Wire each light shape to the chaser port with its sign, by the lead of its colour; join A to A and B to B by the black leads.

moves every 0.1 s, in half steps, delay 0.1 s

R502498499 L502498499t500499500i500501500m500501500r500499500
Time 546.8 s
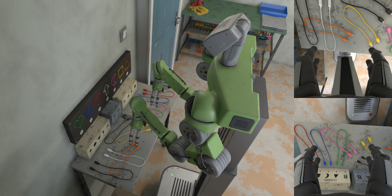C544 R527763515500600500470500405126t518426647i518574647m482574647r482426647e587728475 L497763438500600500530500595126t518574647i518426647m482426647r482574647e551720387

R503500496 L496500505500494500500t500494500i500506500m500506500r500494500
R503500496 L486500512500486500500t500488500i500512500m500512500r500488500
L484498513500486500500t500488500i500512500m500512500r500488500
L490498507t500491500i500511500m500511500r500489500
Lt500494500i500511500m500511500r500489500
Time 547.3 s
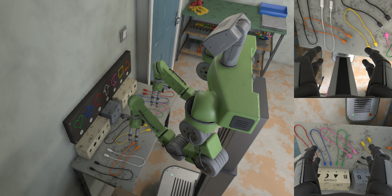C544 R527763515500600500470500405126t518426647i518574647m482574647r482426647e587728475 L494763440500600500523500597108t518562647i518438647m482438647r482562647e548720389

Lt500495500i500511500m500511500r500489500
Lt500495500i500511500m500511500r500489500
Lt500494500i500511500m500511500r500489500
Lt500493500i500511500m500511500r500489500
R501498497 L503498496t500492500i500511500m500511500r500489500
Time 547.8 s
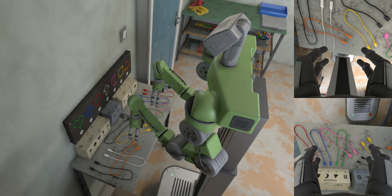C544 R527763515500600500470500405126t518426647i518574647m482574647r482426647e587728475 L494763440500600500523500597083t518553647i518454647m482454647r482546647e548720389

Lt500491500i500512500m500512500r500488500
R504498498 Lt500491500i500512500m500512500r500488500
Lt500491500i500512500m500512500r500488500
Lt500490500i500512500m500512500r500488500
Lt500488500i500513500m500513500r500487500
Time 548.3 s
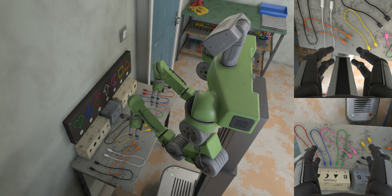C544 R527763514500600500470500405126t518426647i518574647m482574647r482426647e587727475 L494763440500600500523500597053t518540647i518470647m482470647r482530647e548720389

Lt500488500i500506500m500506500r500494500
Lt500487500i500506500m500506500r500494500
Lt500490499i500502499m500502499r500498499
Lt500488496i500520493m500520493r500480493
R499500494 L500498500500498500500t500497500i500501500m500501500r500499500
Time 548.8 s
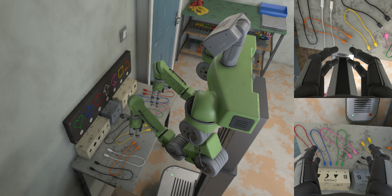C544 R527763514500600500470500405126t518426647i518574647m482574647r482426647e587727475 L494763440500600500523500597025t518522647i518481647m482481647r482519647e548720389

R487506475 L493498508500492500500t500493498i500509497m500509497r500491497
R472514454 L483500514501484502500t500501502i500491503m500491503r500509503
R462524430e503514496 L472502515501478502500
R464528417e509510495 L464504513500474500500i500493502m500493502r500507502
R500534416e538508486 L457504505500468500500e481502515
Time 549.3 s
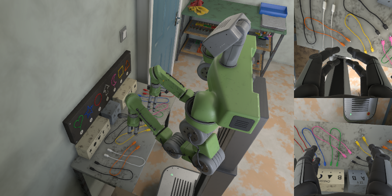C544 R521766504500600500470501405126t518426647i518574647m482574647r482426647e587730474 L490763443500600500511500599019t518518646i518483646m482483646r482517646e545721392

R540534419 L452506496500464500500
R572534427e594506476 L451508486501462502500e481496508
R586532435 L454510477501464502500
R590534440 L456512469501466502500
R589534442 L455514468500468500500
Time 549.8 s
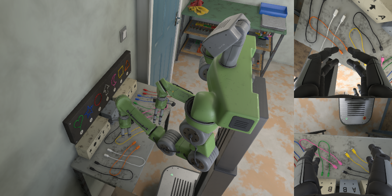C544 R534775485500600501470500405126t518426647i518574647m482574647r482426647e605731470 L477765440500600500479500598021t518518647i518481646m482481646r482519646e538720395

R586538444 L455514468500468500500
R581546449 L454514466500468500500
R569566463 L454512466501468502500
R554586482 L455512468499468503500
R540600494 L457512467499468503500
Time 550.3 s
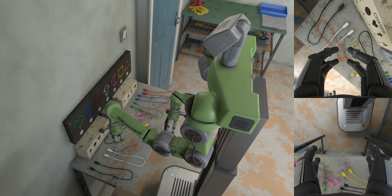C544 R554789473500600500470500405126t518426647i518574647m482574647r482426647e629731474 L465769432500600501452500588021t518518647i518481646m482481646r482519646e532722395

R532604501 L457514467500468500500
R530604504e513500495 L458514468500470500500e471520497
R530604504 L460512469500472500500
R530604504 L465510473501474502500
R528600505 L471508477499478503500
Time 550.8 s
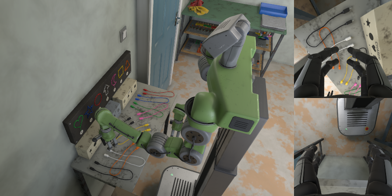C544 R562816474501600500470500405126t518426647i518574647m482574647r482426647e636732474 L454773424501600500430500572021t518518647i518481646m482481646r482519646e524725394

R527590504 L478506480498482501500
R524578503 L480504484500484500500
R518560504 L483504486501486502500
R513542502 L487506489500488500500
R507522501 L493502492
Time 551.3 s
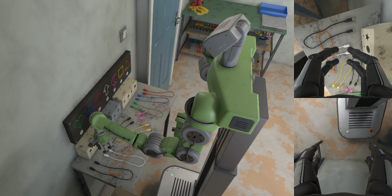C544 R567836475500600500470500405126t518426647i518574647m482574647r482426647e634735471 L448775420500600500420500560021t518518647i518481646m482481646r482519646e520725394

L498500496
hold
L502498499
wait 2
B500497500
B500489498
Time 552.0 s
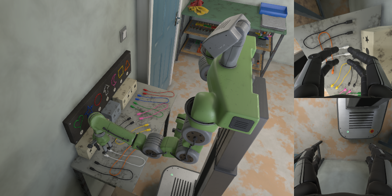C544 R568838475500600500470500405126t518426647i518574647m482574647r482426647e634736470 L447775419500600500419500559021t518518647i518481646m482481646r482519646e519725394

B500478496
B499467495
B499457493
B498448492
B498442491
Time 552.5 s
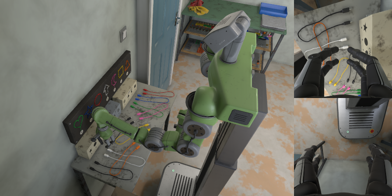C544 R572838487500600500469500405126t518426647i518574647m482574647r482426647e638736481 L451775432501600501420500560021t518518647i518481646m482481646r482519646e523725407

B498438491
B499436490
B499436490
B498439490
B498443491
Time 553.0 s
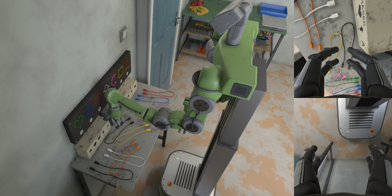C544 R586838518500600500465500406126t518426647i518574647m482574647r482426647e651736510 L463775468500600500422500563021t518518647i518481646m482481646r482519646e533725439

L503498496501500502500 B499450492
L502498495 B499458493
B499468494
B499478496
B500489498
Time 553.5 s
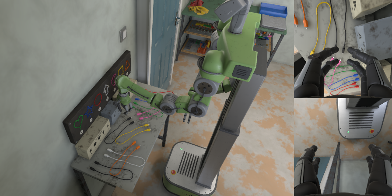C544 R597838542500600499463499407126t518426647i518574647m482574647r482426647e662736531 L472775495499600500424500565021t518518647i518481646m482481646r482519646e542725463

hold
hold
hold
hold
hold
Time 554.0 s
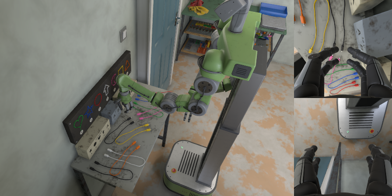C544 R597838543500600500462500407126t518426647i518574647m482574647r482426647e663736534 L473775496500600500424500565021t518518647i518481646m482481646r482519646e543725466

hold
R503506501e500508500 L503506501e500508500
R500520500e500522500 L502520499e500522500
R499538498e498538501 L501538497e500538500
R499550498e496546502 L501550497e500546500
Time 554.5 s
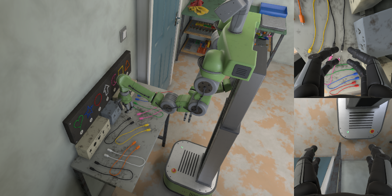C544 R598840544500600500462500407126t518426647i518574647m482574647r482426647e663737533 L473777497500600500424500565021t518518647i518481646m482481646r482519646e543727466

R502554499e496548502 L501554497e502548499
R502550499e498546501 L502550499e500548500
R502544499e500546500 L502544499e500546500
R500538500e502544499 L502536499e500544500
R502528499e506538499 L502526499e498536501
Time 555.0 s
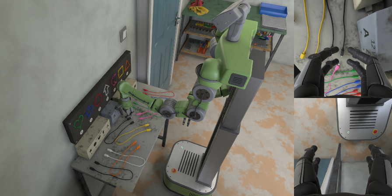C544 R598853544500600500462500407126t518426647i518574647m482574647r482426647e662749534 L473790497500600500424500565021t518518647i518481646m482481646r482519646e543739466

hold
hold
L502498499
hold
hold
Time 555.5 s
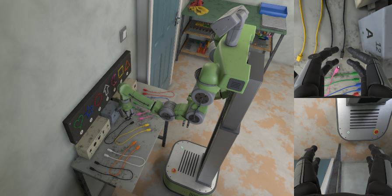C544 R598857543500600500462500407126t518426647i518574647m482574647r482426647e663754534 L473793497500600500424500565021t518518647i518481646m482481646r482519646e543744466

L504518498
L503536496
L504544495
L503540496
L503534496
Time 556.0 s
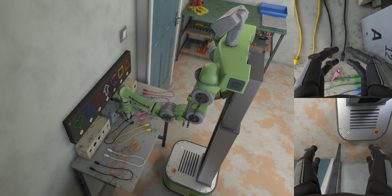C544 R598857543500600500462500407126t518426647i518574647m482574647r482426647e663754534 L473799497500600500424500565021t518518647i518481646m482481646r482519646e543746466

L502526499
L502520499
L502516499
L502508499
hold
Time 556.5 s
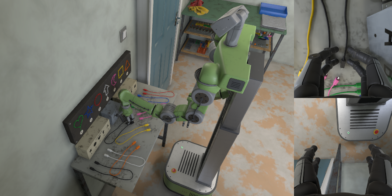C544 R598857543500600500462500407126t518426647i518574647m482574647r482426647e663754534 L473806497500600500424500565021t518518647i518481646m482481646r482519646e544749465

R500500500
hold
Lt500497500i500502500m500502500r500498500
L502502499t500495500i500504500m500504500r500495500
L502498499
Lt500495500i500504500m500504500r500495500
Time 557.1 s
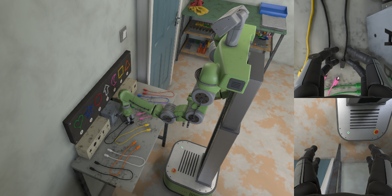C544 R598857544500600500462500407126t518426647i518574647m482574647r482426647e663754534 L473806497500600500424499565018t518516647i518482646m482482646r482517646e544749465

Lt500495500i500504500m500504500r500495500
Lt500495500i500504500m500504500r500495500
Lt500495500i500504500m500499500r500499500
Lt500495500i500504500m500499500r500501500
Lt500495500i500504501
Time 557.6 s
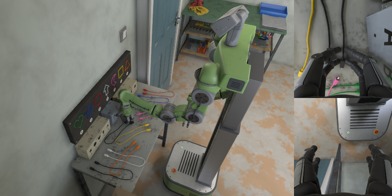C544 R598857544500600500462500407126t518426647i518574647m482574647r482426647e663754534 L473806497500600500424500565005t518509647i518488646m482486647r482513647e544749465

Lt500495500i500504501
Lt500494500i500505500
Lt500494499i500507499
Li500508499
Lt500489495i500514494m500512496r500488496
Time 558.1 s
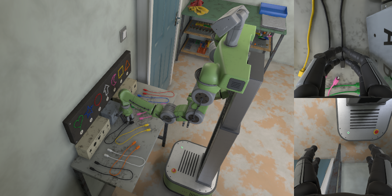C544 R598857544500600500462500407126t518426647i518574647m482574647r482426647e663754534 L474806497500600500424499565000t518505648i518490648m482485647r482514647e544748465

Lt500474484i500535477m500533482r500467481
Lt500462471i500549457m500547464r500453463
Lt500460467i500552450m500550458r500451457
Lt500460467i500551452
Lm500549459
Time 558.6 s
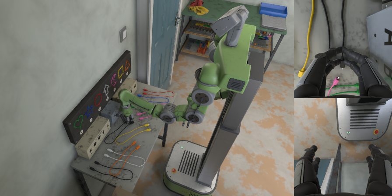C544 R598857544500600500462500407126t518426647i518574647m482574647r482426647e663754534 L474806497500600500424500565000t518502647i518494646m482488645r482510645e544749465

hold
L502494499500498500500i500550453
L504472498500494500500
L507450496500484500500
L515448494500458500500
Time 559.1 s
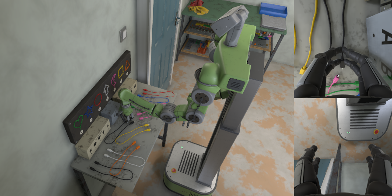C544 R598857544500600500462500407126t518426647i518574647m482574647r482426647e663754534 L474802496500600500422499563000t518502647i518494646m482488645r482510645e544748465

L525462491500432500500
L530478493499418498500
L526488497499414498500
L514496504500412500500
L504500507500412500500
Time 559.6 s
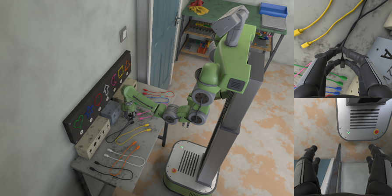C544 R598857544500600500462500407126t518426647i518574647m482574647r482426647e663754534 L479795495500600500400500504000t518502647i518494646m482488645r482510645e548749464

L497502511502412499500
L494504515502412499500
L493504517500412500500
L492502518500414500500
L487504518500422500500
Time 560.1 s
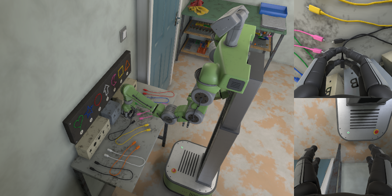C544 R598857544500600500462500407126t518426647i518574647m482574647r482426647e663754534 L478796499500600500426500432000t518502647i518494646m482488645r482510645e546751466

L484508518502434499500
L479514516500454500500
L477516512500474500500
L486512508500488500500
hold
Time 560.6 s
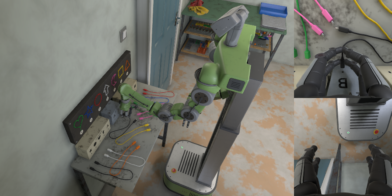C544 R598857544500600500462500407126t518426647i518574647m482574647r482426647e663754534 L473799503501600500462500408000t518502647i518494646m482488645r482510645e541751469

L502498499501500502500
hold
hold
hold
L494502501500504500500
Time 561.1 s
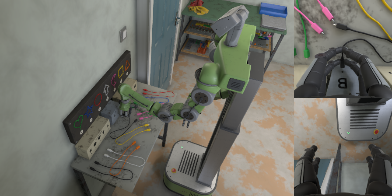C544 R598857544500600500462500407126t518426647i518574647m482574647r482426647e663754534 L473800503500600500462500407000t518502647i518494646m482488645r482510645e541751469

L488502502500506500500
L488500502
L488498502
L490498503
L493496504
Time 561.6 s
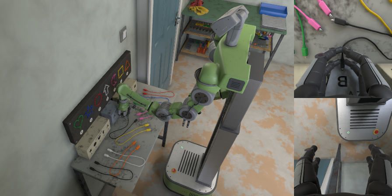C544 R598857544500600500462500407126t518426647i518574647m482574647r482426647e663754534 L470800504500600500460500408000t518502647i518494646m482488645r482510645e538750470

L493496504
L490496503
L489494504
L487494505
L487496505
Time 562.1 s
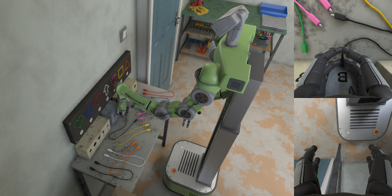C544 R598857544500600500462500407126t518426647i518574647m482574647r482426647e663754534 L467799505500600500460500408000t519502647i518494646m482488645r482510645e536748471

L485494506
hold
Lt500462468
L490498503
hold
L492498502
L498498501
L505500497
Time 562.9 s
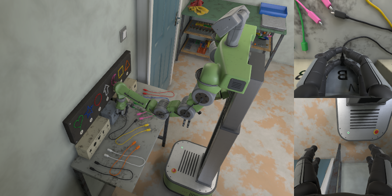C544 R598857543500600500462500407126t518426647i518574647m482574647r482426647e663754534 L466799505501600500460500408000t519502647i518493646m482488645r482510645e534747472

L505500497
hold
hold
hold
hold
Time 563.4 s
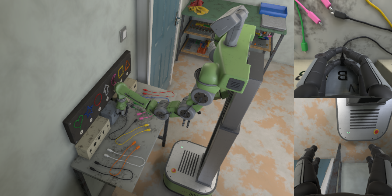C544 R598857544500600500462500407126t518426647i518574647m482574647r482426647e663754534 L467799505500600500460500408000t518502647i518493646m482488645r482510645e535748471

Lt500463469i500550454m500548460r500452459
Lt500473479i500540469m500539473r500462473
Lt500496494i500513491m500516493r500486493
Lt500514500i500491500m500496501r500506501
Lt500516500i500487500m500493501r500509501
L504500498t500513501i500487502m500492501r500509501
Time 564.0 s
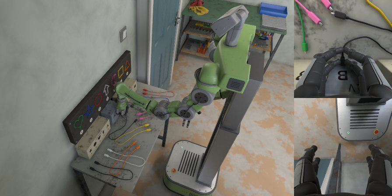C544 R598857544500600500462500407126t518426647i518574647m482574647r482426647e663754534 L467799505500600500460500408000t518509645i518492645m482486646r482513646e535748471

Lt500506501
Lm500498500r500502500
Lm500501500
Lr500499500
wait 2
L504494498
L509476495500504500500
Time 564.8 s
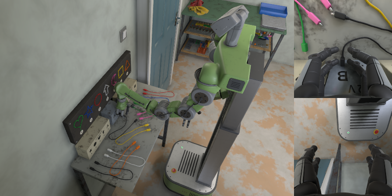C544 R598857544500600500462500407126t518426647i518574647m482574647r482426647e663754534 L467799505500600500460500408021t518518647i518481647m482481647r482519647e535748471

L518456490500514500500
L527454483500538500500
L536466474500560500500
L538480470500576500500
L538486473500580500500
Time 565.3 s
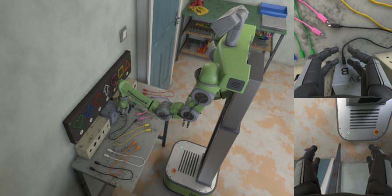C544 R598857544500600500462500407126t518426647i518574647m482574647r482426647e663754534 L472791502500600500439500421021t518518647i518481647m482481647r482519647e539748469

L534490475499582498500
L532494476499582498500
L530500479499582498500
L529506482500582500500
L524518485500582500500
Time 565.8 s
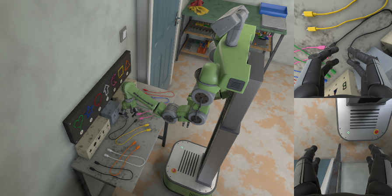C544 R598857544500600500462500407126t518426647i518574647m482574647r482426647e663754534 L480789496500600500402500481021t518518647i518481647m482481647r482519647e548747464

L520526487500580500500
L518528490500570500500
L514526492500560500500
L511520494498548501500
L508514498500536500500
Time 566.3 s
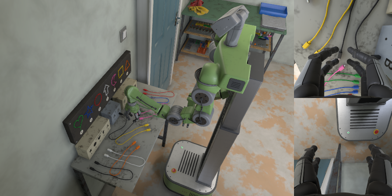C544 R598857544500600500462500407126t518426647i518574647m482574647r482426647e663754534 L485795493500600500411500545021t518518647i518481647m482481647r482519647e554748461

L506508499500520500500
hold
hold
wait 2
L500514500
L502530499
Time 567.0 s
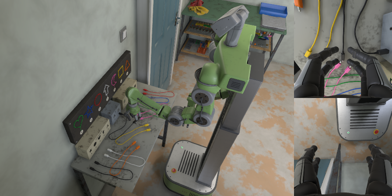C544 R598857544500600500462500407126t518426647i518574647m482574647r482426647e663754534 L486797492500600500419500559021t518518647i518481647m482481647r482519647e555749461

L502536499
L502530499
L500522500
L500516500501502502500
L502508499
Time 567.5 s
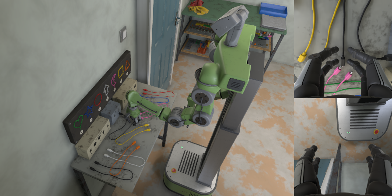C544 R598857544500600500462500407126t518426647i518574647m482574647r482426647e663754534 L486805492500600500419500559021t518518647i518481647m482481647r482519647e556752461

hold
hold
hold
Lt500494500i500505500m500505500r500495500
hold
Lt500494500i500505500m500505500r500495500
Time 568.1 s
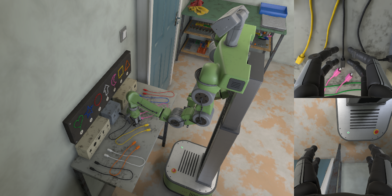C544 R598857544500600500462500407126t518426647i518574647m482574647r482426647e663754534 L486806492500600500420500560020t518517647i518482647m482482647r482518647e556752460

Lt500494500i500505500m500506500r500495500
Lt500494500i500505500m500505500r500495500
Lt500494500i500505500m500501500r500499500
Lt500494500i500505500
Lt500494500i500505500
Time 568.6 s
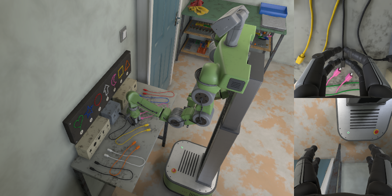C544 R598857544500600500462500407126t518426647i518574647m482574647r482426647e663754534 L486806492500600500420500560002t518508647i518490647m482487648r482513647e556752460

Lt500494499i500506499
Li500507499
Li500508499
Lt500489494i500515493m500514494r500487494
Lt500474484i500535477m500535480r500466480
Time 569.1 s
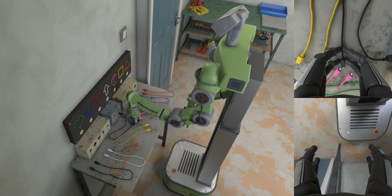C544 R598857544500600500462500407126t518426647i518574647m482574647r482426647e663754534 L486805492500600500420500560000t518505648i518491648m482486647r482514647e556752460

L500502500t500462471i500549456m500549461r500452462
L500486500500496500500t500460467i500551451m500551456r500450457
L501460502500492500500r500451458
L500438509500476500500t500463469i500549453
L503432521500450500500
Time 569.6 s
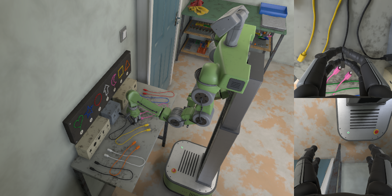C544 R598857544500600500462500407126t518426647i518574647m482574647r482426647e663754534 L486802493500600500418500558000t518502646i518493647m482489646r482511645e556751461

L504438532500428500500m500550457
L506450540500418500500
L507466546502414499500
L512482555501414497500
L512496560499414498500
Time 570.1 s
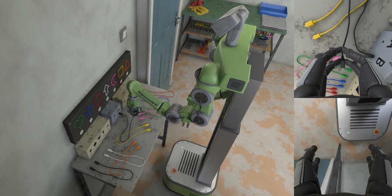C544 R598857544500600500462500407126t518426647i518574647m482574647r482426647e663754534 L487789501499600500400499501000t518502646i518493647m482489646r482511645e552747465

L508506561500414500500
L502516558500414500500
L493528554502414499500
L486534549503418501500
L483536544501426502500
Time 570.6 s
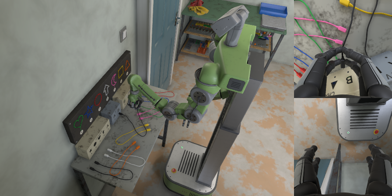C544 R598857544500600500462500407126t518426647i518574647m482574647r482426647e663754534 L488791516500600499427500431000t518502646i518493647m482489646r482511645e547750473

L479532537501444502500
L476528527503468501500
L479520516503484501500
hold
L499502498
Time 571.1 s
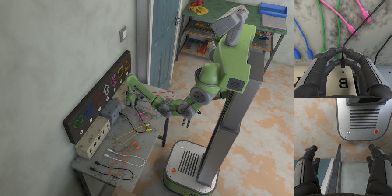C544 R598857544500600500462500407126t518426647i518574647m482574647r482426647e663754534 L482799525500600500462500408000t518502646i518493647m482489646r482511645e542751479

hold
hold
hold
hold
L499498498
hold
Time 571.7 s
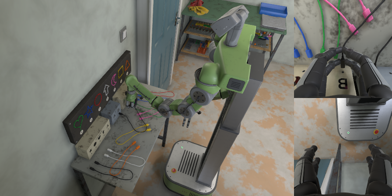C544 R598857544500600500462500407126t518426647i518574647m482574647r482426647e663754534 L482800525500600500463500407000t518502646i518493647m482489646r482511645e542751479

hold
hold
L493500499500504500500
L485500501500508500500
L484500504
L489500504
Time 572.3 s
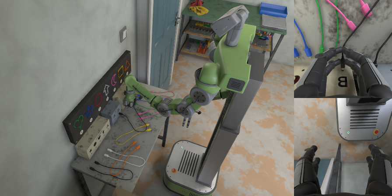C544 R598857544500600500462500407126t518426647i518574647m482574647r482426647e663754534 L480800526500600500459500409000t518502646i518493647m482489646r482511645e541750479

L490498503
L491496500
L489494501
L486494503
L484494504
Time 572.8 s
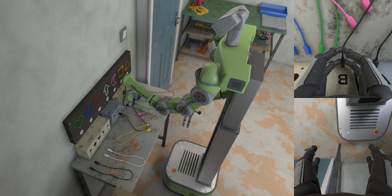C544 R598857544500600500462500407126t518426647i518574647m482574647r482426647e663754534 L478800526501600500459500409000t518502646i518493647m482489646r482510645e538748481

L481494506
L477492508
L477494508
hold
L482492505
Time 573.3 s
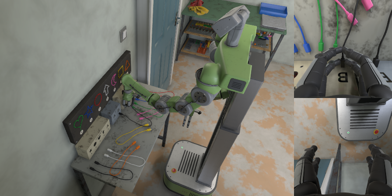C544 R598857543500600500462500407126t518426647i518574647m482574647r482426647e663754534 L476800527502600500459501409000t518502646i518493647m482489646r482511645e536746482

L492494502
L501496497
L501496497
L501496497
hold
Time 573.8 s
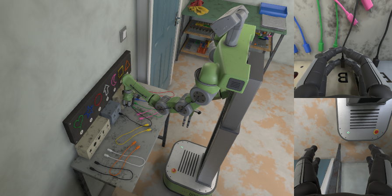C544 R598857544500600500462500407126t518426647i518574647m482574647r482426647e663754534 L477800527501600500459500409000t518502646i518493647m482489646r482510645e538747481

hold
Lt500466473i500546459m500547462r500455464
Lt500484488i500528481m500530482r500472483
Lt500507498i500500497m500503497r500497498
Lt500516500i500488500m500493500r500508501
Lt500517501i500485501m500492500r500509501
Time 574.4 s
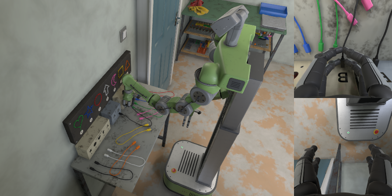C544 R598857544500600500462500407126t518426647i518574647m482574647r482426647e663754534 L477800527500600500459500409000t518504645i518494646m482488646r482511646e538748481

Lt500511502i500485502m500493501r500509501
Lt500503501i500494501m500496501r500504501
Li500499500m500499500
Lt500499500i500502500m500501500r500499500
hold
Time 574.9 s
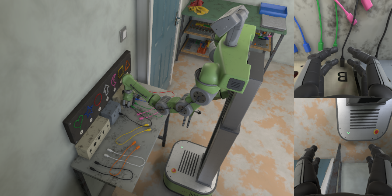C544 R598857544500600500462500407126t518426647i518574647m482574647r482426647e663754534 L476799527500600500459500409022t518519647i518481647m482481647r482520647e538748481

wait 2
L505486497
L510464490
L516448471
L518448440
L509462416
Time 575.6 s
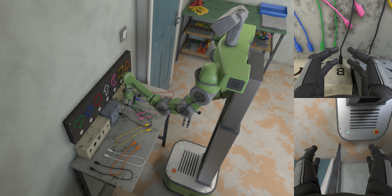C544 R598857544500600500462500407126t518426647i518574647m482574647r482426647e663754534 L479792523500600501459500409021t518519647i518481647m482481647r482519647e539748480

L491480400
L477494394497498499500
L471498393
L471500395
Re500502500 L471500395e496492459
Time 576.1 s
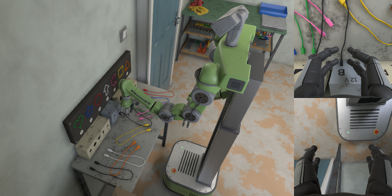C544 R598857544500600500462500407126t518426647i518574647m482574647r482426647e663754534 L475788498500600500460500408021t518519647i518482647m482481647r482519647e542749468

L471500397
L471498397500498500500
L471498397
L471498395
L471500397
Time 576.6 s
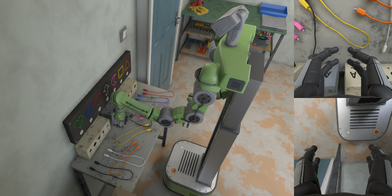C544 R598857544500600500462500407126t518426647i518574647m482574647r482426647e663754534 L467788471500600501461501408021t518519647i518482647m482481647r482519647e540748458

L471500397498498501500
L471502397
L471504397
L475514409
L481528424
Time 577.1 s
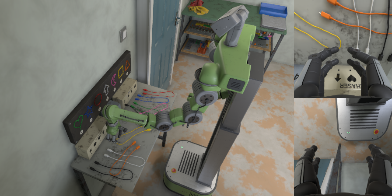C544 R598857543500600500462500407126t518426647i518574647m482574647r482426647e663754534 L459789444500600501462501408021t518519647i518482647m482481647r482519647e534746448

L487534443
L492534461
L496524475
hold
hold
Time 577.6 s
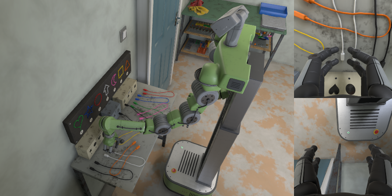C544 R598857543500600500462500407126t518426647i518574647m482574647r482426647e663754534 L456797433500600500462500408021t518519647i518482647m482481647r482519647e531747443

hold
hold
hold
L502498504
hold
hold
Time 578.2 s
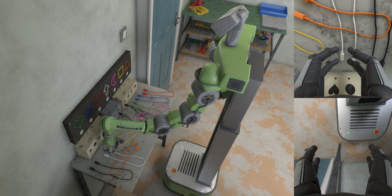C544 R598857543500600500462500407126t518426647i518574647m482574647r482426647e663754534 L456797433500600500462500408021t518519647i518482647m482481647r482519647e532747443

hold
L503514501500498500500
L504530503
L505534502500498500500
L503528501
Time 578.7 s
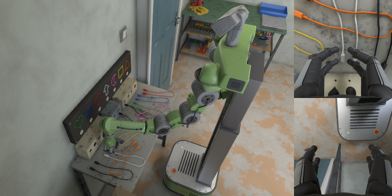C544 R598857543500600500462500407126t518426647i518574647m482574647r482426647e663754534 L456800433500600500462500407021t518519647i518482647m482481647r482519647e532748443

L503522501
L503516501
hold
hold
hold
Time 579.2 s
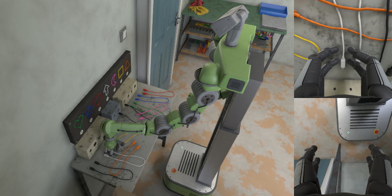C544 R598857543500600500462500407126t518426647i518574647m482574647r482426647e663754534 L457806433500600500463500407021t518519647i518482647m482481647r482519647e533749443

Lt500495500i500505500m500505500r500495500
hold
Lt500495500i500505500m500505500r500495500
Lt500495500i500505500m500506500r500495500
Lt500495500i500505500m500505500r500495500
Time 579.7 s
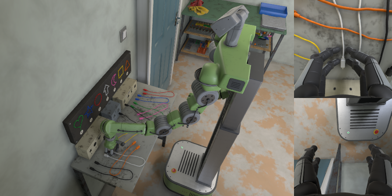C544 R598857543500600500462500407126t518426647i518574647m482574647r482426647e663754534 L457806433500600500463500407011t518513647i518486647m482486647r482515647e533749443

Lt500495500i500505500m500506500r500494500
L503500501t500495500i500505500m500500499r500500499
Lt500495500i500505500m500500499r500500499
Lt500495500i500505500
Lt500494500i500506500
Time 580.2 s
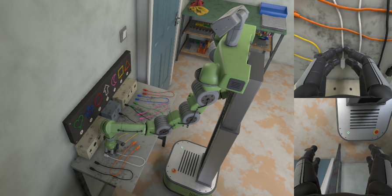C544 R598857543500600500462500407126t518426647i518574647m482574647r482426647e663754534 L457806433500600500463500407000t518507647i518492647m482487647r482514647e533750443

Lt500494499i500507499
Lt500496498i500504498m500502499r500498499
Lt500481489i500526485m500524488r500476488
Lt500468478i500543467m500542472r500458472
L502488499t500460467i500552449m500551456r500449457
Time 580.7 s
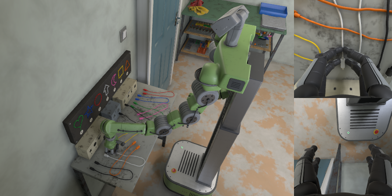C544 R598857543500600500462500407126t518426647i518574647m482574647r482426647e663754534 L457806434500600500463500407000t518504647i518493648m482488646r482512646e533749443

L501464502t500462469i500551450m500550457
L500442513r500451458
L502432533t500464470
L502444554
L502470574
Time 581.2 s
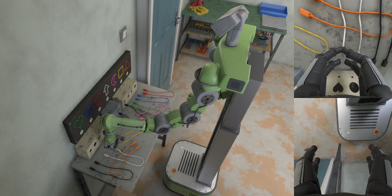C544 R598857543500600500462500407126t518426647i518574647m482574647r482426647e663754534 L457795438500600500463500407000t518502646i518493647m482489646r482510645e532747444

L499502578
L495524566
L490534544
L483532527
L484520513
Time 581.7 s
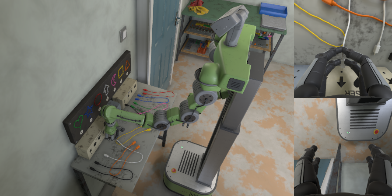C544 R598857544500600500462500407126t518426647i518574647m482574647r482426647e663754534 L455798453500600500463500407000t518502646i518493647m482489646r482510645e531747451

L494506506501502502500
L501500502
hold
L502498499
hold
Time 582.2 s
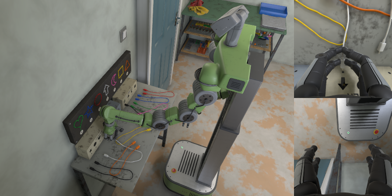C544 R598857543500600500462500407126t518426647i518574647m482574647r482426647e663754534 L453800455500600500462500407000t518502646i518493647m482489646r482510645e530747451

hold
L501498497
hold
hold
hold
L494502501500502500500
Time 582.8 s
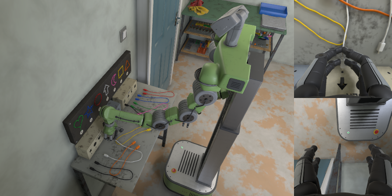C544 R598857543500600500462500407126t518426647i518574647m482574647r482426647e663754534 L453800454500600500462500407000t518502646i518493647m482489646r482510645e529747451

L486502503500504500500
L485500506
L488500507
L491498505
L492494502
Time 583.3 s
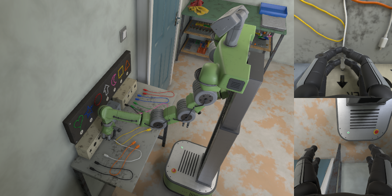C544 R598857543500600500462500407126t518426647i518574647m482574647r482426647e663754534 L450801455500600500460500408000t518502646i518493647m482489646r482510645e527745452

L490492503
L489492504
L485492506
L483494507
L481494508
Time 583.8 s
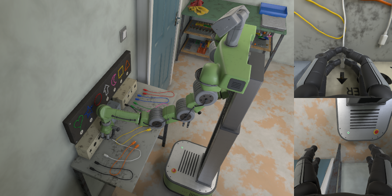C544 R598857543500600500462500407126t518426647i518574647m482574647r482426647e663754534 L448800456501600500460501408000t519501645i518493647m482489646r482510645e524744452

L481492508r500452459
L481492506
L482494505
L494496501
L503498496
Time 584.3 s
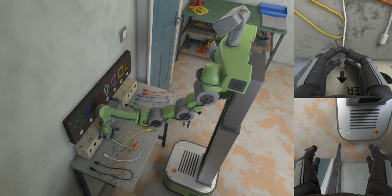C544 R598856543500600500462500407126t518426647i518574647m482574647r482426647e663754534 L448800456501600500461501408000t519501645i518493647m482489646r482510645e523742452

L505498497
Lt500464471
hold
hold
Lt500468475i500549457m500547463r500455464
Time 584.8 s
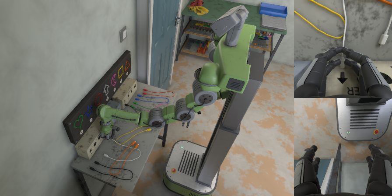C544 R598857544500600500462500407126t518426647i518574647m482574647r482426647e663754534 L448800456500600500461500408000t518501645i518493647m482489646r482510645e525744452

Lt500485489i500529480m500530483r500472484
Lt500508499i500500496m500504498r500498498
Lt500517501i500488499m500493501r500508501
Lt500518501m500492500r500509501
Lt500511502m500492500r500509501
Lt500503501m500496500r500504501
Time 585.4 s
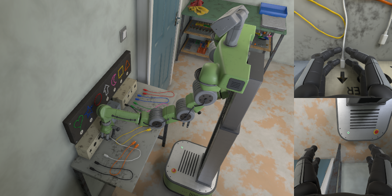C544 R598857544500600500462500407126t518426647i518574647m482574647r482426647e663754534 L448800456500600500460500408013t518516646i518486646m482484646r482516646e525744452

Lm500499500
Lm500501500r500499500
hold
Lr500499500
hold
L504486495
L512462489
L519446467
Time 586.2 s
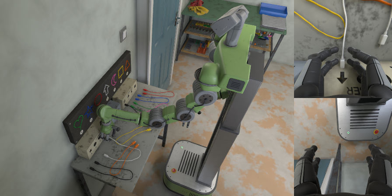C544 R598857543500600500462500407126t518426647i518574647m482574647r482426647e663754534 L448799456500600500460500408021t518519647i518481646m482481646r482519647e525744452

L523446437501502502500
L518462411501504502500
L508484393501504502500
L501508397501504502500
L500528411
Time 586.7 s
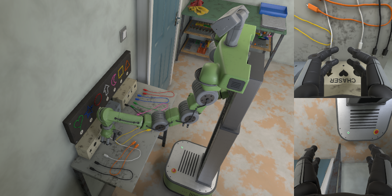C544 R598857543500600500462500407126t518426647i518574647m482574647r482426647e663754534 L452789439498600501459500409022t518519647i518481646m482481646r482519647e528743444

L501536436499502503500
L503536455499502503500
L504526473
L505512488
L504500498
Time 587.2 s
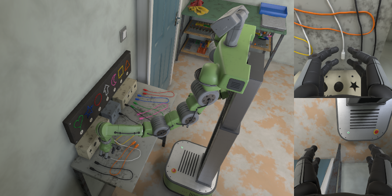C544 R598857543500600500462500407126t518426647i518574647m482574647r482426647e663754534 L452797423497600502457501410022t518519647i518481646m482481646r482519647e528745438

hold
hold
hold
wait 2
L502496504
hold
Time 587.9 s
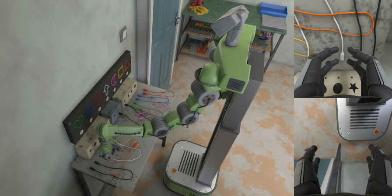C544 R598857543500600500462500407126t518426647i518574647m482574647r482426647e663754534 L452797422497600502457500410022t518519647i518481646m482481646r482519647e529745438

hold
hold
L503516501
L503530501
L503534501500502500500
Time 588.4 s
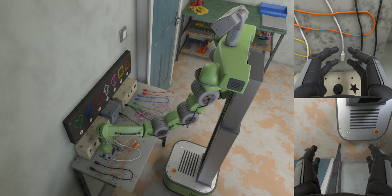C544 R598857543500600500462500407126t518426647i518574647m482574647r482426647e663754534 L452799423497600501457500410022t518519647i518481646m482481646r482519647e529745438

L500526500
L503522501
L503516501
L503510501
L503502501
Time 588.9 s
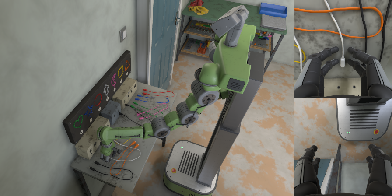C544 R598857543500600500462500407126t518426647i518574647m482574647r482426647e663754534 L452806423497600502456500410021t518519647i518481646m482481646r482519647e529747438

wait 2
Lt500497500i500502500m500502500r500497500
Lt500495500i500505500m500504500r500495500
Lt500494500r500495500
Lt500494500i500505500m500504500r500495500
Lt500495500i500505500m500504500r500495500
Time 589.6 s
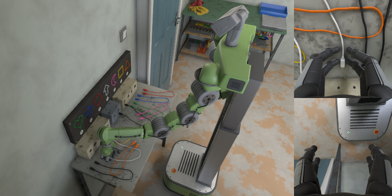C544 R598857543500600500462500407126t518426647i518574647m482574647r482426647e663754534 L452806423497600501456500410013t518514647i518485646m482484646r482515647e529747438

Lt500495500i500505500m500504500r500495500
Lt500494500i500505500m500501500r500499500
Lt500494500i500505500m500499500
Lt500494500i500505500
Lt500494500i500506500
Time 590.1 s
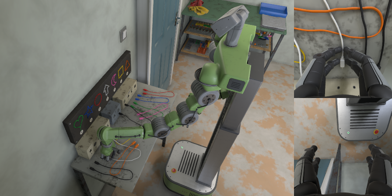C544 R598857543500600500462500407126t518426647i518574647m482574647r482426647e663754534 L452806423497600501456500410001t518507647i518490647m482485647r482513647e529747438

Lt500493499i500507499
Lt500495498i500505498m500503499r500497499
Lt500480489i500527485m500525489r500475488
Lt500466476i500544466m500543472r500457470
Lt500459466i500553450m500551457r500449455
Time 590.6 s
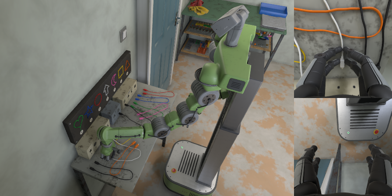C544 R598857543500600500462500407126t518426647i518574647m482574647r482426647e663754534 L452805423497600501456500410000t518506648i518491648m482487646r482510646e529747438

Lm500550458
Lt501460468
Li500551452r500451456
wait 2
L503496501
L502476504
L502450508
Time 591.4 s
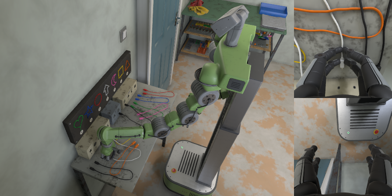C544 R598857543500600500462500407126t518426647i518574647m482574647r482426647e663754534 L452805423497600501456500410000t518504647i518492647m482487646r482509646e529747438

L504426525
L508416544501498502500
L511416558
L511416567501498502500
L513420575
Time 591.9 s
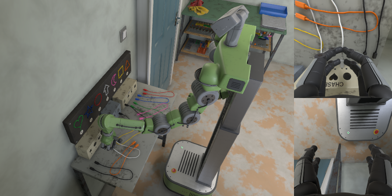C544 R598857543500600500462500407126t518426647i518574647m482574647r482426647e663754534 L454787432496600502457500410000t518504647i518492647m482487646r482509646e530744441

L513428579502498499500
Re500502500 L520446587502498499500e512468534
Re500504500 L526462595503498501500e525470537
Re500504500 L534476600501498502500e532476537
Re500504500 L534482600501498502500e532480537
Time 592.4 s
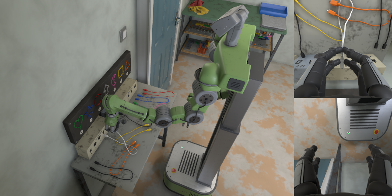C544 R598857543500600500462500407126t518426647i518574647m482574647r482426647e663755534 L458773454494600503459500409000t518504647i518492647m482487646r482509646e533738450

L534484600e526486536
Re500500500 L534484600503498501500e524488535
L534484600503496501500e517490536
L530484597e511492537
L511476596501498502500e491486541
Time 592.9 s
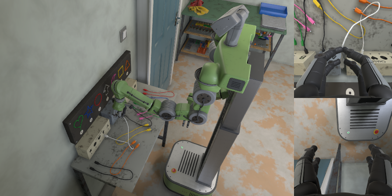C544 R598857544500600500462500407126t518426647i518574647m482574647r482426647e663755534 L466769480493600503461500408000t518504647i518492647m482487646r482509646e540734459

L491472592501498502500e471478543
L469470576e458470541
L457474555503498501500
L456482536
L463492520
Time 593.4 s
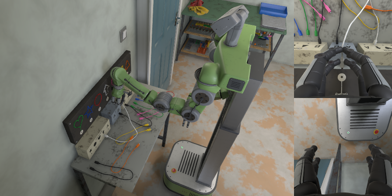C544 R598857544500600500462500407126t518426647i518574647m482574647r482426647e664755534 L461763500492600503463500407000t518504647i518492647m482487646r482509646e533728469

L479496507
L494498501
hold
hold
hold
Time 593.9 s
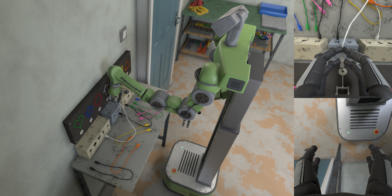C544 R598857544500600500462500407126t518426647i518574647m482574647r482426647e664755534 L457762502492600503463500407000t518504647i518492647m482487646r482509646e528726471

hold
L500500496
hold
hold
hold
L494500501500502500500
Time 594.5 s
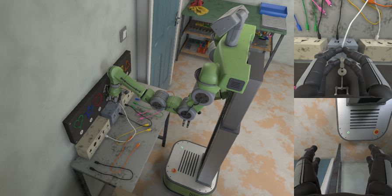C544 R598857544500600500462500407126t518426647i518574647m482574647r482426647e664755534 L456762501492600503462500407000t518504647i518492647m482487646r482509646e528727471

L485500501500504500500
L483500502501504502500
L488498502502502504500
L493496504502500508500
L495494503503500510500
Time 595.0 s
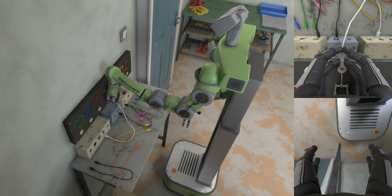C544 R598857544500600500462500407126t518426647i518574647m482574647r482426647e664755534 L453763502491599504460500408000t518504647i518492647m482487646r482509646e526726472

L492496502504500511500
L489496504506500511500
L487496505505500509500
L485494506504500507500
L484492504
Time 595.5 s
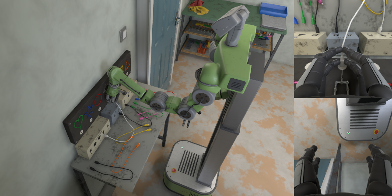C544 R598857543500600500462500407126t518426647i518574647m482574647r482426647e664755533 L451762503483598508460500408000t518504647i518492647m482487646r482509646e527729471

L481492506500500504500
hold
L482492505
L494494501499500498500
L504496495497500495500
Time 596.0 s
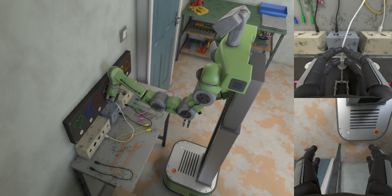C544 R598856543500600500462500407126t518426647i518574647m482574647r482426647e664755533 L451762503483598508460500408000t518504647i518492647m482487646r482509646e527729471

L505498497
hold
hold
hold
hold
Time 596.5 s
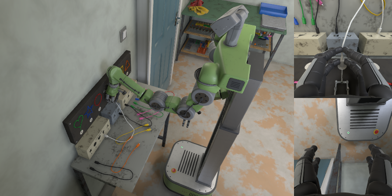C544 R598857544500600500462500407126t518426647i518574647m482574647r482426647e663755534 L451762503485599506460500408000t518504647i518492647m482487646r482509646e527728472

Lt501461469i500551453m500549459r500452457
Lt500471479i500541468m500540472r500461471
Lt500494493i500515490m500517492r500486492
Lt500512499i500492499m500497500r500507500
Lt500514500i500488500m500494501r500510501
Lt500513501i500485502m500494501r500510501
Lt500507501i500490502m500494501
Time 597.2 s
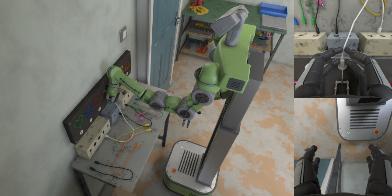C544 R598857544500600500462500407126t518426647i518574647m482574647r482426647e664755534 L452762503485599506460500408009t518513646i518489645m482485646r482514646e527729471

Lt500501500i500497500m500498500r500502500
Li500501500
Lt500498500m500501500
Lm500501500r500499500
hold
L505496497
L521484493
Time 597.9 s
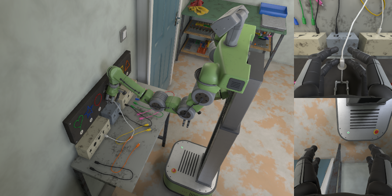C544 R598857544500600500462500407126t518426647i518574647m482574647r482426647e664755534 L452762503485599506460500408021t518518647i518481647m482481647r482519647e527729471

L540470490499500498500
L564466501498498496500
Re502500499 L578472519497496495500e548480501
Re500502500 L579486548498496492500e546472514
Re499502498 L571496573498496492500e534470525
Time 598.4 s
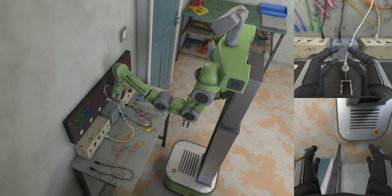C544 R598857543500600500462500407126t518426647i518574647m482574647r482426647e664755533 L463756503486599505462500408021t518518647i518481647m482481647r482519647e535727471

L563504586497494490500e522478536
L557504588497494490500e513484541
Re498500501 L557506588498496492500e511482542
L557506588498496492500e511482542
L558502587498496492500e509484545
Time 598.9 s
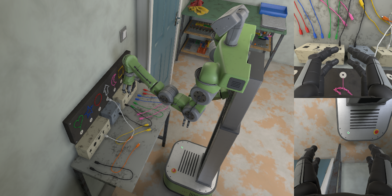C544 R598857544500600500462500407126t518426647i518574647m482574647r482426647e663755534 L479757524494600502466500406021t518518647i518481647m482481647r482519647e541722479

L557506585499496494500e505492547
L551526577499496494500e510506540
Re502502499 L544550565500496496500e507524535
L529574541501498497500
L517592518
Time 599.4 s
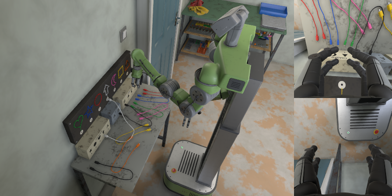C544 R598857544500600500462500407126t518426647i518574647m482574647r482426647e664756533 L493763545499600499469499405021t518518647i518481647m482481647r482519647e543721491

L510602506502500499500
L507600505
L507590505
L506576503
L504558503
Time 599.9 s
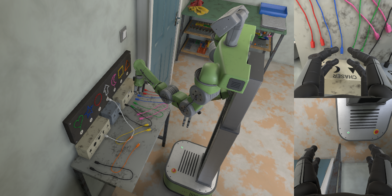C544 R598857544500600500462500407126t518426647i518574647m482574647r482426647e664755533 L495787549500600499470499405021t518518647i518481647m482481647r482519647e545735491

L504542503
L503524501
hold
L501498497
hold
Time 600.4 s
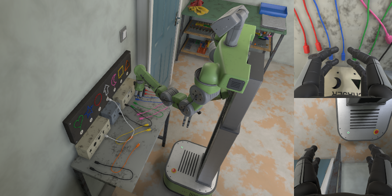C544 R598857544500600500462500407126t518426647i518574647m482574647r482426647e664755533 L496797550500600500470500405021t518518647i518481647m482481647r482519647e545739491

L501500497
L501514497
L501530497
L501534497
L501526497
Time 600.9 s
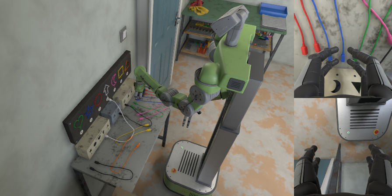C544 R598857544500600500462500407126t518426647i518574647m482574647r482426647e664755533 L496800550500600500470500405021t518518647i518481647m482481647r482519647e546740491

L502520499
L502516499
L501508497
L501504497
hold
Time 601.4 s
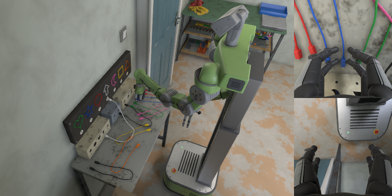C544 R598857544500600500462500407126t518426647i518574647m482574647r482426647e664755533 L496806550500600500470500405021t518518647i518481647m482481647r482519647e546741491

hold
Lt500497500i500503500m500503500r500497500
Lt500494500i500505500m500505500r500495500
Lr500495500
Lt500494500i500505500m500505500r500495500
Lt500494500i500505500m500505500r500495500
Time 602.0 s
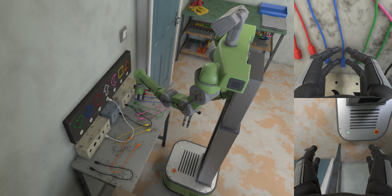C544 R598857544500600500462500407126t518426647i518574647m482574647r482426647e664755533 L496806550500600500470500405012t518513647i518485647m482485647r482515647e546741491

Lt500494500i500505500m500505500r500495500
Lt500494500i500505500m500501500r500499500
Lt500494500i500505500m500500499r500500499
Lt500494500i500505500
Lt500494499i500506499
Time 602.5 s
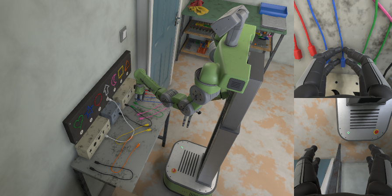C544 R598857544500600500462500407126t518426647i518574647m482574647r482426647e664755533 L496806550500600500470500405000t518506648i518490647m482486647r482514647e546741491

Li500508499
Lt500496499i500506499
Lt500482490i500525487m500522490r500478490
Lt501467478i500542468m500540474r500460474
L503498496t501459465i500552449m500550457r500450457
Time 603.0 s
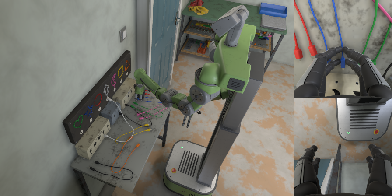C544 R598857544500600500462500407126t518426647i518574647m482574647r482426647e664755533 L496806550500600500470500405000t518504648i518492648m482488646r482512646e545741491

L503474496t501460467i500551451r500451458
L508444498m500549458r500452459
L522414499t500460467i500550453
L541400496
L557390496500502500500
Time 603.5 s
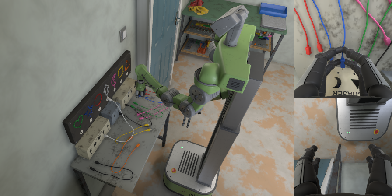C544 R598857544500600500462500407126t518426647i518574647m482574647r482426647e664755533 L499793550500600500470500405000t518503647i518494647m482488646r482510645e547740490

L565384494
L566382496498502501500
Re502500499 L560378497496502505500e533416494
Re500502500 L553376496491502521500e543402495
L545376496485502540500
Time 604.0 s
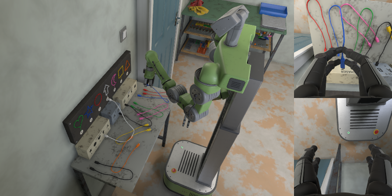C544 R598857544500600500462500407126t518426647i518574647m482574647r482426647e664755533 L514764549496600500468498405000t518502647i518494647m482488646r482510645e555728488

L535386497478502560500
L524398498474502573500e564468518
Re500498500 L515400499471502582500e559496525
L511396499471500582500e554508528
L508382498475500575500e543500525
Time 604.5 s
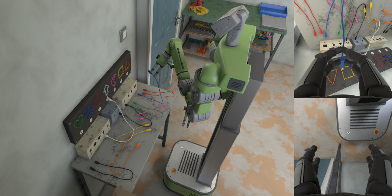C544 R598857544500600500462500407126t518426647i518574647m482574647r482426647e664756533 L519736548442579482478463410000t518502647i518494647m482488646r482510645e570716490

Re500500500 L507376496477500567500e536502524
L506366494480502556500e528492526
L503368494483500544500e516484525
L503370494487500530500e511472528
L505372493491500521500
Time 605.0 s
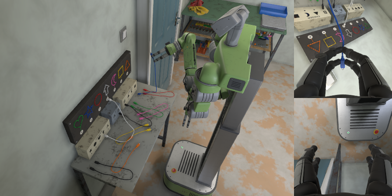C544 R598857544500600500462500407126t518426647i518574647m482574647r482426647e664755534 L520703547412539472501443418000t518502647i518494647m482488646r482510645e578715496

L504378486494500515500
L504388478495500512500e503466519
L504396466e502472512
Re502500499 L505404454496502505500e502482512
Re500496500 L502416437e501492506
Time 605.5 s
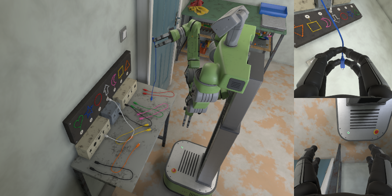C544 R598857544500600500462500407126t518426647i518574647m482574647r482426647e664756534 L521673542409529470507439421000t518502647i518494647m482488646r482510645e579705501

Re500496500 L499432423e499508503
Re501498502 L496454409e496522493
Re501500502 L493474399e495532487
Re501500502 L491492396e494542481
Re501500502 L490504394e493544479
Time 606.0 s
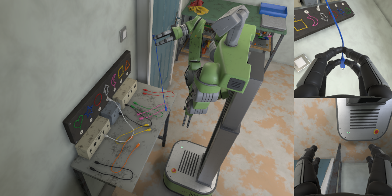C544 R598857544500600500462500407126t518426647i518574647m482574647r482426647e664755534 L520660521408528471506439421000t518502647i518494646m482488646r482510645e579708501

Re501500502 L490512394501498497500e490542482
Re501500502 L490514394502498495500e488534482
Re499500498 L489514397501498493500e485528485
Re498500496 L489516399501498493500e483522482
L489518413
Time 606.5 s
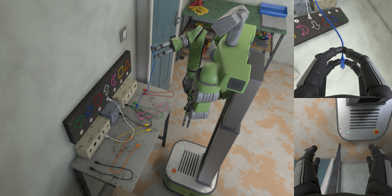C544 R598857544500600500462500407126t518426647i518574647m482574647r482426647e664755533 L518663495409531472504439421000t518502647i518494646m482488646r482510645e577718495

L490520431
L491518450
L493514463
L496508480
hold
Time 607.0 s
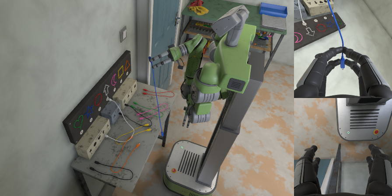C544 R598857544500600500462500407126t518426647i518574647m482574647r482426647e664755533 L515667480410532471503439421000t518502647i518494646m482488646r482510645e574723490

hold
hold
hold
L501500497
hold
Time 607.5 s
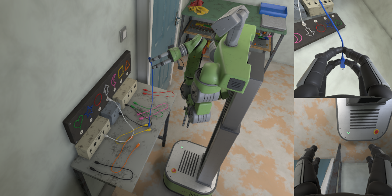C544 R598857544500600500462500407126t518426647i518574647m482574647r482426647e664755533 L515668480410532471504439421000t518502647i518494646m482488646r482510645e573724489

hold
hold
hold
hold
hold
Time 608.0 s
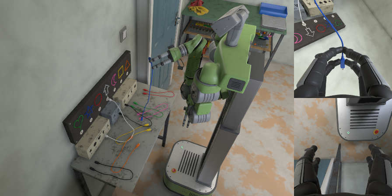C544 R598857544500600500462500407126t518426647i518574647m482574647r482426647e664755533 L515668480410532471504439421000t518502647i518494646m482488646r482510645e573724489

hold
hold
hold
hold
hold
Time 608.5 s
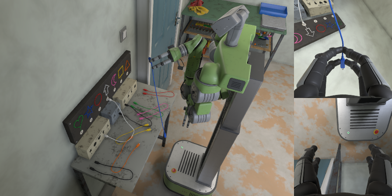C544 R598857544500600500462500407126t518426647i518574647m482574647r482426647e664755533 L515668480410532471504439421000t518502647i518494646m482488646r482510645e573724489

hold
hold
hold
hold
hold
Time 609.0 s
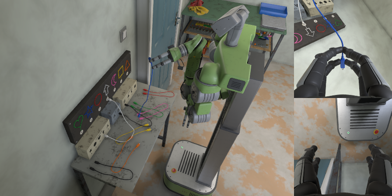C544 R598857544500600500462500407126t518426647i518574647m482574647r482426647e664755533 L515668480410532471504439421000t518502647i518494646m482488646r482510645e573724489

hold
hold
hold
hold
hold
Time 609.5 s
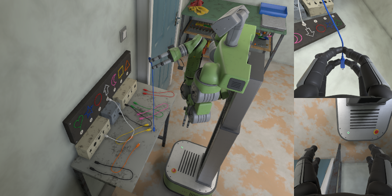C544 R598857544500600500462500407126t518426647i518574647m482574647r482426647e664755533 L515668480410532471504439421000t518502647i518494646m482488646r482510645e573724489

hold
hold
hold
hold
hold
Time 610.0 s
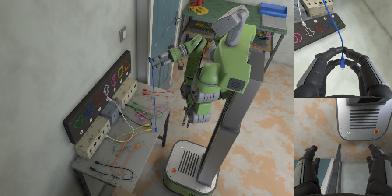C544 R598857544500600500462500407126t518426647i518574647m482574647r482426647e664755533 L515668480410532471504439421000t518502647i518494646m482488646r482510645e573724489

hold
hold
hold
hold
hold
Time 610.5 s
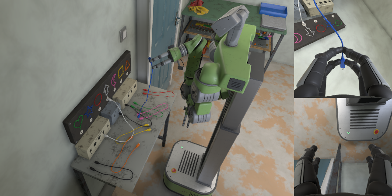C544 R598857544500600500462500407126t518426647i518574647m482574647r482426647e664755533 L515668480410532471504439421000t518502647i518494646m482488646r482510645e573724489

hold
hold
hold
hold
hold
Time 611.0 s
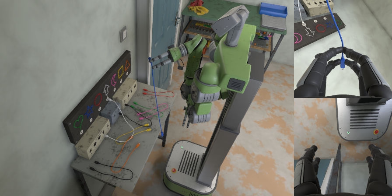C544 R598857544500600500462500407126t518426647i518574647m482574647r482426647e664755533 L515668480410532471504439421000t518503647i518494646m482489646r482510645e573724489

hold
hold
hold
hold
hold
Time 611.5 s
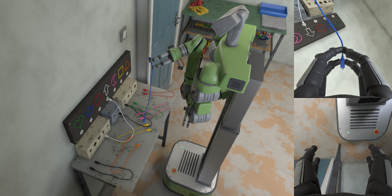C544 R598857544500600500462500407126t518426647i518574647m482574647r482426647e664755533 L515668480410532471504439421000t518503647i518494646m482489646r482510645e573724489

hold
hold
hold
hold
hold
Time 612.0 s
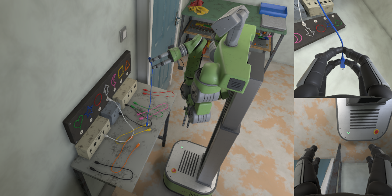C544 R598857544500600500462500407126t518426647i518574647m482574647r482426647e664755533 L515668480410532471504439421000t518503647i518494646m482489646r482510645e573724489

hold
hold
hold
hold
hold
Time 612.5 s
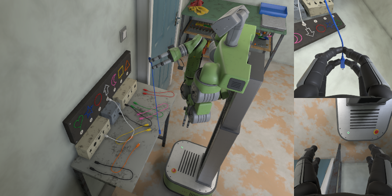C544 R598857544500600500462500407126t518426647i518574647m482574647r482426647e664755533 L515668480410532471504439421000t518503647i518494646m482489646r482510645e573724489

hold
hold
hold
hold
hold
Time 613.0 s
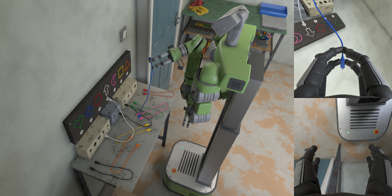C544 R598857544500600500462500407126t518426647i518574647m482574647r482426647e664755533 L515668480410532471504439421000t518503647i518494646m482489646r482510645e573724489

hold
hold
hold
hold
hold
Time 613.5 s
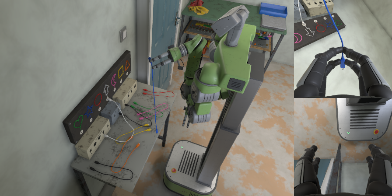C544 R598857544500600500462500407126t518426647i518574647m482574647r482426647e664755533 L515668480410532471504439421000t518503647i518494646m482489646r482510645e573724489

hold
hold
hold
hold
hold
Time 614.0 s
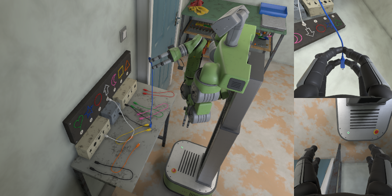C544 R598857544500600500462500407126t518426647i518574647m482574647r482426647e664755533 L515668480410532471504439421000t518503647i518494646m482489646r482510645e573724489

hold
hold
hold
hold
hold
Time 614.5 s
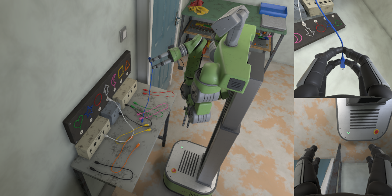C544 R598857544500600500462500407126t518426647i518574647m482574647r482426647e664755533 L515668480410532471504439421000t518503647i518494646m482489646r482510645e573724489

hold
hold
hold
hold
hold
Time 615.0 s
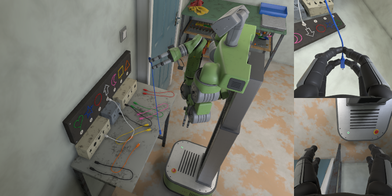C544 R598857544500600500462500407126t518426647i518574647m482574647r482426647e664755533 L515668480410532471504439421000t518503647i518494646m482489646r482510645e573724489

hold
hold
hold
hold
hold
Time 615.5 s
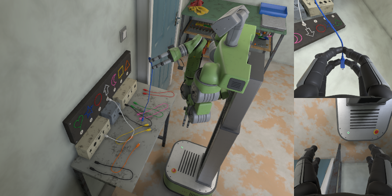C544 R598857544500600500462500407126t518426647i518574647m482574647r482426647e664755533 L515668480410532471504439421000t518503647i518494646m482489646r482510645e573724489

hold
hold
hold
hold
hold
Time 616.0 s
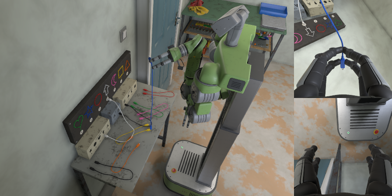C544 R598857544500600500462500407126t518426647i518574647m482574647r482426647e664755533 L515668480410532471504439421000t518503647i518494646m482489646r482510645e573724489

hold
hold
hold
hold
hold
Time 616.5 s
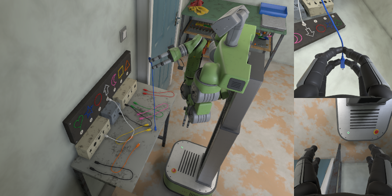C544 R598857544500600500462500407126t518426647i518574647m482574647r482426647e664755533 L515668480410532471504439421000t518503647i518494646m482489646r482510645e573724489

hold
hold
hold
hold
hold
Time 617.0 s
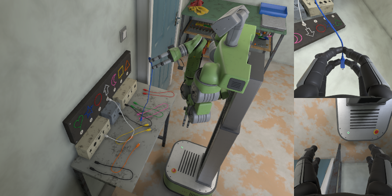C544 R598857544500600500462500407126t518426647i518574647m482574647r482426647e664755533 L515668480410532471504439421000t518503647i518494646m482489646r482510645e573724489

hold
hold
hold
hold
hold
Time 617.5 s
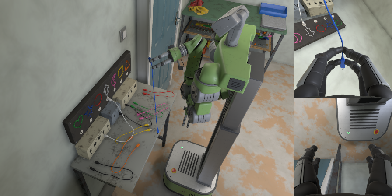C544 R598857544500600500462500407126t518426647i518574647m482574647r482426647e664755533 L515668480410532471504439421000t518503647i518494646m482489646r482510645e573724489

hold
hold
hold
hold
hold
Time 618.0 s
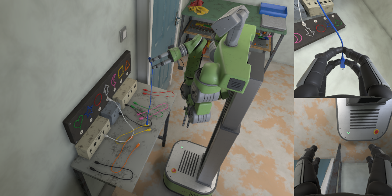C544 R598857544500600500462500407126t518426647i518574647m482574647r482426647e664755533 L515668480410532471504439421000t518503647i518494646m482488646r482510645e573724489

hold
hold
hold
hold
hold
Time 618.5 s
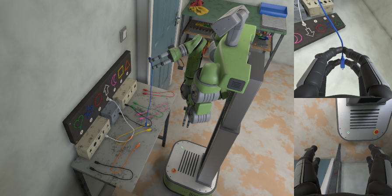C544 R598857544500600500462500407126t518426647i518574647m482574647r482426647e664755533 L515668480410532471504439421000t518503647i518494646m482488646r482510645e573724489

hold
hold
hold
hold
hold
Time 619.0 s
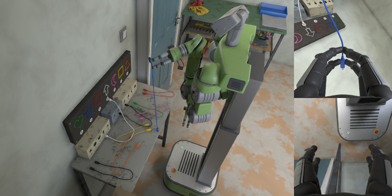C544 R598857544500600500462500407126t518426647i518574647m482574647r482426647e664755533 L515668480410532471504439421000t518503647i518494646m482489646r482510645e573724489

hold
hold
hold
hold
hold
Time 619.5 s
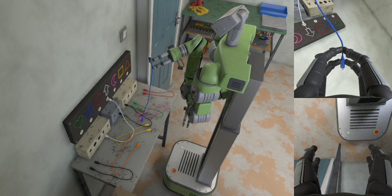C544 R598857544500600500462500407126t518426647i518574647m482574647r482426647e664755533 L515668480410532471504439421000t518503647i518494646m482489646r482510645e573724489

hold
hold
hold
hold
hold
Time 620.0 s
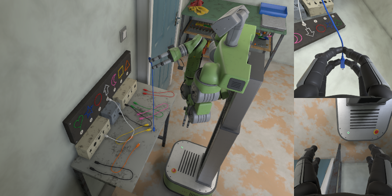C544 R598857544500600500462500407126t518426647i518574647m482574647r482426647e664755533 L515668480410532471504439421000t518503647i518494646m482489646r482510645e573724489

hold
hold
hold
hold
hold
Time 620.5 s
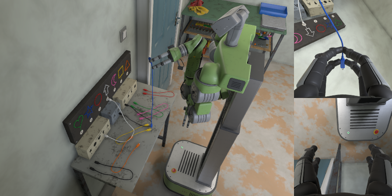C544 R598857544500600500462500407126t518426647i518574647m482574647r482426647e664755533 L515668480410532471504439421000t518503647i518494646m482488646r482510645e573724489

hold
hold
hold
hold
hold
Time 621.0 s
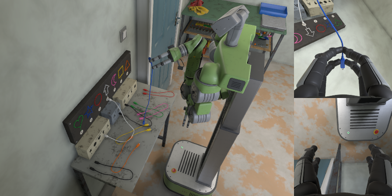C544 R598857544500600500462500407126t518426647i518574647m482574647r482426647e664755533 L515668480410532471504439421000t518503647i518494646m482488646r482510645e573724489

hold
hold
hold
hold
hold
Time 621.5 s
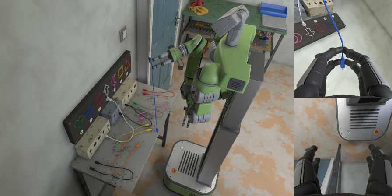C544 R598857544500600500462500407126t518426647i518574647m482574647r482426647e664755533 L515668480410532471504439421000t518503647i518494646m482488646r482510645e573724489

hold
hold
hold
hold
hold
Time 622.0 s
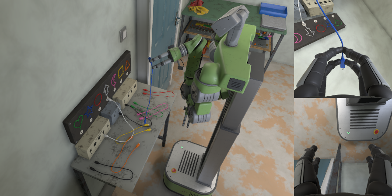C544 R598857544500600500462500407126t518426647i518574647m482574647r482426647e664755533 L515668480410532471504439421000t518503647i518494646m482489646r482510645e573724489

hold
hold
hold
hold
hold
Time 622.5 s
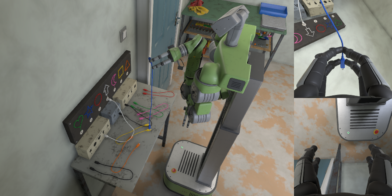C544 R598857544500600500462500407126t518426647i518574647m482574647r482426647e664755533 L515668480410532471504439421000t518503647i518494646m482488646r482510645e573724489

hold
hold
hold
hold
hold
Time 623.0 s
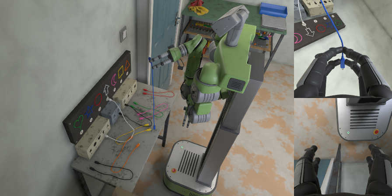C544 R598857544500600500462500407126t518426647i518574647m482574647r482426647e664755533 L515668480410532471504439421000t518503647i518494646m482489646r482510645e573724489

hold
hold
hold
hold
hold
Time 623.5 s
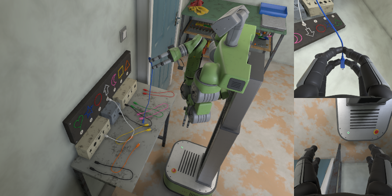C544 R598857544500600500462500407126t518426647i518574647m482574647r482426647e664755533 L515668480410532471504439421000t518503647i518494646m482489646r482510645e573724489

hold
hold
hold
hold
hold
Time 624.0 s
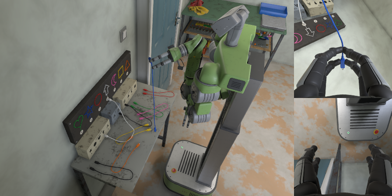C544 R598857544500600500462500407126t518426647i518574647m482574647r482426647e664755533 L515668480410532471504439421000t518503647i518494646m482489646r482510645e573724489

hold
hold
hold
hold
hold
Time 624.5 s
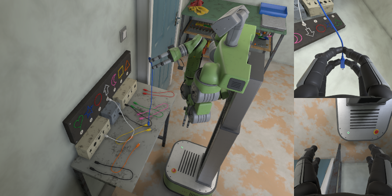C544 R598857544500600500462500407126t518426647i518574647m482574647r482426647e664755533 L515668480410532471504439421000t518503647i518494646m482488646r482510645e573724489

hold
hold
hold
hold
hold
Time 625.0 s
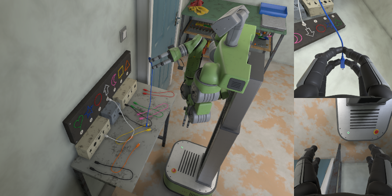C544 R598857544500600500462500407126t518426647i518574647m482574647r482426647e664755533 L515668480410532471504439421000t518503647i518494646m482488646r482510645e573724489

hold
hold
hold
hold
hold
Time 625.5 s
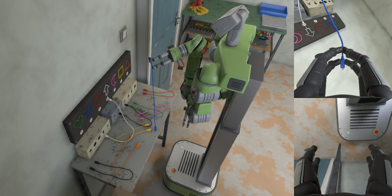C544 R598857544500600500462500407126t518426647i518574647m482574647r482426647e664755533 L515668480410532471504439421000t518503647i518494646m482489646r482510645e573724489

hold
hold
hold
hold
hold
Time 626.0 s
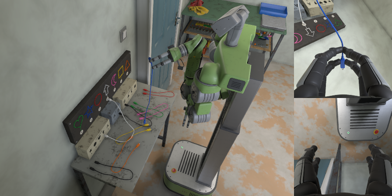C544 R598857544500600500462500407126t518426647i518574647m482574647r482426647e664755533 L515668480410532471504439421000t518503647i518494646m482488646r482510645e573724489

hold
hold
hold
hold
hold
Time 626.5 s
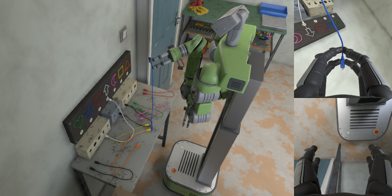C544 R598857544500600500462500407126t518426647i518574647m482574647r482426647e664755533 L515668480410532471504439421000t518503647i518494646m482488646r482510645e573724489

hold
hold
hold
hold
hold
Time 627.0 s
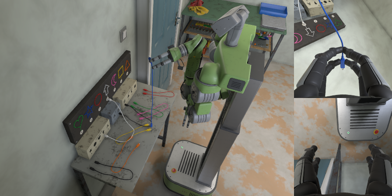C544 R598857544500600500462500407126t518426647i518574647m482574647r482426647e664755533 L515668480410532471504439421000t518503647i518494646m482489646r482510645e573724489

hold
hold
hold
hold
hold
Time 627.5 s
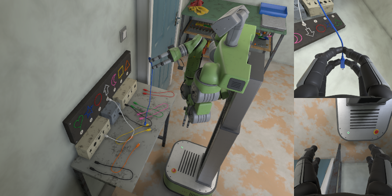C544 R598857544500600500462500407126t518426647i518574647m482574647r482426647e664755533 L515668480410532471504439421000t518503647i518494646m482489646r482510645e573724489

hold
hold
hold
hold
hold
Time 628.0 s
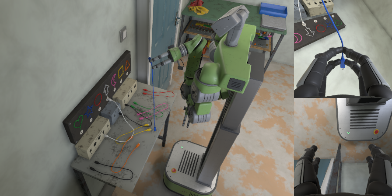C544 R598857544500600500462500407126t518426647i518574647m482574647r482426647e664755533 L515668480410532471504439421000t518503647i518494646m482489645r482510645e573724489

hold
hold
hold
hold
hold
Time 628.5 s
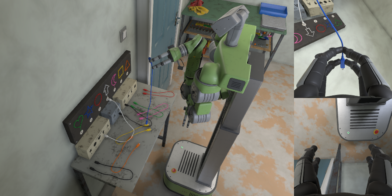C544 R598857544500600500462500407126t518426647i518574647m482574647r482426647e664755533 L515668480410532471504439421000t518503647i518494646m482489646r482510645e573724489

hold
hold
hold
hold
hold
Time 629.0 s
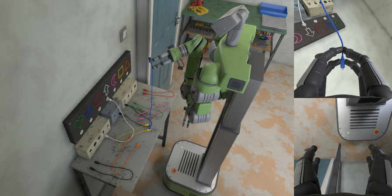C544 R598857544500600500462500407126t518426647i518574647m482574647r482426647e664755533 L515668480410532471504439421000t518503647i518494646m482489646r482510645e573724489

hold
hold
hold
hold
hold
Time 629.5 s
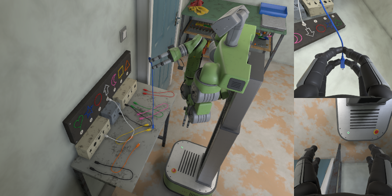C544 R598857544500600500462500407126t518426647i518574647m482574647r482426647e664755533 L515668480410532471504439421000t518503647i518494646m482489646r482510645e573724489

hold
hold
hold
hold
hold
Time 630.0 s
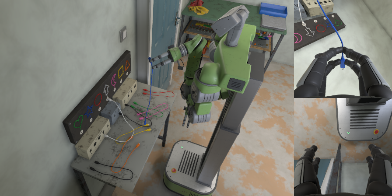C544 R598857544500600500462500407126t518426647i518574647m482574647r482426647e664755533 L515668480410532471504439421000t518503647i518494646m482489646r482510645e573724489

hold
hold
hold
hold
hold
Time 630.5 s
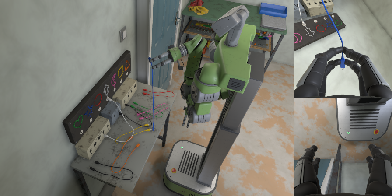C544 R598857544500600500462500407126t518426647i518574647m482574647r482426647e664755533 L515668480410532471504439421000t518503647i518494646m482489646r482510645e573724489

hold
hold
hold
hold
hold
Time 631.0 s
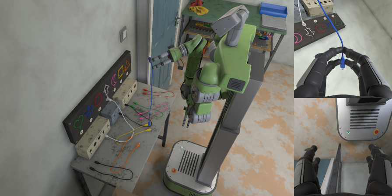C544 R598857544500600500462500407126t518426647i518574647m482574647r482426647e664755533 L515668480410532471504439421000t518503647i518494646m482488646r482510645e573724489

hold
hold
hold
hold
hold
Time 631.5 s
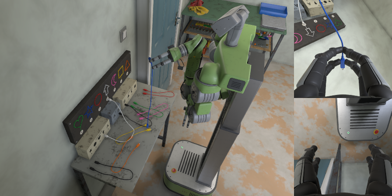C544 R598857544500600500462500407126t518426647i518574647m482574647r482426647e664755533 L515668480410532471504439421000t518503647i518494646m482489646r482510645e573724489

hold
hold
hold
hold
hold
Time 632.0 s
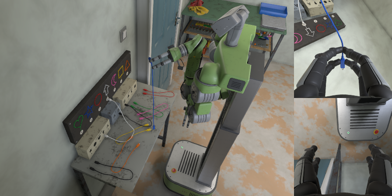C544 R598857544500600500462500407126t518426647i518574647m482574647r482426647e664755533 L515668480410532471504439421000t518503647i518494646m482489646r482510645e573724489

hold
hold
hold
hold
hold
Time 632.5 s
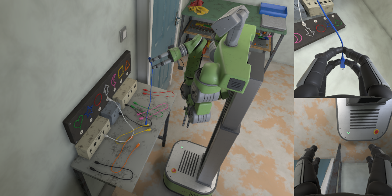C544 R598857544500600500462500407126t518426647i518574647m482574647r482426647e664755533 L515668480410532471504439421000t518503647i518494646m482489646r482510645e573724489

hold
hold
hold
hold
hold
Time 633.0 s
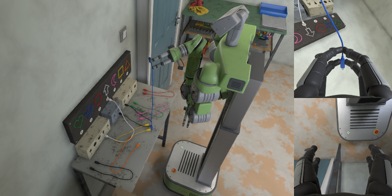C544 R598857544500600500462500407126t518426647i518574647m482574647r482426647e664755533 L515668480410532471504439421000t518503647i518494646m482489646r482510645e573724489

hold
hold
hold
hold
hold
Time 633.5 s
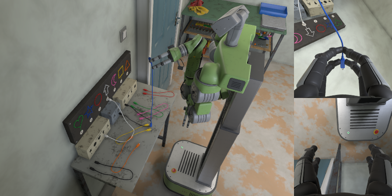C544 R598857544500600500462500407126t518426647i518574647m482574647r482426647e664755533 L515668480410532471504439421000t518503647i518494646m482489646r482510645e573724489

hold
hold
hold
hold
hold
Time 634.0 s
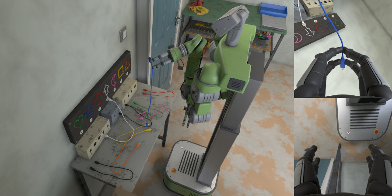C544 R598857544500600500462500407126t518426647i518574647m482574647r482426647e664755533 L515668480410532471504439421000t518503647i518494646m482489646r482510645e573724489

hold
hold
hold
hold
hold
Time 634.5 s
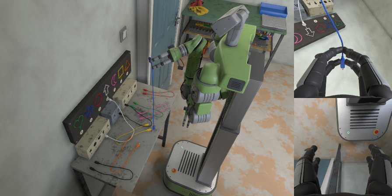C544 R598857544500600500462500407126t518426647i518574647m482574647r482426647e664755533 L515668480410532471504439421000t518503647i518494646m482489646r482510645e573724489

hold
hold
hold
hold
hold
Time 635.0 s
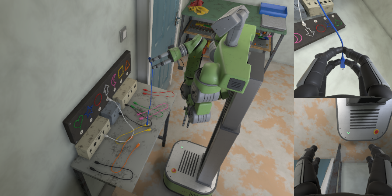C544 R598857544500600500462500407126t518426647i518574647m482574647r482426647e664755533 L515668480410532471504439421000t518503647i518494646m482489646r482510645e573724489

hold
hold
hold
hold
hold
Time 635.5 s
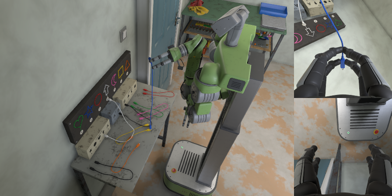C544 R598857544500600500462500407126t518426647i518574647m482574647r482426647e664755533 L515668480410532471504439421000t518503647i518494646m482489646r482510645e573724489

hold
hold
hold
hold
hold
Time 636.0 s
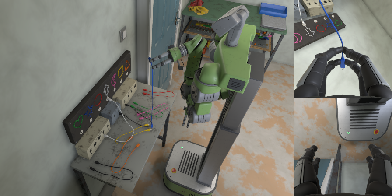C544 R598857544500600500462500407126t518426647i518574647m482574647r482426647e664755533 L515668480410532471504439421000t518503647i518494646m482489646r482510645e573724489

hold
hold
hold
hold
hold
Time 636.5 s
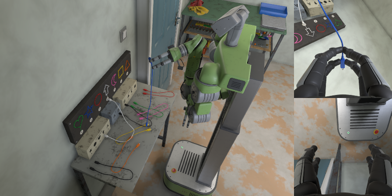C544 R598857544500600500462500407126t518426647i518574647m482574647r482426647e664755533 L515668480410532471504439421000t518503647i518494646m482489646r482510645e573724489

hold
hold
hold
hold
hold
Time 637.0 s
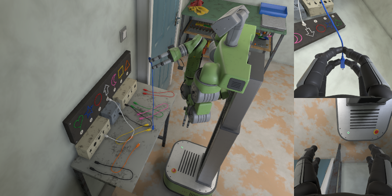C544 R598857544500600500462500407126t518426647i518574647m482574647r482426647e664755533 L515668480410532471504439421000t518503647i518494646m482489646r482510645e573724489

hold
hold
hold
hold
hold
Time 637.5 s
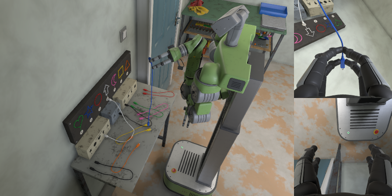C544 R598857544500600500462500407126t518426647i518574647m482574647r482426647e664755533 L515668480410532471504439421000t518503647i518494646m482489646r482510645e573724489

hold
hold
hold
hold
hold
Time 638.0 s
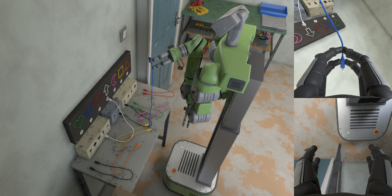C544 R598857544500600500462500407126t518426647i518574647m482574647r482426647e664755533 L515668480410532471504439421000t518503647i518494646m482489646r482510645e573724489

hold
hold
hold
hold
hold
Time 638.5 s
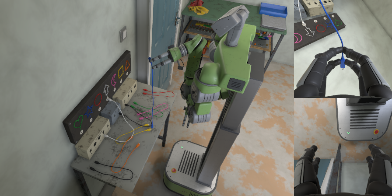C544 R598857544500600500462500407126t518426647i518574647m482574647r482426647e664755533 L515668480410532471504439421000t518503647i518494646m482489646r482510645e573724489

hold
hold
L497512495
L497524490
L494538485
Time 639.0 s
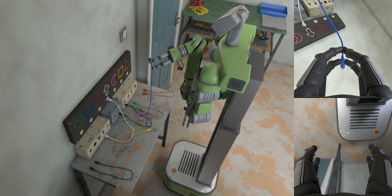C544 R598857544500600500462500407126t518426647i518574647m482574647r482426647e664755533 L515669479410532471504439421000t518503647i518494646m482489646r482510645e573724489

L494546481502500499500
L489560472501500497500
L483572464502500495500
L475582450502500492500
L468586440502498492500
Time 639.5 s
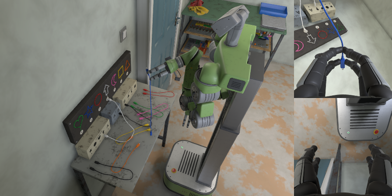C544 R598857544500600500462500407126t518426647i518574647m482574647r482426647e664755533 L512684473410534472502440420000t518503647i518494646m482489646r482510645e573737479

L461588432504498491500
L458588427505500488500
L456588424505500484500e512544421
L454590423506500481500e528530426
Re500498500 L450590425507500476500e528518446
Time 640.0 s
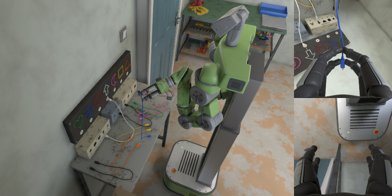C544 R598857543500600500462500407126t518426647i518574647m482574647r482426647e664755533 L502707455414544473496442418000t518503647i518494646m482489646r482510645e572752458

L446590429509500470500e505512472
L440588432510500465500
L434590433511500462500
L430586433514500458500
L428586434515500453500
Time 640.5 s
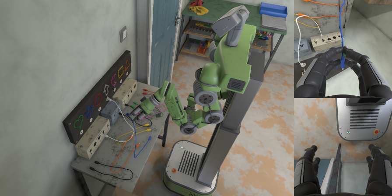C544 R598857544500600500462500407126t518426647i518574647m482574647r482426647e664755533 L488731437431569478481453414000t518503647i518494646m482489646r482510645e571755450

L429582436515500448500
L430578438517500443500
L435566444518500445500
L442556452517500448500
L447554456515500448500
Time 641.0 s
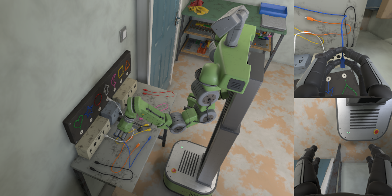C544 R598857543500600500462500407126t518426647i518574647m482574647r482426647e664755533 L471752422471595491465481408000t518503647i518494646m482489645r482510645e551742442

L442566461513500457500e411440466
L434584466508500468500e415462469
Re498500501 L429598479505500484500e430496481
Re499500498 L431602494e445520491
L436602512
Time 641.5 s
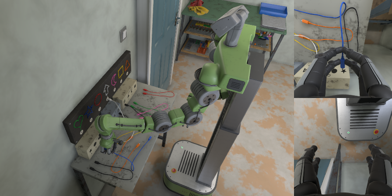C544 R598857543500600500462500407126t518426647i518574647m482574647r482426647e664755533 L456774414501600501463502407000t518503647i518494646m482489645r482510645e529729434

L439598522
L445584525
L453568523
L462548518
L467530515
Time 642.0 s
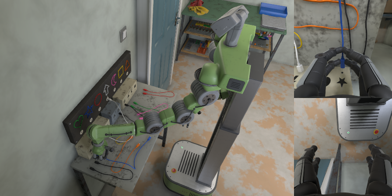C544 R598857543500600500462500407126t518426647i518574647m482574647r482426647e664755533 L443797418501600501463501407000t518503647i518494646m482489645r482510645e518733435

L479512511
hold
hold
hold
hold
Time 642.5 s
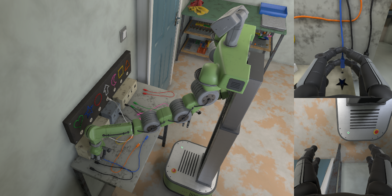C544 R598857543500600500462500407126t518426647i518574647m482574647r482426647e664755534 L439800420500600500463500407000t518503647i518494646m482489645r482510645e514731435

hold
L501496502
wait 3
L495498503498504501500
L487500505495508503500
L483500507492506502500
L488500507494502501500
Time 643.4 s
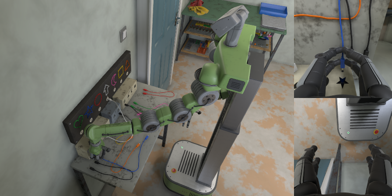C544 R598857543500600500462500407126t518426647i518574647m482574647r482426647e664755533 L437800420499600499460499408000t518503647i518494646m482489645r482510645e513730436

L490494507495500503500
L494494506495500503500
L491492505
L488492507499500503500
L484492509499500503500
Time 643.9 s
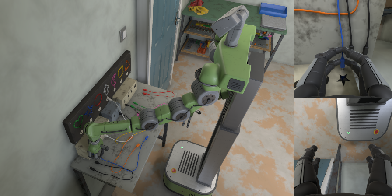C544 R598857543500600500462500407126t518426647i518574647m482574647r482426647e664755534 L435800421498600494459494409000t518503647i518494646m482488646r482510645e512729437

L482490510
L478488510
L476490511
L476490511
L483492507
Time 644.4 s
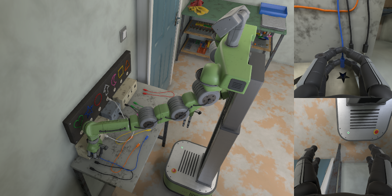C544 R598857543500600500462500407126t518426647i518574647m482574647r482426647e664755534 L433800422499600494459494409000t518503647i518494646m482488646r482510645e509726438

L496492502
L506494499
L508496498
hold
hold
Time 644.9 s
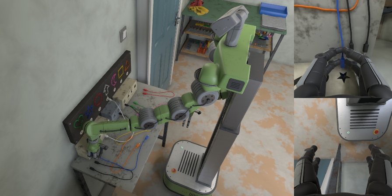C544 R597857543500600500462500407126t518426647i518574647m482574647r482426647e664755533 L434800422498600493459493409000t518503647i518494646m482488646r482510645e511729438

hold
Lt500465472i500546460m500546464r500456465
Lt500483487i500527481m500529483r500473484
Lt500507497i500499497m500504497r500498498
Lt500515500i500487501m500493501r500508502
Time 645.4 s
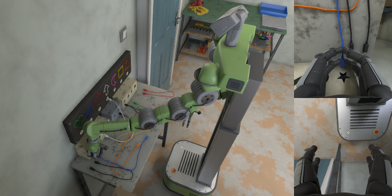C544 R598857543500600500462500407126t518426647i518574647m482574647r482426647e664755533 L434800422498600494459493409000t518504646i518494646m482488646r482511645e511729438

Lt500516501i500485502m500492501r500509501
Lt500510502m500493501r500509501
Li500495501m500496501r500504501
Lm500499500
Lt500499500m500501500r500499500
hold
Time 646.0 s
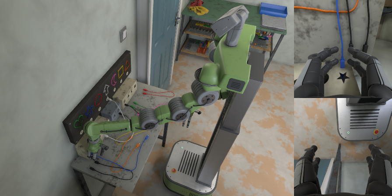C544 R598857543500600500462500407126t518426647i518574647m482574647r482426647e664755534 L434800421497600494459493409022t518519647i518481647m482480647r482520647e512729438

hold
Lr500499500
L504488500502500499500
L508470498505500497500
L509460495510500497500
L511460494510500497500
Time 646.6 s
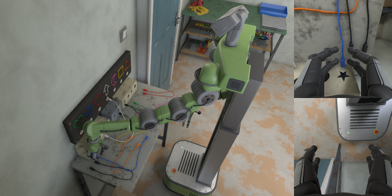C544 R598857543500600500462500407126t518426647i518574647m482574647r482426647e664755533 L435797421498600495459495409021t518518647i518481647m482481647r482519647e512728437

L509470495
hold
hold
hold
hold
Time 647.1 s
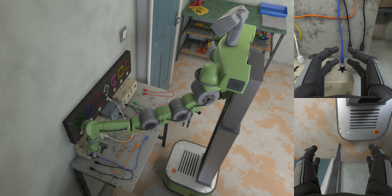C544 R598857543500600500462500407126t518426647i518574647m482574647r482426647e664755533 L436792420500600500459500409021t518518647i518481647m482481647r482519647e512727436

L503498501502500499500
L505498502
L505498502500500500500
hold
hold
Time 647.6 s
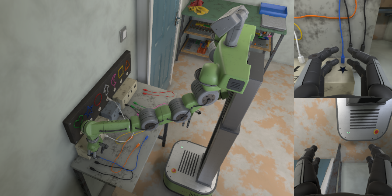C544 R598857543500600500462500407126t518426647i518574647m482574647r482426647e664755533 L436792421500600500459500409021t518518647i518481647m482481647r482519647e512727435

B499504500
B498515500
B496530500
B494542500
B493548500
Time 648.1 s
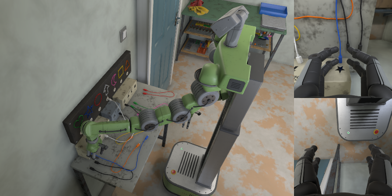C544 R597857539500600499462499407126t518426647i518574647m482574647r482426647e662755528 L435791417500600499459499409021t518518647i518481647m482481647r482519647e511727430

B493548500
B494541500
B496527500
hold
hold
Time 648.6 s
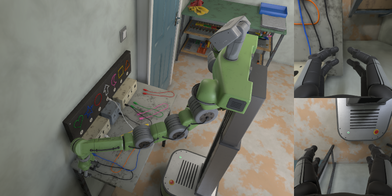C544 R591856516500600501462501407126t518426647i518574647m482574647r482426647e657755507 L429793392500600501459501409021t518518647i518481647m482481647r482519647e505727409

hold
hold
hold
hold
hold
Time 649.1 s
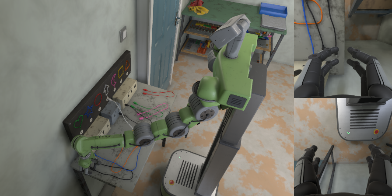C544 R591857518500600500462500407126t518426647i518574647m482574647r482426647e657755507 L430791395500600500459500409021t518518647i518481647m482481647r482519647e505727409

hold
hold
hold
L504492503500502500500
L504470500500508500500
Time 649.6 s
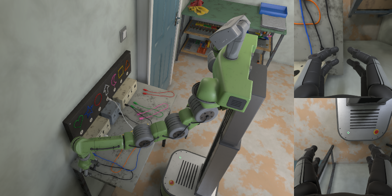C544 R591857517500600500462500407126t518426647i518574647m482574647r482426647e657755507 L430792394500600500459500409021t518518647i518481647m482481647r482519647e505727409

L508444498500516500500
L512414501501526502500
L515398503500532500500
L517388507500536500500
L522394515500538500500
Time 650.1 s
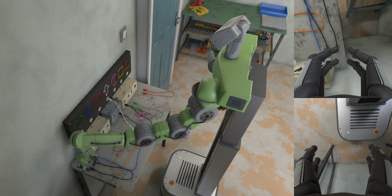C544 R591857517500600500462500407126t518426647i518574647m482574647r482426647e657755507 L431776394499600500445500417021t518518647i518481647m482481647r482519647e507723409

L540430540500540500500
L561470567501542497500
L574504582501540497500
L576516586502538499500
L575524587502538499500
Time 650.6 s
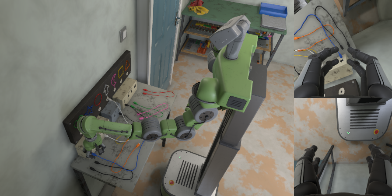C544 R591857517500600500462500407126t518426647i518574647m482574647r482426647e657755507 L442762406499600501419499441021t518518647i518481647m482481647r482519647e517721415

L575524587501538497500
L575526587501538497500
L575526587501536497500
L573526588502536499500
L573524588502536499500
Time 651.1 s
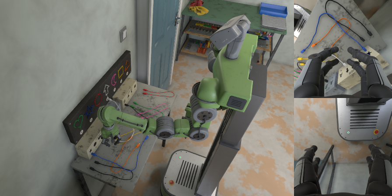C544 R591857517500600500462500407126t518426647i518574647m482574647r482426647e657755507 L461768428499600501405499470021t518518647i518481647m482481647r482519647e535729424

L573524588502536499500
L572526586501538497500
L574526582501538497500
L581524574502538499500
L594522547502538499500
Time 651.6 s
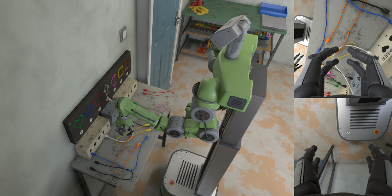C544 R591857517500600500462500407126t518426647i518574647m482574647r482426647e657755507 L479774450500600502400500502021t518518647i518481647m482481647r482519647e550734429

Re498500501 L605522518502538499500e582528478
L604532498502540499500
L594548492501540497500
L562566496501536497500
L529576503501530497500
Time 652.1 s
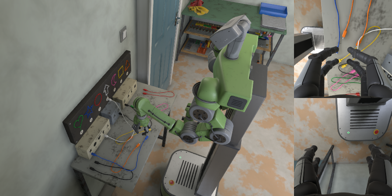C544 R591857517500600500462500407126t518426647i518574647m482574647r482426647e657755507 L504782456500600503407499536021t518518647i518481647m482481647r482519647e571741424

L506568506501522497500
L501552506501516497500
L501528502
L502510499
L502500499501500502500
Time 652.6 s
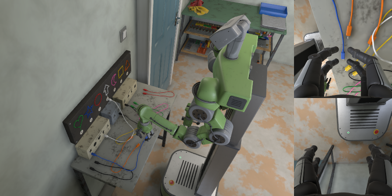C544 R591857517500600500462500407126t518426647i518574647m482574647r482426647e657755507 L507797457502600503415501553021t518518647i518481647m482481647r482519647e574747422

hold
hold
hold
hold
L497500499
L496500497
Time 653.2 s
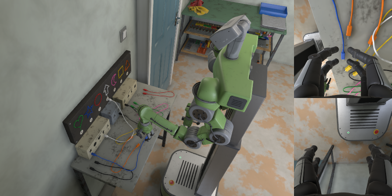C544 R591857517500600500462500407126t518426647i518574647m482574647r482426647e657755507 L507797457502600503415500553021t518518647i518481647m482481647r482519647e575747422

hold
hold
hold
L500516500
L500532500
L501536502
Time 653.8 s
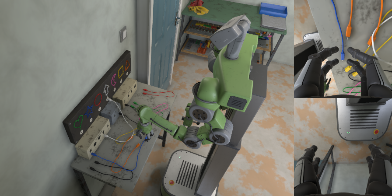C544 R591857517500600500462500407126t518426647i518574647m482574647r482426647e657755507 L507798456502600503415500553021t518518647i518481647m482481647r482519647e575748422

L500528500
L500522500e502502499
L502518499e502500499
L500510500500502500500
hold
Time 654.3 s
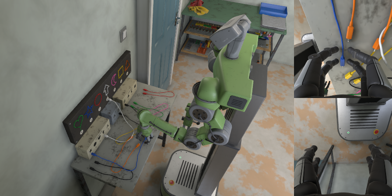C544 R591857517500600500462500407126t518426647i518574647m482574647r482426647e657755507 L507805456502600503415500553021t518518647i518481647m482481647r482519647e575750422

hold
Lt500497500i500503500m500503500r500497500
Lt500495500i500505500m500505500r500494500
Lt500495500i500505500m500505500
Lt500495500i500505500m500505500r500494500
Lt500495500i500505500m500505500r500494500
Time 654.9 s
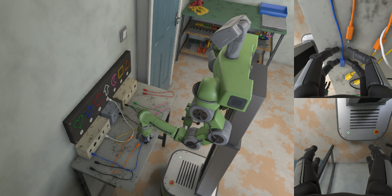C544 R591857517500600500462500407126t518426647i518574647m482574647r482426647e657755507 L507806456502600503416500554013t518514647i518485647m482485647r482514647e575750422

Lt500495500i500505500m500501500r500499500
Lt500495500i500506500
Lt500495500i500506500
Lt500496500i500506500r500499499
Lt500494499i500506499
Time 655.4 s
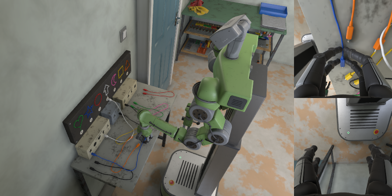C544 R591857517500600500462500407126t518426647i518574647m482574647r482426647e657755507 L507806456502600503416500554000t518507647i518491647m482486647r482513647e575750422

Lt500493499i500507499
Li500508499
Lt500483491i500525487m500524489r500477489
Lt500469478i500544467m500543472r500458472
L500500500t500459466i500554447m500552455r500448455
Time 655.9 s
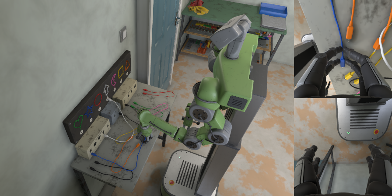C544 R591857517500600500462500407126t518426647i518574647m482574647r482426647e657755507 L507805456502600503416500554000t518506648i518492649m482487647r482512647e575750422

L500474500500498500500i500551450
L500446500500492500500t500463469m500551456r500450456
L499418498502480499500i500550451
L495404496502464499500
L483400493502446499500t501463470
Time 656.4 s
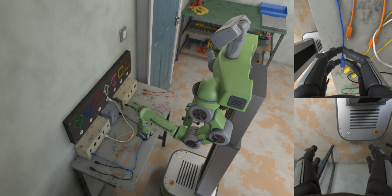C544 R591857517500600500462500407126t518426647i518574647m482574647r482426647e657755507 L507796456502600503412500548000t518502646i518494647m482488646r482510646e574747422

L463404491502434499500
L434424488502432499500
L413444486502432499500
L401456485502432499500
L398458485501434502500
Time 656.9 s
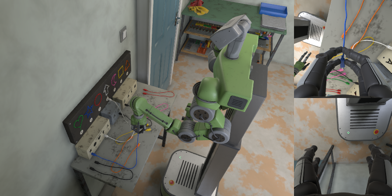C544 R591857517500600500462500407126t518426647i518574647m482574647r482426647e657755507 L495775454500600506400500495000t518502646i518494647m482488646r482510646e563738426

L399460486501434502500e412476518
Re500500500 L400460488501434502500e416464514
L400460488502434504500e415458512
Re500502500 L399460491502434504500e419456510
L398472501502434504500e415462515
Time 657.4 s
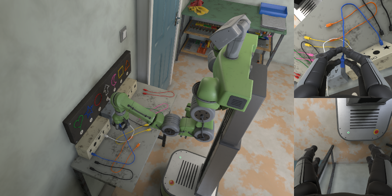C544 R591857517500600500462500407126t518426647i518574647m482574647r482426647e657755507 L468764450496600505420500440000t518502646i518494647m482488646r482510646e540730430

L398486512502436504500
L407500521500448504500
L421506527500462504500
L441508525500478504500
L459504520
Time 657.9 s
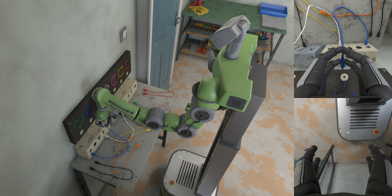C544 R591857517500600500462500407126t518426647i518574647m482574647r482426647e657755507 L443761453494600503458500409000t518502646i518494647m482488646r482510646e519723435

L479502511502498504500
L494500506
hold
hold
hold
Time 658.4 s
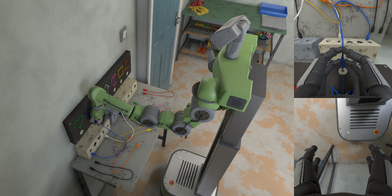C544 R591857517500600500462500407126t518426647i518574647m482574647r482426647e657755507 L437762456492600503463500407000t518502646i518494647m482488646r482510646e514722437

hold
hold
L504498500
hold
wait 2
L494500501500502500500
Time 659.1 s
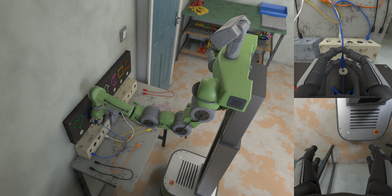C544 R591857517500600500462500407126t518426647i518574647m482574647r482426647e657755507 L438762456492600504462500407000t518502646i518494647m482488646r482510646e514723437

L485502501500504500500
L483500502
L489500504500502504500
L493498504502500508500
L496494505505500509500
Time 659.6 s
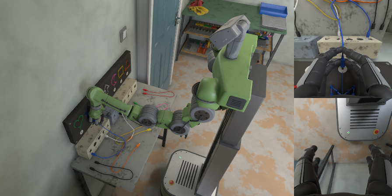C544 R591857517500600500462500407126t518426647i518574647m482574647r482426647e657755507 L434763457491599504461500408000t518502646i518494647m482489646r482510646e512722437

L493492504506500511500
L489492506504500511500
L488492507503500510500
L484490509502502508500
L481492508
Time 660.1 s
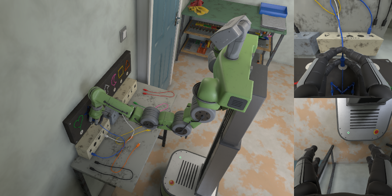C544 R591857517500600500462500407126t518426647i518574647m482574647r482426647e657755507 L433762457484598507461500408000t518502646i518494647m482489646r482510646e514725437

L482490510
L486492508502500504500
L488492507
L499494503499500498500
L508496498497500495500
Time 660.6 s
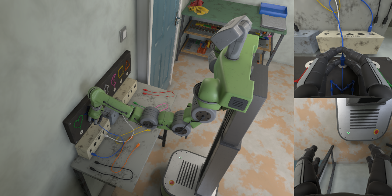C544 R592856517500600500462500407126t518426647i518574647m482574647r482426647e657755507 L432762457483598508461500408000t518502646i518494647m482488646r482510646e513725437

L511498499
hold
hold
hold
L504496500
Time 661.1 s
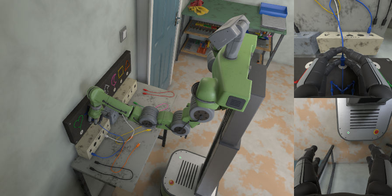C544 R591857517500600500462500407126t518426647i518574647m482574647r482426647e657755507 L432762457485599506461500408000t518502646i518494647m482489646r482510646e513724437

hold
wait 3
Lt500471477i500544462m500544467r500457467
Lt500492492i500520486m500522488r500479488
Lt500512500i500493498m500498499r500503499
Lt500516501i500487499m500493500r500508500
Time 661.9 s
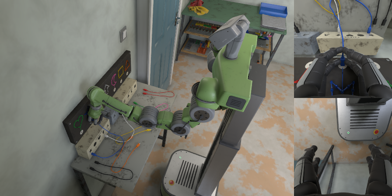C544 R591857517500600500462500407126t518426647i518574647m482574647r482426647e657755507 L432762457485599506461500408000t518505645i518495646m482488646r482511646e513724437

Li500484501m500492500r500509501
Lt500507501i500489502m500493501r500508501
Li500496501m500497501r500503501
Lm500500501
Li500501500m500501500r500498500
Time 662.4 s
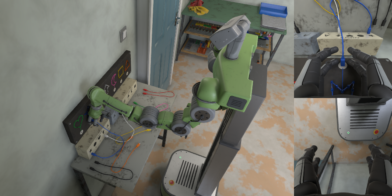C544 R591857517500600500462500407126t518426647i518574647m482574647r482426647e657755507 L433762457485599506461500408022t518519646i518481647m482480647r482520647e513724437

hold
Lr500499500
L504498498
L515488494
L530476488
L547472481
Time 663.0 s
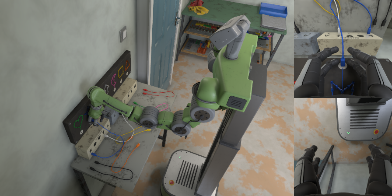C544 R591857517500600500462500407126t518426647i518574647m482574647r482426647e657755507 L433761457485599507461500408021t518518646i518481646m482481647r482519647e514724436

L559476475
L559486475
L554492478499500498500
L545498482
L535500485
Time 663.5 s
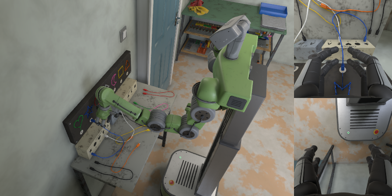C544 R591857517500600500462500407126t518426647i518574647m482574647r482426647e657755507 L446756452485599507461500408021t518518646i518481646m482481647r482519647e524727433

L522502490
L511500496
hold
hold
hold
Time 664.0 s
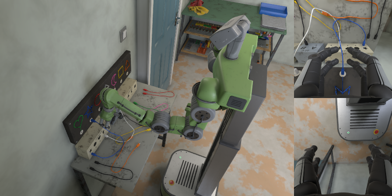C544 R591857517500600500462500407126t518426647i518574647m482574647r482426647e657755507 L451756450485599506461500408021t518518646i518481646m482481647r482519647e528728432

hold
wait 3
B501497500
B502487500
L501498502 B504472500
B505458500
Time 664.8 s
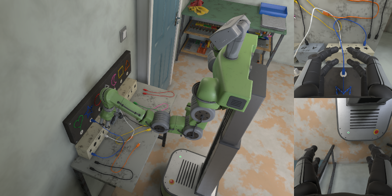C544 R592856519500600501462501407126t518426647i518574647m482574647r482426647e657755509 L451757451486599507461501408021t518518646i518481646m482481647r482519647e529728434

B506450500
B505452500
B504462500
B503478500
hold
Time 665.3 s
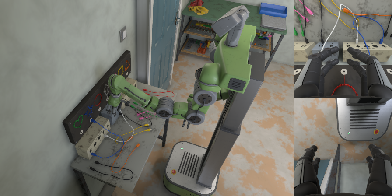C544 R598857543500600499462499407126t518426647i518574647m482574647r482426647e663755530 L459756477485599505461499408021t518518646i518481646m482481647r482519647e534728455

L496504480
hold
hold
hold
hold
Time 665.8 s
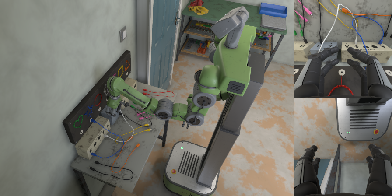C544 R597856541500600500462500407126t518426647i518574647m482574647r482426647e664755532 L457757473486599507461500408021t518518646i518481646m482481647r482519647e535728457

hold
hold
hold
hold
L515500524500498500500
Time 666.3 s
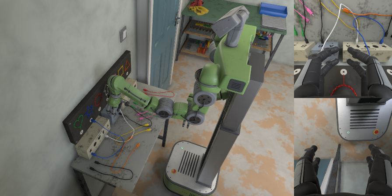C544 R598857542500600500462500407126t518426647i518574647m482574647r482426647e664755532 L458756475486599506461500408021t518518646i518481646m482481647r482519647e535728457

Re501500502 L532502551499496498500e519496519
L546502575498496496500e524494528
Re500500500 L554502587500494496500e528488530
L556504595500494496500e525492534
Re500502500 L558506594499494494500e524490535
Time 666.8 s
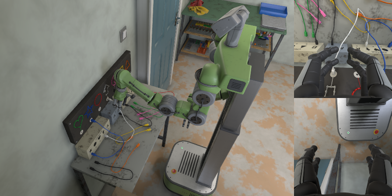C544 R598857542500600500462500407126t518426647i518574647m482574647r482426647e664755532 L467757491488599505464500407021t518518646i518481646m482481647r482519647e540727462

L556504595499494494500e520490537
L556504595500494496500e516494537
Re500502500 L557504597500494496500e517490539
L559506596500492496500e515488540
L558504594500492496500
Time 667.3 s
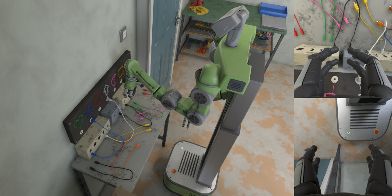C544 R598857542500600500462500407126t518426647i518574647m482574647r482426647e664755532 L481759516492600502470500405021t518518646i518481646m482481647r482519647e545725472

L558502594500494496500
L556504595499494494500
L556504595500494496500
L557504597502494495500
L559504596502494495500
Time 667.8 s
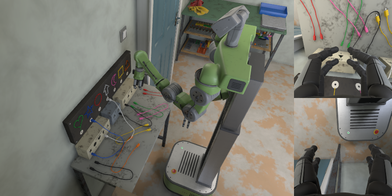C544 R598857542500600500462500407126t518426647i518574647m482574647r482426647e664755532 L496760541496600500476499403021t518518646i518481646m482481647r482519647e547723484

L558506594502494495500
L553516589500494496500
L542546568501496497500
L529578546501496497500e510536522
L517602523
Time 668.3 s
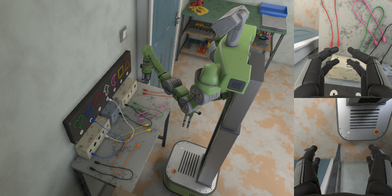C544 R598857542500600500462500407126t518426647i518574647m482574647r482426647e664755532 L509767563500600499480499402021t518518646i518481646m482481647r482519647e548723499

L507604512
L504598507
L505586504
L504568503
L503552501
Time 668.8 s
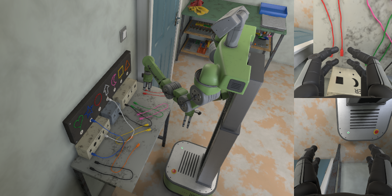C544 R598857542500600500462500407126t518426647i518574647m482574647r482426647e664756532 L511792566501600499481499402021t518518646i518481646m482481647r482519647e549734501

L501526502
hold
hold
hold
hold
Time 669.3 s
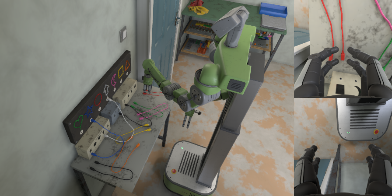C544 R598857542500600500462500407126t518426647i518574647m482574647r482426647e664756532 L511797567500600500481500402021t518518646i518481646m482481647r482519647e550736501

hold
L502498495
hold
L500498496
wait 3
L501514497
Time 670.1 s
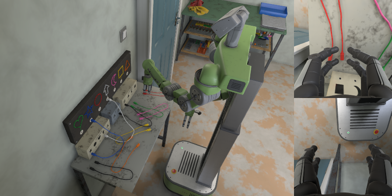C544 R598857542500600500462500407126t518426647i518574647m482574647r482426647e664756532 L511797567500600500481500402021t518518646i518481646m482481647r482519647e550737500

L502530499
L504536498
L504528498
L501522497
L500516500
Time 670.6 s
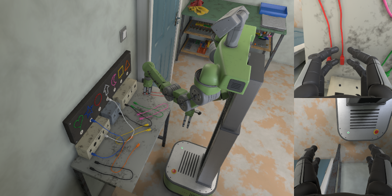C544 R598857542500600500462500407126t518426647i518574647m482574647r482426647e664756532 L511803567500600499481499402021t518518646i518481646m482481647r482519647e550738500

L501508497
hold
hold
Lt500495500i500505500m500505500r500495500
hold
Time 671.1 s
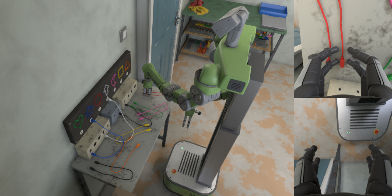C544 R598857542500600500462500407126t518426647i518574647m482574647r482426647e664756532 L511806567500600500481500402021t518518646i518481646m482481647r482519647e550739500

Li500505500m500505500r500494500
Lt500495500i500505500m500506500r500494500
Li500505500m500506500r500494500
Lt500496500i500505500m500501499r500499499
Lt500495500i500505500m500500499
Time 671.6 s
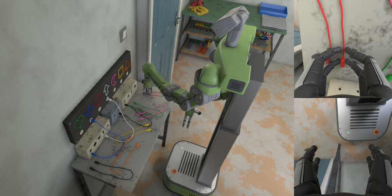C544 R598857542500600500462500407126t518426647i518574647m482574647r482426647e664756532 L511805567500600500481500402006t518511646i518489647m482487648r482513648e550739500

Li500505500
Lt500495500i500505500
Lt500495500i500506500
Lt500494500i500506499
Lt500493499i500507499
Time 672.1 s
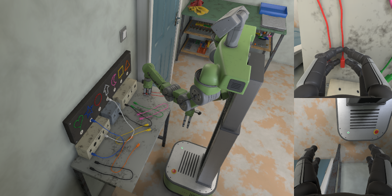C544 R598857542500600500462500407126t518426647i518574647m482574647r482426647e664756532 L511806567500600500481500402000t518506648i518493648m482486647r482513647e550739500

Lt500483491i500525486m500523489r500478490
Lt500469479i500543467m500542473r500459474
Lt500460467i500553447m500552456r500449457
Lt500462468i500552448
Lt500463469m500550457
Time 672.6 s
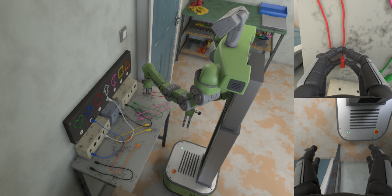C544 R598857542500600500462500407126t518426647i518574647m482574647r482426647e664756532 L511806567500600500481500402000t518503647i518494648m482488646r482510645e550739500

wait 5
L501486497
L501462497
L501432497
L501408497500504500500
L500388500500506500500
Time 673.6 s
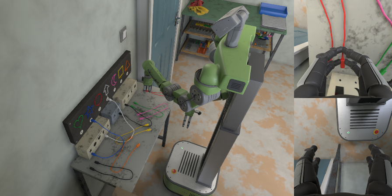C544 R598857542500600500462500407126t518426647i518574647m482574647r482426647e664756532 L511796567500600500481500402000t518503646i518494648m482488646r482510645e550737500

L499374503500506500500
L500368504500506500500
L499366507498506501500
L498366513496506502500
Re500498500 L497366515496506505500e494392526
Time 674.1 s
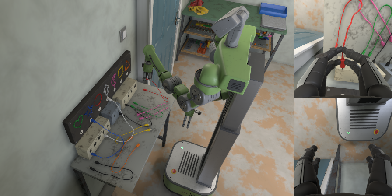C544 R598857542500600500462500407126t518426647i518574647m482574647r482426647e664756532 L511764568499600500476500403000t518503646i518494648m482488646r482510645e549724503

Re501498502 L499368514496508509500e503384523
L500370513493508517500
L502372512489506531500
L503374514484506543500
L505376513479506554500e550434537
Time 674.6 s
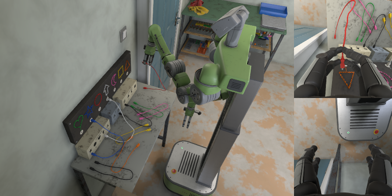C544 R598857542500600500462500407126t518426647i518574647m482574647r482426647e664756532 L510731573483598494471489405000t518503646i518494648m482488646r482510645e550697509

L506378511476506565500e559460541
L504384507475504571500e561480537
L504386503475504571500e558492532
L504390498476504565500e550496525
L503392496480504556500e539496522
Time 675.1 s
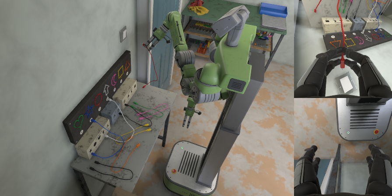C544 R598857542500600500462500407126t518426647i518574647m482574647r482426647e664755532 L509700575433571478483456412000t518503646i518494648m482488646r482510645e564686518

L499394494484502543500e525486516
Re499500498 L497398490488502529500e515476515
L499406485492502518500e509474509
L501420477494500510500
L502436467498500505500
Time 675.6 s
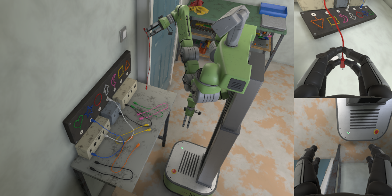C544 R598857542500600500462500407126t518426647i518574647m482574647r482426647e664755532 L508674573415546473495443418000t518503646i518494648m482488646r482510645e571681522

L504454457
L504472445499500503500
L504486436
L505498429498498505500
L504504420499498507500
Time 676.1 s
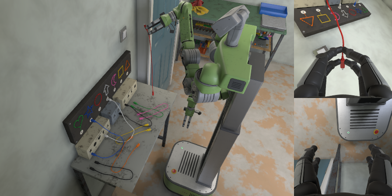C544 R598857542500600500462500407126t518426647i518574647m482574647r482426647e664755532 L509665561414544473496442418000t518503646i518494648m482488646r482510645e571682517

L505506409498498508500
L506504399497498506500
L508504389495498507500
Re500502500 L508504380498498508500e505576450
Re501502502 L506504374497498506500e502586465
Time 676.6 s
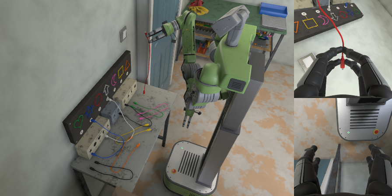C544 R598857542500600500462500407126t518426647i518574647m482574647r482426647e664755532 L511666536411537473500440420000t518503646i518494648m482488646r482510645e573697503

Re502502504 L506506369498496505500e500580470
Re499500498 L506506374497496504500e499566473
Re497500499 L506504381e498554476
Re500498500 L507504391e497540479
Re501498502 L506504401e497532477
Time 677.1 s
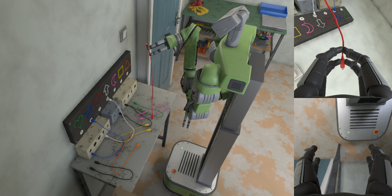C544 R598857542500600500462500407126t518426647i518574647m482574647r482426647e664755532 L512666505410533472503440420000t518503646i518494648m482488646r482510645e574716494

Re501498502 L505504413e497526486
L504502420e497520486
Re502502499 L504502432500498500500e497514486
Re500500500 L503502442e497512490
L504500452e495508498
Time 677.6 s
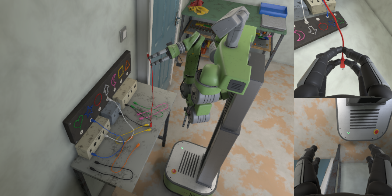C544 R598857542500600500462500407126t518426647i518574647m482574647r482426647e664756532 L514667485410533472503440420000t518503646i518494648m482488646r482510645e573722489

Re503500501 L502500462e495506503
Re501498502 L501500472e496504505
L501500481
hold
L500500496
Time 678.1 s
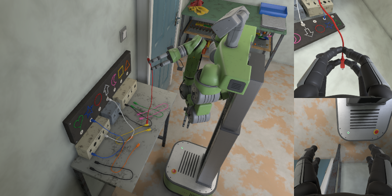C544 R598857542500600500462500407126t518426647i518574647m482574647r482426647e664755532 L514667477410533471503439420000t518503646i518494648m482488646r482510645e572723489

hold
hold
hold
hold
hold
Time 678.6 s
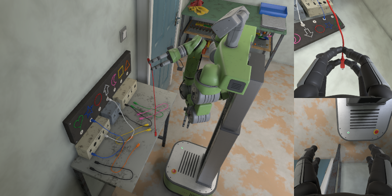C544 R598857542500600500462500407126t518426647i518574647m482574647r482426647e664755532 L514667477410533471503439420000t518503646i518494648m482488646r482510645e572723489

L500502500
hold
hold
hold
hold
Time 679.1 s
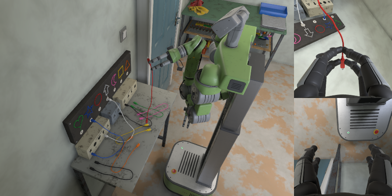C544 R598857542500600500462500407126t518426647i518574647m482574647r482426647e664755532 L514668477410533471503439420000t518503646i518494648m482488646r482510645e572724489

hold
hold
hold
hold
hold
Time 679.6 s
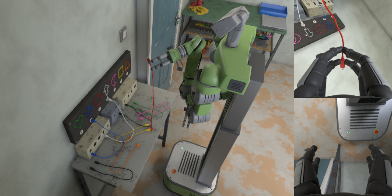C544 R598857542500600500462500407126t518426647i518574647m482574647r482426647e664755532 L514668477410533471503439420000t518503646i518494648m482488646r482510645e572724489

hold
hold
hold
hold
hold
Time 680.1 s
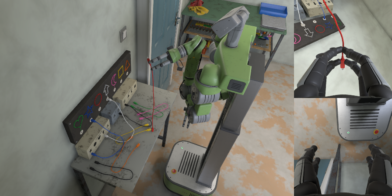C544 R598857542500600500462500407126t518426647i518574647m482574647r482426647e664755532 L514668477410533471503439420000t518502646i518494648m482488646r482510645e572724489

hold
hold
hold
hold
hold
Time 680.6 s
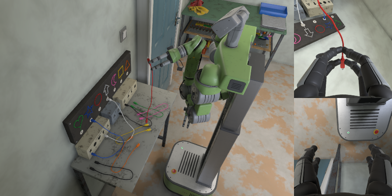C544 R598857542500600500462500407126t518426647i518574647m482574647r482426647e664755532 L514668477410533471503439420000t518502646i518494648m482488646r482510645e572724489

hold
hold
hold
hold
hold
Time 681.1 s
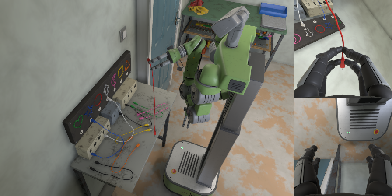C544 R598857542500600500462500407126t518426647i518574647m482574647r482426647e664755532 L514668477410533471503439420000t518502646i518494648m482488646r482510645e572724489

L496512502
L492526507
L486534512501500497500
L483534514
L484532513501500497500
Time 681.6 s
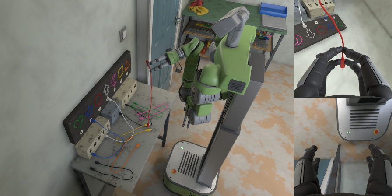C544 R598857542500600500462500407126t518426647i518574647m482574647r482426647e664755532 L512673479410534471503440420000t518502646i518494648m482488646r482510645e571727487

L490532510
L496532505501500497500
L500532500
L501532497501500497500
L500534496
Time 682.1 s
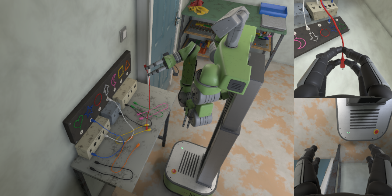C544 R598857542500600500462500407126t518426647i518574647m482574647r482426647e664755532 L510681481411535471502440420000t518502646i518494648m482488646r482510645e571734483

L497536486501500497500
L494538476501500497500
L486542471501500497500
L479550466501500497500
L470562457502500495500
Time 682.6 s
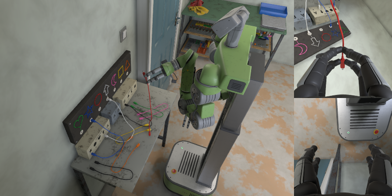C544 R598857542500600500462500407126t518426647i518574647m482574647r482426647e664755532 L508692476411537472501440420000t518502646i518494648m482488646r482510645e571741476

L463574445502500492500
L458578432504500486500
L454580423505498484500
L451582422506498478500
L450584425509500475500e502518449
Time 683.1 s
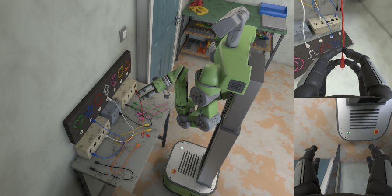C544 R598857542500600500462500407126t518426647i518574647m482574647r482426647e664755532 L498711460416546473495443418000t518502646i518494648m482488646r482510645e570753460

L447586428511500469500e498506458
L445588432510500465500
L442592436513500461500
L441592437514500458500
Re500502500 L439590438514500451500e455462476
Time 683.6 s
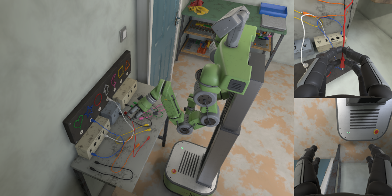C544 R598857542500600500462500407126t518426647i518574647m482574647r482426647e663755532 L485735443434572479480455413000t518502646i518494648m482488646r482510645e567756450

Re500504500 L437588439516500446500e443442474
L443580445519500442500
L446568452520500444500
L447566456518500445500
Re502500499 L441580462516502450500e407436471
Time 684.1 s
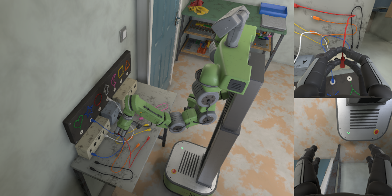C544 R598857542500600500462500407126t518426647i518574647m482574647r482426647e664755532 L471757429476597493465484408000t518502646i518494648m482488646r482510645e551743444

L436592474512502459500e411456475
Re499500498 L435602490506500478500e426496485
Re500498500 L437602505501500493500e445526496
L439600517
L444590523
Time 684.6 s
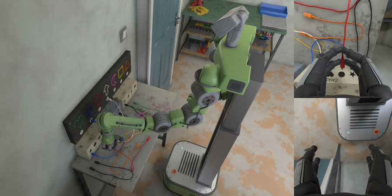C544 R597857542500600500462500407126t518426647i518574647m482574647r482426647e664755532 L456782425502600500463501407000t518502646i518494648m482488646r482510645e530736438

L453576523
L460558519
L466538516
L474524514
L485508510
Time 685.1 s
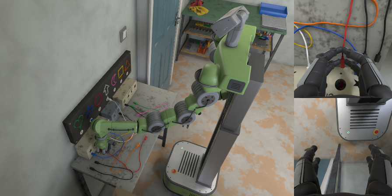C544 R598857542500600500462500407126t518426647i518574647m482574647r482426647e664755532 L445799429501600500463501407000t518502646i518494648m482488646r482510645e521738439

L496500505
L501496502501500502500
hold
hold
hold
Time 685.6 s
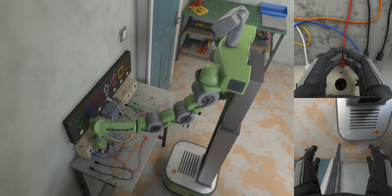C544 R598857542500600500462500407126t518426647i518574647m482574647r482426647e664755532 L444800430500600500462500407000t518502646i518494648m482488646r482510645e520738440

hold
L502496504
hold
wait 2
L495500503500504500500
L489500506500506500500
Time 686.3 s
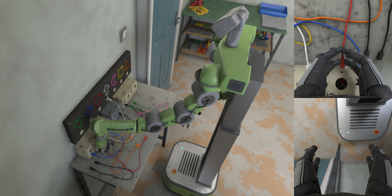C544 R598857542500600500462500407126t518426647i518574647m482574647r482426647e664755532 L444800431500600500462500407000t518502646i518494648m482488646r482510645e520738440

L486500508
L488498507
L491494505
L493494504
L492494502
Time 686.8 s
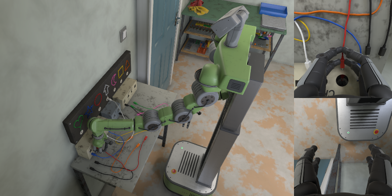C544 R598857542500600500462500407126t518426647i518574647m482574647r482426647e664755532 L440800432501600500460500408000t518502646i518494648m482488646r482510645e517735440

L490494503
L489494506
L488494507
L487494505
L485490506
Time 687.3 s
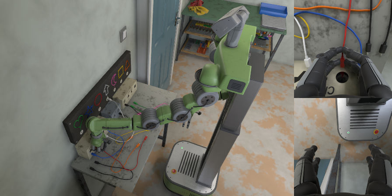C544 R598857542500600500462500407126t518426647i518574647m482574647r482426647e664755532 L438800433501600500460501408000t518502646i518494648m482488646r482510645e514732441

hold
hold
L497494499
L507496496
L509496495
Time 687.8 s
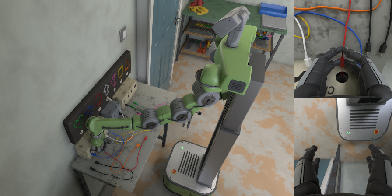C544 R598857542500600500462500407126t518426647i518574647m482574647r482426647e664755532 L438800433501600500460501408000t518502646i518494648m482488646r482510645e514732441

hold
hold
hold
L504496500
hold
hold
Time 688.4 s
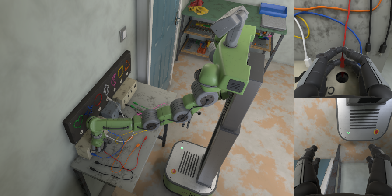C544 R598857542500600500462500407126t518426647i518574647m482574647r482426647e664755532 L438800433500600500460500408000t518502646i518494648m482488646r482510645e515734441

hold
Li500552449
Lt500471478i500545461m500544468r500458469
Lt500492492i500521485m500522488r500480489
Lt500512499i500494497m500498499r500503500
Lt500516501i500487499m500493501r500509501
Lt500516502i500484501m500493501r500509501
Lt500508502i500488502m500494501r500508501
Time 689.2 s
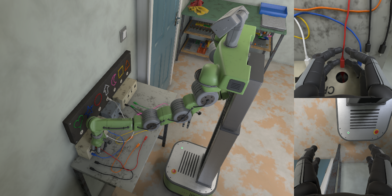C544 R598857542500600500462500407126t518426647i518574647m482574647r482426647e664755532 L439799433500600500460500408011t518515646i518488645m482484646r482515646e515734441

Li500496500m500498500r500503500
Lt500499500
Li500501500m500501500r500499500
hold
hold
L503496501
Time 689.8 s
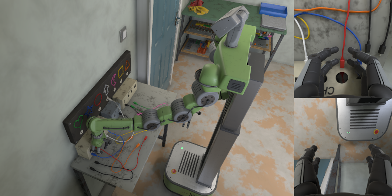C544 R598857542500600500462500407126t518426647i518574647m482574647r482426647e664755532 L439799433500600500460500408022t518519647i518481646m482481647r482519647e515734441

L508476498
L513450495
L513420495
L510400497
L506388499
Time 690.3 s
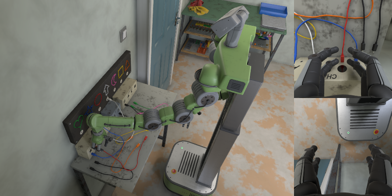C544 R598857542500600500462500407126t518426647i518574647m482574647r482426647e664755532 L441788432500600500460500408022t518519647i518481646m482481647r482519647e517733440

L504386500
L503394501
L500404500
L501424502
L503440501
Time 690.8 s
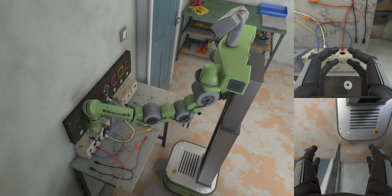C544 R598857542500600500462500407126t518426647i518574647m482574647r482426647e664755532 L441762432500600500460500408022t518519647i518481646m482481647r482519647e515721440

L503464501
hold
hold
hold
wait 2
B500506499
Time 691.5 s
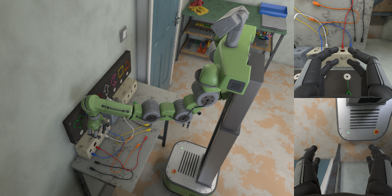C544 R598857542500600500462500407126t518426647i518574647m482574647r482426647e664755532 L441756432500600500460500408022t518519647i518481646m482481647r482519647e514715440

B498519499
B496534500
B494545500
B494549500
B494545500
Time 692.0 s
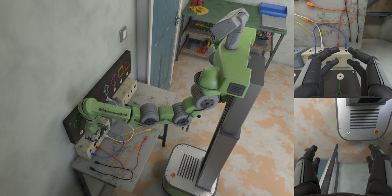C544 R595857532500600499462499407126t518426647i518574647m482574647r482426647e661755521 L438756422500600500460500408022t518519647i518481646m482481647r482519647e511716429

B496535500
B498519500
hold
hold
hold
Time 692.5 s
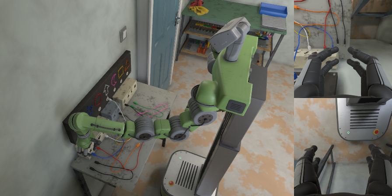C544 R590856515500600501462501407126t518426647i518574647m482574647r482426647e656755505 L433756405500600501460501408022t518519647i518481646m482481647r482519647e507715414

hold
hold
hold
hold
hold
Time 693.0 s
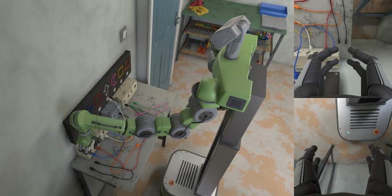C544 R591857516500600500462500407126t518426647i518574647m482574647r482426647e657755506 L434756406500600500460501408022t518519647i518481646m482481647r482519647e507715414

hold
hold
Re501500502 L524508510500514500500e523508505
Re502500504 L547522520500528500500e548520513
L568530541500540500500e567532523
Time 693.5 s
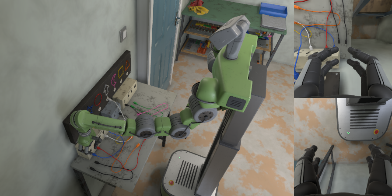C544 R591857516500600500462500407126t518426647i518574647m482574647r482426647e657755506 L435756407500600500457500410022t518519647i518481646m482481647r482519647e508716415

Re496498500 L574526560501548502500e573532529
Re497502499 L577526574500554500500e577522533
Re500506500 L577528579500554500500e576518531
L575526580502554499500
L575528580502556499500
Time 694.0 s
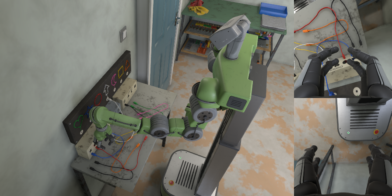C544 R591857516500600500462500407126t518426647i518574647m482574647r482426647e657755506 L453764422499600500424499435022t518519647i518481646m482481647r482519647e527723422

L575528580502556499500
L575528580502554499500e562530518
Re504504500 L573526581502554499500e555534518
Re502500499 L573528581502554499500e552534515
Re497494499 L576526577502556499500e551530511
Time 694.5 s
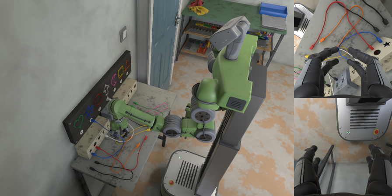C544 R591857516500600500462500407126t518426647i518574647m482574647r482426647e657756506 L471771442499600502402499478022t518519647i518481646m482481647r482519647e545730427

L582528567501556497500e558528503
Re500498500 L592524539502556499500e568528491
L600524512504556498500e582524476
Re500498500 L598536497504550498500e584526470
L587552492501542497500
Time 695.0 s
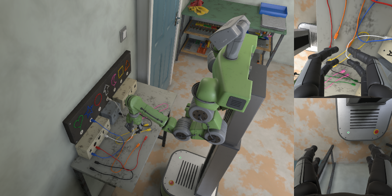C544 R591857517500600500462500407126t518426647i518574647m482574647r482426647e657755506 L493778456500600503404499527022t518519647i518481646m482481647r482519647e562738427

L556568495499524498500
L526574502499510498500
L507566505
L502550504
L503526501
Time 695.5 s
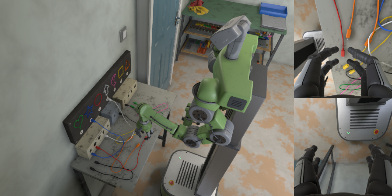C544 R591857516500600500462500407126t518426647i518574647m482574647r482426647e657755506 L506793455501600502411500546022t518519647i518481646m482481647r482519647e573746422

L502508499
hold
hold
hold
hold
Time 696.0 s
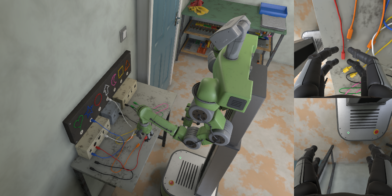C544 R591857516500600500462500407126t518426647i518574647m482574647r482426647e657755506 L506797455501600503411500546022t518519647i518481646m482481647r482519647e574748422

L497500499
hold
L499500498
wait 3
L499516498
L499532498
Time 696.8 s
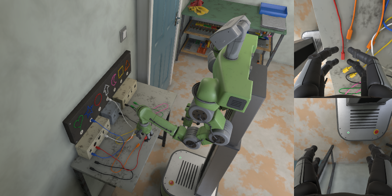C544 R591857516500600500462500407126t518426647i518574647m482574647r482426647e657755506 L506797455501600503411500546022t518519647i518481646m482481647r482519647e574748422

L499536498
L500528500
L500522500
L500518500
L499510498
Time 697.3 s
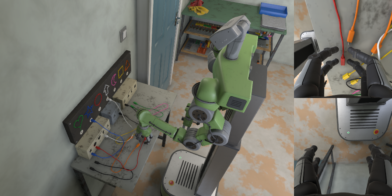C544 R591857516500600500462500407126t518426647i518574647m482574647r482426647e657755506 L506804455502600503411500546022t518519647i518481646m482481647r482519647e574751422

hold
hold
hold
Lt500495500i500505500m500505500r500495500
hold
Lt500495500m500505500r500495500
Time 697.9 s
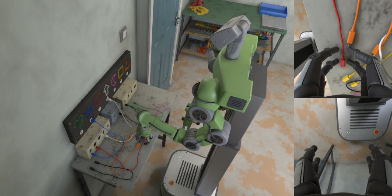C544 R591857516500600500462500407126t518426647i518574647m482574647r482426647e657755506 L506806455501600503411500546018t518517647i518483647m482483647r482517647e574751422

Lt500495500i500505500m500506500r500495500
Lt500495500i500505500m500505500r500495500
Lt500495500i500505500m500501500r500499500
Lt500495500i500505500
Lt500495500i500505500r500500499
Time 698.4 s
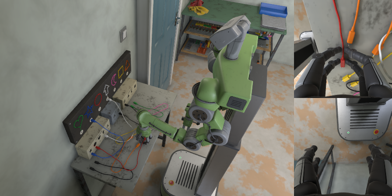C544 R591857516500600500462500407126t518426647i518574647m482574647r482426647e657755506 L506806455501600503411500546003t518509647i518490647m482487648r482513647e574751422

Lt500495500i500505500
Lt500494500i500506500
Lt500493499i500507499
Li500508499
Lt500489495i500515493m500514495r500488496
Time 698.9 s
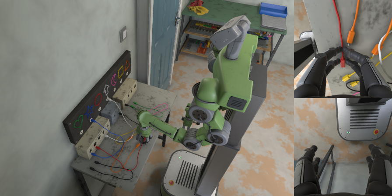C544 R591857516500600500462500407126t518426647i518574647m482574647r482426647e657755506 L506805455501600502411500546000t518506648i518492648m482486647r482514647e574751422

L500504500502500499500t500474484i500536476m500535480r500467481
L500504500t500462470i500550455m500549461r500452463
Lt500459466i500552449m500551455r500450457
Lt500460467
Li500550452
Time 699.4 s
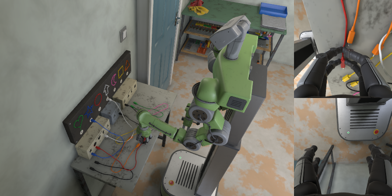C544 R591857516500600500462500407126t518426647i518574647m482574647r482426647e657755506 L506806455501600503411500546000t518503647i518495647m482489646r482511645e574751422

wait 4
L500488500
L500464500500498500500
Re502500499 L500436500500488500500e496470502
L500416500500474500500
L496404500502458499500
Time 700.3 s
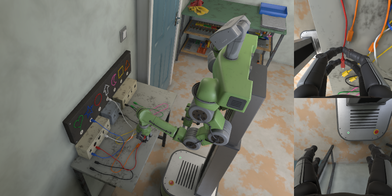C544 R591857516500600500462500407126t518426647i518574647m482574647r482426647e657755506 L506799455501600503410500543000t518503647i518495647m482489646r482511645e574748422

L487402505502444499500
L466410512502436499500
L442430523502434499500
L422444529502432499500
L412454532502434499500
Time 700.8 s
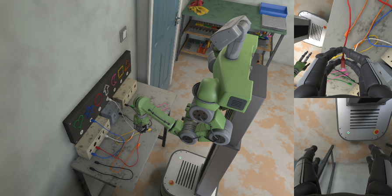C544 R591857516500600500462500407126t518426647i518574647m482574647r482426647e657755506 L499776457499600505400499496000t518503647i518495647m482489646r482511645e566740425

L411456533503436501500
Re501500502 L414458535504436503500e421468534
L414456535502436504500e423460535
Re499500498 L415458537502438504500e425454534
L412468539502438504500e426460536
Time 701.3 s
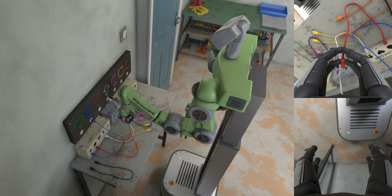C544 R591857516500600500462500407126t518426647i518574647m482574647r482426647e657755506 L476765466496600505419500441000t518503647i518495647m482489646r482511645e544732435

L411484541502438504500e428468535
L415498540502446504500
L426506536502458504500
L440508528502472504500
L454504520
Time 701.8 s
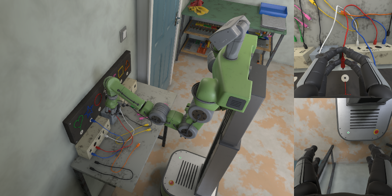C544 R591857517500600500462500407126t518426647i518574647m482574647r482426647e657756506 L454761476494600503457500410000t518503647i518495647m482489646r482511645e525724444

L470502512
L487502505502500504500
hold
L504500498
hold
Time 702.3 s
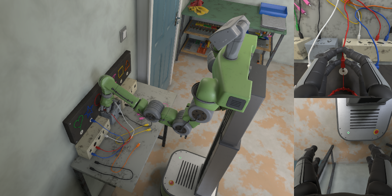C544 R591857516500600500462500407126t518426647i518574647m482574647r482426647e657756506 L447762479492600503462500407000t518503647i518495647m482489646r482511645e519723447

hold
hold
hold
L504500498
hold
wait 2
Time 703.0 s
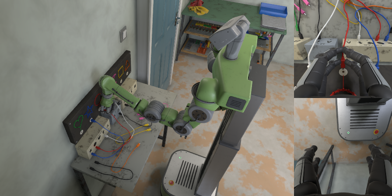C544 R591857516500600500462500407126t518426647i518574647m482574647r482426647e657756506 L448762479492600503462500407000t518503647i518495647m482489646r482511645e520723446

L493500499500506500500
L485502501500510500500
L483502502
L487500505502502504500
L490496503502500508500
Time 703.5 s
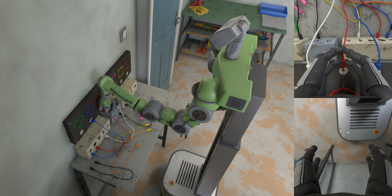C544 R591857516500600500462500407126t518426647i518574647m482574647r482426647e657756506 L445763479492600504458500409000t518503647i518494647m482489646r482511645e518722447

L495492503503500510500m500550456
L495492503504500511500
L493492504506500511500
L490494503505502509500
L487494505504500507500
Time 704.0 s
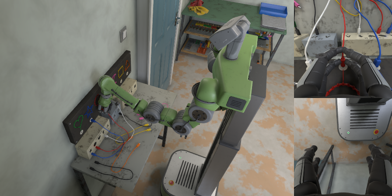C544 R591857516500600500462500407126t518426647i518574647m482574647r482426647e657756506 L443762480485599506458499409000t518503647i518494647m482489646r482511645e519725446

L487494505
L485490506t500462469r500451459
hold
L487492505
L498494501498502501500
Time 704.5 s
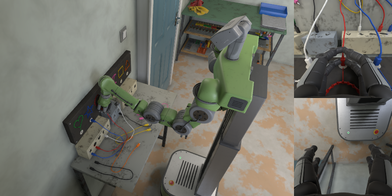C544 R591856516500600500462500407126t518426647i518574647m482574647r482426647e657756506 L441762481483598508459500409000t518503647i518494647m482489646r482511645e518725447

L507496496498502496500
L508496498
hold
hold
L506496499
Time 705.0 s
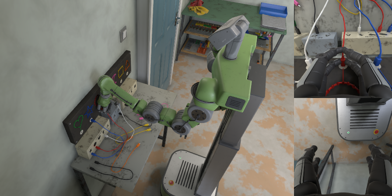C544 R590857517500600500462500407126t518426647i518574647m482574647r482426647e657756506 L442762480485599507458500409000t518503647i518494647m482489646r482511645e518725447

L504496498
hold
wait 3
Lt500469477i500543464m500544467r500458469
Lt500491492i500519487m500521488r500479489
Lt500511499i500493499m500497499r500502500
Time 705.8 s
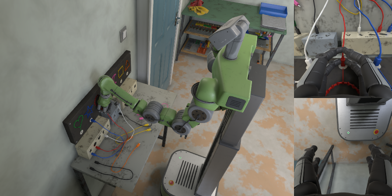C544 R591857517500600500462500407126t518426647i518574647m482574647r482426647e657756506 L442762480485599507458500409000t518503647i518494647m482489646r482511646e518725446

Lt500515500i500487500m500492500r500508501
Lt500514501i500485501m500492500r500508501
Lt500508501m500493500r500508500
Li500496500m500497500r500503500
Lm500500501r500499500
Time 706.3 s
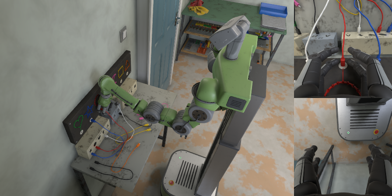C544 R591857516500600500462500407126t518426647i518574647m482574647r482426647e657756506 L442761480485599507458500409022t518519646i518481646m482481646r482520646e519725446

Lm500501500r500498500
Lt500499500r500499500
hold
L504498500
L519486494
L539472488
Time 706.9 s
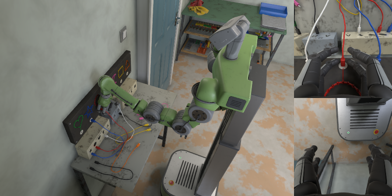C544 R591857516500600500462500407126t518426647i518574647m482574647r482426647e657756506 L442762480485599507458500409021t518518646i518481646m482481646r482519646e519725446

L563468495499502498500
L580474513497504495500
L582486542496504493500
L571496568496506493500
L562504585496506493500
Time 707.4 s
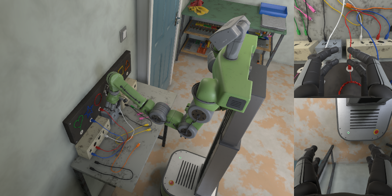C544 R591857516500600500462500407126t518426647i518574647m482574647r482426647e657756506 L458756483487599506456500410021t518518646i518481646m482481646r482519646e528725446

L558506589496506493500
L558506589496506493500
L558504587497506495500
L558504587499506494500
L557504588499506494500
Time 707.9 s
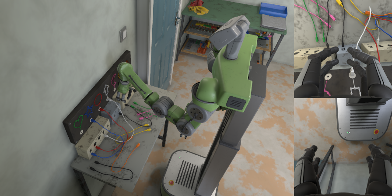C544 R591857517500600500462500407126t518426647i518574647m482574647r482426647e657756506 L473757505492600503451499413021t518518646i518481646m482481646r482519646e532723457

L553520581499506494500
L547542570500504496500
L533568548e514530522
Re498500501 L519588526500502500500e513546507
Re498500501 L510602510e510556497
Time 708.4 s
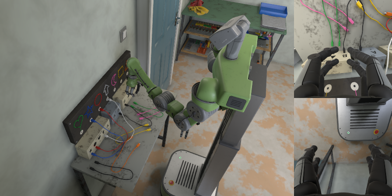C544 R591857517500600500462500407126t518426647i518574647m482574647r482426647e657756506 L485766525497600501448499415021t518518646i518481646m482481646r482519646e535725468

L507604505
L506594503
L506580503
L505562502
L505548502
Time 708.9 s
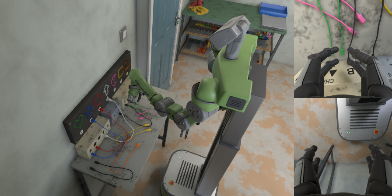C544 R591857517500600500462500407126t518426647i518574647m482574647r482426647e657756506 L487790528497600501447499415021t518518646i518481646m482481646r482519646e537737467

L503528501
hold
hold
L501498497
hold
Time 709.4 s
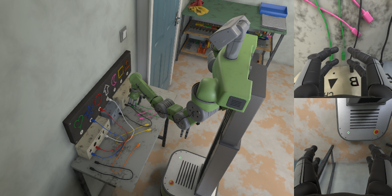C544 R591857517500600500462500407126t518426647i518574647m482574647r482426647e657755506 L487797528497600501447499415021t518518646i518481646m482481646r482519646e538739467

hold
hold
L499498498
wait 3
L501514497
L501530497
L501534497
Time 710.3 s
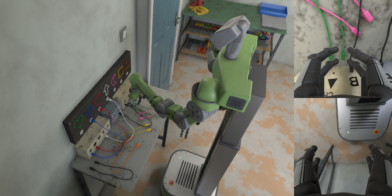C544 R591857517500600500462500407126t518426647i518574647m482574647r482426647e657755506 L487798528497600501447499415021t518518646i518481646m482481646r482519646e537740467

L501528497
L503526496
L504524495r500500501
L504520495
L503512496501500497500
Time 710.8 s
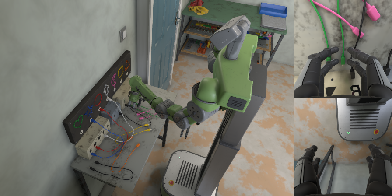C544 R591857516500600500462500407126t518426647i518574647m482574647r482426647e657756506 L487804528496600502447499415021t518518646i518481646m482481646r482518645e538741467

hold
Lr500502501
Lt500498500i500502500m500502500r500499501
Lt500495500i500504500m500504500r500497501
hold
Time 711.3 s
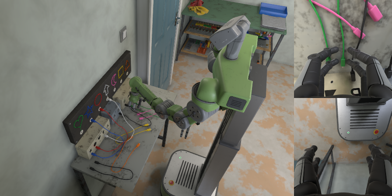C544 R591857517500600500462500407126t518426647i518574647m482574647r482426647e657756506 L487805528496600502447500415021t518518646i518481646m482481646r482517646e538742467

Lt500495500i500504500m500504500r500496500
Lt500495500i500504500m500504500r500495500
Lt500495500i500504500m500504500r500495500
Lt500495500i500504500m500499500r500501500
Lt500495500i500504500m500499500r500501500
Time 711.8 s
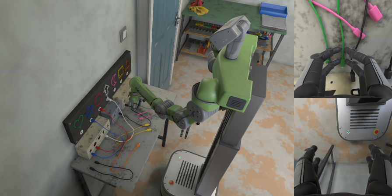C544 R591857517500600500462500407126t518426647i518574647m482574647r482426647e657756506 L487805528496600502447500415007t518510646i518487646m482486647r482513647e538742467

Lt500495500i500504500
Lt500495500i500504500
Lt500495500i500504500
Lt500495500i500505500
Li500506500
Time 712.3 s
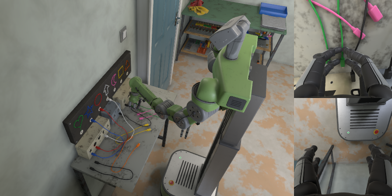C544 R591857517500600500462500407126t518426647i518574647m482574647r482426647e657756506 L487805528496600502447500415000t518504647i518491647m482485647r482513647e538742467

Li500507499
Li500508499
Lt500488494i500516492m500512495r500488495
L501504497t500474483i500536476m500533481r500467481
Lt500462470i500549455m500547464r500453463
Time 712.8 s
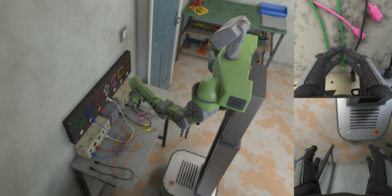C544 R591857517500600500462500407126t518426647i518574647m482574647r482426647e657756506 L487805528497600502447500415000t518503648i518492649m482486646r482513646e537741467

Lt501460466i500552449m500549459r500451458
Lt501461467m500548460r500452459
Li500552450r500453460
hold
hold
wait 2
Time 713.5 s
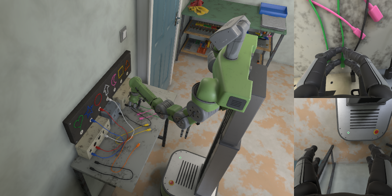C544 R591857517500600500462500407126t518426647i518574647m482574647r482426647e657756506 L487805528497600502447500415000t518501647i518492648m482488645r482510645e537741467

L504476495
L511450494499500498500t500462468
L533430489499500498500
L561424478498498496500
L585422468
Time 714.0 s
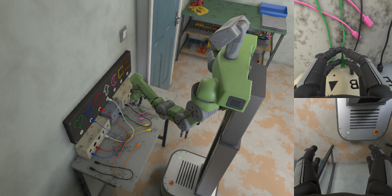C544 R591857517500600500462500407126t518426647i518574647m482574647r482426647e657756506 L491796527498600501448500415000t518501647i518493648m482488645r482510645e539741466

L596422464499496498500
L594418463
Re502500499 L585408468498496501500e549454464
Re500502500 L567396477499496512500e550428466
Re501502502 L552388483501496527500e552428470
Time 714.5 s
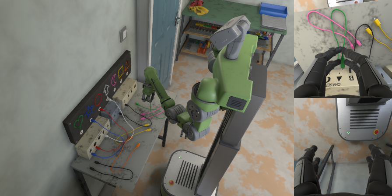C544 R591857516500600500462500407126t518426647i518574647m482574647r482426647e657756506 L513774519496600502450500413000t518501646i518492648m482488645r482510645e552739456

L534394488502496549500
Re501500502 L524404494501496570500e559500479
L516408496503498580500
L511406496504498582500
Re499500498 L509394495505498572500e538514495
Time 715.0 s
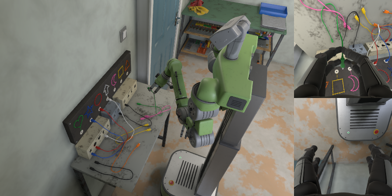C544 R591857517500600500462500407126t518426647i518574647m482574647r482426647e657756506 L519748517446584504459478412000t518501646i518492648m482488645r482510645e566732449

L507380496505498559500e528504510
L505374497504496545500e518492524
L505372497506496536500e514480531
Re500498500 L505372497505498529500e513480541
L507372496504500525500e512474543
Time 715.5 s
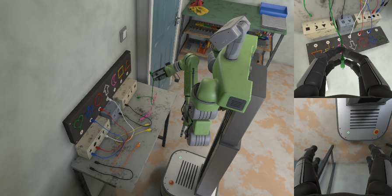C544 R591857517500600500462500407126t518426647i518574647m482574647r482426647e657756506 L520717516416553505473467409000t518501646i518492648m482488645r482510645e573732452

L505376497503498521500e511468546
L504380495504498520500e512462548
L504384495504498516500
L504390495504500511500
L503392496504500507500e507444546
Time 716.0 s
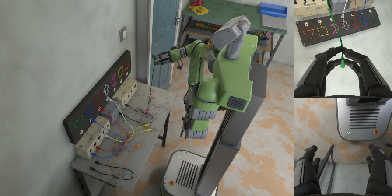C544 R591857517500600500462500407126t518426647i518574647m482574647r482426647e657756506 L521685516408538506480466408000t518501646i518492648m482488645r482510645e576723464

L503396496e507444551
Re497498499 L503398496504500503500e505434543
L501400497504500503500
L497404490503500505500
L495406482504500507500
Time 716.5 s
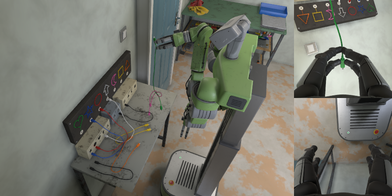C544 R591857517500600500462500407126t518426647i518574647m482574647r482426647e657755506 L521659516407536506481467407000t518501646i518492648m482488645r482510645e577706475

L493418479504500507500
L493436479503500505500
L496464484
L498486492
L500498496501500502500
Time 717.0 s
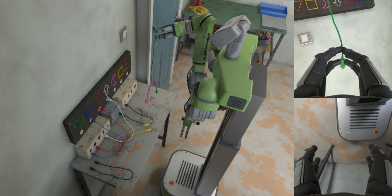C544 R591857517500600500462500407126t518426647i518574647m482574647r482426647e657755506 L520643512406532506483468407000t518501646i518492648m482488645r482510645e577694479

hold
hold
hold
hold
hold
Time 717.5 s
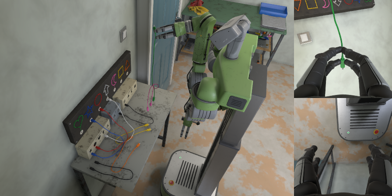C544 R591857517500600500462500407126t518426647i518574647m482574647r482426647e657755506 L520643512405532506483469407000t518501646i518492648m482488645r482510645e578694479

L498500496
hold
hold
hold
hold
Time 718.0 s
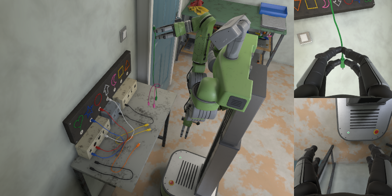C544 R591857517500600500462500407126t518426647i518574647m482574647r482426647e657755506 L520643512405532506483469407000t518501646i518492648m482488645r482510645e577694479

hold
hold
hold
hold
hold
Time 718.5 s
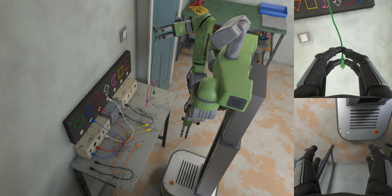C544 R591857517500600500462500407126t518426647i518574647m482574647r482426647e657755506 L520643512405532506483469407000t518501646i518492648m482488645r482510645e577694479

hold
hold
hold
hold
hold
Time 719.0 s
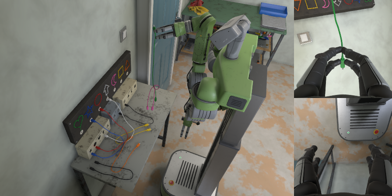C544 R591857517500600500462500407126t518426647i518574647m482574647r482426647e657755506 L520643512405532506483469407000t518501646i518492648m482488645r482510645e577694479

hold
hold
hold
hold
hold
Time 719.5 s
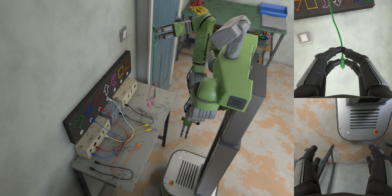C544 R591857517500600500462500407126t518426647i518574647m482574647r482426647e657755506 L520643512405532506483469407000t518501646i518492648m482488645r482510645e577694479

hold
hold
hold
hold
hold
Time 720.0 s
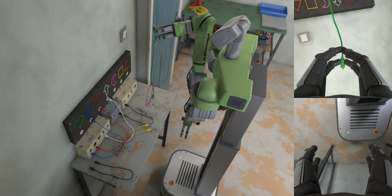C544 R591857517500600500462500407126t518426647i518574647m482574647r482426647e657755506 L520643512405532506483469407000t518501646i518492648m482488645r482510645e577694479

hold
hold
hold
hold
hold
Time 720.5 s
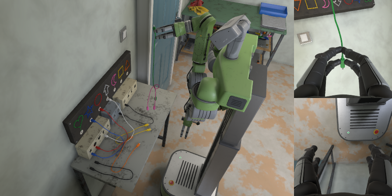C544 R591857517500600500462500407126t518426647i518574647m482574647r482426647e657755506 L520643512405532506483469407000t518501646i518492648m482488645r482510645e577694479

hold
hold
hold
hold
hold
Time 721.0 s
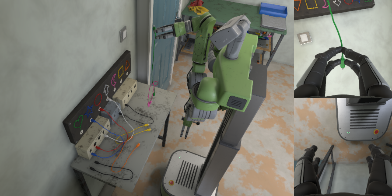C544 R591857517500600500462500407126t518426647i518574647m482574647r482426647e657755506 L520643512405532506483469407000t518501646i518492648m482488645r482510645e577694479

hold
hold
hold
hold
hold
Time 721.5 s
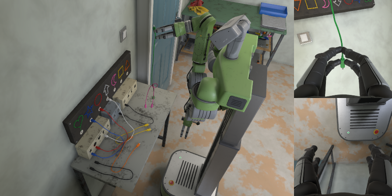C544 R591857517500600500462500407126t518426647i518574647m482574647r482426647e657755506 L520643512405532506483469407000t518501646i518492648m482488645r482510645e577694479

hold
hold
hold
hold
hold
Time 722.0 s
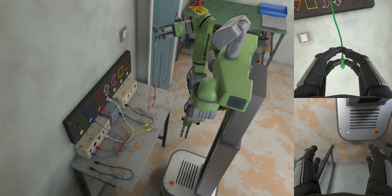C544 R591857517500600500462500407126t518426647i518574647m482574647r482426647e657755506 L520643512405532506483469407000t518501646i518492648m482488645r482510645e577694479

hold
hold
hold
hold
hold
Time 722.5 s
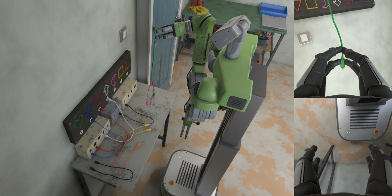C544 R591857517500600500462500407126t518426647i518574647m482574647r482426647e657755506 L520643512405532506483469407000t518501646i518492648m482488645r482510645e577694479

hold
hold
hold
hold
hold
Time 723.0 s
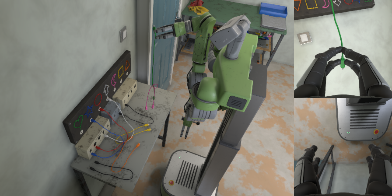C544 R591857517500600500462500407126t518426647i518574647m482574647r482426647e657755506 L520643512405532506483469407000t518501646i518492648m482488645r482510645e577694479

hold
hold
hold
hold
hold
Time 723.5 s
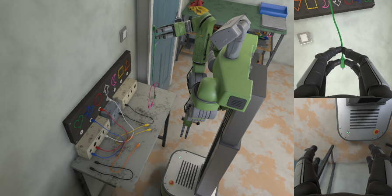C544 R591857517500600500462500407126t518426647i518574647m482574647r482426647e657755506 L520643512405532506483469407000t518501646i518492648m482488645r482510645e577694479

hold
hold
hold
hold
hold
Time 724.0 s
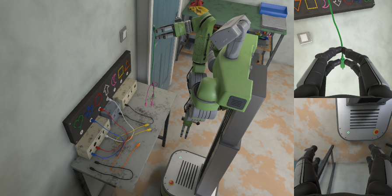C544 R591857517500600500462500407126t518426647i518574647m482574647r482426647e657755506 L520643512405532506483469407000t518501646i518492648m482488645r482510645e577694479

hold
hold
hold
hold
hold
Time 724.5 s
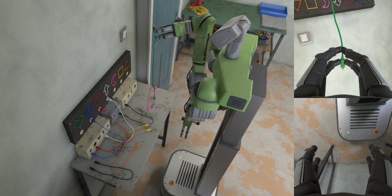C544 R591857517500600500462500407126t518426647i518574647m482574647r482426647e657755506 L520643512405532506483469407000t518501646i518492648m482488645r482510645e577694479

hold
hold
hold
hold
hold
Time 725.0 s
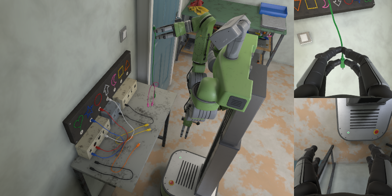C544 R591857517500600500462500407126t518426647i518574647m482574647r482426647e657755506 L520643512405532506483469407000t518501646i518492648m482488645r482510645e577694479

hold
hold
hold
hold
hold
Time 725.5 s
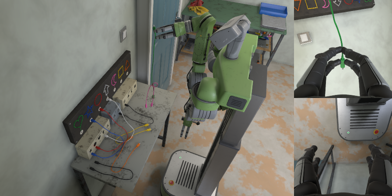C544 R591857517500600500462500407126t518426647i518574647m482574647r482426647e657755506 L520643512405532506483469407000t518501646i518492648m482488645r482510645e577694479

hold
hold
hold
hold
hold
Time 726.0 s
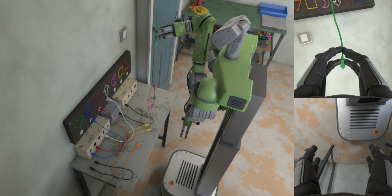C544 R591857517500600500462500407126t518426647i518574647m482574647r482426647e657755506 L520643512405532506483469407000t518501646i518492648m482488645r482510645e577694479

hold
hold
hold
hold
hold
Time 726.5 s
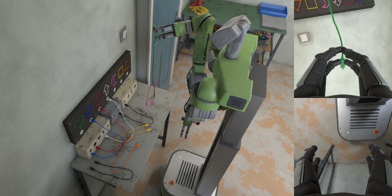C544 R591857517500600500462500407126t518426647i518574647m482574647r482426647e657755506 L520643512405532506483469407000t518501646i518492648m482488645r482510645e577694479

hold
hold
hold
hold
hold
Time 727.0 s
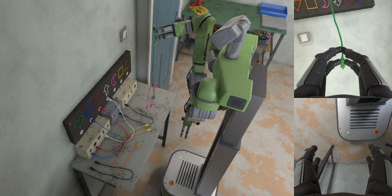C544 R591857517500600500462500407126t518426647i518574647m482574647r482426647e657755506 L520643512405532506483469407000t518501646i518492648m482488645r482510645e577694479

hold
hold
hold
hold
hold
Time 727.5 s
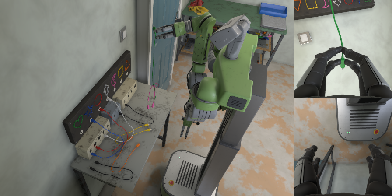C544 R591857517500600500462500407126t518426647i518574647m482574647r482426647e657755506 L520643512405532506483469407000t518501646i518492648m482488645r482510645e577694479

hold
hold
hold
hold
hold
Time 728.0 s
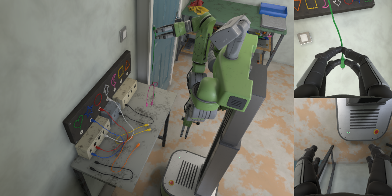C544 R591857517500600500462500407126t518426647i518574647m482574647r482426647e657755506 L520643512405532506483469407000t518501646i518492648m482488645r482510645e577694479

hold
hold
hold
hold
hold
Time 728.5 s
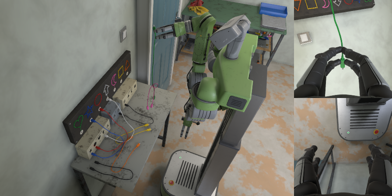C544 R591857517500600500462500407126t518426647i518574647m482574647r482426647e657755506 L520643512405532506483469407000t518501646i518492648m482488645r482510645e577694479

hold
hold
hold
hold
hold
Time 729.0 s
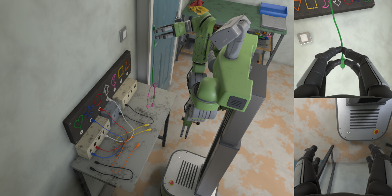C544 R591857517500600500462500407126t518426647i518574647m482574647r482426647e657755506 L520643512405532506483469407000t518501646i518492648m482488645r482510645e577694479

hold
hold
L501500506
L503500519
L504502537
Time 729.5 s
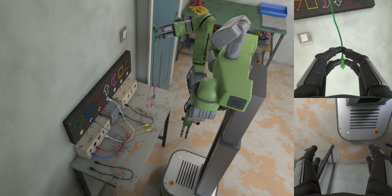C544 R591857517500600500462500407126t518426647i518574647m482574647r482426647e657755506 L520643513405532506483468407000t518501646i518492648m482488645r482510645e577694479

L506502549
L507504562
L508504569
L508502573
L509502570
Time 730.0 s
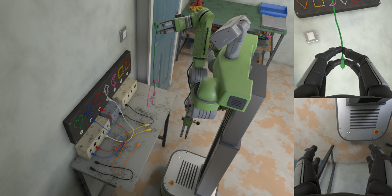C544 R591857517500600500462500407126t518426647i518574647m482574647r482426647e657755506 L522644528405532506484468407000t518501646i518492648m482488645r482510645e578691484

L508502564
L507502555
L506502540
L503514526
L502582512
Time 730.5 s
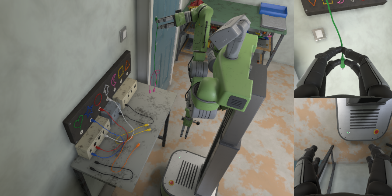C544 R591857517500600500462500407126t518426647i518574647m482574647r482426647e657755507 L523645544405532506484468407000t518501646i518492648m482488645r482510645e579685491

Re499502498 L501650502e498622471
L500628496e498600467
L499546494500500500500e500534487
L500430496
L502352499
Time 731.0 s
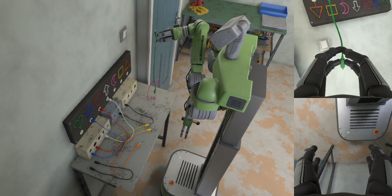C544 R591857516500600500462500407126t518426647i518574647m482574647r482426647e657756506 L523666545405531507483468407000t518501646i518492648m482488645r482510645e579702486

L501362497
L500440496
L498554496
L497642495
L498640496
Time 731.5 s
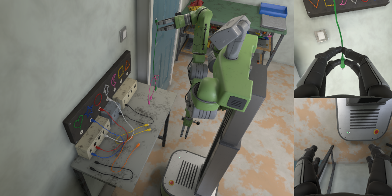C544 R591857517500600500462500407126t518426647i518574647m482574647r482426647e657756506 L524653545405532507483468407000t518501646i518492648m482488645r482510645e579688490

L500568496
L501454497
L502362499
L503354496
L502420495e502430508
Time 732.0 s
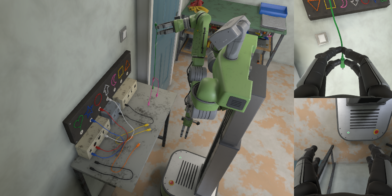C544 R591857517500600500462500407126t518426647i518574647m482574647r482426647e657756506 L523650545405531506483469407000t518501646i518492648m482488645r482510645e579693490

L500480496e502482499
Le501498497
hold
hold
hold
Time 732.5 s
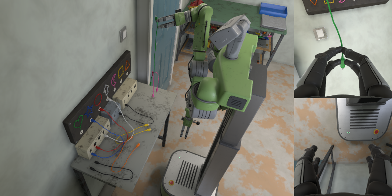C544 R591857517500600500462500407126t518426647i518574647m482574647r482426647e657755507 L523645544405532507483468407000t518501646i518492648m482488645r482510645e579684491

hold
hold
L501498497
hold
hold
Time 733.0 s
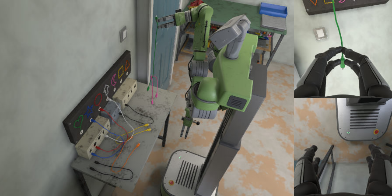C544 R591857517500600500462500407126t518426647i518574647m482574647r482426647e657755506 L524645545405531507483468407000t518501646i518492648m482488645r482510645e579684491

hold
hold
hold
hold
hold
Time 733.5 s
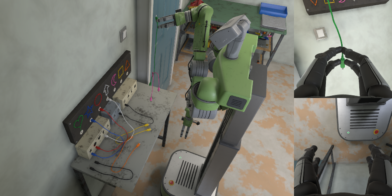C544 R591857517500600500462500407126t518426647i518574647m482574647r482426647e657755506 L524645545405531507483468407000t518501646i518492648m482488645r482510645e579684491

hold
hold
hold
hold
hold
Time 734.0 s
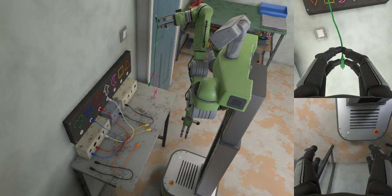C544 R591857517500600500462500407126t518426647i518574647m482574647r482426647e657755506 L524645545405531507483468407000t518501646i518492648m482488645r482510645e579684491

hold
hold
hold
hold
hold
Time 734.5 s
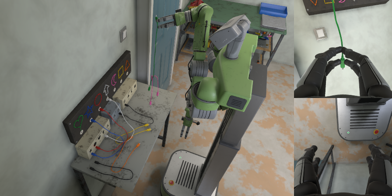C544 R591857517500600500462500407126t518426647i518574647m482574647r482426647e657755506 L524645545405531507483468407000t518501646i518492648m482488645r482510645e579684491

hold
hold
hold
hold
hold
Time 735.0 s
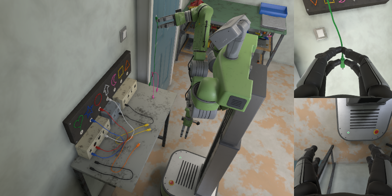C544 R591857517500600500462500407126t518426647i518574647m482574647r482426647e657755506 L524645545405531507483468407000t518501646i518492648m482488645r482510645e579684491

hold
hold
hold
hold
hold
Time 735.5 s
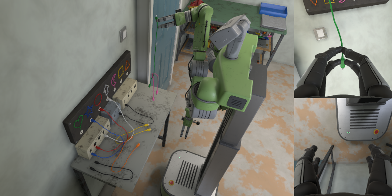C544 R591857517500600500462500407126t518426647i518574647m482574647r482426647e657755506 L524645545405531507483468407000t518501646i518492648m482488645r482510645e579684491

hold
hold
hold
hold
hold
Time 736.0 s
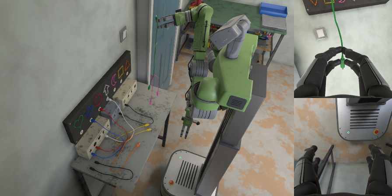C544 R591857517500600500462500407126t518426647i518574647m482574647r482426647e657755506 L524645545405531507483468407000t518501646i518492648m482488645r482510645e579684491

hold
hold
hold
hold
hold
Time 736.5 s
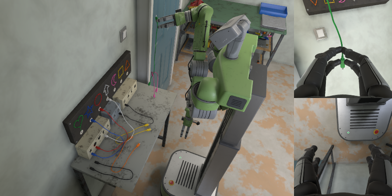C544 R591857517500600500462500407126t518426647i518574647m482574647r482426647e657755506 L524645545405531507483468407000t518501646i518492648m482488645r482510645e579684491

hold
hold
hold
hold
hold
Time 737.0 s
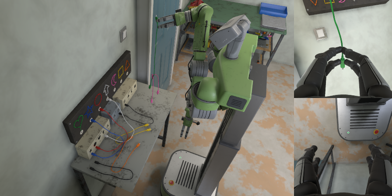C544 R591857517500600500462500407126t518426647i518574647m482574647r482426647e657755506 L524645545405531507483468407000t518501646i518492648m482488645r482510645e579684491

hold
hold
hold
hold
hold
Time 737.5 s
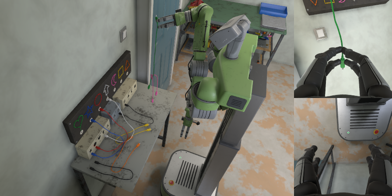C544 R591857517500600500462500407126t518426647i518574647m482574647r482426647e657755506 L524645545405531507483468407000t518501646i518492648m482488645r482510645e579684491

hold
hold
hold
hold
hold
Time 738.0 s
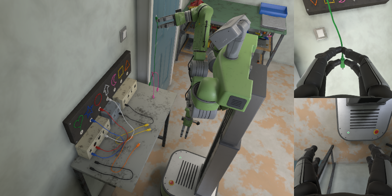C544 R591857517500600500462500407126t518426647i518574647m482574647r482426647e657755506 L524645545405531507483468407000t518501646i518492648m482488645r482510645e579684491

hold
L496502509502502492500
L491504521505504484500
L485504535509506475500
L480510547511510467500
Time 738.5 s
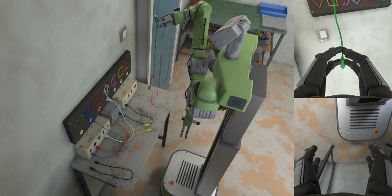C544 R591857517500600500462500407126t518426647i518574647m482574647r482426647e657755506 L523646548408538509479472406000t518501646i518492648m482488645r482510645e578681492

L473522555515514453500
L473538555517516443500
L480558538514514447500
L492576515508510457500
L505586493501506468500e475532479
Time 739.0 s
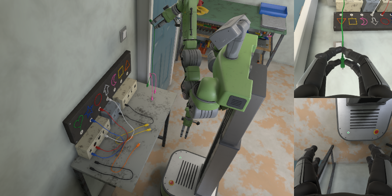C544 R591857517500600500462500407126t518426647i518574647m482574647r482426647e657755507 L518657561432570523463495407000t518501646i518492648m482488645r482510645e567669495

Re505506497 L515584474495502473500e488530466
Re504502498 L524580455494500481500e499534453
Re499496498 L529572445498498488500e507544446
L531574440500498496500
L531574440503498505500t501465471i500550454m500546464r500455464
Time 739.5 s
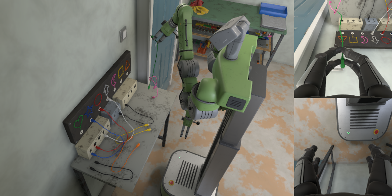C544 R591857517500600500462500407126t518426647i518574647m482574647r482426647e657756506 L523678553446581523461500408000t518501646i518492648m482488645r482510645e564679485

L530574443504498516500t501470477i500544464m500540472r500460472
L529576444506498519500t501464468i500551450m500548460r500453460
Re500498500 L529576444506498519500t500464469e530620454
Re500496500 L527576440505498518500t500464469e527620453
Re498496501 L523576437503498514500i500552450e521606447
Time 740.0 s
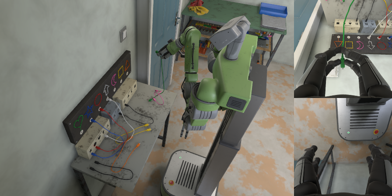C544 R591857517500600500462500407126t518426647i518574647m482574647r482426647e657756506 L530697539436572527462501408000t518500646i518492648m482488645r482510645e571706471

Re498496501 L516574437503498510500t500464470e515588440
Re496498502 L508574434501498506500e508580434
L500572429501498506500
L490566428
L484562424500498504500
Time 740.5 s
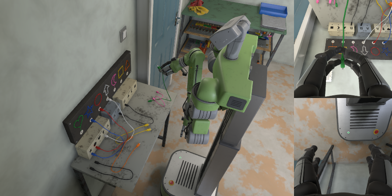C544 R591857517500600500462500407126t518426647i518574647m482574647r482426647e656755506 L533715522430565529462501408000t518500646i518492648m482488645r482510645e575730455

L477558424498498501500
L471556422496498497500
L469552421496498493500
L468548420495498491500
L466544421494498489500
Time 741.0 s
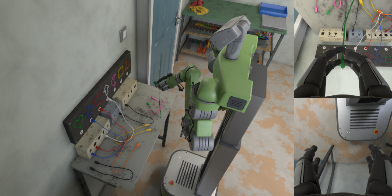C544 R591857516500600500462500407126t518426647i518574647m482574647r482426647e657755506 L526730503432567529462501408000t518500646i518492648m482488645r482510645e573744436

L465544419493498488500
L465540419492500486500
L465538419492500486500
L465536423493498488500e523508454
L469534430495498491500
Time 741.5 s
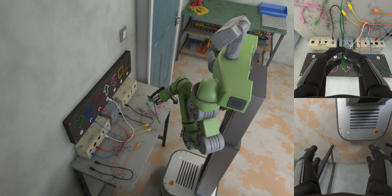C544 R591857516500600500462500407126t518426647i518574647m482574647r482426647e657755506 L518740482440576525462500408000t518500646i518492648m482488645r482510645e574749420

L474528444
L482520458499500498500
L489510476
hold
hold
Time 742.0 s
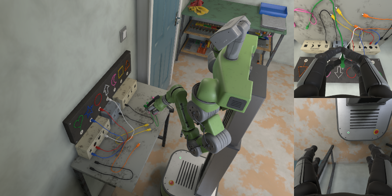C544 R591857516500600500462500407126t518426647i518574647m482574647r482426647e657755506 L513746471443578524462500408000t518500646i518492648m482489645r482510645e580753413

hold
hold
hold
L498502501
hold
hold
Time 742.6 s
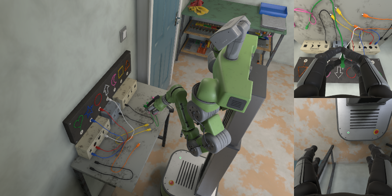C544 R591857516500600500462500407126t518426647i518574647m482574647r482426647e657755506 L513746471442578524462500408000t518500646i518492648m482489645r482510645e580753413

hold
R495474498t500505500i500495500m500495500r500505500
R491446496t500511500i500489500m500489500r500511500
R486424496t500512500i500489500m500489500r500511500
R485412497t500510500i500489500m500489500r500511500
R482406496t500507500i500489500m500489500r500511500
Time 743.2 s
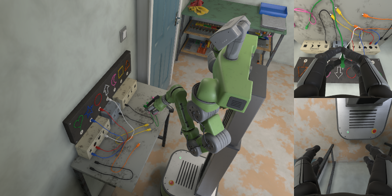C544 R589847516500600500462500407112t518436647i518564647m482564647r482436647e659753508 L513746471442578524462500408000t518500646i518492648m482489645r482510645e580753413

R482404496t500505500i500489500m500489500r500511500
R480404497t500505500i500489500m500489500r500511500e501496511
R480406497t500506500i500489500m500489500r500511500e496500509
R478406496499502498500t500507500i500489500m500489500r500511500e488504511
R472408495499506498500t500508500i500489500m500489500r500511500e477508512
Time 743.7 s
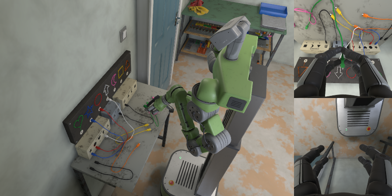C544 R585823515499600500462500407087t518446647i518549647m482549647r482451647e661751510 L513746471442578524462500407000t518500646i518492648m482489645r482510645e580753413

R460412494500512500500t500508500i500489500m500489500r500511500e460518515
R452416492500518500500t500509500i500488500m500488500r500512500e442522515 L498500501
R445418491499522498500t500509500i500488500m500488500r500512500
R442420493499526498500t500509500i500487500m500487500r500513500
R436428496500530500500t500511500i500487500m500487500r500513500
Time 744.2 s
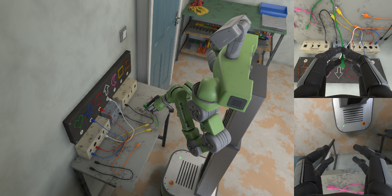C544 R575800514499600500451500413058t518458647i518532647m482532647r482468647e650754513 L513746471442578524462500408000t518500646i518492648m482489645r482510645e580752413

R431434499500536500500t500512500i500494500m500494500r500506500
R422446504500546500500t500513499i500494499m500494499r500506499
R416456509500556500500t500513499
R413462515500560500500t500505498i500490497m500490497r500510497
R409466517500562500500t500515494i500473489m500473489r500527489
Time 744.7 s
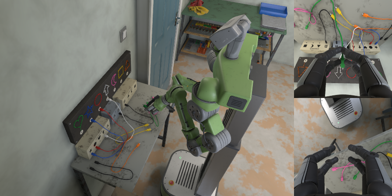C544 R556785514500600500423500436028t518476646i518520647m482520647r482480647e628751513 L513746471442578524462500407000t518500646i518492648m482489645r482510645e580752413

R407472517499564503500t500503501i500500501m500500501r500500501
R406480512499566503500t500510498i500490497m500490497r500510497
R405496506501566502500t500496503i500514505m500512504r500488504
R406512499501568502500
R409526495502568504500i500511503
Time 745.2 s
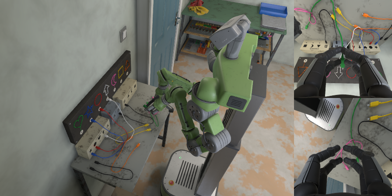C544 R533780517501600500401501488005t518487644i518508643m482508644r482492644e604745514 L512746471442578524462500407000t518500646i518492648m482489645r482510645e580752413

R412534493502566504500
R428544493499550503500
R448552496499532503500
R470552498500516504500
R484542500
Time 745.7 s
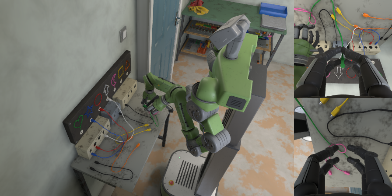C544 R513790516502600500406502535020t518482646i518518646m482518646r482482646e584753514 L512746471443578524462500407000t518500646i518492648m482489645r482510645e580752413

R496524500
R500508500
hold
R502500499500500500500
hold
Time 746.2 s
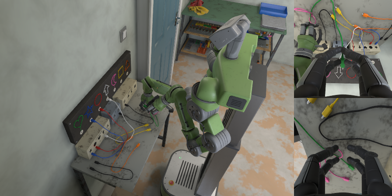C544 R510796516500600500407500537021t518482646i518518646m482518646r482482646e584758514 L512746471442578524462500408000t518500646i518492648m482489645r482510645e580752413

hold
hold
hold
R501498502
hold
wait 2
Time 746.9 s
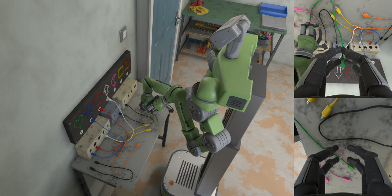C544 R510796516500600500407500538021t518482646i518518646m482518646r482482646e583758514 L512746471443578524462500408000t518500646i518492648m482489645r482510645e580752413

hold
R504516500
R504534500
R504538500
R503532501
R502524499
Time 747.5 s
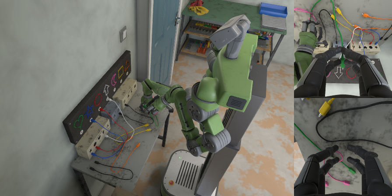C544 R511801516500600500407500538021t518482646i518518646m482518646r482482646e585760514 L512746471443578524462500408000t518500646i518492648m482489645r482510645e580752413

R504520498
hold
R503502501
hold
hold
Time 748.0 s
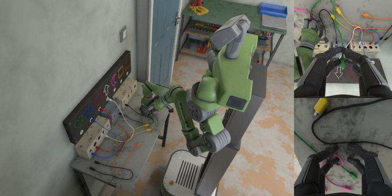C544 R511806516500600500407500538021t518482646i518518646m482518646r482482646e586761514 L512746471442578524462500408000t518500646i518492648m482489645r482510645e580752413

Rt500502500i500498500m500498500r500502500
Rt500504500i500496500m500496500r500504500
hold
Rt500504500i500496500m500496500r500504500
R502500499t500504500i500496500m500496500r500504500
Rt500504500i500496500m500496500r500504500
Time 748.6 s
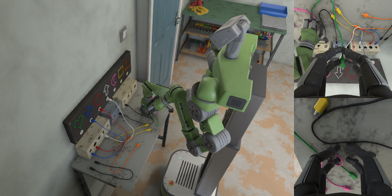C544 R511806516500600500407500538012t518486646i518514646m482514646r482486646e586761514 L512746471442578524462500408000t518500646i518492648m482489645r482510645e580752413

Rt500504500i500496500m500496500r500504500
Rt500504500i500496500m500496500r500504500
Rt500504500i500495500m500496500r500504500
Rt500504500i500495500m500496500r500504500
Rt500504500i500495500m500496500r500504500
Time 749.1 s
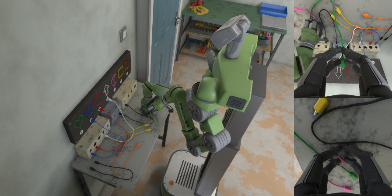C544 R511806516500600500407500538000t518493646i518508646m482508646r482492646e586761514 L512746471443578524462500408000t518500646i518492648m482489645r482510645e580752413

Rt500501500i500499500m500499500r500501500
Rt500511495i500484492m500485493r500515493
Rt500506497i500491496m500492496r500508496
Rt500504498i500494497m500495498r500505498
Rt500509496i500486493m500487494r500513494
R503496501t500524485i500466477m500467478r500533478
R500490504t500535473i500453457m500454458r500546458
R498484508t500536471i500452454m500453455r500547455
R498480513t500535472i500452455 L501492497496498502500
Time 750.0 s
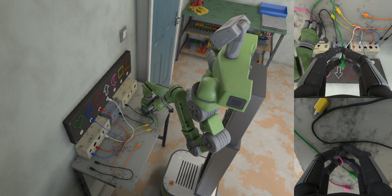C544 R511805517500600500407500538000t518496645i518505646m482505645r482495645e586761514 L512746471442578524462500408000t518500646i518492648m482489645r482510645e580752413

R496476518m500454456r500546456 L498486492496498505500
R499474528500498500500m500454457r500546457 L497482490495498507500
R501472536500494500500 L495478487494496510500
R505476543500492500500 L493472483492494514500
R507480546500492500500 L491466480489494517500
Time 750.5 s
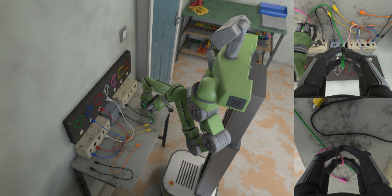C544 R510799523500600500407500536000t518497645i518505646m482504645r482496645e583759516 L511743469439576520464495407000t518500646i518492648m482489645r482510645e579751413

R508482548500492500500 L487460475486494521500
R509484550500492500500 L485454472486494524500
R512488551502490499500 L484454470486492524500
R513490550502490499500 L485454472487492523500
R515492549502490499500 L485454472490494519500
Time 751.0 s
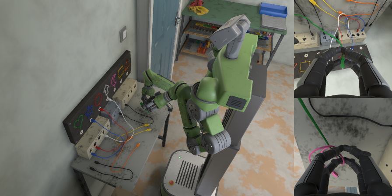C544 R512795535500600500404500529000t518497645i518505646m482504645r482496645e583757520 L507732463425566508471479407000t518500646i518492648m482489645r482510645e579748412

R515492549500488500500 L484454470496496514500
R517494548500488500500 L483454468499498510500
R517496548501488502500 L484454470499500507500
R515496544503490501500 L486458474500500504500
R512496539502490499500 L488464477t501464470
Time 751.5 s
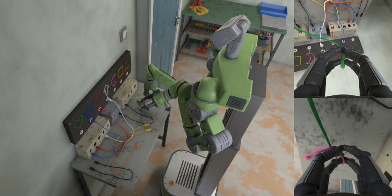C544 R515794548500600500402500519000t519497645i518506646m482504645r482496645e584755523 L502721455418557503477472407000t518500646i518492648m482489645r482510645e579746414

R510498531502492499500 L490470481
R510500527502494499500 L493474483i500553450
R510502518 L497480486
Rt499533474 L499486489500498504500i500552450r500456461
R506506506 Lt500469475i500548459m500547467r500461469
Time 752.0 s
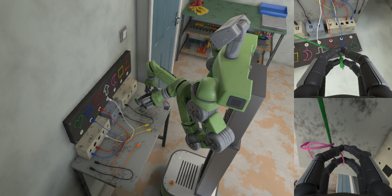C544 R517792554500600499401500513000t519498644i518506646m482504645r482495645e584754525 L499715452418557504476472407000t518500646i518491648m482485646r482507644e577744417

Lt500475481i500541468m500541475r500467477
Lt500481486i500534477m500534482r500475484
Lt500487491i500525485m500526489r500483491
Lt500493495i500514492m500516494r500494497
L502496495t500500499i500504498m500506498r500503501
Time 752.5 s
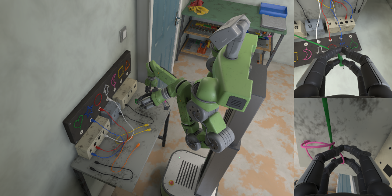C544 R517792555501600500401501513000t519498644i518506646m482504645r482495645e584754525 L499714451417556504477472407000t518502645i518492647m482485647r482505644e577744417

Li500503498r500502500
Lm500506498
Lt500502499
Lt500502498
hold
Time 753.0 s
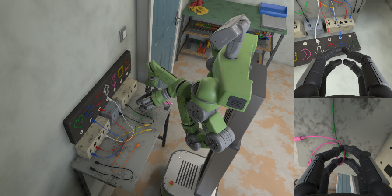C544 R517793555501600500401500513000t519497644i518506646m482504645r482496645e584754525 L499714451417556503477472407000t518504645i518491647m482490645r482508645e577744417

Lt500499498i500506498m500503499r500498499
Lt500506502i500497502m500499502r500501502
Lt500506502i500498502m500501502r500499502
Lm500501502r500499502
Li500501500m500504500r500496500
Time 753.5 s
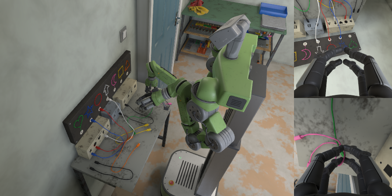C544 R517793555500600500401500513000t519497644i518506646m482504645r482496645e584754525 L499714451417556503477472407003t518510645i518492647m482491646r482508646e577744417

R494488497 Lm500505500
R481472494 Lt500499500i500502499r500497500
R467470490 Lt500489494i500521488m500521489r500479489
R461488487 Lt500474484i500539471m500538471r500461471
R466508487 Lt500500501i500499501m500502499r500499499
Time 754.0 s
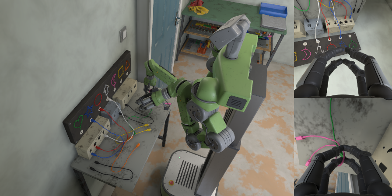C544 R514789554500600500401500513000t519497644i518506646m482504645r482496645e581752526 L499714451417556503477472407000t518510645i518496646m482494647r482506647e577744417

R482526492 Lt500503502i500496503m500500501
R495532496499500503500 Li500495503r500501500
R502528499 Lt500500501m500501500
R503518501 Li500499500
Lt500498501r500498500
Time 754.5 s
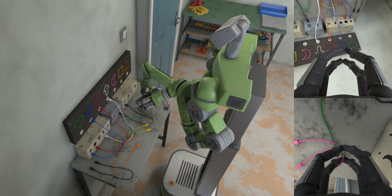C544 R509795552500600500401500513000t519497644i518506646m482504645r482496645e578754526 L499714451417556503477472407001t518511646i518494647m482493648r482507647e577744417

Lt500497500i500501500
Lt500496500m500502499
Lt500496500i500501500r500497499
Lt500486493i500521489m500523488r500478488
Rt500531477i500454459m500456461r500544461 Lt500472482i500540470m500541470r500459470
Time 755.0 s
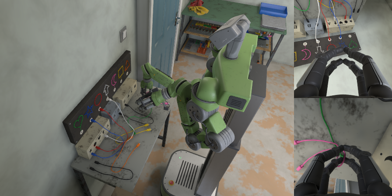C544 R509796553500600500401500513000t519497644i518506646m482504645r482496645e578755526 L499714451417556503477472407000t518508647i518494647m482493647r482507648e577744417

Rt500497499i500486491m500489492r500511492 Lt500470479i500543465m500543465r500457465
Rt500483503i500512501m500515503r500485503 Lt500478485i500535475m500535474r500464474
Rt500484502m500516503r500484503 Lt500485490i500526483m500527482r500473482
Ri500515502m500518504r500482504 Lt501492494i500517490m500517489r500482489
Rt500496500m500518502r500482502 Lt501499498i500506496m500507495r500493495
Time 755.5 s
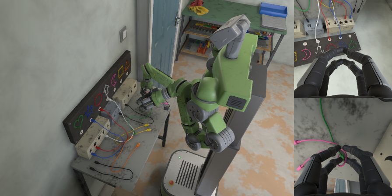C544 R509796553500600500401500513010t519485646i518510645m482512646r482487646e578755526 L499714451417556503477472407000t518505645i518496646m482495646r482505646e577744417

Rm500517501r500483501 Lt500501499i500501499m500502498r500498498
Rm500517500r500483500 Lt500501499
Rm500517499r500483499 Li500501500
Rm500517498r500483498 Lt500499500
Rm500514498r500486498
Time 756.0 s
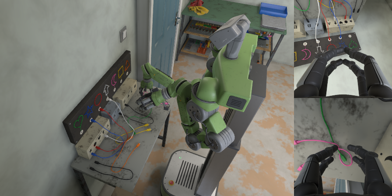C544 R509796553500600500401500513022t519481646i518519646m482537649r482463649e578755526 L499714451417556503477472407000t518509645i518496645m482494646r482506646e577744417

Lt500483491i500523485m500524484r500476484
Lt500471480i500539467m500540466r500460466
Rm500500499r500500499 Lt500469477i500541462m500542461r500458461
R509486495t500501500m500493500r500507500 Lt500476483i500533472m500534472r500466472
R520466491m500488500r500512500 Lt500483489i500526481m500527481r500473481
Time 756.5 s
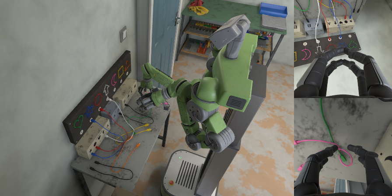C544 R509796553500600500401500513022t519481646i518519646m482550647r482449646e578755526 L499714451417556503477472407000t518506643i518497644m482496644r482504644e577744417

R539464483500516500500m500487500r500513500 Lt500490493i500518488m500518488r500482488
R557478476500542500500m500488500r500512500 Lt500497498i500509496m500509495r500491495
R563498473499564498500m500488500r500512500 Lt500503501i500498501m500499500r500501500
R555508479499578498500m500488500r500512500 Lt500504501i500496502m500498501r500502501
R546514484499584498500m500488500r500512500 Lm500499501
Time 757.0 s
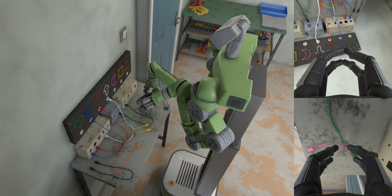C544 R519790548499600500407499537021t519482646i518519646m482534646r482465646e587755523 L499714451417556503477472407000t518509643i518497644m482494644r482506643e577744417

R545514487499586498500m500488500r500512500 Lt500494496i500509494m500511494r500489494
R546514489500586500500t500505499i500493499m500495499r500505499 Lt500478487i500530478m500531478r500470478
R548512488500584500500t500515494i500478491m500482493r500518493 Lt500466476i500543458m500542458r500458459
R551514488500578500500t500499500i500500501m500497500r500503500 Lt500471480i500538465m500539464r500462464
R552514487499570498500i500506502 Lt500478485i500532474m500532474r500468475
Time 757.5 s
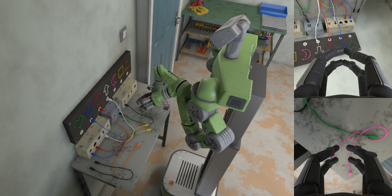C544 R531794545499600500458500591010t519487645i518513645m482519645r482481645e598760519 L499714451417556503477472407000t518507641i518497642m482495642r482504641e577744417

R550514487499550498500e547502481 Lt500484490i500525482m500526482r500475483
R544510485500528500500 Lt500491495i500517490m500518490r500482491
R533508489 Lt500497498i500509496m500510496r500491497
R517504493 Lt500503501i500500501m500501501r500499501
Lt500505502i500496503m500498502r500502502
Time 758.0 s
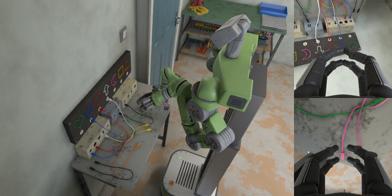C544 R542797542499600500495500600020t519482646i518518647m482518646r482482646e609761514 L499714451417556503477472407000t518507642i518497643m482495642r482505642e578744417

hold
Lt500502501
Lt500484492i500522486m500522486r500479486
Lt500470481i500540467m500538468r500463468
R500500500 Lt500466476i500543458m500542458r500458459
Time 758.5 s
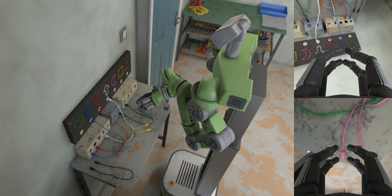C544 R542797541500600500495500600021t519482646i518518647m482518646r482482646e609761514 L499714451417556503477472407000t518509643i518496644m482494644r482506643e578744417

Lt500474482i500536469m500536469r500465470
Lt500481488i500529478m500529479r500472480
Lt500488492i500522485m500522486r500479487
Lt500494496i500513492m500514493r500486493
Lt500501500i500504498m500506499r500495499
Lt500505503i500496503m500498503r500502503
Lm500499502
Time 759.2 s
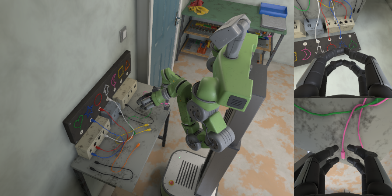C544 R542797542500600500495500600021t519482646i518518647m482518646r482482646e609761514 L499714451417556503477472407000t518508642i518497643m482494643r482505642e578744417

hold
Lt500490496i500514493m500514492r500487493
Lt500475485i500534475m500532475r500468476
Lt501465474i500544456m500543456r500458457
Lt501472479i500538464m500538465r500463465
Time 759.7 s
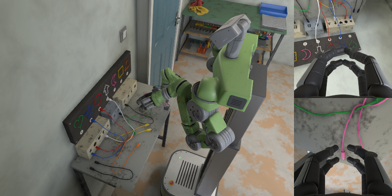C544 R542797542500600500495500600021t519482646i518518647m482518646r482482646e609761514 L499714451417556503477472407000t518508643i518497644m482495643r482505643e578744417

Lt500479486i500531475m500531476r500469476
Lt500485491i500524483m500524485r500476485
Lt500492495i500516490m500517491r500484491
Lt500498499i500507497m500508497r500492498
Lt500504502i500498502m500499502r500501502
Lt500504502i500496502m500498502r500502502
Lr500501501
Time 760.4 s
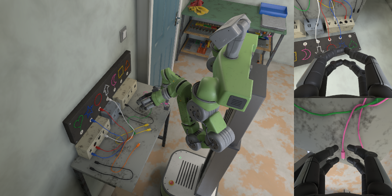C544 R542797542500600500495500600021t519482646i518518647m482518646r482482646e609761514 L499714451417556503477472407000t518509643i518496645m482494644r482507644e578744417

Lt500497499i500504498m500505498r500495498
Lt500480490i500527483m500525483r500475483
Lt500468479i500542463m500540464r500460464
Lt500468477i500542460m500541460r500459460
Lt500475483i500536470m500534471r500466472
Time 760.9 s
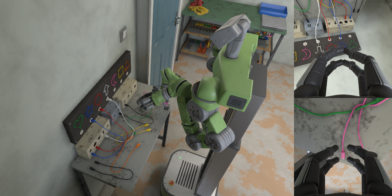C544 R542797542500600500495500600021t519482646i518518647m482518646r482482646e609761514 L499714451417556503477472407000t518506642i518497643m482495642r482504641e578744417

Lt500482488i500529479m500528480r500473481
Lt500488492i500521486m500521487r500480488
Lt500495496i500512493m500513494r500488494
Lt500501500i500502499m500504500r500496500
Lt500505502i500496503m500498503r500502503
Li500496502m500499502
hold
Lt500489495i500516491m500516490r500484491
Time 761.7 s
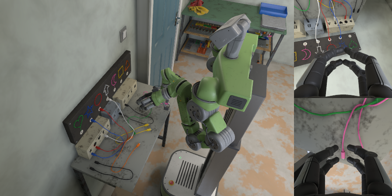C544 R542797542500600500495500600021t519482646i518518647m482518646r482482646e609761514 L499714451417556503477472407001t518511643i518494645m482493645r482507645e578744417

Lt500473485i500535473m500535473r500465473
R500500500500496500500 Lt500466475i500544457m500544456r500456456
R495498496500478500500 Lt500473481i500537468m500537467r500462467
R492496493500454500500 Lt500480487i500530477m500530477r500470477
R490494490500434500500 Lt500487492i500523485m500523485r500477485
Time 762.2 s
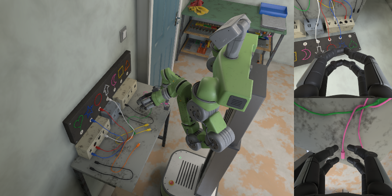C544 R542797541500600500489500599021t519482646i518518647m482518646r482482646e609761514 L499714451417556503477472407000t518506642i518497643m482496642r482504642e578744417

R489492488500422500500 Lt500493496i500514492m500515492r500485492
R491492487500416500500 Lt500499499i500505498m500507498r500494498
R491492487500414500500 Lt500505502i500496502m500498502r500502502
R494496489500414500500
R496496493500414500500 Li500497502
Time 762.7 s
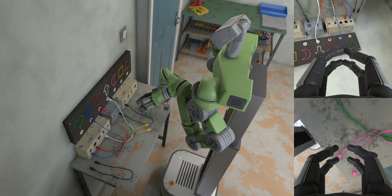C544 R539796538500600500429500570021t519482646i518518647m482518646r482482646e608758515 L499714451417556503477472407000t518509643i518496644m482494644r482506643e578744417

R499498494500416500500 Lt500493498i500509496m500509495r500491495
R500498496500416500500 Lt500477488i500530479m500529479r500471479
R504498498500414500500 Lt500466477i500543460m500542461r500459461
R503498501498414501500 Lt500469478i500540462m500539463r500461463
R501498502498414501500 Lt500476484i500534472m500533473r500467474
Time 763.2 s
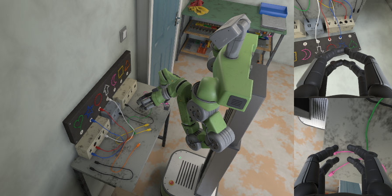C544 R538795537500600501400500502021t519482646i518518647m482518646r482482646e608755514 L499714451417556503477472407000t518507642i518497643m482495642r482504642e578744417

R500498504500414500500 Lt500483489i500527481m500526482r500474483
R503498505500414500500 Lt500489493i500519488m500519489r500482490
R504498507500414500500 Lt500496497i500510494m500511495r500490496
R507498508500414500500 Lt500502500i500501500m500502501r500498501
R507500510501414502500 Lt500505501i500496502m500498502r500502502
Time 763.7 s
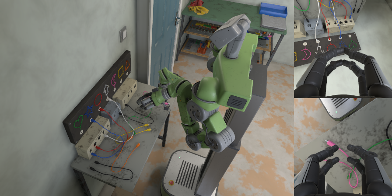C544 R539795538500600500427500432021t519482646i518518647m482518646r482482646e609751514 L499714451417556503477472407000t518507642i518497643m482495642r482505642e578744417

R508500511501416502500
R507498512500416500500
R504498511500414500500 Lt500485493i500519488m500520488r500481488
R500500513500414500500 Lt500471483i500538470m500537470r500464471
R498500513500414500500 Lt500466476i500543458m500542458r500458458
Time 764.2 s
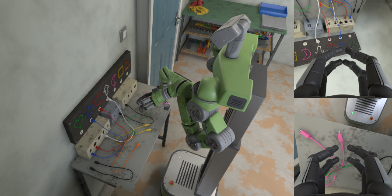C544 R540795541500600500494500400021t519482646i518518647m482518646r482482646e610748514 L499714451417556503477472407000t518510642i518496644m482494644r482506643e578744417

R498498513500414500500 Lt500474482i500537468m500536468r500464469
R497500511500414500500 Lt500481487i500530477m500530478r500471478
R494500510501414502500 Lt500487492i500523485m500523486r500478487
R491498509501414502500 Lt500494496i500514492m500515493r500486493
R490498507501414502500 Lt500500499i500505498m500507498r500494499
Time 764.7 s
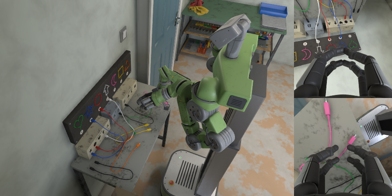C544 R539795544500600500565499424021t519482646i518518647m482518646r482482646e608745514 L499714451417556503477472407000t518506641i518497643m482495642r482504641e578744417

R490500507500414500500 Lt500505503i500496503m500498503r500502503
R490500503500416500500 Lt500504502m500499502
R488498502501414502500
R489498501501414502500 Lt500486493i500519488m500520487r500481488
R496500497500414500500e496498502 Lt500471483i500538469m500536469r500464470
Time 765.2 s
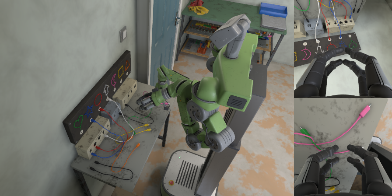C544 R536795546500600500600500491021t519482646i518518647m482518646r482482646e606741516 L499714451417556503477472407002t518512644i518494646m482492645r482507645e578744417

R504502495500414500500 Lt500466476i500543457m500542457r500458457
R508502493500414500500 Lt500474482i500536468m500536468r500464468
R510502493500414500500e509502495 Lt500481487i500530477m500529478r500470478
R511504492500414500500e513504495 Lt500487492i500523485m500523486r500478486
R516504491498416501500e515508494 Lt500494496i500515491m500515492r500485492
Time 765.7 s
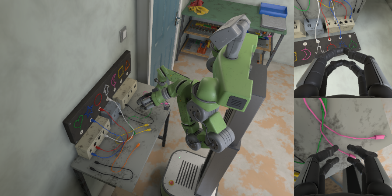C544 R536795545500600500578500562021t519482646i518518647m482518646r482482646e607740515 L499714451417556503477472407000t518505641i518497643m482495642r482504641e577744417

R519504490498418501500e520502491 Lt500500499i500505497m500507498r500494498
R524506489500424500500e524498489 Lt500505502i500496502m500498502r500502502
R525506491500436500500e524496489 Lr500502502
R521504493500452500500e519506492 Li500497502m500499501
R511502496500474500500e510508497 Lt500494498i500509496m500509496r500491496
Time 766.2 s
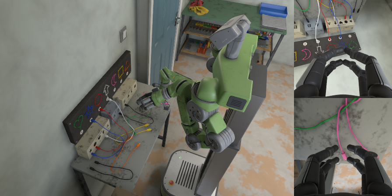C544 R541797543500600500521500598021t519482646i518518647m482518646r482482646e612741513 L499714451417556503477472407000t518511643i518494645m482493644r482507644e577744417

R504500498500490500500e504504498 Lt500478488i500531479m500529479r500471479
Re500500500 Lt500466477i500544460m500541461r500458461
Lt500469478i500540462r500461462
Lt500476484i500534472m500533473r500467473
Lt500483489i500527480m500526482r500474482
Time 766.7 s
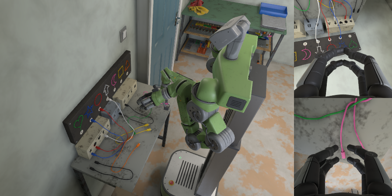C544 R542797542500600500509500600021t519482646i518518647m482518646r482482646e613742512 L499714451417556503477472407000t518506642i518497643m482496641r482504641e577744418

Lt500490494i500519488m500519490r500481490
Lt500496497i500511494m500511495r500489495
Lt500503501i500501500m500502501r500498501
Lt500505502i500496502m500498502r500502502
hold
Lt500501500i500500501m500502499r500498499
Lt500483491i500524485m500523485r500477485
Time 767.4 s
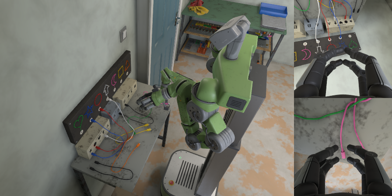C544 R542797542500600500509500600021t519482646i518518647m482518646r482482646e613742512 L499714451417556503477472407001t518511644i518494645m482493644r482507644e577744418

Lt500469480i500541465m500539466r500461466
Lt500467476i500542458m500542458r500458459
Lt500474482i500535468m500535469r500465469
Lt500481488i500529477m500529479r500471479
Lt501488492i500522485m500522487r500478487
Lt501494496i500513492m500514493r500486493
Lt500501500i500504498m500506499r500495499
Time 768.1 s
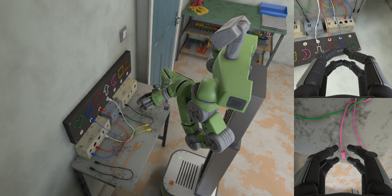C544 R542797542500600500509500600021t519482646i518518647m482518646r482482646e613742512 L499714451417556503477472407000t518506641i518497643m482495642r482505642e577744418

Lt500505503i500496503m500498503r500502503
Lm500499502
Li500497502r500501501
Lt500489495i500516491m500516491r500484491
Lt500473484i500535472m500534473r500467473
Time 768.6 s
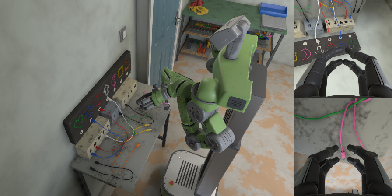C544 R542797542500600500509500600021t519482646i518518647m482518646r482482646e613742512 L499714451417556503477472407002t518512644i518494646m482493645r482507645e577744418

Lt500466474i500544456m500543456r500458456
Lt500472480i500538466m500538465r500463466
Lt500479485i500531475m500531475r500470476
Lt500485491i500524483m500524484r500477485
Lt500492495i500516491m500517491r500484492
Lt500498499i500507497m500508497r500492498
Lt500504502i500497502m500499502r500501502
Lt500504502i500496503m500498502r500502502
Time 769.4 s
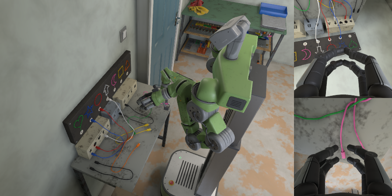C544 R542797542500600500509500600021t519482646i518518647m482518646r482482646e613742512 L499714451417556503477472407000t518508642i518497643m482495643r482505642e577744418

Lm500499501r500501501
Lt500494498i500509496m500509495r500491496
R499510498 Lt500478488i500530478m500529479r500471479
R496526497 Lt500466477i500544459m500542460r500459461
R496534497500498500500 Lt500470479i500539463m500538464r500462464
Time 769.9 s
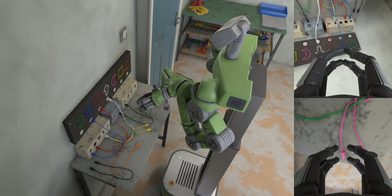C544 R542798542500600500509500600021t519482646i518518647m482518646r482482646e613742513 L499714451417556503477472407000t518508643i518497644m482494643r482505643e577744418

R497532499 Lt500477485i500533473m500532475r500469475
R500524500 Lt500484490i500526482m500525484r500476484
R502520499 Lt500491495i500518489m500518491r500483491
R502512499 Lt500497498i500509496m500509497r500491497
Lt500504501i500499501m500500502r500500502
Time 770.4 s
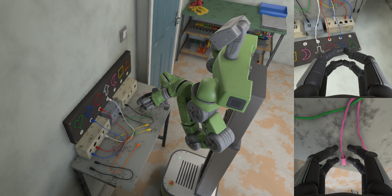C544 R541805542500600500508500600021t519482646i518518647m482518646r482482646e613745513 L499714451417556503477472407000t518506642i518497644m482495642r482505642e577744418

Lt500505502i500496502m500498502r500502502
Lm500499501
R500500500 Lt500498499i500503499m500505498r500495498
Lt500481490i500526483m500526483r500475483
Lt500468479i500541463m500540464r500460464
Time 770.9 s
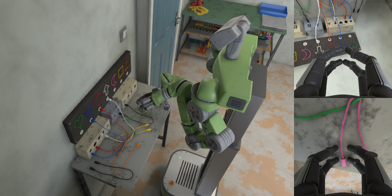C544 R541806542500600500508500600021t519482646i518518647m482518646r482482646e613745513 L499714451417556503477472407001t518511644i518494645m482493645r482507644e577744418

Lt500469477i500541460m500541459r500459460
Lt500476483i500534470m500534470r500466471
Ri500501500 Lt500482489i500528479m500528480r500473481
Lt500489493i500520486m500521487r500480488
Lt500496497i500512493m500513494r500488494
Lt500502501i500503499m500504499r500497500
Lt500505503i500496503m500498503r500502503
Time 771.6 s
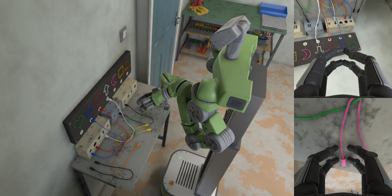C544 R541806542500600500508500600021t519482646i518518646m482518646r482482646e613745513 L499714451417556503477472407000t518507641i518497643m482495642r482505642e577744418

Lt500504502m500499502
hold
Lt500489495i500516491m500516491r500484491
Lt500473485i500536472m500535473r500465473
Lt500466475i500544456m500544456r500456456
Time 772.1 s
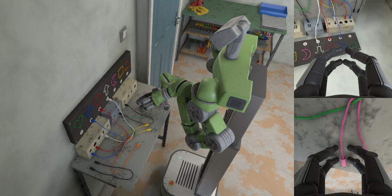C544 R541806542500600500508500600021t519482646i518518646m482518646r482482646e613745513 L499714451417556503477472407000t518510643i518495645m482494644r482506644e577744418

Lt500472480i500538465m500539465r500462465
Lt500479485i500532474m500532474r500469475
Lt500486491i500525482m500525483r500476484
Ri500501501 Lt500493495i500516490m500517490r500484491
Lt500499499i500507496m500508496r500492497
Lt500505502i500498502m500499501r500501502
Li500496502m500499502r500502502
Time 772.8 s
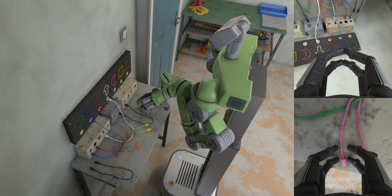C544 R541806542500600500508500600021t519481646i518518647m482518646r482482646e613745513 L499714451417556503477472407000t518508641i518497643m482495643r482505642e577744418

Lt500503502i500497502
Lt500491497i500513493m500514493r500487493
Lt500475486i500533475m500532475r500468475
Lt500466475i500544457m500543456r500457457
Lt500471479i500538465m500538464r500462465
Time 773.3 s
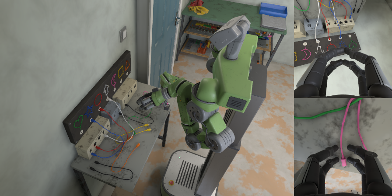C544 R541806542500600500508500600021t519481646i518518647m482518646r482482646e613745513 L499714451417556503477472407000t518508642i518497644m482495643r482505643e577744418

Lt500478485i500532474m500532475r500469475
Lt500485490i500525482m500525483r500475484
Lt500491495i500517490m500517490r500483491
Ri500502500 Lt500498498i500508496m500509496r500491496
Lt500504502i500498502m500500502r500500502
Lt500504502i500496502m500499502r500502502
Li500496502
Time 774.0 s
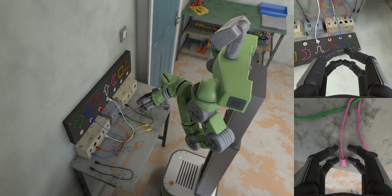C544 R541806542500600500508500600021t519481646i518519646m482518646r482482646e613745513 L499714451417556503477472407000t518510643i518496644m482493644r482506643e577744418

Lt500491496i500512493m500514492r500487493
Lt500475486i500533476m500532475r500469476
Lt500466475i500544457m500543457r500458458
Lt500472480i500538465m500538465r500462465
Lt500479485i500532474m500532475r500469475
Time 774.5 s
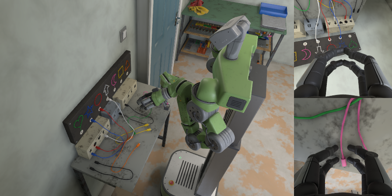C544 R541806542500600500508500600021t519482646i518519646m482518646r482482646e613745513 L499714451417556503477472407000t518506642i518497643m482496642r482504641e577744418

Lt500485490i500525482m500525483r500476484
Rt500503500i500497500m500497500r500503500 Lt500492495i500517490m500517490r500483491
Rt500504500i500496500m500496500r500504500 Lt500498498i500508496m500509496r500491497
Rt500504500i500495500m500496500r500504500 Lt500504502i500499502m500500502r500500502
Rt500504500i500495500m500496500r500504500 Lt500504502i500496502m500498502r500502502
Rt500504500i500495500m500496500r500504500 Lt500503502
Rt500504500i500495500m500495500r500504500 Lt500492496i500511494m500513493r500487493
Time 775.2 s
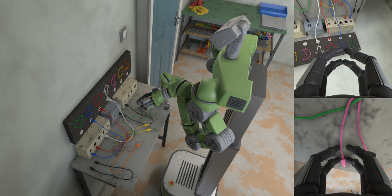C544 R541806542500600500508500600012t519486646i518514646m482514646r482486646e613745513 L499714451417556503477472407000t518511643i518495645m482493644r482507644e577744418

Rt500504500i500495500m500501500r500500501 Lt500477486i500532476m500532476r500469476
Rt500504500i500495500m500501500r500499500 Lt500467475i500543457m500543457r500458458
Rt500505500i500495500 Lt500473480i500537466m500538465r500462466
Rt500505500i500495500r500499500 Lt500479486i500530475m500532475r500469476
Rt500505500i500494500m500499500 Lt500486491i500523483m500525483r500476484
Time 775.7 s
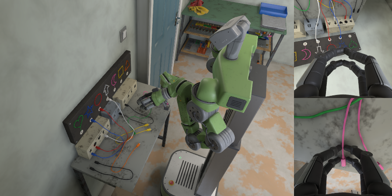C544 R541806542500600500508500600002t519491647i518509647m482515647r482486647e613745513 L499714451417556503477472407000t518506640i518497642m482495641r482504641e577744418

Rt500503499i500496499m500497499r500503499 Lt500492495i500516490m500518490r500483491
Rt500520489i500473484m500473487r500527487 Lt500498499i500508497m500510496r500492497
Rt500534477i500456465m500456469r500544469 Lt500504502i500498502m500501501r500500502
Rt500540469i500448451m500450457r500550457 Lt500504503i500496503m500499502r500502502
hold
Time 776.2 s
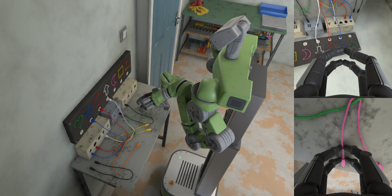C544 R541806542500600500508500600000t519493647i518508647m482512646r482489646e613745513 L499714451417556503477472407000t518509642i518496644m482493643r482506643e577744418

Ri500449452m500451458 Lt500491497i500513494m500513493r500487493
Rt499534472i500451454 Lt500475486i500533476m500532476r500469477
Lt500466475i500544457m500543457r500458458
Ri500451454 Lt500472479i500538464m500538464r500462465
R500492500500502500500 Lt500478485i500532474m500532475r500469476
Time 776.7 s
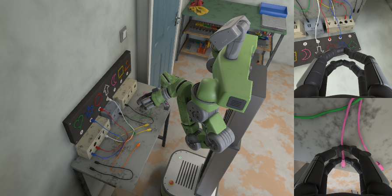C544 R541806542500600500508500600000t520497645i518506646m482511645r482490645e613745513 L499714451417556503477472407000t518506642i518497643m482495642r482504641e577744418

R498468496500506500500 Lt500485490i500525482m500525483r500476484
R491448491500520500500 Lt500492495i500517490m500518491r500483492
R473446480500546500500 Lt500498498i500508496m500510496r500492497
R459458470500570500500 Lt500504502i500499502m500500502r500500502
R451470465500584500500 Lt500504502i500496502m500499502r500502502
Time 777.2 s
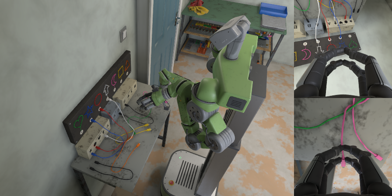C544 R538797539500600500530500595000t520497645i518506646m482511645r482489645e611743513 L499714451417556503477472407000t518508642i518497643m482494643r482505642e577744418

R453480464500588500500
R453484464500588500500 Lt500491496i500513493m500514492r500487493
R452484467500588500500 Lt500475486i500533475m500532475r500469476
R448486476500588500500 Lt500466475i500544457m500543456r500458457
R446488484498588501500 Lt500472479i500538464m500538464r500462465
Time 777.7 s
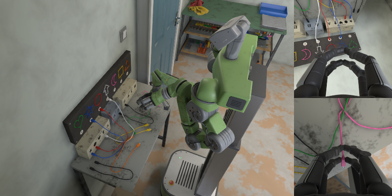C544 R525792530500600500588499547000t520497645i518506646m482511645r482489645e600745516 L499714451417556503477472407000t518507642i518497643m482495642r482505642e577744418

R442492490499588503500 Lt500478485i500532474m500532475r500469476
R441492491501588502500 Lt500485490i500525482m500525483r500476484
R441494496500588500500 Lt500492495i500517489m500518490r500483491
R445496503500588500500 Lt500498499i500508496m500509496r500491497
R450498516501588502500 Lt500504502i500499502m500500502r500500502
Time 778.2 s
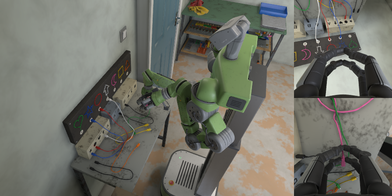C544 R510790528501600500596499471000t520497645i518506646m482511645r482489645e585747517 L499714451417556503477472407000t518507641i518497643m482495642r482505641e577744418

R452500528501588502500 Lt500504502i500496503m500498502r500502503
R457502537501588502500
R461506542501586502500 Lt500491496i500513493m500514492r500487493
R473508547501586502500 Lt500476486i500533475m500532476r500468475
R483512552501588502500 Lt500466475i500544456m500543457r500457456
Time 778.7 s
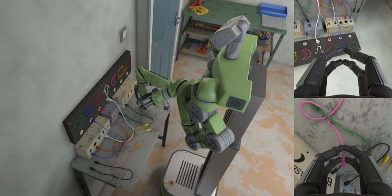C544 R498791537500600500548500412000t520497645i518506646m482511645r482489645e572748521 L499714451417556503477472407000t518508642i518497644m482494643r482506644e577744417

R494514556501588502500 Lt500472480i500538464m500538465r500462464
R499516557500586500500 Lt500479486i500532474m500532475r500469475
R503520551500578500500t498534473 Lt500486491i500525482m500525484r500476484
R501524543501564502500 Lt500492495i500517489m500517490r500483490
R492526532501542502500 Lt500498499i500508496m500509497r500491497
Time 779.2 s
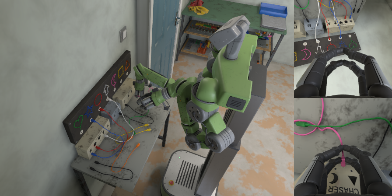C544 R496796550501600500476500403000t519497645i518506646m482511645r482489645e567749527 L499714451417556503477472407000t518506641i518497644m482496642r482505642e577744417

R486520521501522502500 Lt500504502i500499502m500500502r500500502
R489510508 Lt500505502i500497502m500498502r500502502
R496502502 Lt500504502i500497502r500501501
Lt500491497i500513493m500513493r500487493
Lt500475486i500533475m500532476r500468476
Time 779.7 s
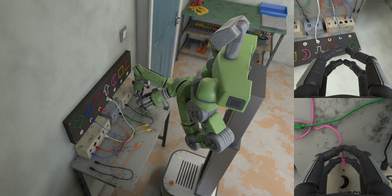C544 R494800554500600500462500407000t519497645i518506646m482511645r482489645e565750529 L499714451417556503477472407001t518511643i518494646m482493644r482507644e577744417

Lt500466475i500544456m500542458r500457457
Lt500472479i500539464m500538465r500462465
Lt500478485i500532474m500531476r500468475
Lt500485490i500525482m500524484r500475483
Lt500492495i500517489m500517491r500483490
Lt500498499i500508496m500509497r500491497
Lt500504502i500499502m500500502r500500502
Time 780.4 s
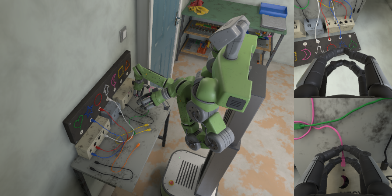C544 R494800554500600500462500407000t519497645i518506646m482511645r482489645e566750529 L499714451417556503477472407000t518507641i518497643m482495642r482505642e577744417

Lt500504502i500496502m500498502r500502502
Li500497502r500501501
Lt500494498i500508496m500509496r500491496
Lt500478488i500530479m500528479r500471479
Lt500466477i500543459m500541460r500458460
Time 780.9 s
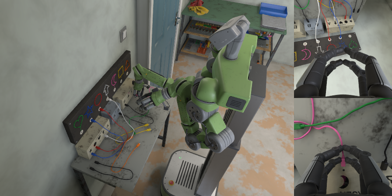C544 R494800554500600500462500407000t519497645i518506646m482511645r482489645e566750529 L499714451417556503477472407000t518509643i518496644m482494644r482506644e577744417

Lt500471480i500539465m500537466r500463465
Lt500479486i500532475m500530477r500469476
Lt500486491i500525483m500523486r500476485
Lt500492495i500516490m500515492r500484492
Lt500499499i500507497m500507498r500493498
Lt500505502i500497502m500498503r500502502
Li500497502
Lm500499501
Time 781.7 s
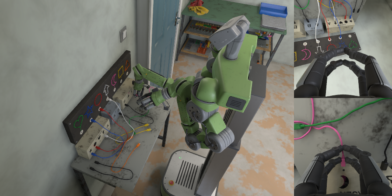C544 R494800554500600500462500407000t519497645i518506646m482511645r482489645e566750529 L499714451417556503477472407000t518509642i518496644m482494643r482506643e577744417

Lt500494498i500509496m500509495r500491496
Lt500478488i500530479m500529479r500471480
Lt500466476i500543459m500541460r500459460
Lt500469477i500540461m500539462r500461462
Lt500476484i500534471m500533473r500467473
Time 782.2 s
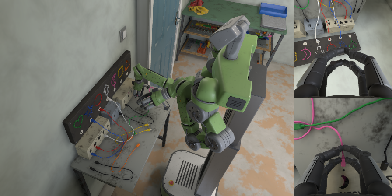C544 R494800554500600500462500407000t519497645i518506646m482511645r482489645e566750529 L499714451417556503477472407000t518507642i518497644m482495642r482504642e577744417

Lt500483489i500527480m500526482r500474482
Lt500490494i500519488m500519490r500481490
Lt500496497i500511494m500511495r500489495
Lt500503501i500501500m500502501r500498501
Lt500505502i500496502m500498502r500502502
hold
Lt500499499i500502499m500504498r500496498
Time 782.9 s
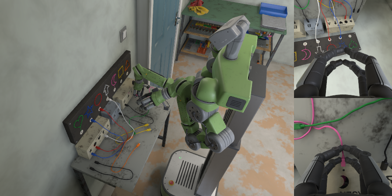C544 R494800554500600500462500407000t519497645i518506646m482511645r482489645e566750529 L499714451417556503477472407000t518511643i518495645m482493644r482507644e577744417

Lt500481490i500525483m500525483r500475483
Lt500468479i500541463m500540464r500461464
Lt500469478i500541461m500541461r500460461
Lt500476484i500534471m500534472r500466472
Lt500483489i500528480m500528481r500473481
Lt500489493i500520487m500521488r500480488
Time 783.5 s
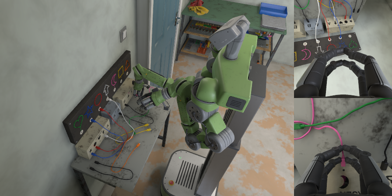C544 R494800554500600500462500407000t519497645i518506646m482511645r482489645e566750529 L499714451417556503477472407000t518506641i518497643m482495642r482505641e577744417

Lt500495497i500511494m500513495r500488495
Lt500501501i500502500m500504500r500496500
Lt500505502i500496502m500498502r500502502
Lr500501502
hold
Lt500489495i500516491m500516491r500484491
Lt500474485i500535474m500533474r500466473
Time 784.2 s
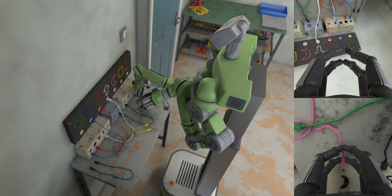C544 R494800554500600500462500407000t519497645i518506646m482511645r482489645e566750529 L499714451417556503477472407002t518512643i518494645m482493644r482507645e577744417

Lt500466476i500543458m500542458r500458457
Lt500472480i500538466m500537466r500463465
Lt500479486i500531476m500531477r500469476
Lt500486491i500524483m500524485r500476484
Lt500492495i500516491m500516492r500483491
Lt500498499i500507497m500508498r500491497
Lt500504502i500497502m500499502r500500502
Lt500504502i500496503m500498502r500501502
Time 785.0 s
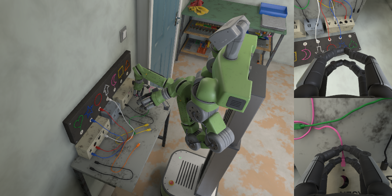C544 R494800554500600500462500407000t519497645i518506646m482511645r482489645e566750529 L499714451417556503477472407000t518508642i518497643m482495642r482506643e577744417

hold
Lt500499500i500502500m500502499r500497499
Lt500482491i500525484m500523485r500476484
Lt500468480i500541464m500538466r500461465
Lt500467476i500542458m500541459r500459458
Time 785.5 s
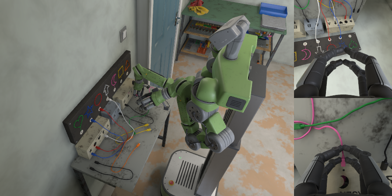C544 R494800554500600500462500407000t519497645i518506646m482511645r482489645e566750529 L499714451417556503477472407000t518509643i518497644m482494643r482506644e577744417

Lt500474482i500536468m500535470r500465469
Lt500481487i500530477m500528480r500472479
Lt500488492i500522485m500521488r500479487
Lt500494496i500514492m500513494r500486493
Lt500501500i500504498m500504500r500495499
Lt500505502i500496502m500497503r500501502
Lm500498502
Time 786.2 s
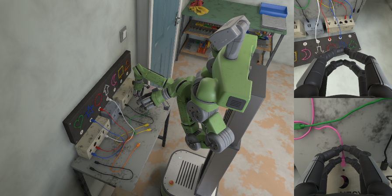C544 R494800554500600500462500407000t519496645i518506646m482511645r482489645e566750529 L499714451417556503477472407000t518508642i518496644m482495643r482506643e577744417

hold
Lt500488495i500518490m500517490r500482490
Lt500473484i500537471m500535472r500465472
Ri500452455 Lt500466475i500543457m500542457r500458457
Lt500474481i500536468m500536468r500464468
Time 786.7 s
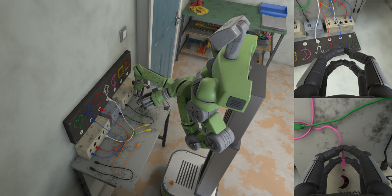C544 R494800554500600500462500407000t519496645i518505646m482511645r482489645e566750529 L499714451417556503477472407000t518507642i518497643m482495642r482505642e577744417

Lt500480487i500529477m500529478r500471478
Lt500487492i500522485m500522486r500478486
Lt500494496i500514492m500514493r500486493
Lt500501500i500505499m500506499r500494499
Lt500505503i500496503m500498503r500502503
Lt500504502
hold
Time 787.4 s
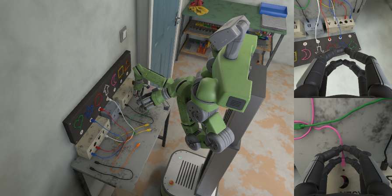C544 R494800554500600500462500407000t519496645i518505646m482511645r482489645e566750529 L499714451417556503477472407000t518510643i518495645m482493644r482507644e577744417

Lt500486493i500520488m500520488r500480488
Lt500471482i500538468m500538469r500462469
Lt500466475i500543456m500543456r500456456
Lt500474481i500537467m500537467r500463467
Lt500480487i500530476m500530477r500470477
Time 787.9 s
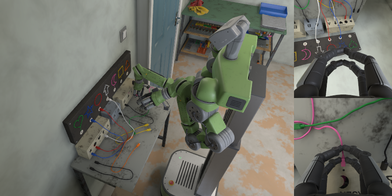C544 R494800554500600500462500407000t519496645i518505646m482511645r482489645e566750529 L499714451417556503477472407000t518506641i518497643m482496642r482504642e577744417

Lt500487492i500523484m500522485r500477485
Lt500494496i500514491m500515492r500485492
Lt500500499i500506498m500507498r500493498
Lt500505502i500496502m500498502r500502502
hold
Lt500503502i500497502
Lt500494498i500509496m500509495r500491495
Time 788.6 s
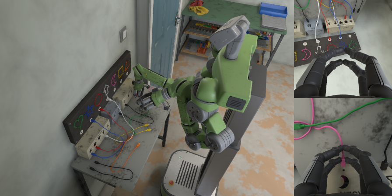C544 R494800554500600500462500407000t519496645i518505646m482511645r482489645e566750529 L499714451417556503477472407001t518511643i518494645m482493644r482507644e577744417

Lt500478488i500531479m500529479r500471479
Lt500466477i500544459m500542460r500459460
Lt500470479i500540462m500539463r500461463
Lt500477485i500534472m500533474r500467474
Lt500483490i500528480m500526483r500474483
Lt500490494i500520488m500519490r500481490
Lt500496498i500511495m500511496r500489496
Lt500503501i500501500m500502501r500498501
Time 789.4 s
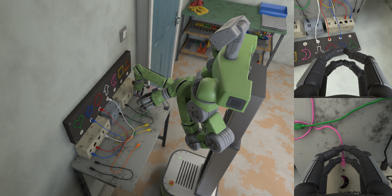C544 R494800554500600500462500407000t519496645i518505646m482511645r482489645e566750529 L499714451417556503477472407000t518506642i518497644m482495642r482505642e577744417

Lt500505502i500497502m500498502r500502502
hold
hold
Lt500486493i500520488m500520488r500480488
Lt500471482i500538469m500536470r500464470
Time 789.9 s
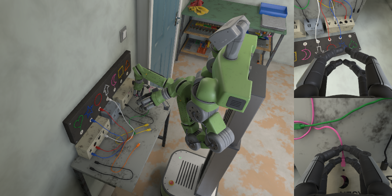C544 R494800554500600500462500407000t519496645i518505646m482511645r482489645e566750529 L499714451417556503477472407001t518511644i518494646m482493644r482507645e577744417

Lt500466475i500543457m500542457r500458457
Lt500473481i500536467m500536468r500464467
Lt500480487i500530476m500529478r500470478
Lt500487492i500523484m500522486r500477486
Lt500494496i500514491m500515493r500485492
Lt500500499i500505497m500507498r500494498
Lt500505502i500496502m500498502r500502502
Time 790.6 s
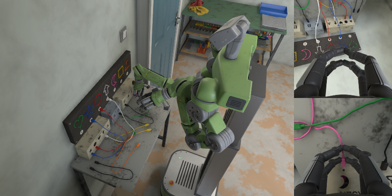C544 R494800554500600500462500407000t519496645i518505646m482511645r482489645e566750529 L499714451417556503477472407000t518507642i518497643m482495642r482505642e577744417

Li500496503m500499502
Lr500501501
Lt500494498i500509496m500509496r500491496
Lt500478488i500531478m500529479r500471479
Lt500466477i500544458m500541460r500458460
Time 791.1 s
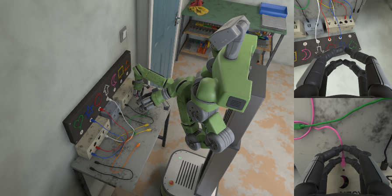C544 R494800554500600500462500407000t519496645i518505646m482511645r482489645e566750529 L499714451417556503477472407000t518509643i518496644m482494644r482506644e577744417

Lt500469478i500541461r500460461
Lt500476484i500535471m500533472r500466472
Lt500483489i500528479m500527481r500473481
Lt500489494i500520487m500519489r500480489
Lt500496497i500511494m500512495r500489495
Lt500503500i500502499m500503500r500497500
Lt500505502i500497502m500498502r500502502
Lt500504502
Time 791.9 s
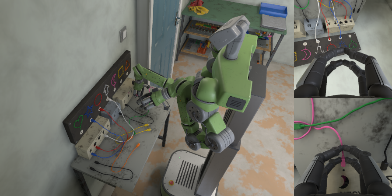C544 R494800554500600500462500407000t519496645i518505646m482511645r482489645e566750529 L499714451417556503477472407000t518509642i518496644m482494643r482506643e577744417

Lt500501501i500500501m500502500r500498500
Lt500483492i500523485m500523485r500477485
R496498502 Lt500469480i500540465m500539466r500462466
R491498505500498500500 Lt500468476i500541459m500541459r500459459
R487498505 Lt500475482i500535469m500535470r500465470
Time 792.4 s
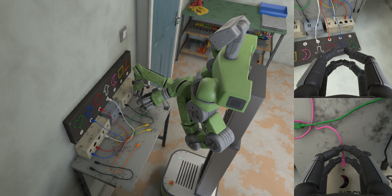C544 R493800554500600500462500407000t519496645i518505646m482511645r482489645e565750529 L499714451417556503477472407000t518507642i518498643m482495642r482504642e577744417

R487498505500498500500 Lt500482488i500528479m500528480r500472480
R489498506 Lt500488493i500521486m500521487r500479487
R491498505 Lt500495497i500512493m500513494r500487494
R489498506 Lt500501500i500503499m500505499r500495499
R487498505 Lt500505502i500496502m500498502r500502502
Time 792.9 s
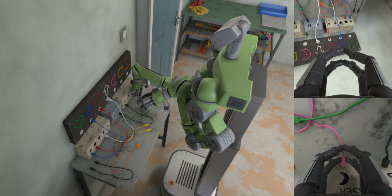C544 R491800555500600500463500407000t519496645i518505646m482511645r482490645e562748530 L500714451417556503477472407000t518507641i518497643m482495642r482505642e577744417

R483494507 Lt500504502m500499502
R480494509 Li500497502r500501501
R477494512 Lt500490496i500514493m500514493r500487493
R479496511 Lt500475486i500534475m500532475r500468476
R478494510r500549459 Lt500465475i500545456m500543456r500457457
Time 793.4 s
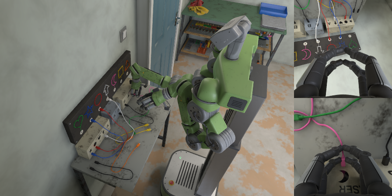C544 R489800556501600499463500407000t519496645i518505646m482511645r482489645e560746531 L500714451417555503477472407000t518508642i518497644m482495644r482506643e577744418

Lt500471480i500539464m500538464r500462465
Lt500478485i500533473m500531475r500468475
Lt500485491i500526482m500524484r500475484
Lt500491494i500518489m500517490r500483490
Lt500498498i500509495m500509496r500491496
Lt500504501i500499501m500500501r500500502
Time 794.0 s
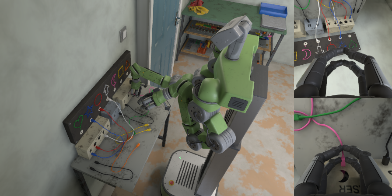C544 R489800556501600499463500407000t519496645i518505646m482511645r482489645e559746531 L500713450417555503478472407000t518506642i518497644m482495642r482505642e577744418

Lt500505502i500496502m500498502r500502503
Lr500501502
R488496507 Lt500500501i500501500m500502499r500498499
R502500499 Lt500482491i500524485m500523485r500476484
R505500497 Lt500469480i500540466m500539467r500461466
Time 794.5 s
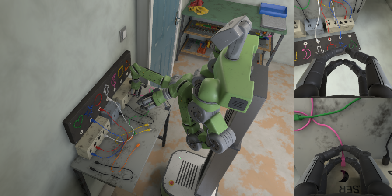C544 R489800556501600499463500407000t519496645i518505646m482511645r482489645e560746531 L500713450417555503478472407002t518512644i518494645m482493644r482507645e577744418

R504500498 Lt500467476i500541459m500541460r500459459
Lt500475482i500535469m500535470r500465470
Lt500481488i500528478m500528480r500472480
Lt500488492i500521486m500521488r500479487
Lt500495497i500512493m500513494r500487494
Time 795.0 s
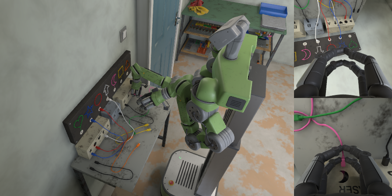C544 R489800556500600500463500407000t519496645i518505646m482511645r482489645e561747531 L499714451417556503478472407000t518506641i518497643m482495641r482504641e577744418

Lt500501500i500503499m500504500r500495499
Lt500505503i500496503m500498503r500502503
Lt500504502r500501502
hold
Lt500487494i500518489m500518489r500482489
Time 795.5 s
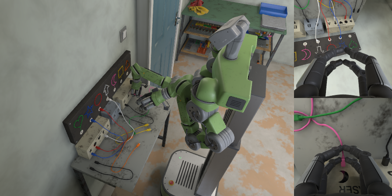C544 R489800556500600500464500407000t519496645i518505646m482511645r482489645e562747531 L499714451417556503477472407001t518511644i518494645m482493644r482507645e577744417

Lt500472483i500537470m500536471r500463471
Lt500466475i500543457m500544457r500456457
Lt500473481i500537467m500538467r500462467
Lt500479487i500531476m500530477r500469476
Lt500486491i500523484m500523484r500476484
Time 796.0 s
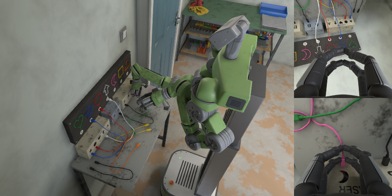C544 R489800556500600500464500407000t519496645i518505646m482511645r482489645e562747531 L499714451417556503477472407000t518506641i518497643m482495642r482505642e577744417

Lt500492495i500515491m500516491r500484491
Lt500499499i500506497m500507497r500492497
Lt500505502i500497502m500498502r500502502
Li500496502
Li500497502
Lt500489495i500515492m500516491r500485491
Lt500474485i500535474m500533474r500467474
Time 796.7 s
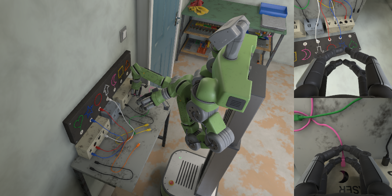C544 R489800556500600500464500407000t519496645i518505646m482511645r482489645e562747531 L499714451417556503477472407002t518511643i518494645m482493644r482507644e577744417

Lt500466476i500543457m500542458r500458457
Lt500472480i500538465m500537466r500463466
Lt500479486i500532474m500531476r500469476
Lt500486491i500525483m500524485r500476485
Lt500493495i500516490m500516492r500483491
Lt500499499i500508496m500508498r500491497
Lt500505502i500498502m500499502r500500502
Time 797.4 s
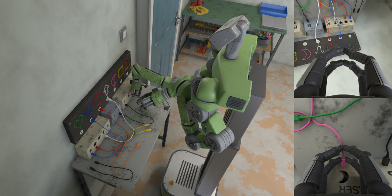C544 R489800556500600500464500407000t519496645i518505646m482511645r482489645e562747531 L499714451417556503477472407000t518507641i518497644m482495642r482505642e577744417

Li500496502m500498502r500501502
Lt500503502
Lt500491497i500513493m500513493r500486493
Lt500475486i500533475m500532476r500468475
Lt500466475i500544457m500543457r500457457
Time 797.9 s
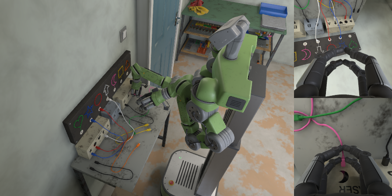C544 R489800556500600500464500407000t519496645i518505646m482511645r482489645e562747531 L499714451417556503477472407000t518509643i518497644m482494643r482506644e577744417

Lt500472480i500538466m500538466r500463465
Lt500479485i500531475m500531475r500469475
Lt500485490i500524483m500524484r500476484
Lt500492495i500516490m500516491r500483491
Lt500498499i500507497m500508497r500492497
Lt500504502i500497502m500499502r500501502
Lt500504502i500496503m500498502r500502502
hold
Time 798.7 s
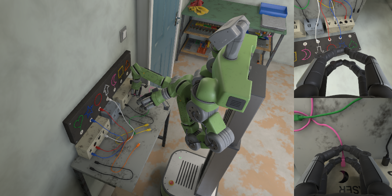C544 R489800556500600500464500407000t519496645i518505646m482511645r482489645e562747531 L499714451417556503477472407000t518509642i518496644m482494643r482506643e577744417

Lt500494498i500509496m500509496r500491496
Lt500478488i500530479m500529480r500471479
Lt500466477i500544459m500541461r500458460
Lt500469478i500540462r500461462
Lt500476484i500534472m500533473r500467473
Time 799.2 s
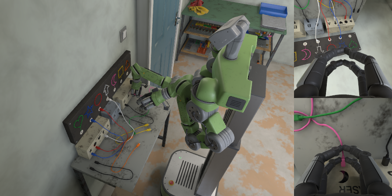C544 R489800556500600500464500407000t519496645i518505646m482511645r482489645e562747531 L499714451417556503477472407000t518507642i518497644m482495642r482505642e577744417

Lt500483489i500527480m500526482r500474481
Lt500490494i500520488m500518490r500481489
Lt500496497i500511494m500510496r500489495
Lt500503501i500501500m500501501r500498501
Lt500505501i500496502m500498502r500502502
hold
Lt500501500i500500501m500502500r500497499
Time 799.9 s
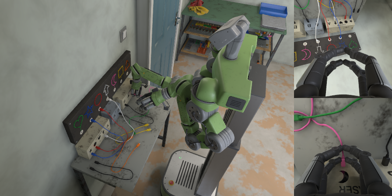C544 R489800556500600500464500407000t519496645i518505646m482511645r482489645e562747531 L499714451417556503477472407000t518510643i518495645m482493644r482507644e577744417

Lt500483492i500524485m500523485r500476485
Lt500469481i500541465m500538467r500461466
Lt500468477i500541458m500541459r500459459
Lt500475482i500535468m500535470r500465469
Lt500482488i500529477m500528480r500471479
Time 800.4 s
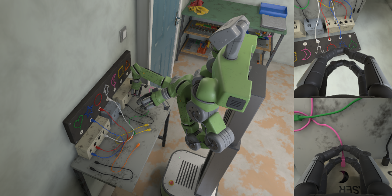C544 R489800556500600500464500407000t519496645i518505646m482511645r482489645e562747531 L499714451417556503477472407000t518505641i518497644m482496641r482505642e577744417

Lt500489493i500521485m500521487r500479487
Lt500496498i500513493m500513494r500486494
Lt500501501i500504499m500504500r500495499
Lt500505503i500497503m500498503r500502503
Li500497502m500498502r500501501
Lt500503501
Lt500491496i500514492m500513492r500486492
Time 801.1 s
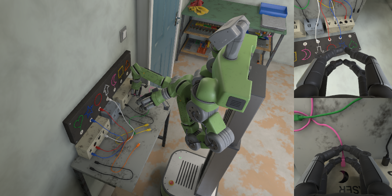C544 R489800556500600500464500407000t519496645i518505646m482511645r482489645e562747531 L499714451417556503477472407001t518511644i518494646m482493645r482508645e577744417

Lt500475486i500534475m500532476r500468476
Lt500466475i500544456m500543457r500457457
Lt500471479i500538464m500538465r500462465
Lt500478485i500532473m500532475r500468475
Lt500485491i500525482m500525484r500475484
Lt500492495i500517490m500517491r500483491
Lt500498499i500508496m500509497r500491497
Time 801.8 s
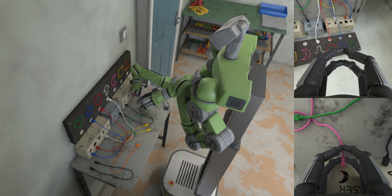C544 R489800556500600500464500407000t519496645i518505646m482511645r482489645e562747531 L499714451417556503477472407000t518506641i518497643m482495642r482505642e577744417

Lt500504501i500499501m500500501r500500501
Lt500505502i500496502m500498502r500502502
Li500497502
Lt500498499i500503499m500504498r500495498
Lt500481490i500526483m500525483r500475483
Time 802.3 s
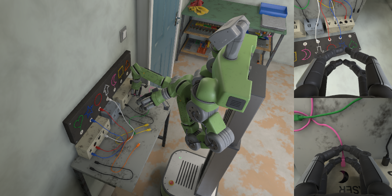C544 R489800556500600500464500407000t519496645i518505646m482511645r482489645e562747531 L499714451417556503477472407002t518512643i518494645m482493644r482508644e577744417

Lt500468479i500541463m500540464r500460464
Lt500470479i500540462m500540462r500461462
Lt500477485i500533472m500533473r500467473
Lt500484490i500526481m500526482r500474482
Lt500490494i500518488m500519489r500482489
Lt500497498i500510495m500511496r500490496
Lt500503501i500501500m500502501r500498501
Lt500505503i500497503m500498503r500502503
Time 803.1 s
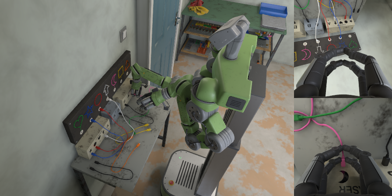C544 R489800556500600500464500407000t519496645i518505646m482511645r482489645e562747531 L499714451417556503477472407000t518507641i518497643m482495642r482505642e577744417

Lt500504502
Lt500502501
Lt500486493i500520488m500520488r500480488
Lt500471482i500538468m500538469r500462469
Lt500466476i500543456m500544457r500456457
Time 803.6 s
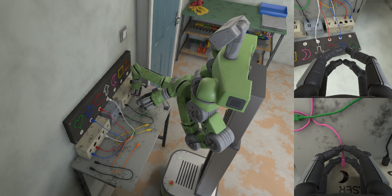C544 R489800556500600500464500407000t519496645i518505646m482511645r482489645e562747531 L499714451417556503477472407000t518510643i518496645m482494644r482506644e577744417

Lt500474482i500536467m500537467r500463467
Lt500480487i500530476m500530477r500470477
Lt500487492i500523484m500523485r500477485
Lt500494496i500515491m500515492r500485492
Lt500500499i500506498m500507498r500494498
Lt500506502i500497502m500498502r500502502
hold
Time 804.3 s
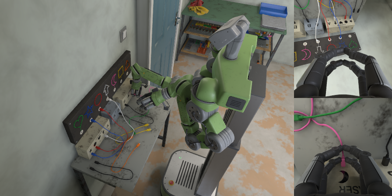C544 R489800556500600500464500407000t519496645i518505646m482511645r482489645e562747531 L499714451417556503477472407000t518508641i518497644m482495643r482505643e577744417

Lt500503502
Lt500493498i500509495m500509495r500491495
Lt500477489i500530479m500529479r500471480
Lt500466477i500543460m500542460r500459461
Lt500469478i500540462m500539463r500461463
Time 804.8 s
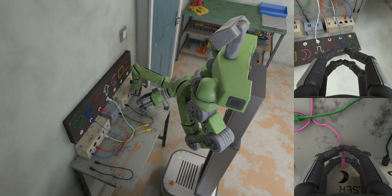C544 R489800556500600500464500407000t519496645i518505646m482511645r482489645e562747531 L499714451417556503477472407000t518508642i518497644m482495643r482505643e577744417

Lt500476483i500534471m500533473r500467473
Lt500483489i500528480m500526482r500474482
Lt500490494i500520488m500519490r500481490
Lt500496498i500511495m500511496r500490496
Lt500503501i500501500m500502501r500498501
Lt500505502i500496502m500499502r500502502
Lt500504501m500499501
Li500498501
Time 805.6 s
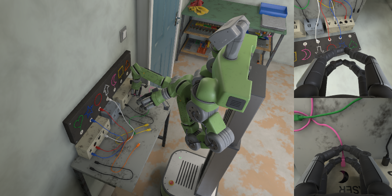C544 R489800556500600500464500407000t519496645i518505646m482511645r482489645e562747531 L499714451417556503477472407000t518510643i518496645m482493644r482506644e577744417

Lt500484492i500522486m500522486r500479486
Lt500470481i500539467m500538468r500463468
Lt500466476i500542458m500542458r500458458
Lt500474482i500536469m500536469r500465470
Lt500481487i500529477m500529478r500472479
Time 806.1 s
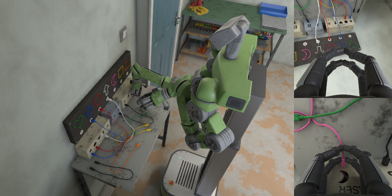C544 R489800556500600500464500407000t519496645i518505646m482511645r482489645e562747531 L499714451417556503477472407000t518506642i518497643m482495642r482504641e577744417

Lt500487492i500522485m500522486r500479487
Lt500494496i500513492m500514493r500486493
Lt500501500i500504499m500506499r500495499
Lt500505503i500496503m500498503r500502503
Lt500504502m500499502
hold
Lt500485492i500522486m500522486r500479486
Lt500470481i500540466m500538467r500462467
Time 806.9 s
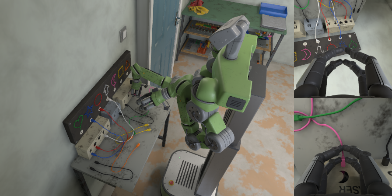C544 R489800556500600500464500407000t519496645i518505646m482511645r482489645e562747531 L499714451417556503477472407002t518511644i518493646m482493645r482507645e577744417

Lt500467476i500543457m500542457r500458458
Lt500474482i500536468m500536468r500465469
Lt500481487i500529477m500529478r500471479
Lt500488492i500522485m500522486r500478487
Lt500494496i500513492m500514492r500486493
Lt500501500i500504498m500506498r500495499
Lt500505503i500496503m500499502r500503503
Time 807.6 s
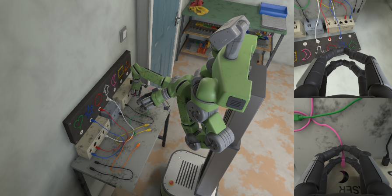C544 R489800556500600500464500407000t519496645i518505646m482511645r482489645e562747531 L499714451417556503477472407000t518507641i518497643m482494642r482505642e577744417

Lm500499502
Lr500501501
Rt499533475i500454459m500453462r500547462 Lt500489495i500516491m500516491r500485491
Rt499519487i500469478m500467479r500533479 Lt500474484i500535472m500535473r500465473
Rt499497498i500497496m500492496r500507496 Lt500466474i500544456m500544456r500456457
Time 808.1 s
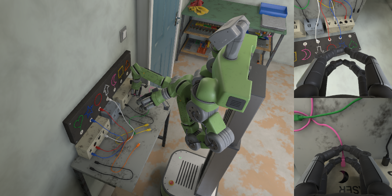C544 R489800556500600500464500407000t519496645i518505646m482511645r482489645e562747531 L499714451417556503477472407000t518508643i518497644m482494643r482505643e577744417

Rt499486501i500513501m500507501r500493501 Lt500472480i500538465m500539465r500462466
Rt499485502i500515501m500508501r500492501 Lt500479486i500531475m500532475r500469476
Rt499485502i500516502m500508501r500492501 Lt500485491i500524483m500524483r500476484
Rt500495501i500507501m500505501r500495501 Lt500492495i500516490m500517490r500484491
Rt500500501i500501500m500501500r500499500 Lt500498499i500507497m500509497r500492497
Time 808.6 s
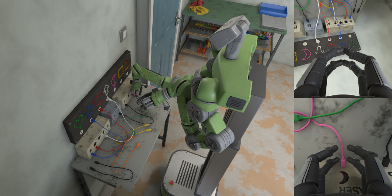C544 R490800556500600500464500407024t518479646i518520646m482519646r482481646e562748530 L499714451417556503477472407000t518506641i518497643m482495642r482504642e577744417

Rt500503500i500498500 Lt500504502i500498502m500500502r500501502
Rt500502500m500499500 Lt500504502i500496502m500499502r500502502
Li500497502
Lt500497499i500504498m500505497r500496498
R505490497500502500500 Lt500480491i500527483m500526483r500475484
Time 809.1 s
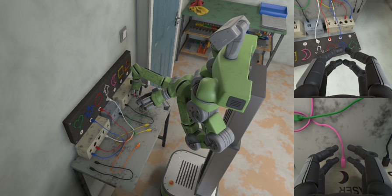C544 R490800556500600500464500407021t518481647i518519646m482519646r482481646e562747531 L499714451417556503477472407001t518511643i518494645m482493645r482507644e577744417

R514468492500506500500 Lt500468480i500542464m500540464r500460465
R526450481499520498500 Lt500468477i500542460m500541460r500459460
R547448465495546496500 Lt500475483i500536469m500534471r500466471
R562460450494568494500 Lt500482488i500529478m500528480r500473480
R566480446493580492500e551504477 Lt500489493i500522486m500521488r500480488e498502501
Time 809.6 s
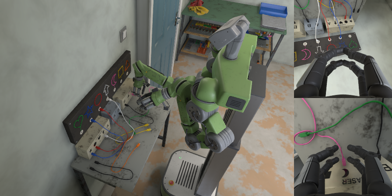C544 R496791551501600498444499417021t518481647i518519646m482519647r482481646e565748529 L499714451417556503477472407000t518505642i518497644m482495642r482504641e577744417

R564502447492584493500 Lt500495497i500513493m500513494r500488495
R562522450492586493500 Lt500502500i500503499m500504500r500496500
R558538455490580494500 Lt500505502i500497502m500498502r500502502
R547546465493566495500
R535550476494548497500
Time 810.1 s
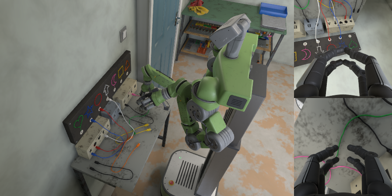C544 R512794538502600490403499475021t518481647i518519646m482519647r482481646e579754523 L499714451417556503477472407000t518510643i518495645m482493644r482507644e577744418

R518546488496526497500 Lt500489495i500515491m500516491r500484491
R509538495497510499500 Lt500474485i500535473m500533474r500467475
R504530498 Lt500466475i500543457m500542457r500458458
R502520499 Lt500472479i500538465m500537465r500463466
R502510499 Lt500479486i500531475m500531476r500469477
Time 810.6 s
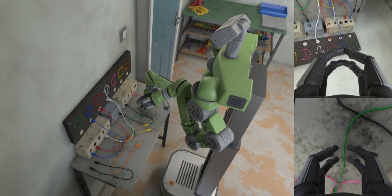C544 R515805536501599487400500491021t518481647i518519646m482519647r482481646e586761521 L499714451417556503477472407000t518506642i518497643m482496641r482504641e577744418

Lt500486491i500524483m500524485r500476485
R502502499500500500500 Lt500492495i500516490m500517491r500484492
Lt500499499i500507497m500509497r500492498
Lt500504502i500498502m500500502r500501502
Rr500501501 Lt500504502i500496503m500499502r500502502
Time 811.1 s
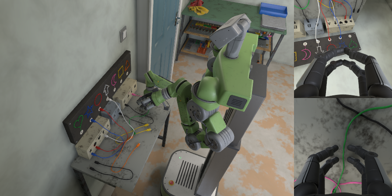C544 R515805536501599488400500492021t518481647i518519646m482518646r482481646e586761521 L499714451417556503477472407000t518508642i518497644m482494643r482505643e577744418

Li500497502
Rm500501501 Lt500495499i500506497m500507497r500493497
Lt500479489i500529480m500527480r500473481
Lt500467478i500543461m500541461r500459462
Lt500469478i500541462r500461462
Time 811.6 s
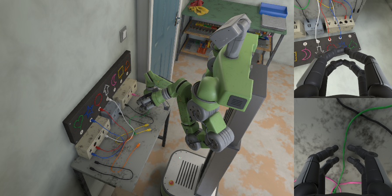C544 R515805536501599488400500492021t518481647i518519646m482518647r482481647e586761521 L499714451417556503477472407000t518507642i518497644m482495643r482505642e577744418

Lt500476484i500535471m500533473r500467473
Rm500501500r500501500 Lt500483489i500528480m500526481r500474482
Lt500490493i500520487m500519488r500482489
Lt500496497i500511494m500511495r500490496
Lt500503500i500501500m500502500r500499501
Lt500505502i500496502m500498502r500502503
hold
Lt500500501i500500501m500502500r500498500
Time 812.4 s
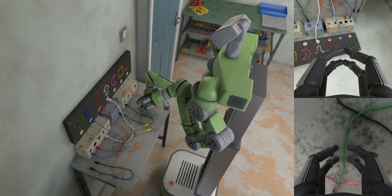C544 R515805536501599488400500492021t518481647i518519646m482518647r482481647e586761521 L499714451417556503477472407000t518510643i518496644m482493644r482506644e577744418

Lt500483491i500523485m500524485r500477484
Lt500469479i500540465m500539466r500461465
Lt500468476i500541459m500541459r500459459
Lt500475483i500535470m500535470r500465470
Lt500481488i500528478m500528479r500472479
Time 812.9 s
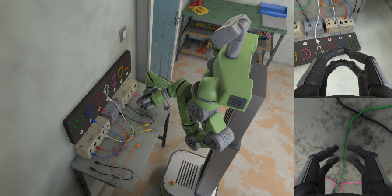C544 R515805536501599488400500492021t518481647i518519646m482518647r482481647e586761521 L499714451417556503477472407000t518506641i518498643m482495641r482504641e577744418

Lt500488493i500520486m500521487r500479487
Rm500501500 Lt500494497i500512493m500514494r500487494
Lt500501500i500503499m500505499r500496499
Lt500505503i500496503m500498503r500502503
Lt500504502m500499502r500502502
Li500497502m500500501r500501501
Rt500504500i500497500m500496500r500505500 Lt500490496i500514493m500514492r500486492
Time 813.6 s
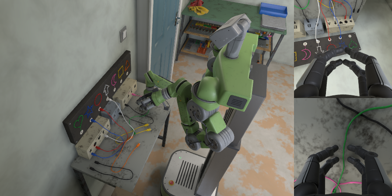C544 R515805536501599488400500492021t518481647i518519646m482519646r482481647e586761521 L499714451417556503477472407002t518511644i518494646m482492645r482507645e577744418

Rt500505500i500496500m500495500 Lt500475486i500534475m500532475r500468475
Rt500505500i500496500 Lt500466475i500544456m500543456r500457457
Rt500505500i500495500m500495500r500505500 Lt500472479i500539463m500538464r500462464
Rt500505500i500495500m500495500r500505500 Lt500479485i500532473m500532475r500468475
Rt500505500m500495500r500505500 Lt500485491i500525482m500525484r500475484
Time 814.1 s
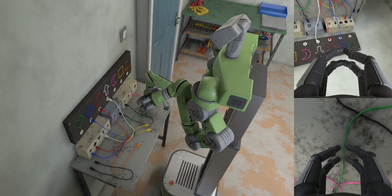C544 R515805536501599488400500492010t518488647i518514646m482514647r482486647e586761521 L499714451417556503477472407000t518505641i518497644m482496642r482504641e577744418

Rt500505500i500495500m500495500r500505500 Lt500492495i500517489m500517490r500483491
Rt500505500i500495500m500495500r500505500 Lt500498499i500508496m500509496r500491497
Rt500505500i500495500m500495500r500505500 Lt500504502i500499501m500500501r500500501
Rt500506500i500495500m500495500r500505500 Lt500505502i500497502m500499502r500502502
Rt500506500i500494500m500494500r500506500 Li500497502
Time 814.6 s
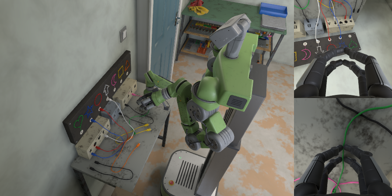C544 R515805536501599488400500492000t518494648i518509647m482508647r482490647e586761521 L499714451417556503477472407000t518509642i518496644m482493643r482506643e577744418

Rt500506499i500493499m500493499r500507499 Lt500501500i500501500m500503499r500498499
Rt500504498i500496498m500492499r500508499 Lt500483492i500524485m500524485r500477485
Rt500516492i500480490m500482491r500519491 Lt500469481i500540465m500539466r500462466
Rt500530481i500460473m500462473r500539474 Lt500467477i500541459m500541459r500459459
Rt500540468i500448453m500449452r500552453 Lt500475482i500535469m500535469r500465470
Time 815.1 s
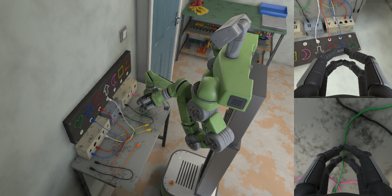C544 R515805536501599488400500492000t518497648i518509648m482507648r482491648e586761521 L499714451417556503477472407000t518507642i518498643m482495642r482504641e577744418

Rt501540467i500447450m500448449r500553450 Lt500482487i500528478m500528479r500472480
Rt501538468 Lt500488493i500521486m500521487r500479488
Rm500452453r500548454 Lt500495497i500513493m500514494r500487495
Lt500501501i500503499m500505499r500496500
Ri500448450 Lt500505502i500496502m500499502r500502502
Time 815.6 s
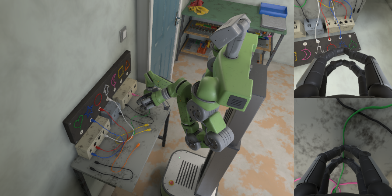C544 R515805536501599488400500491000t518499646i518507648m482503646r482495646e586761521 L499714451417556503477472407000t518507641i518497643m482494643r482505642e577744418

Lt500504502r500502502
Lr500501501
Lt500491496i500514493m500514492r500487493
R504496500 Lt500475486i500534476m500532476r500468476
R503484501 Lt500465475i500545457m500543457r500457457
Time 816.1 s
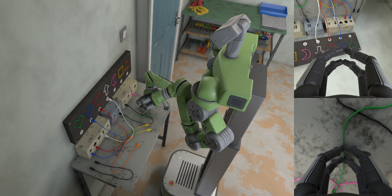C544 R515805536501599488400500491000t518499646i518508648m482503646r482495646e586761521 L499714451417556503477472407000t518509642i518497644m482494643r482506643e577744418

R502470504500498500500 Lt500471480i500539465m500538465r500462465
R503454505500496500500t500537469i500448451m500453454r500548455 Lt500478485i500533474m500532475r500468475
R505442504500494500500t500533475i500452460m500457463r500543464 Lt500484490i500526482m500525484r500475484
R503428505500492500500t500528481i500458470m500463473r500537473 Lt500491494i500518489m500517490r500483490
R504422503500492500500t501524485i500463475m500467478r500533478 Lt500497499i500509496m500509497r500491497
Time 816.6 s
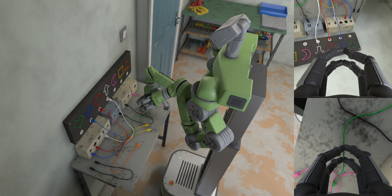C544 R515795537501599488401500488000t518499646i518508648m482503646r482495646e584758522 L499714451417556503477472407000t518506642i518497643m482495642r482505642e577744418

R509418495500492500500t501522487i500466478m500470481r500530481 Lt500504501i500499501m500500501r500500501
R513422486500492500500t501525484i500462474m500467477r500534477 Lt500504501i500496502m500498502r500502502
R520436466500492500500t501529480i500458469m500462471r500538472 Lt500503501
R526456447500492500500t500532477i500454463m500458465r500542466 Lt500500501i500501500m500502500r500498500
R531484435500490500500t500535473i500450457m500455459r500546460e541478475 Lt500483492i500523485m500523485r500477485
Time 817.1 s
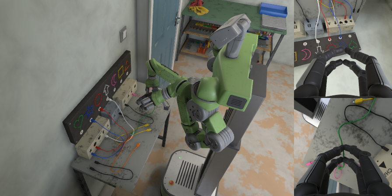C544 R519777532502599488402500481000t518499647i518508648m482504647r482494646e587740521 L499714451417556503477472407001t518511643i518494645m482493644r482507644e577744418

R533512434500490500500t500538469i500448450m500452453r500549454e542496477 Lt500469480i500540465m500539466r500461466
R529538441500492500500t501538468i500447449m500452452r500549453e541514483 Lt500468476i500541459m500541459r500459459
R525556450500492500500e535524485 Lt500475482i500535470m500535470r500465470
R522562456500492500500e533530489 Lt500481488i500528479m500528480r500472480
R520564457498492501500 Lt500488492i500520486m500521487r500479487
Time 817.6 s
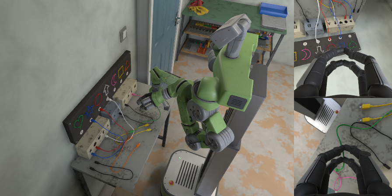C544 R526785518503599489404500473000t518500646i518508648m482504646r482494646e597740515 L499714451417556503477472407000t518506641i518497643m482496641r482505641e577744418

R520564457498494501500 Lt500494497i500512494m500513494r500487494
R520562462498494501500t500534472i500450455m500454458r500546459 Lt500501500i500503499m500505499r500495499
R519554467500494500500t500530479i500455465m500460468r500541469 Lt500505502i500496503m500498503r500502503
R514544472500494500500t500524484i500461474m500466476r500534477
R509534479t501519489i500468481m500473483r500528484 Lt500502501
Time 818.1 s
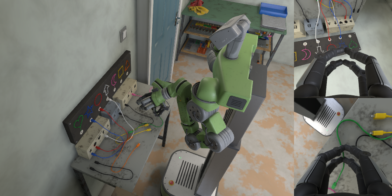C544 R530800508504599489405500468000t518500646i518508648m482504646r482494646e604749514 L499714451417556503477472407000t518511643i518496644m482493644r482507644e577745418

R508524486498498501500 Lt500490496i500513493m500514492r500486492
R505512493r500528483 Lt500474486i500533475m500534475r500466475
Lt500465475i500544456m500544456r500456456
Lt500472479i500538464m500539464r500461464
Lt500478485i500532474m500532474r500468474
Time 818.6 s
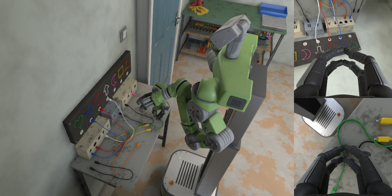C544 R532804505504599488406500466000t518499647i518508648m482504647r482494647e606752513 L499714451417556503477472407000t518506642i518497643m482496642r482505642e577745418

Lt500485490i500525482m500525483r500475483
Lt500492495i500517489m500517490r500482490
Lt500498499i500508496m500509496r500491496
Lt500504501i500499501m500500501r500500501
Lt500505502i500496503m500498502r500502502
Li500497502
Lt500499501i500502500m500502500r500498500
Lt500481492i500525484m500524485r500476485
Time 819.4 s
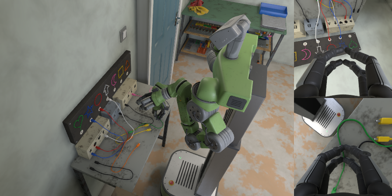C544 R532804505504599488406500466000t518499647i518508648m482504647r482494647e606752513 L499714451417556503477472407002t518511643i518494645m482493644r482507644e577745418

Lt500468480i500541465m500539466r500461466
Lt500467475i500542458m500541458r500459458
Lt500474481i500536468m500535469r500465469
Lt500481487i500529477m500528479r500472479
Lt500488492i500522485m500521487r500479487
Lt500494497i500513493m500513494r500487494
Lt500501500i500504499m500505499r500495499
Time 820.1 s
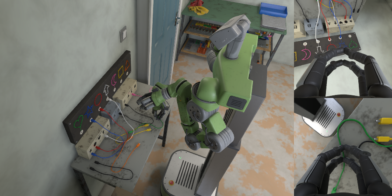C544 R532804505504599488406500466000t518499647i518508648m482504647r482494647e606752513 L499714451417556503477472407000t518507642i518497643m482495642r482505642e577745418

Lt500505502i500496503m500498503r500502503
Lr500501502
Li500497501
Lt500489495i500516491m500516491r500484491
Lt500473485i500535473m500534473r500466473
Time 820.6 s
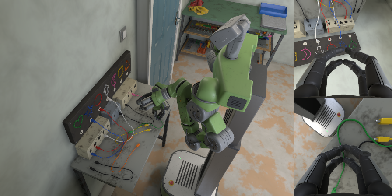C544 R532804505504599488406500466000t518499647i518508648m482504647r482494647e606752513 L499714451417556503477472407002t518512644i518494646m482493645r482507645e577745418

Lt500466475i500543457m500543456r500457456
Lt500472480i500538465m500537465r500463465
Lt500479485i500531474m500531475r500469475
Lt500486491i500524483m500524484r500476484
Lt500492495i500516490m500516491r500484491
Lt500499499i500507497m500508497r500492497
Lt500504502i500497502m500499502r500501502
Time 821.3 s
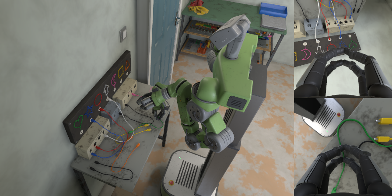C544 R532804505504599488406500466000t518499647i518508648m482504647r482494647e606752513 L499714451417556503477472407000t518507642i518497643m482495642r482505642e577745418

Lt500504502i500496502m500498502r500502502
Li500497502
Lt500491496i500513493m500513493r500487493
Lt500475486i500533476m500532476r500468476
Lt500466475i500544457m500543458r500457458
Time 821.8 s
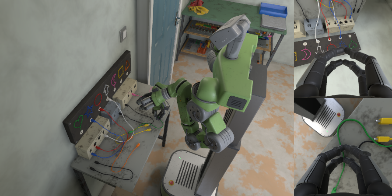C544 R532804505504599488406500466000t518499647i518508648m482504647r482494647e606752513 L499714451417556503477472407000t518509642i518497644m482494643r482506643e577745418

Lt500473481i500537467m500536468r500464468
Lt500480487i500530477m500530478r500470478
Lt500487492i500523484m500523486r500478486
Lt500493496i500515492m500515493r500485493
Lt500500499i500505497m500506498r500494498
Lt500505502i500496502m500498502r500502502
Lm500498502r500501502
Li500497502
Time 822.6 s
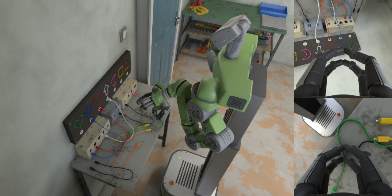C544 R532804505504599488406500466000t518499647i518508648m482504647r482494647e606752513 L499714451417556503477472407000t518509642i518496644m482494643r482506643e577745418

Lt500491496i500513493m500513493r500486493
Lt500475486i500534476m500534476r500467476
Lt500466475i500544457m500544457r500456457
Lt500472480i500538465m500540464r500461464
Lt500479485i500532474m500532474r500468474
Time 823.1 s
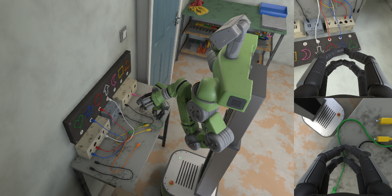C544 R532804505504599488406500466000t518499647i518508648m482504647r482494647e606752513 L499714451417556503477472407000t518506642i518497643m482495642r482504642e577745418

Lt500485491i500525483m500525483r500475483
Lt500492495i500517490m500518490r500483490
Lt500498499i500508496m500509496r500491496
Lt500504502i500499501m500500501r500500501
Lt500504502i500496502m500498502r500502502
hold
Lt500501500i500501500m500502499r500498499
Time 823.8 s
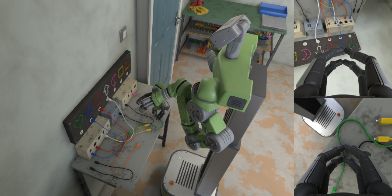C544 R532804505504599488406500466000t518499647i518508648m482504647r482494647e606752513 L499714451417556503477472407000t518511643i518495645m482493644r482507644e577745418

Lt500483491i500524485m500524484r500476484
Lt500469480i500540466m500539466r500461466
Lt500468476i500541459m500541459r500459459
Lt500475483i500535470m500535470r500465471
Lt500482488i500528479m500528480r500472480
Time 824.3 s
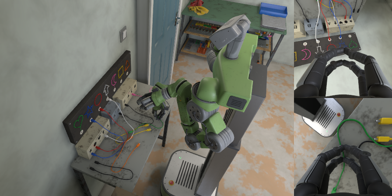C544 R532804505504599488406500466000t518499647i518508648m482504647r482494647e606752513 L499714451417556503477472407000t518507641i518497643m482495642r482505642e577745418

Lt500488493i500521486m500521487r500479488
Lt500495497i500512493m500513494r500487494
Lt500501500i500503499m500505499r500496499
Lt500505503i500496503m500498503r500502503
Lt500504502m500499502r500502502
Li500497502
Lt500487494i500518489m500518489r500482489
Lt500472484i500537471m500535472r500465472
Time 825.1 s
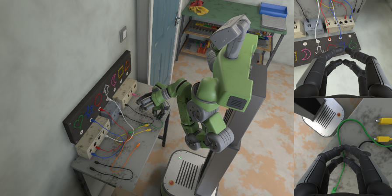C544 R532804505504599488406500466000t518499647i518508648m482504647r482494647e606752513 L499714451417556503477472407002t518512644i518494646m482493645r482507644e577745418

Lt500466475i500543456m500542456r500458457
Lt500473480i500537466m500537466r500463467
Lt500480486i500531475m500530477r500470477
Lt500487491i500524483m500523485r500477485
Lt500493496i500516491m500516492r500485492
Lt500499499i500506497m500508497r500493498
Lt500505503i500496503m500498503r500502503
Lt500504502
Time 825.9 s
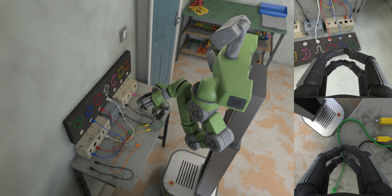C544 R532804505504599488406500466000t518499647i518508648m482504647r482494647e606752513 L499714451417556503477472407000t518508642i518497643m482495642r482505642e577745418

Li500497502m500499501
Lt500488494i500517489m500518489r500483489
Lt500473484i500537471m500537471r500464472
Lt500466475i500543457m500544457r500457457
Lt500474482i500536468m500537468r500464469
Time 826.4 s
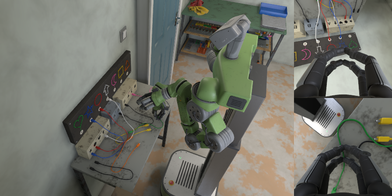C544 R532804505504599488406500466000t518499647i518508648m482504647r482494647e606752513 L499714451417556503477472407000t518507642i518497643m482495643r482505642e577745418

Lt500481487i500530477m500530477r500471478
Lt500488493i500522486m500522486r500478487
Lt500494496i500514492m500514492r500486493
Lt500501500i500504498m500506498r500495499
Lt500505502i500496502m500498502r500502502
Lt500504502m500499502r500502502
Li500497502
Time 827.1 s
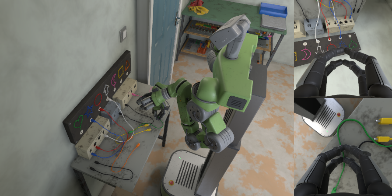C544 R532804505504599488406500466000t518499647i518508648m482504647r482494647e606752513 L499714451417556503477472407000t518510643i518495644m482493644r482506644e577745418

Lt500492497i500511495m500512494r500489494
Lt500476487i500532477m500531477r500470477
Lt500465476i500544458m500542458r500458459
Lt500470479i500540463m500539463r500462464
Lt500477485i500534473m500532474r500468475
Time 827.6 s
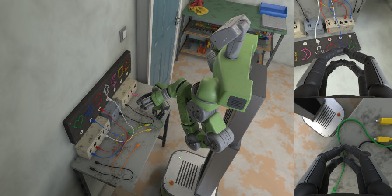C544 R532804505504599488406500466000t518499647i518508648m482504647r482494647e606752513 L499714451417556503477472407000t518506642i518497643m482496642r482504641e577745418

Lt500484490i500527481m500525483r500475483
Lt500490494i500519488m500518489r500482490
Lt500497498i500510495m500510496r500491497
Lt500504501i500500501m500501501r500499502
Lt500505501i500497502m500499502r500502502
hold
Lt500502501
Lt500484493i500521486m500522486r500479487
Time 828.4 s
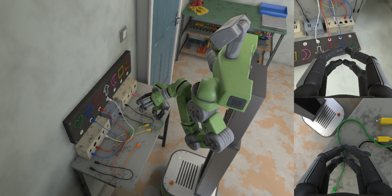C544 R532804505504599488406500466000t518499647i518508648m482504647r482494647e606752513 L499714451417556503477472407001t518512643i518494645m482492644r482507644e577745418

Lt500470482i500539467m500538468r500463468
Lt500466476i500542458m500542458r500458458
Lt500474482i500536469m500536469r500465469
Lt500481487i500529477m500529478r500472479
Lt500487492i500522485m500522486r500479487
Lt500493495i500515491m500516491r500485492
Rt500515491i500473485m500478487r500522487 Lt500496497i500510494m500511494r500489495
Rt500501497i500490493m500494495r500507495 Lt500507501i500495501m500496501r500504501
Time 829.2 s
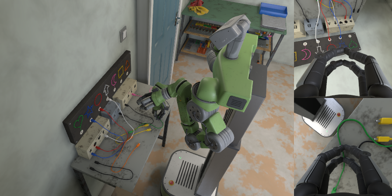C544 R532804505504599488406500466000t518499647i518508648m482504647r482494647e606752513 L499714451417556503477472407000t518507642i518497643m482495642r482505642e577745418

Rt500487499i500506497m500510499r500491499 Lt500516503i500480504m500482504r500518504
Rt500484500i500511499m500514500r500487500 Lt500517503i500477505m500480504r500521504
Rt500483500m500516501r500486501 Lt500511503i500482504m500484504r500516504
Rt500491500m500510501r500492501 Lt500503502i500493502m500494502r500506502
Rt500498500m500503500 Lt500498501i500500499m500500501r500500501
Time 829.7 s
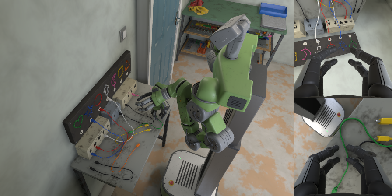C544 R532804505504599488406500466020t518481646i518517647m482518646r482482646e606752513 L499714451417556503477472407032t518524645i518476648m482476647r482524646e577745418

Li500502499m500502500r500498500
Rm500499500 Lt500497500i500503499m500503499r500497500
hold
Li500502500m500502500r500498500
Lt500499501i500502500m500502500r500498500
Lt500499501
hold
Lt500499500i500501500m500501500r500499500
Lt500499500m500501500
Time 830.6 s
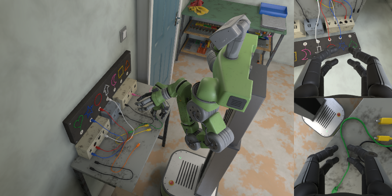C544 R532804505504599488406500466021t518481646i518518647m482518646r482481646e606752513 L499714451417556503477472407023t518519647i518481647m482480646r482519647e577745418

Lt500499500i500501500m500502500r500499500
Lt500499500m500501500
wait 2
R501486502504498500500
R501466506508498502500
R503450521509496504500 L507508508501504497500
R502444542512490505500 L513520520502512495500
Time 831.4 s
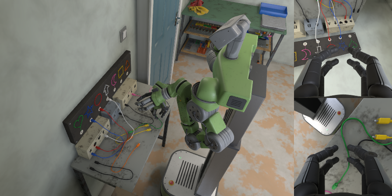C544 R531800506503600492406500465021t518481646i518518647m482518646r482481646e606751513 L499714451417556503477472407022t518519647i518481647m482481646r482519647e577745418

R503446564509482504500 L519534535503520494500
R504450582508478502500 L525546546504524491500
R505456593505476502500 L530558559504530486500
R505460597505474502500 L535570568502536483500e514520483
R506470599504474500500 L538576577493536483500e504514486
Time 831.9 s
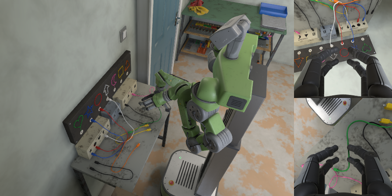C544 R532787526500600498414499450021t518481646i518518647m482518646r482481646e606744514 L505726463425562521456477413022t518519647i518481647m482481646r482519647e579749415

R509478600503472501500 L541578580480530484500
R509484604503472501500 L539576584471528484500
R510488606502472499500 L537576585466528480500
R509490604502472499500 L531574586467530477500
R511488603503474501500e470496532 L527574588468532474500
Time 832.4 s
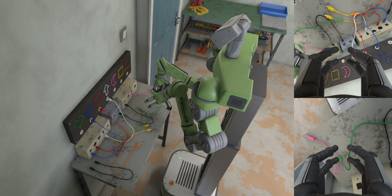C544 R534782552500600499428500430021t518481646i518518647m482519646r482481646e602737518 L515746484442578524432470433022t518519647i518481647m482481646r482519647e576750417

R511490599503474501500 L525574589469534472500
R508490591502476499500 L522574591469534464500
R508492573500480500500 L517574591469536455500
R506490558501484502500 L516572592471536447500
R506494536503490501500e493498513 L515570590476536452500e445462596
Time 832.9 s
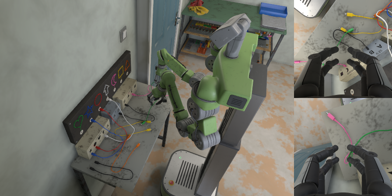C544 R536780575500600499444499417021t518481646i518518647m482519646r482481646e594735527 L521767507476597510408481465022t518519647i518481647m482481646r482519647e567743436

L515572587485536465500e457478585
L517574586494536481500
R502498495 L519574585501536493500
R501496497500500500500 L516566580504532498500
R501498497 L513558570504526500500
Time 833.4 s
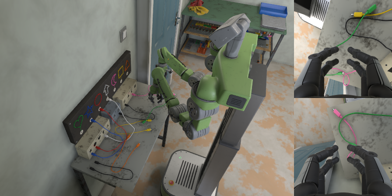C544 R536780578500600500447500415021t518481646i518518647m482519646r482481646e593735529 L526786530500600501400500497022t518519647i518481647m482481646r482519647e557739458

L506548549504518500500
L501544522
L499530503
L498512496
hold
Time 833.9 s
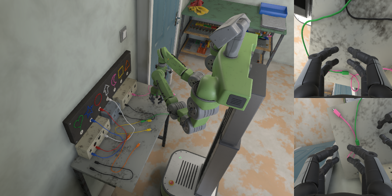C544 R536780578500600500447500415021t518481646i518518647m482519646r482481646e593734529 L528797539501600502400500508022t518519647i518481647m482481646r482519647e556742466

hold
hold
hold
L501498497
hold
hold
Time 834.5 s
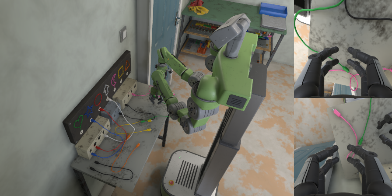C544 R536780578500600500447500415021t518481646i518518647m482519646r482481646e593734529 L527797538500600503400500508022t518519647i518481647m482481646r482519647e556742465

L501496497
hold
L501498497
L503494501500496500500
L504476511500478500500
L506460528501456502500
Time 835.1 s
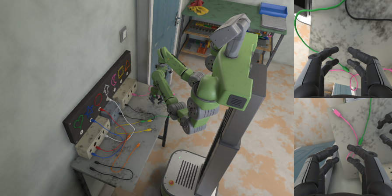C544 R536780578500600500447500415021t518481646i518518647m482519646r482481646e593734529 L528797538500600503400500507022t518519647i518481647m482481646r482519647e556742465

L508460548501438502500
L507478560500430500500
L507504560502432499500
L506526549502440499500
L505534534502452499500
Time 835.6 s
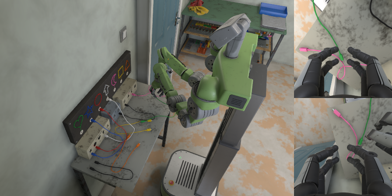C544 R536780578500600500447500415021t518481646i518518647m482519646r482481646e593734529 L529791551498600503410500457022t518519647i518481647m482481646r482519647e555736476

L504530520503466501500
Ri500503500 L502518508501482502500
Ri500507501
Ri500509501 L502502499
Ri500511501
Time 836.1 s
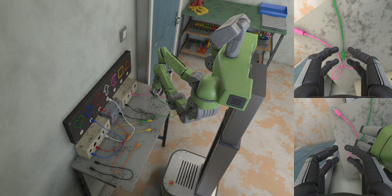C544 R536780579500600500447500415015t518481646i518512646m482519646r482481646e593734529 L529797556498600505424502435022t518519647i518481647m482481646r482519647e555737479

Ri500512501 L503506501
Ri500512501 L503518501
Ri500512501 L504530498
Ri500510501 L504530498
L504528498
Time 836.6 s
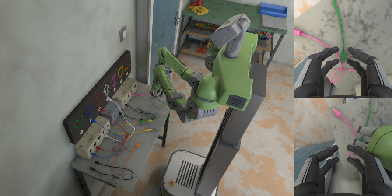C544 R536780579500600499447499415021t518481646i518518646m482519646r482481646e593734529 L529801556498600504424502435022t518519647i518481647m482481646r482519647e555737480

Ri500506501 L503522496
L503516496
Ri500503501 L501506497498500501500
Ri500501501 L501502497
hold
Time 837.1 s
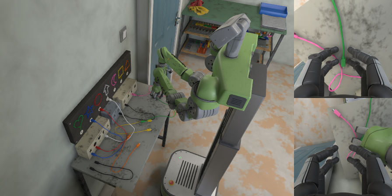C544 R536780578500600500447500415026t518481646i518523647m482519646r482481646e593734529 L530806556498600503424500435022t518519647i518481647m482482646r482519647e555737481

Ri500500501
Ri500499500 Lt500496500i500504500m500503501r500496500
Ri500498500 Lt500495500i500505500m500504501r500495500
Ri500498500 Lt500495500i500506500
Ri500498500 Lt500495500i500506500m500505500r500495500
Ri500498500 Lt500495500i500506500m500506500r500495500
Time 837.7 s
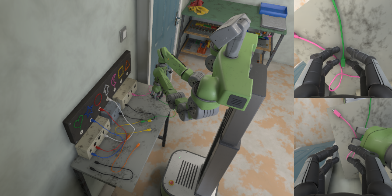C544 R536780578500600500447500415024t518481646i518521647m482519646r482481646e593734529 L530805557498600503424500435013t518514647i518485647m482483647r482515647e555737481

Lt500495500i500506500m500506500r500495500
Lt500495500i500506500m500506500r500498500
Lt500495500i500506499m500501499r500500499
Lt500495500i500506499m500501499r500500499
Lt500495500i500507499
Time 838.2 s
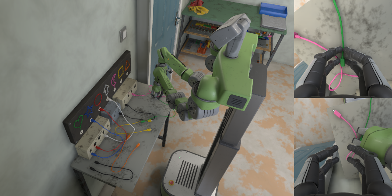C544 R536780578500600500447500415022t518481646i518519647m482519646r482481646e593734529 L530805557498600503424500435000t518507647i518492647m482486648r482513647e555737481

Lt500494499
Lt500495497i500507496m500506498r500495498
Lt500479488i500530482m500529486r500472486
Lt500466476i500546462m500546468r500456468
Lt500461469i500552450m500551457r500450457
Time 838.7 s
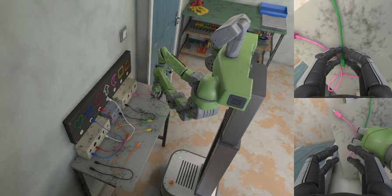C544 R536780578500600500447500415022t518481646i518519647m482519646r482481646e593734529 L530805557498600503424500435000t518505647i518493648m482487646r482511646e555737481

hold
Lr500452458
hold
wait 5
L501484493
L500466491
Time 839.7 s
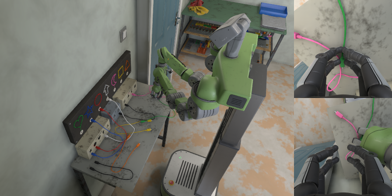C544 R536780578500600500447500415022t518481646i518519647m482519646r482481646e593734529 L530805556498600503424500435000t518503646i518494647m482488646r482509645e555737481

L498452492
L498452492
L499468494
L501484497
Ri500501499
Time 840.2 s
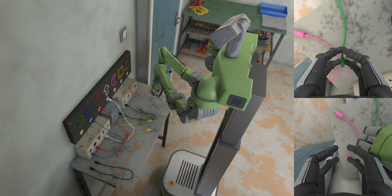C544 R536779578500600499447499415021t518481646i518518647m482519646r482481646e593734529 L529797555498600503424500435000t518503646i518494647m482488646r482509645e555737479

hold
L501490502
L502470499
Ri500503500 L501442497
Ri500503501 L495412487498494501500
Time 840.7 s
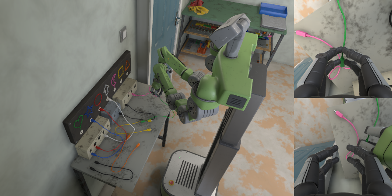C544 R536779579500600499447499415020t518481646i518517646m482519646r482481646e593734529 L529794554498600503424500435000t518503646i518494647m482488646r482509645e555736479

Ri500503501 L488392470496488502500
Ri500503501 L481376449497484511500
L473372426493484520500
Ri500499500 L467372406491484534500
L463370395488482550500
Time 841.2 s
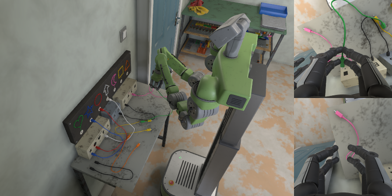C544 R536780578500600500447500415023t518481646i518520647m482519646r482481646e593734529 L524765543488599500432492427000t518503646i518494647m482488646r482509645e555730475

L463376386484482568500
L460380385483482582500
L458382389481484587500e546502434
L458380393485484586500
L461378403488486575500
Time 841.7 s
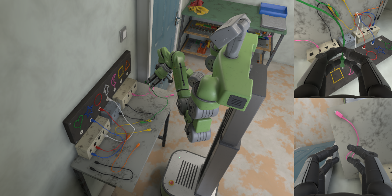C544 R536780578500600500447500415022t518481646i518519647m482519646r482481646e593734529 L512734514432572486463450422000t518503646i518494647m482488646r482509645e566723457

L466376416491488564500
L474376439496490548500
L483378461499492537500
L494378481503494526500
L499384494503496519500
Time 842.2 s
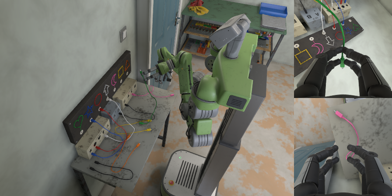C544 R536780578500600500447500415022t518481646i518519647m482519646r482481646e593735529 L504702498410536477495438422000t518503646i518494647m482488646r482509645e570725450

L501388497503496514500
L501394497502498512500
L503402494
L504414491501500506500
L506434490500500504500
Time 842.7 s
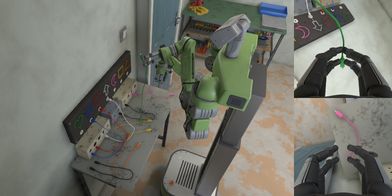C544 R536780578500600500447500415022t518481646i518519647m482519646r482481646e593735529 L504675498407528476502439421000t518503646i518494647m482488646r482509645e569715460

L505452488
L506470485
L508486485
L508496482
L509500479
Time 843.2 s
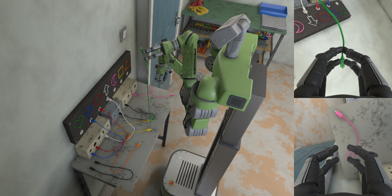C544 R536780578500600500447500415022t518481646i518519647m482519646r482481646e593735529 L506666495407527476503439421000t518503646i518494647m482488646r482509645e569710464

L510500476
L512502475
L513502474
L513502473
L513502470
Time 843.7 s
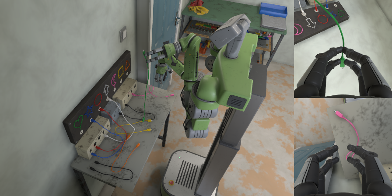C544 R536780578500600500447500415022t518481646i518519647m482519646r482481646e593735529 L508666490406526476503439421000t518503646i518494647m482488646r482509645e570713462

L513502470
L514502472
L513502473
L512502475
L510502476
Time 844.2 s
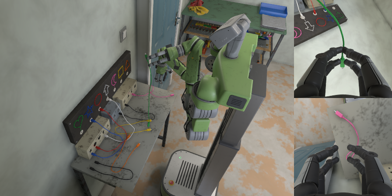C544 R536780578500600500447500415022t518481646i518519647m482519646r482481646e593735529 L511667484406526476503439421000t518503646i518494647m482488646r482509645e572716459

L509502479
L508502482
L508500485
L508500485
L507500487
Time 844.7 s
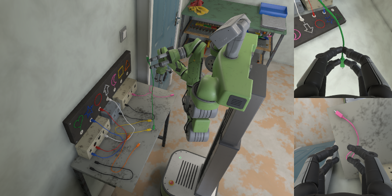C544 R536780578500600500447500415022t518481646i518519647m482519646r482481646e593735529 L513668480407526476503439421000t518503646i518494647m482488646r482509645e573718458

L504500491
L503500494
L503500494
Le499530553
hold
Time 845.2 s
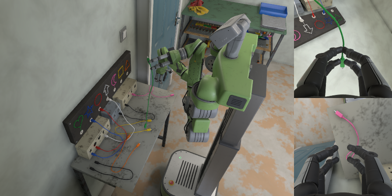C544 R536780578500600500447500415022t518481646i518519647m482519646r482481646e593735529 L514668478407526476503439421000t518503646i518494647m482488646r482509645e573719457

hold
hold
hold
hold
L502498495
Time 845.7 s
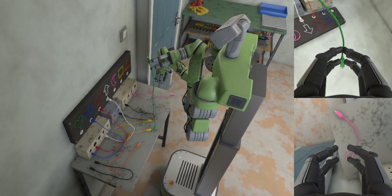C544 R536780578500600500447500415022t518481646i518519647m482519646r482481646e593735529 L514668478407526476503439421000t518503646i518494647m482488646r482509645e573720459

L503498494
L503500494
hold
hold
hold
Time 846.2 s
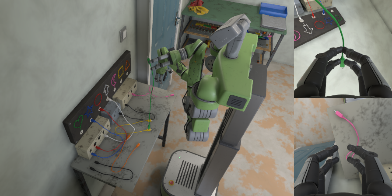C544 R536780578500600500447500415022t518481646i518519647m482519646r482481646e593735529 L514668478407526476503439421000t518503646i518494647m482488646r482509645e573720458

hold
hold
hold
hold
hold
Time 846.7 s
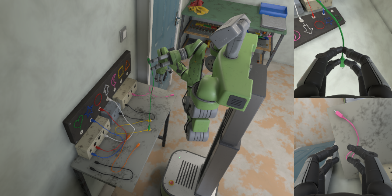C544 R536780578500600500447500415022t518481646i518519647m482519646r482481646e593735529 L514668478407526476503439421000t518503646i518494647m482488646r482509645e573720458

hold
hold
hold
hold
hold
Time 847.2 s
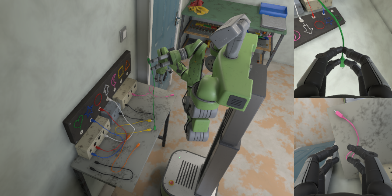C544 R536780578500600500447500415022t518481646i518519647m482519646r482481646e593735529 L514668478407526476503439421000t518503646i518494647m482488646r482509645e573720458

hold
hold
hold
hold
hold
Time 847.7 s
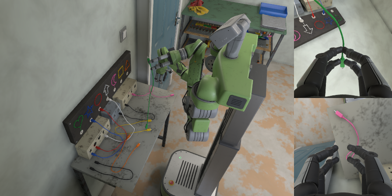C544 R536780578500600500447500415022t518481646i518519647m482519646r482481646e593735529 L514668478407526476503439421000t518503646i518494647m482488646r482509645e573720458

hold
hold
hold
hold
hold
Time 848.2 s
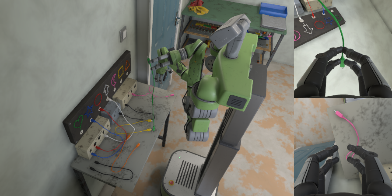C544 R536780578500600500447500415022t518481646i518519647m482519646r482481646e593735529 L514668478407526476503439421000t518503646i518494647m482488646r482509645e573720458

hold
hold
hold
hold
hold
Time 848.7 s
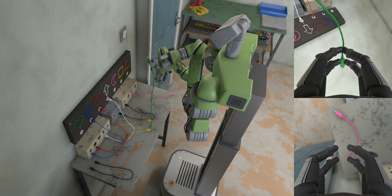C544 R536780578500600500447500415022t518481646i518519647m482519646r482481646e593735529 L514668478407526476503439421000t518503646i518494647m482488646r482509645e573720458

hold
hold
hold
hold
hold
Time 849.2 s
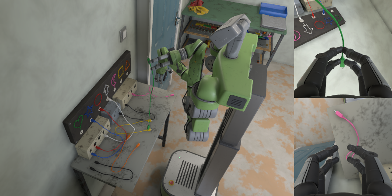C544 R536780578500600500447500415022t518481646i518519647m482519646r482481646e593735529 L514668478407526476503439421000t518503646i518494647m482488646r482509645e573720458

hold
hold
hold
hold
hold
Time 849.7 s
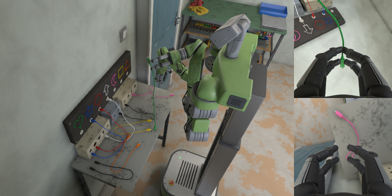C544 R536780578500600500447500415022t518481646i518519647m482519646r482481646e593735529 L514668478407526476503439421000t518503646i518494647m482488646r482509645e573720458

hold
hold
hold
hold
hold
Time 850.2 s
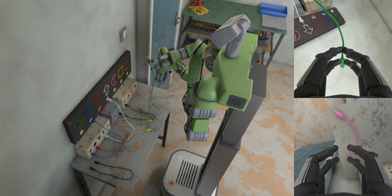C544 R536780578500600500447500415022t518481646i518519647m482519646r482481646e593735529 L514668478407526476503439421000t518503646i518494647m482488646r482509645e573720458

hold
hold
hold
hold
hold
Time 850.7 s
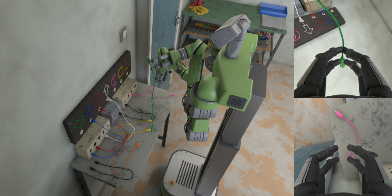C544 R536780578500600500447500415022t518481646i518519647m482519646r482481646e593735529 L514668478407526476503439421000t518503646i518494647m482488646r482509645e573720458

hold
hold
hold
hold
hold
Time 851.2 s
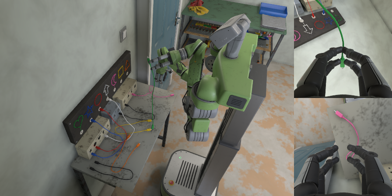C544 R536780578500600500447500415022t518481646i518519647m482519646r482481646e593735529 L514668478407526476503439421000t518503646i518494647m482488646r482509645e573720458

hold
hold
hold
hold
hold
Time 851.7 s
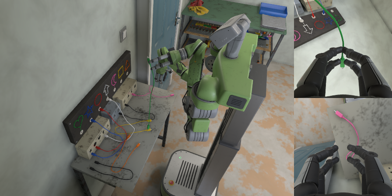C544 R536780578500600500447500415022t518481646i518519647m482519646r482481646e593735529 L514668478407526476503439421000t518503646i518494647m482488646r482509645e573720458

hold
hold
hold
hold
hold
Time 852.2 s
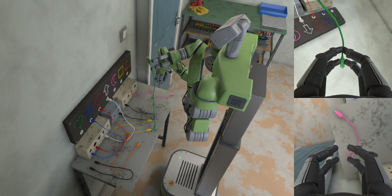C544 R536780578500600500447500415022t518481646i518519647m482519646r482481646e593735529 L514668478407526476503439421000t518503646i518494647m482488646r482509645e573720458

hold
hold
hold
hold
hold
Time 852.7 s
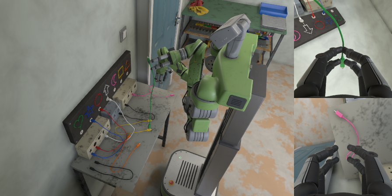C544 R536780578500600500447500415022t518481646i518519647m482519646r482481646e593735529 L514668478407526476503439421000t518503646i518494647m482488646r482509645e573720458

hold
hold
hold
hold
hold
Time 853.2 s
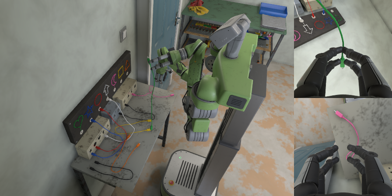C544 R536780578500600500447500415022t518481646i518519647m482519646r482481646e593735529 L514668478407526476503439421000t518503646i518494647m482488646r482509645e573720458

hold
hold
hold
hold
hold
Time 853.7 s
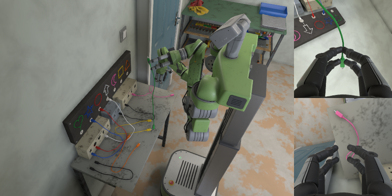C544 R536780578500600500447500415022t518481646i518519647m482519646r482481646e593735529 L514668478407526476503439421000t518503646i518494647m482488646r482509645e573720458

hold
hold
hold
hold
hold
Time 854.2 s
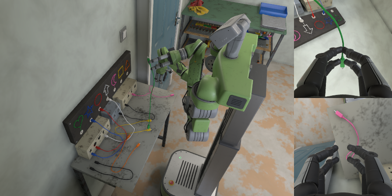C544 R536780578500600500447500415022t518481646i518519647m482519646r482481646e593735529 L514668478407526476503439421000t518502646i518494647m482488646r482509645e573720458

hold
hold
hold
hold
hold
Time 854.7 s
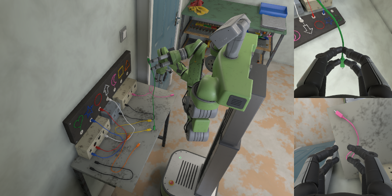C544 R536780578500600500447500415022t518481646i518519647m482519646r482481646e593735529 L514668478407526476503439421000t518502646i518494647m482488646r482509645e573720458

hold
hold
hold
hold
hold
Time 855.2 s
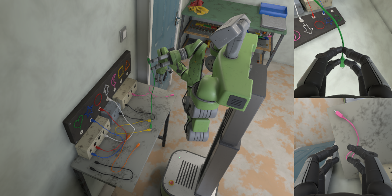C544 R536780578500600500447500415022t518481646i518519647m482519646r482481646e593735529 L514668478407526476503439421000t518502646i518494647m482488646r482509645e573720458

hold
hold
hold
hold
hold
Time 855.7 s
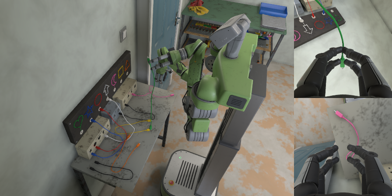C544 R536780578500600500447500415022t518481646i518519647m482519646r482481646e593735529 L514668478407526476503439421000t518502646i518494647m482488646r482509645e573720458

hold
hold
hold
hold
hold
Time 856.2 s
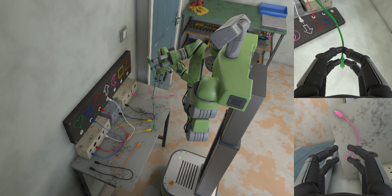C544 R536780578500600500447500415022t518481646i518519647m482519646r482481646e593735529 L514668478407526476503439421000t518502646i518494647m482488646r482509645e573720458

hold
hold
hold
hold
hold
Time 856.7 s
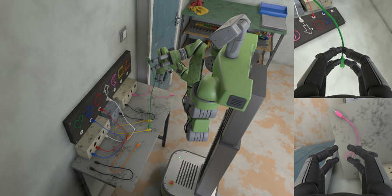C544 R536780578500600500447500415022t518481646i518519647m482519646r482481646e593735529 L514668478407526476503439421000t518502646i518494647m482488646r482509645e573720458

hold
hold
hold
hold
hold
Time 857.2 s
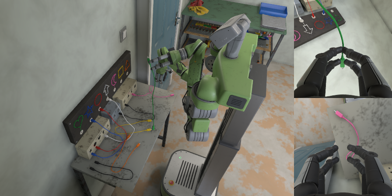C544 R536780578500600500447500415022t518481646i518519647m482519646r482481646e593735529 L514668478407526476503439421000t518502646i518494647m482488646r482509645e573720458

hold
hold
hold
hold
hold
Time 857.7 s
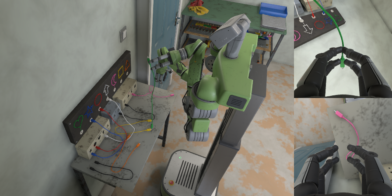C544 R536780578500600500447500415022t518481646i518519647m482519646r482481646e593735529 L514668478407526476503439421000t518502646i518494647m482488646r482509645e573720458

hold
hold
hold
hold
hold
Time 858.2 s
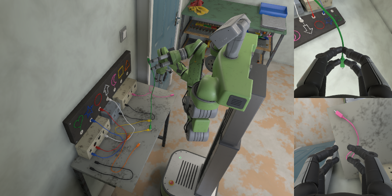C544 R536780578500600500447500415022t518481646i518519647m482519646r482481646e593735529 L514668478407526476503439421000t518502646i518494647m482488646r482509645e573720458

hold
hold
hold
hold
hold
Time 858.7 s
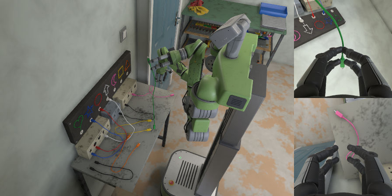C544 R536780578500600500447500415022t518481646i518519647m482519646r482481646e593735529 L514668478407526476503439421000t518502646i518494647m482488646r482509645e573720458

hold
hold
hold
hold
hold
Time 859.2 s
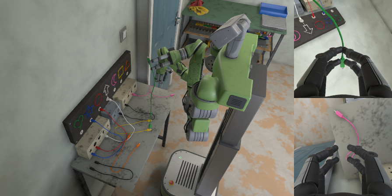C544 R536780578500600500447500415022t518481646i518519647m482519646r482481646e593735529 L514668478407526476503439421000t518502646i518494647m482488646r482509645e573720458

hold
hold
L501500497
Re500498500 L497510495e498514501
L494524494
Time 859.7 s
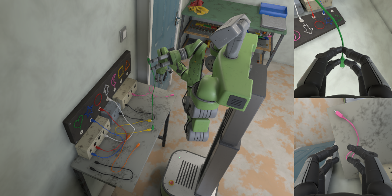C544 R536780578500600500447500415022t518481646i518519647m482519646r482481646e593735529 L514668478407526476503439421000t518502646i518494647m482488646r482509645e573720458

L493538490499498498500
L489548488
L484564479498498496500
L478576469497498495500
L472584452499498494500
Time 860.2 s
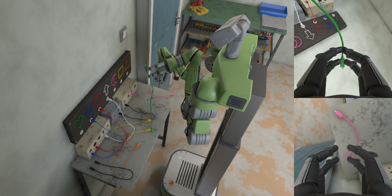C544 R536780578500600500447500415022t518481646i518519647m482519646r482481646e593734529 L511681475407527475503438422000t518502646i518494647m482488646r482509645e572729453

L466588437501498493500
L463590427502500492500
L460590422506500490500
L454590420509500488500
L448588421509500484500
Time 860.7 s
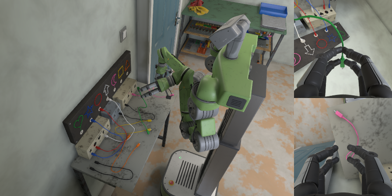C544 R536780578500600500447500415022t518481646i518519647m482519646r482481646e593734529 L501704458409534475499440420000t518502646i518494647m482488646r482509645e571744433

L438582427509500479500
L425578434509500475500
L411570441511500469500
L401562447512500464500
L393558449514500458500
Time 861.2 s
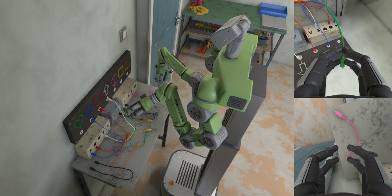C544 R536780578500600500447500415022t518481646i518519647m482519646r482481646e593734529 L482725441419555479487449415000t518502646i518494647m482488646r482509645e571752424

L391554450515500456500
L397548453516500450500
L406542458520502444500
L415538464520502441500
L421536472520500441500
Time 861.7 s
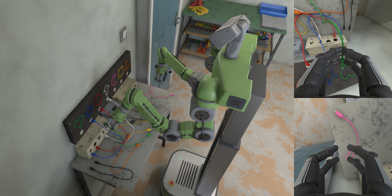C544 R536780578500600500447500415022t518481646i518519647m482519646r482481646e593734529 L457740430452587490468472409000t518502646i518494647m482488646r482509645e545741428

L425540479519500442500
L423556492515500453500e394428485
L422572504512500468500e409454492
L432570514506500485500
L444554519503500496500
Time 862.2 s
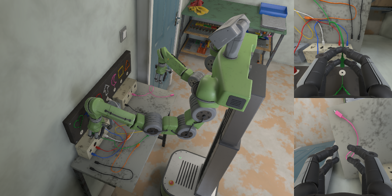C544 R536780578500600500447500415022t518481646i518519647m482519646r482481646e593734529 L438757428492600503463500407000t518502646i518494647m482488646r482509645e518722424

L455528522
L460506519
L475494513
L491494505
hold
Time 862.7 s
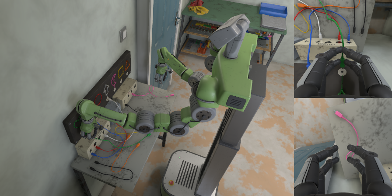C544 R536780578500600500447500415022t518481646i518519647m482519646r482481646e593734529 L428762432493600503463500407000t518502646i518494647m482488646r482509645e508720426

hold
hold
hold
L504498503
L502498504
L502496504
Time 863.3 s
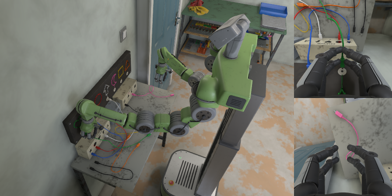C544 R536780578500600500447500415022t518481646i518519647m482519646r482481646e593734529 L428762432492600503463500407000t518502646i518494647m482488646r482509645e508720426

hold
hold
hold
L496498500500504500500
L489498501500506500500
L488498502501504502500
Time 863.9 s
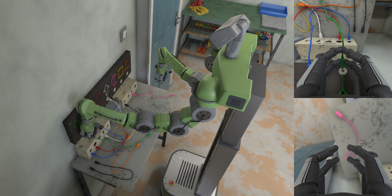C544 R536780578500600500447500415022t518481646i518519647m482519646r482481646e593734529 L428762433492600503462500408000t518502646i518494647m482488646r482509645e507720426

L490498503502502504500
L493496504502500508500
L495494503503500510500
L495492503504500511500
L493492504504500511500
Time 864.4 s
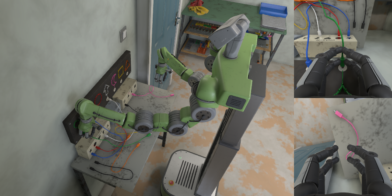C544 R536780578500600500447500415022t518481646i518519647m482519646r482481646e593734529 L425762433488599505460500408000t518502646i518494647m482488646r482510645e507720426

L489492506503500510500
L488492507504500507500
L483492507
L483490507
L486490508500502504500
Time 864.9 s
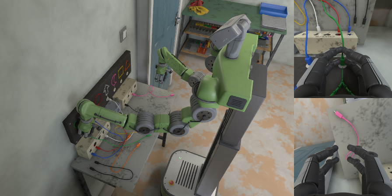C544 R536780578500600500447500415022t518481646i518519647m482519646r482481646e593734529 L423761434483598508460500408000t518502646i518494647m482488646r482509645e507722425

L488490507
L496492502498500501500
L506492499499500498500
L508494498
hold
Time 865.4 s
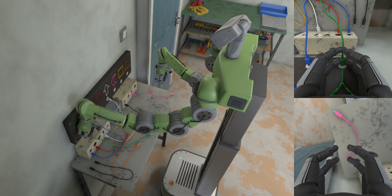C544 R536780578500600500447500415022t518481646i518519647m482519646r482481646e593734529 L423761434484598507460500408000t518502646i518494647m482488646r482510645e507722426

hold
hold
hold
hold
L504496500
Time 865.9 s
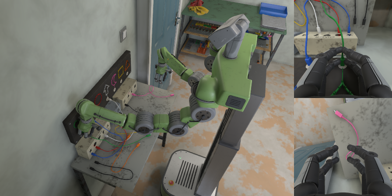C544 R536780578500600500447500415022t518481646i518519647m482519646r482481646e593734529 L423762434484598507460500408000t518502646i518494647m482488646r482510645e507722426

hold
L504496500
hold
L504496500500500500500m500550458r500452459
Lt500472479i500544463m500543468r500459469
Lt500492493i500520486m500522488r500480489
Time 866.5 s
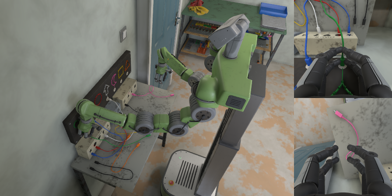C544 R536780578500600500447500415022t518481646i518519647m482519646r482481646e593734529 L423762434484599507460500408000t518502646i518494647m482488646r482510645e507722425

Lt500512500i500493498m500499499r500504500
Lt500516501i500487499m500494500r500509501
Lt500514502i500486501m500493501r500509501
Li500490502m500493501r500508501
Lt500502501m500497501r500503501
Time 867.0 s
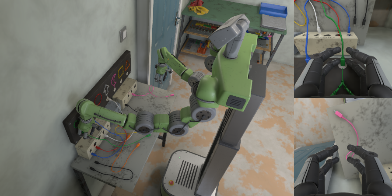C544 R536780578500600500447500415022t518481646i518519647m482519646r482481646e593734529 L423761434484598507460500408016t518517646i518485646m482484646r482516646e507722425

Li500499500
Lm500501500r500499500
hold
hold
L504496500
L521484493500502500500
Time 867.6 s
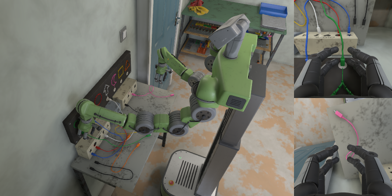C544 R536780578500600500447500415022t518481646i518519647m482519646r482481646e593734529 L423761434484598507460500408022t518519647i518481646m482481647r482519647e507722425

L543472483500508500500
L569476472499524498500
L588490466498544496500
L602510474495562496500
L608522489495574496500
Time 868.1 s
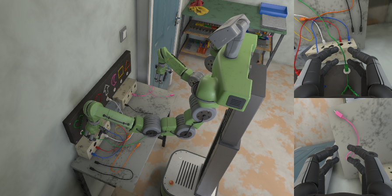C544 R536780578500600500447500415022t518481646i518519647m482519646r482481646e593734529 L438758428486599509441499419022t518519647i518481646m482481647r482519647e516725423

L606530515495580496500
L601530536494580494500
L597532550493578495500
L598532554494578497500
L599532556494578497500e574514515
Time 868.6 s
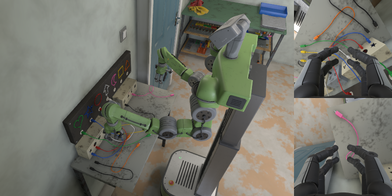C544 R536780578500600500447500415022t518481646i518519647m482519646r482481646e593734529 L464765435496599510403498475022t518519647i518481646m482481647r482519647e537729424

L597532557494578497500e570520512
L597532557495578498500
L595532558496578500500
L596530559496576500500
L593532559496574500500
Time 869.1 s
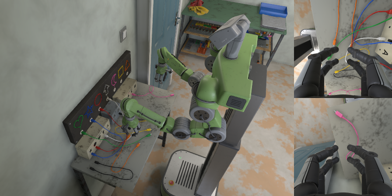C544 R536780578500600500447500415022t518481646i518519647m482519646r482481646e593734529 L488774450501600505409499542022t518519647i518481646m482481647r482519647e557733426

L588542557496576500500
L578554551496578502500
L554568537498570501500
L528576521499560503500
L511568512499546503500
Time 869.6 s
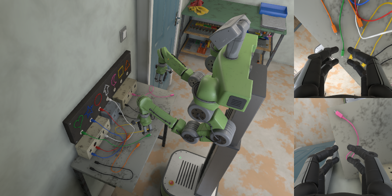C544 R536780578500600500447500415022t518481646i518519647m482519646r482481646e593734529 L507787462501600500453500588022t518519647i518481646m482481647r482519647e571737424

L507554508501534502500
L504530503501520502500
L502512499
hold
hold
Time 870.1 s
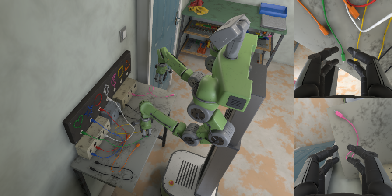C544 R536780578500600500447500415022t518481646i518519647m482519646r482481646e593734529 L507797464500600500473500596022t518519647i518481646m482481647r482519647e572742423

hold
hold
hold
L501500497
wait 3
L504514498500486500500
L506530499500476500500
L506534499500478500500
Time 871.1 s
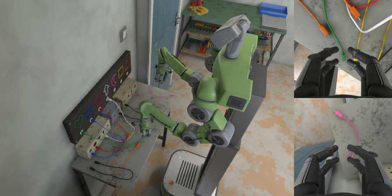C544 R536780578500600500447500415022t518481646i518519647m482519646r482481646e593734529 L507798463500600500470500595022t518519647i518481646m482481647r482519647e573742423

L504528500500488500500
L502524499
L502518499
L502510499
hold
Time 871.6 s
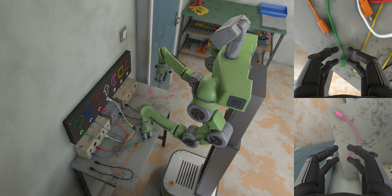C544 R536780578500600500447500415022t518481646i518519647m482519646r482481646e593734529 L508805463500600499460501592022t518519647i518481646m482481647r482519647e573746422

hold
hold
Lt500494500i500504501m500505500r500495500
hold
Lt500494500i500505500m500505500r500495500
Lt500494500i500506500m500506500r500495500
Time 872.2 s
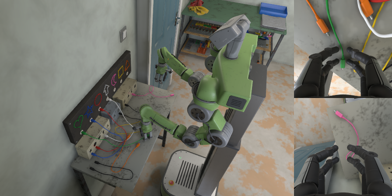C544 R536780578500600500447500415022t518481646i518519647m482519646r482481646e593734529 L508806464500600500460500592015t518515647i518483647m482484647r482516647e573746422

Lt500494500i500506500m500505500r500495500
Lt500494500i500506500m500506500r500495500
Lt500494499i500506499m500500499r500500499
Lt500494499i500506499m500500499r500500499
Lt500494499i500507499
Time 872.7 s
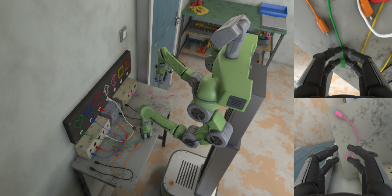C544 R536780578500600500447500415022t518481646i518519647m482519646r482481646e593734529 L508806464500600500460500592001t518507647i518490647m482487648r482513648e573746422

Lt500494499
Lt500490495i500514494m500513495r500487495
Lt500475484i500535477m500535480r500466480
Lt500463471i500550457m500549462r500452462
Lt501460468i500552451m500551456r500450457
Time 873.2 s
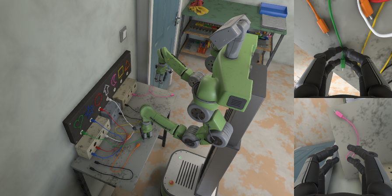C544 R536780578500600500447500415022t518481646i518519647m482519646r482481646e593734529 L508806463500600499460500592000t518505648i518491648m482489646r482512646e573746422

L499484498500498500500
L501458497501496502500t501464470i500548455
L500430496501488502500
L499410494500472500500
L488400486500454500500
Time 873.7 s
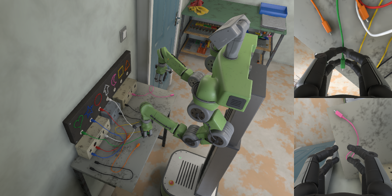C544 R536780578500600500447500415022t518481646i518519647m482519646r482481646e593734529 L508798463499600500457500590000t518503646i518494646m482489646r482511645e573743422

Re500498500 L474404478499440498500e472480515
L452418467499432498500
L428440459502432499500
L412458452500434500500
L409466449500434500500
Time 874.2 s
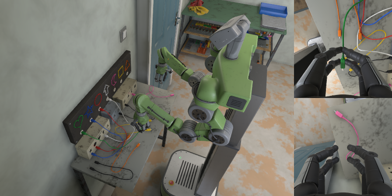C544 R536780578500600500447500415022t518481646i518519647m482519646r482481646e593734529 L499777457500600500418499558000t518503646i518494646m482489646r482511645e565737426

L407464450498434501500
L408464452498434501500
L409464454498434501500
L407464455501432502500e416468500
L407466455501432502500e415462498
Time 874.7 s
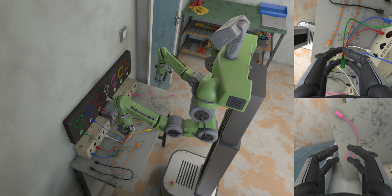C544 R536780578500600500447500415022t518481646i518519647m482519646r482481646e593734529 L474768445501600500400501502000t518502646i518494646m482489646r482511645e545731428

L405466456499432503500e416456496
L415486462499430503500e424470494
Re498498501 L429518470499426503500e440500494
L454558482499426503500
L476588493499430503500
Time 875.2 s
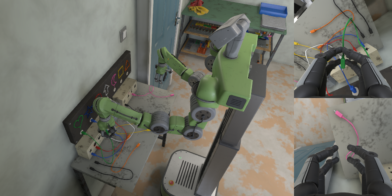C544 R536780578500600500447500415022t518481646i518519647m482519646r482481646e593734529 L452764434501600500418501443000t518502646i518494646m482490646r482511645e525723427

L492604507499438503500t500464471
L501608518499444503500
L504598532501456502500
L508582544501474502500
L507562542
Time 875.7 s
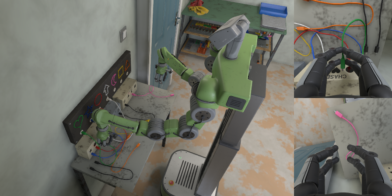C544 R536780578500600500447500415022t518481646i518519647m482519646r482481646e593733529 L448788436501600500458500409000t518502646i518494646m482490646r482511645e523739428

L505550529
L501534515501500502500
hold
hold
hold
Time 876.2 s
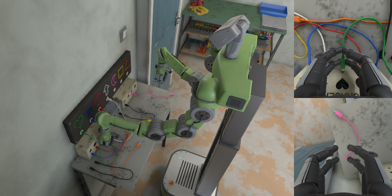C544 R536780578500600500447500415022t518481646i518519647m482519646r482481646e593733529 L448800443500600500462500407000t518502646i518494646m482490646r482511645e524744430

hold
hold
hold
L503498501
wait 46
L495508503
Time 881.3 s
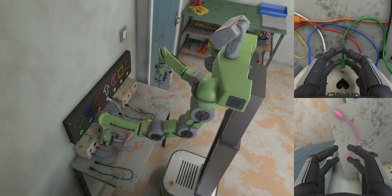C544 R536780578500600500447500415022t518481646i518519647m482519646r482481646e593733529 L448800443500600500462500407000t518502646i518494646m482490646r482511645e524744430

L487514505
L491512505500502500500
hold
hold
hold
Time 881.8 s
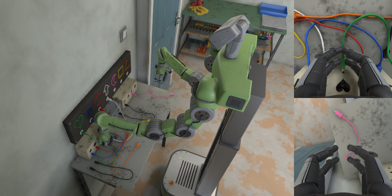C544 R536780578500600500447500415022t518481646i518519647m482519646r482481646e593733529 L447802444500600500461500408000t518502646i518494646m482490646r482511645e523743431

L502498499
hold
hold
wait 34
L500498500
L498500501500498500500
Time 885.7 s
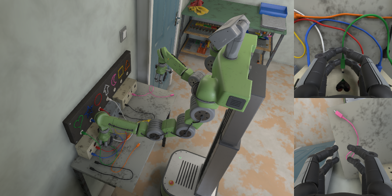C544 R536780578500600500447500415022t518481646i518519647m482519646r482481646e593733529 L447802444500600500461500408000t518502646i518494646m482490646r482511645e523744431

L495500503
L491498505
L490490503
L494484501
L493478504m500549457
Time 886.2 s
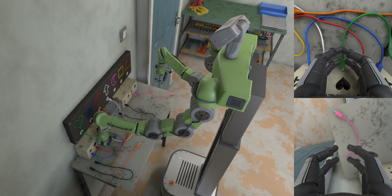C544 R536780578500600500447500415022t518481646i518519647m482519646r482481646e593733529 L445802445501600500462500407000t518502646i518494646m482490646r482511646e521742431

L489478506
L485480506
L481482508
L478482510
L478484510
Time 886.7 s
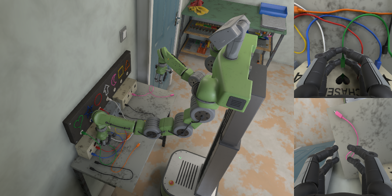C544 R536780578500600500447500415022t518481646i518519647m482519646r482481646e593733529 L444800445502600500463500407000t518502646i518494646m482490646r482511646e518740432

L483486507
L487486505
L496488502
L506490499
L508490498
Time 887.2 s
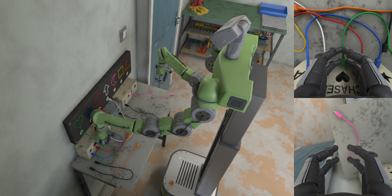C544 R536780578500600500447500415022t518481646i518519647m482519646r482481646e593733529 L443800445502600500462500407000t518502646i518494646m482490646r482511646e517739432

hold
hold
hold
hold
hold
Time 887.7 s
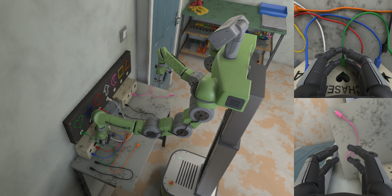C544 R536780578500600500447500415022t518481646i518519647m482519646r482481646e593733529 L443799445501600500462500407000t518502646i518494646m482490646r482511646e519741432

L504496500500500500500
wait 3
Lt501466473i500547458m500548460r500452461
Lt501481486i500532477m500534478r500466479
Lt501504498i500504496m500507496r500492496
Lt501516501i500488501m500493501r500507501
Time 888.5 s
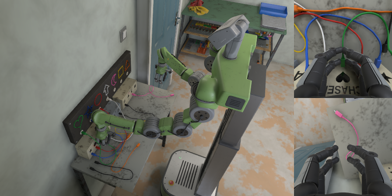C544 R536780578500600500447500415022t518481646i518519647m482519646r482481646e593733529 L443800445502600500462500407000t518503646i518494646m482489646r482511646e518740432

Lt500516501i500487501m500491500r500508500
Lt500512502i500487502m500491501r500508501
Lt500504501m500495501r500504501
Li500498500m500499500r500501500
Lt500499500r500499500
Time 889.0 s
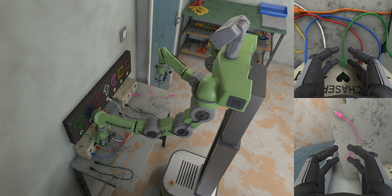C544 R536780578500600500447500415022t518481646i518519647m482519646r482481646e593733529 L443799445501600500462500407022t518520647i518482647m482480647r482520647e519740432

hold
Lm500501500
hold
L504488498501500502500
L509460495
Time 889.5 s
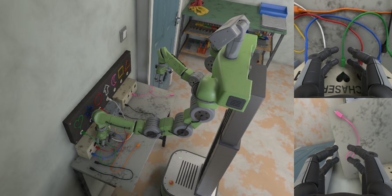C544 R536780578500600500447500415022t518481646i518519647m482519646r482481646e593733529 L443799445501600500462500407021t518519647i518481646m482481647r482519647e519740432

L511430492
L510408490
L505394488500500500500
L502386487
L499386485
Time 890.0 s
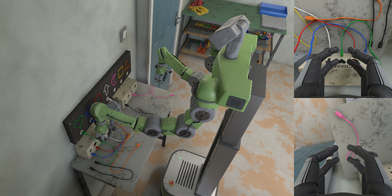C544 R536780578500600500447500415022t518481646i518519647m482519646r482481646e593733529 L445779443499600500462500407021t518519647i518481646m482482647r482519647e520735431

L497388479
L492402461
L484440429500502500500
L479476402
L475496391499504498500
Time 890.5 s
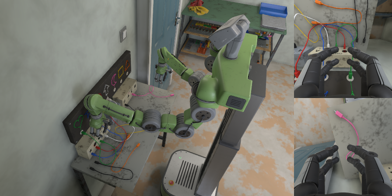C544 R536780578500600500447500415022t518481646i518519647m482519646r482481646e593733529 L442757432499600500462500408021t518519647i518481646m482482647r482519647e516720427

L475506391
L476518393498502501500
L480538409499502503500
L487570439
L495596466
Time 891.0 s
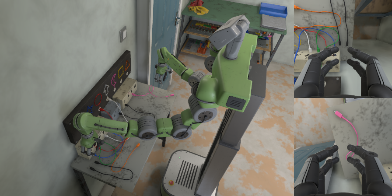C544 R536780578500600500447500415022t518481646i518519647m482519646r482481646e593733529 L435763406500600500459500409021t518519647i518481646m482482647r482519647e510719415

L498610483
L499608489
L501598493
L501582493
L502564495
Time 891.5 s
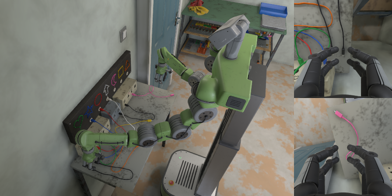C544 R536780578500600500447500415022t518481646i518519647m482519646r482481646e593733529 L434789401500600500459500409021t518519647i518481646m482482647r482519647e511731412

L501544497
L503520501
Le496478502
Le496476500
hold
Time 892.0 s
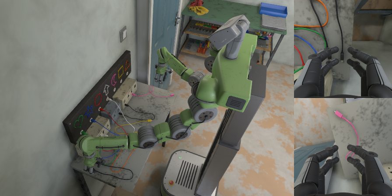C544 R536780578500600500447500415022t518481646i518519647m482519646r482481646e593733529 L434797400500600500459500409021t518519647i518481646m482482647r482519647e511734412

L503498501
L503504501
L505520502
L506530503
L506532503
L504524503
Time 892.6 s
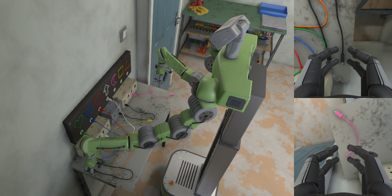C544 R536780578500600500447500415022t518481646i518519647m482519646r482481646e593733529 L435801401500600500459500409021t518519647i518481646m482482647r482519647e511735412

L503520501
L500512500
L503506501
Le493482499
Le493482499
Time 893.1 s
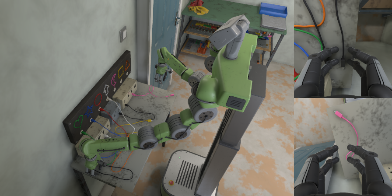C544 R536780578500600500447500415022t518481646i518519647m482519646r482481646e593733529 L435806401500600500459500409021t518519647i518481646m482482647r482519647e511736412

Le493482499
Le493484499
Le493484499
Le493484499
Lt500495500i500504500m500505500r500495500
Li500505500
Lt500495500m500505500r500495500
Lt500495500i500505500m500505500r500495500
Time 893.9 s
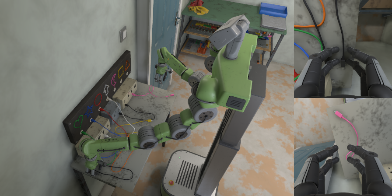C544 R536780578500600500447500415022t518481646i518519647m482519646r482481646e593733529 L435806401500600500459500409015t518515647i518484647m482485647r482516647e511736412

Lt500495500i500505500m500505500r500495500
Lt500495500i500505500m500501500r500499500
Lt500495500i500505500
Lt500495500i500505500
Lt500495500i500505500
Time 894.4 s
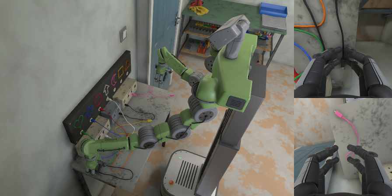C544 R536780578500600500447500415022t518481646i518519647m482519646r482481646e593733529 L435805401499600500459500409002t518508647i518491647m482487647r482514647e511736412

Lt500494500i500505500
Lt500494499i500506499
Li500508499
Lt500486493i500520490m500519492r500481492
Lt500472481i500539472m500538476r500462476
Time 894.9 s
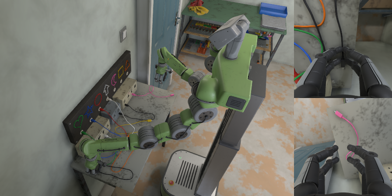C544 R536780578500600500447500415022t518481646i518519647m482519646r482481646e593733529 L435805401499600500459500409000t518505648i518492648m482486647r482514647e511736412

L503490501t500461468i500551450m500551457r500449457
L503468501t500461468i500551449m500551456r500450456
L502438499500500500500
L503410501r500451457
L504390503
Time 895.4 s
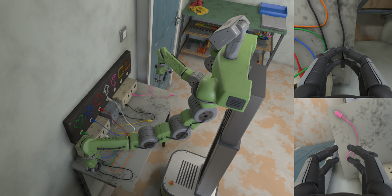C544 R536780578500600500447500415022t518481646i518519647m482519646r482481646e593733529 L435800401499600500459500409000t518502647i518494648m482489646r482511646e512735413

L506376506
L507368508499498498500
L507366510
L509366513500498500500
L512366514500500504500
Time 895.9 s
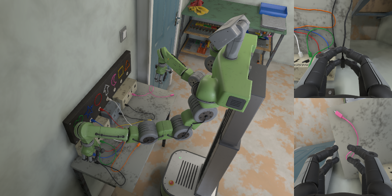C544 R536780578500600500447500415022t518481646i518519647m482519646r482481646e593733529 L436769402499600500460499408000t518502647i518494648m482489646r482511646e511724413

L513366516498500508500
L516368516495500512500
L517368518493498517500
L516370516494498522500
L515372515492500527500
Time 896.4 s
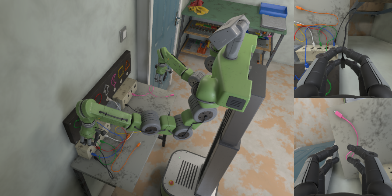C544 R536780578500600500447500415022t518481646i518519647m482519646r482481646e593733529 L438735406489599497461493408000t518502647i518494648m482489646r482511646e514707416

L513372511491500530500
L512374509489500531500
Re498502501 L510376506489498531500e526452513
L506382503490498533500e517464514
L505388502490500533500e505476509
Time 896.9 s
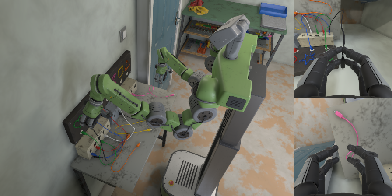C544 R536780578500600500447500415022t518481646i518519647m482519646r482481646e593733529 L440703409464592488466475409000t518502647i518494648m482489646r482511646e521695419

L505394502490500533500e499486510
L508394502489500533500
L511406508489500533500
L518420513490500533500
L524438519490500533500
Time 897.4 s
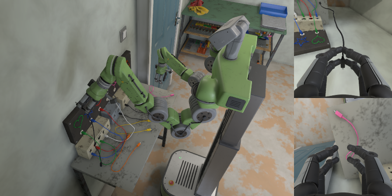C544 R536780578500600500447500415022t518481646i518519647m482519646r482481646e593734529 L440675409439577480476459412000t518502647i518494648m482489646r482511646e522691422

L532454526489500531500
L538474532490500528500
L546490539492500527500
L552500545493500524500
L558504553494500522500
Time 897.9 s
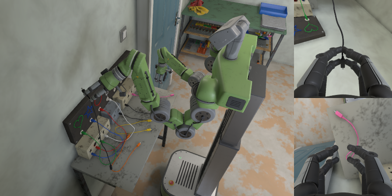C544 R536780578500600500447500415022t518481646i518519647m482519646r482481646e593734529 L448665416421556475489447416000t518502647i518494648m482489646r482511646e527701428

L564506559493500517500
L571506564496498514500
L579506571497498511500
L589506579498500508500
L593506584497500506500
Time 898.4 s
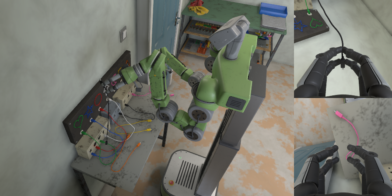C544 R536780578500600500447500415022t518481646i518519647m482519646r482481646e593734529 L465665432413541472499442419000t518502647i518494648m482489646r482511646e537714440

L594506585497500504500
L591504585499500503500
L589504579499500503500
L581504574
L573504567499500503500
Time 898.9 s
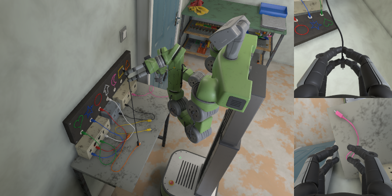C544 R536780578500600500447500415022t518481646i518519647m482519646r482481646e593734529 L488666453411535472502440420000t518502647i518494648m482489646r482511646e554718454

L566504560
L558504553499500503500
L551502548
L544502540
L538502532
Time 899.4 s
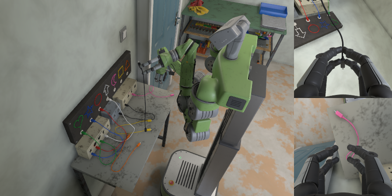C544 R536780578500600500447500415022t518481646i518519647m482519646r482481646e593734529 L504667469410533472503440420000t518502647i518494648m482489646r482511646e566718459

L529500525498500501500i500551450
L523500517
L515500510
L509500504
hold
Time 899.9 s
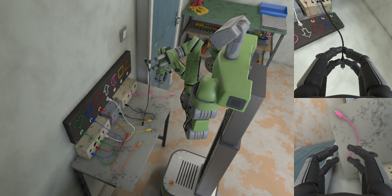C544 R536780578500600500447500415022t518481646i518519647m482519646r482481646e593734529 L511667475410532471503439421000t518502647i518494648m482489646r482511646e571718462

Le494518556
hold
hold
hold
hold
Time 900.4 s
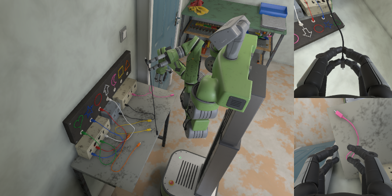C544 R536780578500600500447500415022t518481646i518519647m482519646r482481646e593734529 L511668476410532471503439421000t518502647i518494648m482489646r482511646e571718464

hold
L501500493
L502500492
hold
hold
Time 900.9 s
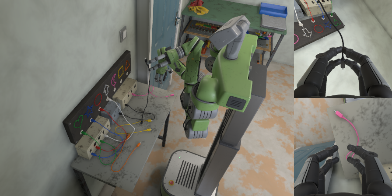C544 R536780578500600500447500415022t518481646i518519647m482519646r482481646e593734529 L511668475410532471503439421000t518502647i518494648m482489646r482511646e571718463

hold
hold
hold
hold
hold
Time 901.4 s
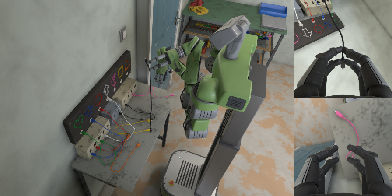C544 R536780578500600500447500415022t518481646i518519647m482519646r482481646e593734529 L512668475410532471503439421000t518502647i518494648m482489646r482511646e571718463

hold
hold
hold
hold
hold
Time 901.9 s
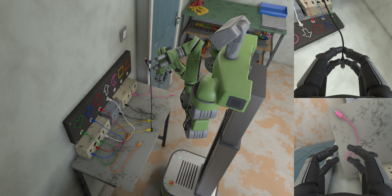C544 R536780578500600500447500415022t518481646i518519647m482519646r482481646e593734529 L512668475410532471503439421000t518502647i518494648m482489646r482511646e571718463

hold
hold
hold
hold
hold
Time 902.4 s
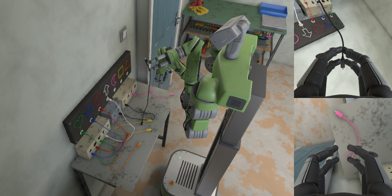C544 R536780578500600500447500415022t518481646i518519647m482519646r482481646e593734529 L512668475410532471503439421000t518502647i518494648m482489646r482511646e571718463

hold
hold
hold
hold
hold
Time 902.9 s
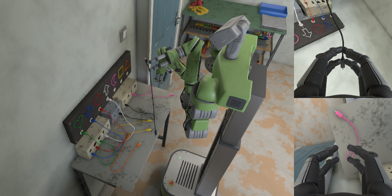C544 R536780578500600500447500415022t518481646i518519647m482519646r482481646e593734529 L512668475410532471503439421000t518502647i518494648m482489646r482511646e571718463

hold
hold
hold
hold
hold
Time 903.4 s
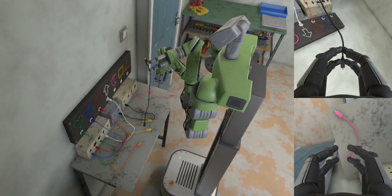C544 R536780578500600500447500415022t518481646i518519647m482519646r482481646e593734529 L512668475410532471503439421000t518502647i518494648m482489646r482511646e571718463

hold
hold
hold
hold
hold
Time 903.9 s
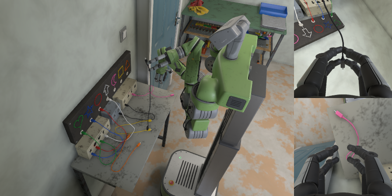C544 R536780578500600500447500415022t518481646i518519647m482519646r482481646e593734529 L512668475410532471503439421000t518502647i518494648m482489646r482511646e571718463

hold
hold
hold
hold
hold
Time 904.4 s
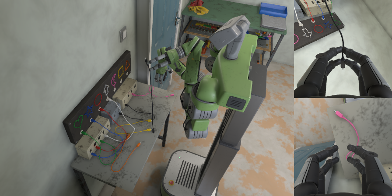C544 R536780578500600500447500415022t518481646i518519647m482519646r482481646e593734529 L512668475410532471503439421000t518502647i518494648m482489646r482511646e571718463

hold
hold
hold
hold
hold
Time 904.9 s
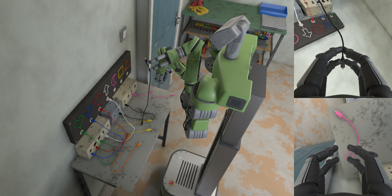C544 R536780578500600500447500415022t518481646i518519647m482519646r482481646e593734529 L512668475410532471503439421000t518502647i518494648m482489646r482511646e571718463

hold
hold
hold
hold
hold
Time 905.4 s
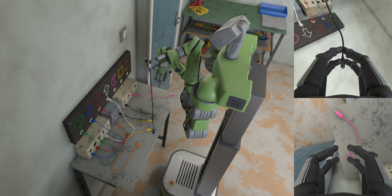C544 R536780578500600500447500415022t518481646i518519647m482519646r482481646e593734529 L512668475410532471503439421000t518502647i518494648m482489646r482511646e571718463

hold
hold
hold
hold
hold
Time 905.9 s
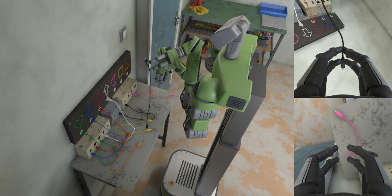C544 R536780578500600500447500415022t518481646i518519647m482519646r482481646e593734529 L512668475410532471503439421000t518502646i518494648m482489646r482511646e571718463

hold
hold
hold
hold
hold
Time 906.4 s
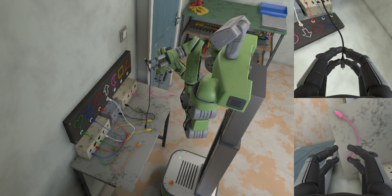C544 R536780578500600500447500415022t518481646i518519647m482519646r482481646e593734529 L512668475410532471503439421000t518502646i518493648m482489646r482511646e571718463

hold
hold
hold
hold
hold
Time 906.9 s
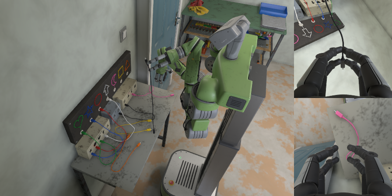C544 R536780578500600500447500415022t518481646i518519647m482519646r482481646e593734529 L512668475410532471503439421000t518502646i518493648m482489646r482511646e571718463

hold
hold
hold
hold
hold
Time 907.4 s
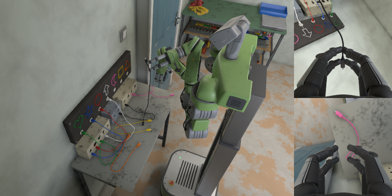C544 R536780578500600500447500415022t518481646i518519647m482519646r482481646e593734529 L512668475410532471503439421000t518502646i518493648m482489646r482511646e571718463

hold
hold
hold
hold
hold
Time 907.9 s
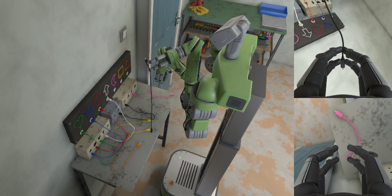C544 R536780578500600500447500415022t518481646i518519647m482519646r482481646e593734529 L512668475410532471503439421000t518502646i518493648m482489646r482511646e571718463

hold
hold
hold
hold
hold
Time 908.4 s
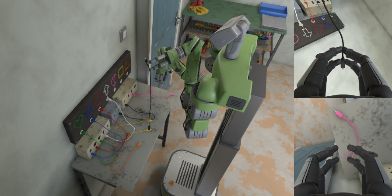C544 R536780578500600500447500415022t518481646i518519647m482519646r482481646e593734529 L512668475410532471503439421000t518502646i518493648m482489646r482511646e571718463

hold
hold
hold
hold
hold
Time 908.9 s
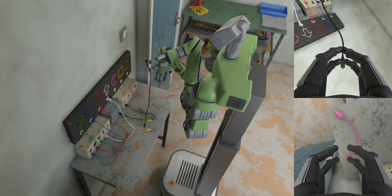C544 R536780578500600500447500415022t518481646i518519647m482519646r482481646e593734529 L512668475410532471503439421000t518502646i518493648m482489646r482511646e571718463

hold
hold
hold
hold
hold
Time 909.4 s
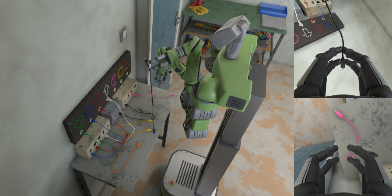C544 R536780578500600500447500415022t518481646i518519647m482519646r482481646e593734529 L512668475410532471503439421000t518502646i518493648m482489646r482511646e571718463

hold
hold
hold
hold
hold
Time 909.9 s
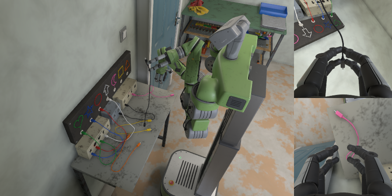C544 R536780578500600500447500415022t518481646i518519647m482519646r482481646e593734529 L512668475410532471503439421000t518502646i518493648m482489646r482511646e571718463

hold
hold
hold
hold
hold
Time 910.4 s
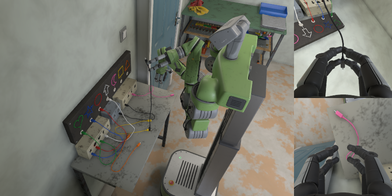C544 R536780578500600500447500415022t518481646i518519647m482519646r482481646e593734529 L512668475410532471503439421000t518502646i518493648m482489646r482511646e571718463

hold
hold
hold
hold
hold
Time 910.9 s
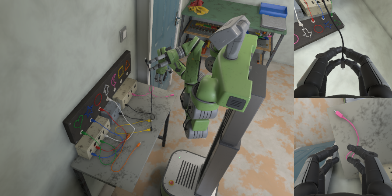C544 R536780578500600500447500415022t518481646i518519647m482519646r482481646e593734529 L512668475410532471503439421000t518502646i518493648m482489646r482511646e571718463

hold
hold
hold
hold
hold
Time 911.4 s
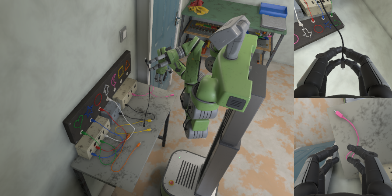C544 R536780578500600500447500415022t518481646i518519647m482519646r482481646e593734529 L512668475410532471503439421000t518502646i518493648m482489646r482511646e571718463

hold
hold
hold
hold
hold
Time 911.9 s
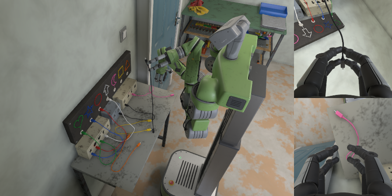C544 R536780578500600500447500415022t518481646i518519647m482519646r482481646e593734529 L512668475410532471503439421000t518502646i518493648m482489646r482511646e571718463

hold
hold
hold
hold
hold
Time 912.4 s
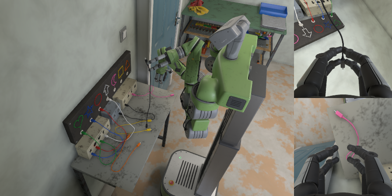C544 R536780578500600500447500415022t518481646i518519647m482519646r482481646e593734529 L512668475410532471503439421000t518502646i518493648m482489646r482511646e571718463

hold
hold
hold
hold
hold
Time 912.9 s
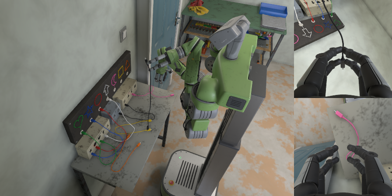C544 R536780578500600500447500415022t518481646i518519647m482519646r482481646e593734529 L512668475410532471503439421000t518502646i518493648m482489646r482511646e571718463

hold
hold
hold
hold
hold
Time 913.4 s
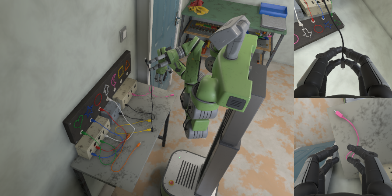C544 R536780578500600500447500415022t518481646i518519647m482519646r482481646e593734529 L512668475410532471503439421000t518502646i518493648m482489646r482511646e571718463

hold
hold
hold
hold
hold
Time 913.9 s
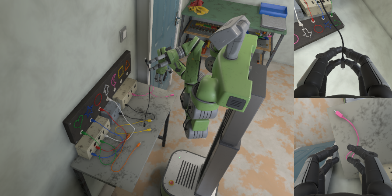C544 R536780578500600500447500415022t518481646i518519647m482519646r482481646e593734529 L512668475410532471503439421000t518502646i518493648m482489646r482511646e571718463

hold
hold
hold
hold
hold
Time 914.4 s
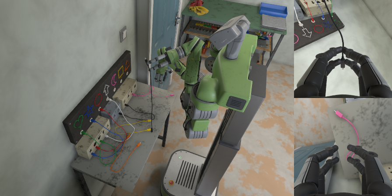C544 R536780578500600500447500415022t518481646i518519647m482519646r482481646e593734529 L512668475410532471503439421000t518502646i518493648m482489646r482511646e571718463

hold
hold
hold
hold
hold
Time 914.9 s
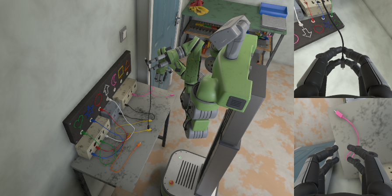C544 R536780578500600500447500415022t518481646i518519647m482519646r482481646e593734529 L512668475410532471503439421000t518502646i518493648m482489646r482511646e571718463

hold
hold
hold
hold
hold
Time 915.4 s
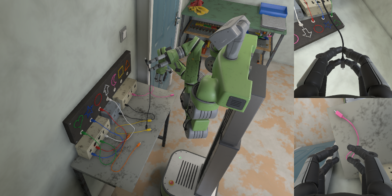C544 R536780578500600500447500415022t518481646i518519647m482519646r482481646e593734529 L512668475410532471503439421000t518502646i518493648m482489646r482511646e571718463

hold
hold
hold
hold
hold
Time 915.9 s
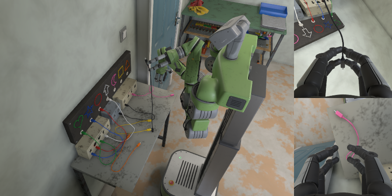C544 R536780578500600500447500415022t518481646i518519647m482519646r482481646e593734529 L512668475410532471503439421000t518502646i518493648m482489646r482511646e571718463

hold
hold
hold
hold
hold
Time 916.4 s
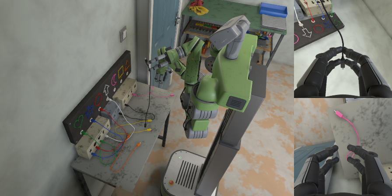C544 R536780578500600500447500415022t518481646i518519647m482519646r482481646e593734529 L512668475410532471503439421000t518502646i518494648m482489646r482511646e571718463

hold
hold
hold
hold
hold
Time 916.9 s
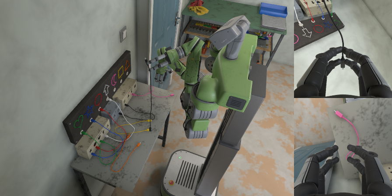C544 R536780578500600500447500415022t518481646i518519647m482519646r482481646e593734529 L512668475410532471503439421000t518502646i518494648m482489646r482511646e571718463

hold
hold
hold
hold
hold
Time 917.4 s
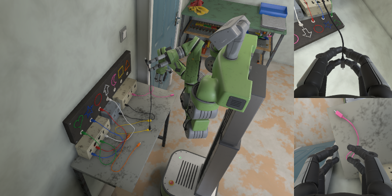C544 R536780578500600500447500415022t518481646i518519647m482519646r482481646e593734529 L512668475410532471503439421000t518502646i518494648m482489646r482511646e571718463

hold
hold
hold
hold
hold
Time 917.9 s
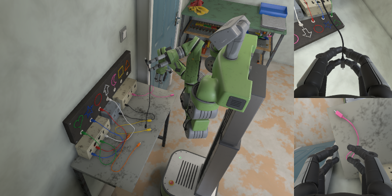C544 R536780578500600500447500415022t518481646i518519647m482519646r482481646e593734529 L512668475410532471503439421000t518502646i518494648m482489646r482511646e571718463

hold
hold
hold
hold
hold
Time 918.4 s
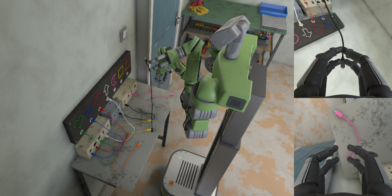C544 R536780578500600500447500415022t518481646i518519647m482519646r482481646e593734529 L512668475410532471503439421000t518502646i518494648m482489646r482511646e571718463

hold
hold
hold
hold
hold
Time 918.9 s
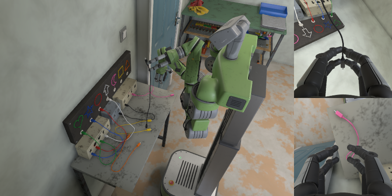C544 R536780578500600500447500415022t518481646i518519647m482519646r482481646e593734529 L512668475410532471503439421000t518502646i518494648m482489646r482511646e571718463

hold
hold
hold
hold
hold
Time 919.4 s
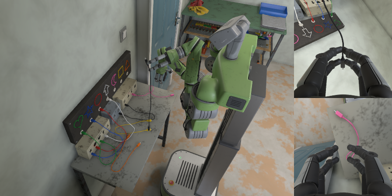C544 R536780578500600500447500415022t518481646i518519647m482519646r482481646e593734529 L512668475410532471503439421000t518502646i518494648m482489646r482511646e571718463

hold
hold
hold
hold
hold
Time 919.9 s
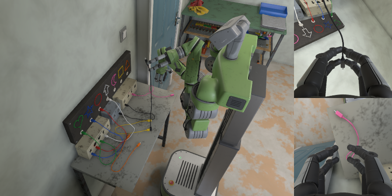C544 R536780578500600500447500415022t518481646i518519647m482519646r482481646e593734529 L512668475410532471503439421000t518502646i518494648m482489646r482511646e571718463

hold
hold
hold
hold
hold
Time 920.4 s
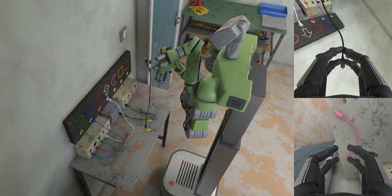C544 R536780578500600500447500415022t518481646i518519647m482519646r482481646e593734529 L512668475410532471503439421000t518502646i518494648m482489646r482511646e571718463

hold
hold
hold
hold
hold
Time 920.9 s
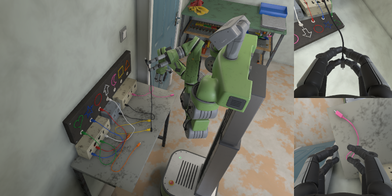C544 R536780578500600500447500415022t518481646i518519647m482519646r482481646e593734529 L512668475410532471503439421000t518502646i518494648m482489646r482511646e571718463

hold
hold
hold
hold
hold
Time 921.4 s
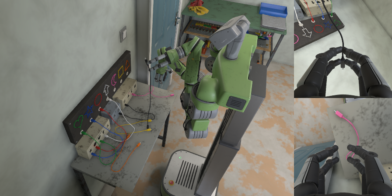C544 R536780578500600500447500415022t518481646i518519647m482519646r482481646e593734529 L512668475410532471503439421000t518502646i518494648m482489646r482511646e571718463

hold
hold
hold
hold
hold
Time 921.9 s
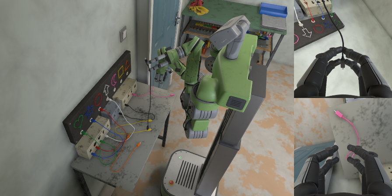C544 R536780578500600500447500415022t518481646i518519647m482519646r482481646e593734529 L512668475410532471503439421000t518502646i518494648m482489646r482511646e571718463

hold
hold
hold
hold
hold
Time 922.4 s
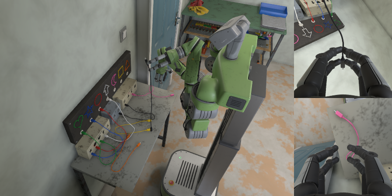C544 R536780578500600500447500415022t518481646i518519647m482519646r482481646e593734529 L512668475410532471503439421000t518502646i518494648m482489646r482511646e571718463

hold
hold
hold
hold
hold
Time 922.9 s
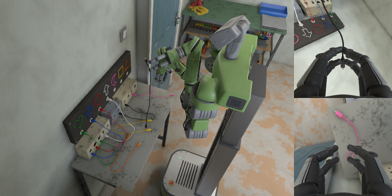C544 R536780578500600500447500415022t518481646i518519647m482519646r482481646e593734529 L512668475410532471503439421000t518502646i518494648m482489646r482511646e571718463

hold
hold
hold
hold
hold
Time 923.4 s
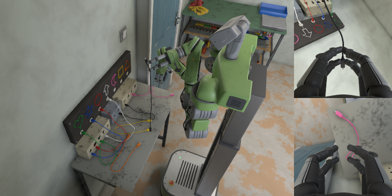C544 R536780578500600500447500415022t518481646i518519647m482519646r482481646e593734529 L512668475410532471503439421000t518502646i518494648m482489646r482511646e571718463

hold
hold
hold
hold
hold
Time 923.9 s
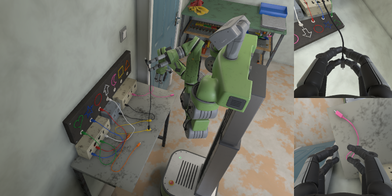C544 R536780578500600500447500415022t518481646i518519647m482519646r482481646e593734529 L512668475410532471503439421000t518502646i518494648m482489646r482511646e571718463

hold
hold
hold
hold
hold
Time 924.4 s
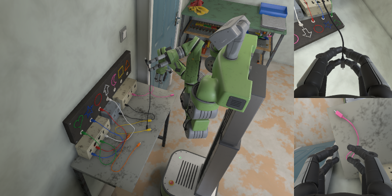C544 R536780578500600500447500415022t518481646i518519647m482519646r482481646e593734529 L512668475410532471503439421000t518502646i518494648m482489646r482511646e571718463

hold
hold
hold
hold
hold
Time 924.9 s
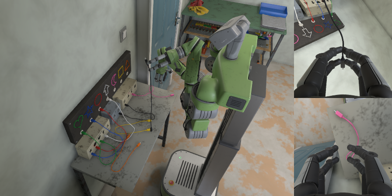C544 R536780578500600500447500415022t518481646i518519647m482519646r482481646e593734529 L512668475410532471503439421000t518502646i518494648m482489646r482511646e571718463

hold
hold
hold
hold
hold
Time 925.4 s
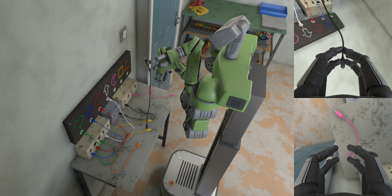C544 R536780578500600500447500415022t518481646i518519647m482519646r482481646e593734529 L512668475410532471503439421000t518502646i518494648m482489646r482511646e571718463

hold
hold
hold
hold
hold
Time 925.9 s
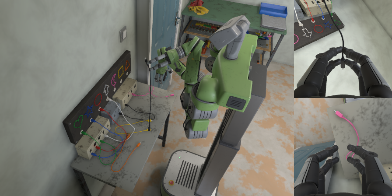C544 R536780578500600500447500415022t518481646i518519647m482519646r482481646e593734529 L512668475410532471503439421000t518502646i518494648m482489646r482511646e571718463

hold
hold
hold
hold
hold
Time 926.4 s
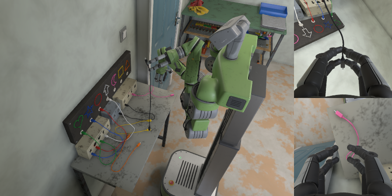C544 R536780578500600500447500415022t518481646i518519647m482519646r482481646e593734529 L512668475410532471503439421000t518502646i518494648m482489646r482511646e571718463

hold
hold
hold
hold
hold
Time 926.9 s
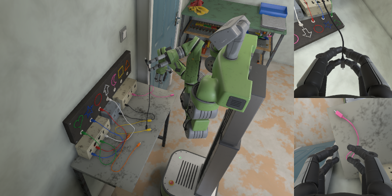C544 R536780578500600500447500415022t518481646i518519647m482519646r482481646e593734529 L512668475410532471503439421000t518502646i518494648m482489646r482511646e571718463

hold
hold
hold
hold
hold
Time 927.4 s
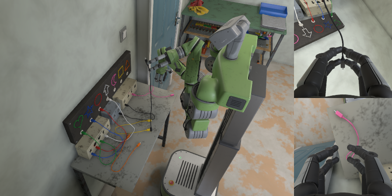C544 R536780578500600500447500415022t518481646i518519647m482519646r482481646e593734529 L512668475410532471503439421000t518502646i518494648m482489646r482511646e571718463

hold
hold
hold
hold
hold
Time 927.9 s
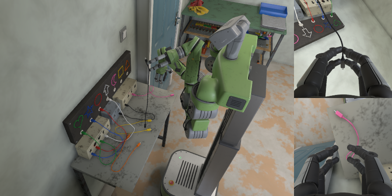C544 R536780578500600500447500415022t518481646i518519647m482519646r482481646e593734529 L512668475410532471503439421000t518502646i518493648m482489646r482511646e571718463

hold
hold
hold
hold
hold
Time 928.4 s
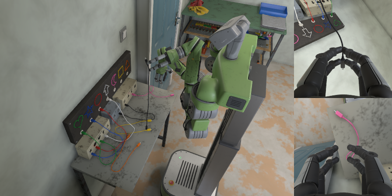C544 R536780578500600500447500415022t518481646i518519647m482519646r482481646e593734529 L512668475410532471503439421000t518502646i518493648m482489646r482511646e571718463

hold
hold
hold
hold
hold
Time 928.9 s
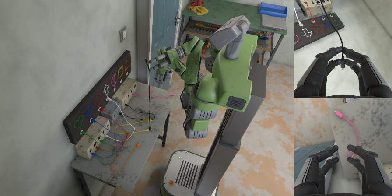C544 R536780578500600500447500415022t518481646i518519647m482519646r482481646e593734529 L512668475410532471503439421000t518502646i518493648m482489646r482511646e571718463

hold
hold
hold
hold
hold
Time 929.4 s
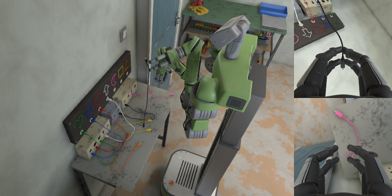C544 R536780578500600500447500415022t518481646i518519647m482519646r482481646e593734529 L512668475410532471503439421000t518502646i518493648m482489646r482511646e571718463

hold
hold
hold
hold
hold
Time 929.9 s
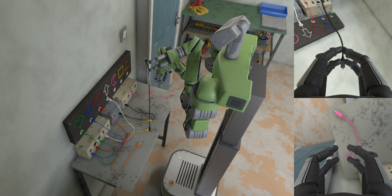C544 R536780578500600500447500415022t518481646i518519647m482519646r482481646e593734529 L512668475410532471503439421000t518502646i518493648m482489646r482511646e571718463

hold
hold
hold
hold
hold
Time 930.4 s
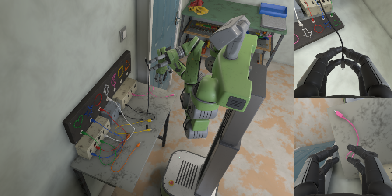C544 R536780578500600500447500415022t518481646i518519647m482519646r482481646e593734529 L512668475410532471503439421000t518502646i518493648m482489646r482511646e571718463

hold
hold
hold
L502512495
Re500498500 L501524490e500524496
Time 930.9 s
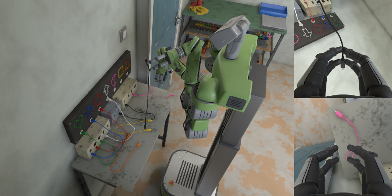C544 R536780578500600500447500415022t518481646i518519647m482519646r482481646e593734529 L512668475410532471503439421000t518502646i518493648m482489646r482511646e571718463

L501538490
L501548486
L497564479
L492576468
L484584454
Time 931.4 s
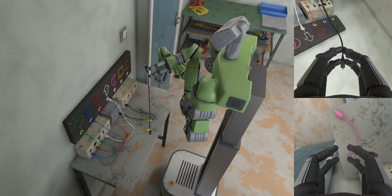C544 R536780578500600500447500415022t518481646i518519647m482519646r482481646e593734529 L511678473410532472503439421000t518502646i518493648m482489646r482511646e571728458

L474586439501498497500
L466588430502498495500
L463588424504498491500
Re500498500 L461590423506498485500e504544411
L459594429506500481500
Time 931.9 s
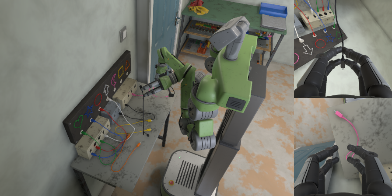C544 R536780578500600500447500415022t518481646i518519647m482519646r482481646e593734529 L504701458411535472502440420000t518502646i518493648m482489646r482511646e570745437

L458600443506500474500
L455606459510500467500
L453610480513498461500
L452614499514498458500
L450614509514500454500
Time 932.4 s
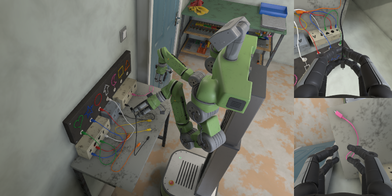C544 R536780578500600500447500415022t518481646i518519647m482519646r482481646e593734529 L493728445422557475488447416000t518502646i518493648m482489646r482511646e572753424

L449614512516502450500
Re500502500 L448612513520500444500e450480518
L446610513521500438500
L442600515522500436500
L441592516523502433500
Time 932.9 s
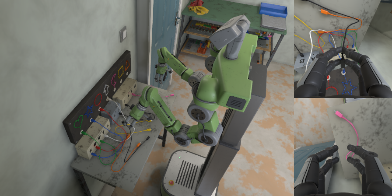C544 R536779578500600500447500415022t518481646i518519647m482519646r482481646e593734529 L481758448456589485470470410000t518502646i518493648m482489646r482511646e561751429

L432584521520502444500
L425584525516500457500
L424586537510500476500
L432582546506500490500
L457570555
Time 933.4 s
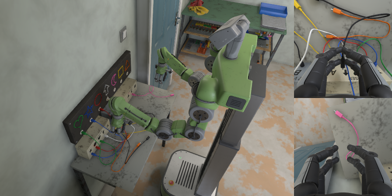C544 R536780578500600500447500415022t518481646i518519647m482519646r482481646e593734529 L465783455499600499463499407000t518502646i518493648m482489646r482511646e534747434

L483554557
L498542547
L499536528
L498526513
hold
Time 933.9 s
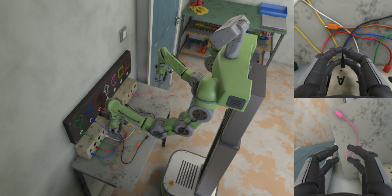C544 R536780578500600500447500415022t518481646i518519647m482519646r482481646e593734529 L459798466500600500463500407000t518502646i518493648m482489646r482511646e529751439

hold
L502498499
hold
hold
hold
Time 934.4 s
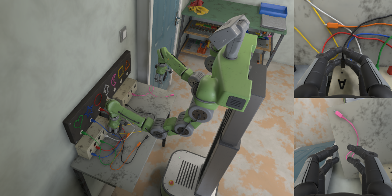C544 R536780578500600500447500415022t518481646i518519647m482519646r482481646e593734529 L459800467500600500463500407000t518502646i518493648m482489646r482511646e530751439

L501498502
hold
L501498502
hold
hold
L502498499
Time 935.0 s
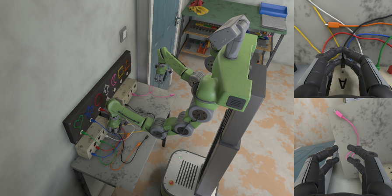C544 R536780578500600500447500415022t518481646i518519647m482519646r482481646e593734529 L459800467500600500463500407000t518502646i518493648m482489646r482511646e529751439

L500498500500502500500
L492500502500504500500
L486500503500504500500
L484500504
L489498504
L490496503
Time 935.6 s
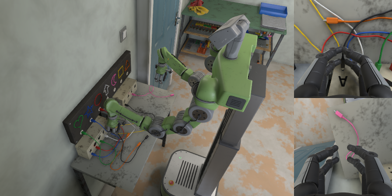C544 R536780578500600500447500415022t518481646i518519647m482519646r482481646e593734529 L456800468500600500461500408000t518502646i518493648m482489646r482511646e527750440

L492494502
L490494503
L487494505
L483494507
L481492506
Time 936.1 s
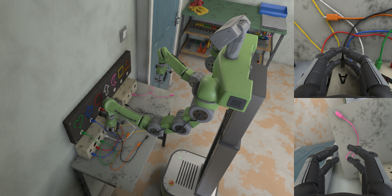C544 R536780578500600500447500415022t518481646i518519647m482519646r482481646e593734529 L454800469501600500461500408000t518502646i518493648m482489646r482511646e525748441

L479490507
L477492508
hold
L485492506
L496494500
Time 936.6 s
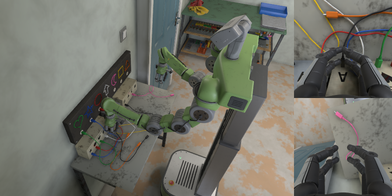C544 R537779578500600500447500415022t518481646i518519647m482519646r482481646e593734529 L453799469501600500461500408000t518502646i518493648m482489646r482511646e523746442

L504496498
L505496497
hold
hold
hold
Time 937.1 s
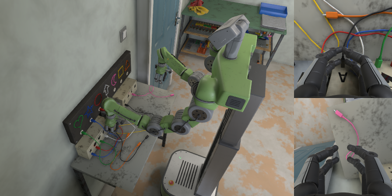C544 R536780578500600500447500415022t518481646i518519647m482519646r482481646e593734529 L453799469500600500461500408000t518502646i518493648m482489646r482511646e524748441

Lt500468475i500547458m500546464r500455464
Lt500487489i500526481m500527484r500474484
Lt500509499i500498496m500501498r500499498
Lt500516501i500488499m500492501r500508501
Lt500517502m500491501r500508501
Lt500511502m500492501r500508501
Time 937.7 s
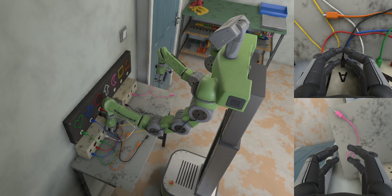C544 R536780578500600500447500415022t518481646i518519647m482519646r482481646e593734529 L453799469500600500461500408001t518509645i518492645m482487646r482514646e525748441

Lt500503500m500497500r500503500
Lt500499500
Lr500499500
Lm500501500r500499500
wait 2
L505482497
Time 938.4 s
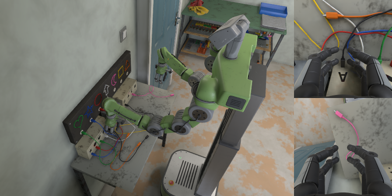C544 R536780578500600500447500415022t518481646i518519647m482519646r482481646e593734529 L453799469500600500461500408021t518518647i518482646m482481647r482519647e525748441

L511458496
L518430495
L521410493
L523398492
L526394493
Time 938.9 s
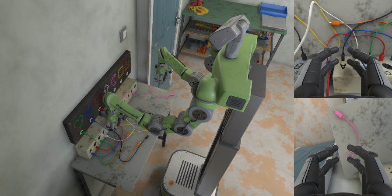C544 R536780578500600500447500415022t518481646i518519647m482519646r482481646e593734529 L457784468499600500461500408021t518518647i518482646m482481647r482519647e526746441

L530394493499506498500
L535398490499512498500
L550426484499534498500
L566474480499560498500
L574512478499578498500
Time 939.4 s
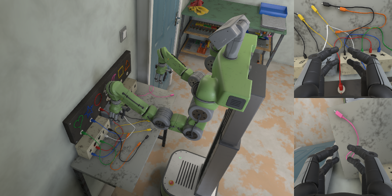C544 R536780578500600500447500415022t518481646i518519647m482519646r482481646e593734529 L466762465499600500446499416021t518518647i518482646m482481647r482519647e532728439

L574528478499584498500
L573532479499586498500
L570534482499586498500
Re498498501 L569534485499584498500e563524477
L570532487499584498500
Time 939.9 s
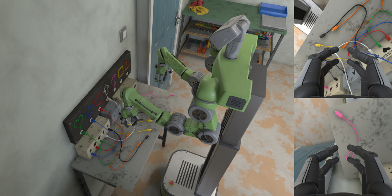C544 R536780578500600500447500415022t518481646i518519647m482519646r482481646e593734529 L485769460499600500403499475021t518518647i518482646m482481647r482519647e550731432

L570534487499584498500
L568532491499584498500
L566544492499578498500
L562560493500570500500
L547574495500548500500
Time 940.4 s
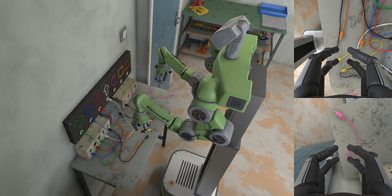C544 R536780578500600500447500415022t518481646i518519647m482519646r482481646e593734529 L502779458499600500411500545021t518518647i518482646m482481647r482519647e567735425

L528576496500524500500
L511568496
L507556496
L505534497
hold
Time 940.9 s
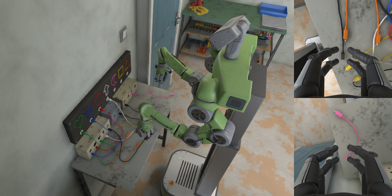C544 R536780578500600500447500415022t518481646i518519647m482519646r482481646e593734529 L507796457500600500420500559021t518518647i518482646m482481647r482519647e574744421

L502500499
hold
hold
L500510500
L500526500
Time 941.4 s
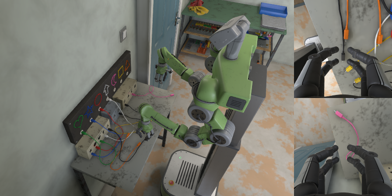C544 R536780578500600500447500415022t518481646i518519647m482519646r482481646e593734529 L507797457499600500419500559021t518518647i518482646m482481647r482519647e575745421

L503534501
L503530501
L502524499
L502518499
L502512499
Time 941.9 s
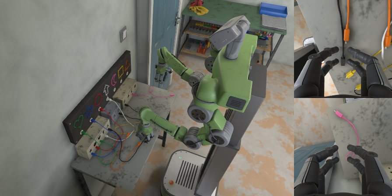C544 R536780578500600500447500415022t518481646i518519647m482519646r482481646e593734529 L507805458499600500419500559021t518518647i518482646m482481647r482519647e575747421

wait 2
Lm500501500
Lt500495500i500505500m500505500r500495500
hold
Lt500495500m500505500r500495500
Lt500495500i500505500m500505500r500495500
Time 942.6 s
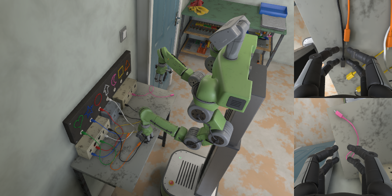C544 R536780578500600500447500415022t518481646i518519647m482519646r482481646e593734529 L507806458499600500419500559015t518515647i518484647m482485647r482516647e575748421

Lt500495500i500505500m500505500r500495500
Lt500495500i500505500m500501500r500499500
Lt500495500i500505500
Lt500495500i500505500r500500499
Lt500495500i500505500
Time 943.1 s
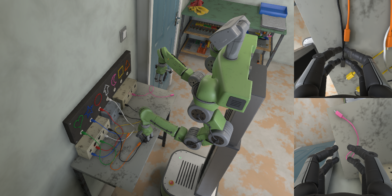C544 R536780578500600500447500415022t518481646i518519647m482519646r482481646e593734529 L507806458499600500419500559001t518508647i518491647m482487647r482514647e575748421

Lt500494500i500506500
Lt500494499i500507499
Li500508499
Lt500481490i500527485m500526488r500476489
Lt500468477i500544465m500544470r500458472
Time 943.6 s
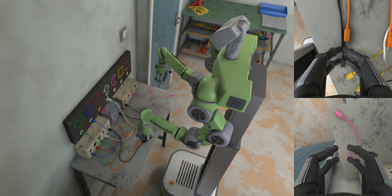C544 R536780578500600500447500415022t518481646i518519647m482519646r482481646e593734529 L507805458499600500419500559000t518505648i518493649m482487647r482514647e575748421

Lt500460467i500552448m500552455r500449457
hold
hold
Lr500451458
hold
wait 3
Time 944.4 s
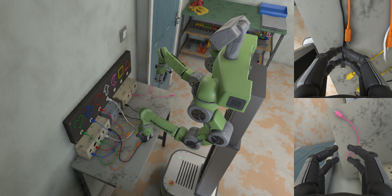C544 R536780578500600500447500415022t518481646i518519647m482519646r482481646e593734529 L507806458499600500419500559000t518503647i518494648m482489646r482511646e575748421

L501484502
L503460505
L511442524
L520438550
L528444573
L533452587
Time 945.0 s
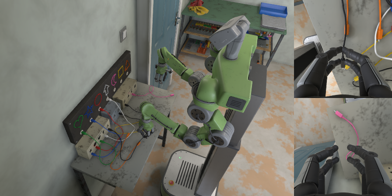C544 R536780578500600500447500415022t518481646i518519647m482519646r482481646e593734529 L509796463499600500419499559000t518502647i518494648m482489646r482511646e574745422

L534456593
L536458592
L520456578502484499500
L492450557502460499500
L461448524502438499500
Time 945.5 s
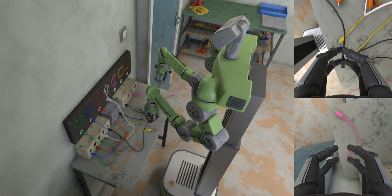C544 R536780578500600500447500415022t518481646i518519647m482519646r482481646e593734529 L517784486499600499417500556000t518502647i518494648m482489646r482511646e567741430

L440452494502426499500
L430458476502420499500
L428460473502418499500
L428460476501416502500
L427460478501418502500
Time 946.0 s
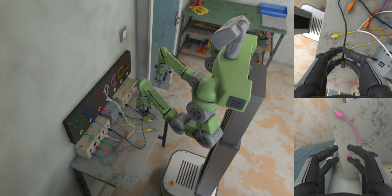C544 R536780578500600500447500415022t518481646i518519647m482519646r482481646e593734529 L502773486500600500400500495000t518502647i518494648m482489646r482511646e556736437

L426460481500418500500
L427458483500418500500
L425458484498418501500
L423462485499418503500
L433494489501430502500e452486512
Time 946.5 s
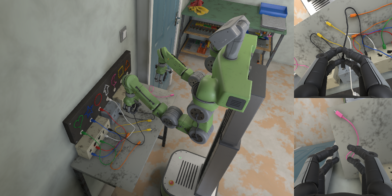C544 R536780578500600500447500415022t518481646i518519647m482519646r482481646e593734529 L483762481501600500430500429000t518502647i518494648m482489646r482511646e543727442

L446542493501450502500
L461580496501474502500e480538504
L472598499501490502500
L484604509
L492604518
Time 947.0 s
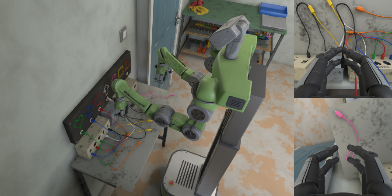C544 R536780578500600500447500415022t518481646i518519647m482519646r482481646e593734529 L469774480501600500463500407000t518502647i518494648m482489646r482511646e534731444

L497592529
L503578539
L505560538
L504548528
L502532512
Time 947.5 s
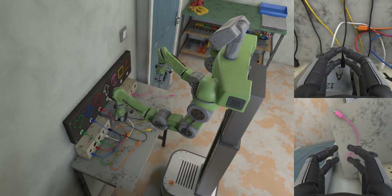C544 R536780578500600500447500415022t518481646i518519647m482519646r482481646e593734529 L467795487501600500463500407000t518502647i518494648m482489646r482511646e532741447

L504516503
hold
hold
L500500500
L495500503498502501500
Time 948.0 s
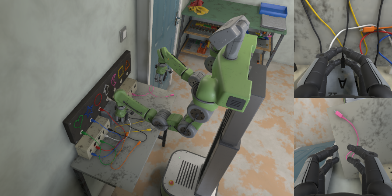C544 R536780578500600500447500415022t518481646i518519647m482519646r482481646e593734529 L467799489500600500462500407000t518502647i518494648m482489646r482511646e533743448

L487500505498506501500
L485500506
L487498505
L492498502
L492496502
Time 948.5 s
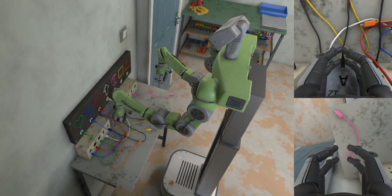C544 R536780578500600500447500415022t518481646i518519647m482519646r482481646e593734529 L464800491500600499460499409000t518502647i518494648m482489646r482511646e530741450

L490494503
L489494504
L485494506
L482492505
L479490507
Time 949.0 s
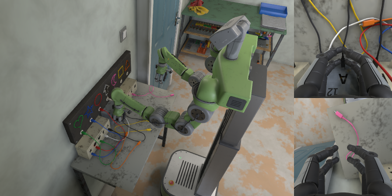C544 R536780578500600500447500415022t518481646i518519647m482519646r482481646e593734529 L463800491501600499460500408000t518502647i518494648m482490646r482511646e528740451

L481494506
L482492505
L485492506502500504500
L496494500
L505496497
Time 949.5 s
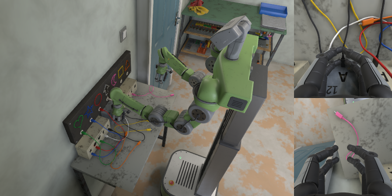C544 R537779578500600500447500415022t518481646i518519647m482519646r482481646e593734529 L462799491501600499460500408000t518502646i518494648m482490646r482511646e526738452

L507496496
hold
hold
hold
hold
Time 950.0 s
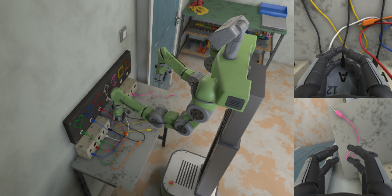C544 R536780578500600500447500415022t518481646i518519647m482519646r482481646e593734529 L462799491500600500460500408000t518502647i518494648m482490646r482511646e528740450

L504498498
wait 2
Li500552449m500550456
Lt500470477i500545461m500543467r500457469
Lt500491492i500520485m500521488r500479489
Lt500512499i500494497m500497499r500502500
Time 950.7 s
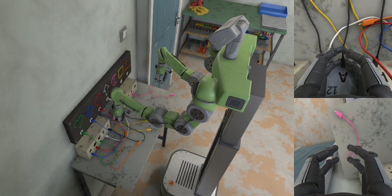C544 R536780578500600500447500415022t518481646i518519647m482519646r482481646e593734529 L462800491500600500460500408000t518502646i518494648m482489646r482511646e528740450

Lt501516500i500487499m500492500r500507501
Lt501517501i500484501m500491500r500508501
Lt500509502i500489502m500492501r500508501
Lt500502500i500496500m500497500r500503500
Lt500498500
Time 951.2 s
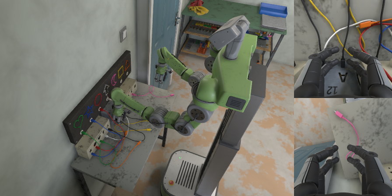C544 R536780578500600500447500415022t518481646i518519647m482519646r482481646e593734529 L463799491500600500460500408023t519520646i518481646m482481646r482519647e528740450

Li500501500m500502500r500498500
hold
Lr500499500
L503496496
L507476496500498500500
L511450492500496500500
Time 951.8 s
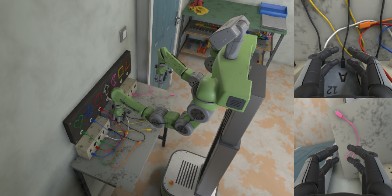C544 R536780578500600500447500415022t518481646i518519647m482519646r482481646e593734529 L463799491500600500460500408020t519518646i518482646m482482647r482518647e528740450

L514424483
L515406474500498500500
L516394471
L520390473
L528392476
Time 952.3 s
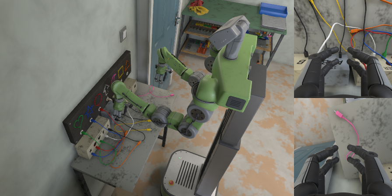C544 R536780578500600500447500415022t518481646i518519647m482519646r482481646e593734529 L466777486499600500462500408020t519518646i518482646m482482647r482518647e531735448

L538398477
L562432471
L587470464
L596500459
L588512461
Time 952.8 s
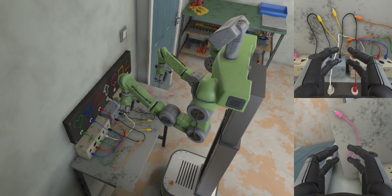C544 R536780578500600500447500415022t518481646i518519647m482519646r482481646e593734529 L481760479499600501462500408020t519518646i518482646m482482647r482518647e541725442

L557514476499500498500
L524510489
L504504498
hold
hold
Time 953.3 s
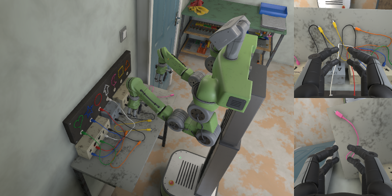C544 R536780578500600500447500415022t518481646i518519647m482519646r482481646e593734529 L490763475499600500462500408020t519518646i518482646m482482647r482518647e551728436

hold
hold
hold
hold
hold
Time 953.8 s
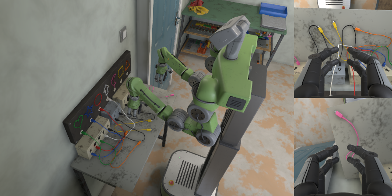C544 R536780578500600500447500415022t518481646i518519647m482519646r482481646e593734529 L490762475499600500462500408020t519518646i518482646m482482647r482518647e551728436

hold
hold
L502500499
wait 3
L512514493
L525532487
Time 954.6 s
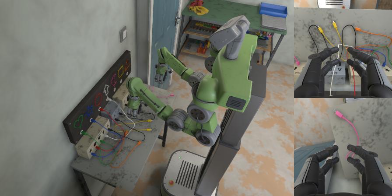C544 R536780578500600500447500415022t518481646i518519647m482519646r482481646e593734529 L490763475499600500462500408020t519518646i518482646m482482647r482518647e551728436

L540552481
L549560478500498500500
L564564472
L576560468
L585554463e577530449
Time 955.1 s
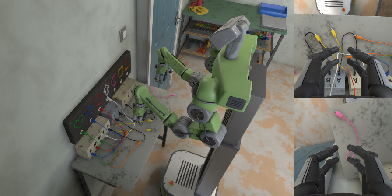C544 R536780578500600500447500415022t518481646i518519647m482519646r482481646e593734529 L500775471499600500463500407020t519518646i518482646m482482647r482518647e561739430

L589546463e580514445
L591540462
L593536461
L592532459501500497500
L592532459
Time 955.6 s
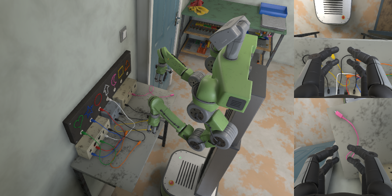C544 R536780578500600500447500415022t518481646i518519647m482519646r482481646e593734529 L523787461499600500463500407020t519518646i518482646m482482647r482518647e582745415

L585540456
L579550453
L565564449
L554574448
L544582451
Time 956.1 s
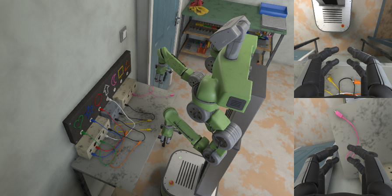C544 R536780578500600500447500415022t518481646i518519647m482519646r482481646e593734529 L544799450500600501463500407020t519518646i518482646m482482647r482518647e600747397

L538586457
L528592467
L518598474
L512600480
L509602484
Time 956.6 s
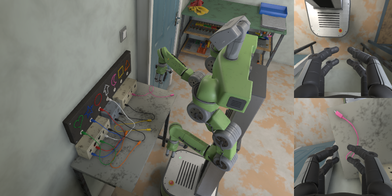C544 R536780578500600500447500415022t518481646i518519647m482519646r482481646e593734529 L552822440500600500463500407020t519518646i518482646m482482647r482518647e611747391

L508602486
L508600486
L508588486
L507576487
L504560491
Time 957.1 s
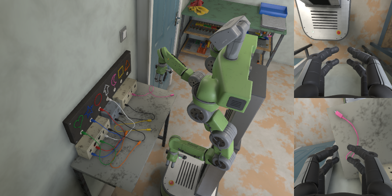C544 R536780578500600500447500415022t518481646i518519647m482519646r482481646e593734529 L555848436500600500463500407020t519518646i518482646m482482647r482518647e610753395

L503544494
L503524496
Le501512493
Le504512491
Le503512494
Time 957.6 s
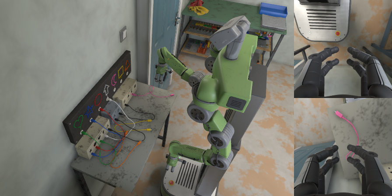C544 R536780578500600500447500415022t518481646i518519647m482519646r482481646e593734529 L555858435500600500463500407020t519518646i518482646m482482647r482518647e609755397

hold
hold
R496498480500478500500e502504492
R490494460500456500500e503512485 Le502500499
R484492441500436500500e505518479 Le500498500
R479490432500422500500e504512478
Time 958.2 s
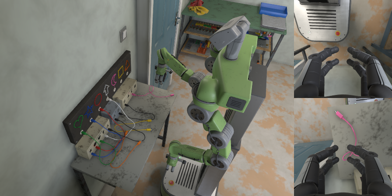C544 R535779574500600500460500408021t518481646i518519647m482519646r482481646e593735527 L555858435500600500463500407020t519518646i518482646m482482647r482518647e609756397

R477492424500416500500e507504476
R474492423500414500500e504500478
R471494422498412501500e501500481
R470498423497412499500e498500483
R469498421498414501500e496500484
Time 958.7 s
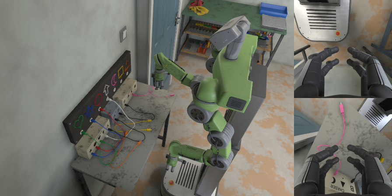C544 R529777556500600501531501405021t518481646i518519647m482519646r482481646e595736522 L555858435500600500463500407020t519518646i518482646m482482647r482518647e609755397

R468500420500414500500e493500483
R465500419500412500500e487502484
R464500417498412501500e483498486
R463502415498414501500e481496485
R462500414498414501500e478494485
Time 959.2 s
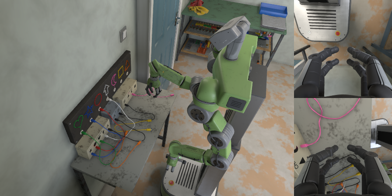C544 R520778535500600501589500455021t518481646i518519647m482519646r482481646e592736518 L555858435500600500463500407020t519518646i518482646m482482647r482518647e609755397

R463502411498414501500e474498482
R462500409498414501500e469498480
R464500408498414501500
R463500406498412501500
R465500405498412501500
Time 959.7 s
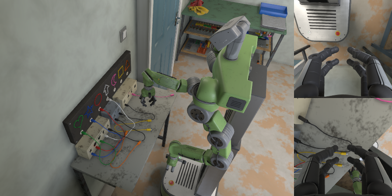C544 R510778512500600500595500530021t518481646i518519647m482519646r482481646e584735513 L555858435500600500463500407020t519518646i518482646m482482647r482518647e609755397

R465500403498414501500
R467500402498414501500
R468502399498414501500
R471504400499414503500
R473510401499414503500
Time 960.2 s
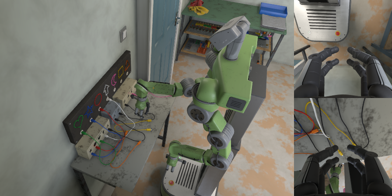C544 R501779486501600500546499589021t518481646i518519647m482519646r482481646e574730504 L555858435500600500463500407020t519518646i518482646m482482647r482518647e609755397

R478524405498414501500
R484538411498414501500
R485550415496412502500
R487554418496414502500
R492550427498422501500
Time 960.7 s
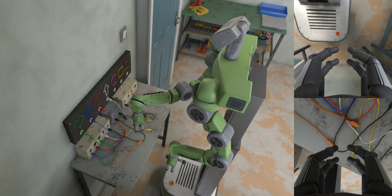C544 R495786462501600501471499596021t518481646i518519647m482519646r482481646e565727493 L555858435500600501463500407020t519518646i518482646m482482647r482518647e609755397

R493544438498434501500
R495534453496448502500
R498526467496462502500
R500514484498478501500
hold
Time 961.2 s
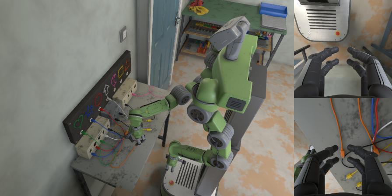C544 R494796446500600500425500566021t518481646i518519647m482519646r482481646e560727484 L555858435500600501463501407020t519518646i518482646m482482647r482518647e609755397

hold
hold
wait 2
R501498502
hold
hold
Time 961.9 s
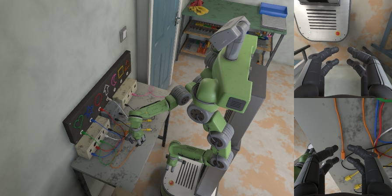C544 R493797445500600500423500563021t518481646i518519647m482519646r482481646e560727484 L555858435500600501463501407020t519518646i518482646m482482647r482518647e609755397

hold
R503516501
R503530501
R503534501
R501528502
R504522503
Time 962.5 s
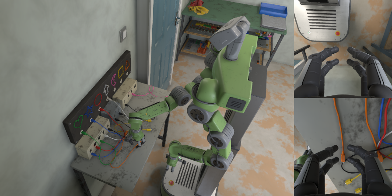C544 R494802445501600500423500563021t518481646i518519647m482519646r482481646e559729484 L555858435500600501463501407020t519518646i518482646m482482647r482518647e609755397

R503516501
R503510501
hold
hold
Rt500504500i500495500m500495500r500504500
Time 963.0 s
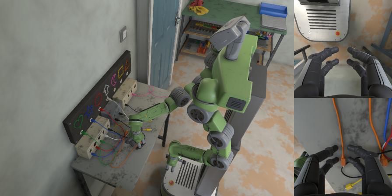C544 R494806445500600500423500563021t518481646i518518646m482519646r482481646e559730484 L555858435500600501463501407020t519518646i518482646m482482647r482518647e609755397

hold
Rt500504500r500504500
Rt500504500i500495500m500495500r500504500
Rt500504500i500495500m500495500r500504500
Rt500504500r500504500
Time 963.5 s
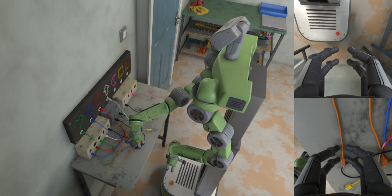C544 R494806445500600500423500563011t518486646i518513646m482513647r482486646e559730484 L555858435500600501463501407020t519518646i518482646m482482647r482518647e609755397

Rt500504500i500495500m500500499r500499500
Rt500504500i500495500m500500499r500499500
Rt500504500i500495500
Rt500504500i500495500
Rt500505500i500495500m500501500
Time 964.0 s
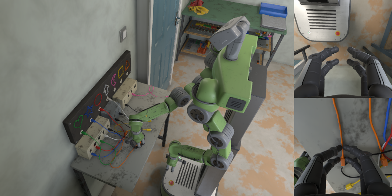C544 R494806445500600500423500563000t518492647i518508647m482513646r482485647e559730484 L555858435500600501463501407020t519518646i518482646m482482647r482518647e609755397

Rt500505500i500494500
Rt500506499i500493499
Rt500510495i500486493m500489496r500512495
Rt500525484i500465476m500467482r500534481
Rt500537472i500451456m500453464r500548464
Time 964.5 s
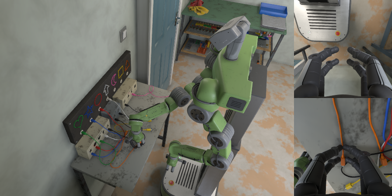C544 R494805446500600500423500563000t518493648i518507648m482512646r482487646e559730484 L555858435500600501463501407020t519518646i518482646m482482647r482518647e609755397

Rt500538469i500449450m500451458r500549458
Rt500537471i500451452r500549459
Rm500452459
hold
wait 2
R501486502t501535472
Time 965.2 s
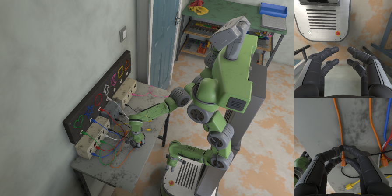C544 R494806445500600500423500563000t518497645i518505647m482511645r482489645e559730484 L555858435500600501463501407020t519518646i518482646m482482647r482518647e609755397

R501464502
R499432503500514500500
R497406506500540500500
R490386507501560502500
R484374509500564500500
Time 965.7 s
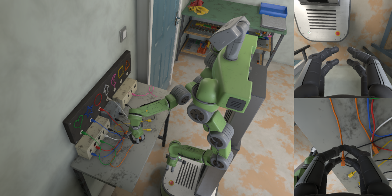C544 R493791446500600500435500576000t518497645i518505647m482511645r482489645e560726484 L555858435500600501463501407020t519518646i518482646m482482647r482518647e609755397

R476368511500562500500
R466364514500564500500
R463366516502568499500
R460364515501570502500
R461366517503570505500
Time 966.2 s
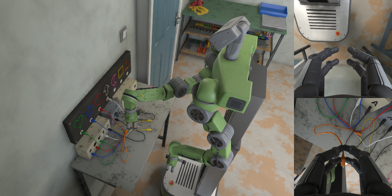C544 R485758449499600500487500599000t518497645i518505647m482511645r482489645e554711484 L555858435500600501463501407020t519518646i518482646m482482647r482518647e609755397

R464366517504570507500e466426491
R467364515505570513500e470430487
R470364512507568521500
R478364510510566527500
R486366508513564532500
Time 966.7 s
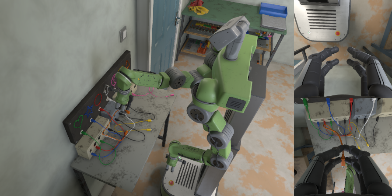C544 R475723453489599507548499588000t518497645i518505647m482511645r482489645e547691481 L555858435500600501463501407020t519518646i518482646m482482647r482518647e609755397

R497364506512564539500
R505368504511562542500
R511376503509558543500
R514380501508554544500
R517388502504550541500
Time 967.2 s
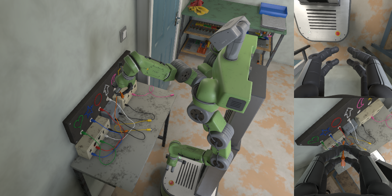C544 R474689454465590528585517550000t518497645i518505647m482511645r482489645e551674475 L555858435500600501463501407020t519518646i518482646m482482647r482518647e609755397

R516392505501546540500t500531477i500454460m500456467r500544467
R520402512500540538500t500525482i500460469m500463475r500538475
R524418519498536538500t500519488i500468478m500470483r500530483
R528440530497532536500t500512492i500477486m500478490r500522490
R534458541497530536500t500506496i500487493m500487495r500513495
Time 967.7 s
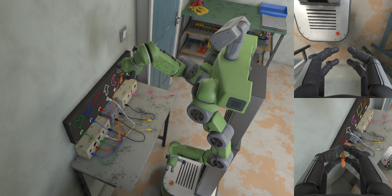C544 R478665457450575543586548517000t518496645i518505647m482511645r482489646e557664469 L555858435500600501463501407020t519518646i518482646m482482647r482518647e609755397

R538478550495528537500t500499499i500497498m500496499r500504499
R543494558494528540500
R547504570492528541500i500498498
R553508581488530541500t500501499
R559512591482532542500
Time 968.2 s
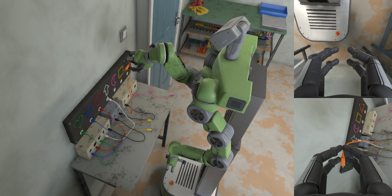C544 R488660472438559552566575493000t518493645i518506646m482512646r482487647e564679472 L555858435500600501463501407020t519518646i518482646m482482647r482518647e609755397

R563514600479532545500i500497499
R567514607476532547500
R569514615471532548500e518594533 Le500498500
R570516621468532549500t500502499
R572518625466532550500
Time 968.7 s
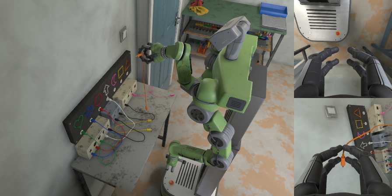C544 R504663499432544558524589461000t518493645i518506646m482512646r482487647e571703481 L555858435500600501463501407020t519518646i518482646m482482647r482518647e609755397

R571516623463530550500t500508497i500489495m500488495r500512495
R566514617463528550500t500522488i500468479m500468481r500533481
R560514606466524546500t500534476i500454459m500453462r500548462
R552512595468522542500t500536472i500452453m500451457r500550457
R546510584470518537500t500535473m500451458r500549458
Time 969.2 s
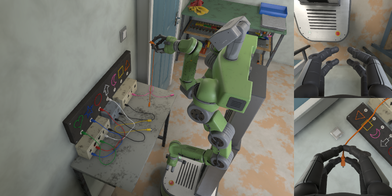C544 R521666528429532562475572435000t518496644i518505646m482511645r482489646e574721492 L555858435500600501463501407020t519518646i518482646m482482647r482518647e609755397

R541508576472516533500i500451453m500452459
R535506565476514527500
R531504556478512523500t501534474
R525504546483508518500i500450453
R522502536485506515500t500535474
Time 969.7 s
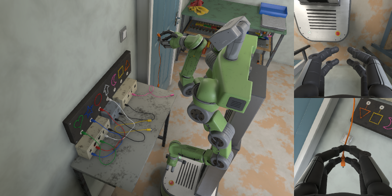C544 R530668545429528564451546426000t518497644i518506646m482511645r482489646e572727503 L555858435500600501463501407020t519518646i518482646m482482647r482518647e609755397

R516502525490506510500
R511500517492504507500
R505500509495502503500i500449452
hold
R501500502498500501500
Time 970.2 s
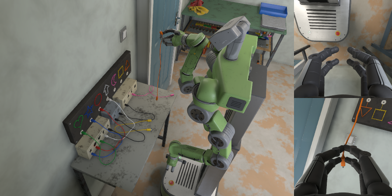C544 R533668550429528565445536424000t518498644i518506647m482511645r482489646e572728509 L555858435500600501463500407020t519518646i518482646m482482647r482518647e609755397

hold
hold
hold
hold
hold
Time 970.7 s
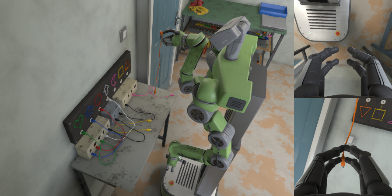C544 R533668550429528564445535424000t518498644i518506647m482511645r482489646e572728510 L555858435500600501463500407020t519518646i518482646m482482647r482518647e609755397

hold
hold
hold
hold
hold
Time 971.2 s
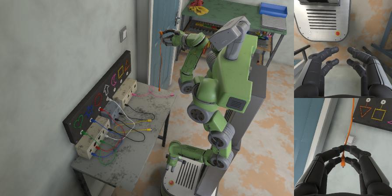C544 R533668550429528564445535424000t518498644i518506647m482511645r482489646e572728510 L555858435500600501463500407020t519518646i518482646m482482647r482518647e609755397

hold
hold
hold
hold
hold
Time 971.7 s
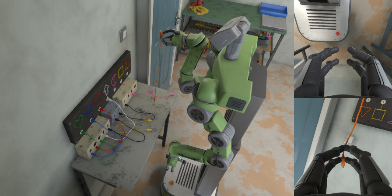C544 R533668550429528564445535424000t518498644i518506647m482511645r482489646e572728510 L555858435500600501463500407020t519518646i518482646m482482647r482518647e609755397

hold
hold
hold
hold
hold
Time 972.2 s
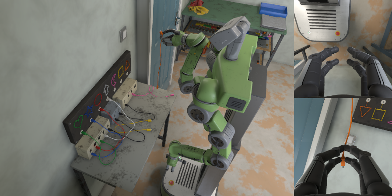C544 R533668550429528564445535424000t518498644i518506647m482511645r482489646e572728510 L555858435500600501463500407020t519518646i518482646m482482647r482518647e609755397

hold
hold
hold
hold
hold
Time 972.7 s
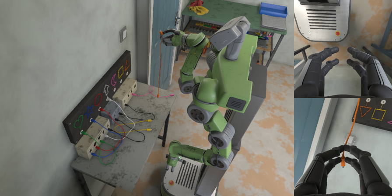C544 R533668550429528564445535424000t518498644i518506647m482511645r482489646e572728510 L555858435500600501463500407020t519518646i518482646m482482647r482518647e609755397

hold
hold
hold
hold
hold
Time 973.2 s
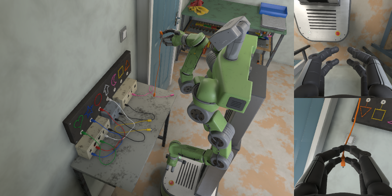C544 R533668550429528564445535424000t518498644i518506647m482511645r482489646e572728510 L555858435500600501463500407020t519518646i518482646m482482647r482518647e609755397

hold
hold
hold
hold
hold
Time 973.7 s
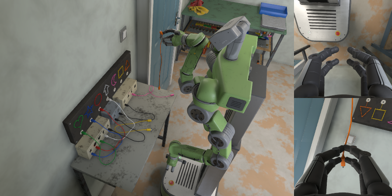C544 R533668550429528564445535424000t518498644i518506647m482511645r482489646e572728510 L555858435500600501463500407020t519518646i518482646m482482647r482518647e609755397

hold
hold
hold
hold
hold
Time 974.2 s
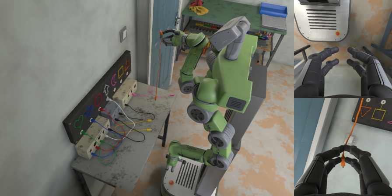C544 R533668550429528564445535424000t518498644i518506647m482511645r482489646e572728510 L555858435500600501463500407020t519518646i518482646m482482647r482518647e609755397

hold
hold
hold
hold
hold
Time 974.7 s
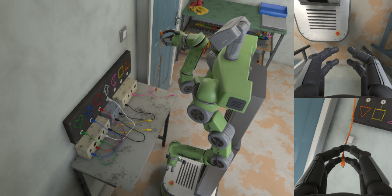C544 R533668550429528564445535424000t518498644i518506647m482511645r482489646e572728510 L555858435500600501463500407020t519518646i518482646m482482647r482518647e609755397

hold
hold
hold
hold
hold
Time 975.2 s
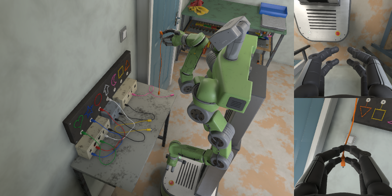C544 R533668550429528564445535424000t518498644i518506647m482511645r482489646e572728510 L555858435500600501463500407020t519518646i518482646m482482647r482518647e609755397

hold
hold
hold
hold
hold
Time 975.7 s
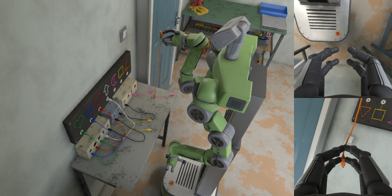C544 R533668550429528564445535424000t518498644i518506647m482511645r482489646e572728510 L555858435500600501463500407020t519518646i518482646m482482647r482518647e609755397

hold
hold
hold
hold
hold
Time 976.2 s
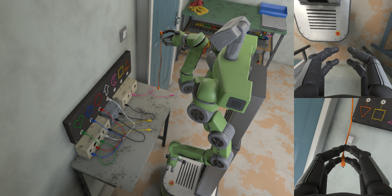C544 R533668550429528564445535424000t518498644i518506647m482511645r482489646e572728510 L555858435500600501463500407020t519518646i518482646m482482647r482518647e609755397

hold
hold
hold
hold
hold
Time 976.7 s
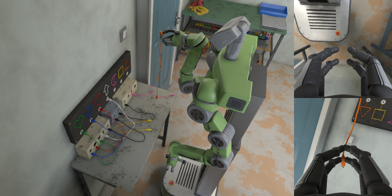C544 R533668550429528564445535424000t518498644i518506647m482511645r482489646e572728510 L555858435500600501463500407020t519518646i518482646m482482647r482518647e609755397

hold
hold
hold
hold
hold
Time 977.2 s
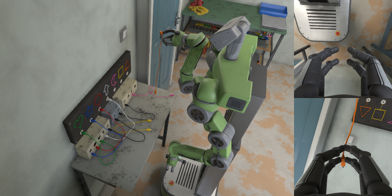C544 R533668550429528564445535424000t518498644i518506647m482511645r482489646e572728510 L555858435500600501463500407020t519518646i518482646m482482647r482518647e609755397

hold
hold
hold
hold
hold
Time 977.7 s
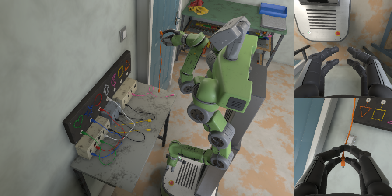C544 R533668550429528564445535424000t518498644i518506647m482511645r482489646e572728510 L555858435500600501463500407020t519518646i518482646m482482647r482518647e609755397

hold
hold
hold
hold
hold
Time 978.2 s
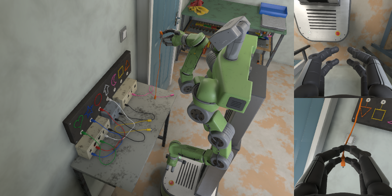C544 R533668550429528564445535424000t518498644i518506647m482511645r482489646e572728510 L555858435500600501463500407020t519518646i518482646m482482647r482518647e609755397

hold
hold
hold
hold
hold
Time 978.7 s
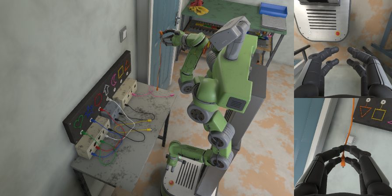C544 R533668550429528564445535424000t518498644i518506647m482511645r482489646e572728510 L555858435500600501463500407020t519518646i518482646m482482647r482518647e609755397

hold
hold
hold
hold
hold
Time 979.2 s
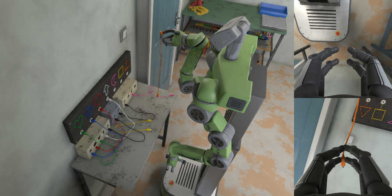C544 R533668550429528564445535424000t518498644i518506647m482511645r482489646e572728510 L555858435500600501463500407020t519518646i518482646m482482647r482518647e609755397

hold
hold
hold
hold
hold
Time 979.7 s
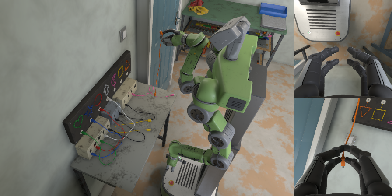C544 R533668550429528564445535424000t518498644i518506647m482511645r482489646e572728510 L555858435500600501463500407020t519518646i518482646m482482647r482518647e609755397

hold
hold
hold
hold
hold
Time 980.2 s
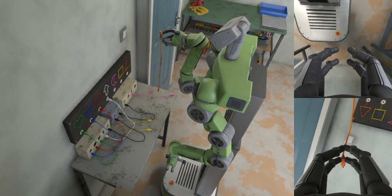C544 R533668550429528564445535424000t518498644i518506647m482511645r482489646e572728510 L555858435500600501463500407020t519518646i518482646m482482647r482518647e609755397

hold
hold
hold
hold
hold
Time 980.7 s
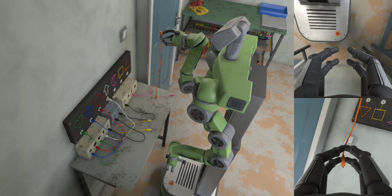C544 R533668550429528564445535424000t518498644i518506647m482511645r482489646e572728510 L555858435500600501463500407020t519518646i518482646m482482647r482518647e609755397

hold
hold
hold
hold
hold
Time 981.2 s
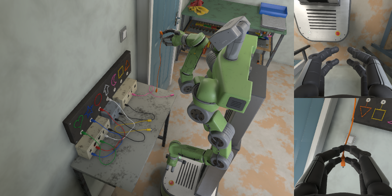C544 R533668550429528564445535424000t518498644i518506647m482511645r482489646e572728510 L555858435500600501463500407020t519518646i518482646m482482647r482518647e609755397

hold
hold
hold
hold
hold
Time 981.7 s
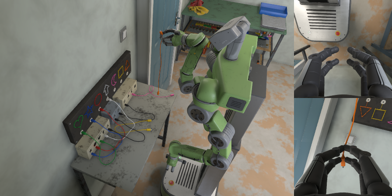C544 R533668550429528564445535424000t518498644i518506647m482511645r482489646e572728510 L555858435500600501463500407020t519518646i518482646m482482647r482518647e609755397

hold
hold
hold
hold
hold
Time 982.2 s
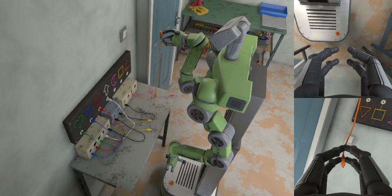C544 R533668550429528564445535424000t518498644i518506647m482511645r482489646e572728510 L555858435500600501463500407020t519518646i518482646m482482647r482518647e609755397

hold
hold
hold
hold
hold
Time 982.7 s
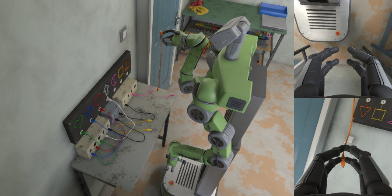C544 R533668550429528564445535424000t518498644i518506647m482511645r482489646e572728510 L555858435500600501463500407020t519518646i518482646m482482647r482518647e609755397

hold
hold
hold
hold
hold
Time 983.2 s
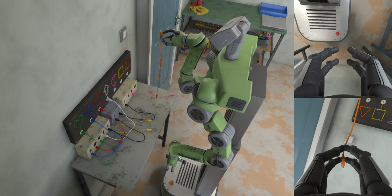C544 R533668550429528564445535424000t518498644i518506647m482511645r482489646e572728510 L555858435500600501463500407020t519518646i518482646m482482647r482518647e609755397

hold
hold
hold
hold
hold
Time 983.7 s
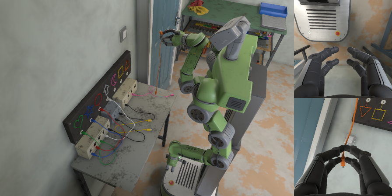C544 R533668550429528564445535424000t518498644i518506647m482511645r482489646e572728510 L555858435500600501463500407020t519518646i518482646m482482647r482518647e609755397

hold
hold
hold
hold
hold
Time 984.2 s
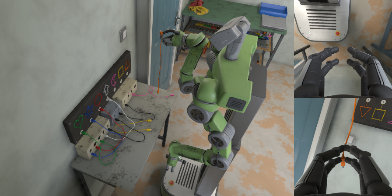C544 R533668550429528564445535424000t518498644i518506647m482511645r482489646e572728510 L555858435500600501463500407020t519518646i518482646m482482647r482518647e609755397

hold
hold
hold
hold
hold
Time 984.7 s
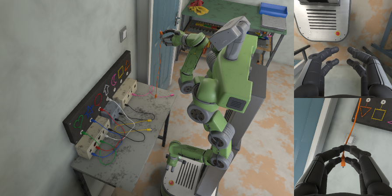C544 R533668550429528564445535424000t518498644i518506647m482511645r482489646e572728510 L555858435500600501463500407020t519518646i518482646m482482647r482518647e609755397

hold
hold
hold
hold
hold
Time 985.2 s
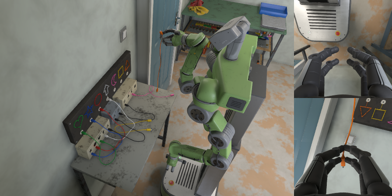C544 R533668550429528564445535424000t518498644i518506647m482511645r482489646e572728510 L555858435500600501463500407020t519518646i518482646m482482647r482518647e609755397

hold
hold
hold
hold
hold
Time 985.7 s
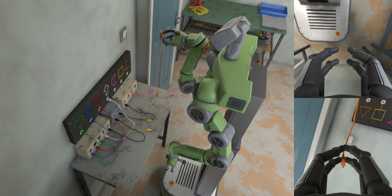C544 R533668550429528564445535424000t518498644i518506647m482511645r482489646e572728510 L555858435500600501463500407020t519518646i518482646m482482647r482518647e609755397

hold
hold
hold
hold
hold
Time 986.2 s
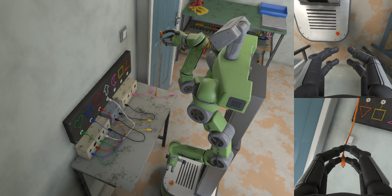C544 R533668550429528564445535424000t518498644i518506647m482511645r482489646e572728510 L555858435500600501463500407020t519518646i518482646m482482647r482518647e609755397

hold
hold
hold
hold
hold
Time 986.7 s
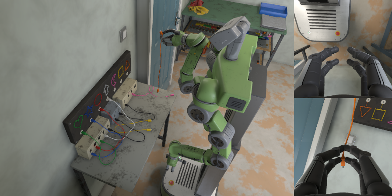C544 R533668550429528564445535424000t518498644i518506647m482511645r482489646e572728510 L555858435500600501463500407020t519518646i518482646m482482647r482518647e609755397

hold
hold
hold
hold
hold
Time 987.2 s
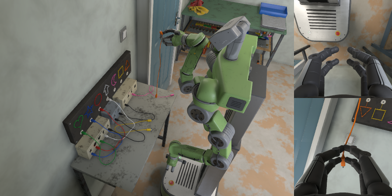C544 R533668550429528564445535424000t518498644i518506647m482511645r482489646e572728510 L555858435500600501463500407020t519518646i518482646m482482647r482518647e609755397

hold
hold
hold
hold
hold
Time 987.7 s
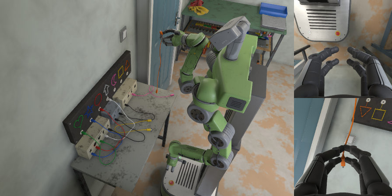C544 R533668550429528564445535424000t518498644i518506647m482511645r482489646e572728510 L555858435500600501463500407020t519518646i518482646m482482647r482518647e609755397

hold
hold
hold
hold
hold
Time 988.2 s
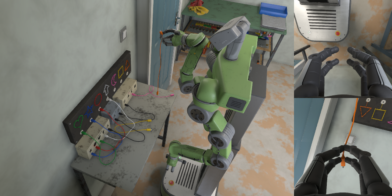C544 R533668550429528564445535424000t518498644i518506647m482511645r482489646e572728510 L555858435500600501463500407020t519518646i518482646m482482647r482518647e609755397

hold
hold
hold
hold
hold
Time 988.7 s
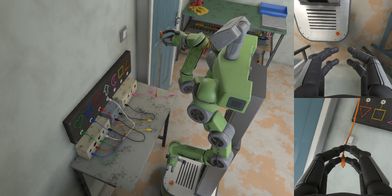C544 R533668550429528564445535424000t518498644i518506647m482511645r482489646e572728510 L555858435500600501463500407020t519518646i518482646m482482647r482518647e609755397

hold
hold
hold
hold
hold
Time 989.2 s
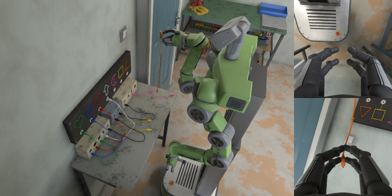C544 R533668550429528564445535424000t518498644i518506647m482511645r482489646e572728510 L555858435500600501463500407020t519518646i518482646m482482647r482518647e609755397

hold
hold
hold
hold
hold
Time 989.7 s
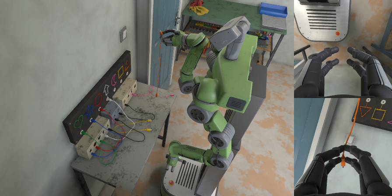C544 R533668550429528564445535424000t518498644i518506647m482511645r482489646e572728510 L555858435500600501463500407020t519518646i518482646m482482647r482518647e609755397

hold
hold
hold
hold
hold
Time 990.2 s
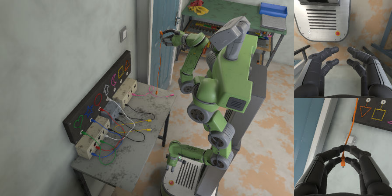C544 R533668550429528564445535424000t518498644i518506647m482511645r482489646e572728510 L555858435500600501463500407020t519518646i518482646m482482647r482518647e609755397

hold
hold
hold
hold
hold
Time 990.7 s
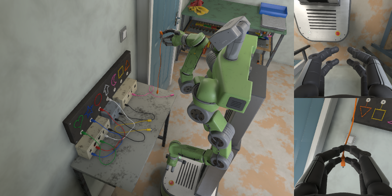C544 R533668550429528564445535424000t518498644i518506647m482511645r482489646e572728510 L555858435500600501463500407020t519518646i518482646m482482647r482518647e609755397

hold
hold
hold
hold
hold
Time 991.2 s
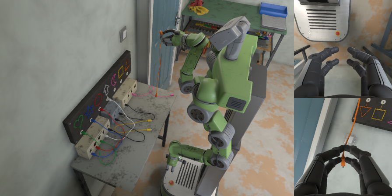C544 R533668550429528564445535424000t518498644i518506647m482511645r482489646e572728510 L555858435500600501463500407020t519518646i518482646m482482647r482518647e609755397

hold
hold
hold
hold
hold
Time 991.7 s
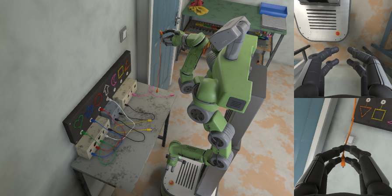C544 R533668550429528564445535424000t518498644i518506647m482511645r482489646e572728510 L555858435500600501463500407020t519518646i518482646m482482647r482518647e609755397

hold
hold
hold
hold
hold
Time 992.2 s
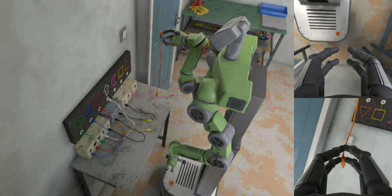C544 R533668550429528564445535424000t518498644i518506647m482511645r482489646e572728510 L555858435500600501463500407020t519518646i518482646m482482647r482518647e609755397

hold
hold
hold
hold
hold
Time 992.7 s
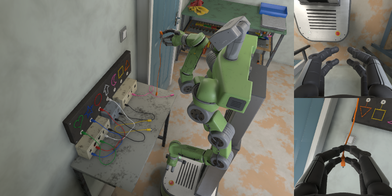C544 R533668550429528564445535424000t518498644i518506647m482511645r482489646e572728510 L555858435500600501463500407020t519518646i518482646m482482647r482518647e609755397

hold
hold
hold
hold
hold
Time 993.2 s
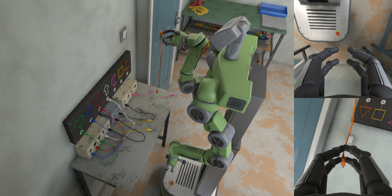C544 R533668550429528564445535424000t518498644i518506647m482511645r482489646e572728510 L555858435500600501463500407020t519518646i518482646m482482647r482518647e609755397

hold
hold
hold
hold
hold
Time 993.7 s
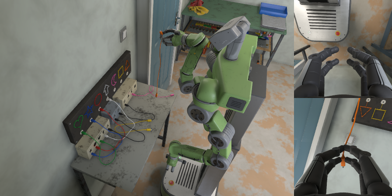C544 R533668550429528564445535424000t518498644i518506647m482511645r482489646e572728510 L555858435500600501463500407020t519518646i518482646m482482647r482518647e609755397

hold
hold
hold
hold
hold
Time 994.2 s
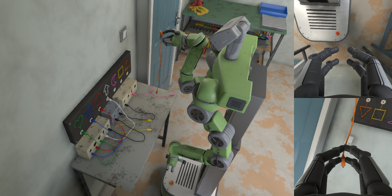C544 R533668550429528564445535424000t518498644i518506647m482511645r482489646e572728510 L555858435500600501463500407020t519518646i518482646m482482647r482518647e609755397

hold
hold
hold
hold
hold
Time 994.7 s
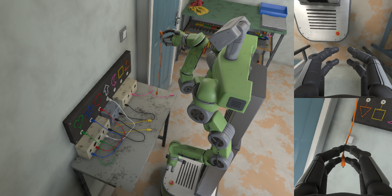C544 R533668550429528564445535424000t518498644i518506647m482511645r482489646e572728510 L555858435500600501463500407020t519518646i518482646m482482647r482518647e609755397

hold
hold
hold
hold
hold
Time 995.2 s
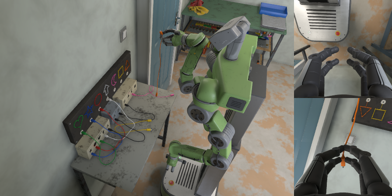C544 R533668550429528564445535424000t518498644i518506647m482511645r482489646e572728510 L555858435500600501463500407020t519518646i518482646m482482647r482518647e609755397

hold
hold
hold
hold
hold
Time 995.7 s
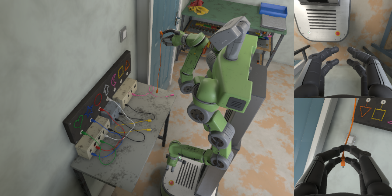C544 R533668550429528564445535424000t518498644i518506647m482511645r482489646e572728510 L555858435500600501463500407020t519518646i518482646m482482647r482518647e609755397

hold
hold
hold
hold
hold
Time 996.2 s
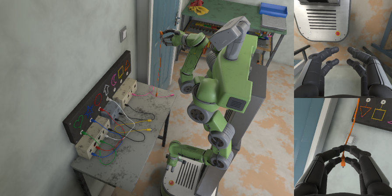C544 R533668550429528564445535424000t518498644i518506647m482511645r482489646e572728510 L555858435500600501463500407020t519518646i518482646m482482647r482518647e609755397

hold
hold
hold
hold
hold
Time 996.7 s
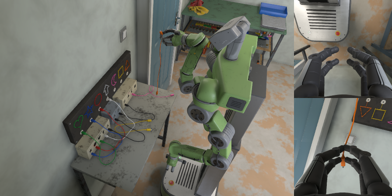C544 R533668550429528564445535424000t518498644i518506647m482511645r482489646e572728510 L555858435500600501463500407020t519518646i518482646m482482647r482518647e609755397

hold
hold
hold
hold
hold
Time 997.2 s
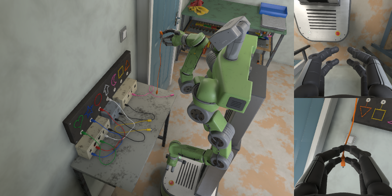C544 R533668550429528564445535424000t518498644i518506647m482511645r482489646e572728510 L555858435500600501463500407020t519518646i518482646m482482647r482518647e609755397

hold
hold
hold
hold
hold
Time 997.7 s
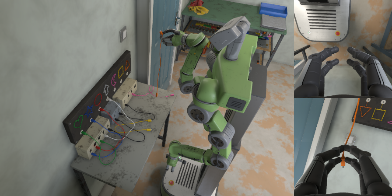C544 R533668550429528564445535424000t518498644i518506647m482511645r482489646e572728510 L555858435500600501463500407020t519518646i518482646m482482647r482518647e609755397

hold
hold
hold
hold
hold
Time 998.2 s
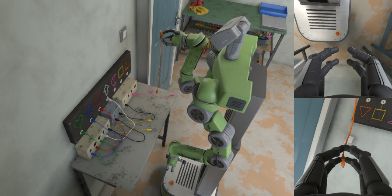C544 R533668550429528564445535424000t518498644i518506647m482511645r482489646e572728510 L555858435500600501463500407020t519518646i518482646m482482647r482518647e609755397

hold
hold
R503510494501500502500
R508522489
R511532483501500502500
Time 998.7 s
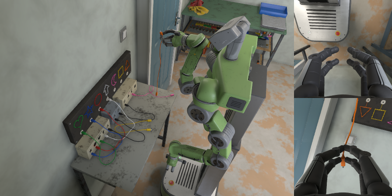C544 R533670550428527564445535424000t518498644i518506647m482511645r482489646e572729509 L555858435500600500463500407020t519518646i518482646m482482647r482518647e609755397

R513542477501500502500
R512556468500500500500
R511568458496502497500
R502576444494502494500
R490582435491500491500
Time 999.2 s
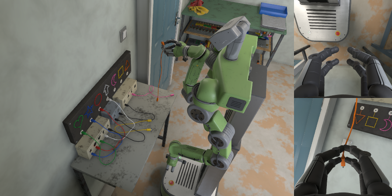C544 R536684542429527565445535424000t518498644i518506647m482511645r482489646e579742502 L555858435500600500463500407020t519518646i518482646m482482647r482518647e609755397

R479584427487500489500
R472586424486500487500
R468590424485502485500
R467594427485500485500
R464600442482500484500
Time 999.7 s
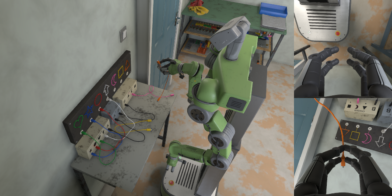C544 R530706522433541562447532421000t518498644i518507647m482511645r482489646e592753499 L555858435500600501463500407020t519518646i518482646m482482647r482518647e609755397

R462608464481500481500
R461612496479500477500
R461612521475500475500
R462610539469500469500e504504537 Le502500499
R461610546466498462500e499486537 Le500502500
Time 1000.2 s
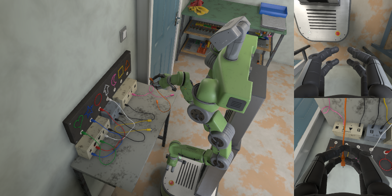C544 R520735518443563553452527416000t518499644i518507647m482511645r482489646e595759504 L555858435500600501463501407020t519518646i518482646m482482647r482518647e609755397

R463608550461498457500i500448451e490470535 Le500504500
R460606549456498453500e472460533 Le502504499
R458598548453500451500e450450534 Le502504499
R453590544453500451500e430444538 Le502504499
R449588541456498456500e422450540 Le502504499
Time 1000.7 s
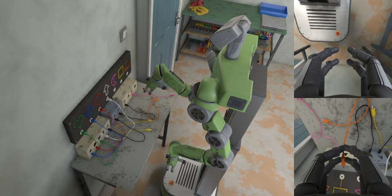C544 R510764529476594523460512409000t518499644i518507647m482511645r482489646e589751513 L555858435500600501463501407020t519518646i518482646m482482647r482518647e610756397

R444594539463498461500e414464542
R439598535476498477500e425488534 Le493492499
R439598531488500491500t501533474e443512524 Le493492499
R446588522
R455570518
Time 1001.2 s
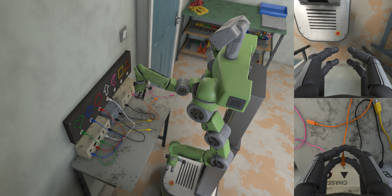C544 R496789537502600499462500408000t518499644i518507647m482511645r482489646e570744522 L555858435500600500463500407020t519518646i518482646m482482647r482518647e610756397

R463548516
R466532514
R476516511t500533474
R489506506
hold
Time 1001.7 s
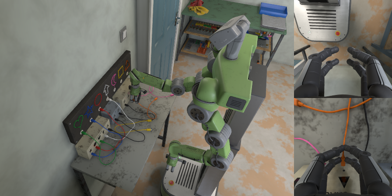C544 R488800540501600500462500408000t519499644i518507647m482511645r482489646e563746524 L555858435500600500463500407020t519518646i518482646m482482647r482518647e610756397

hold
hold
hold
R493498504500496500500
R485496506500492500500
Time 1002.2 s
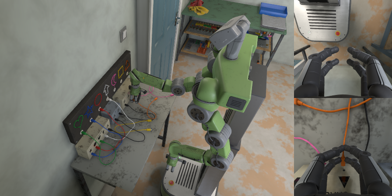C544 R488800540500600500462500407000t519499644i518507647m482511645r482489646e563746524 L555858435500600500463500407020t519518646i518482646m482482647r482518647e610756397

R485496506
R489498504
R491498505
R491494505
R489494506
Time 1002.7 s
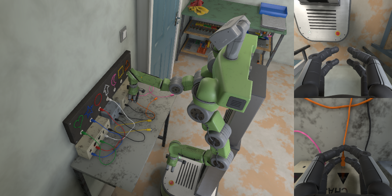C544 R485800542501600500465500406000t519499644i518507647m482511645r482489646e559744525 L555858435500600501463500407020t519518646i518482646m482482647r482518647e610756397

R486494508
R484494509
R481494510
R476494511
R478494510
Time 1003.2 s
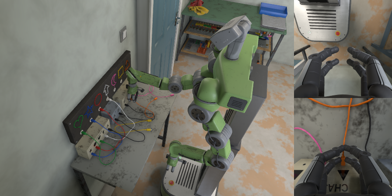C544 R483799542501600499465500406000t519499644i518507647m482511645r482489646e557743526 L556858435500600501463500407020t519518646i518482646m482482647r482518647e610756397

R479492511
R481492510
R492494507
R501496502
R501498502
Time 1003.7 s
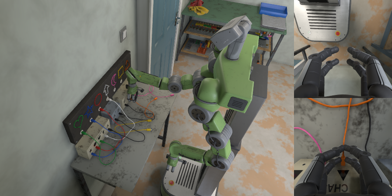C544 R483799542501600500465500406000t519499644i518507647m482511645r482489646e556742526 L556858435500600501463501407020t519518646i518482646m482482647r482518647e610756397

hold
hold
hold
R502498499500500500500
hold
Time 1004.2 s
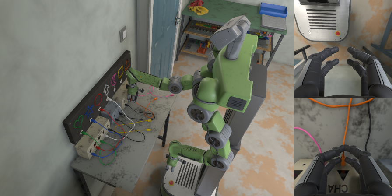C544 R483799542501600500465500406000t519499644i518507647m482511645r482489646e558743526 L555858435500600501463501407020t519518646i518482646m482482647r482518647e610756397

hold
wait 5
Rt500532475i500449453m500453461r500548460
Rt500521485i500461470m500463475r500537474
Rt500499498i500489492m500488494r500513493
Rt500484503i500510500m500506501r500494501
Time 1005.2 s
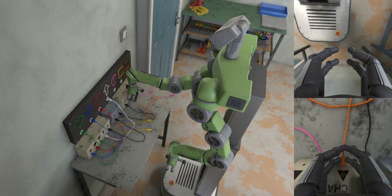C544 R483799542501600500465500406000t518498644i518507647m482511645r482489646e558743525 L555858435500600500463500407020t519518646i518482646m482482647r482518647e610756397

Rt500485503i500514500m500508501r500492501
Rm500509501r500492500
Rt500495501i500508501r500494501
Ri500502500m500502500r500499500
Rm500499500
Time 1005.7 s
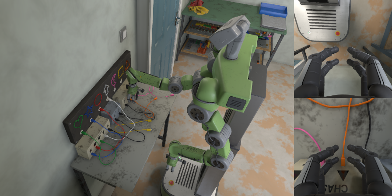C544 R483799542501600500465500406021t518482647i518519646m482520646r482480647e558743525 L555858435500600500463500407020t519518646i518482646m482482647r482518647e610756397

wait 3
R504494500
R510474501501504502500
R522454506501514502500
R546454518501538502500
R569466531500560500500
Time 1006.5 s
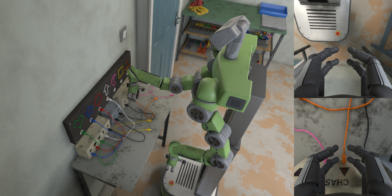C544 R485795543500600500461500408021t518482647i518519646m482519646r482481647e560743525 L555858435500600501463501407020t519518646i518482646m482482647r482518647e610756397

R582480542500576500500
R582486546500582500500
R583492548501582497500
R584494545501582497500
R585498538502584499500e561506499 Le500502500
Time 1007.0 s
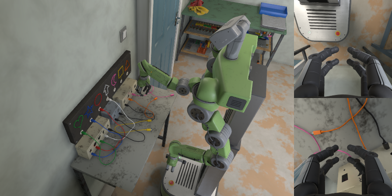C544 R504789553499600501414500448021t518482647i518519646m482519646r482481647e574749527 L555858435500600501463501407020t519518646i518482646m482482647r482518647e610756397

R588500532502584499500e566500492
R592502527501584497500e568494486 Le498498501
R593502525502582499500e565496485 Le500502500
R593506525502582499500e563498482 Le502506499
R591506526502582499500e557496480 Le502504499
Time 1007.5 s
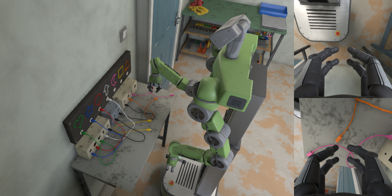C544 R526789561500600502402500519021t518482647i518519646m482519646r482481647e591750525 L555858435500600501463501407020t519518646i518482646m482482647r482518647e610756397

R588510520501582497500e554500478
R585516513501580497500
R573526501501570497500
R559530491501560497500
R543528488499548498500
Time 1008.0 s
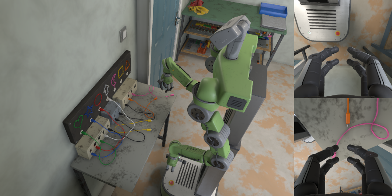C544 R548792566502600502438500578021t518482647i518519646m482519646r482481647e605752518 L555858435500600501463500407020t519518646i518482646m482482647r482518647e610757397

R533522489500534500500
R517512493500518500500
R505504497
R500500500
hold
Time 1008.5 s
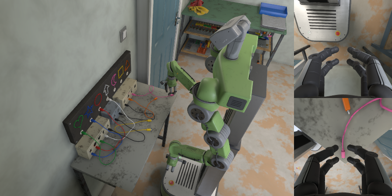C544 R555797563503600501460500592021t518482647i518519646m482519646r482481647e610756515 L555858435500600500463500407020t519518646i518482646m482482647r482518647e610757397

hold
hold
R501500497
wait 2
R500502500
R500516500
R497530499500498500500
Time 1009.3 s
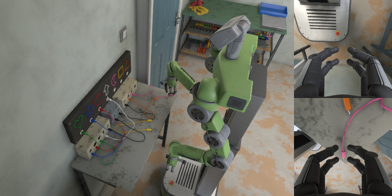C544 R555797563503600501460500592021t518482647i518519646m482519646r482481647e610756514 L555858435500600500463500407020t519518646i518482646m482482647r482518647e610757397

R497534499
R497530499500498500500
R500522500
R500516500
R502510499
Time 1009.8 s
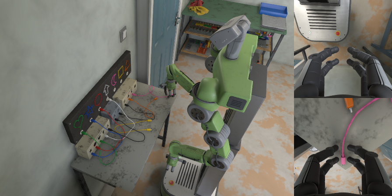C544 R555805563503600501459500591021t518482647i518519646m482519646r482481647e610759514 L555858435500600500463500407020t519518646i518482646m482482647r482518647e610757397

hold
hold
hold
Rt500505500i500496500m500495500r500505500
hold
Rt500505500i500496500r500505500
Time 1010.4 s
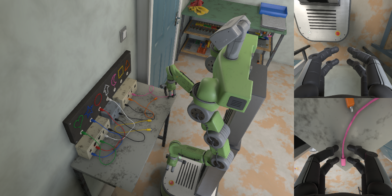C544 R555806563503600501459500591018t518483647i518517646m482517647r482483647e610759514 L555858435500600501463500407020t519518646i518482646m482482647r482518647e610757397

R500502500502498499500t500505500i500496500m500495500r500505500
Rt500505500i500496500m500495500r500505500
Rt500505500i500496500m500495500r500505500
Rt500505500i500496501m500500499r500500499
Rt500505500i500496500m500501499r500500499
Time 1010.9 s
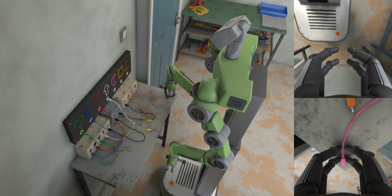C544 R555806563503600502458500591005t518490647i518512646m482513647r482487648e610759514 L555858435500600501463501407020t519518646i518482646m482482647r482518647e610757397

Rt500505500i500495500
Rt500506500i500494500
Rt500507499
Ri500492499
Rt500512494i500485493m500488495r500512495
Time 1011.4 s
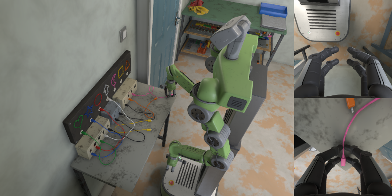C544 R555805563503600502458500591001t518493649i518510648m482514647r482486647e610759514 L555858435500600501463501407020t519518646i518482646m482482647r482518647e610757397

Rt500527484i500464477m500467482r500533481
Rt500539470i500450456m500453464r500547463
Rt500541467i500447450m500450459r500549458
Rt500537469i500450452m500451459
Ri500450453r500548459
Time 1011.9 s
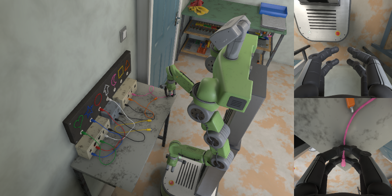C544 R555806563503600502458500591000t518497646i518507646m482512645r482490645e611760514 L555858435500600501463500407020t519518646i518482646m482482647r482518647e610757397

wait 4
R500486500
R498462501
R489432501
R477412503e475450521 Le500502500
R463404504500498500500e468430524 Le502502499
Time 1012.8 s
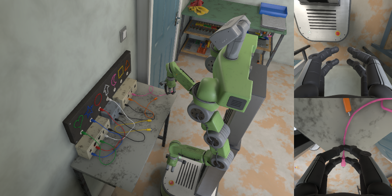C544 R553796563503600502458499591000t518497646i518507647m482512645r482490645e609757515 L555858435500600500463500407020t519518646i518482646m482482647r482518647e610757397

R454402502500494500500e464416526 Le502502499
R445414491500476500500e464422522 Le500502500
R436430474500448500500e463438516 Le498502501
R430448459502426499500e464456508 Le499500498
R430458451502418499500e464470506
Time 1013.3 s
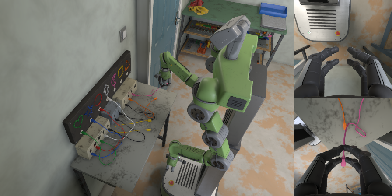C544 R540775560503600503437500578000t518497646i518507647m482512645r482490645e601739520 L555858435500600500463500407020t519518646i518482646m482482647r482518647e610757397

R433466452502416499500
R436468453500414500500
R437468455500414500500e462482500
R438466456501414502500e457488501
R439468458501416502500e457488501
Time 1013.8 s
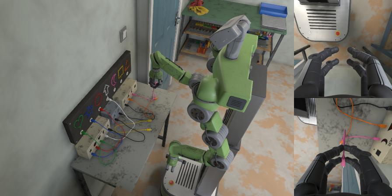C544 R523767548501600506401500513000t518497646i518507647m482512645r482490645e591732521 L555858435500600500463500407020t519518646i518482646m482482647r482518647e610757397

R438466461501414502500e460478497 Le500500500
R439468463501414502500e458478498
R438468465501414502500e453480498
R436466466501416502500e453474498 Le500500500
R435468469501416502500e452470499
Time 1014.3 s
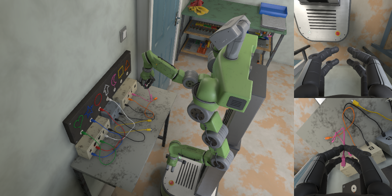C544 R506758539496600506420500441000t518497646i518507647m482512645r482490645e579727520 L555858435500600500463500407020t519518646i518482646m482482647r482518647e610757396

R428476468500422504500e446472497
R416490463500436504500e436478496
R409510458501460502500e429488491
R408528457501482502500e425498488 Le496496497
R413534461 Le496494500
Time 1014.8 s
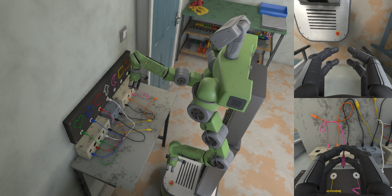C544 R485756529493600504462501408000t518497646i518507647m482512645r482490645e564720519 L555858435500600500463500407020t519518646i518482646m482482647r482518647e610757397

R420530470 Le496492500
R433520486 Le496492500
R449510503 Le496492500
R466504509 Le494492501
Le494492501
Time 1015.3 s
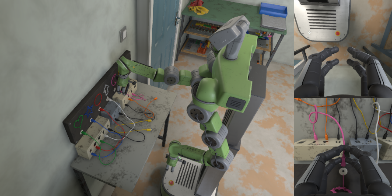C544 R467762524493600504463501407000t518498646i518507647m482512645r482490645e547717517 L555858435500600501463501407020t519518646i518482646m482482647r482518647e610757396

R500500504 Le494492501
Le494492501
Le494492501
Le494492501
Le494492501
R503500501 Le493492499
Le493492499
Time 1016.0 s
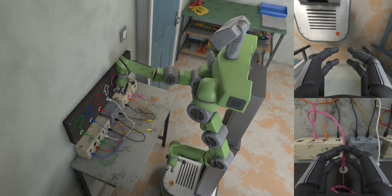C544 R466762525492600504462500407000t518498646i518507647m482512645r482490645e546717518 L555858435500600501463501407020t519518646i518482646m482482647r482518647e610757396

Le493492499
Le493492499
R503498501 Le493492499
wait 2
R496500505500494500500
R489502508500488500500
R487502509499490503500
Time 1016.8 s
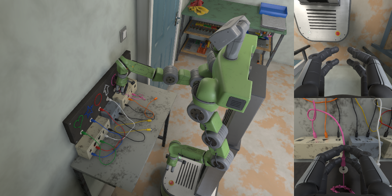C544 R465763525492600503465500406000t519498646i518507647m482512645r482490645e546717518 L555858435500600501463501407020t519518646i518482646m482482647r482518647e610757396

R490500507500496504500
R493496504502500508500
R493494504505500509500
R491492505506500511500
R488492507504500511500
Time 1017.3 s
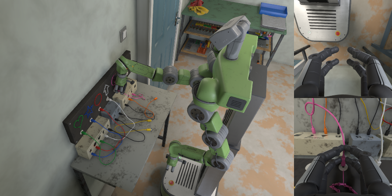C544 R463763527488599504467500405000t519498646i518507647m482512645r482490645e545718518 L555858435500600501463501407020t519518646i518482646m482482647r482518647e610757396

R484490509504500511500
R482490510505500509500
R476490511
R476492511
R482494510
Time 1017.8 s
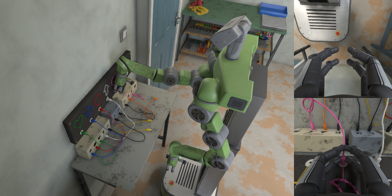C544 R461762527483598507467501406000t519497646i518507647m482511645r482490645e546719518 L556858435500600501463500407020t519518646i518482646m482482647r482518647e610757396

R485494510
R496496505500500500500
R505498502497500495500
R507498501
hold
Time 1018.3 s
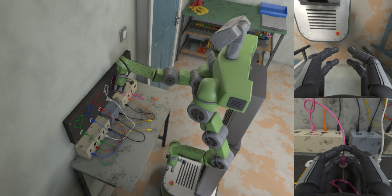C544 R461762527485599505467500406000t519498646i518507647m482511645r482490645e545719518 L555858435500600501463501407020t519518646i518482646m482482647r482518647e610757396

hold
hold
Rt500533474i500453459m500455465r500545464
Rt500516489i500472481m500472484r500528484
Rt500493499i500500497m500497498r500502498
Rt500484501i500512500m500507501r500492501
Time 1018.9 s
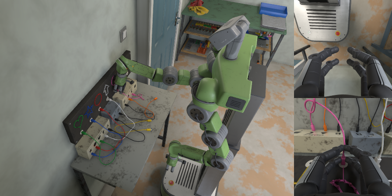C544 R461762527485599505467500406000t519497646i518507647m482512645r482490645e546718518 L555858435500600501463501407020t519518646i518482646m482482647r482518647e610757396

Rt500483501i500514501m500507501r500491501
Rt500486501i500515502m500507501r500491501
Rt500496500i500508501m500504501r500496501
Rt500501500i500501500m500501500
Ri500498500m500499500r500501500
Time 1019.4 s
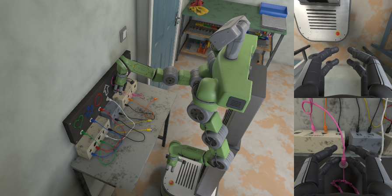C544 R462762527485599505467500406027t519478646i518521647m482519646r482480646e546719518 L555858435500600501463501407020t519518646i518482646m482482647r482518647e610757396

hold
hold
Ri500499500
R511490496
R531476490500504500500
R556470490499516498500
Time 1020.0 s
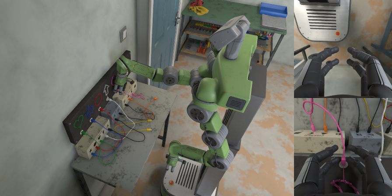C544 R462761527485599505467500406022t519481646i518519647m482519646r482481646e546719518 L555858435500600501463501407020t519518646i518482646m482482647r482518647e610757396

R580472497499534498500
R598480504498552496500
R605486509498566496500
R604500516495574496500e573508501 Le499500498
R600516525495578496500e572510507
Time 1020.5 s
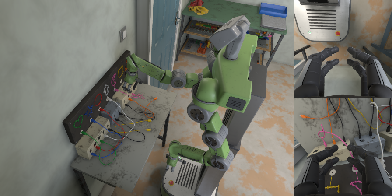C544 R482756527488599509438499422022t519481646i518519647m482519646r482481646e561723517 L555858435500600501463501407020t519518646i518482646m482482647r482518647e610757396

R594530535495578496500e568520508
R588542541495576496500
R584552545495576496500
R583554548495576496500
R581556549495576498500e558536507
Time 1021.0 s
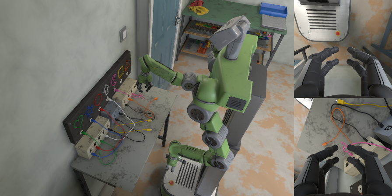C544 R505764535496599509403498478022t519481646i518519647m482519646r482481646e578730518 L555858435500600501463501407020t519518646i518482646m482482647r482518647e610757397

R579556548495576498500e557534505 Le500500500
R565564544496574497500e548532504
R541580537497574499500e530540504 Le502500499
R517588527497568499500e514550504 Le500498500
R503582519498558501500e503550505 Le497496499
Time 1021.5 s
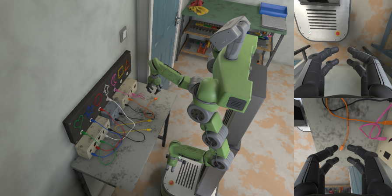C544 R523780547502600505410500543022t519481646i518519647m482519646r482481646e591740520 L555858435500600501463501407020t519518646i518482646m482482647r482518647e610758396

R498568513498546501500
R498554508499536503500
R498534505499524503500
hold
hold
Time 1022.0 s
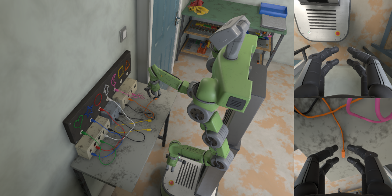C544 R523797550503600502433500574022t519481646i518519647m482519646r482481646e591750521 L555858435500600500463500407020t519518646i518482646m482482647r482518647e610757396

hold
hold
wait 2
R499498498
hold
hold
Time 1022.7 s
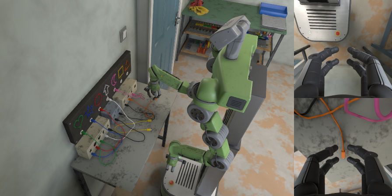C544 R522797550503600502433500575022t519481646i518519647m482519646r482481646e591750521 L555858435500600500463500407020t519518646i518482646m482482647r482518647e610757396

hold
R503516501
R501532502
R500536500
R500528500
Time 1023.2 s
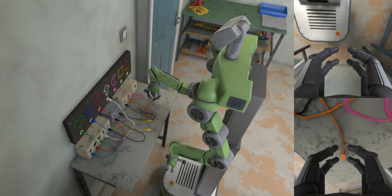C544 R522801550503600502433500575022t519481646i518519647m482519646r482481646e591752521 L555858435500600500463500407020t519518646i518482646m482482647r482518647e610757396

R502522499
R502516499500498500500
R500510500
hold
hold
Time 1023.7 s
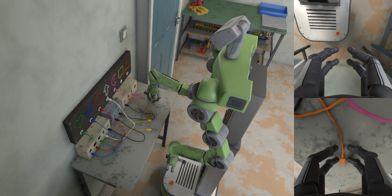C544 R522806550503600502433500574021t519481646i518518646m482519646r482481646e591754521 L555858435500600500463500407020t519518646i518482646m482482647r482518647e610757396

R502500499
Rt500502500i500498500m500498500r500502500
Rt500504500i500496500m500495500r500505500
Rt500504500
Rt500504500i500496500m500495500r500505500
Rt500504500i500496500m500495500r500505500
Rt500504500i500496500m500495500r500505500
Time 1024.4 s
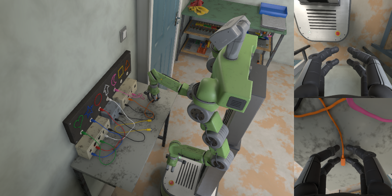C544 R522806550503600502433500574013t519486646i518514646m482514647r482486647e591754521 L555858435500600500463500407020t519518646i518482646m482482647r482518647e610757396

Rt500504500i500496500m500500499r500500499
Rt500504500i500496500m500500499r500500499
Rt500504500i500496500
Rt500504500i500496500
Rt500504500i500496500r500499500
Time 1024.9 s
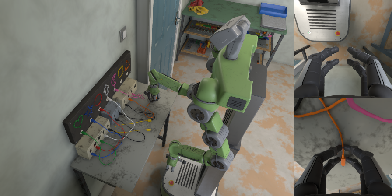C544 R522806550503600502433500574002t519492646i518509646m482514646r482486646e591754521 L555858435500600500463500407020t519518646i518482646m482482647r482518647e610757396

Rt500505500i500495500
Rt500505500i500495500
Rt500506499i500494499m500501500
Rt500510495i500487494m500489496r500512496
Rt500525485i500465478m500468482r500533482
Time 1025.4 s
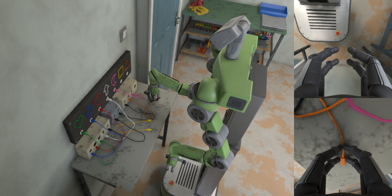C544 R522805550502600502433500574000t519494648i518509648m482514646r482485646e591754521 L555858435500600501463500407020t519518646i518482646m482482647r482518647e610757396

Rt500537472i500451457m500453464r500547464
Rt500538468i500449451m500451458r500549458
Rt499536471i500452454r500548460
Rm500452459
hold
hold
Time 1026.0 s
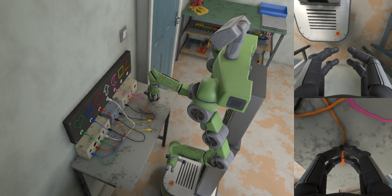C544 R522806550503600502433500574000t519497646i518506646m482510645r482488645e591754521 L555858435500600500463500407020t519518646i518482646m482482647r482518647e610757396

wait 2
R502496499
R503474501500498500500
R503446505500490500500
R508420514503468501500
R512408523502444499500
R511406528502426499500
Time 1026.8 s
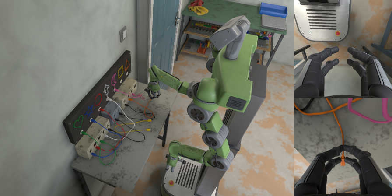C544 R523796551502600503426500567000t518497646i518506646m482510645r482488645e591750521 L555858435500600500463500407020t519518646i518482646m482482647r482518647e610757396

R501412531501418497500
R482420530504414498500e476430515 Le499500498
R461424528502414499500
R448428526502414499500
R445430528503414501500e448452526
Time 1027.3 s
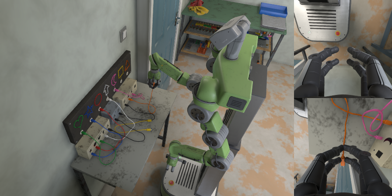C544 R520774559500600505400500503000t518497646i518506646m482510645r482488645e587734525 L555858435500600500463500407020t519518646i518482646m482482647r482518647e610757396

R442436527503412501500e450454525 Le499500498
R437448527503412501500e446454527
R429472525504414503500e445460525 Le498498501
R421494522502416504500
R420508521502426504500
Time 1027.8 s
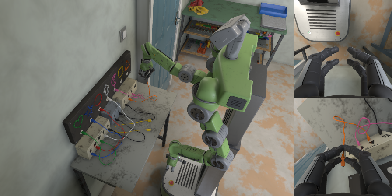C544 R504760566496600505427500432000t518497646i518506646m482510645r482488645e573721531 L555858435500600500463500407020t519518646i518482646m482482647r482518647e610757397

R425508520502442504500
R440508519502466504500
R456502515501484502500
R475500509
hold
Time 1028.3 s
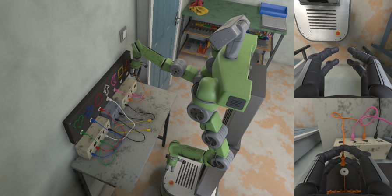C544 R486762571493600503462500407000t518497646i518506646m482510645r482488645e559716537 L555858435500600500463500407020t519518646i518482646m482482647r482518647e610757397

hold
hold
hold
R492500502499498503500
R484500504499494503500
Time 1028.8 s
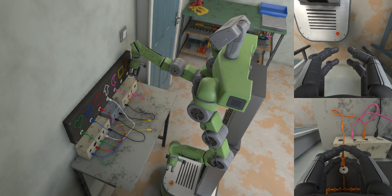C544 R485762571493600503462500407000t518497646i518506646m482510645r482488645e558716538 L555858435500600500463500407020t519518646i518482646m482482647r482518647e610757396

R485500506
R489500504502498504500
R493498504504500507500
R493494504505500509500
R491496505506500511500
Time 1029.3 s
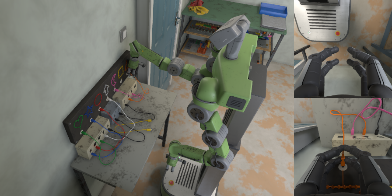C544 R481762573490599504465500406000t518497646i518506646m482510645r482488645e556716539 L555858435500600500463500407020t519518646i518482646m482482647r482518647e610757397

R489496504504500511500
R488494507503500510500
R486494508504500507500
R485494506
R481494508
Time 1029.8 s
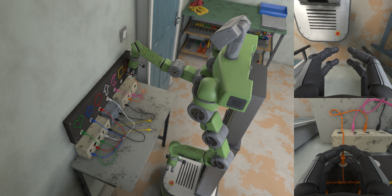C544 R479762573483598506465500406000t518497646i518506646m482510645r482489645e558719538 L555858435500600501463500407020t519518646i518482646m482482647r482518647e610757397

hold
R484494509501500502500
R496496505499500498500
R504498500499500494500
R506500499
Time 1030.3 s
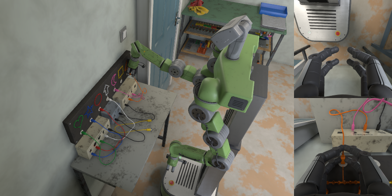C544 R479762573483598506465500406000t519497646i518506646m482510645r482489645e557718538 L556858435500600501463500407020t519518646i518482646m482482647r482518647e610757397

hold
hold
hold
Rt500532475i500455460m500456465r500545465
Rt500515489i500473481m500473484r500528484
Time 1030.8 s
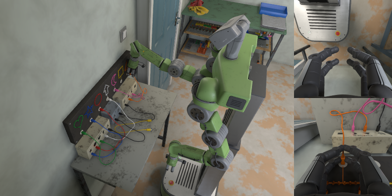C544 R480762573485599506465501406000t518497646i518506646m482510645r482489645e557718538 L555858435500600500463500407020t519518646i518482646m482482647r482518647e610757397

Rt500493499i500501497m500498498r500503498
Rt500485501i500513500m500508501r500493501
Rt500485501m500509501r500492501
Rt500490502m500509502r500492502
Ri500505501m500504501r500496501
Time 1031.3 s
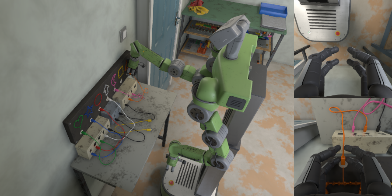C544 R480762573485599506465501406013t519485646i518514645m482516646r482484646e557718538 L555858435500600500463500407020t519518646i518482646m482482647r482518647e610757397

Rm500500501r500499500
Rr500501500
Rm500499500
Rr500501500
hold
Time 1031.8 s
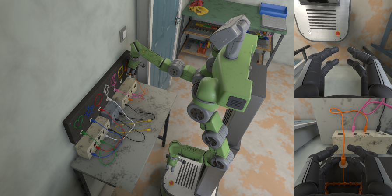C544 R480762573485599506465501406021t519481647i518518646m482519647r482481647e557718538 L555858435500600500463500407020t519518646i518482646m482482647r482518647e610757397

R511490496500498500500
R530476488500494500500
R552468479500480500500
R574470469499458498500
R583480464498438496500
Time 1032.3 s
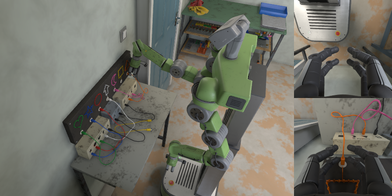C544 R485758571485599505470501404021t519481647i518518646m482519647r482481647e562718536 L555858435500600500463500407020t519518646i518482646m482482647r482518647e610757397

R581490461498424496500e557506480
R568500454500418496500e548514479
R549512444500416496500e531524478 Le499502498
R533520434502416495500e521526475
R519526426502416495500e512526475 Le502500499
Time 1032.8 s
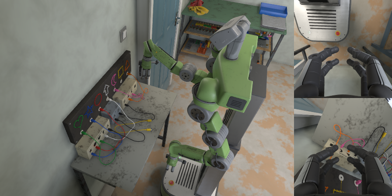C544 R503756560486599496533501406021t519481647i518518646m482519647r482481647e576722531 L555858435500600501463500407020t519518646i518482646m482482647r482518647e610757396

R512528421502418495500e508520473
R508526418501418497500e510510472
R508528418501418497500e510510472
R507526417502418499500e509510470
R506528415502418499500e505516472
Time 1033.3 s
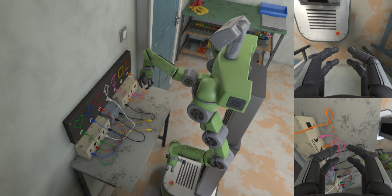C544 R506763540495599491588501453021t519481647i518518646m482519647r482481647e579726523 L555858435500600500463500407020t519518646i518482646m482482647r482518647e610757396

R507528412502416499500e505514472
R506530410502418499500
R506526410503418501500
R506532410501418502500e501516472 Le500498500
R501538410501418502500e496522472 Le500496500
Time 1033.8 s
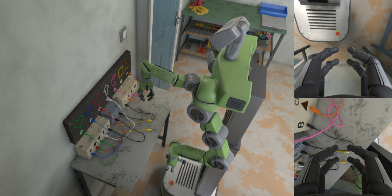C544 R508771517502600493597500524021t519481647i518518646m482519647r482481647e581729516 L555858435500600500463500407020t519518646i518482646m482482647r482518647e611758396

R499548414501420502500
R496554418501420502500
R496560418499420503500
R496560418499418503500
R497558424499424503500
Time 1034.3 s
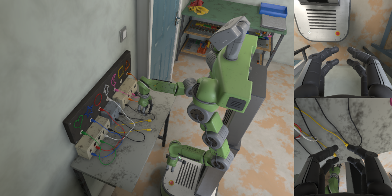C544 R507784495505600497556500583021t519481647i518518646m482519647r482481647e579734509 L555858435500600500463500407020t519518646i518482646m482482647r482518647e610758396

R499550432500434504500
R500540445500446504500
R502530458499458503500
R501518472498472501500
R502510487498488501500
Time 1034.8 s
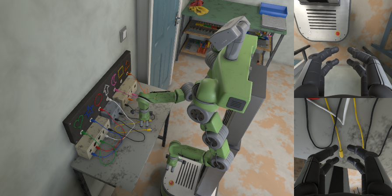C544 R507796479504600501504499600021t519481647i518518646m482519647r482481647e577737502 L555858435500600501463501407020t519518646i518482646m482482647r482518647e610758396

R502502499
hold
hold
hold
R501514502
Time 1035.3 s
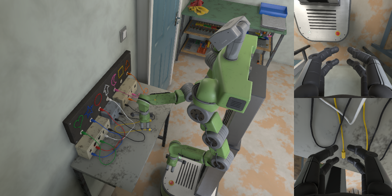C544 R507797477504600500498500600021t519481647i518518646m482519647r482481647e577738502 L555858435500600501463501407020t519518646i518482646m482482647r482518647e610758396

R499530503
R499534503
R499528503
R501522502501502502500
R503518501
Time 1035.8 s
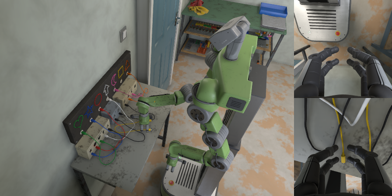C544 R506803478504600500498500600021t519481647i518518646m482519647r482481647e577740502 L555858435500600501463501407020t519518646i518482646m482482647r482518647e610758396

hold
R503504501
hold
hold
Rt500505500i500496500m500494500r500505500
hold
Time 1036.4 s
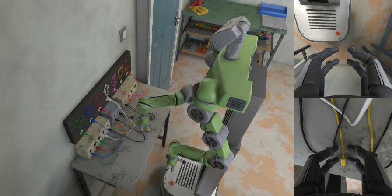C544 R507806478503600500499500600021t519482647i518518646m482519647r482481647e578742502 L555858435500600501463501407020t519518646i518482646m482482647r482518647e610758396

Rt500506500i500496500r500505500
Rt500505500i500495500m500494500r500505500
Rt500505500m500494500r500505500
Rt500505500i500495501m500499500r500501500
Rt500505500i500495500
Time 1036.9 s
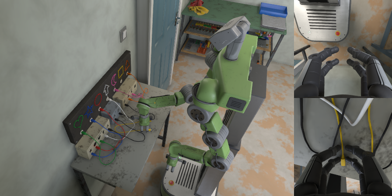C544 R506806478503600500499500600007t519489647i518512646m482512648r482486647e578742502 L555858435500600501463501407020t519518646i518482646m482482647r482518647e610758396

Rt500505500i500495500m500500499
Rt500506500i500494500
Rt500506499i500494499
R501502502499500498500t500507499i500493499
Rt500503499i500495499
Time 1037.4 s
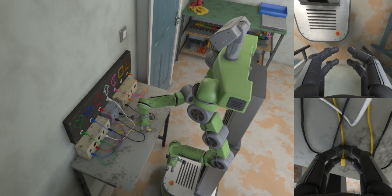C544 R506805478503600500499500600000t519494648i518509648m482514647r482486647e578741502 L555858435500600501463501407020t519518646i518482646m482482647r482518647e610758396

Rt500517491i500476487m500477489r500523489
Rt500531479i500457468m500458472r500542472
Rt500540467i500448450m500448455r500551456
Rt500538469i500449452
Rm500450457
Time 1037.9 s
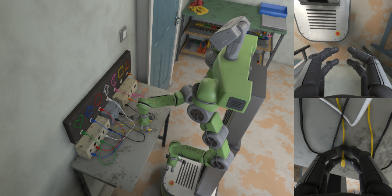C544 R506806478504600500499500600000t519498646i518506646m482510646r482489646e577741502 L555858435500600501463501407020t519518646i518482646m482482647r482518647e610758396

hold
Ri500450453
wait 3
R503488501
R503464501
R502432504501514506500
R504404507506540515500
R507384512511558524500
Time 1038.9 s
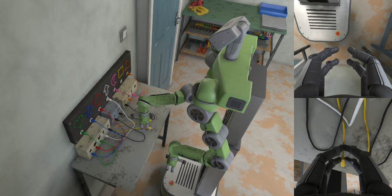C544 R507799478502600500502500600000t519498646i518506647m482510646r482489646e578739502 L555858435500600501463501407020t519518646i518482646m482482647r482518647e610758396

R507370517513562532500
R506364524516562542500
R509360529520562549500e537490496 Le500498500
R511360533519564556500e532504492 Le500496500
R510364535516564562500e527508492
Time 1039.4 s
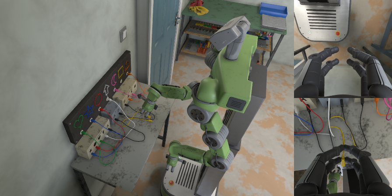C544 R507766483474595517553499585000t519498646i518506647m482510646r482489646e588735503 L555858435500600501463501407020t519518646i518482646m482482647r482518647e610757396

R510366540512562564500e522504490 Le502502499
R510368540506558565500e508506486 Le500500500
R509368538498554563500e501500486
R508372536490550560500e493494483 Le500498500
R509374534483546557500
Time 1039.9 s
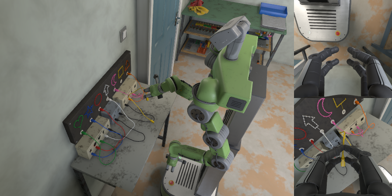C544 R509731494444570544580534548000t519498646i518506647m482510646r482489646e593736500 L555858435500600501463501407020t519518646i518482646m482482647r482518647e610757396

R509376529478542555500e474484473 Le500498500
R509378520474538553500e463478465
R507380512472534549500e460470460
R507386505470530546500e463460461
R507392501469528544500e464456458
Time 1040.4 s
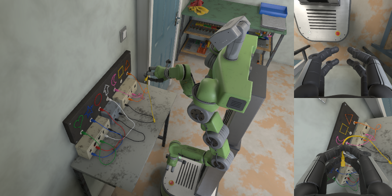C544 R511699500433551554564576509000t519498646i518506647m482510646r482489646e586731493 L555858435500600501463500407020t519518646i518482646m482482647r482518647e610757396

R507398501470524541500
R505402502472522536500
R508410507474518532500
R509424513476516531500
R510442519479514528500
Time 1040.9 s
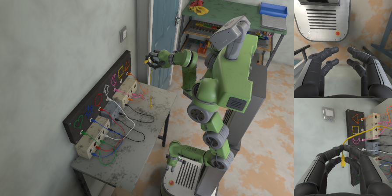C544 R512673500429542557534591475000t519498646i518506647m482510646r482489646e577718483 L555858435500600501463501407020t519518646i518482646m482482647r482518647e610757396

R512458523481512524500
R516476530485510522500
R517492536485510522500
R518502542485510522500
R520506546485510522500
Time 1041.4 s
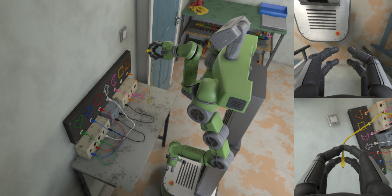C544 R515663507427536558510590457000t519498646i518506647m482510646r482489646e574715482 L555858435500600501463501407020t519518646i518482646m482482647r482518647e610757396

R523508551485510522500
R526508556483510523500
R527508563480510527500e506528533
R530508568480512529500
R530508572480512529500
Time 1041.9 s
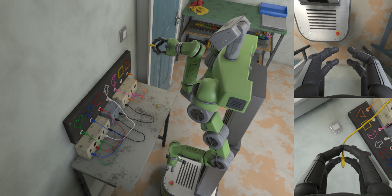C544 R520665520425529559488582444000t519498646i518506647m482510646r482489646e575723488 L555858435500600501463501407020t519518646i518482646m482482647r482518647e610757396

R530508572478512530500
R528510569478510530500
R526508565480510529500
R525506559482510526500
R522506554483508523500
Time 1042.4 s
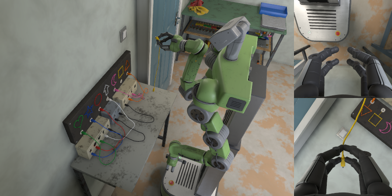C544 R527667538424520561462563432000t519498646i518506647m482510646r482489646e573731499 L555858435500600501463501407020t519518646i518482646m482482647r482518647e610758396

R520506549482506521500
R517504543483506518500
R516502537485506515500
R513502532488506511500
R512502526490504507500
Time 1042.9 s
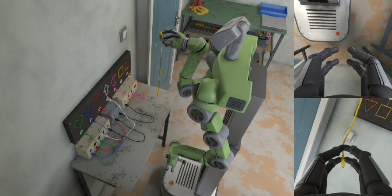C544 R532668550424516563448544427000t519498646i518506647m482510646r482489646e570735509 L555858435500600501463501407020t519518646i518482646m482482647r482518647e610758396

R510502519492502507500
R508500514494502506500
R506500511495502503500
hold
hold
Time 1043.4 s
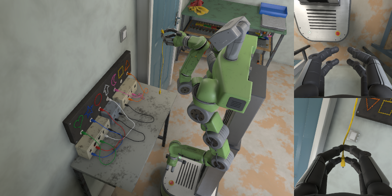C544 R534669555425516564444536425000t519498646i518506647m482510646r482489646e570735515 L555858435500600501463500407020t519518646i518482646m482482647r482518647e610758396

hold
hold
hold
Rt500536470
hold
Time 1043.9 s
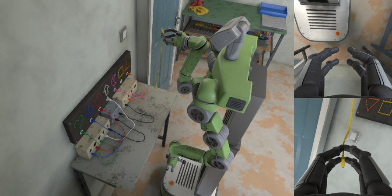C544 R534669555425516564444536425000t519498646i518506647m482510646r482489646e570735516 L555858435500600501463500407020t519518646i518482646m482482647r482518647e610758396

hold
hold
hold
hold
hold
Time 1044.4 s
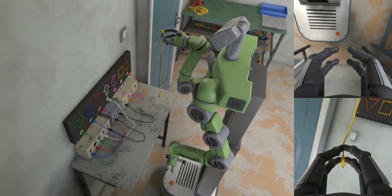C544 R534669555425516564444536425000t519498646i518506647m482510646r482489646e570735516 L555858435500600501463500407020t519518646i518482646m482482647r482518647e610758396

hold
hold
hold
hold
hold
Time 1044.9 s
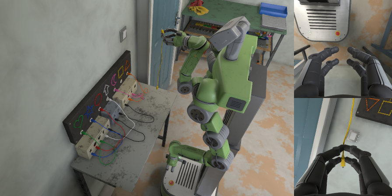C544 R534669555425516564444536425000t519498646i518506647m482510646r482489646e570735516 L555858435500600501463500407020t519518646i518482646m482482647r482518647e610758396

hold
hold
hold
hold
hold
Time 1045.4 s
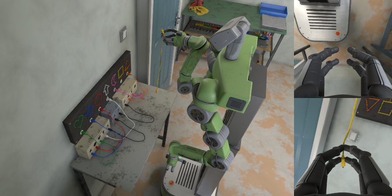C544 R534669555425516564444536425000t519498646i518506647m482510646r482489646e570735516 L555858435500600501463500407020t519518646i518482646m482482647r482518647e610758396

hold
hold
hold
hold
hold
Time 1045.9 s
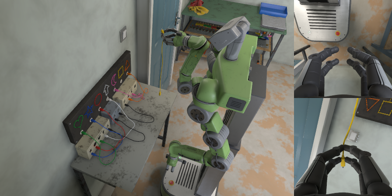C544 R534669555425516564444536425000t519498646i518506647m482510646r482489646e570735516 L555858435500600501463500407020t519518646i518482646m482482647r482518647e610758396

hold
hold
hold
hold
hold
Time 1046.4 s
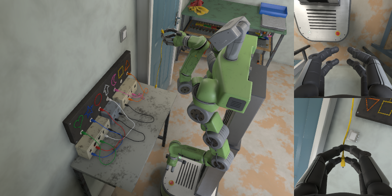C544 R534669555425516564444536425000t519498646i518506647m482510646r482489646e570735516 L555858435500600501463500407020t519518646i518482646m482482647r482518647e610758396

hold
hold
hold
hold
hold
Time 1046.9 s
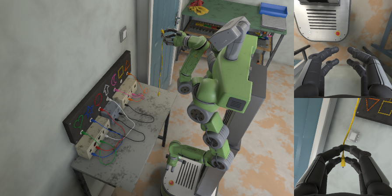C544 R534669555425516564444536425000t519498646i518506647m482510646r482489646e570735516 L555858435500600501463500407020t519518646i518482646m482482647r482518647e610758396

hold
hold
hold
hold
hold
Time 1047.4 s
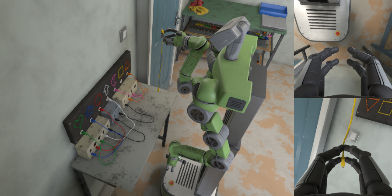C544 R534669555425516564444536425000t519498646i518506647m482510646r482489646e570735516 L555858435500600501463500407020t519518646i518482646m482482647r482518647e610758396

hold
hold
hold
hold
hold
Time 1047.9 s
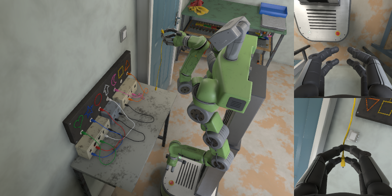C544 R534669555425516564444536425000t519498646i518506647m482510646r482489646e570735516 L555858435500600501463500407020t519518646i518482646m482482647r482518647e610758396

hold
hold
hold
hold
hold
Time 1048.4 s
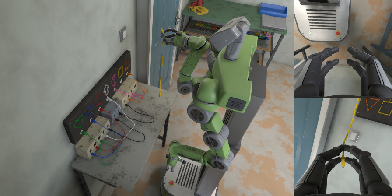C544 R534669555425516564444536425000t519498646i518506647m482510646r482489646e570735516 L555858435500600501463500407020t519518646i518482646m482482647r482518647e610758396

hold
hold
hold
hold
hold
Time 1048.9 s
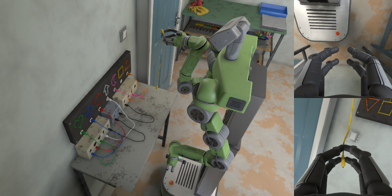C544 R534669555425516564444536425000t519498646i518506647m482510646r482489646e570735516 L555858435500600501463500407020t519518646i518482646m482482647r482518647e610758396

hold
hold
hold
hold
hold
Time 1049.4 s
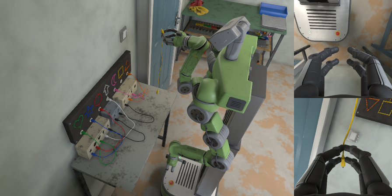C544 R534669555425516564444536425000t519498646i518506647m482510646r482489646e570735516 L555858435500600501463500407020t519518646i518482646m482482647r482518647e610758396

hold
hold
hold
hold
hold
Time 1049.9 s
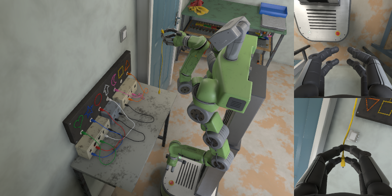C544 R534669555425516564444536425000t519498646i518506647m482510646r482489646e570735516 L555858435500600501463500407020t519518646i518482646m482482647r482518647e610758396

hold
hold
hold
hold
hold
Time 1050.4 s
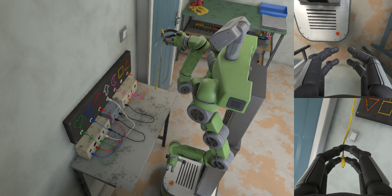C544 R534669555425516564444536425000t519498646i518506647m482510646r482489646e570735516 L555858435500600501463500407020t519518646i518482646m482482647r482518647e610758396

hold
hold
hold
hold
hold
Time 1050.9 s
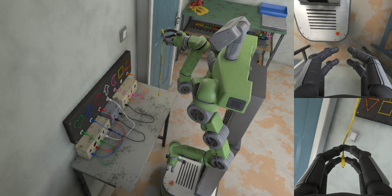C544 R534669555425516564444536425000t519498646i518506647m482510646r482489646e570735516 L555858435500600501463500407020t519518646i518482646m482482647r482518647e610758396

hold
hold
hold
hold
hold
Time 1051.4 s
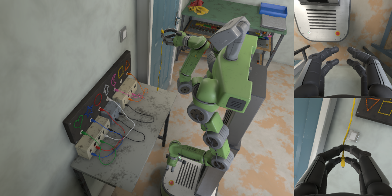C544 R534669555425516564444536425000t519498646i518506647m482510646r482489646e570735516 L555858435500600501463500407020t519518646i518482646m482482647r482518647e610758396

hold
hold
hold
hold
hold
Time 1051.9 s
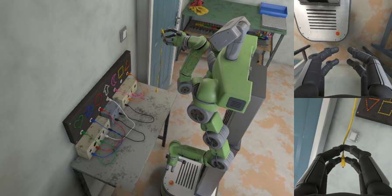C544 R534669555425516564444536425000t519498646i518506647m482510646r482489646e570735516 L555858435500600501463500407020t519518646i518482646m482482647r482518647e610758396

hold
hold
hold
hold
hold
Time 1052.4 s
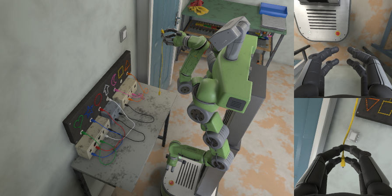C544 R534669555425516564444536425000t519498646i518506647m482510646r482489646e570735516 L555858435500600501463500407020t519518646i518482646m482482647r482518647e610758396

hold
hold
hold
hold
hold
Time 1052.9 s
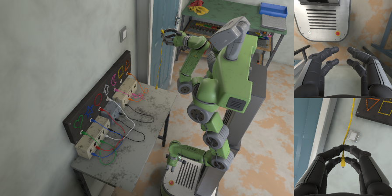C544 R534669555425516564444536425000t519498646i518506647m482510646r482489646e570735516 L555858435500600501463500407020t519518646i518482646m482482647r482518647e610758396

hold
hold
hold
hold
hold
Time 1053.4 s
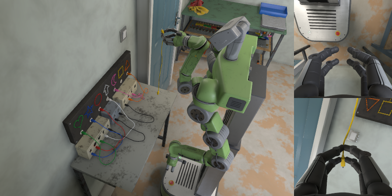C544 R534669555425516564444536425000t519498646i518506647m482510646r482489646e570735516 L555858435500600501463500407020t519518646i518482646m482482647r482518647e610758396

hold
hold
hold
hold
hold
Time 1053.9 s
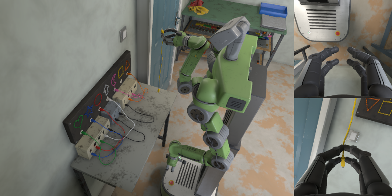C544 R534669555425516564444536425000t519498646i518506647m482510646r482489646e570735516 L555858435500600501463500407020t519518646i518482646m482482647r482518647e610758396

hold
hold
hold
hold
hold
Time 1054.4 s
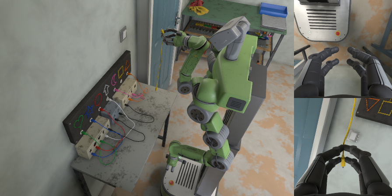C544 R534669555425516564444536425000t519498646i518506647m482510646r482489646e570735516 L555858435500600501463500407020t519518646i518482646m482482647r482518647e610758396

hold
hold
hold
hold
hold
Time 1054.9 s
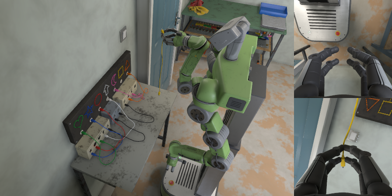C544 R534669555425516564444536425000t519498646i518506647m482510646r482489646e570735516 L555858435500600501463500407020t519518646i518482646m482482647r482518647e610758396

hold
hold
hold
hold
hold
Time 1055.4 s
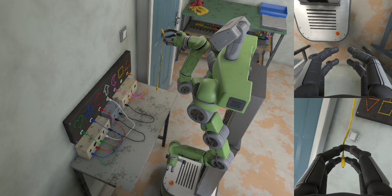C544 R534669555425516564444536425000t519498646i518506647m482510646r482489646e570735516 L555858435500600501463500407020t519518646i518482646m482482647r482518647e610758396

hold
hold
hold
hold
hold
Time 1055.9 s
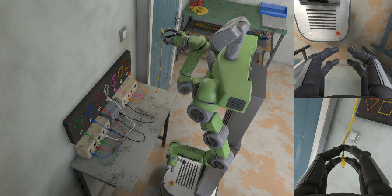C544 R534669555425516564444536425000t519498646i518506647m482510646r482489646e570735516 L555858435500600501463500407020t519518646i518482646m482482647r482518647e610758396

hold
hold
hold
hold
hold
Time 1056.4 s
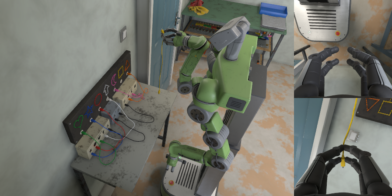C544 R534669555425516564444536425000t519498646i518506647m482510646r482489646e570735516 L555858435500600501463500407020t519518646i518482646m482482647r482518647e610758396

hold
hold
hold
hold
hold
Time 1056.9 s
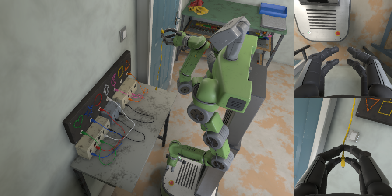C544 R534669555425516564444536425000t519498646i518506647m482510646r482489646e570735516 L555858435500600501463500407020t519518646i518482646m482482647r482518647e610758396

hold
hold
hold
hold
hold
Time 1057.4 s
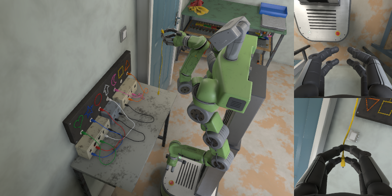C544 R534669555425516564444536425000t519498646i518506647m482510646r482489646e570735516 L555858435500600501463500407020t519518646i518482646m482482647r482518647e610758396

hold
hold
hold
hold
hold
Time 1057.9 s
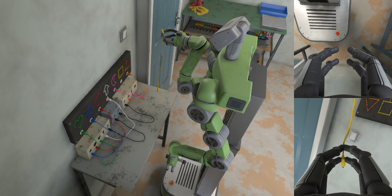C544 R534669555425516564444536425000t519498646i518506647m482510646r482489646e570735516 L555858435500600501463500407020t519518646i518482646m482482647r482518647e610758396

hold
hold
hold
hold
hold
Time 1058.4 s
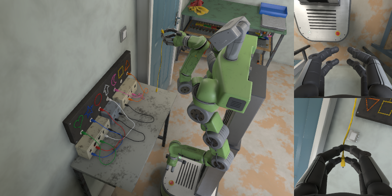C544 R534669555425516564444536425000t519498646i518506647m482510646r482489646e570735516 L555858435500600501463500407020t519518646i518482646m482482647r482518647e610758396

hold
hold
hold
hold
hold
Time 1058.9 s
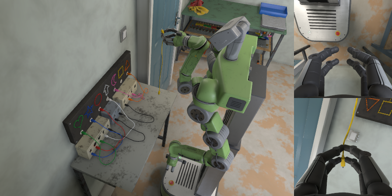C544 R534669555425516564444536425000t519498646i518506647m482510646r482489646e570735516 L555858435500600501463500407020t519518646i518482646m482482647r482518647e610758396

hold
hold
hold
hold
hold
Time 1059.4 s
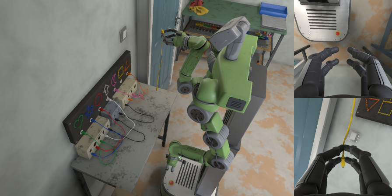C544 R534669555425516564444536425000t519498646i518506647m482510646r482489646e570735516 L555858435500600501463500407020t519518646i518482646m482482647r482518647e610758396

hold
hold
hold
hold
hold
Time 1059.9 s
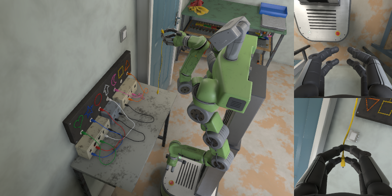C544 R534669555425516564444536425000t519498646i518506647m482510646r482489646e570735516 L555858435500600501463500407020t519518646i518482646m482482647r482518647e610758396

hold
hold
hold
hold
hold
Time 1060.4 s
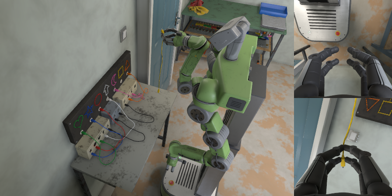C544 R534669555425516564444536425000t519498646i518506647m482510646r482489646e570735516 L555858435500600501463500407020t519518646i518482646m482482647r482518647e610758396

hold
hold
hold
hold
hold
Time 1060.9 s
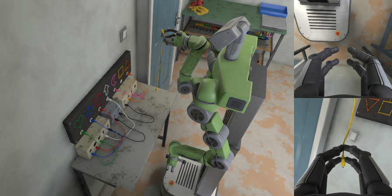C544 R534669555425516564444536425000t519498646i518506647m482510646r482489646e570735516 L555858435500600501463500407020t519518646i518482646m482482647r482518647e610758396

hold
hold
hold
hold
hold
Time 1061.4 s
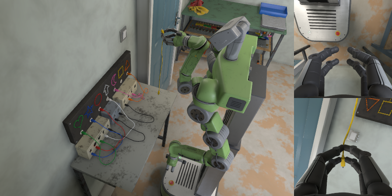C544 R534669555425516564444536425000t519498646i518506647m482510646r482489646e570735516 L555858435500600501463500407020t519518646i518482646m482482647r482518647e610758396

hold
hold
hold
hold
hold
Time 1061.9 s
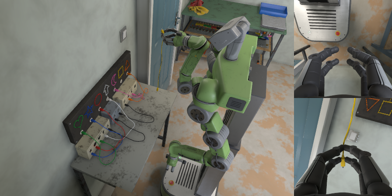C544 R534669555425516564444536425000t519498646i518506647m482510646r482489646e570735516 L555858435500600501463500407020t519518646i518482646m482482647r482518647e610758396

hold
hold
hold
hold
hold
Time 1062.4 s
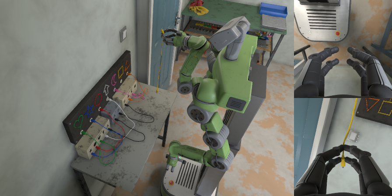C544 R534669555425516564444536425000t519498646i518506647m482510646r482489646e570735516 L555858435500600501463500407020t519518646i518482646m482482647r482518647e610758396

hold
hold
hold
hold
hold
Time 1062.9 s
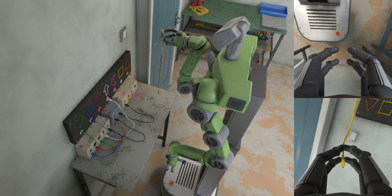C544 R534669555425516564444536425000t519498646i518506647m482510646r482489646e570735516 L555858435500600501463500407020t519518646i518482646m482482647r482518647e610758396

hold
hold
hold
hold
hold
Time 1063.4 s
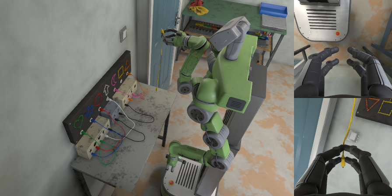C544 R534669555425516564444536425000t519498646i518506647m482510646r482489646e570735516 L555858435500600501463500407020t519518646i518482646m482482647r482518647e610758396

hold
hold
hold
hold
hold
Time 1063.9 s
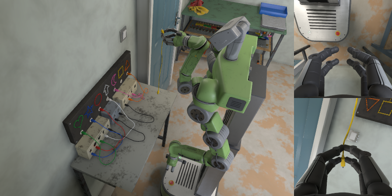C544 R534669555425516564444536425000t519498646i518506647m482510646r482489646e570735516 L555858435500600501463500407020t519518646i518482646m482482647r482518647e610758396

hold
hold
hold
hold
hold
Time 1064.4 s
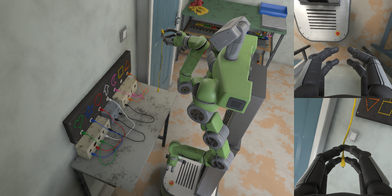C544 R534669555425516564444536425000t519498646i518506647m482510646r482489646e570735516 L555858435500600501463500407020t519518646i518482646m482482647r482518647e610758396

hold
hold
hold
hold
hold
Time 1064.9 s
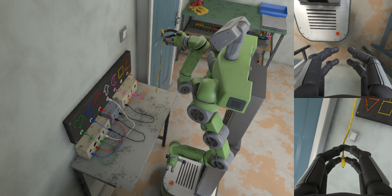C544 R534669555425516564444536425000t519498646i518506647m482510646r482489646e570735516 L555858435500600501463500407020t519518646i518482646m482482647r482518647e610758396

hold
hold
hold
R506510499501504497500
R512520498501508490500
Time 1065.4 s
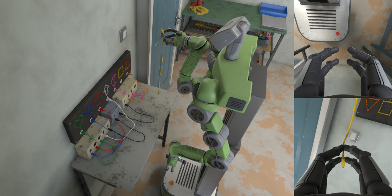C544 R534669555425516564444536425000t519498646i518506647m482510646r482489646e570735516 L555858435500600501463500407020t519518646i518482646m482482647r482518647e610758396

R518532495505512484500
R520540491506516478500
R522556481507522471500
R519570472508526464500
R505578454508524464500
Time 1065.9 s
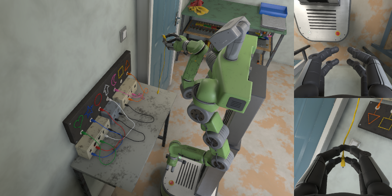C544 R539678553436524573442548434000t519498646i518506647m482510646r482489646e577740507 L555858435500600500463500407020t519518646i518482646m482482647r482518647e610758396

R490584439504520470500
R478588430500512484500
R471592425
R464594426498500501500
R458594432496498502500
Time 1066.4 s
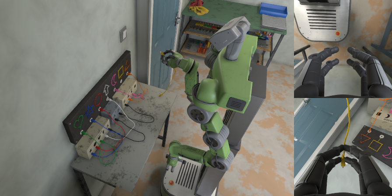C544 R536700538453532582444561444000t519498646i518506647m482510646r482489646e592751502 L555858435500600501463501407020t519518646i518482646m482482647r482518647e610758396

R446596452491498500500
R432596475486498496500
R419588505479498491500
R411580528469498485500
R407572542459500479500
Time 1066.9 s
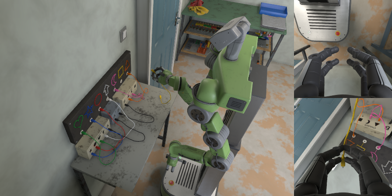C544 R521724528453539579446558439000t519498646i518506647m482510646r482489646e594758504 L555858435500600501463501407020t519518646i518482646m482482647r482518647e610758396

R408568548450500475500
R414560547438498470500e411440537 Le500498500
R421552543432496467500e419414553 Le500496500
R434542538432498467500e433400561 Le496498502
R447536533435498469500e443398563 Le499500503
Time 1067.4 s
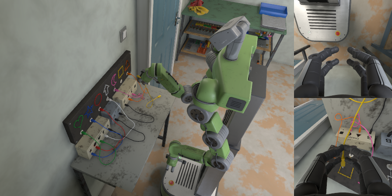C544 R498743538468580551457536417000t519498646i518506647m482510646r482489646e574746510 L555858435500600501463501407020t519518646i518482646m482482647r482518647e610757396

R449540532439498472500e443414563 Le500500500
R445554532445498475500e435440565
R444558531459498483500e440466553
R446552527478500494500e454492536 Le499500498
R453534523e466500521
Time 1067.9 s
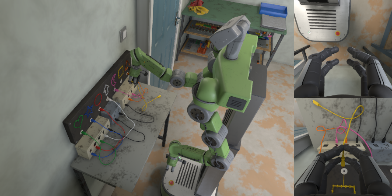C544 R485758544492599507462503408000t519498646i518506647m482510646r482489646e558727525 L555858435500600500463500407020t519518646i518482646m482482647r482518647e610757396

R459510517e469496514 Le502500499
R473496513500498504500
R488492507
hold
hold
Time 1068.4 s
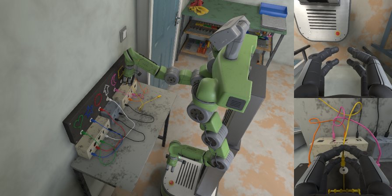C544 R476762548493600503462500407000t519498646i518506647m482510646r482489646e551726528 L555858435500600501463501407020t519518646i518482646m482482647r482518647e610757396

hold
R500498500
R493500504500496500500
R487500505500492500500
R485500506501494502500
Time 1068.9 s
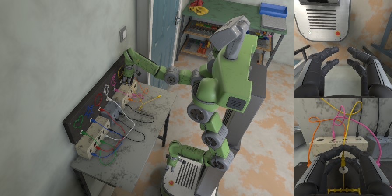C544 R475762549492600503464500407000t519498646i518506647m482510646r482489646e550726529 L555858435500600501463501407020t519518646i518482646m482482647r482518647e610757396

R489500504500498504500
R493498504502500508500
R493494504503500510500
R491494505506500511500
R488492507506500511500
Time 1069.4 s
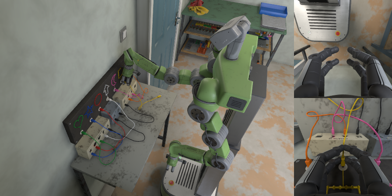C544 R472762549487599504465500406000t519498646i518506647m482510646r482489646e550727529 L555858435500600501463500407020t519518646i518482646m482482647r482518647e610757396

R483492507506500511500
R480492509
R477492512503500505500
R479494511
R479492511
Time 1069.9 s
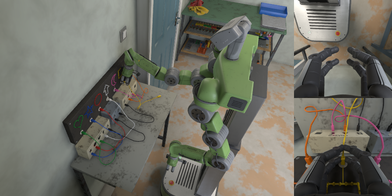C544 R471762550483598507465500406000t519498646i518506647m482510646r482489646e550729529 L556858435500600501463500407020t519518646i518482646m482482647r482518647e610757396

R482492510
R494496506500498500500
R503498501498498496500
R504498500498500496500
hold
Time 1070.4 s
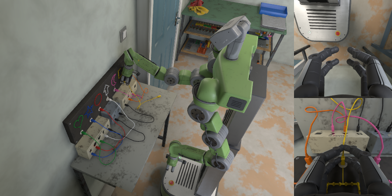C544 R471762550485599506466500406000t519498646i518506647m482510646r482489646e550728529 L555858435500600501463500407020t519518646i518482646m482482647r482518647e610757396

hold
hold
R504498498
hold
hold
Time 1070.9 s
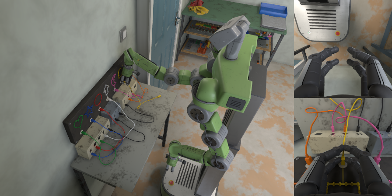C544 R471762550485599506465500406000t519498646i518506647m482510646r482489646e550728529 L555858435500600500463501407020t519518646i518482646m482482647r482518647e610757396

hold
Rt499534473i500452456m500452460r500548460
R504498500t499520486i500467476m500466478r500534478
Rt500496498i500495495m500493496r500508496
Rt500484501i500511500m500508501r500493501
Rt500483501i500512501m500509500r500492500
Ri500513502m500509500r500492500
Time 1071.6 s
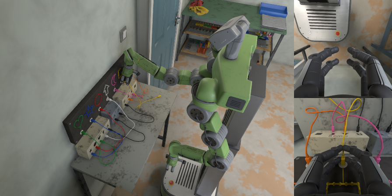C544 R471762550485599506465500406000t519492645i518507645m482512646r482487646e550728529 L555858435500600501463501407020t519518646i518482646m482482647r482518647e610757396

Rt500496500m500505500r500496500
Ri500503500m500501500r500499500
Rm500499500
Rr500501500
hold
hold
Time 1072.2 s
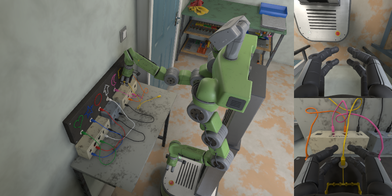C544 R471762550485599506465500406022t519481646i518519646m482519646r482481646e550728529 L555858435500600500463501407020t519518646i518482646m482482647r482518647e610757396

R510492497500502500500
R527480490500504500500
R549470485499514498500
R574470481498536496500e548496483 Le500500500
R591478480498560496500e565490478 Le499500498
R597488482497574495500e574482478 Le500500500
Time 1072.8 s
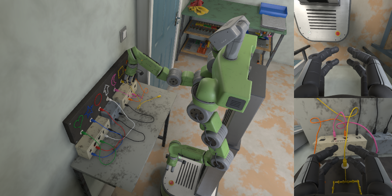C544 R480757547486599507454500411022t519481646i518519646m482519646r482481646e556729527 L555858435500600500463501407020t519518646i518482646m482482647r482518647e610757396

R596498489494580494500e575480482 Le500500500
R590514499493584495500e567494489
R584532509494586497500e562516493
R578544517494584497500e559526495
R577552524494584497500e556530499
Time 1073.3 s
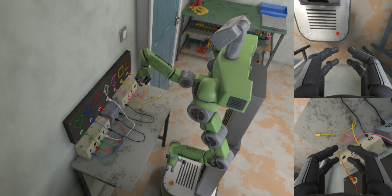C544 R503759546494599509408498461022t519481646i518519646m482519646r482481646e575728523 L555858435500600501463501407020t519518646i518482646m482482647r482518647e610757397

R576554527495584498500e555532500 Le502500499
R574556528495584498500e554534498
R573554529495582498500e551530497 Le500500500
R565562528495582498500e548528497
R546572525494582501500e535538497 Le500498500
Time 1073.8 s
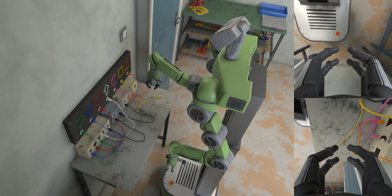C544 R522773553501600505406499534022t519481646i518519646m482519646r482481646e589737522 L555858435500600501463501407020t519518646i518482646m482482647r482518647e611758396

R527580520495580503500e519552501 Le500498500
R510578515496572502500
R501572511498560501500
R499558510499546503500
R498538505499532503500
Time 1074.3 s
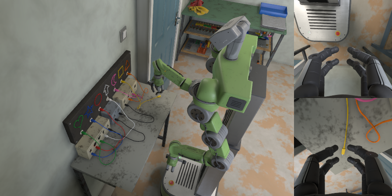C544 R529792557501600500446501584022t519481646i518519646m482519646r482481646e594749522 L555858435500600500463500407020t519518646i518482646m482482647r482518647e610758396

R501518502
R502504499501504502500
hold
R502498499
R500504500500500500500
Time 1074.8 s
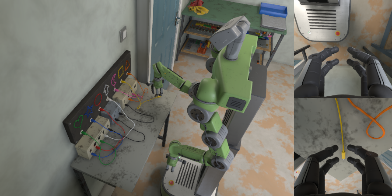C544 R529797558500600500459500591022t519481646i518519646m482519646r482481646e594752522 L555858435500600500463500407020t519518646i518482646m482482647r482518647e610758396

R500520500
R498532501
R498532501500502500500
R498526501
R500520500
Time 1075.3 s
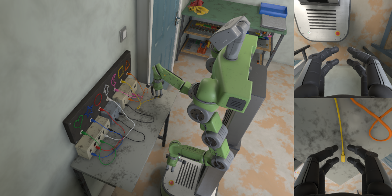C544 R528802558500600500459500591022t519481646i518519646m482519646r482481646e594755522 L555858435500600500463500407020t519518646i518482646m482482647r482518647e610758396

R500514500
hold
R502502499
hold
hold
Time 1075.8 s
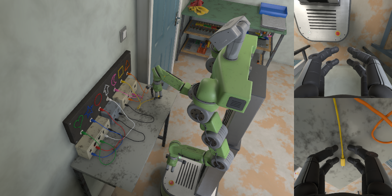C544 R528806558500600500460500592022t519481646i518519646m482519646r482481646e594756522 L555858435500600500463500407020t519518646i518482646m482482647r482518647e610758396

Rt500504500i500496500m500496500r500503500
Rr500504500
Rt500504500i500496500m500496500
Rt500504500i500495500m500496500r500504500
Rt500504500m500496500r500504500
Rt500504500i500495500m500496500r500504500
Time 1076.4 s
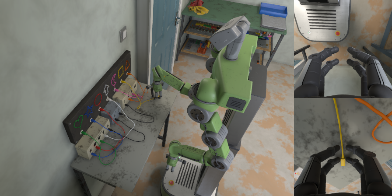C544 R528806558500600500460500591011t519487646i518514646m482514646r482486646e595756522 L555858435500600500463500407020t519518646i518482646m482482647r482518647e610758396

Rt500504500i500495500m500495500r500501500
Rt500504500i500495500m500501500r500499500
Rt500504500i500495500m500501500
Rt500504501i500495500
Rt500504500i500495500
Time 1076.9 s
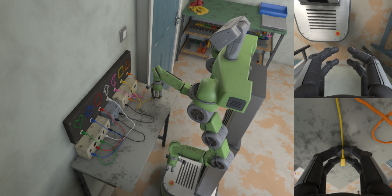C544 R528806558500600500460500591000t519492647i518508647m482514647r482485647e595756522 L555858435500600500463500407020t519518646i518482646m482482647r482518647e610758396

Rt500505500i500494500
Rt500507499i500493499
Rt500506497i500492496m500494498r500506498
Rt500522487i500469481m500471485r500529486
Rt500535475i500453460m500454467r500545468
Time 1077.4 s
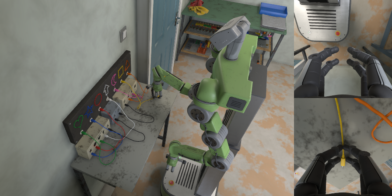C544 R528805558500600500460500591000t519493648i518507648m482513647r482487646e595756522 L555858435500600500463500407020t519518646i518482646m482482647r482518647e610758396

Rt500541467i500447448m500449456r500550457
Rt500539469i500450450m500450457r500549458
Ri500450451
Rt500536471
Rr500549459
hold
R501490502500498500500
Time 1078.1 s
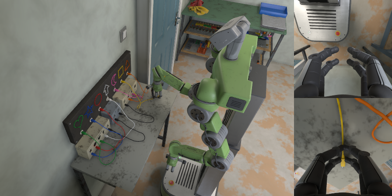C544 R528806558500600500460500592000t519497646i518505647m482510646r482489645e595756522 L555858435500600500463500407020t519518646i518482646m482482647r482518647e610758396

R501466502500494500500
R502446508500482500500i500449450
R502440517500456500500
R504448528500432500500
R502458533500420500500
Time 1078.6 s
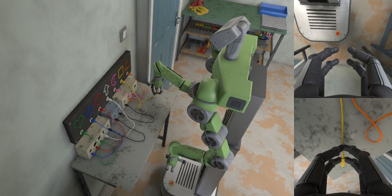C544 R528795561500600500441500581000t519497646i518505647m482510646r482489645e593752523 L555858435500600500463500407020t519518646i518482646m482482647r482518647e610758396

R498468535500416500500
R489476531500416500500
R480484529502416499500
R473488530502416499500
R471490530500416500500
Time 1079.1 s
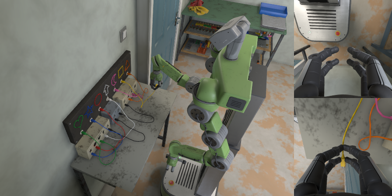C544 R526789569500600500402500520000t519497646i518505647m482510646r482489645e589744528 L555858435500600500463500407020t519518646i518482646m482482647r482518647e610758396

R469490531500416500500
R469492531500416500500e468472524
R465496528501416502500e469470523 Le498498501
R464500522501416502500
R461504517501416502500
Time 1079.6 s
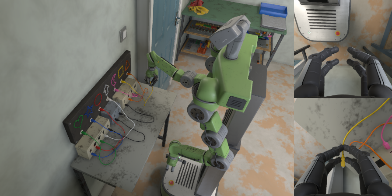C544 R517788577500600500415500448000t519497646i518505647m482510646r482489645e580737534 L555858435500600500463500407020t519518646i518482646m482482647r482518647e610757396

R455508504501420502500
R448518483500428500500
R446526463500442500500
R454532452501468502500
R467538452
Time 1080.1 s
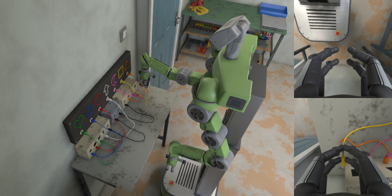C544 R504792574501600500461500408000t519497646i518505647m482510646r482489645e571734537 L555858435500600500463500407020t519518646i518482646m482482647r482518647e610757396

R479538466
R489532483
R495518496
hold
R502498499
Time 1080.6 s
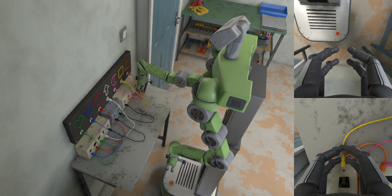C544 R499800568500600500462500407000t519497646i518505647m482510646r482489645e569737534 L555858435500600500463500407020t519518646i518482646m482482647r482518647e610757396

hold
hold
R502498499
hold
hold
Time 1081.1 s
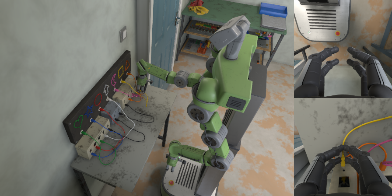C544 R500800568500600500462500408000t519497646i518505647m482510646r482489645e569737534 L555858435500600500463500407020t519518646i518482646m482482647r482518647e610757396

hold
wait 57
R493502504500496500500
R485504506500492500500
R483502507
R487500505
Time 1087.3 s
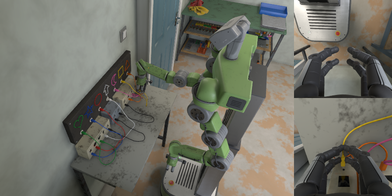C544 R498800569500600500464500407000t519497646i518505647m482510646r482489645e567737535 L555858435500600500463500407020t519518646i518482646m482482647r482518647e610757396

R490498503
R491492505m500451458
R489492506
R487492505
R483494507
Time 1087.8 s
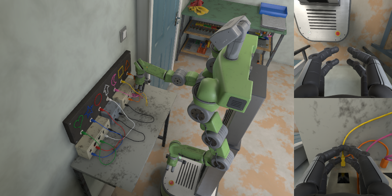C544 R496800570500600500465500406000t519497646i518505647m482511646r482489645e564735536 L555858435500600501463500407020t519518646i518482646m482482647r482518647e610757396

R480492509
R480494509
R478492510
hold
hold
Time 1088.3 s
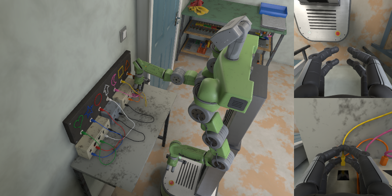C544 R494799570501600499465500406000t519497646i518505647m482511646r482489645e562734537 L556858435500600501463500407020t519518646i518482646m482482647r482518647e610757396

R494496506
R504500500
R504500500
hold
hold
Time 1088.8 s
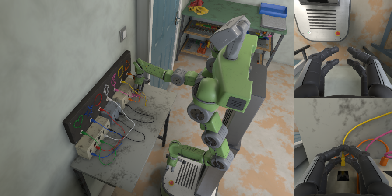C544 R494800570500600500465500406000t519497646i518505647m482511646r482489645e564735536 L555858435500600500463500407020t519518646i518482646m482482647r482518647e610757396

hold
R502498499500500500500
hold
hold
hold
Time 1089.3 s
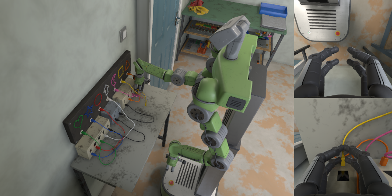C544 R495800570501600500465500406000t519497646i518505647m482511646r482489645e564735536 L555858435500600500463500407020t519518646i518482646m482482647r482518647e610757396

Rt499535473i500451454m500453461r500547462
Rt499520485i500466474m500467478r500533479
Rt500497497i500496494m500493496r500507496
Rt500485501i500513499m500507501r500493501
Ri500516500m500508501r500492501
Ri500514502m500508501r500492501
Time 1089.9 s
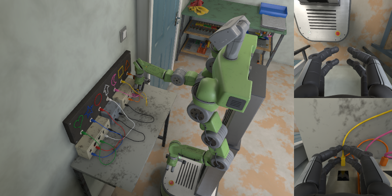C544 R495799570500600500465500406004t519489645i518509645m482514646r482486646e564735536 L555858435500600500463500407020t519518646i518482646m482482647r482518647e610757396

Ri500506502r500495501
Rm500502500r500499500
Rm500499500
Ri500499500m500499500r500501500
hold
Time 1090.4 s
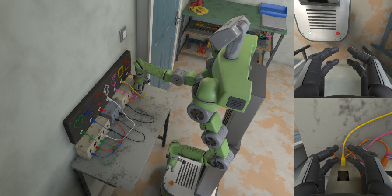C544 R495799570500600500465500406021t519482647i518519647m482519647r482481646e564735536 L555858435500600500463500407020t519518646i518482646m482482647r482518647e610757396

hold
R504490500
R510466497
R517442498
R528420501
R543410504500502500500
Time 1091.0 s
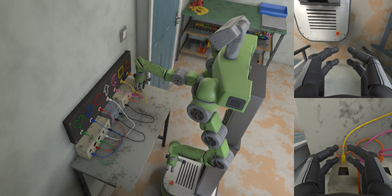C544 R496793570500600500465500406021t519482647i518519647m482519647r482481647e565734536 L555858435500600500463500407020t519518646i518482646m482482647r482518647e610757396

R557412505
R572424507
R588444507499502498500
R595460508
R590472503499502498500e560500481
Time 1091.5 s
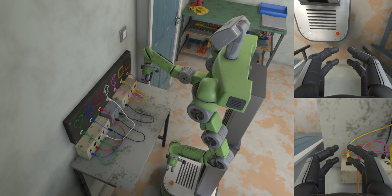C544 R512774571499600500464500407021t519482647i518518647m482519647r482481647e577728533 L555858435500600500463501407020t519518646i518482646m482482647r482518647e610757396

R576478502e548508483
R558484503499502498500e533510489 Le502502499
R540488503e521504493
R522494502e511498496
Re504498498
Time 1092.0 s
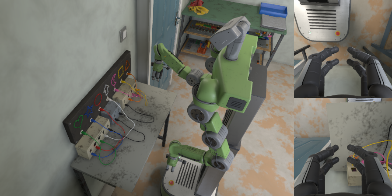C544 R529768572499600500462500407021t519482647i518518647m482519647r482481647e589730529 L555858435500600501463500407020t519518646i518482646m482482647r482518647e611758396

hold
hold
hold
hold
hold
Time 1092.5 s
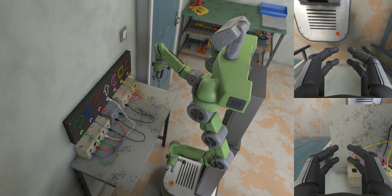C544 R530768572499600500462500407021t519482647i518518647m482519647r482481647e589729529 L555858435500600500463500407020t519518646i518482646m482482647r482518647e610758396

hold
hold
hold
hold
hold
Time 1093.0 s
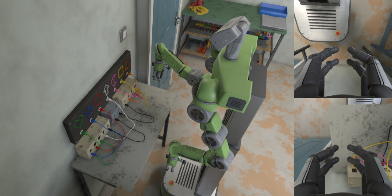C544 R530768572500600500462500407021t519482647i518518647m482519647r482481647e589729529 L555858435500600500463500407020t519518646i518482646m482482647r482518647e610758396

done
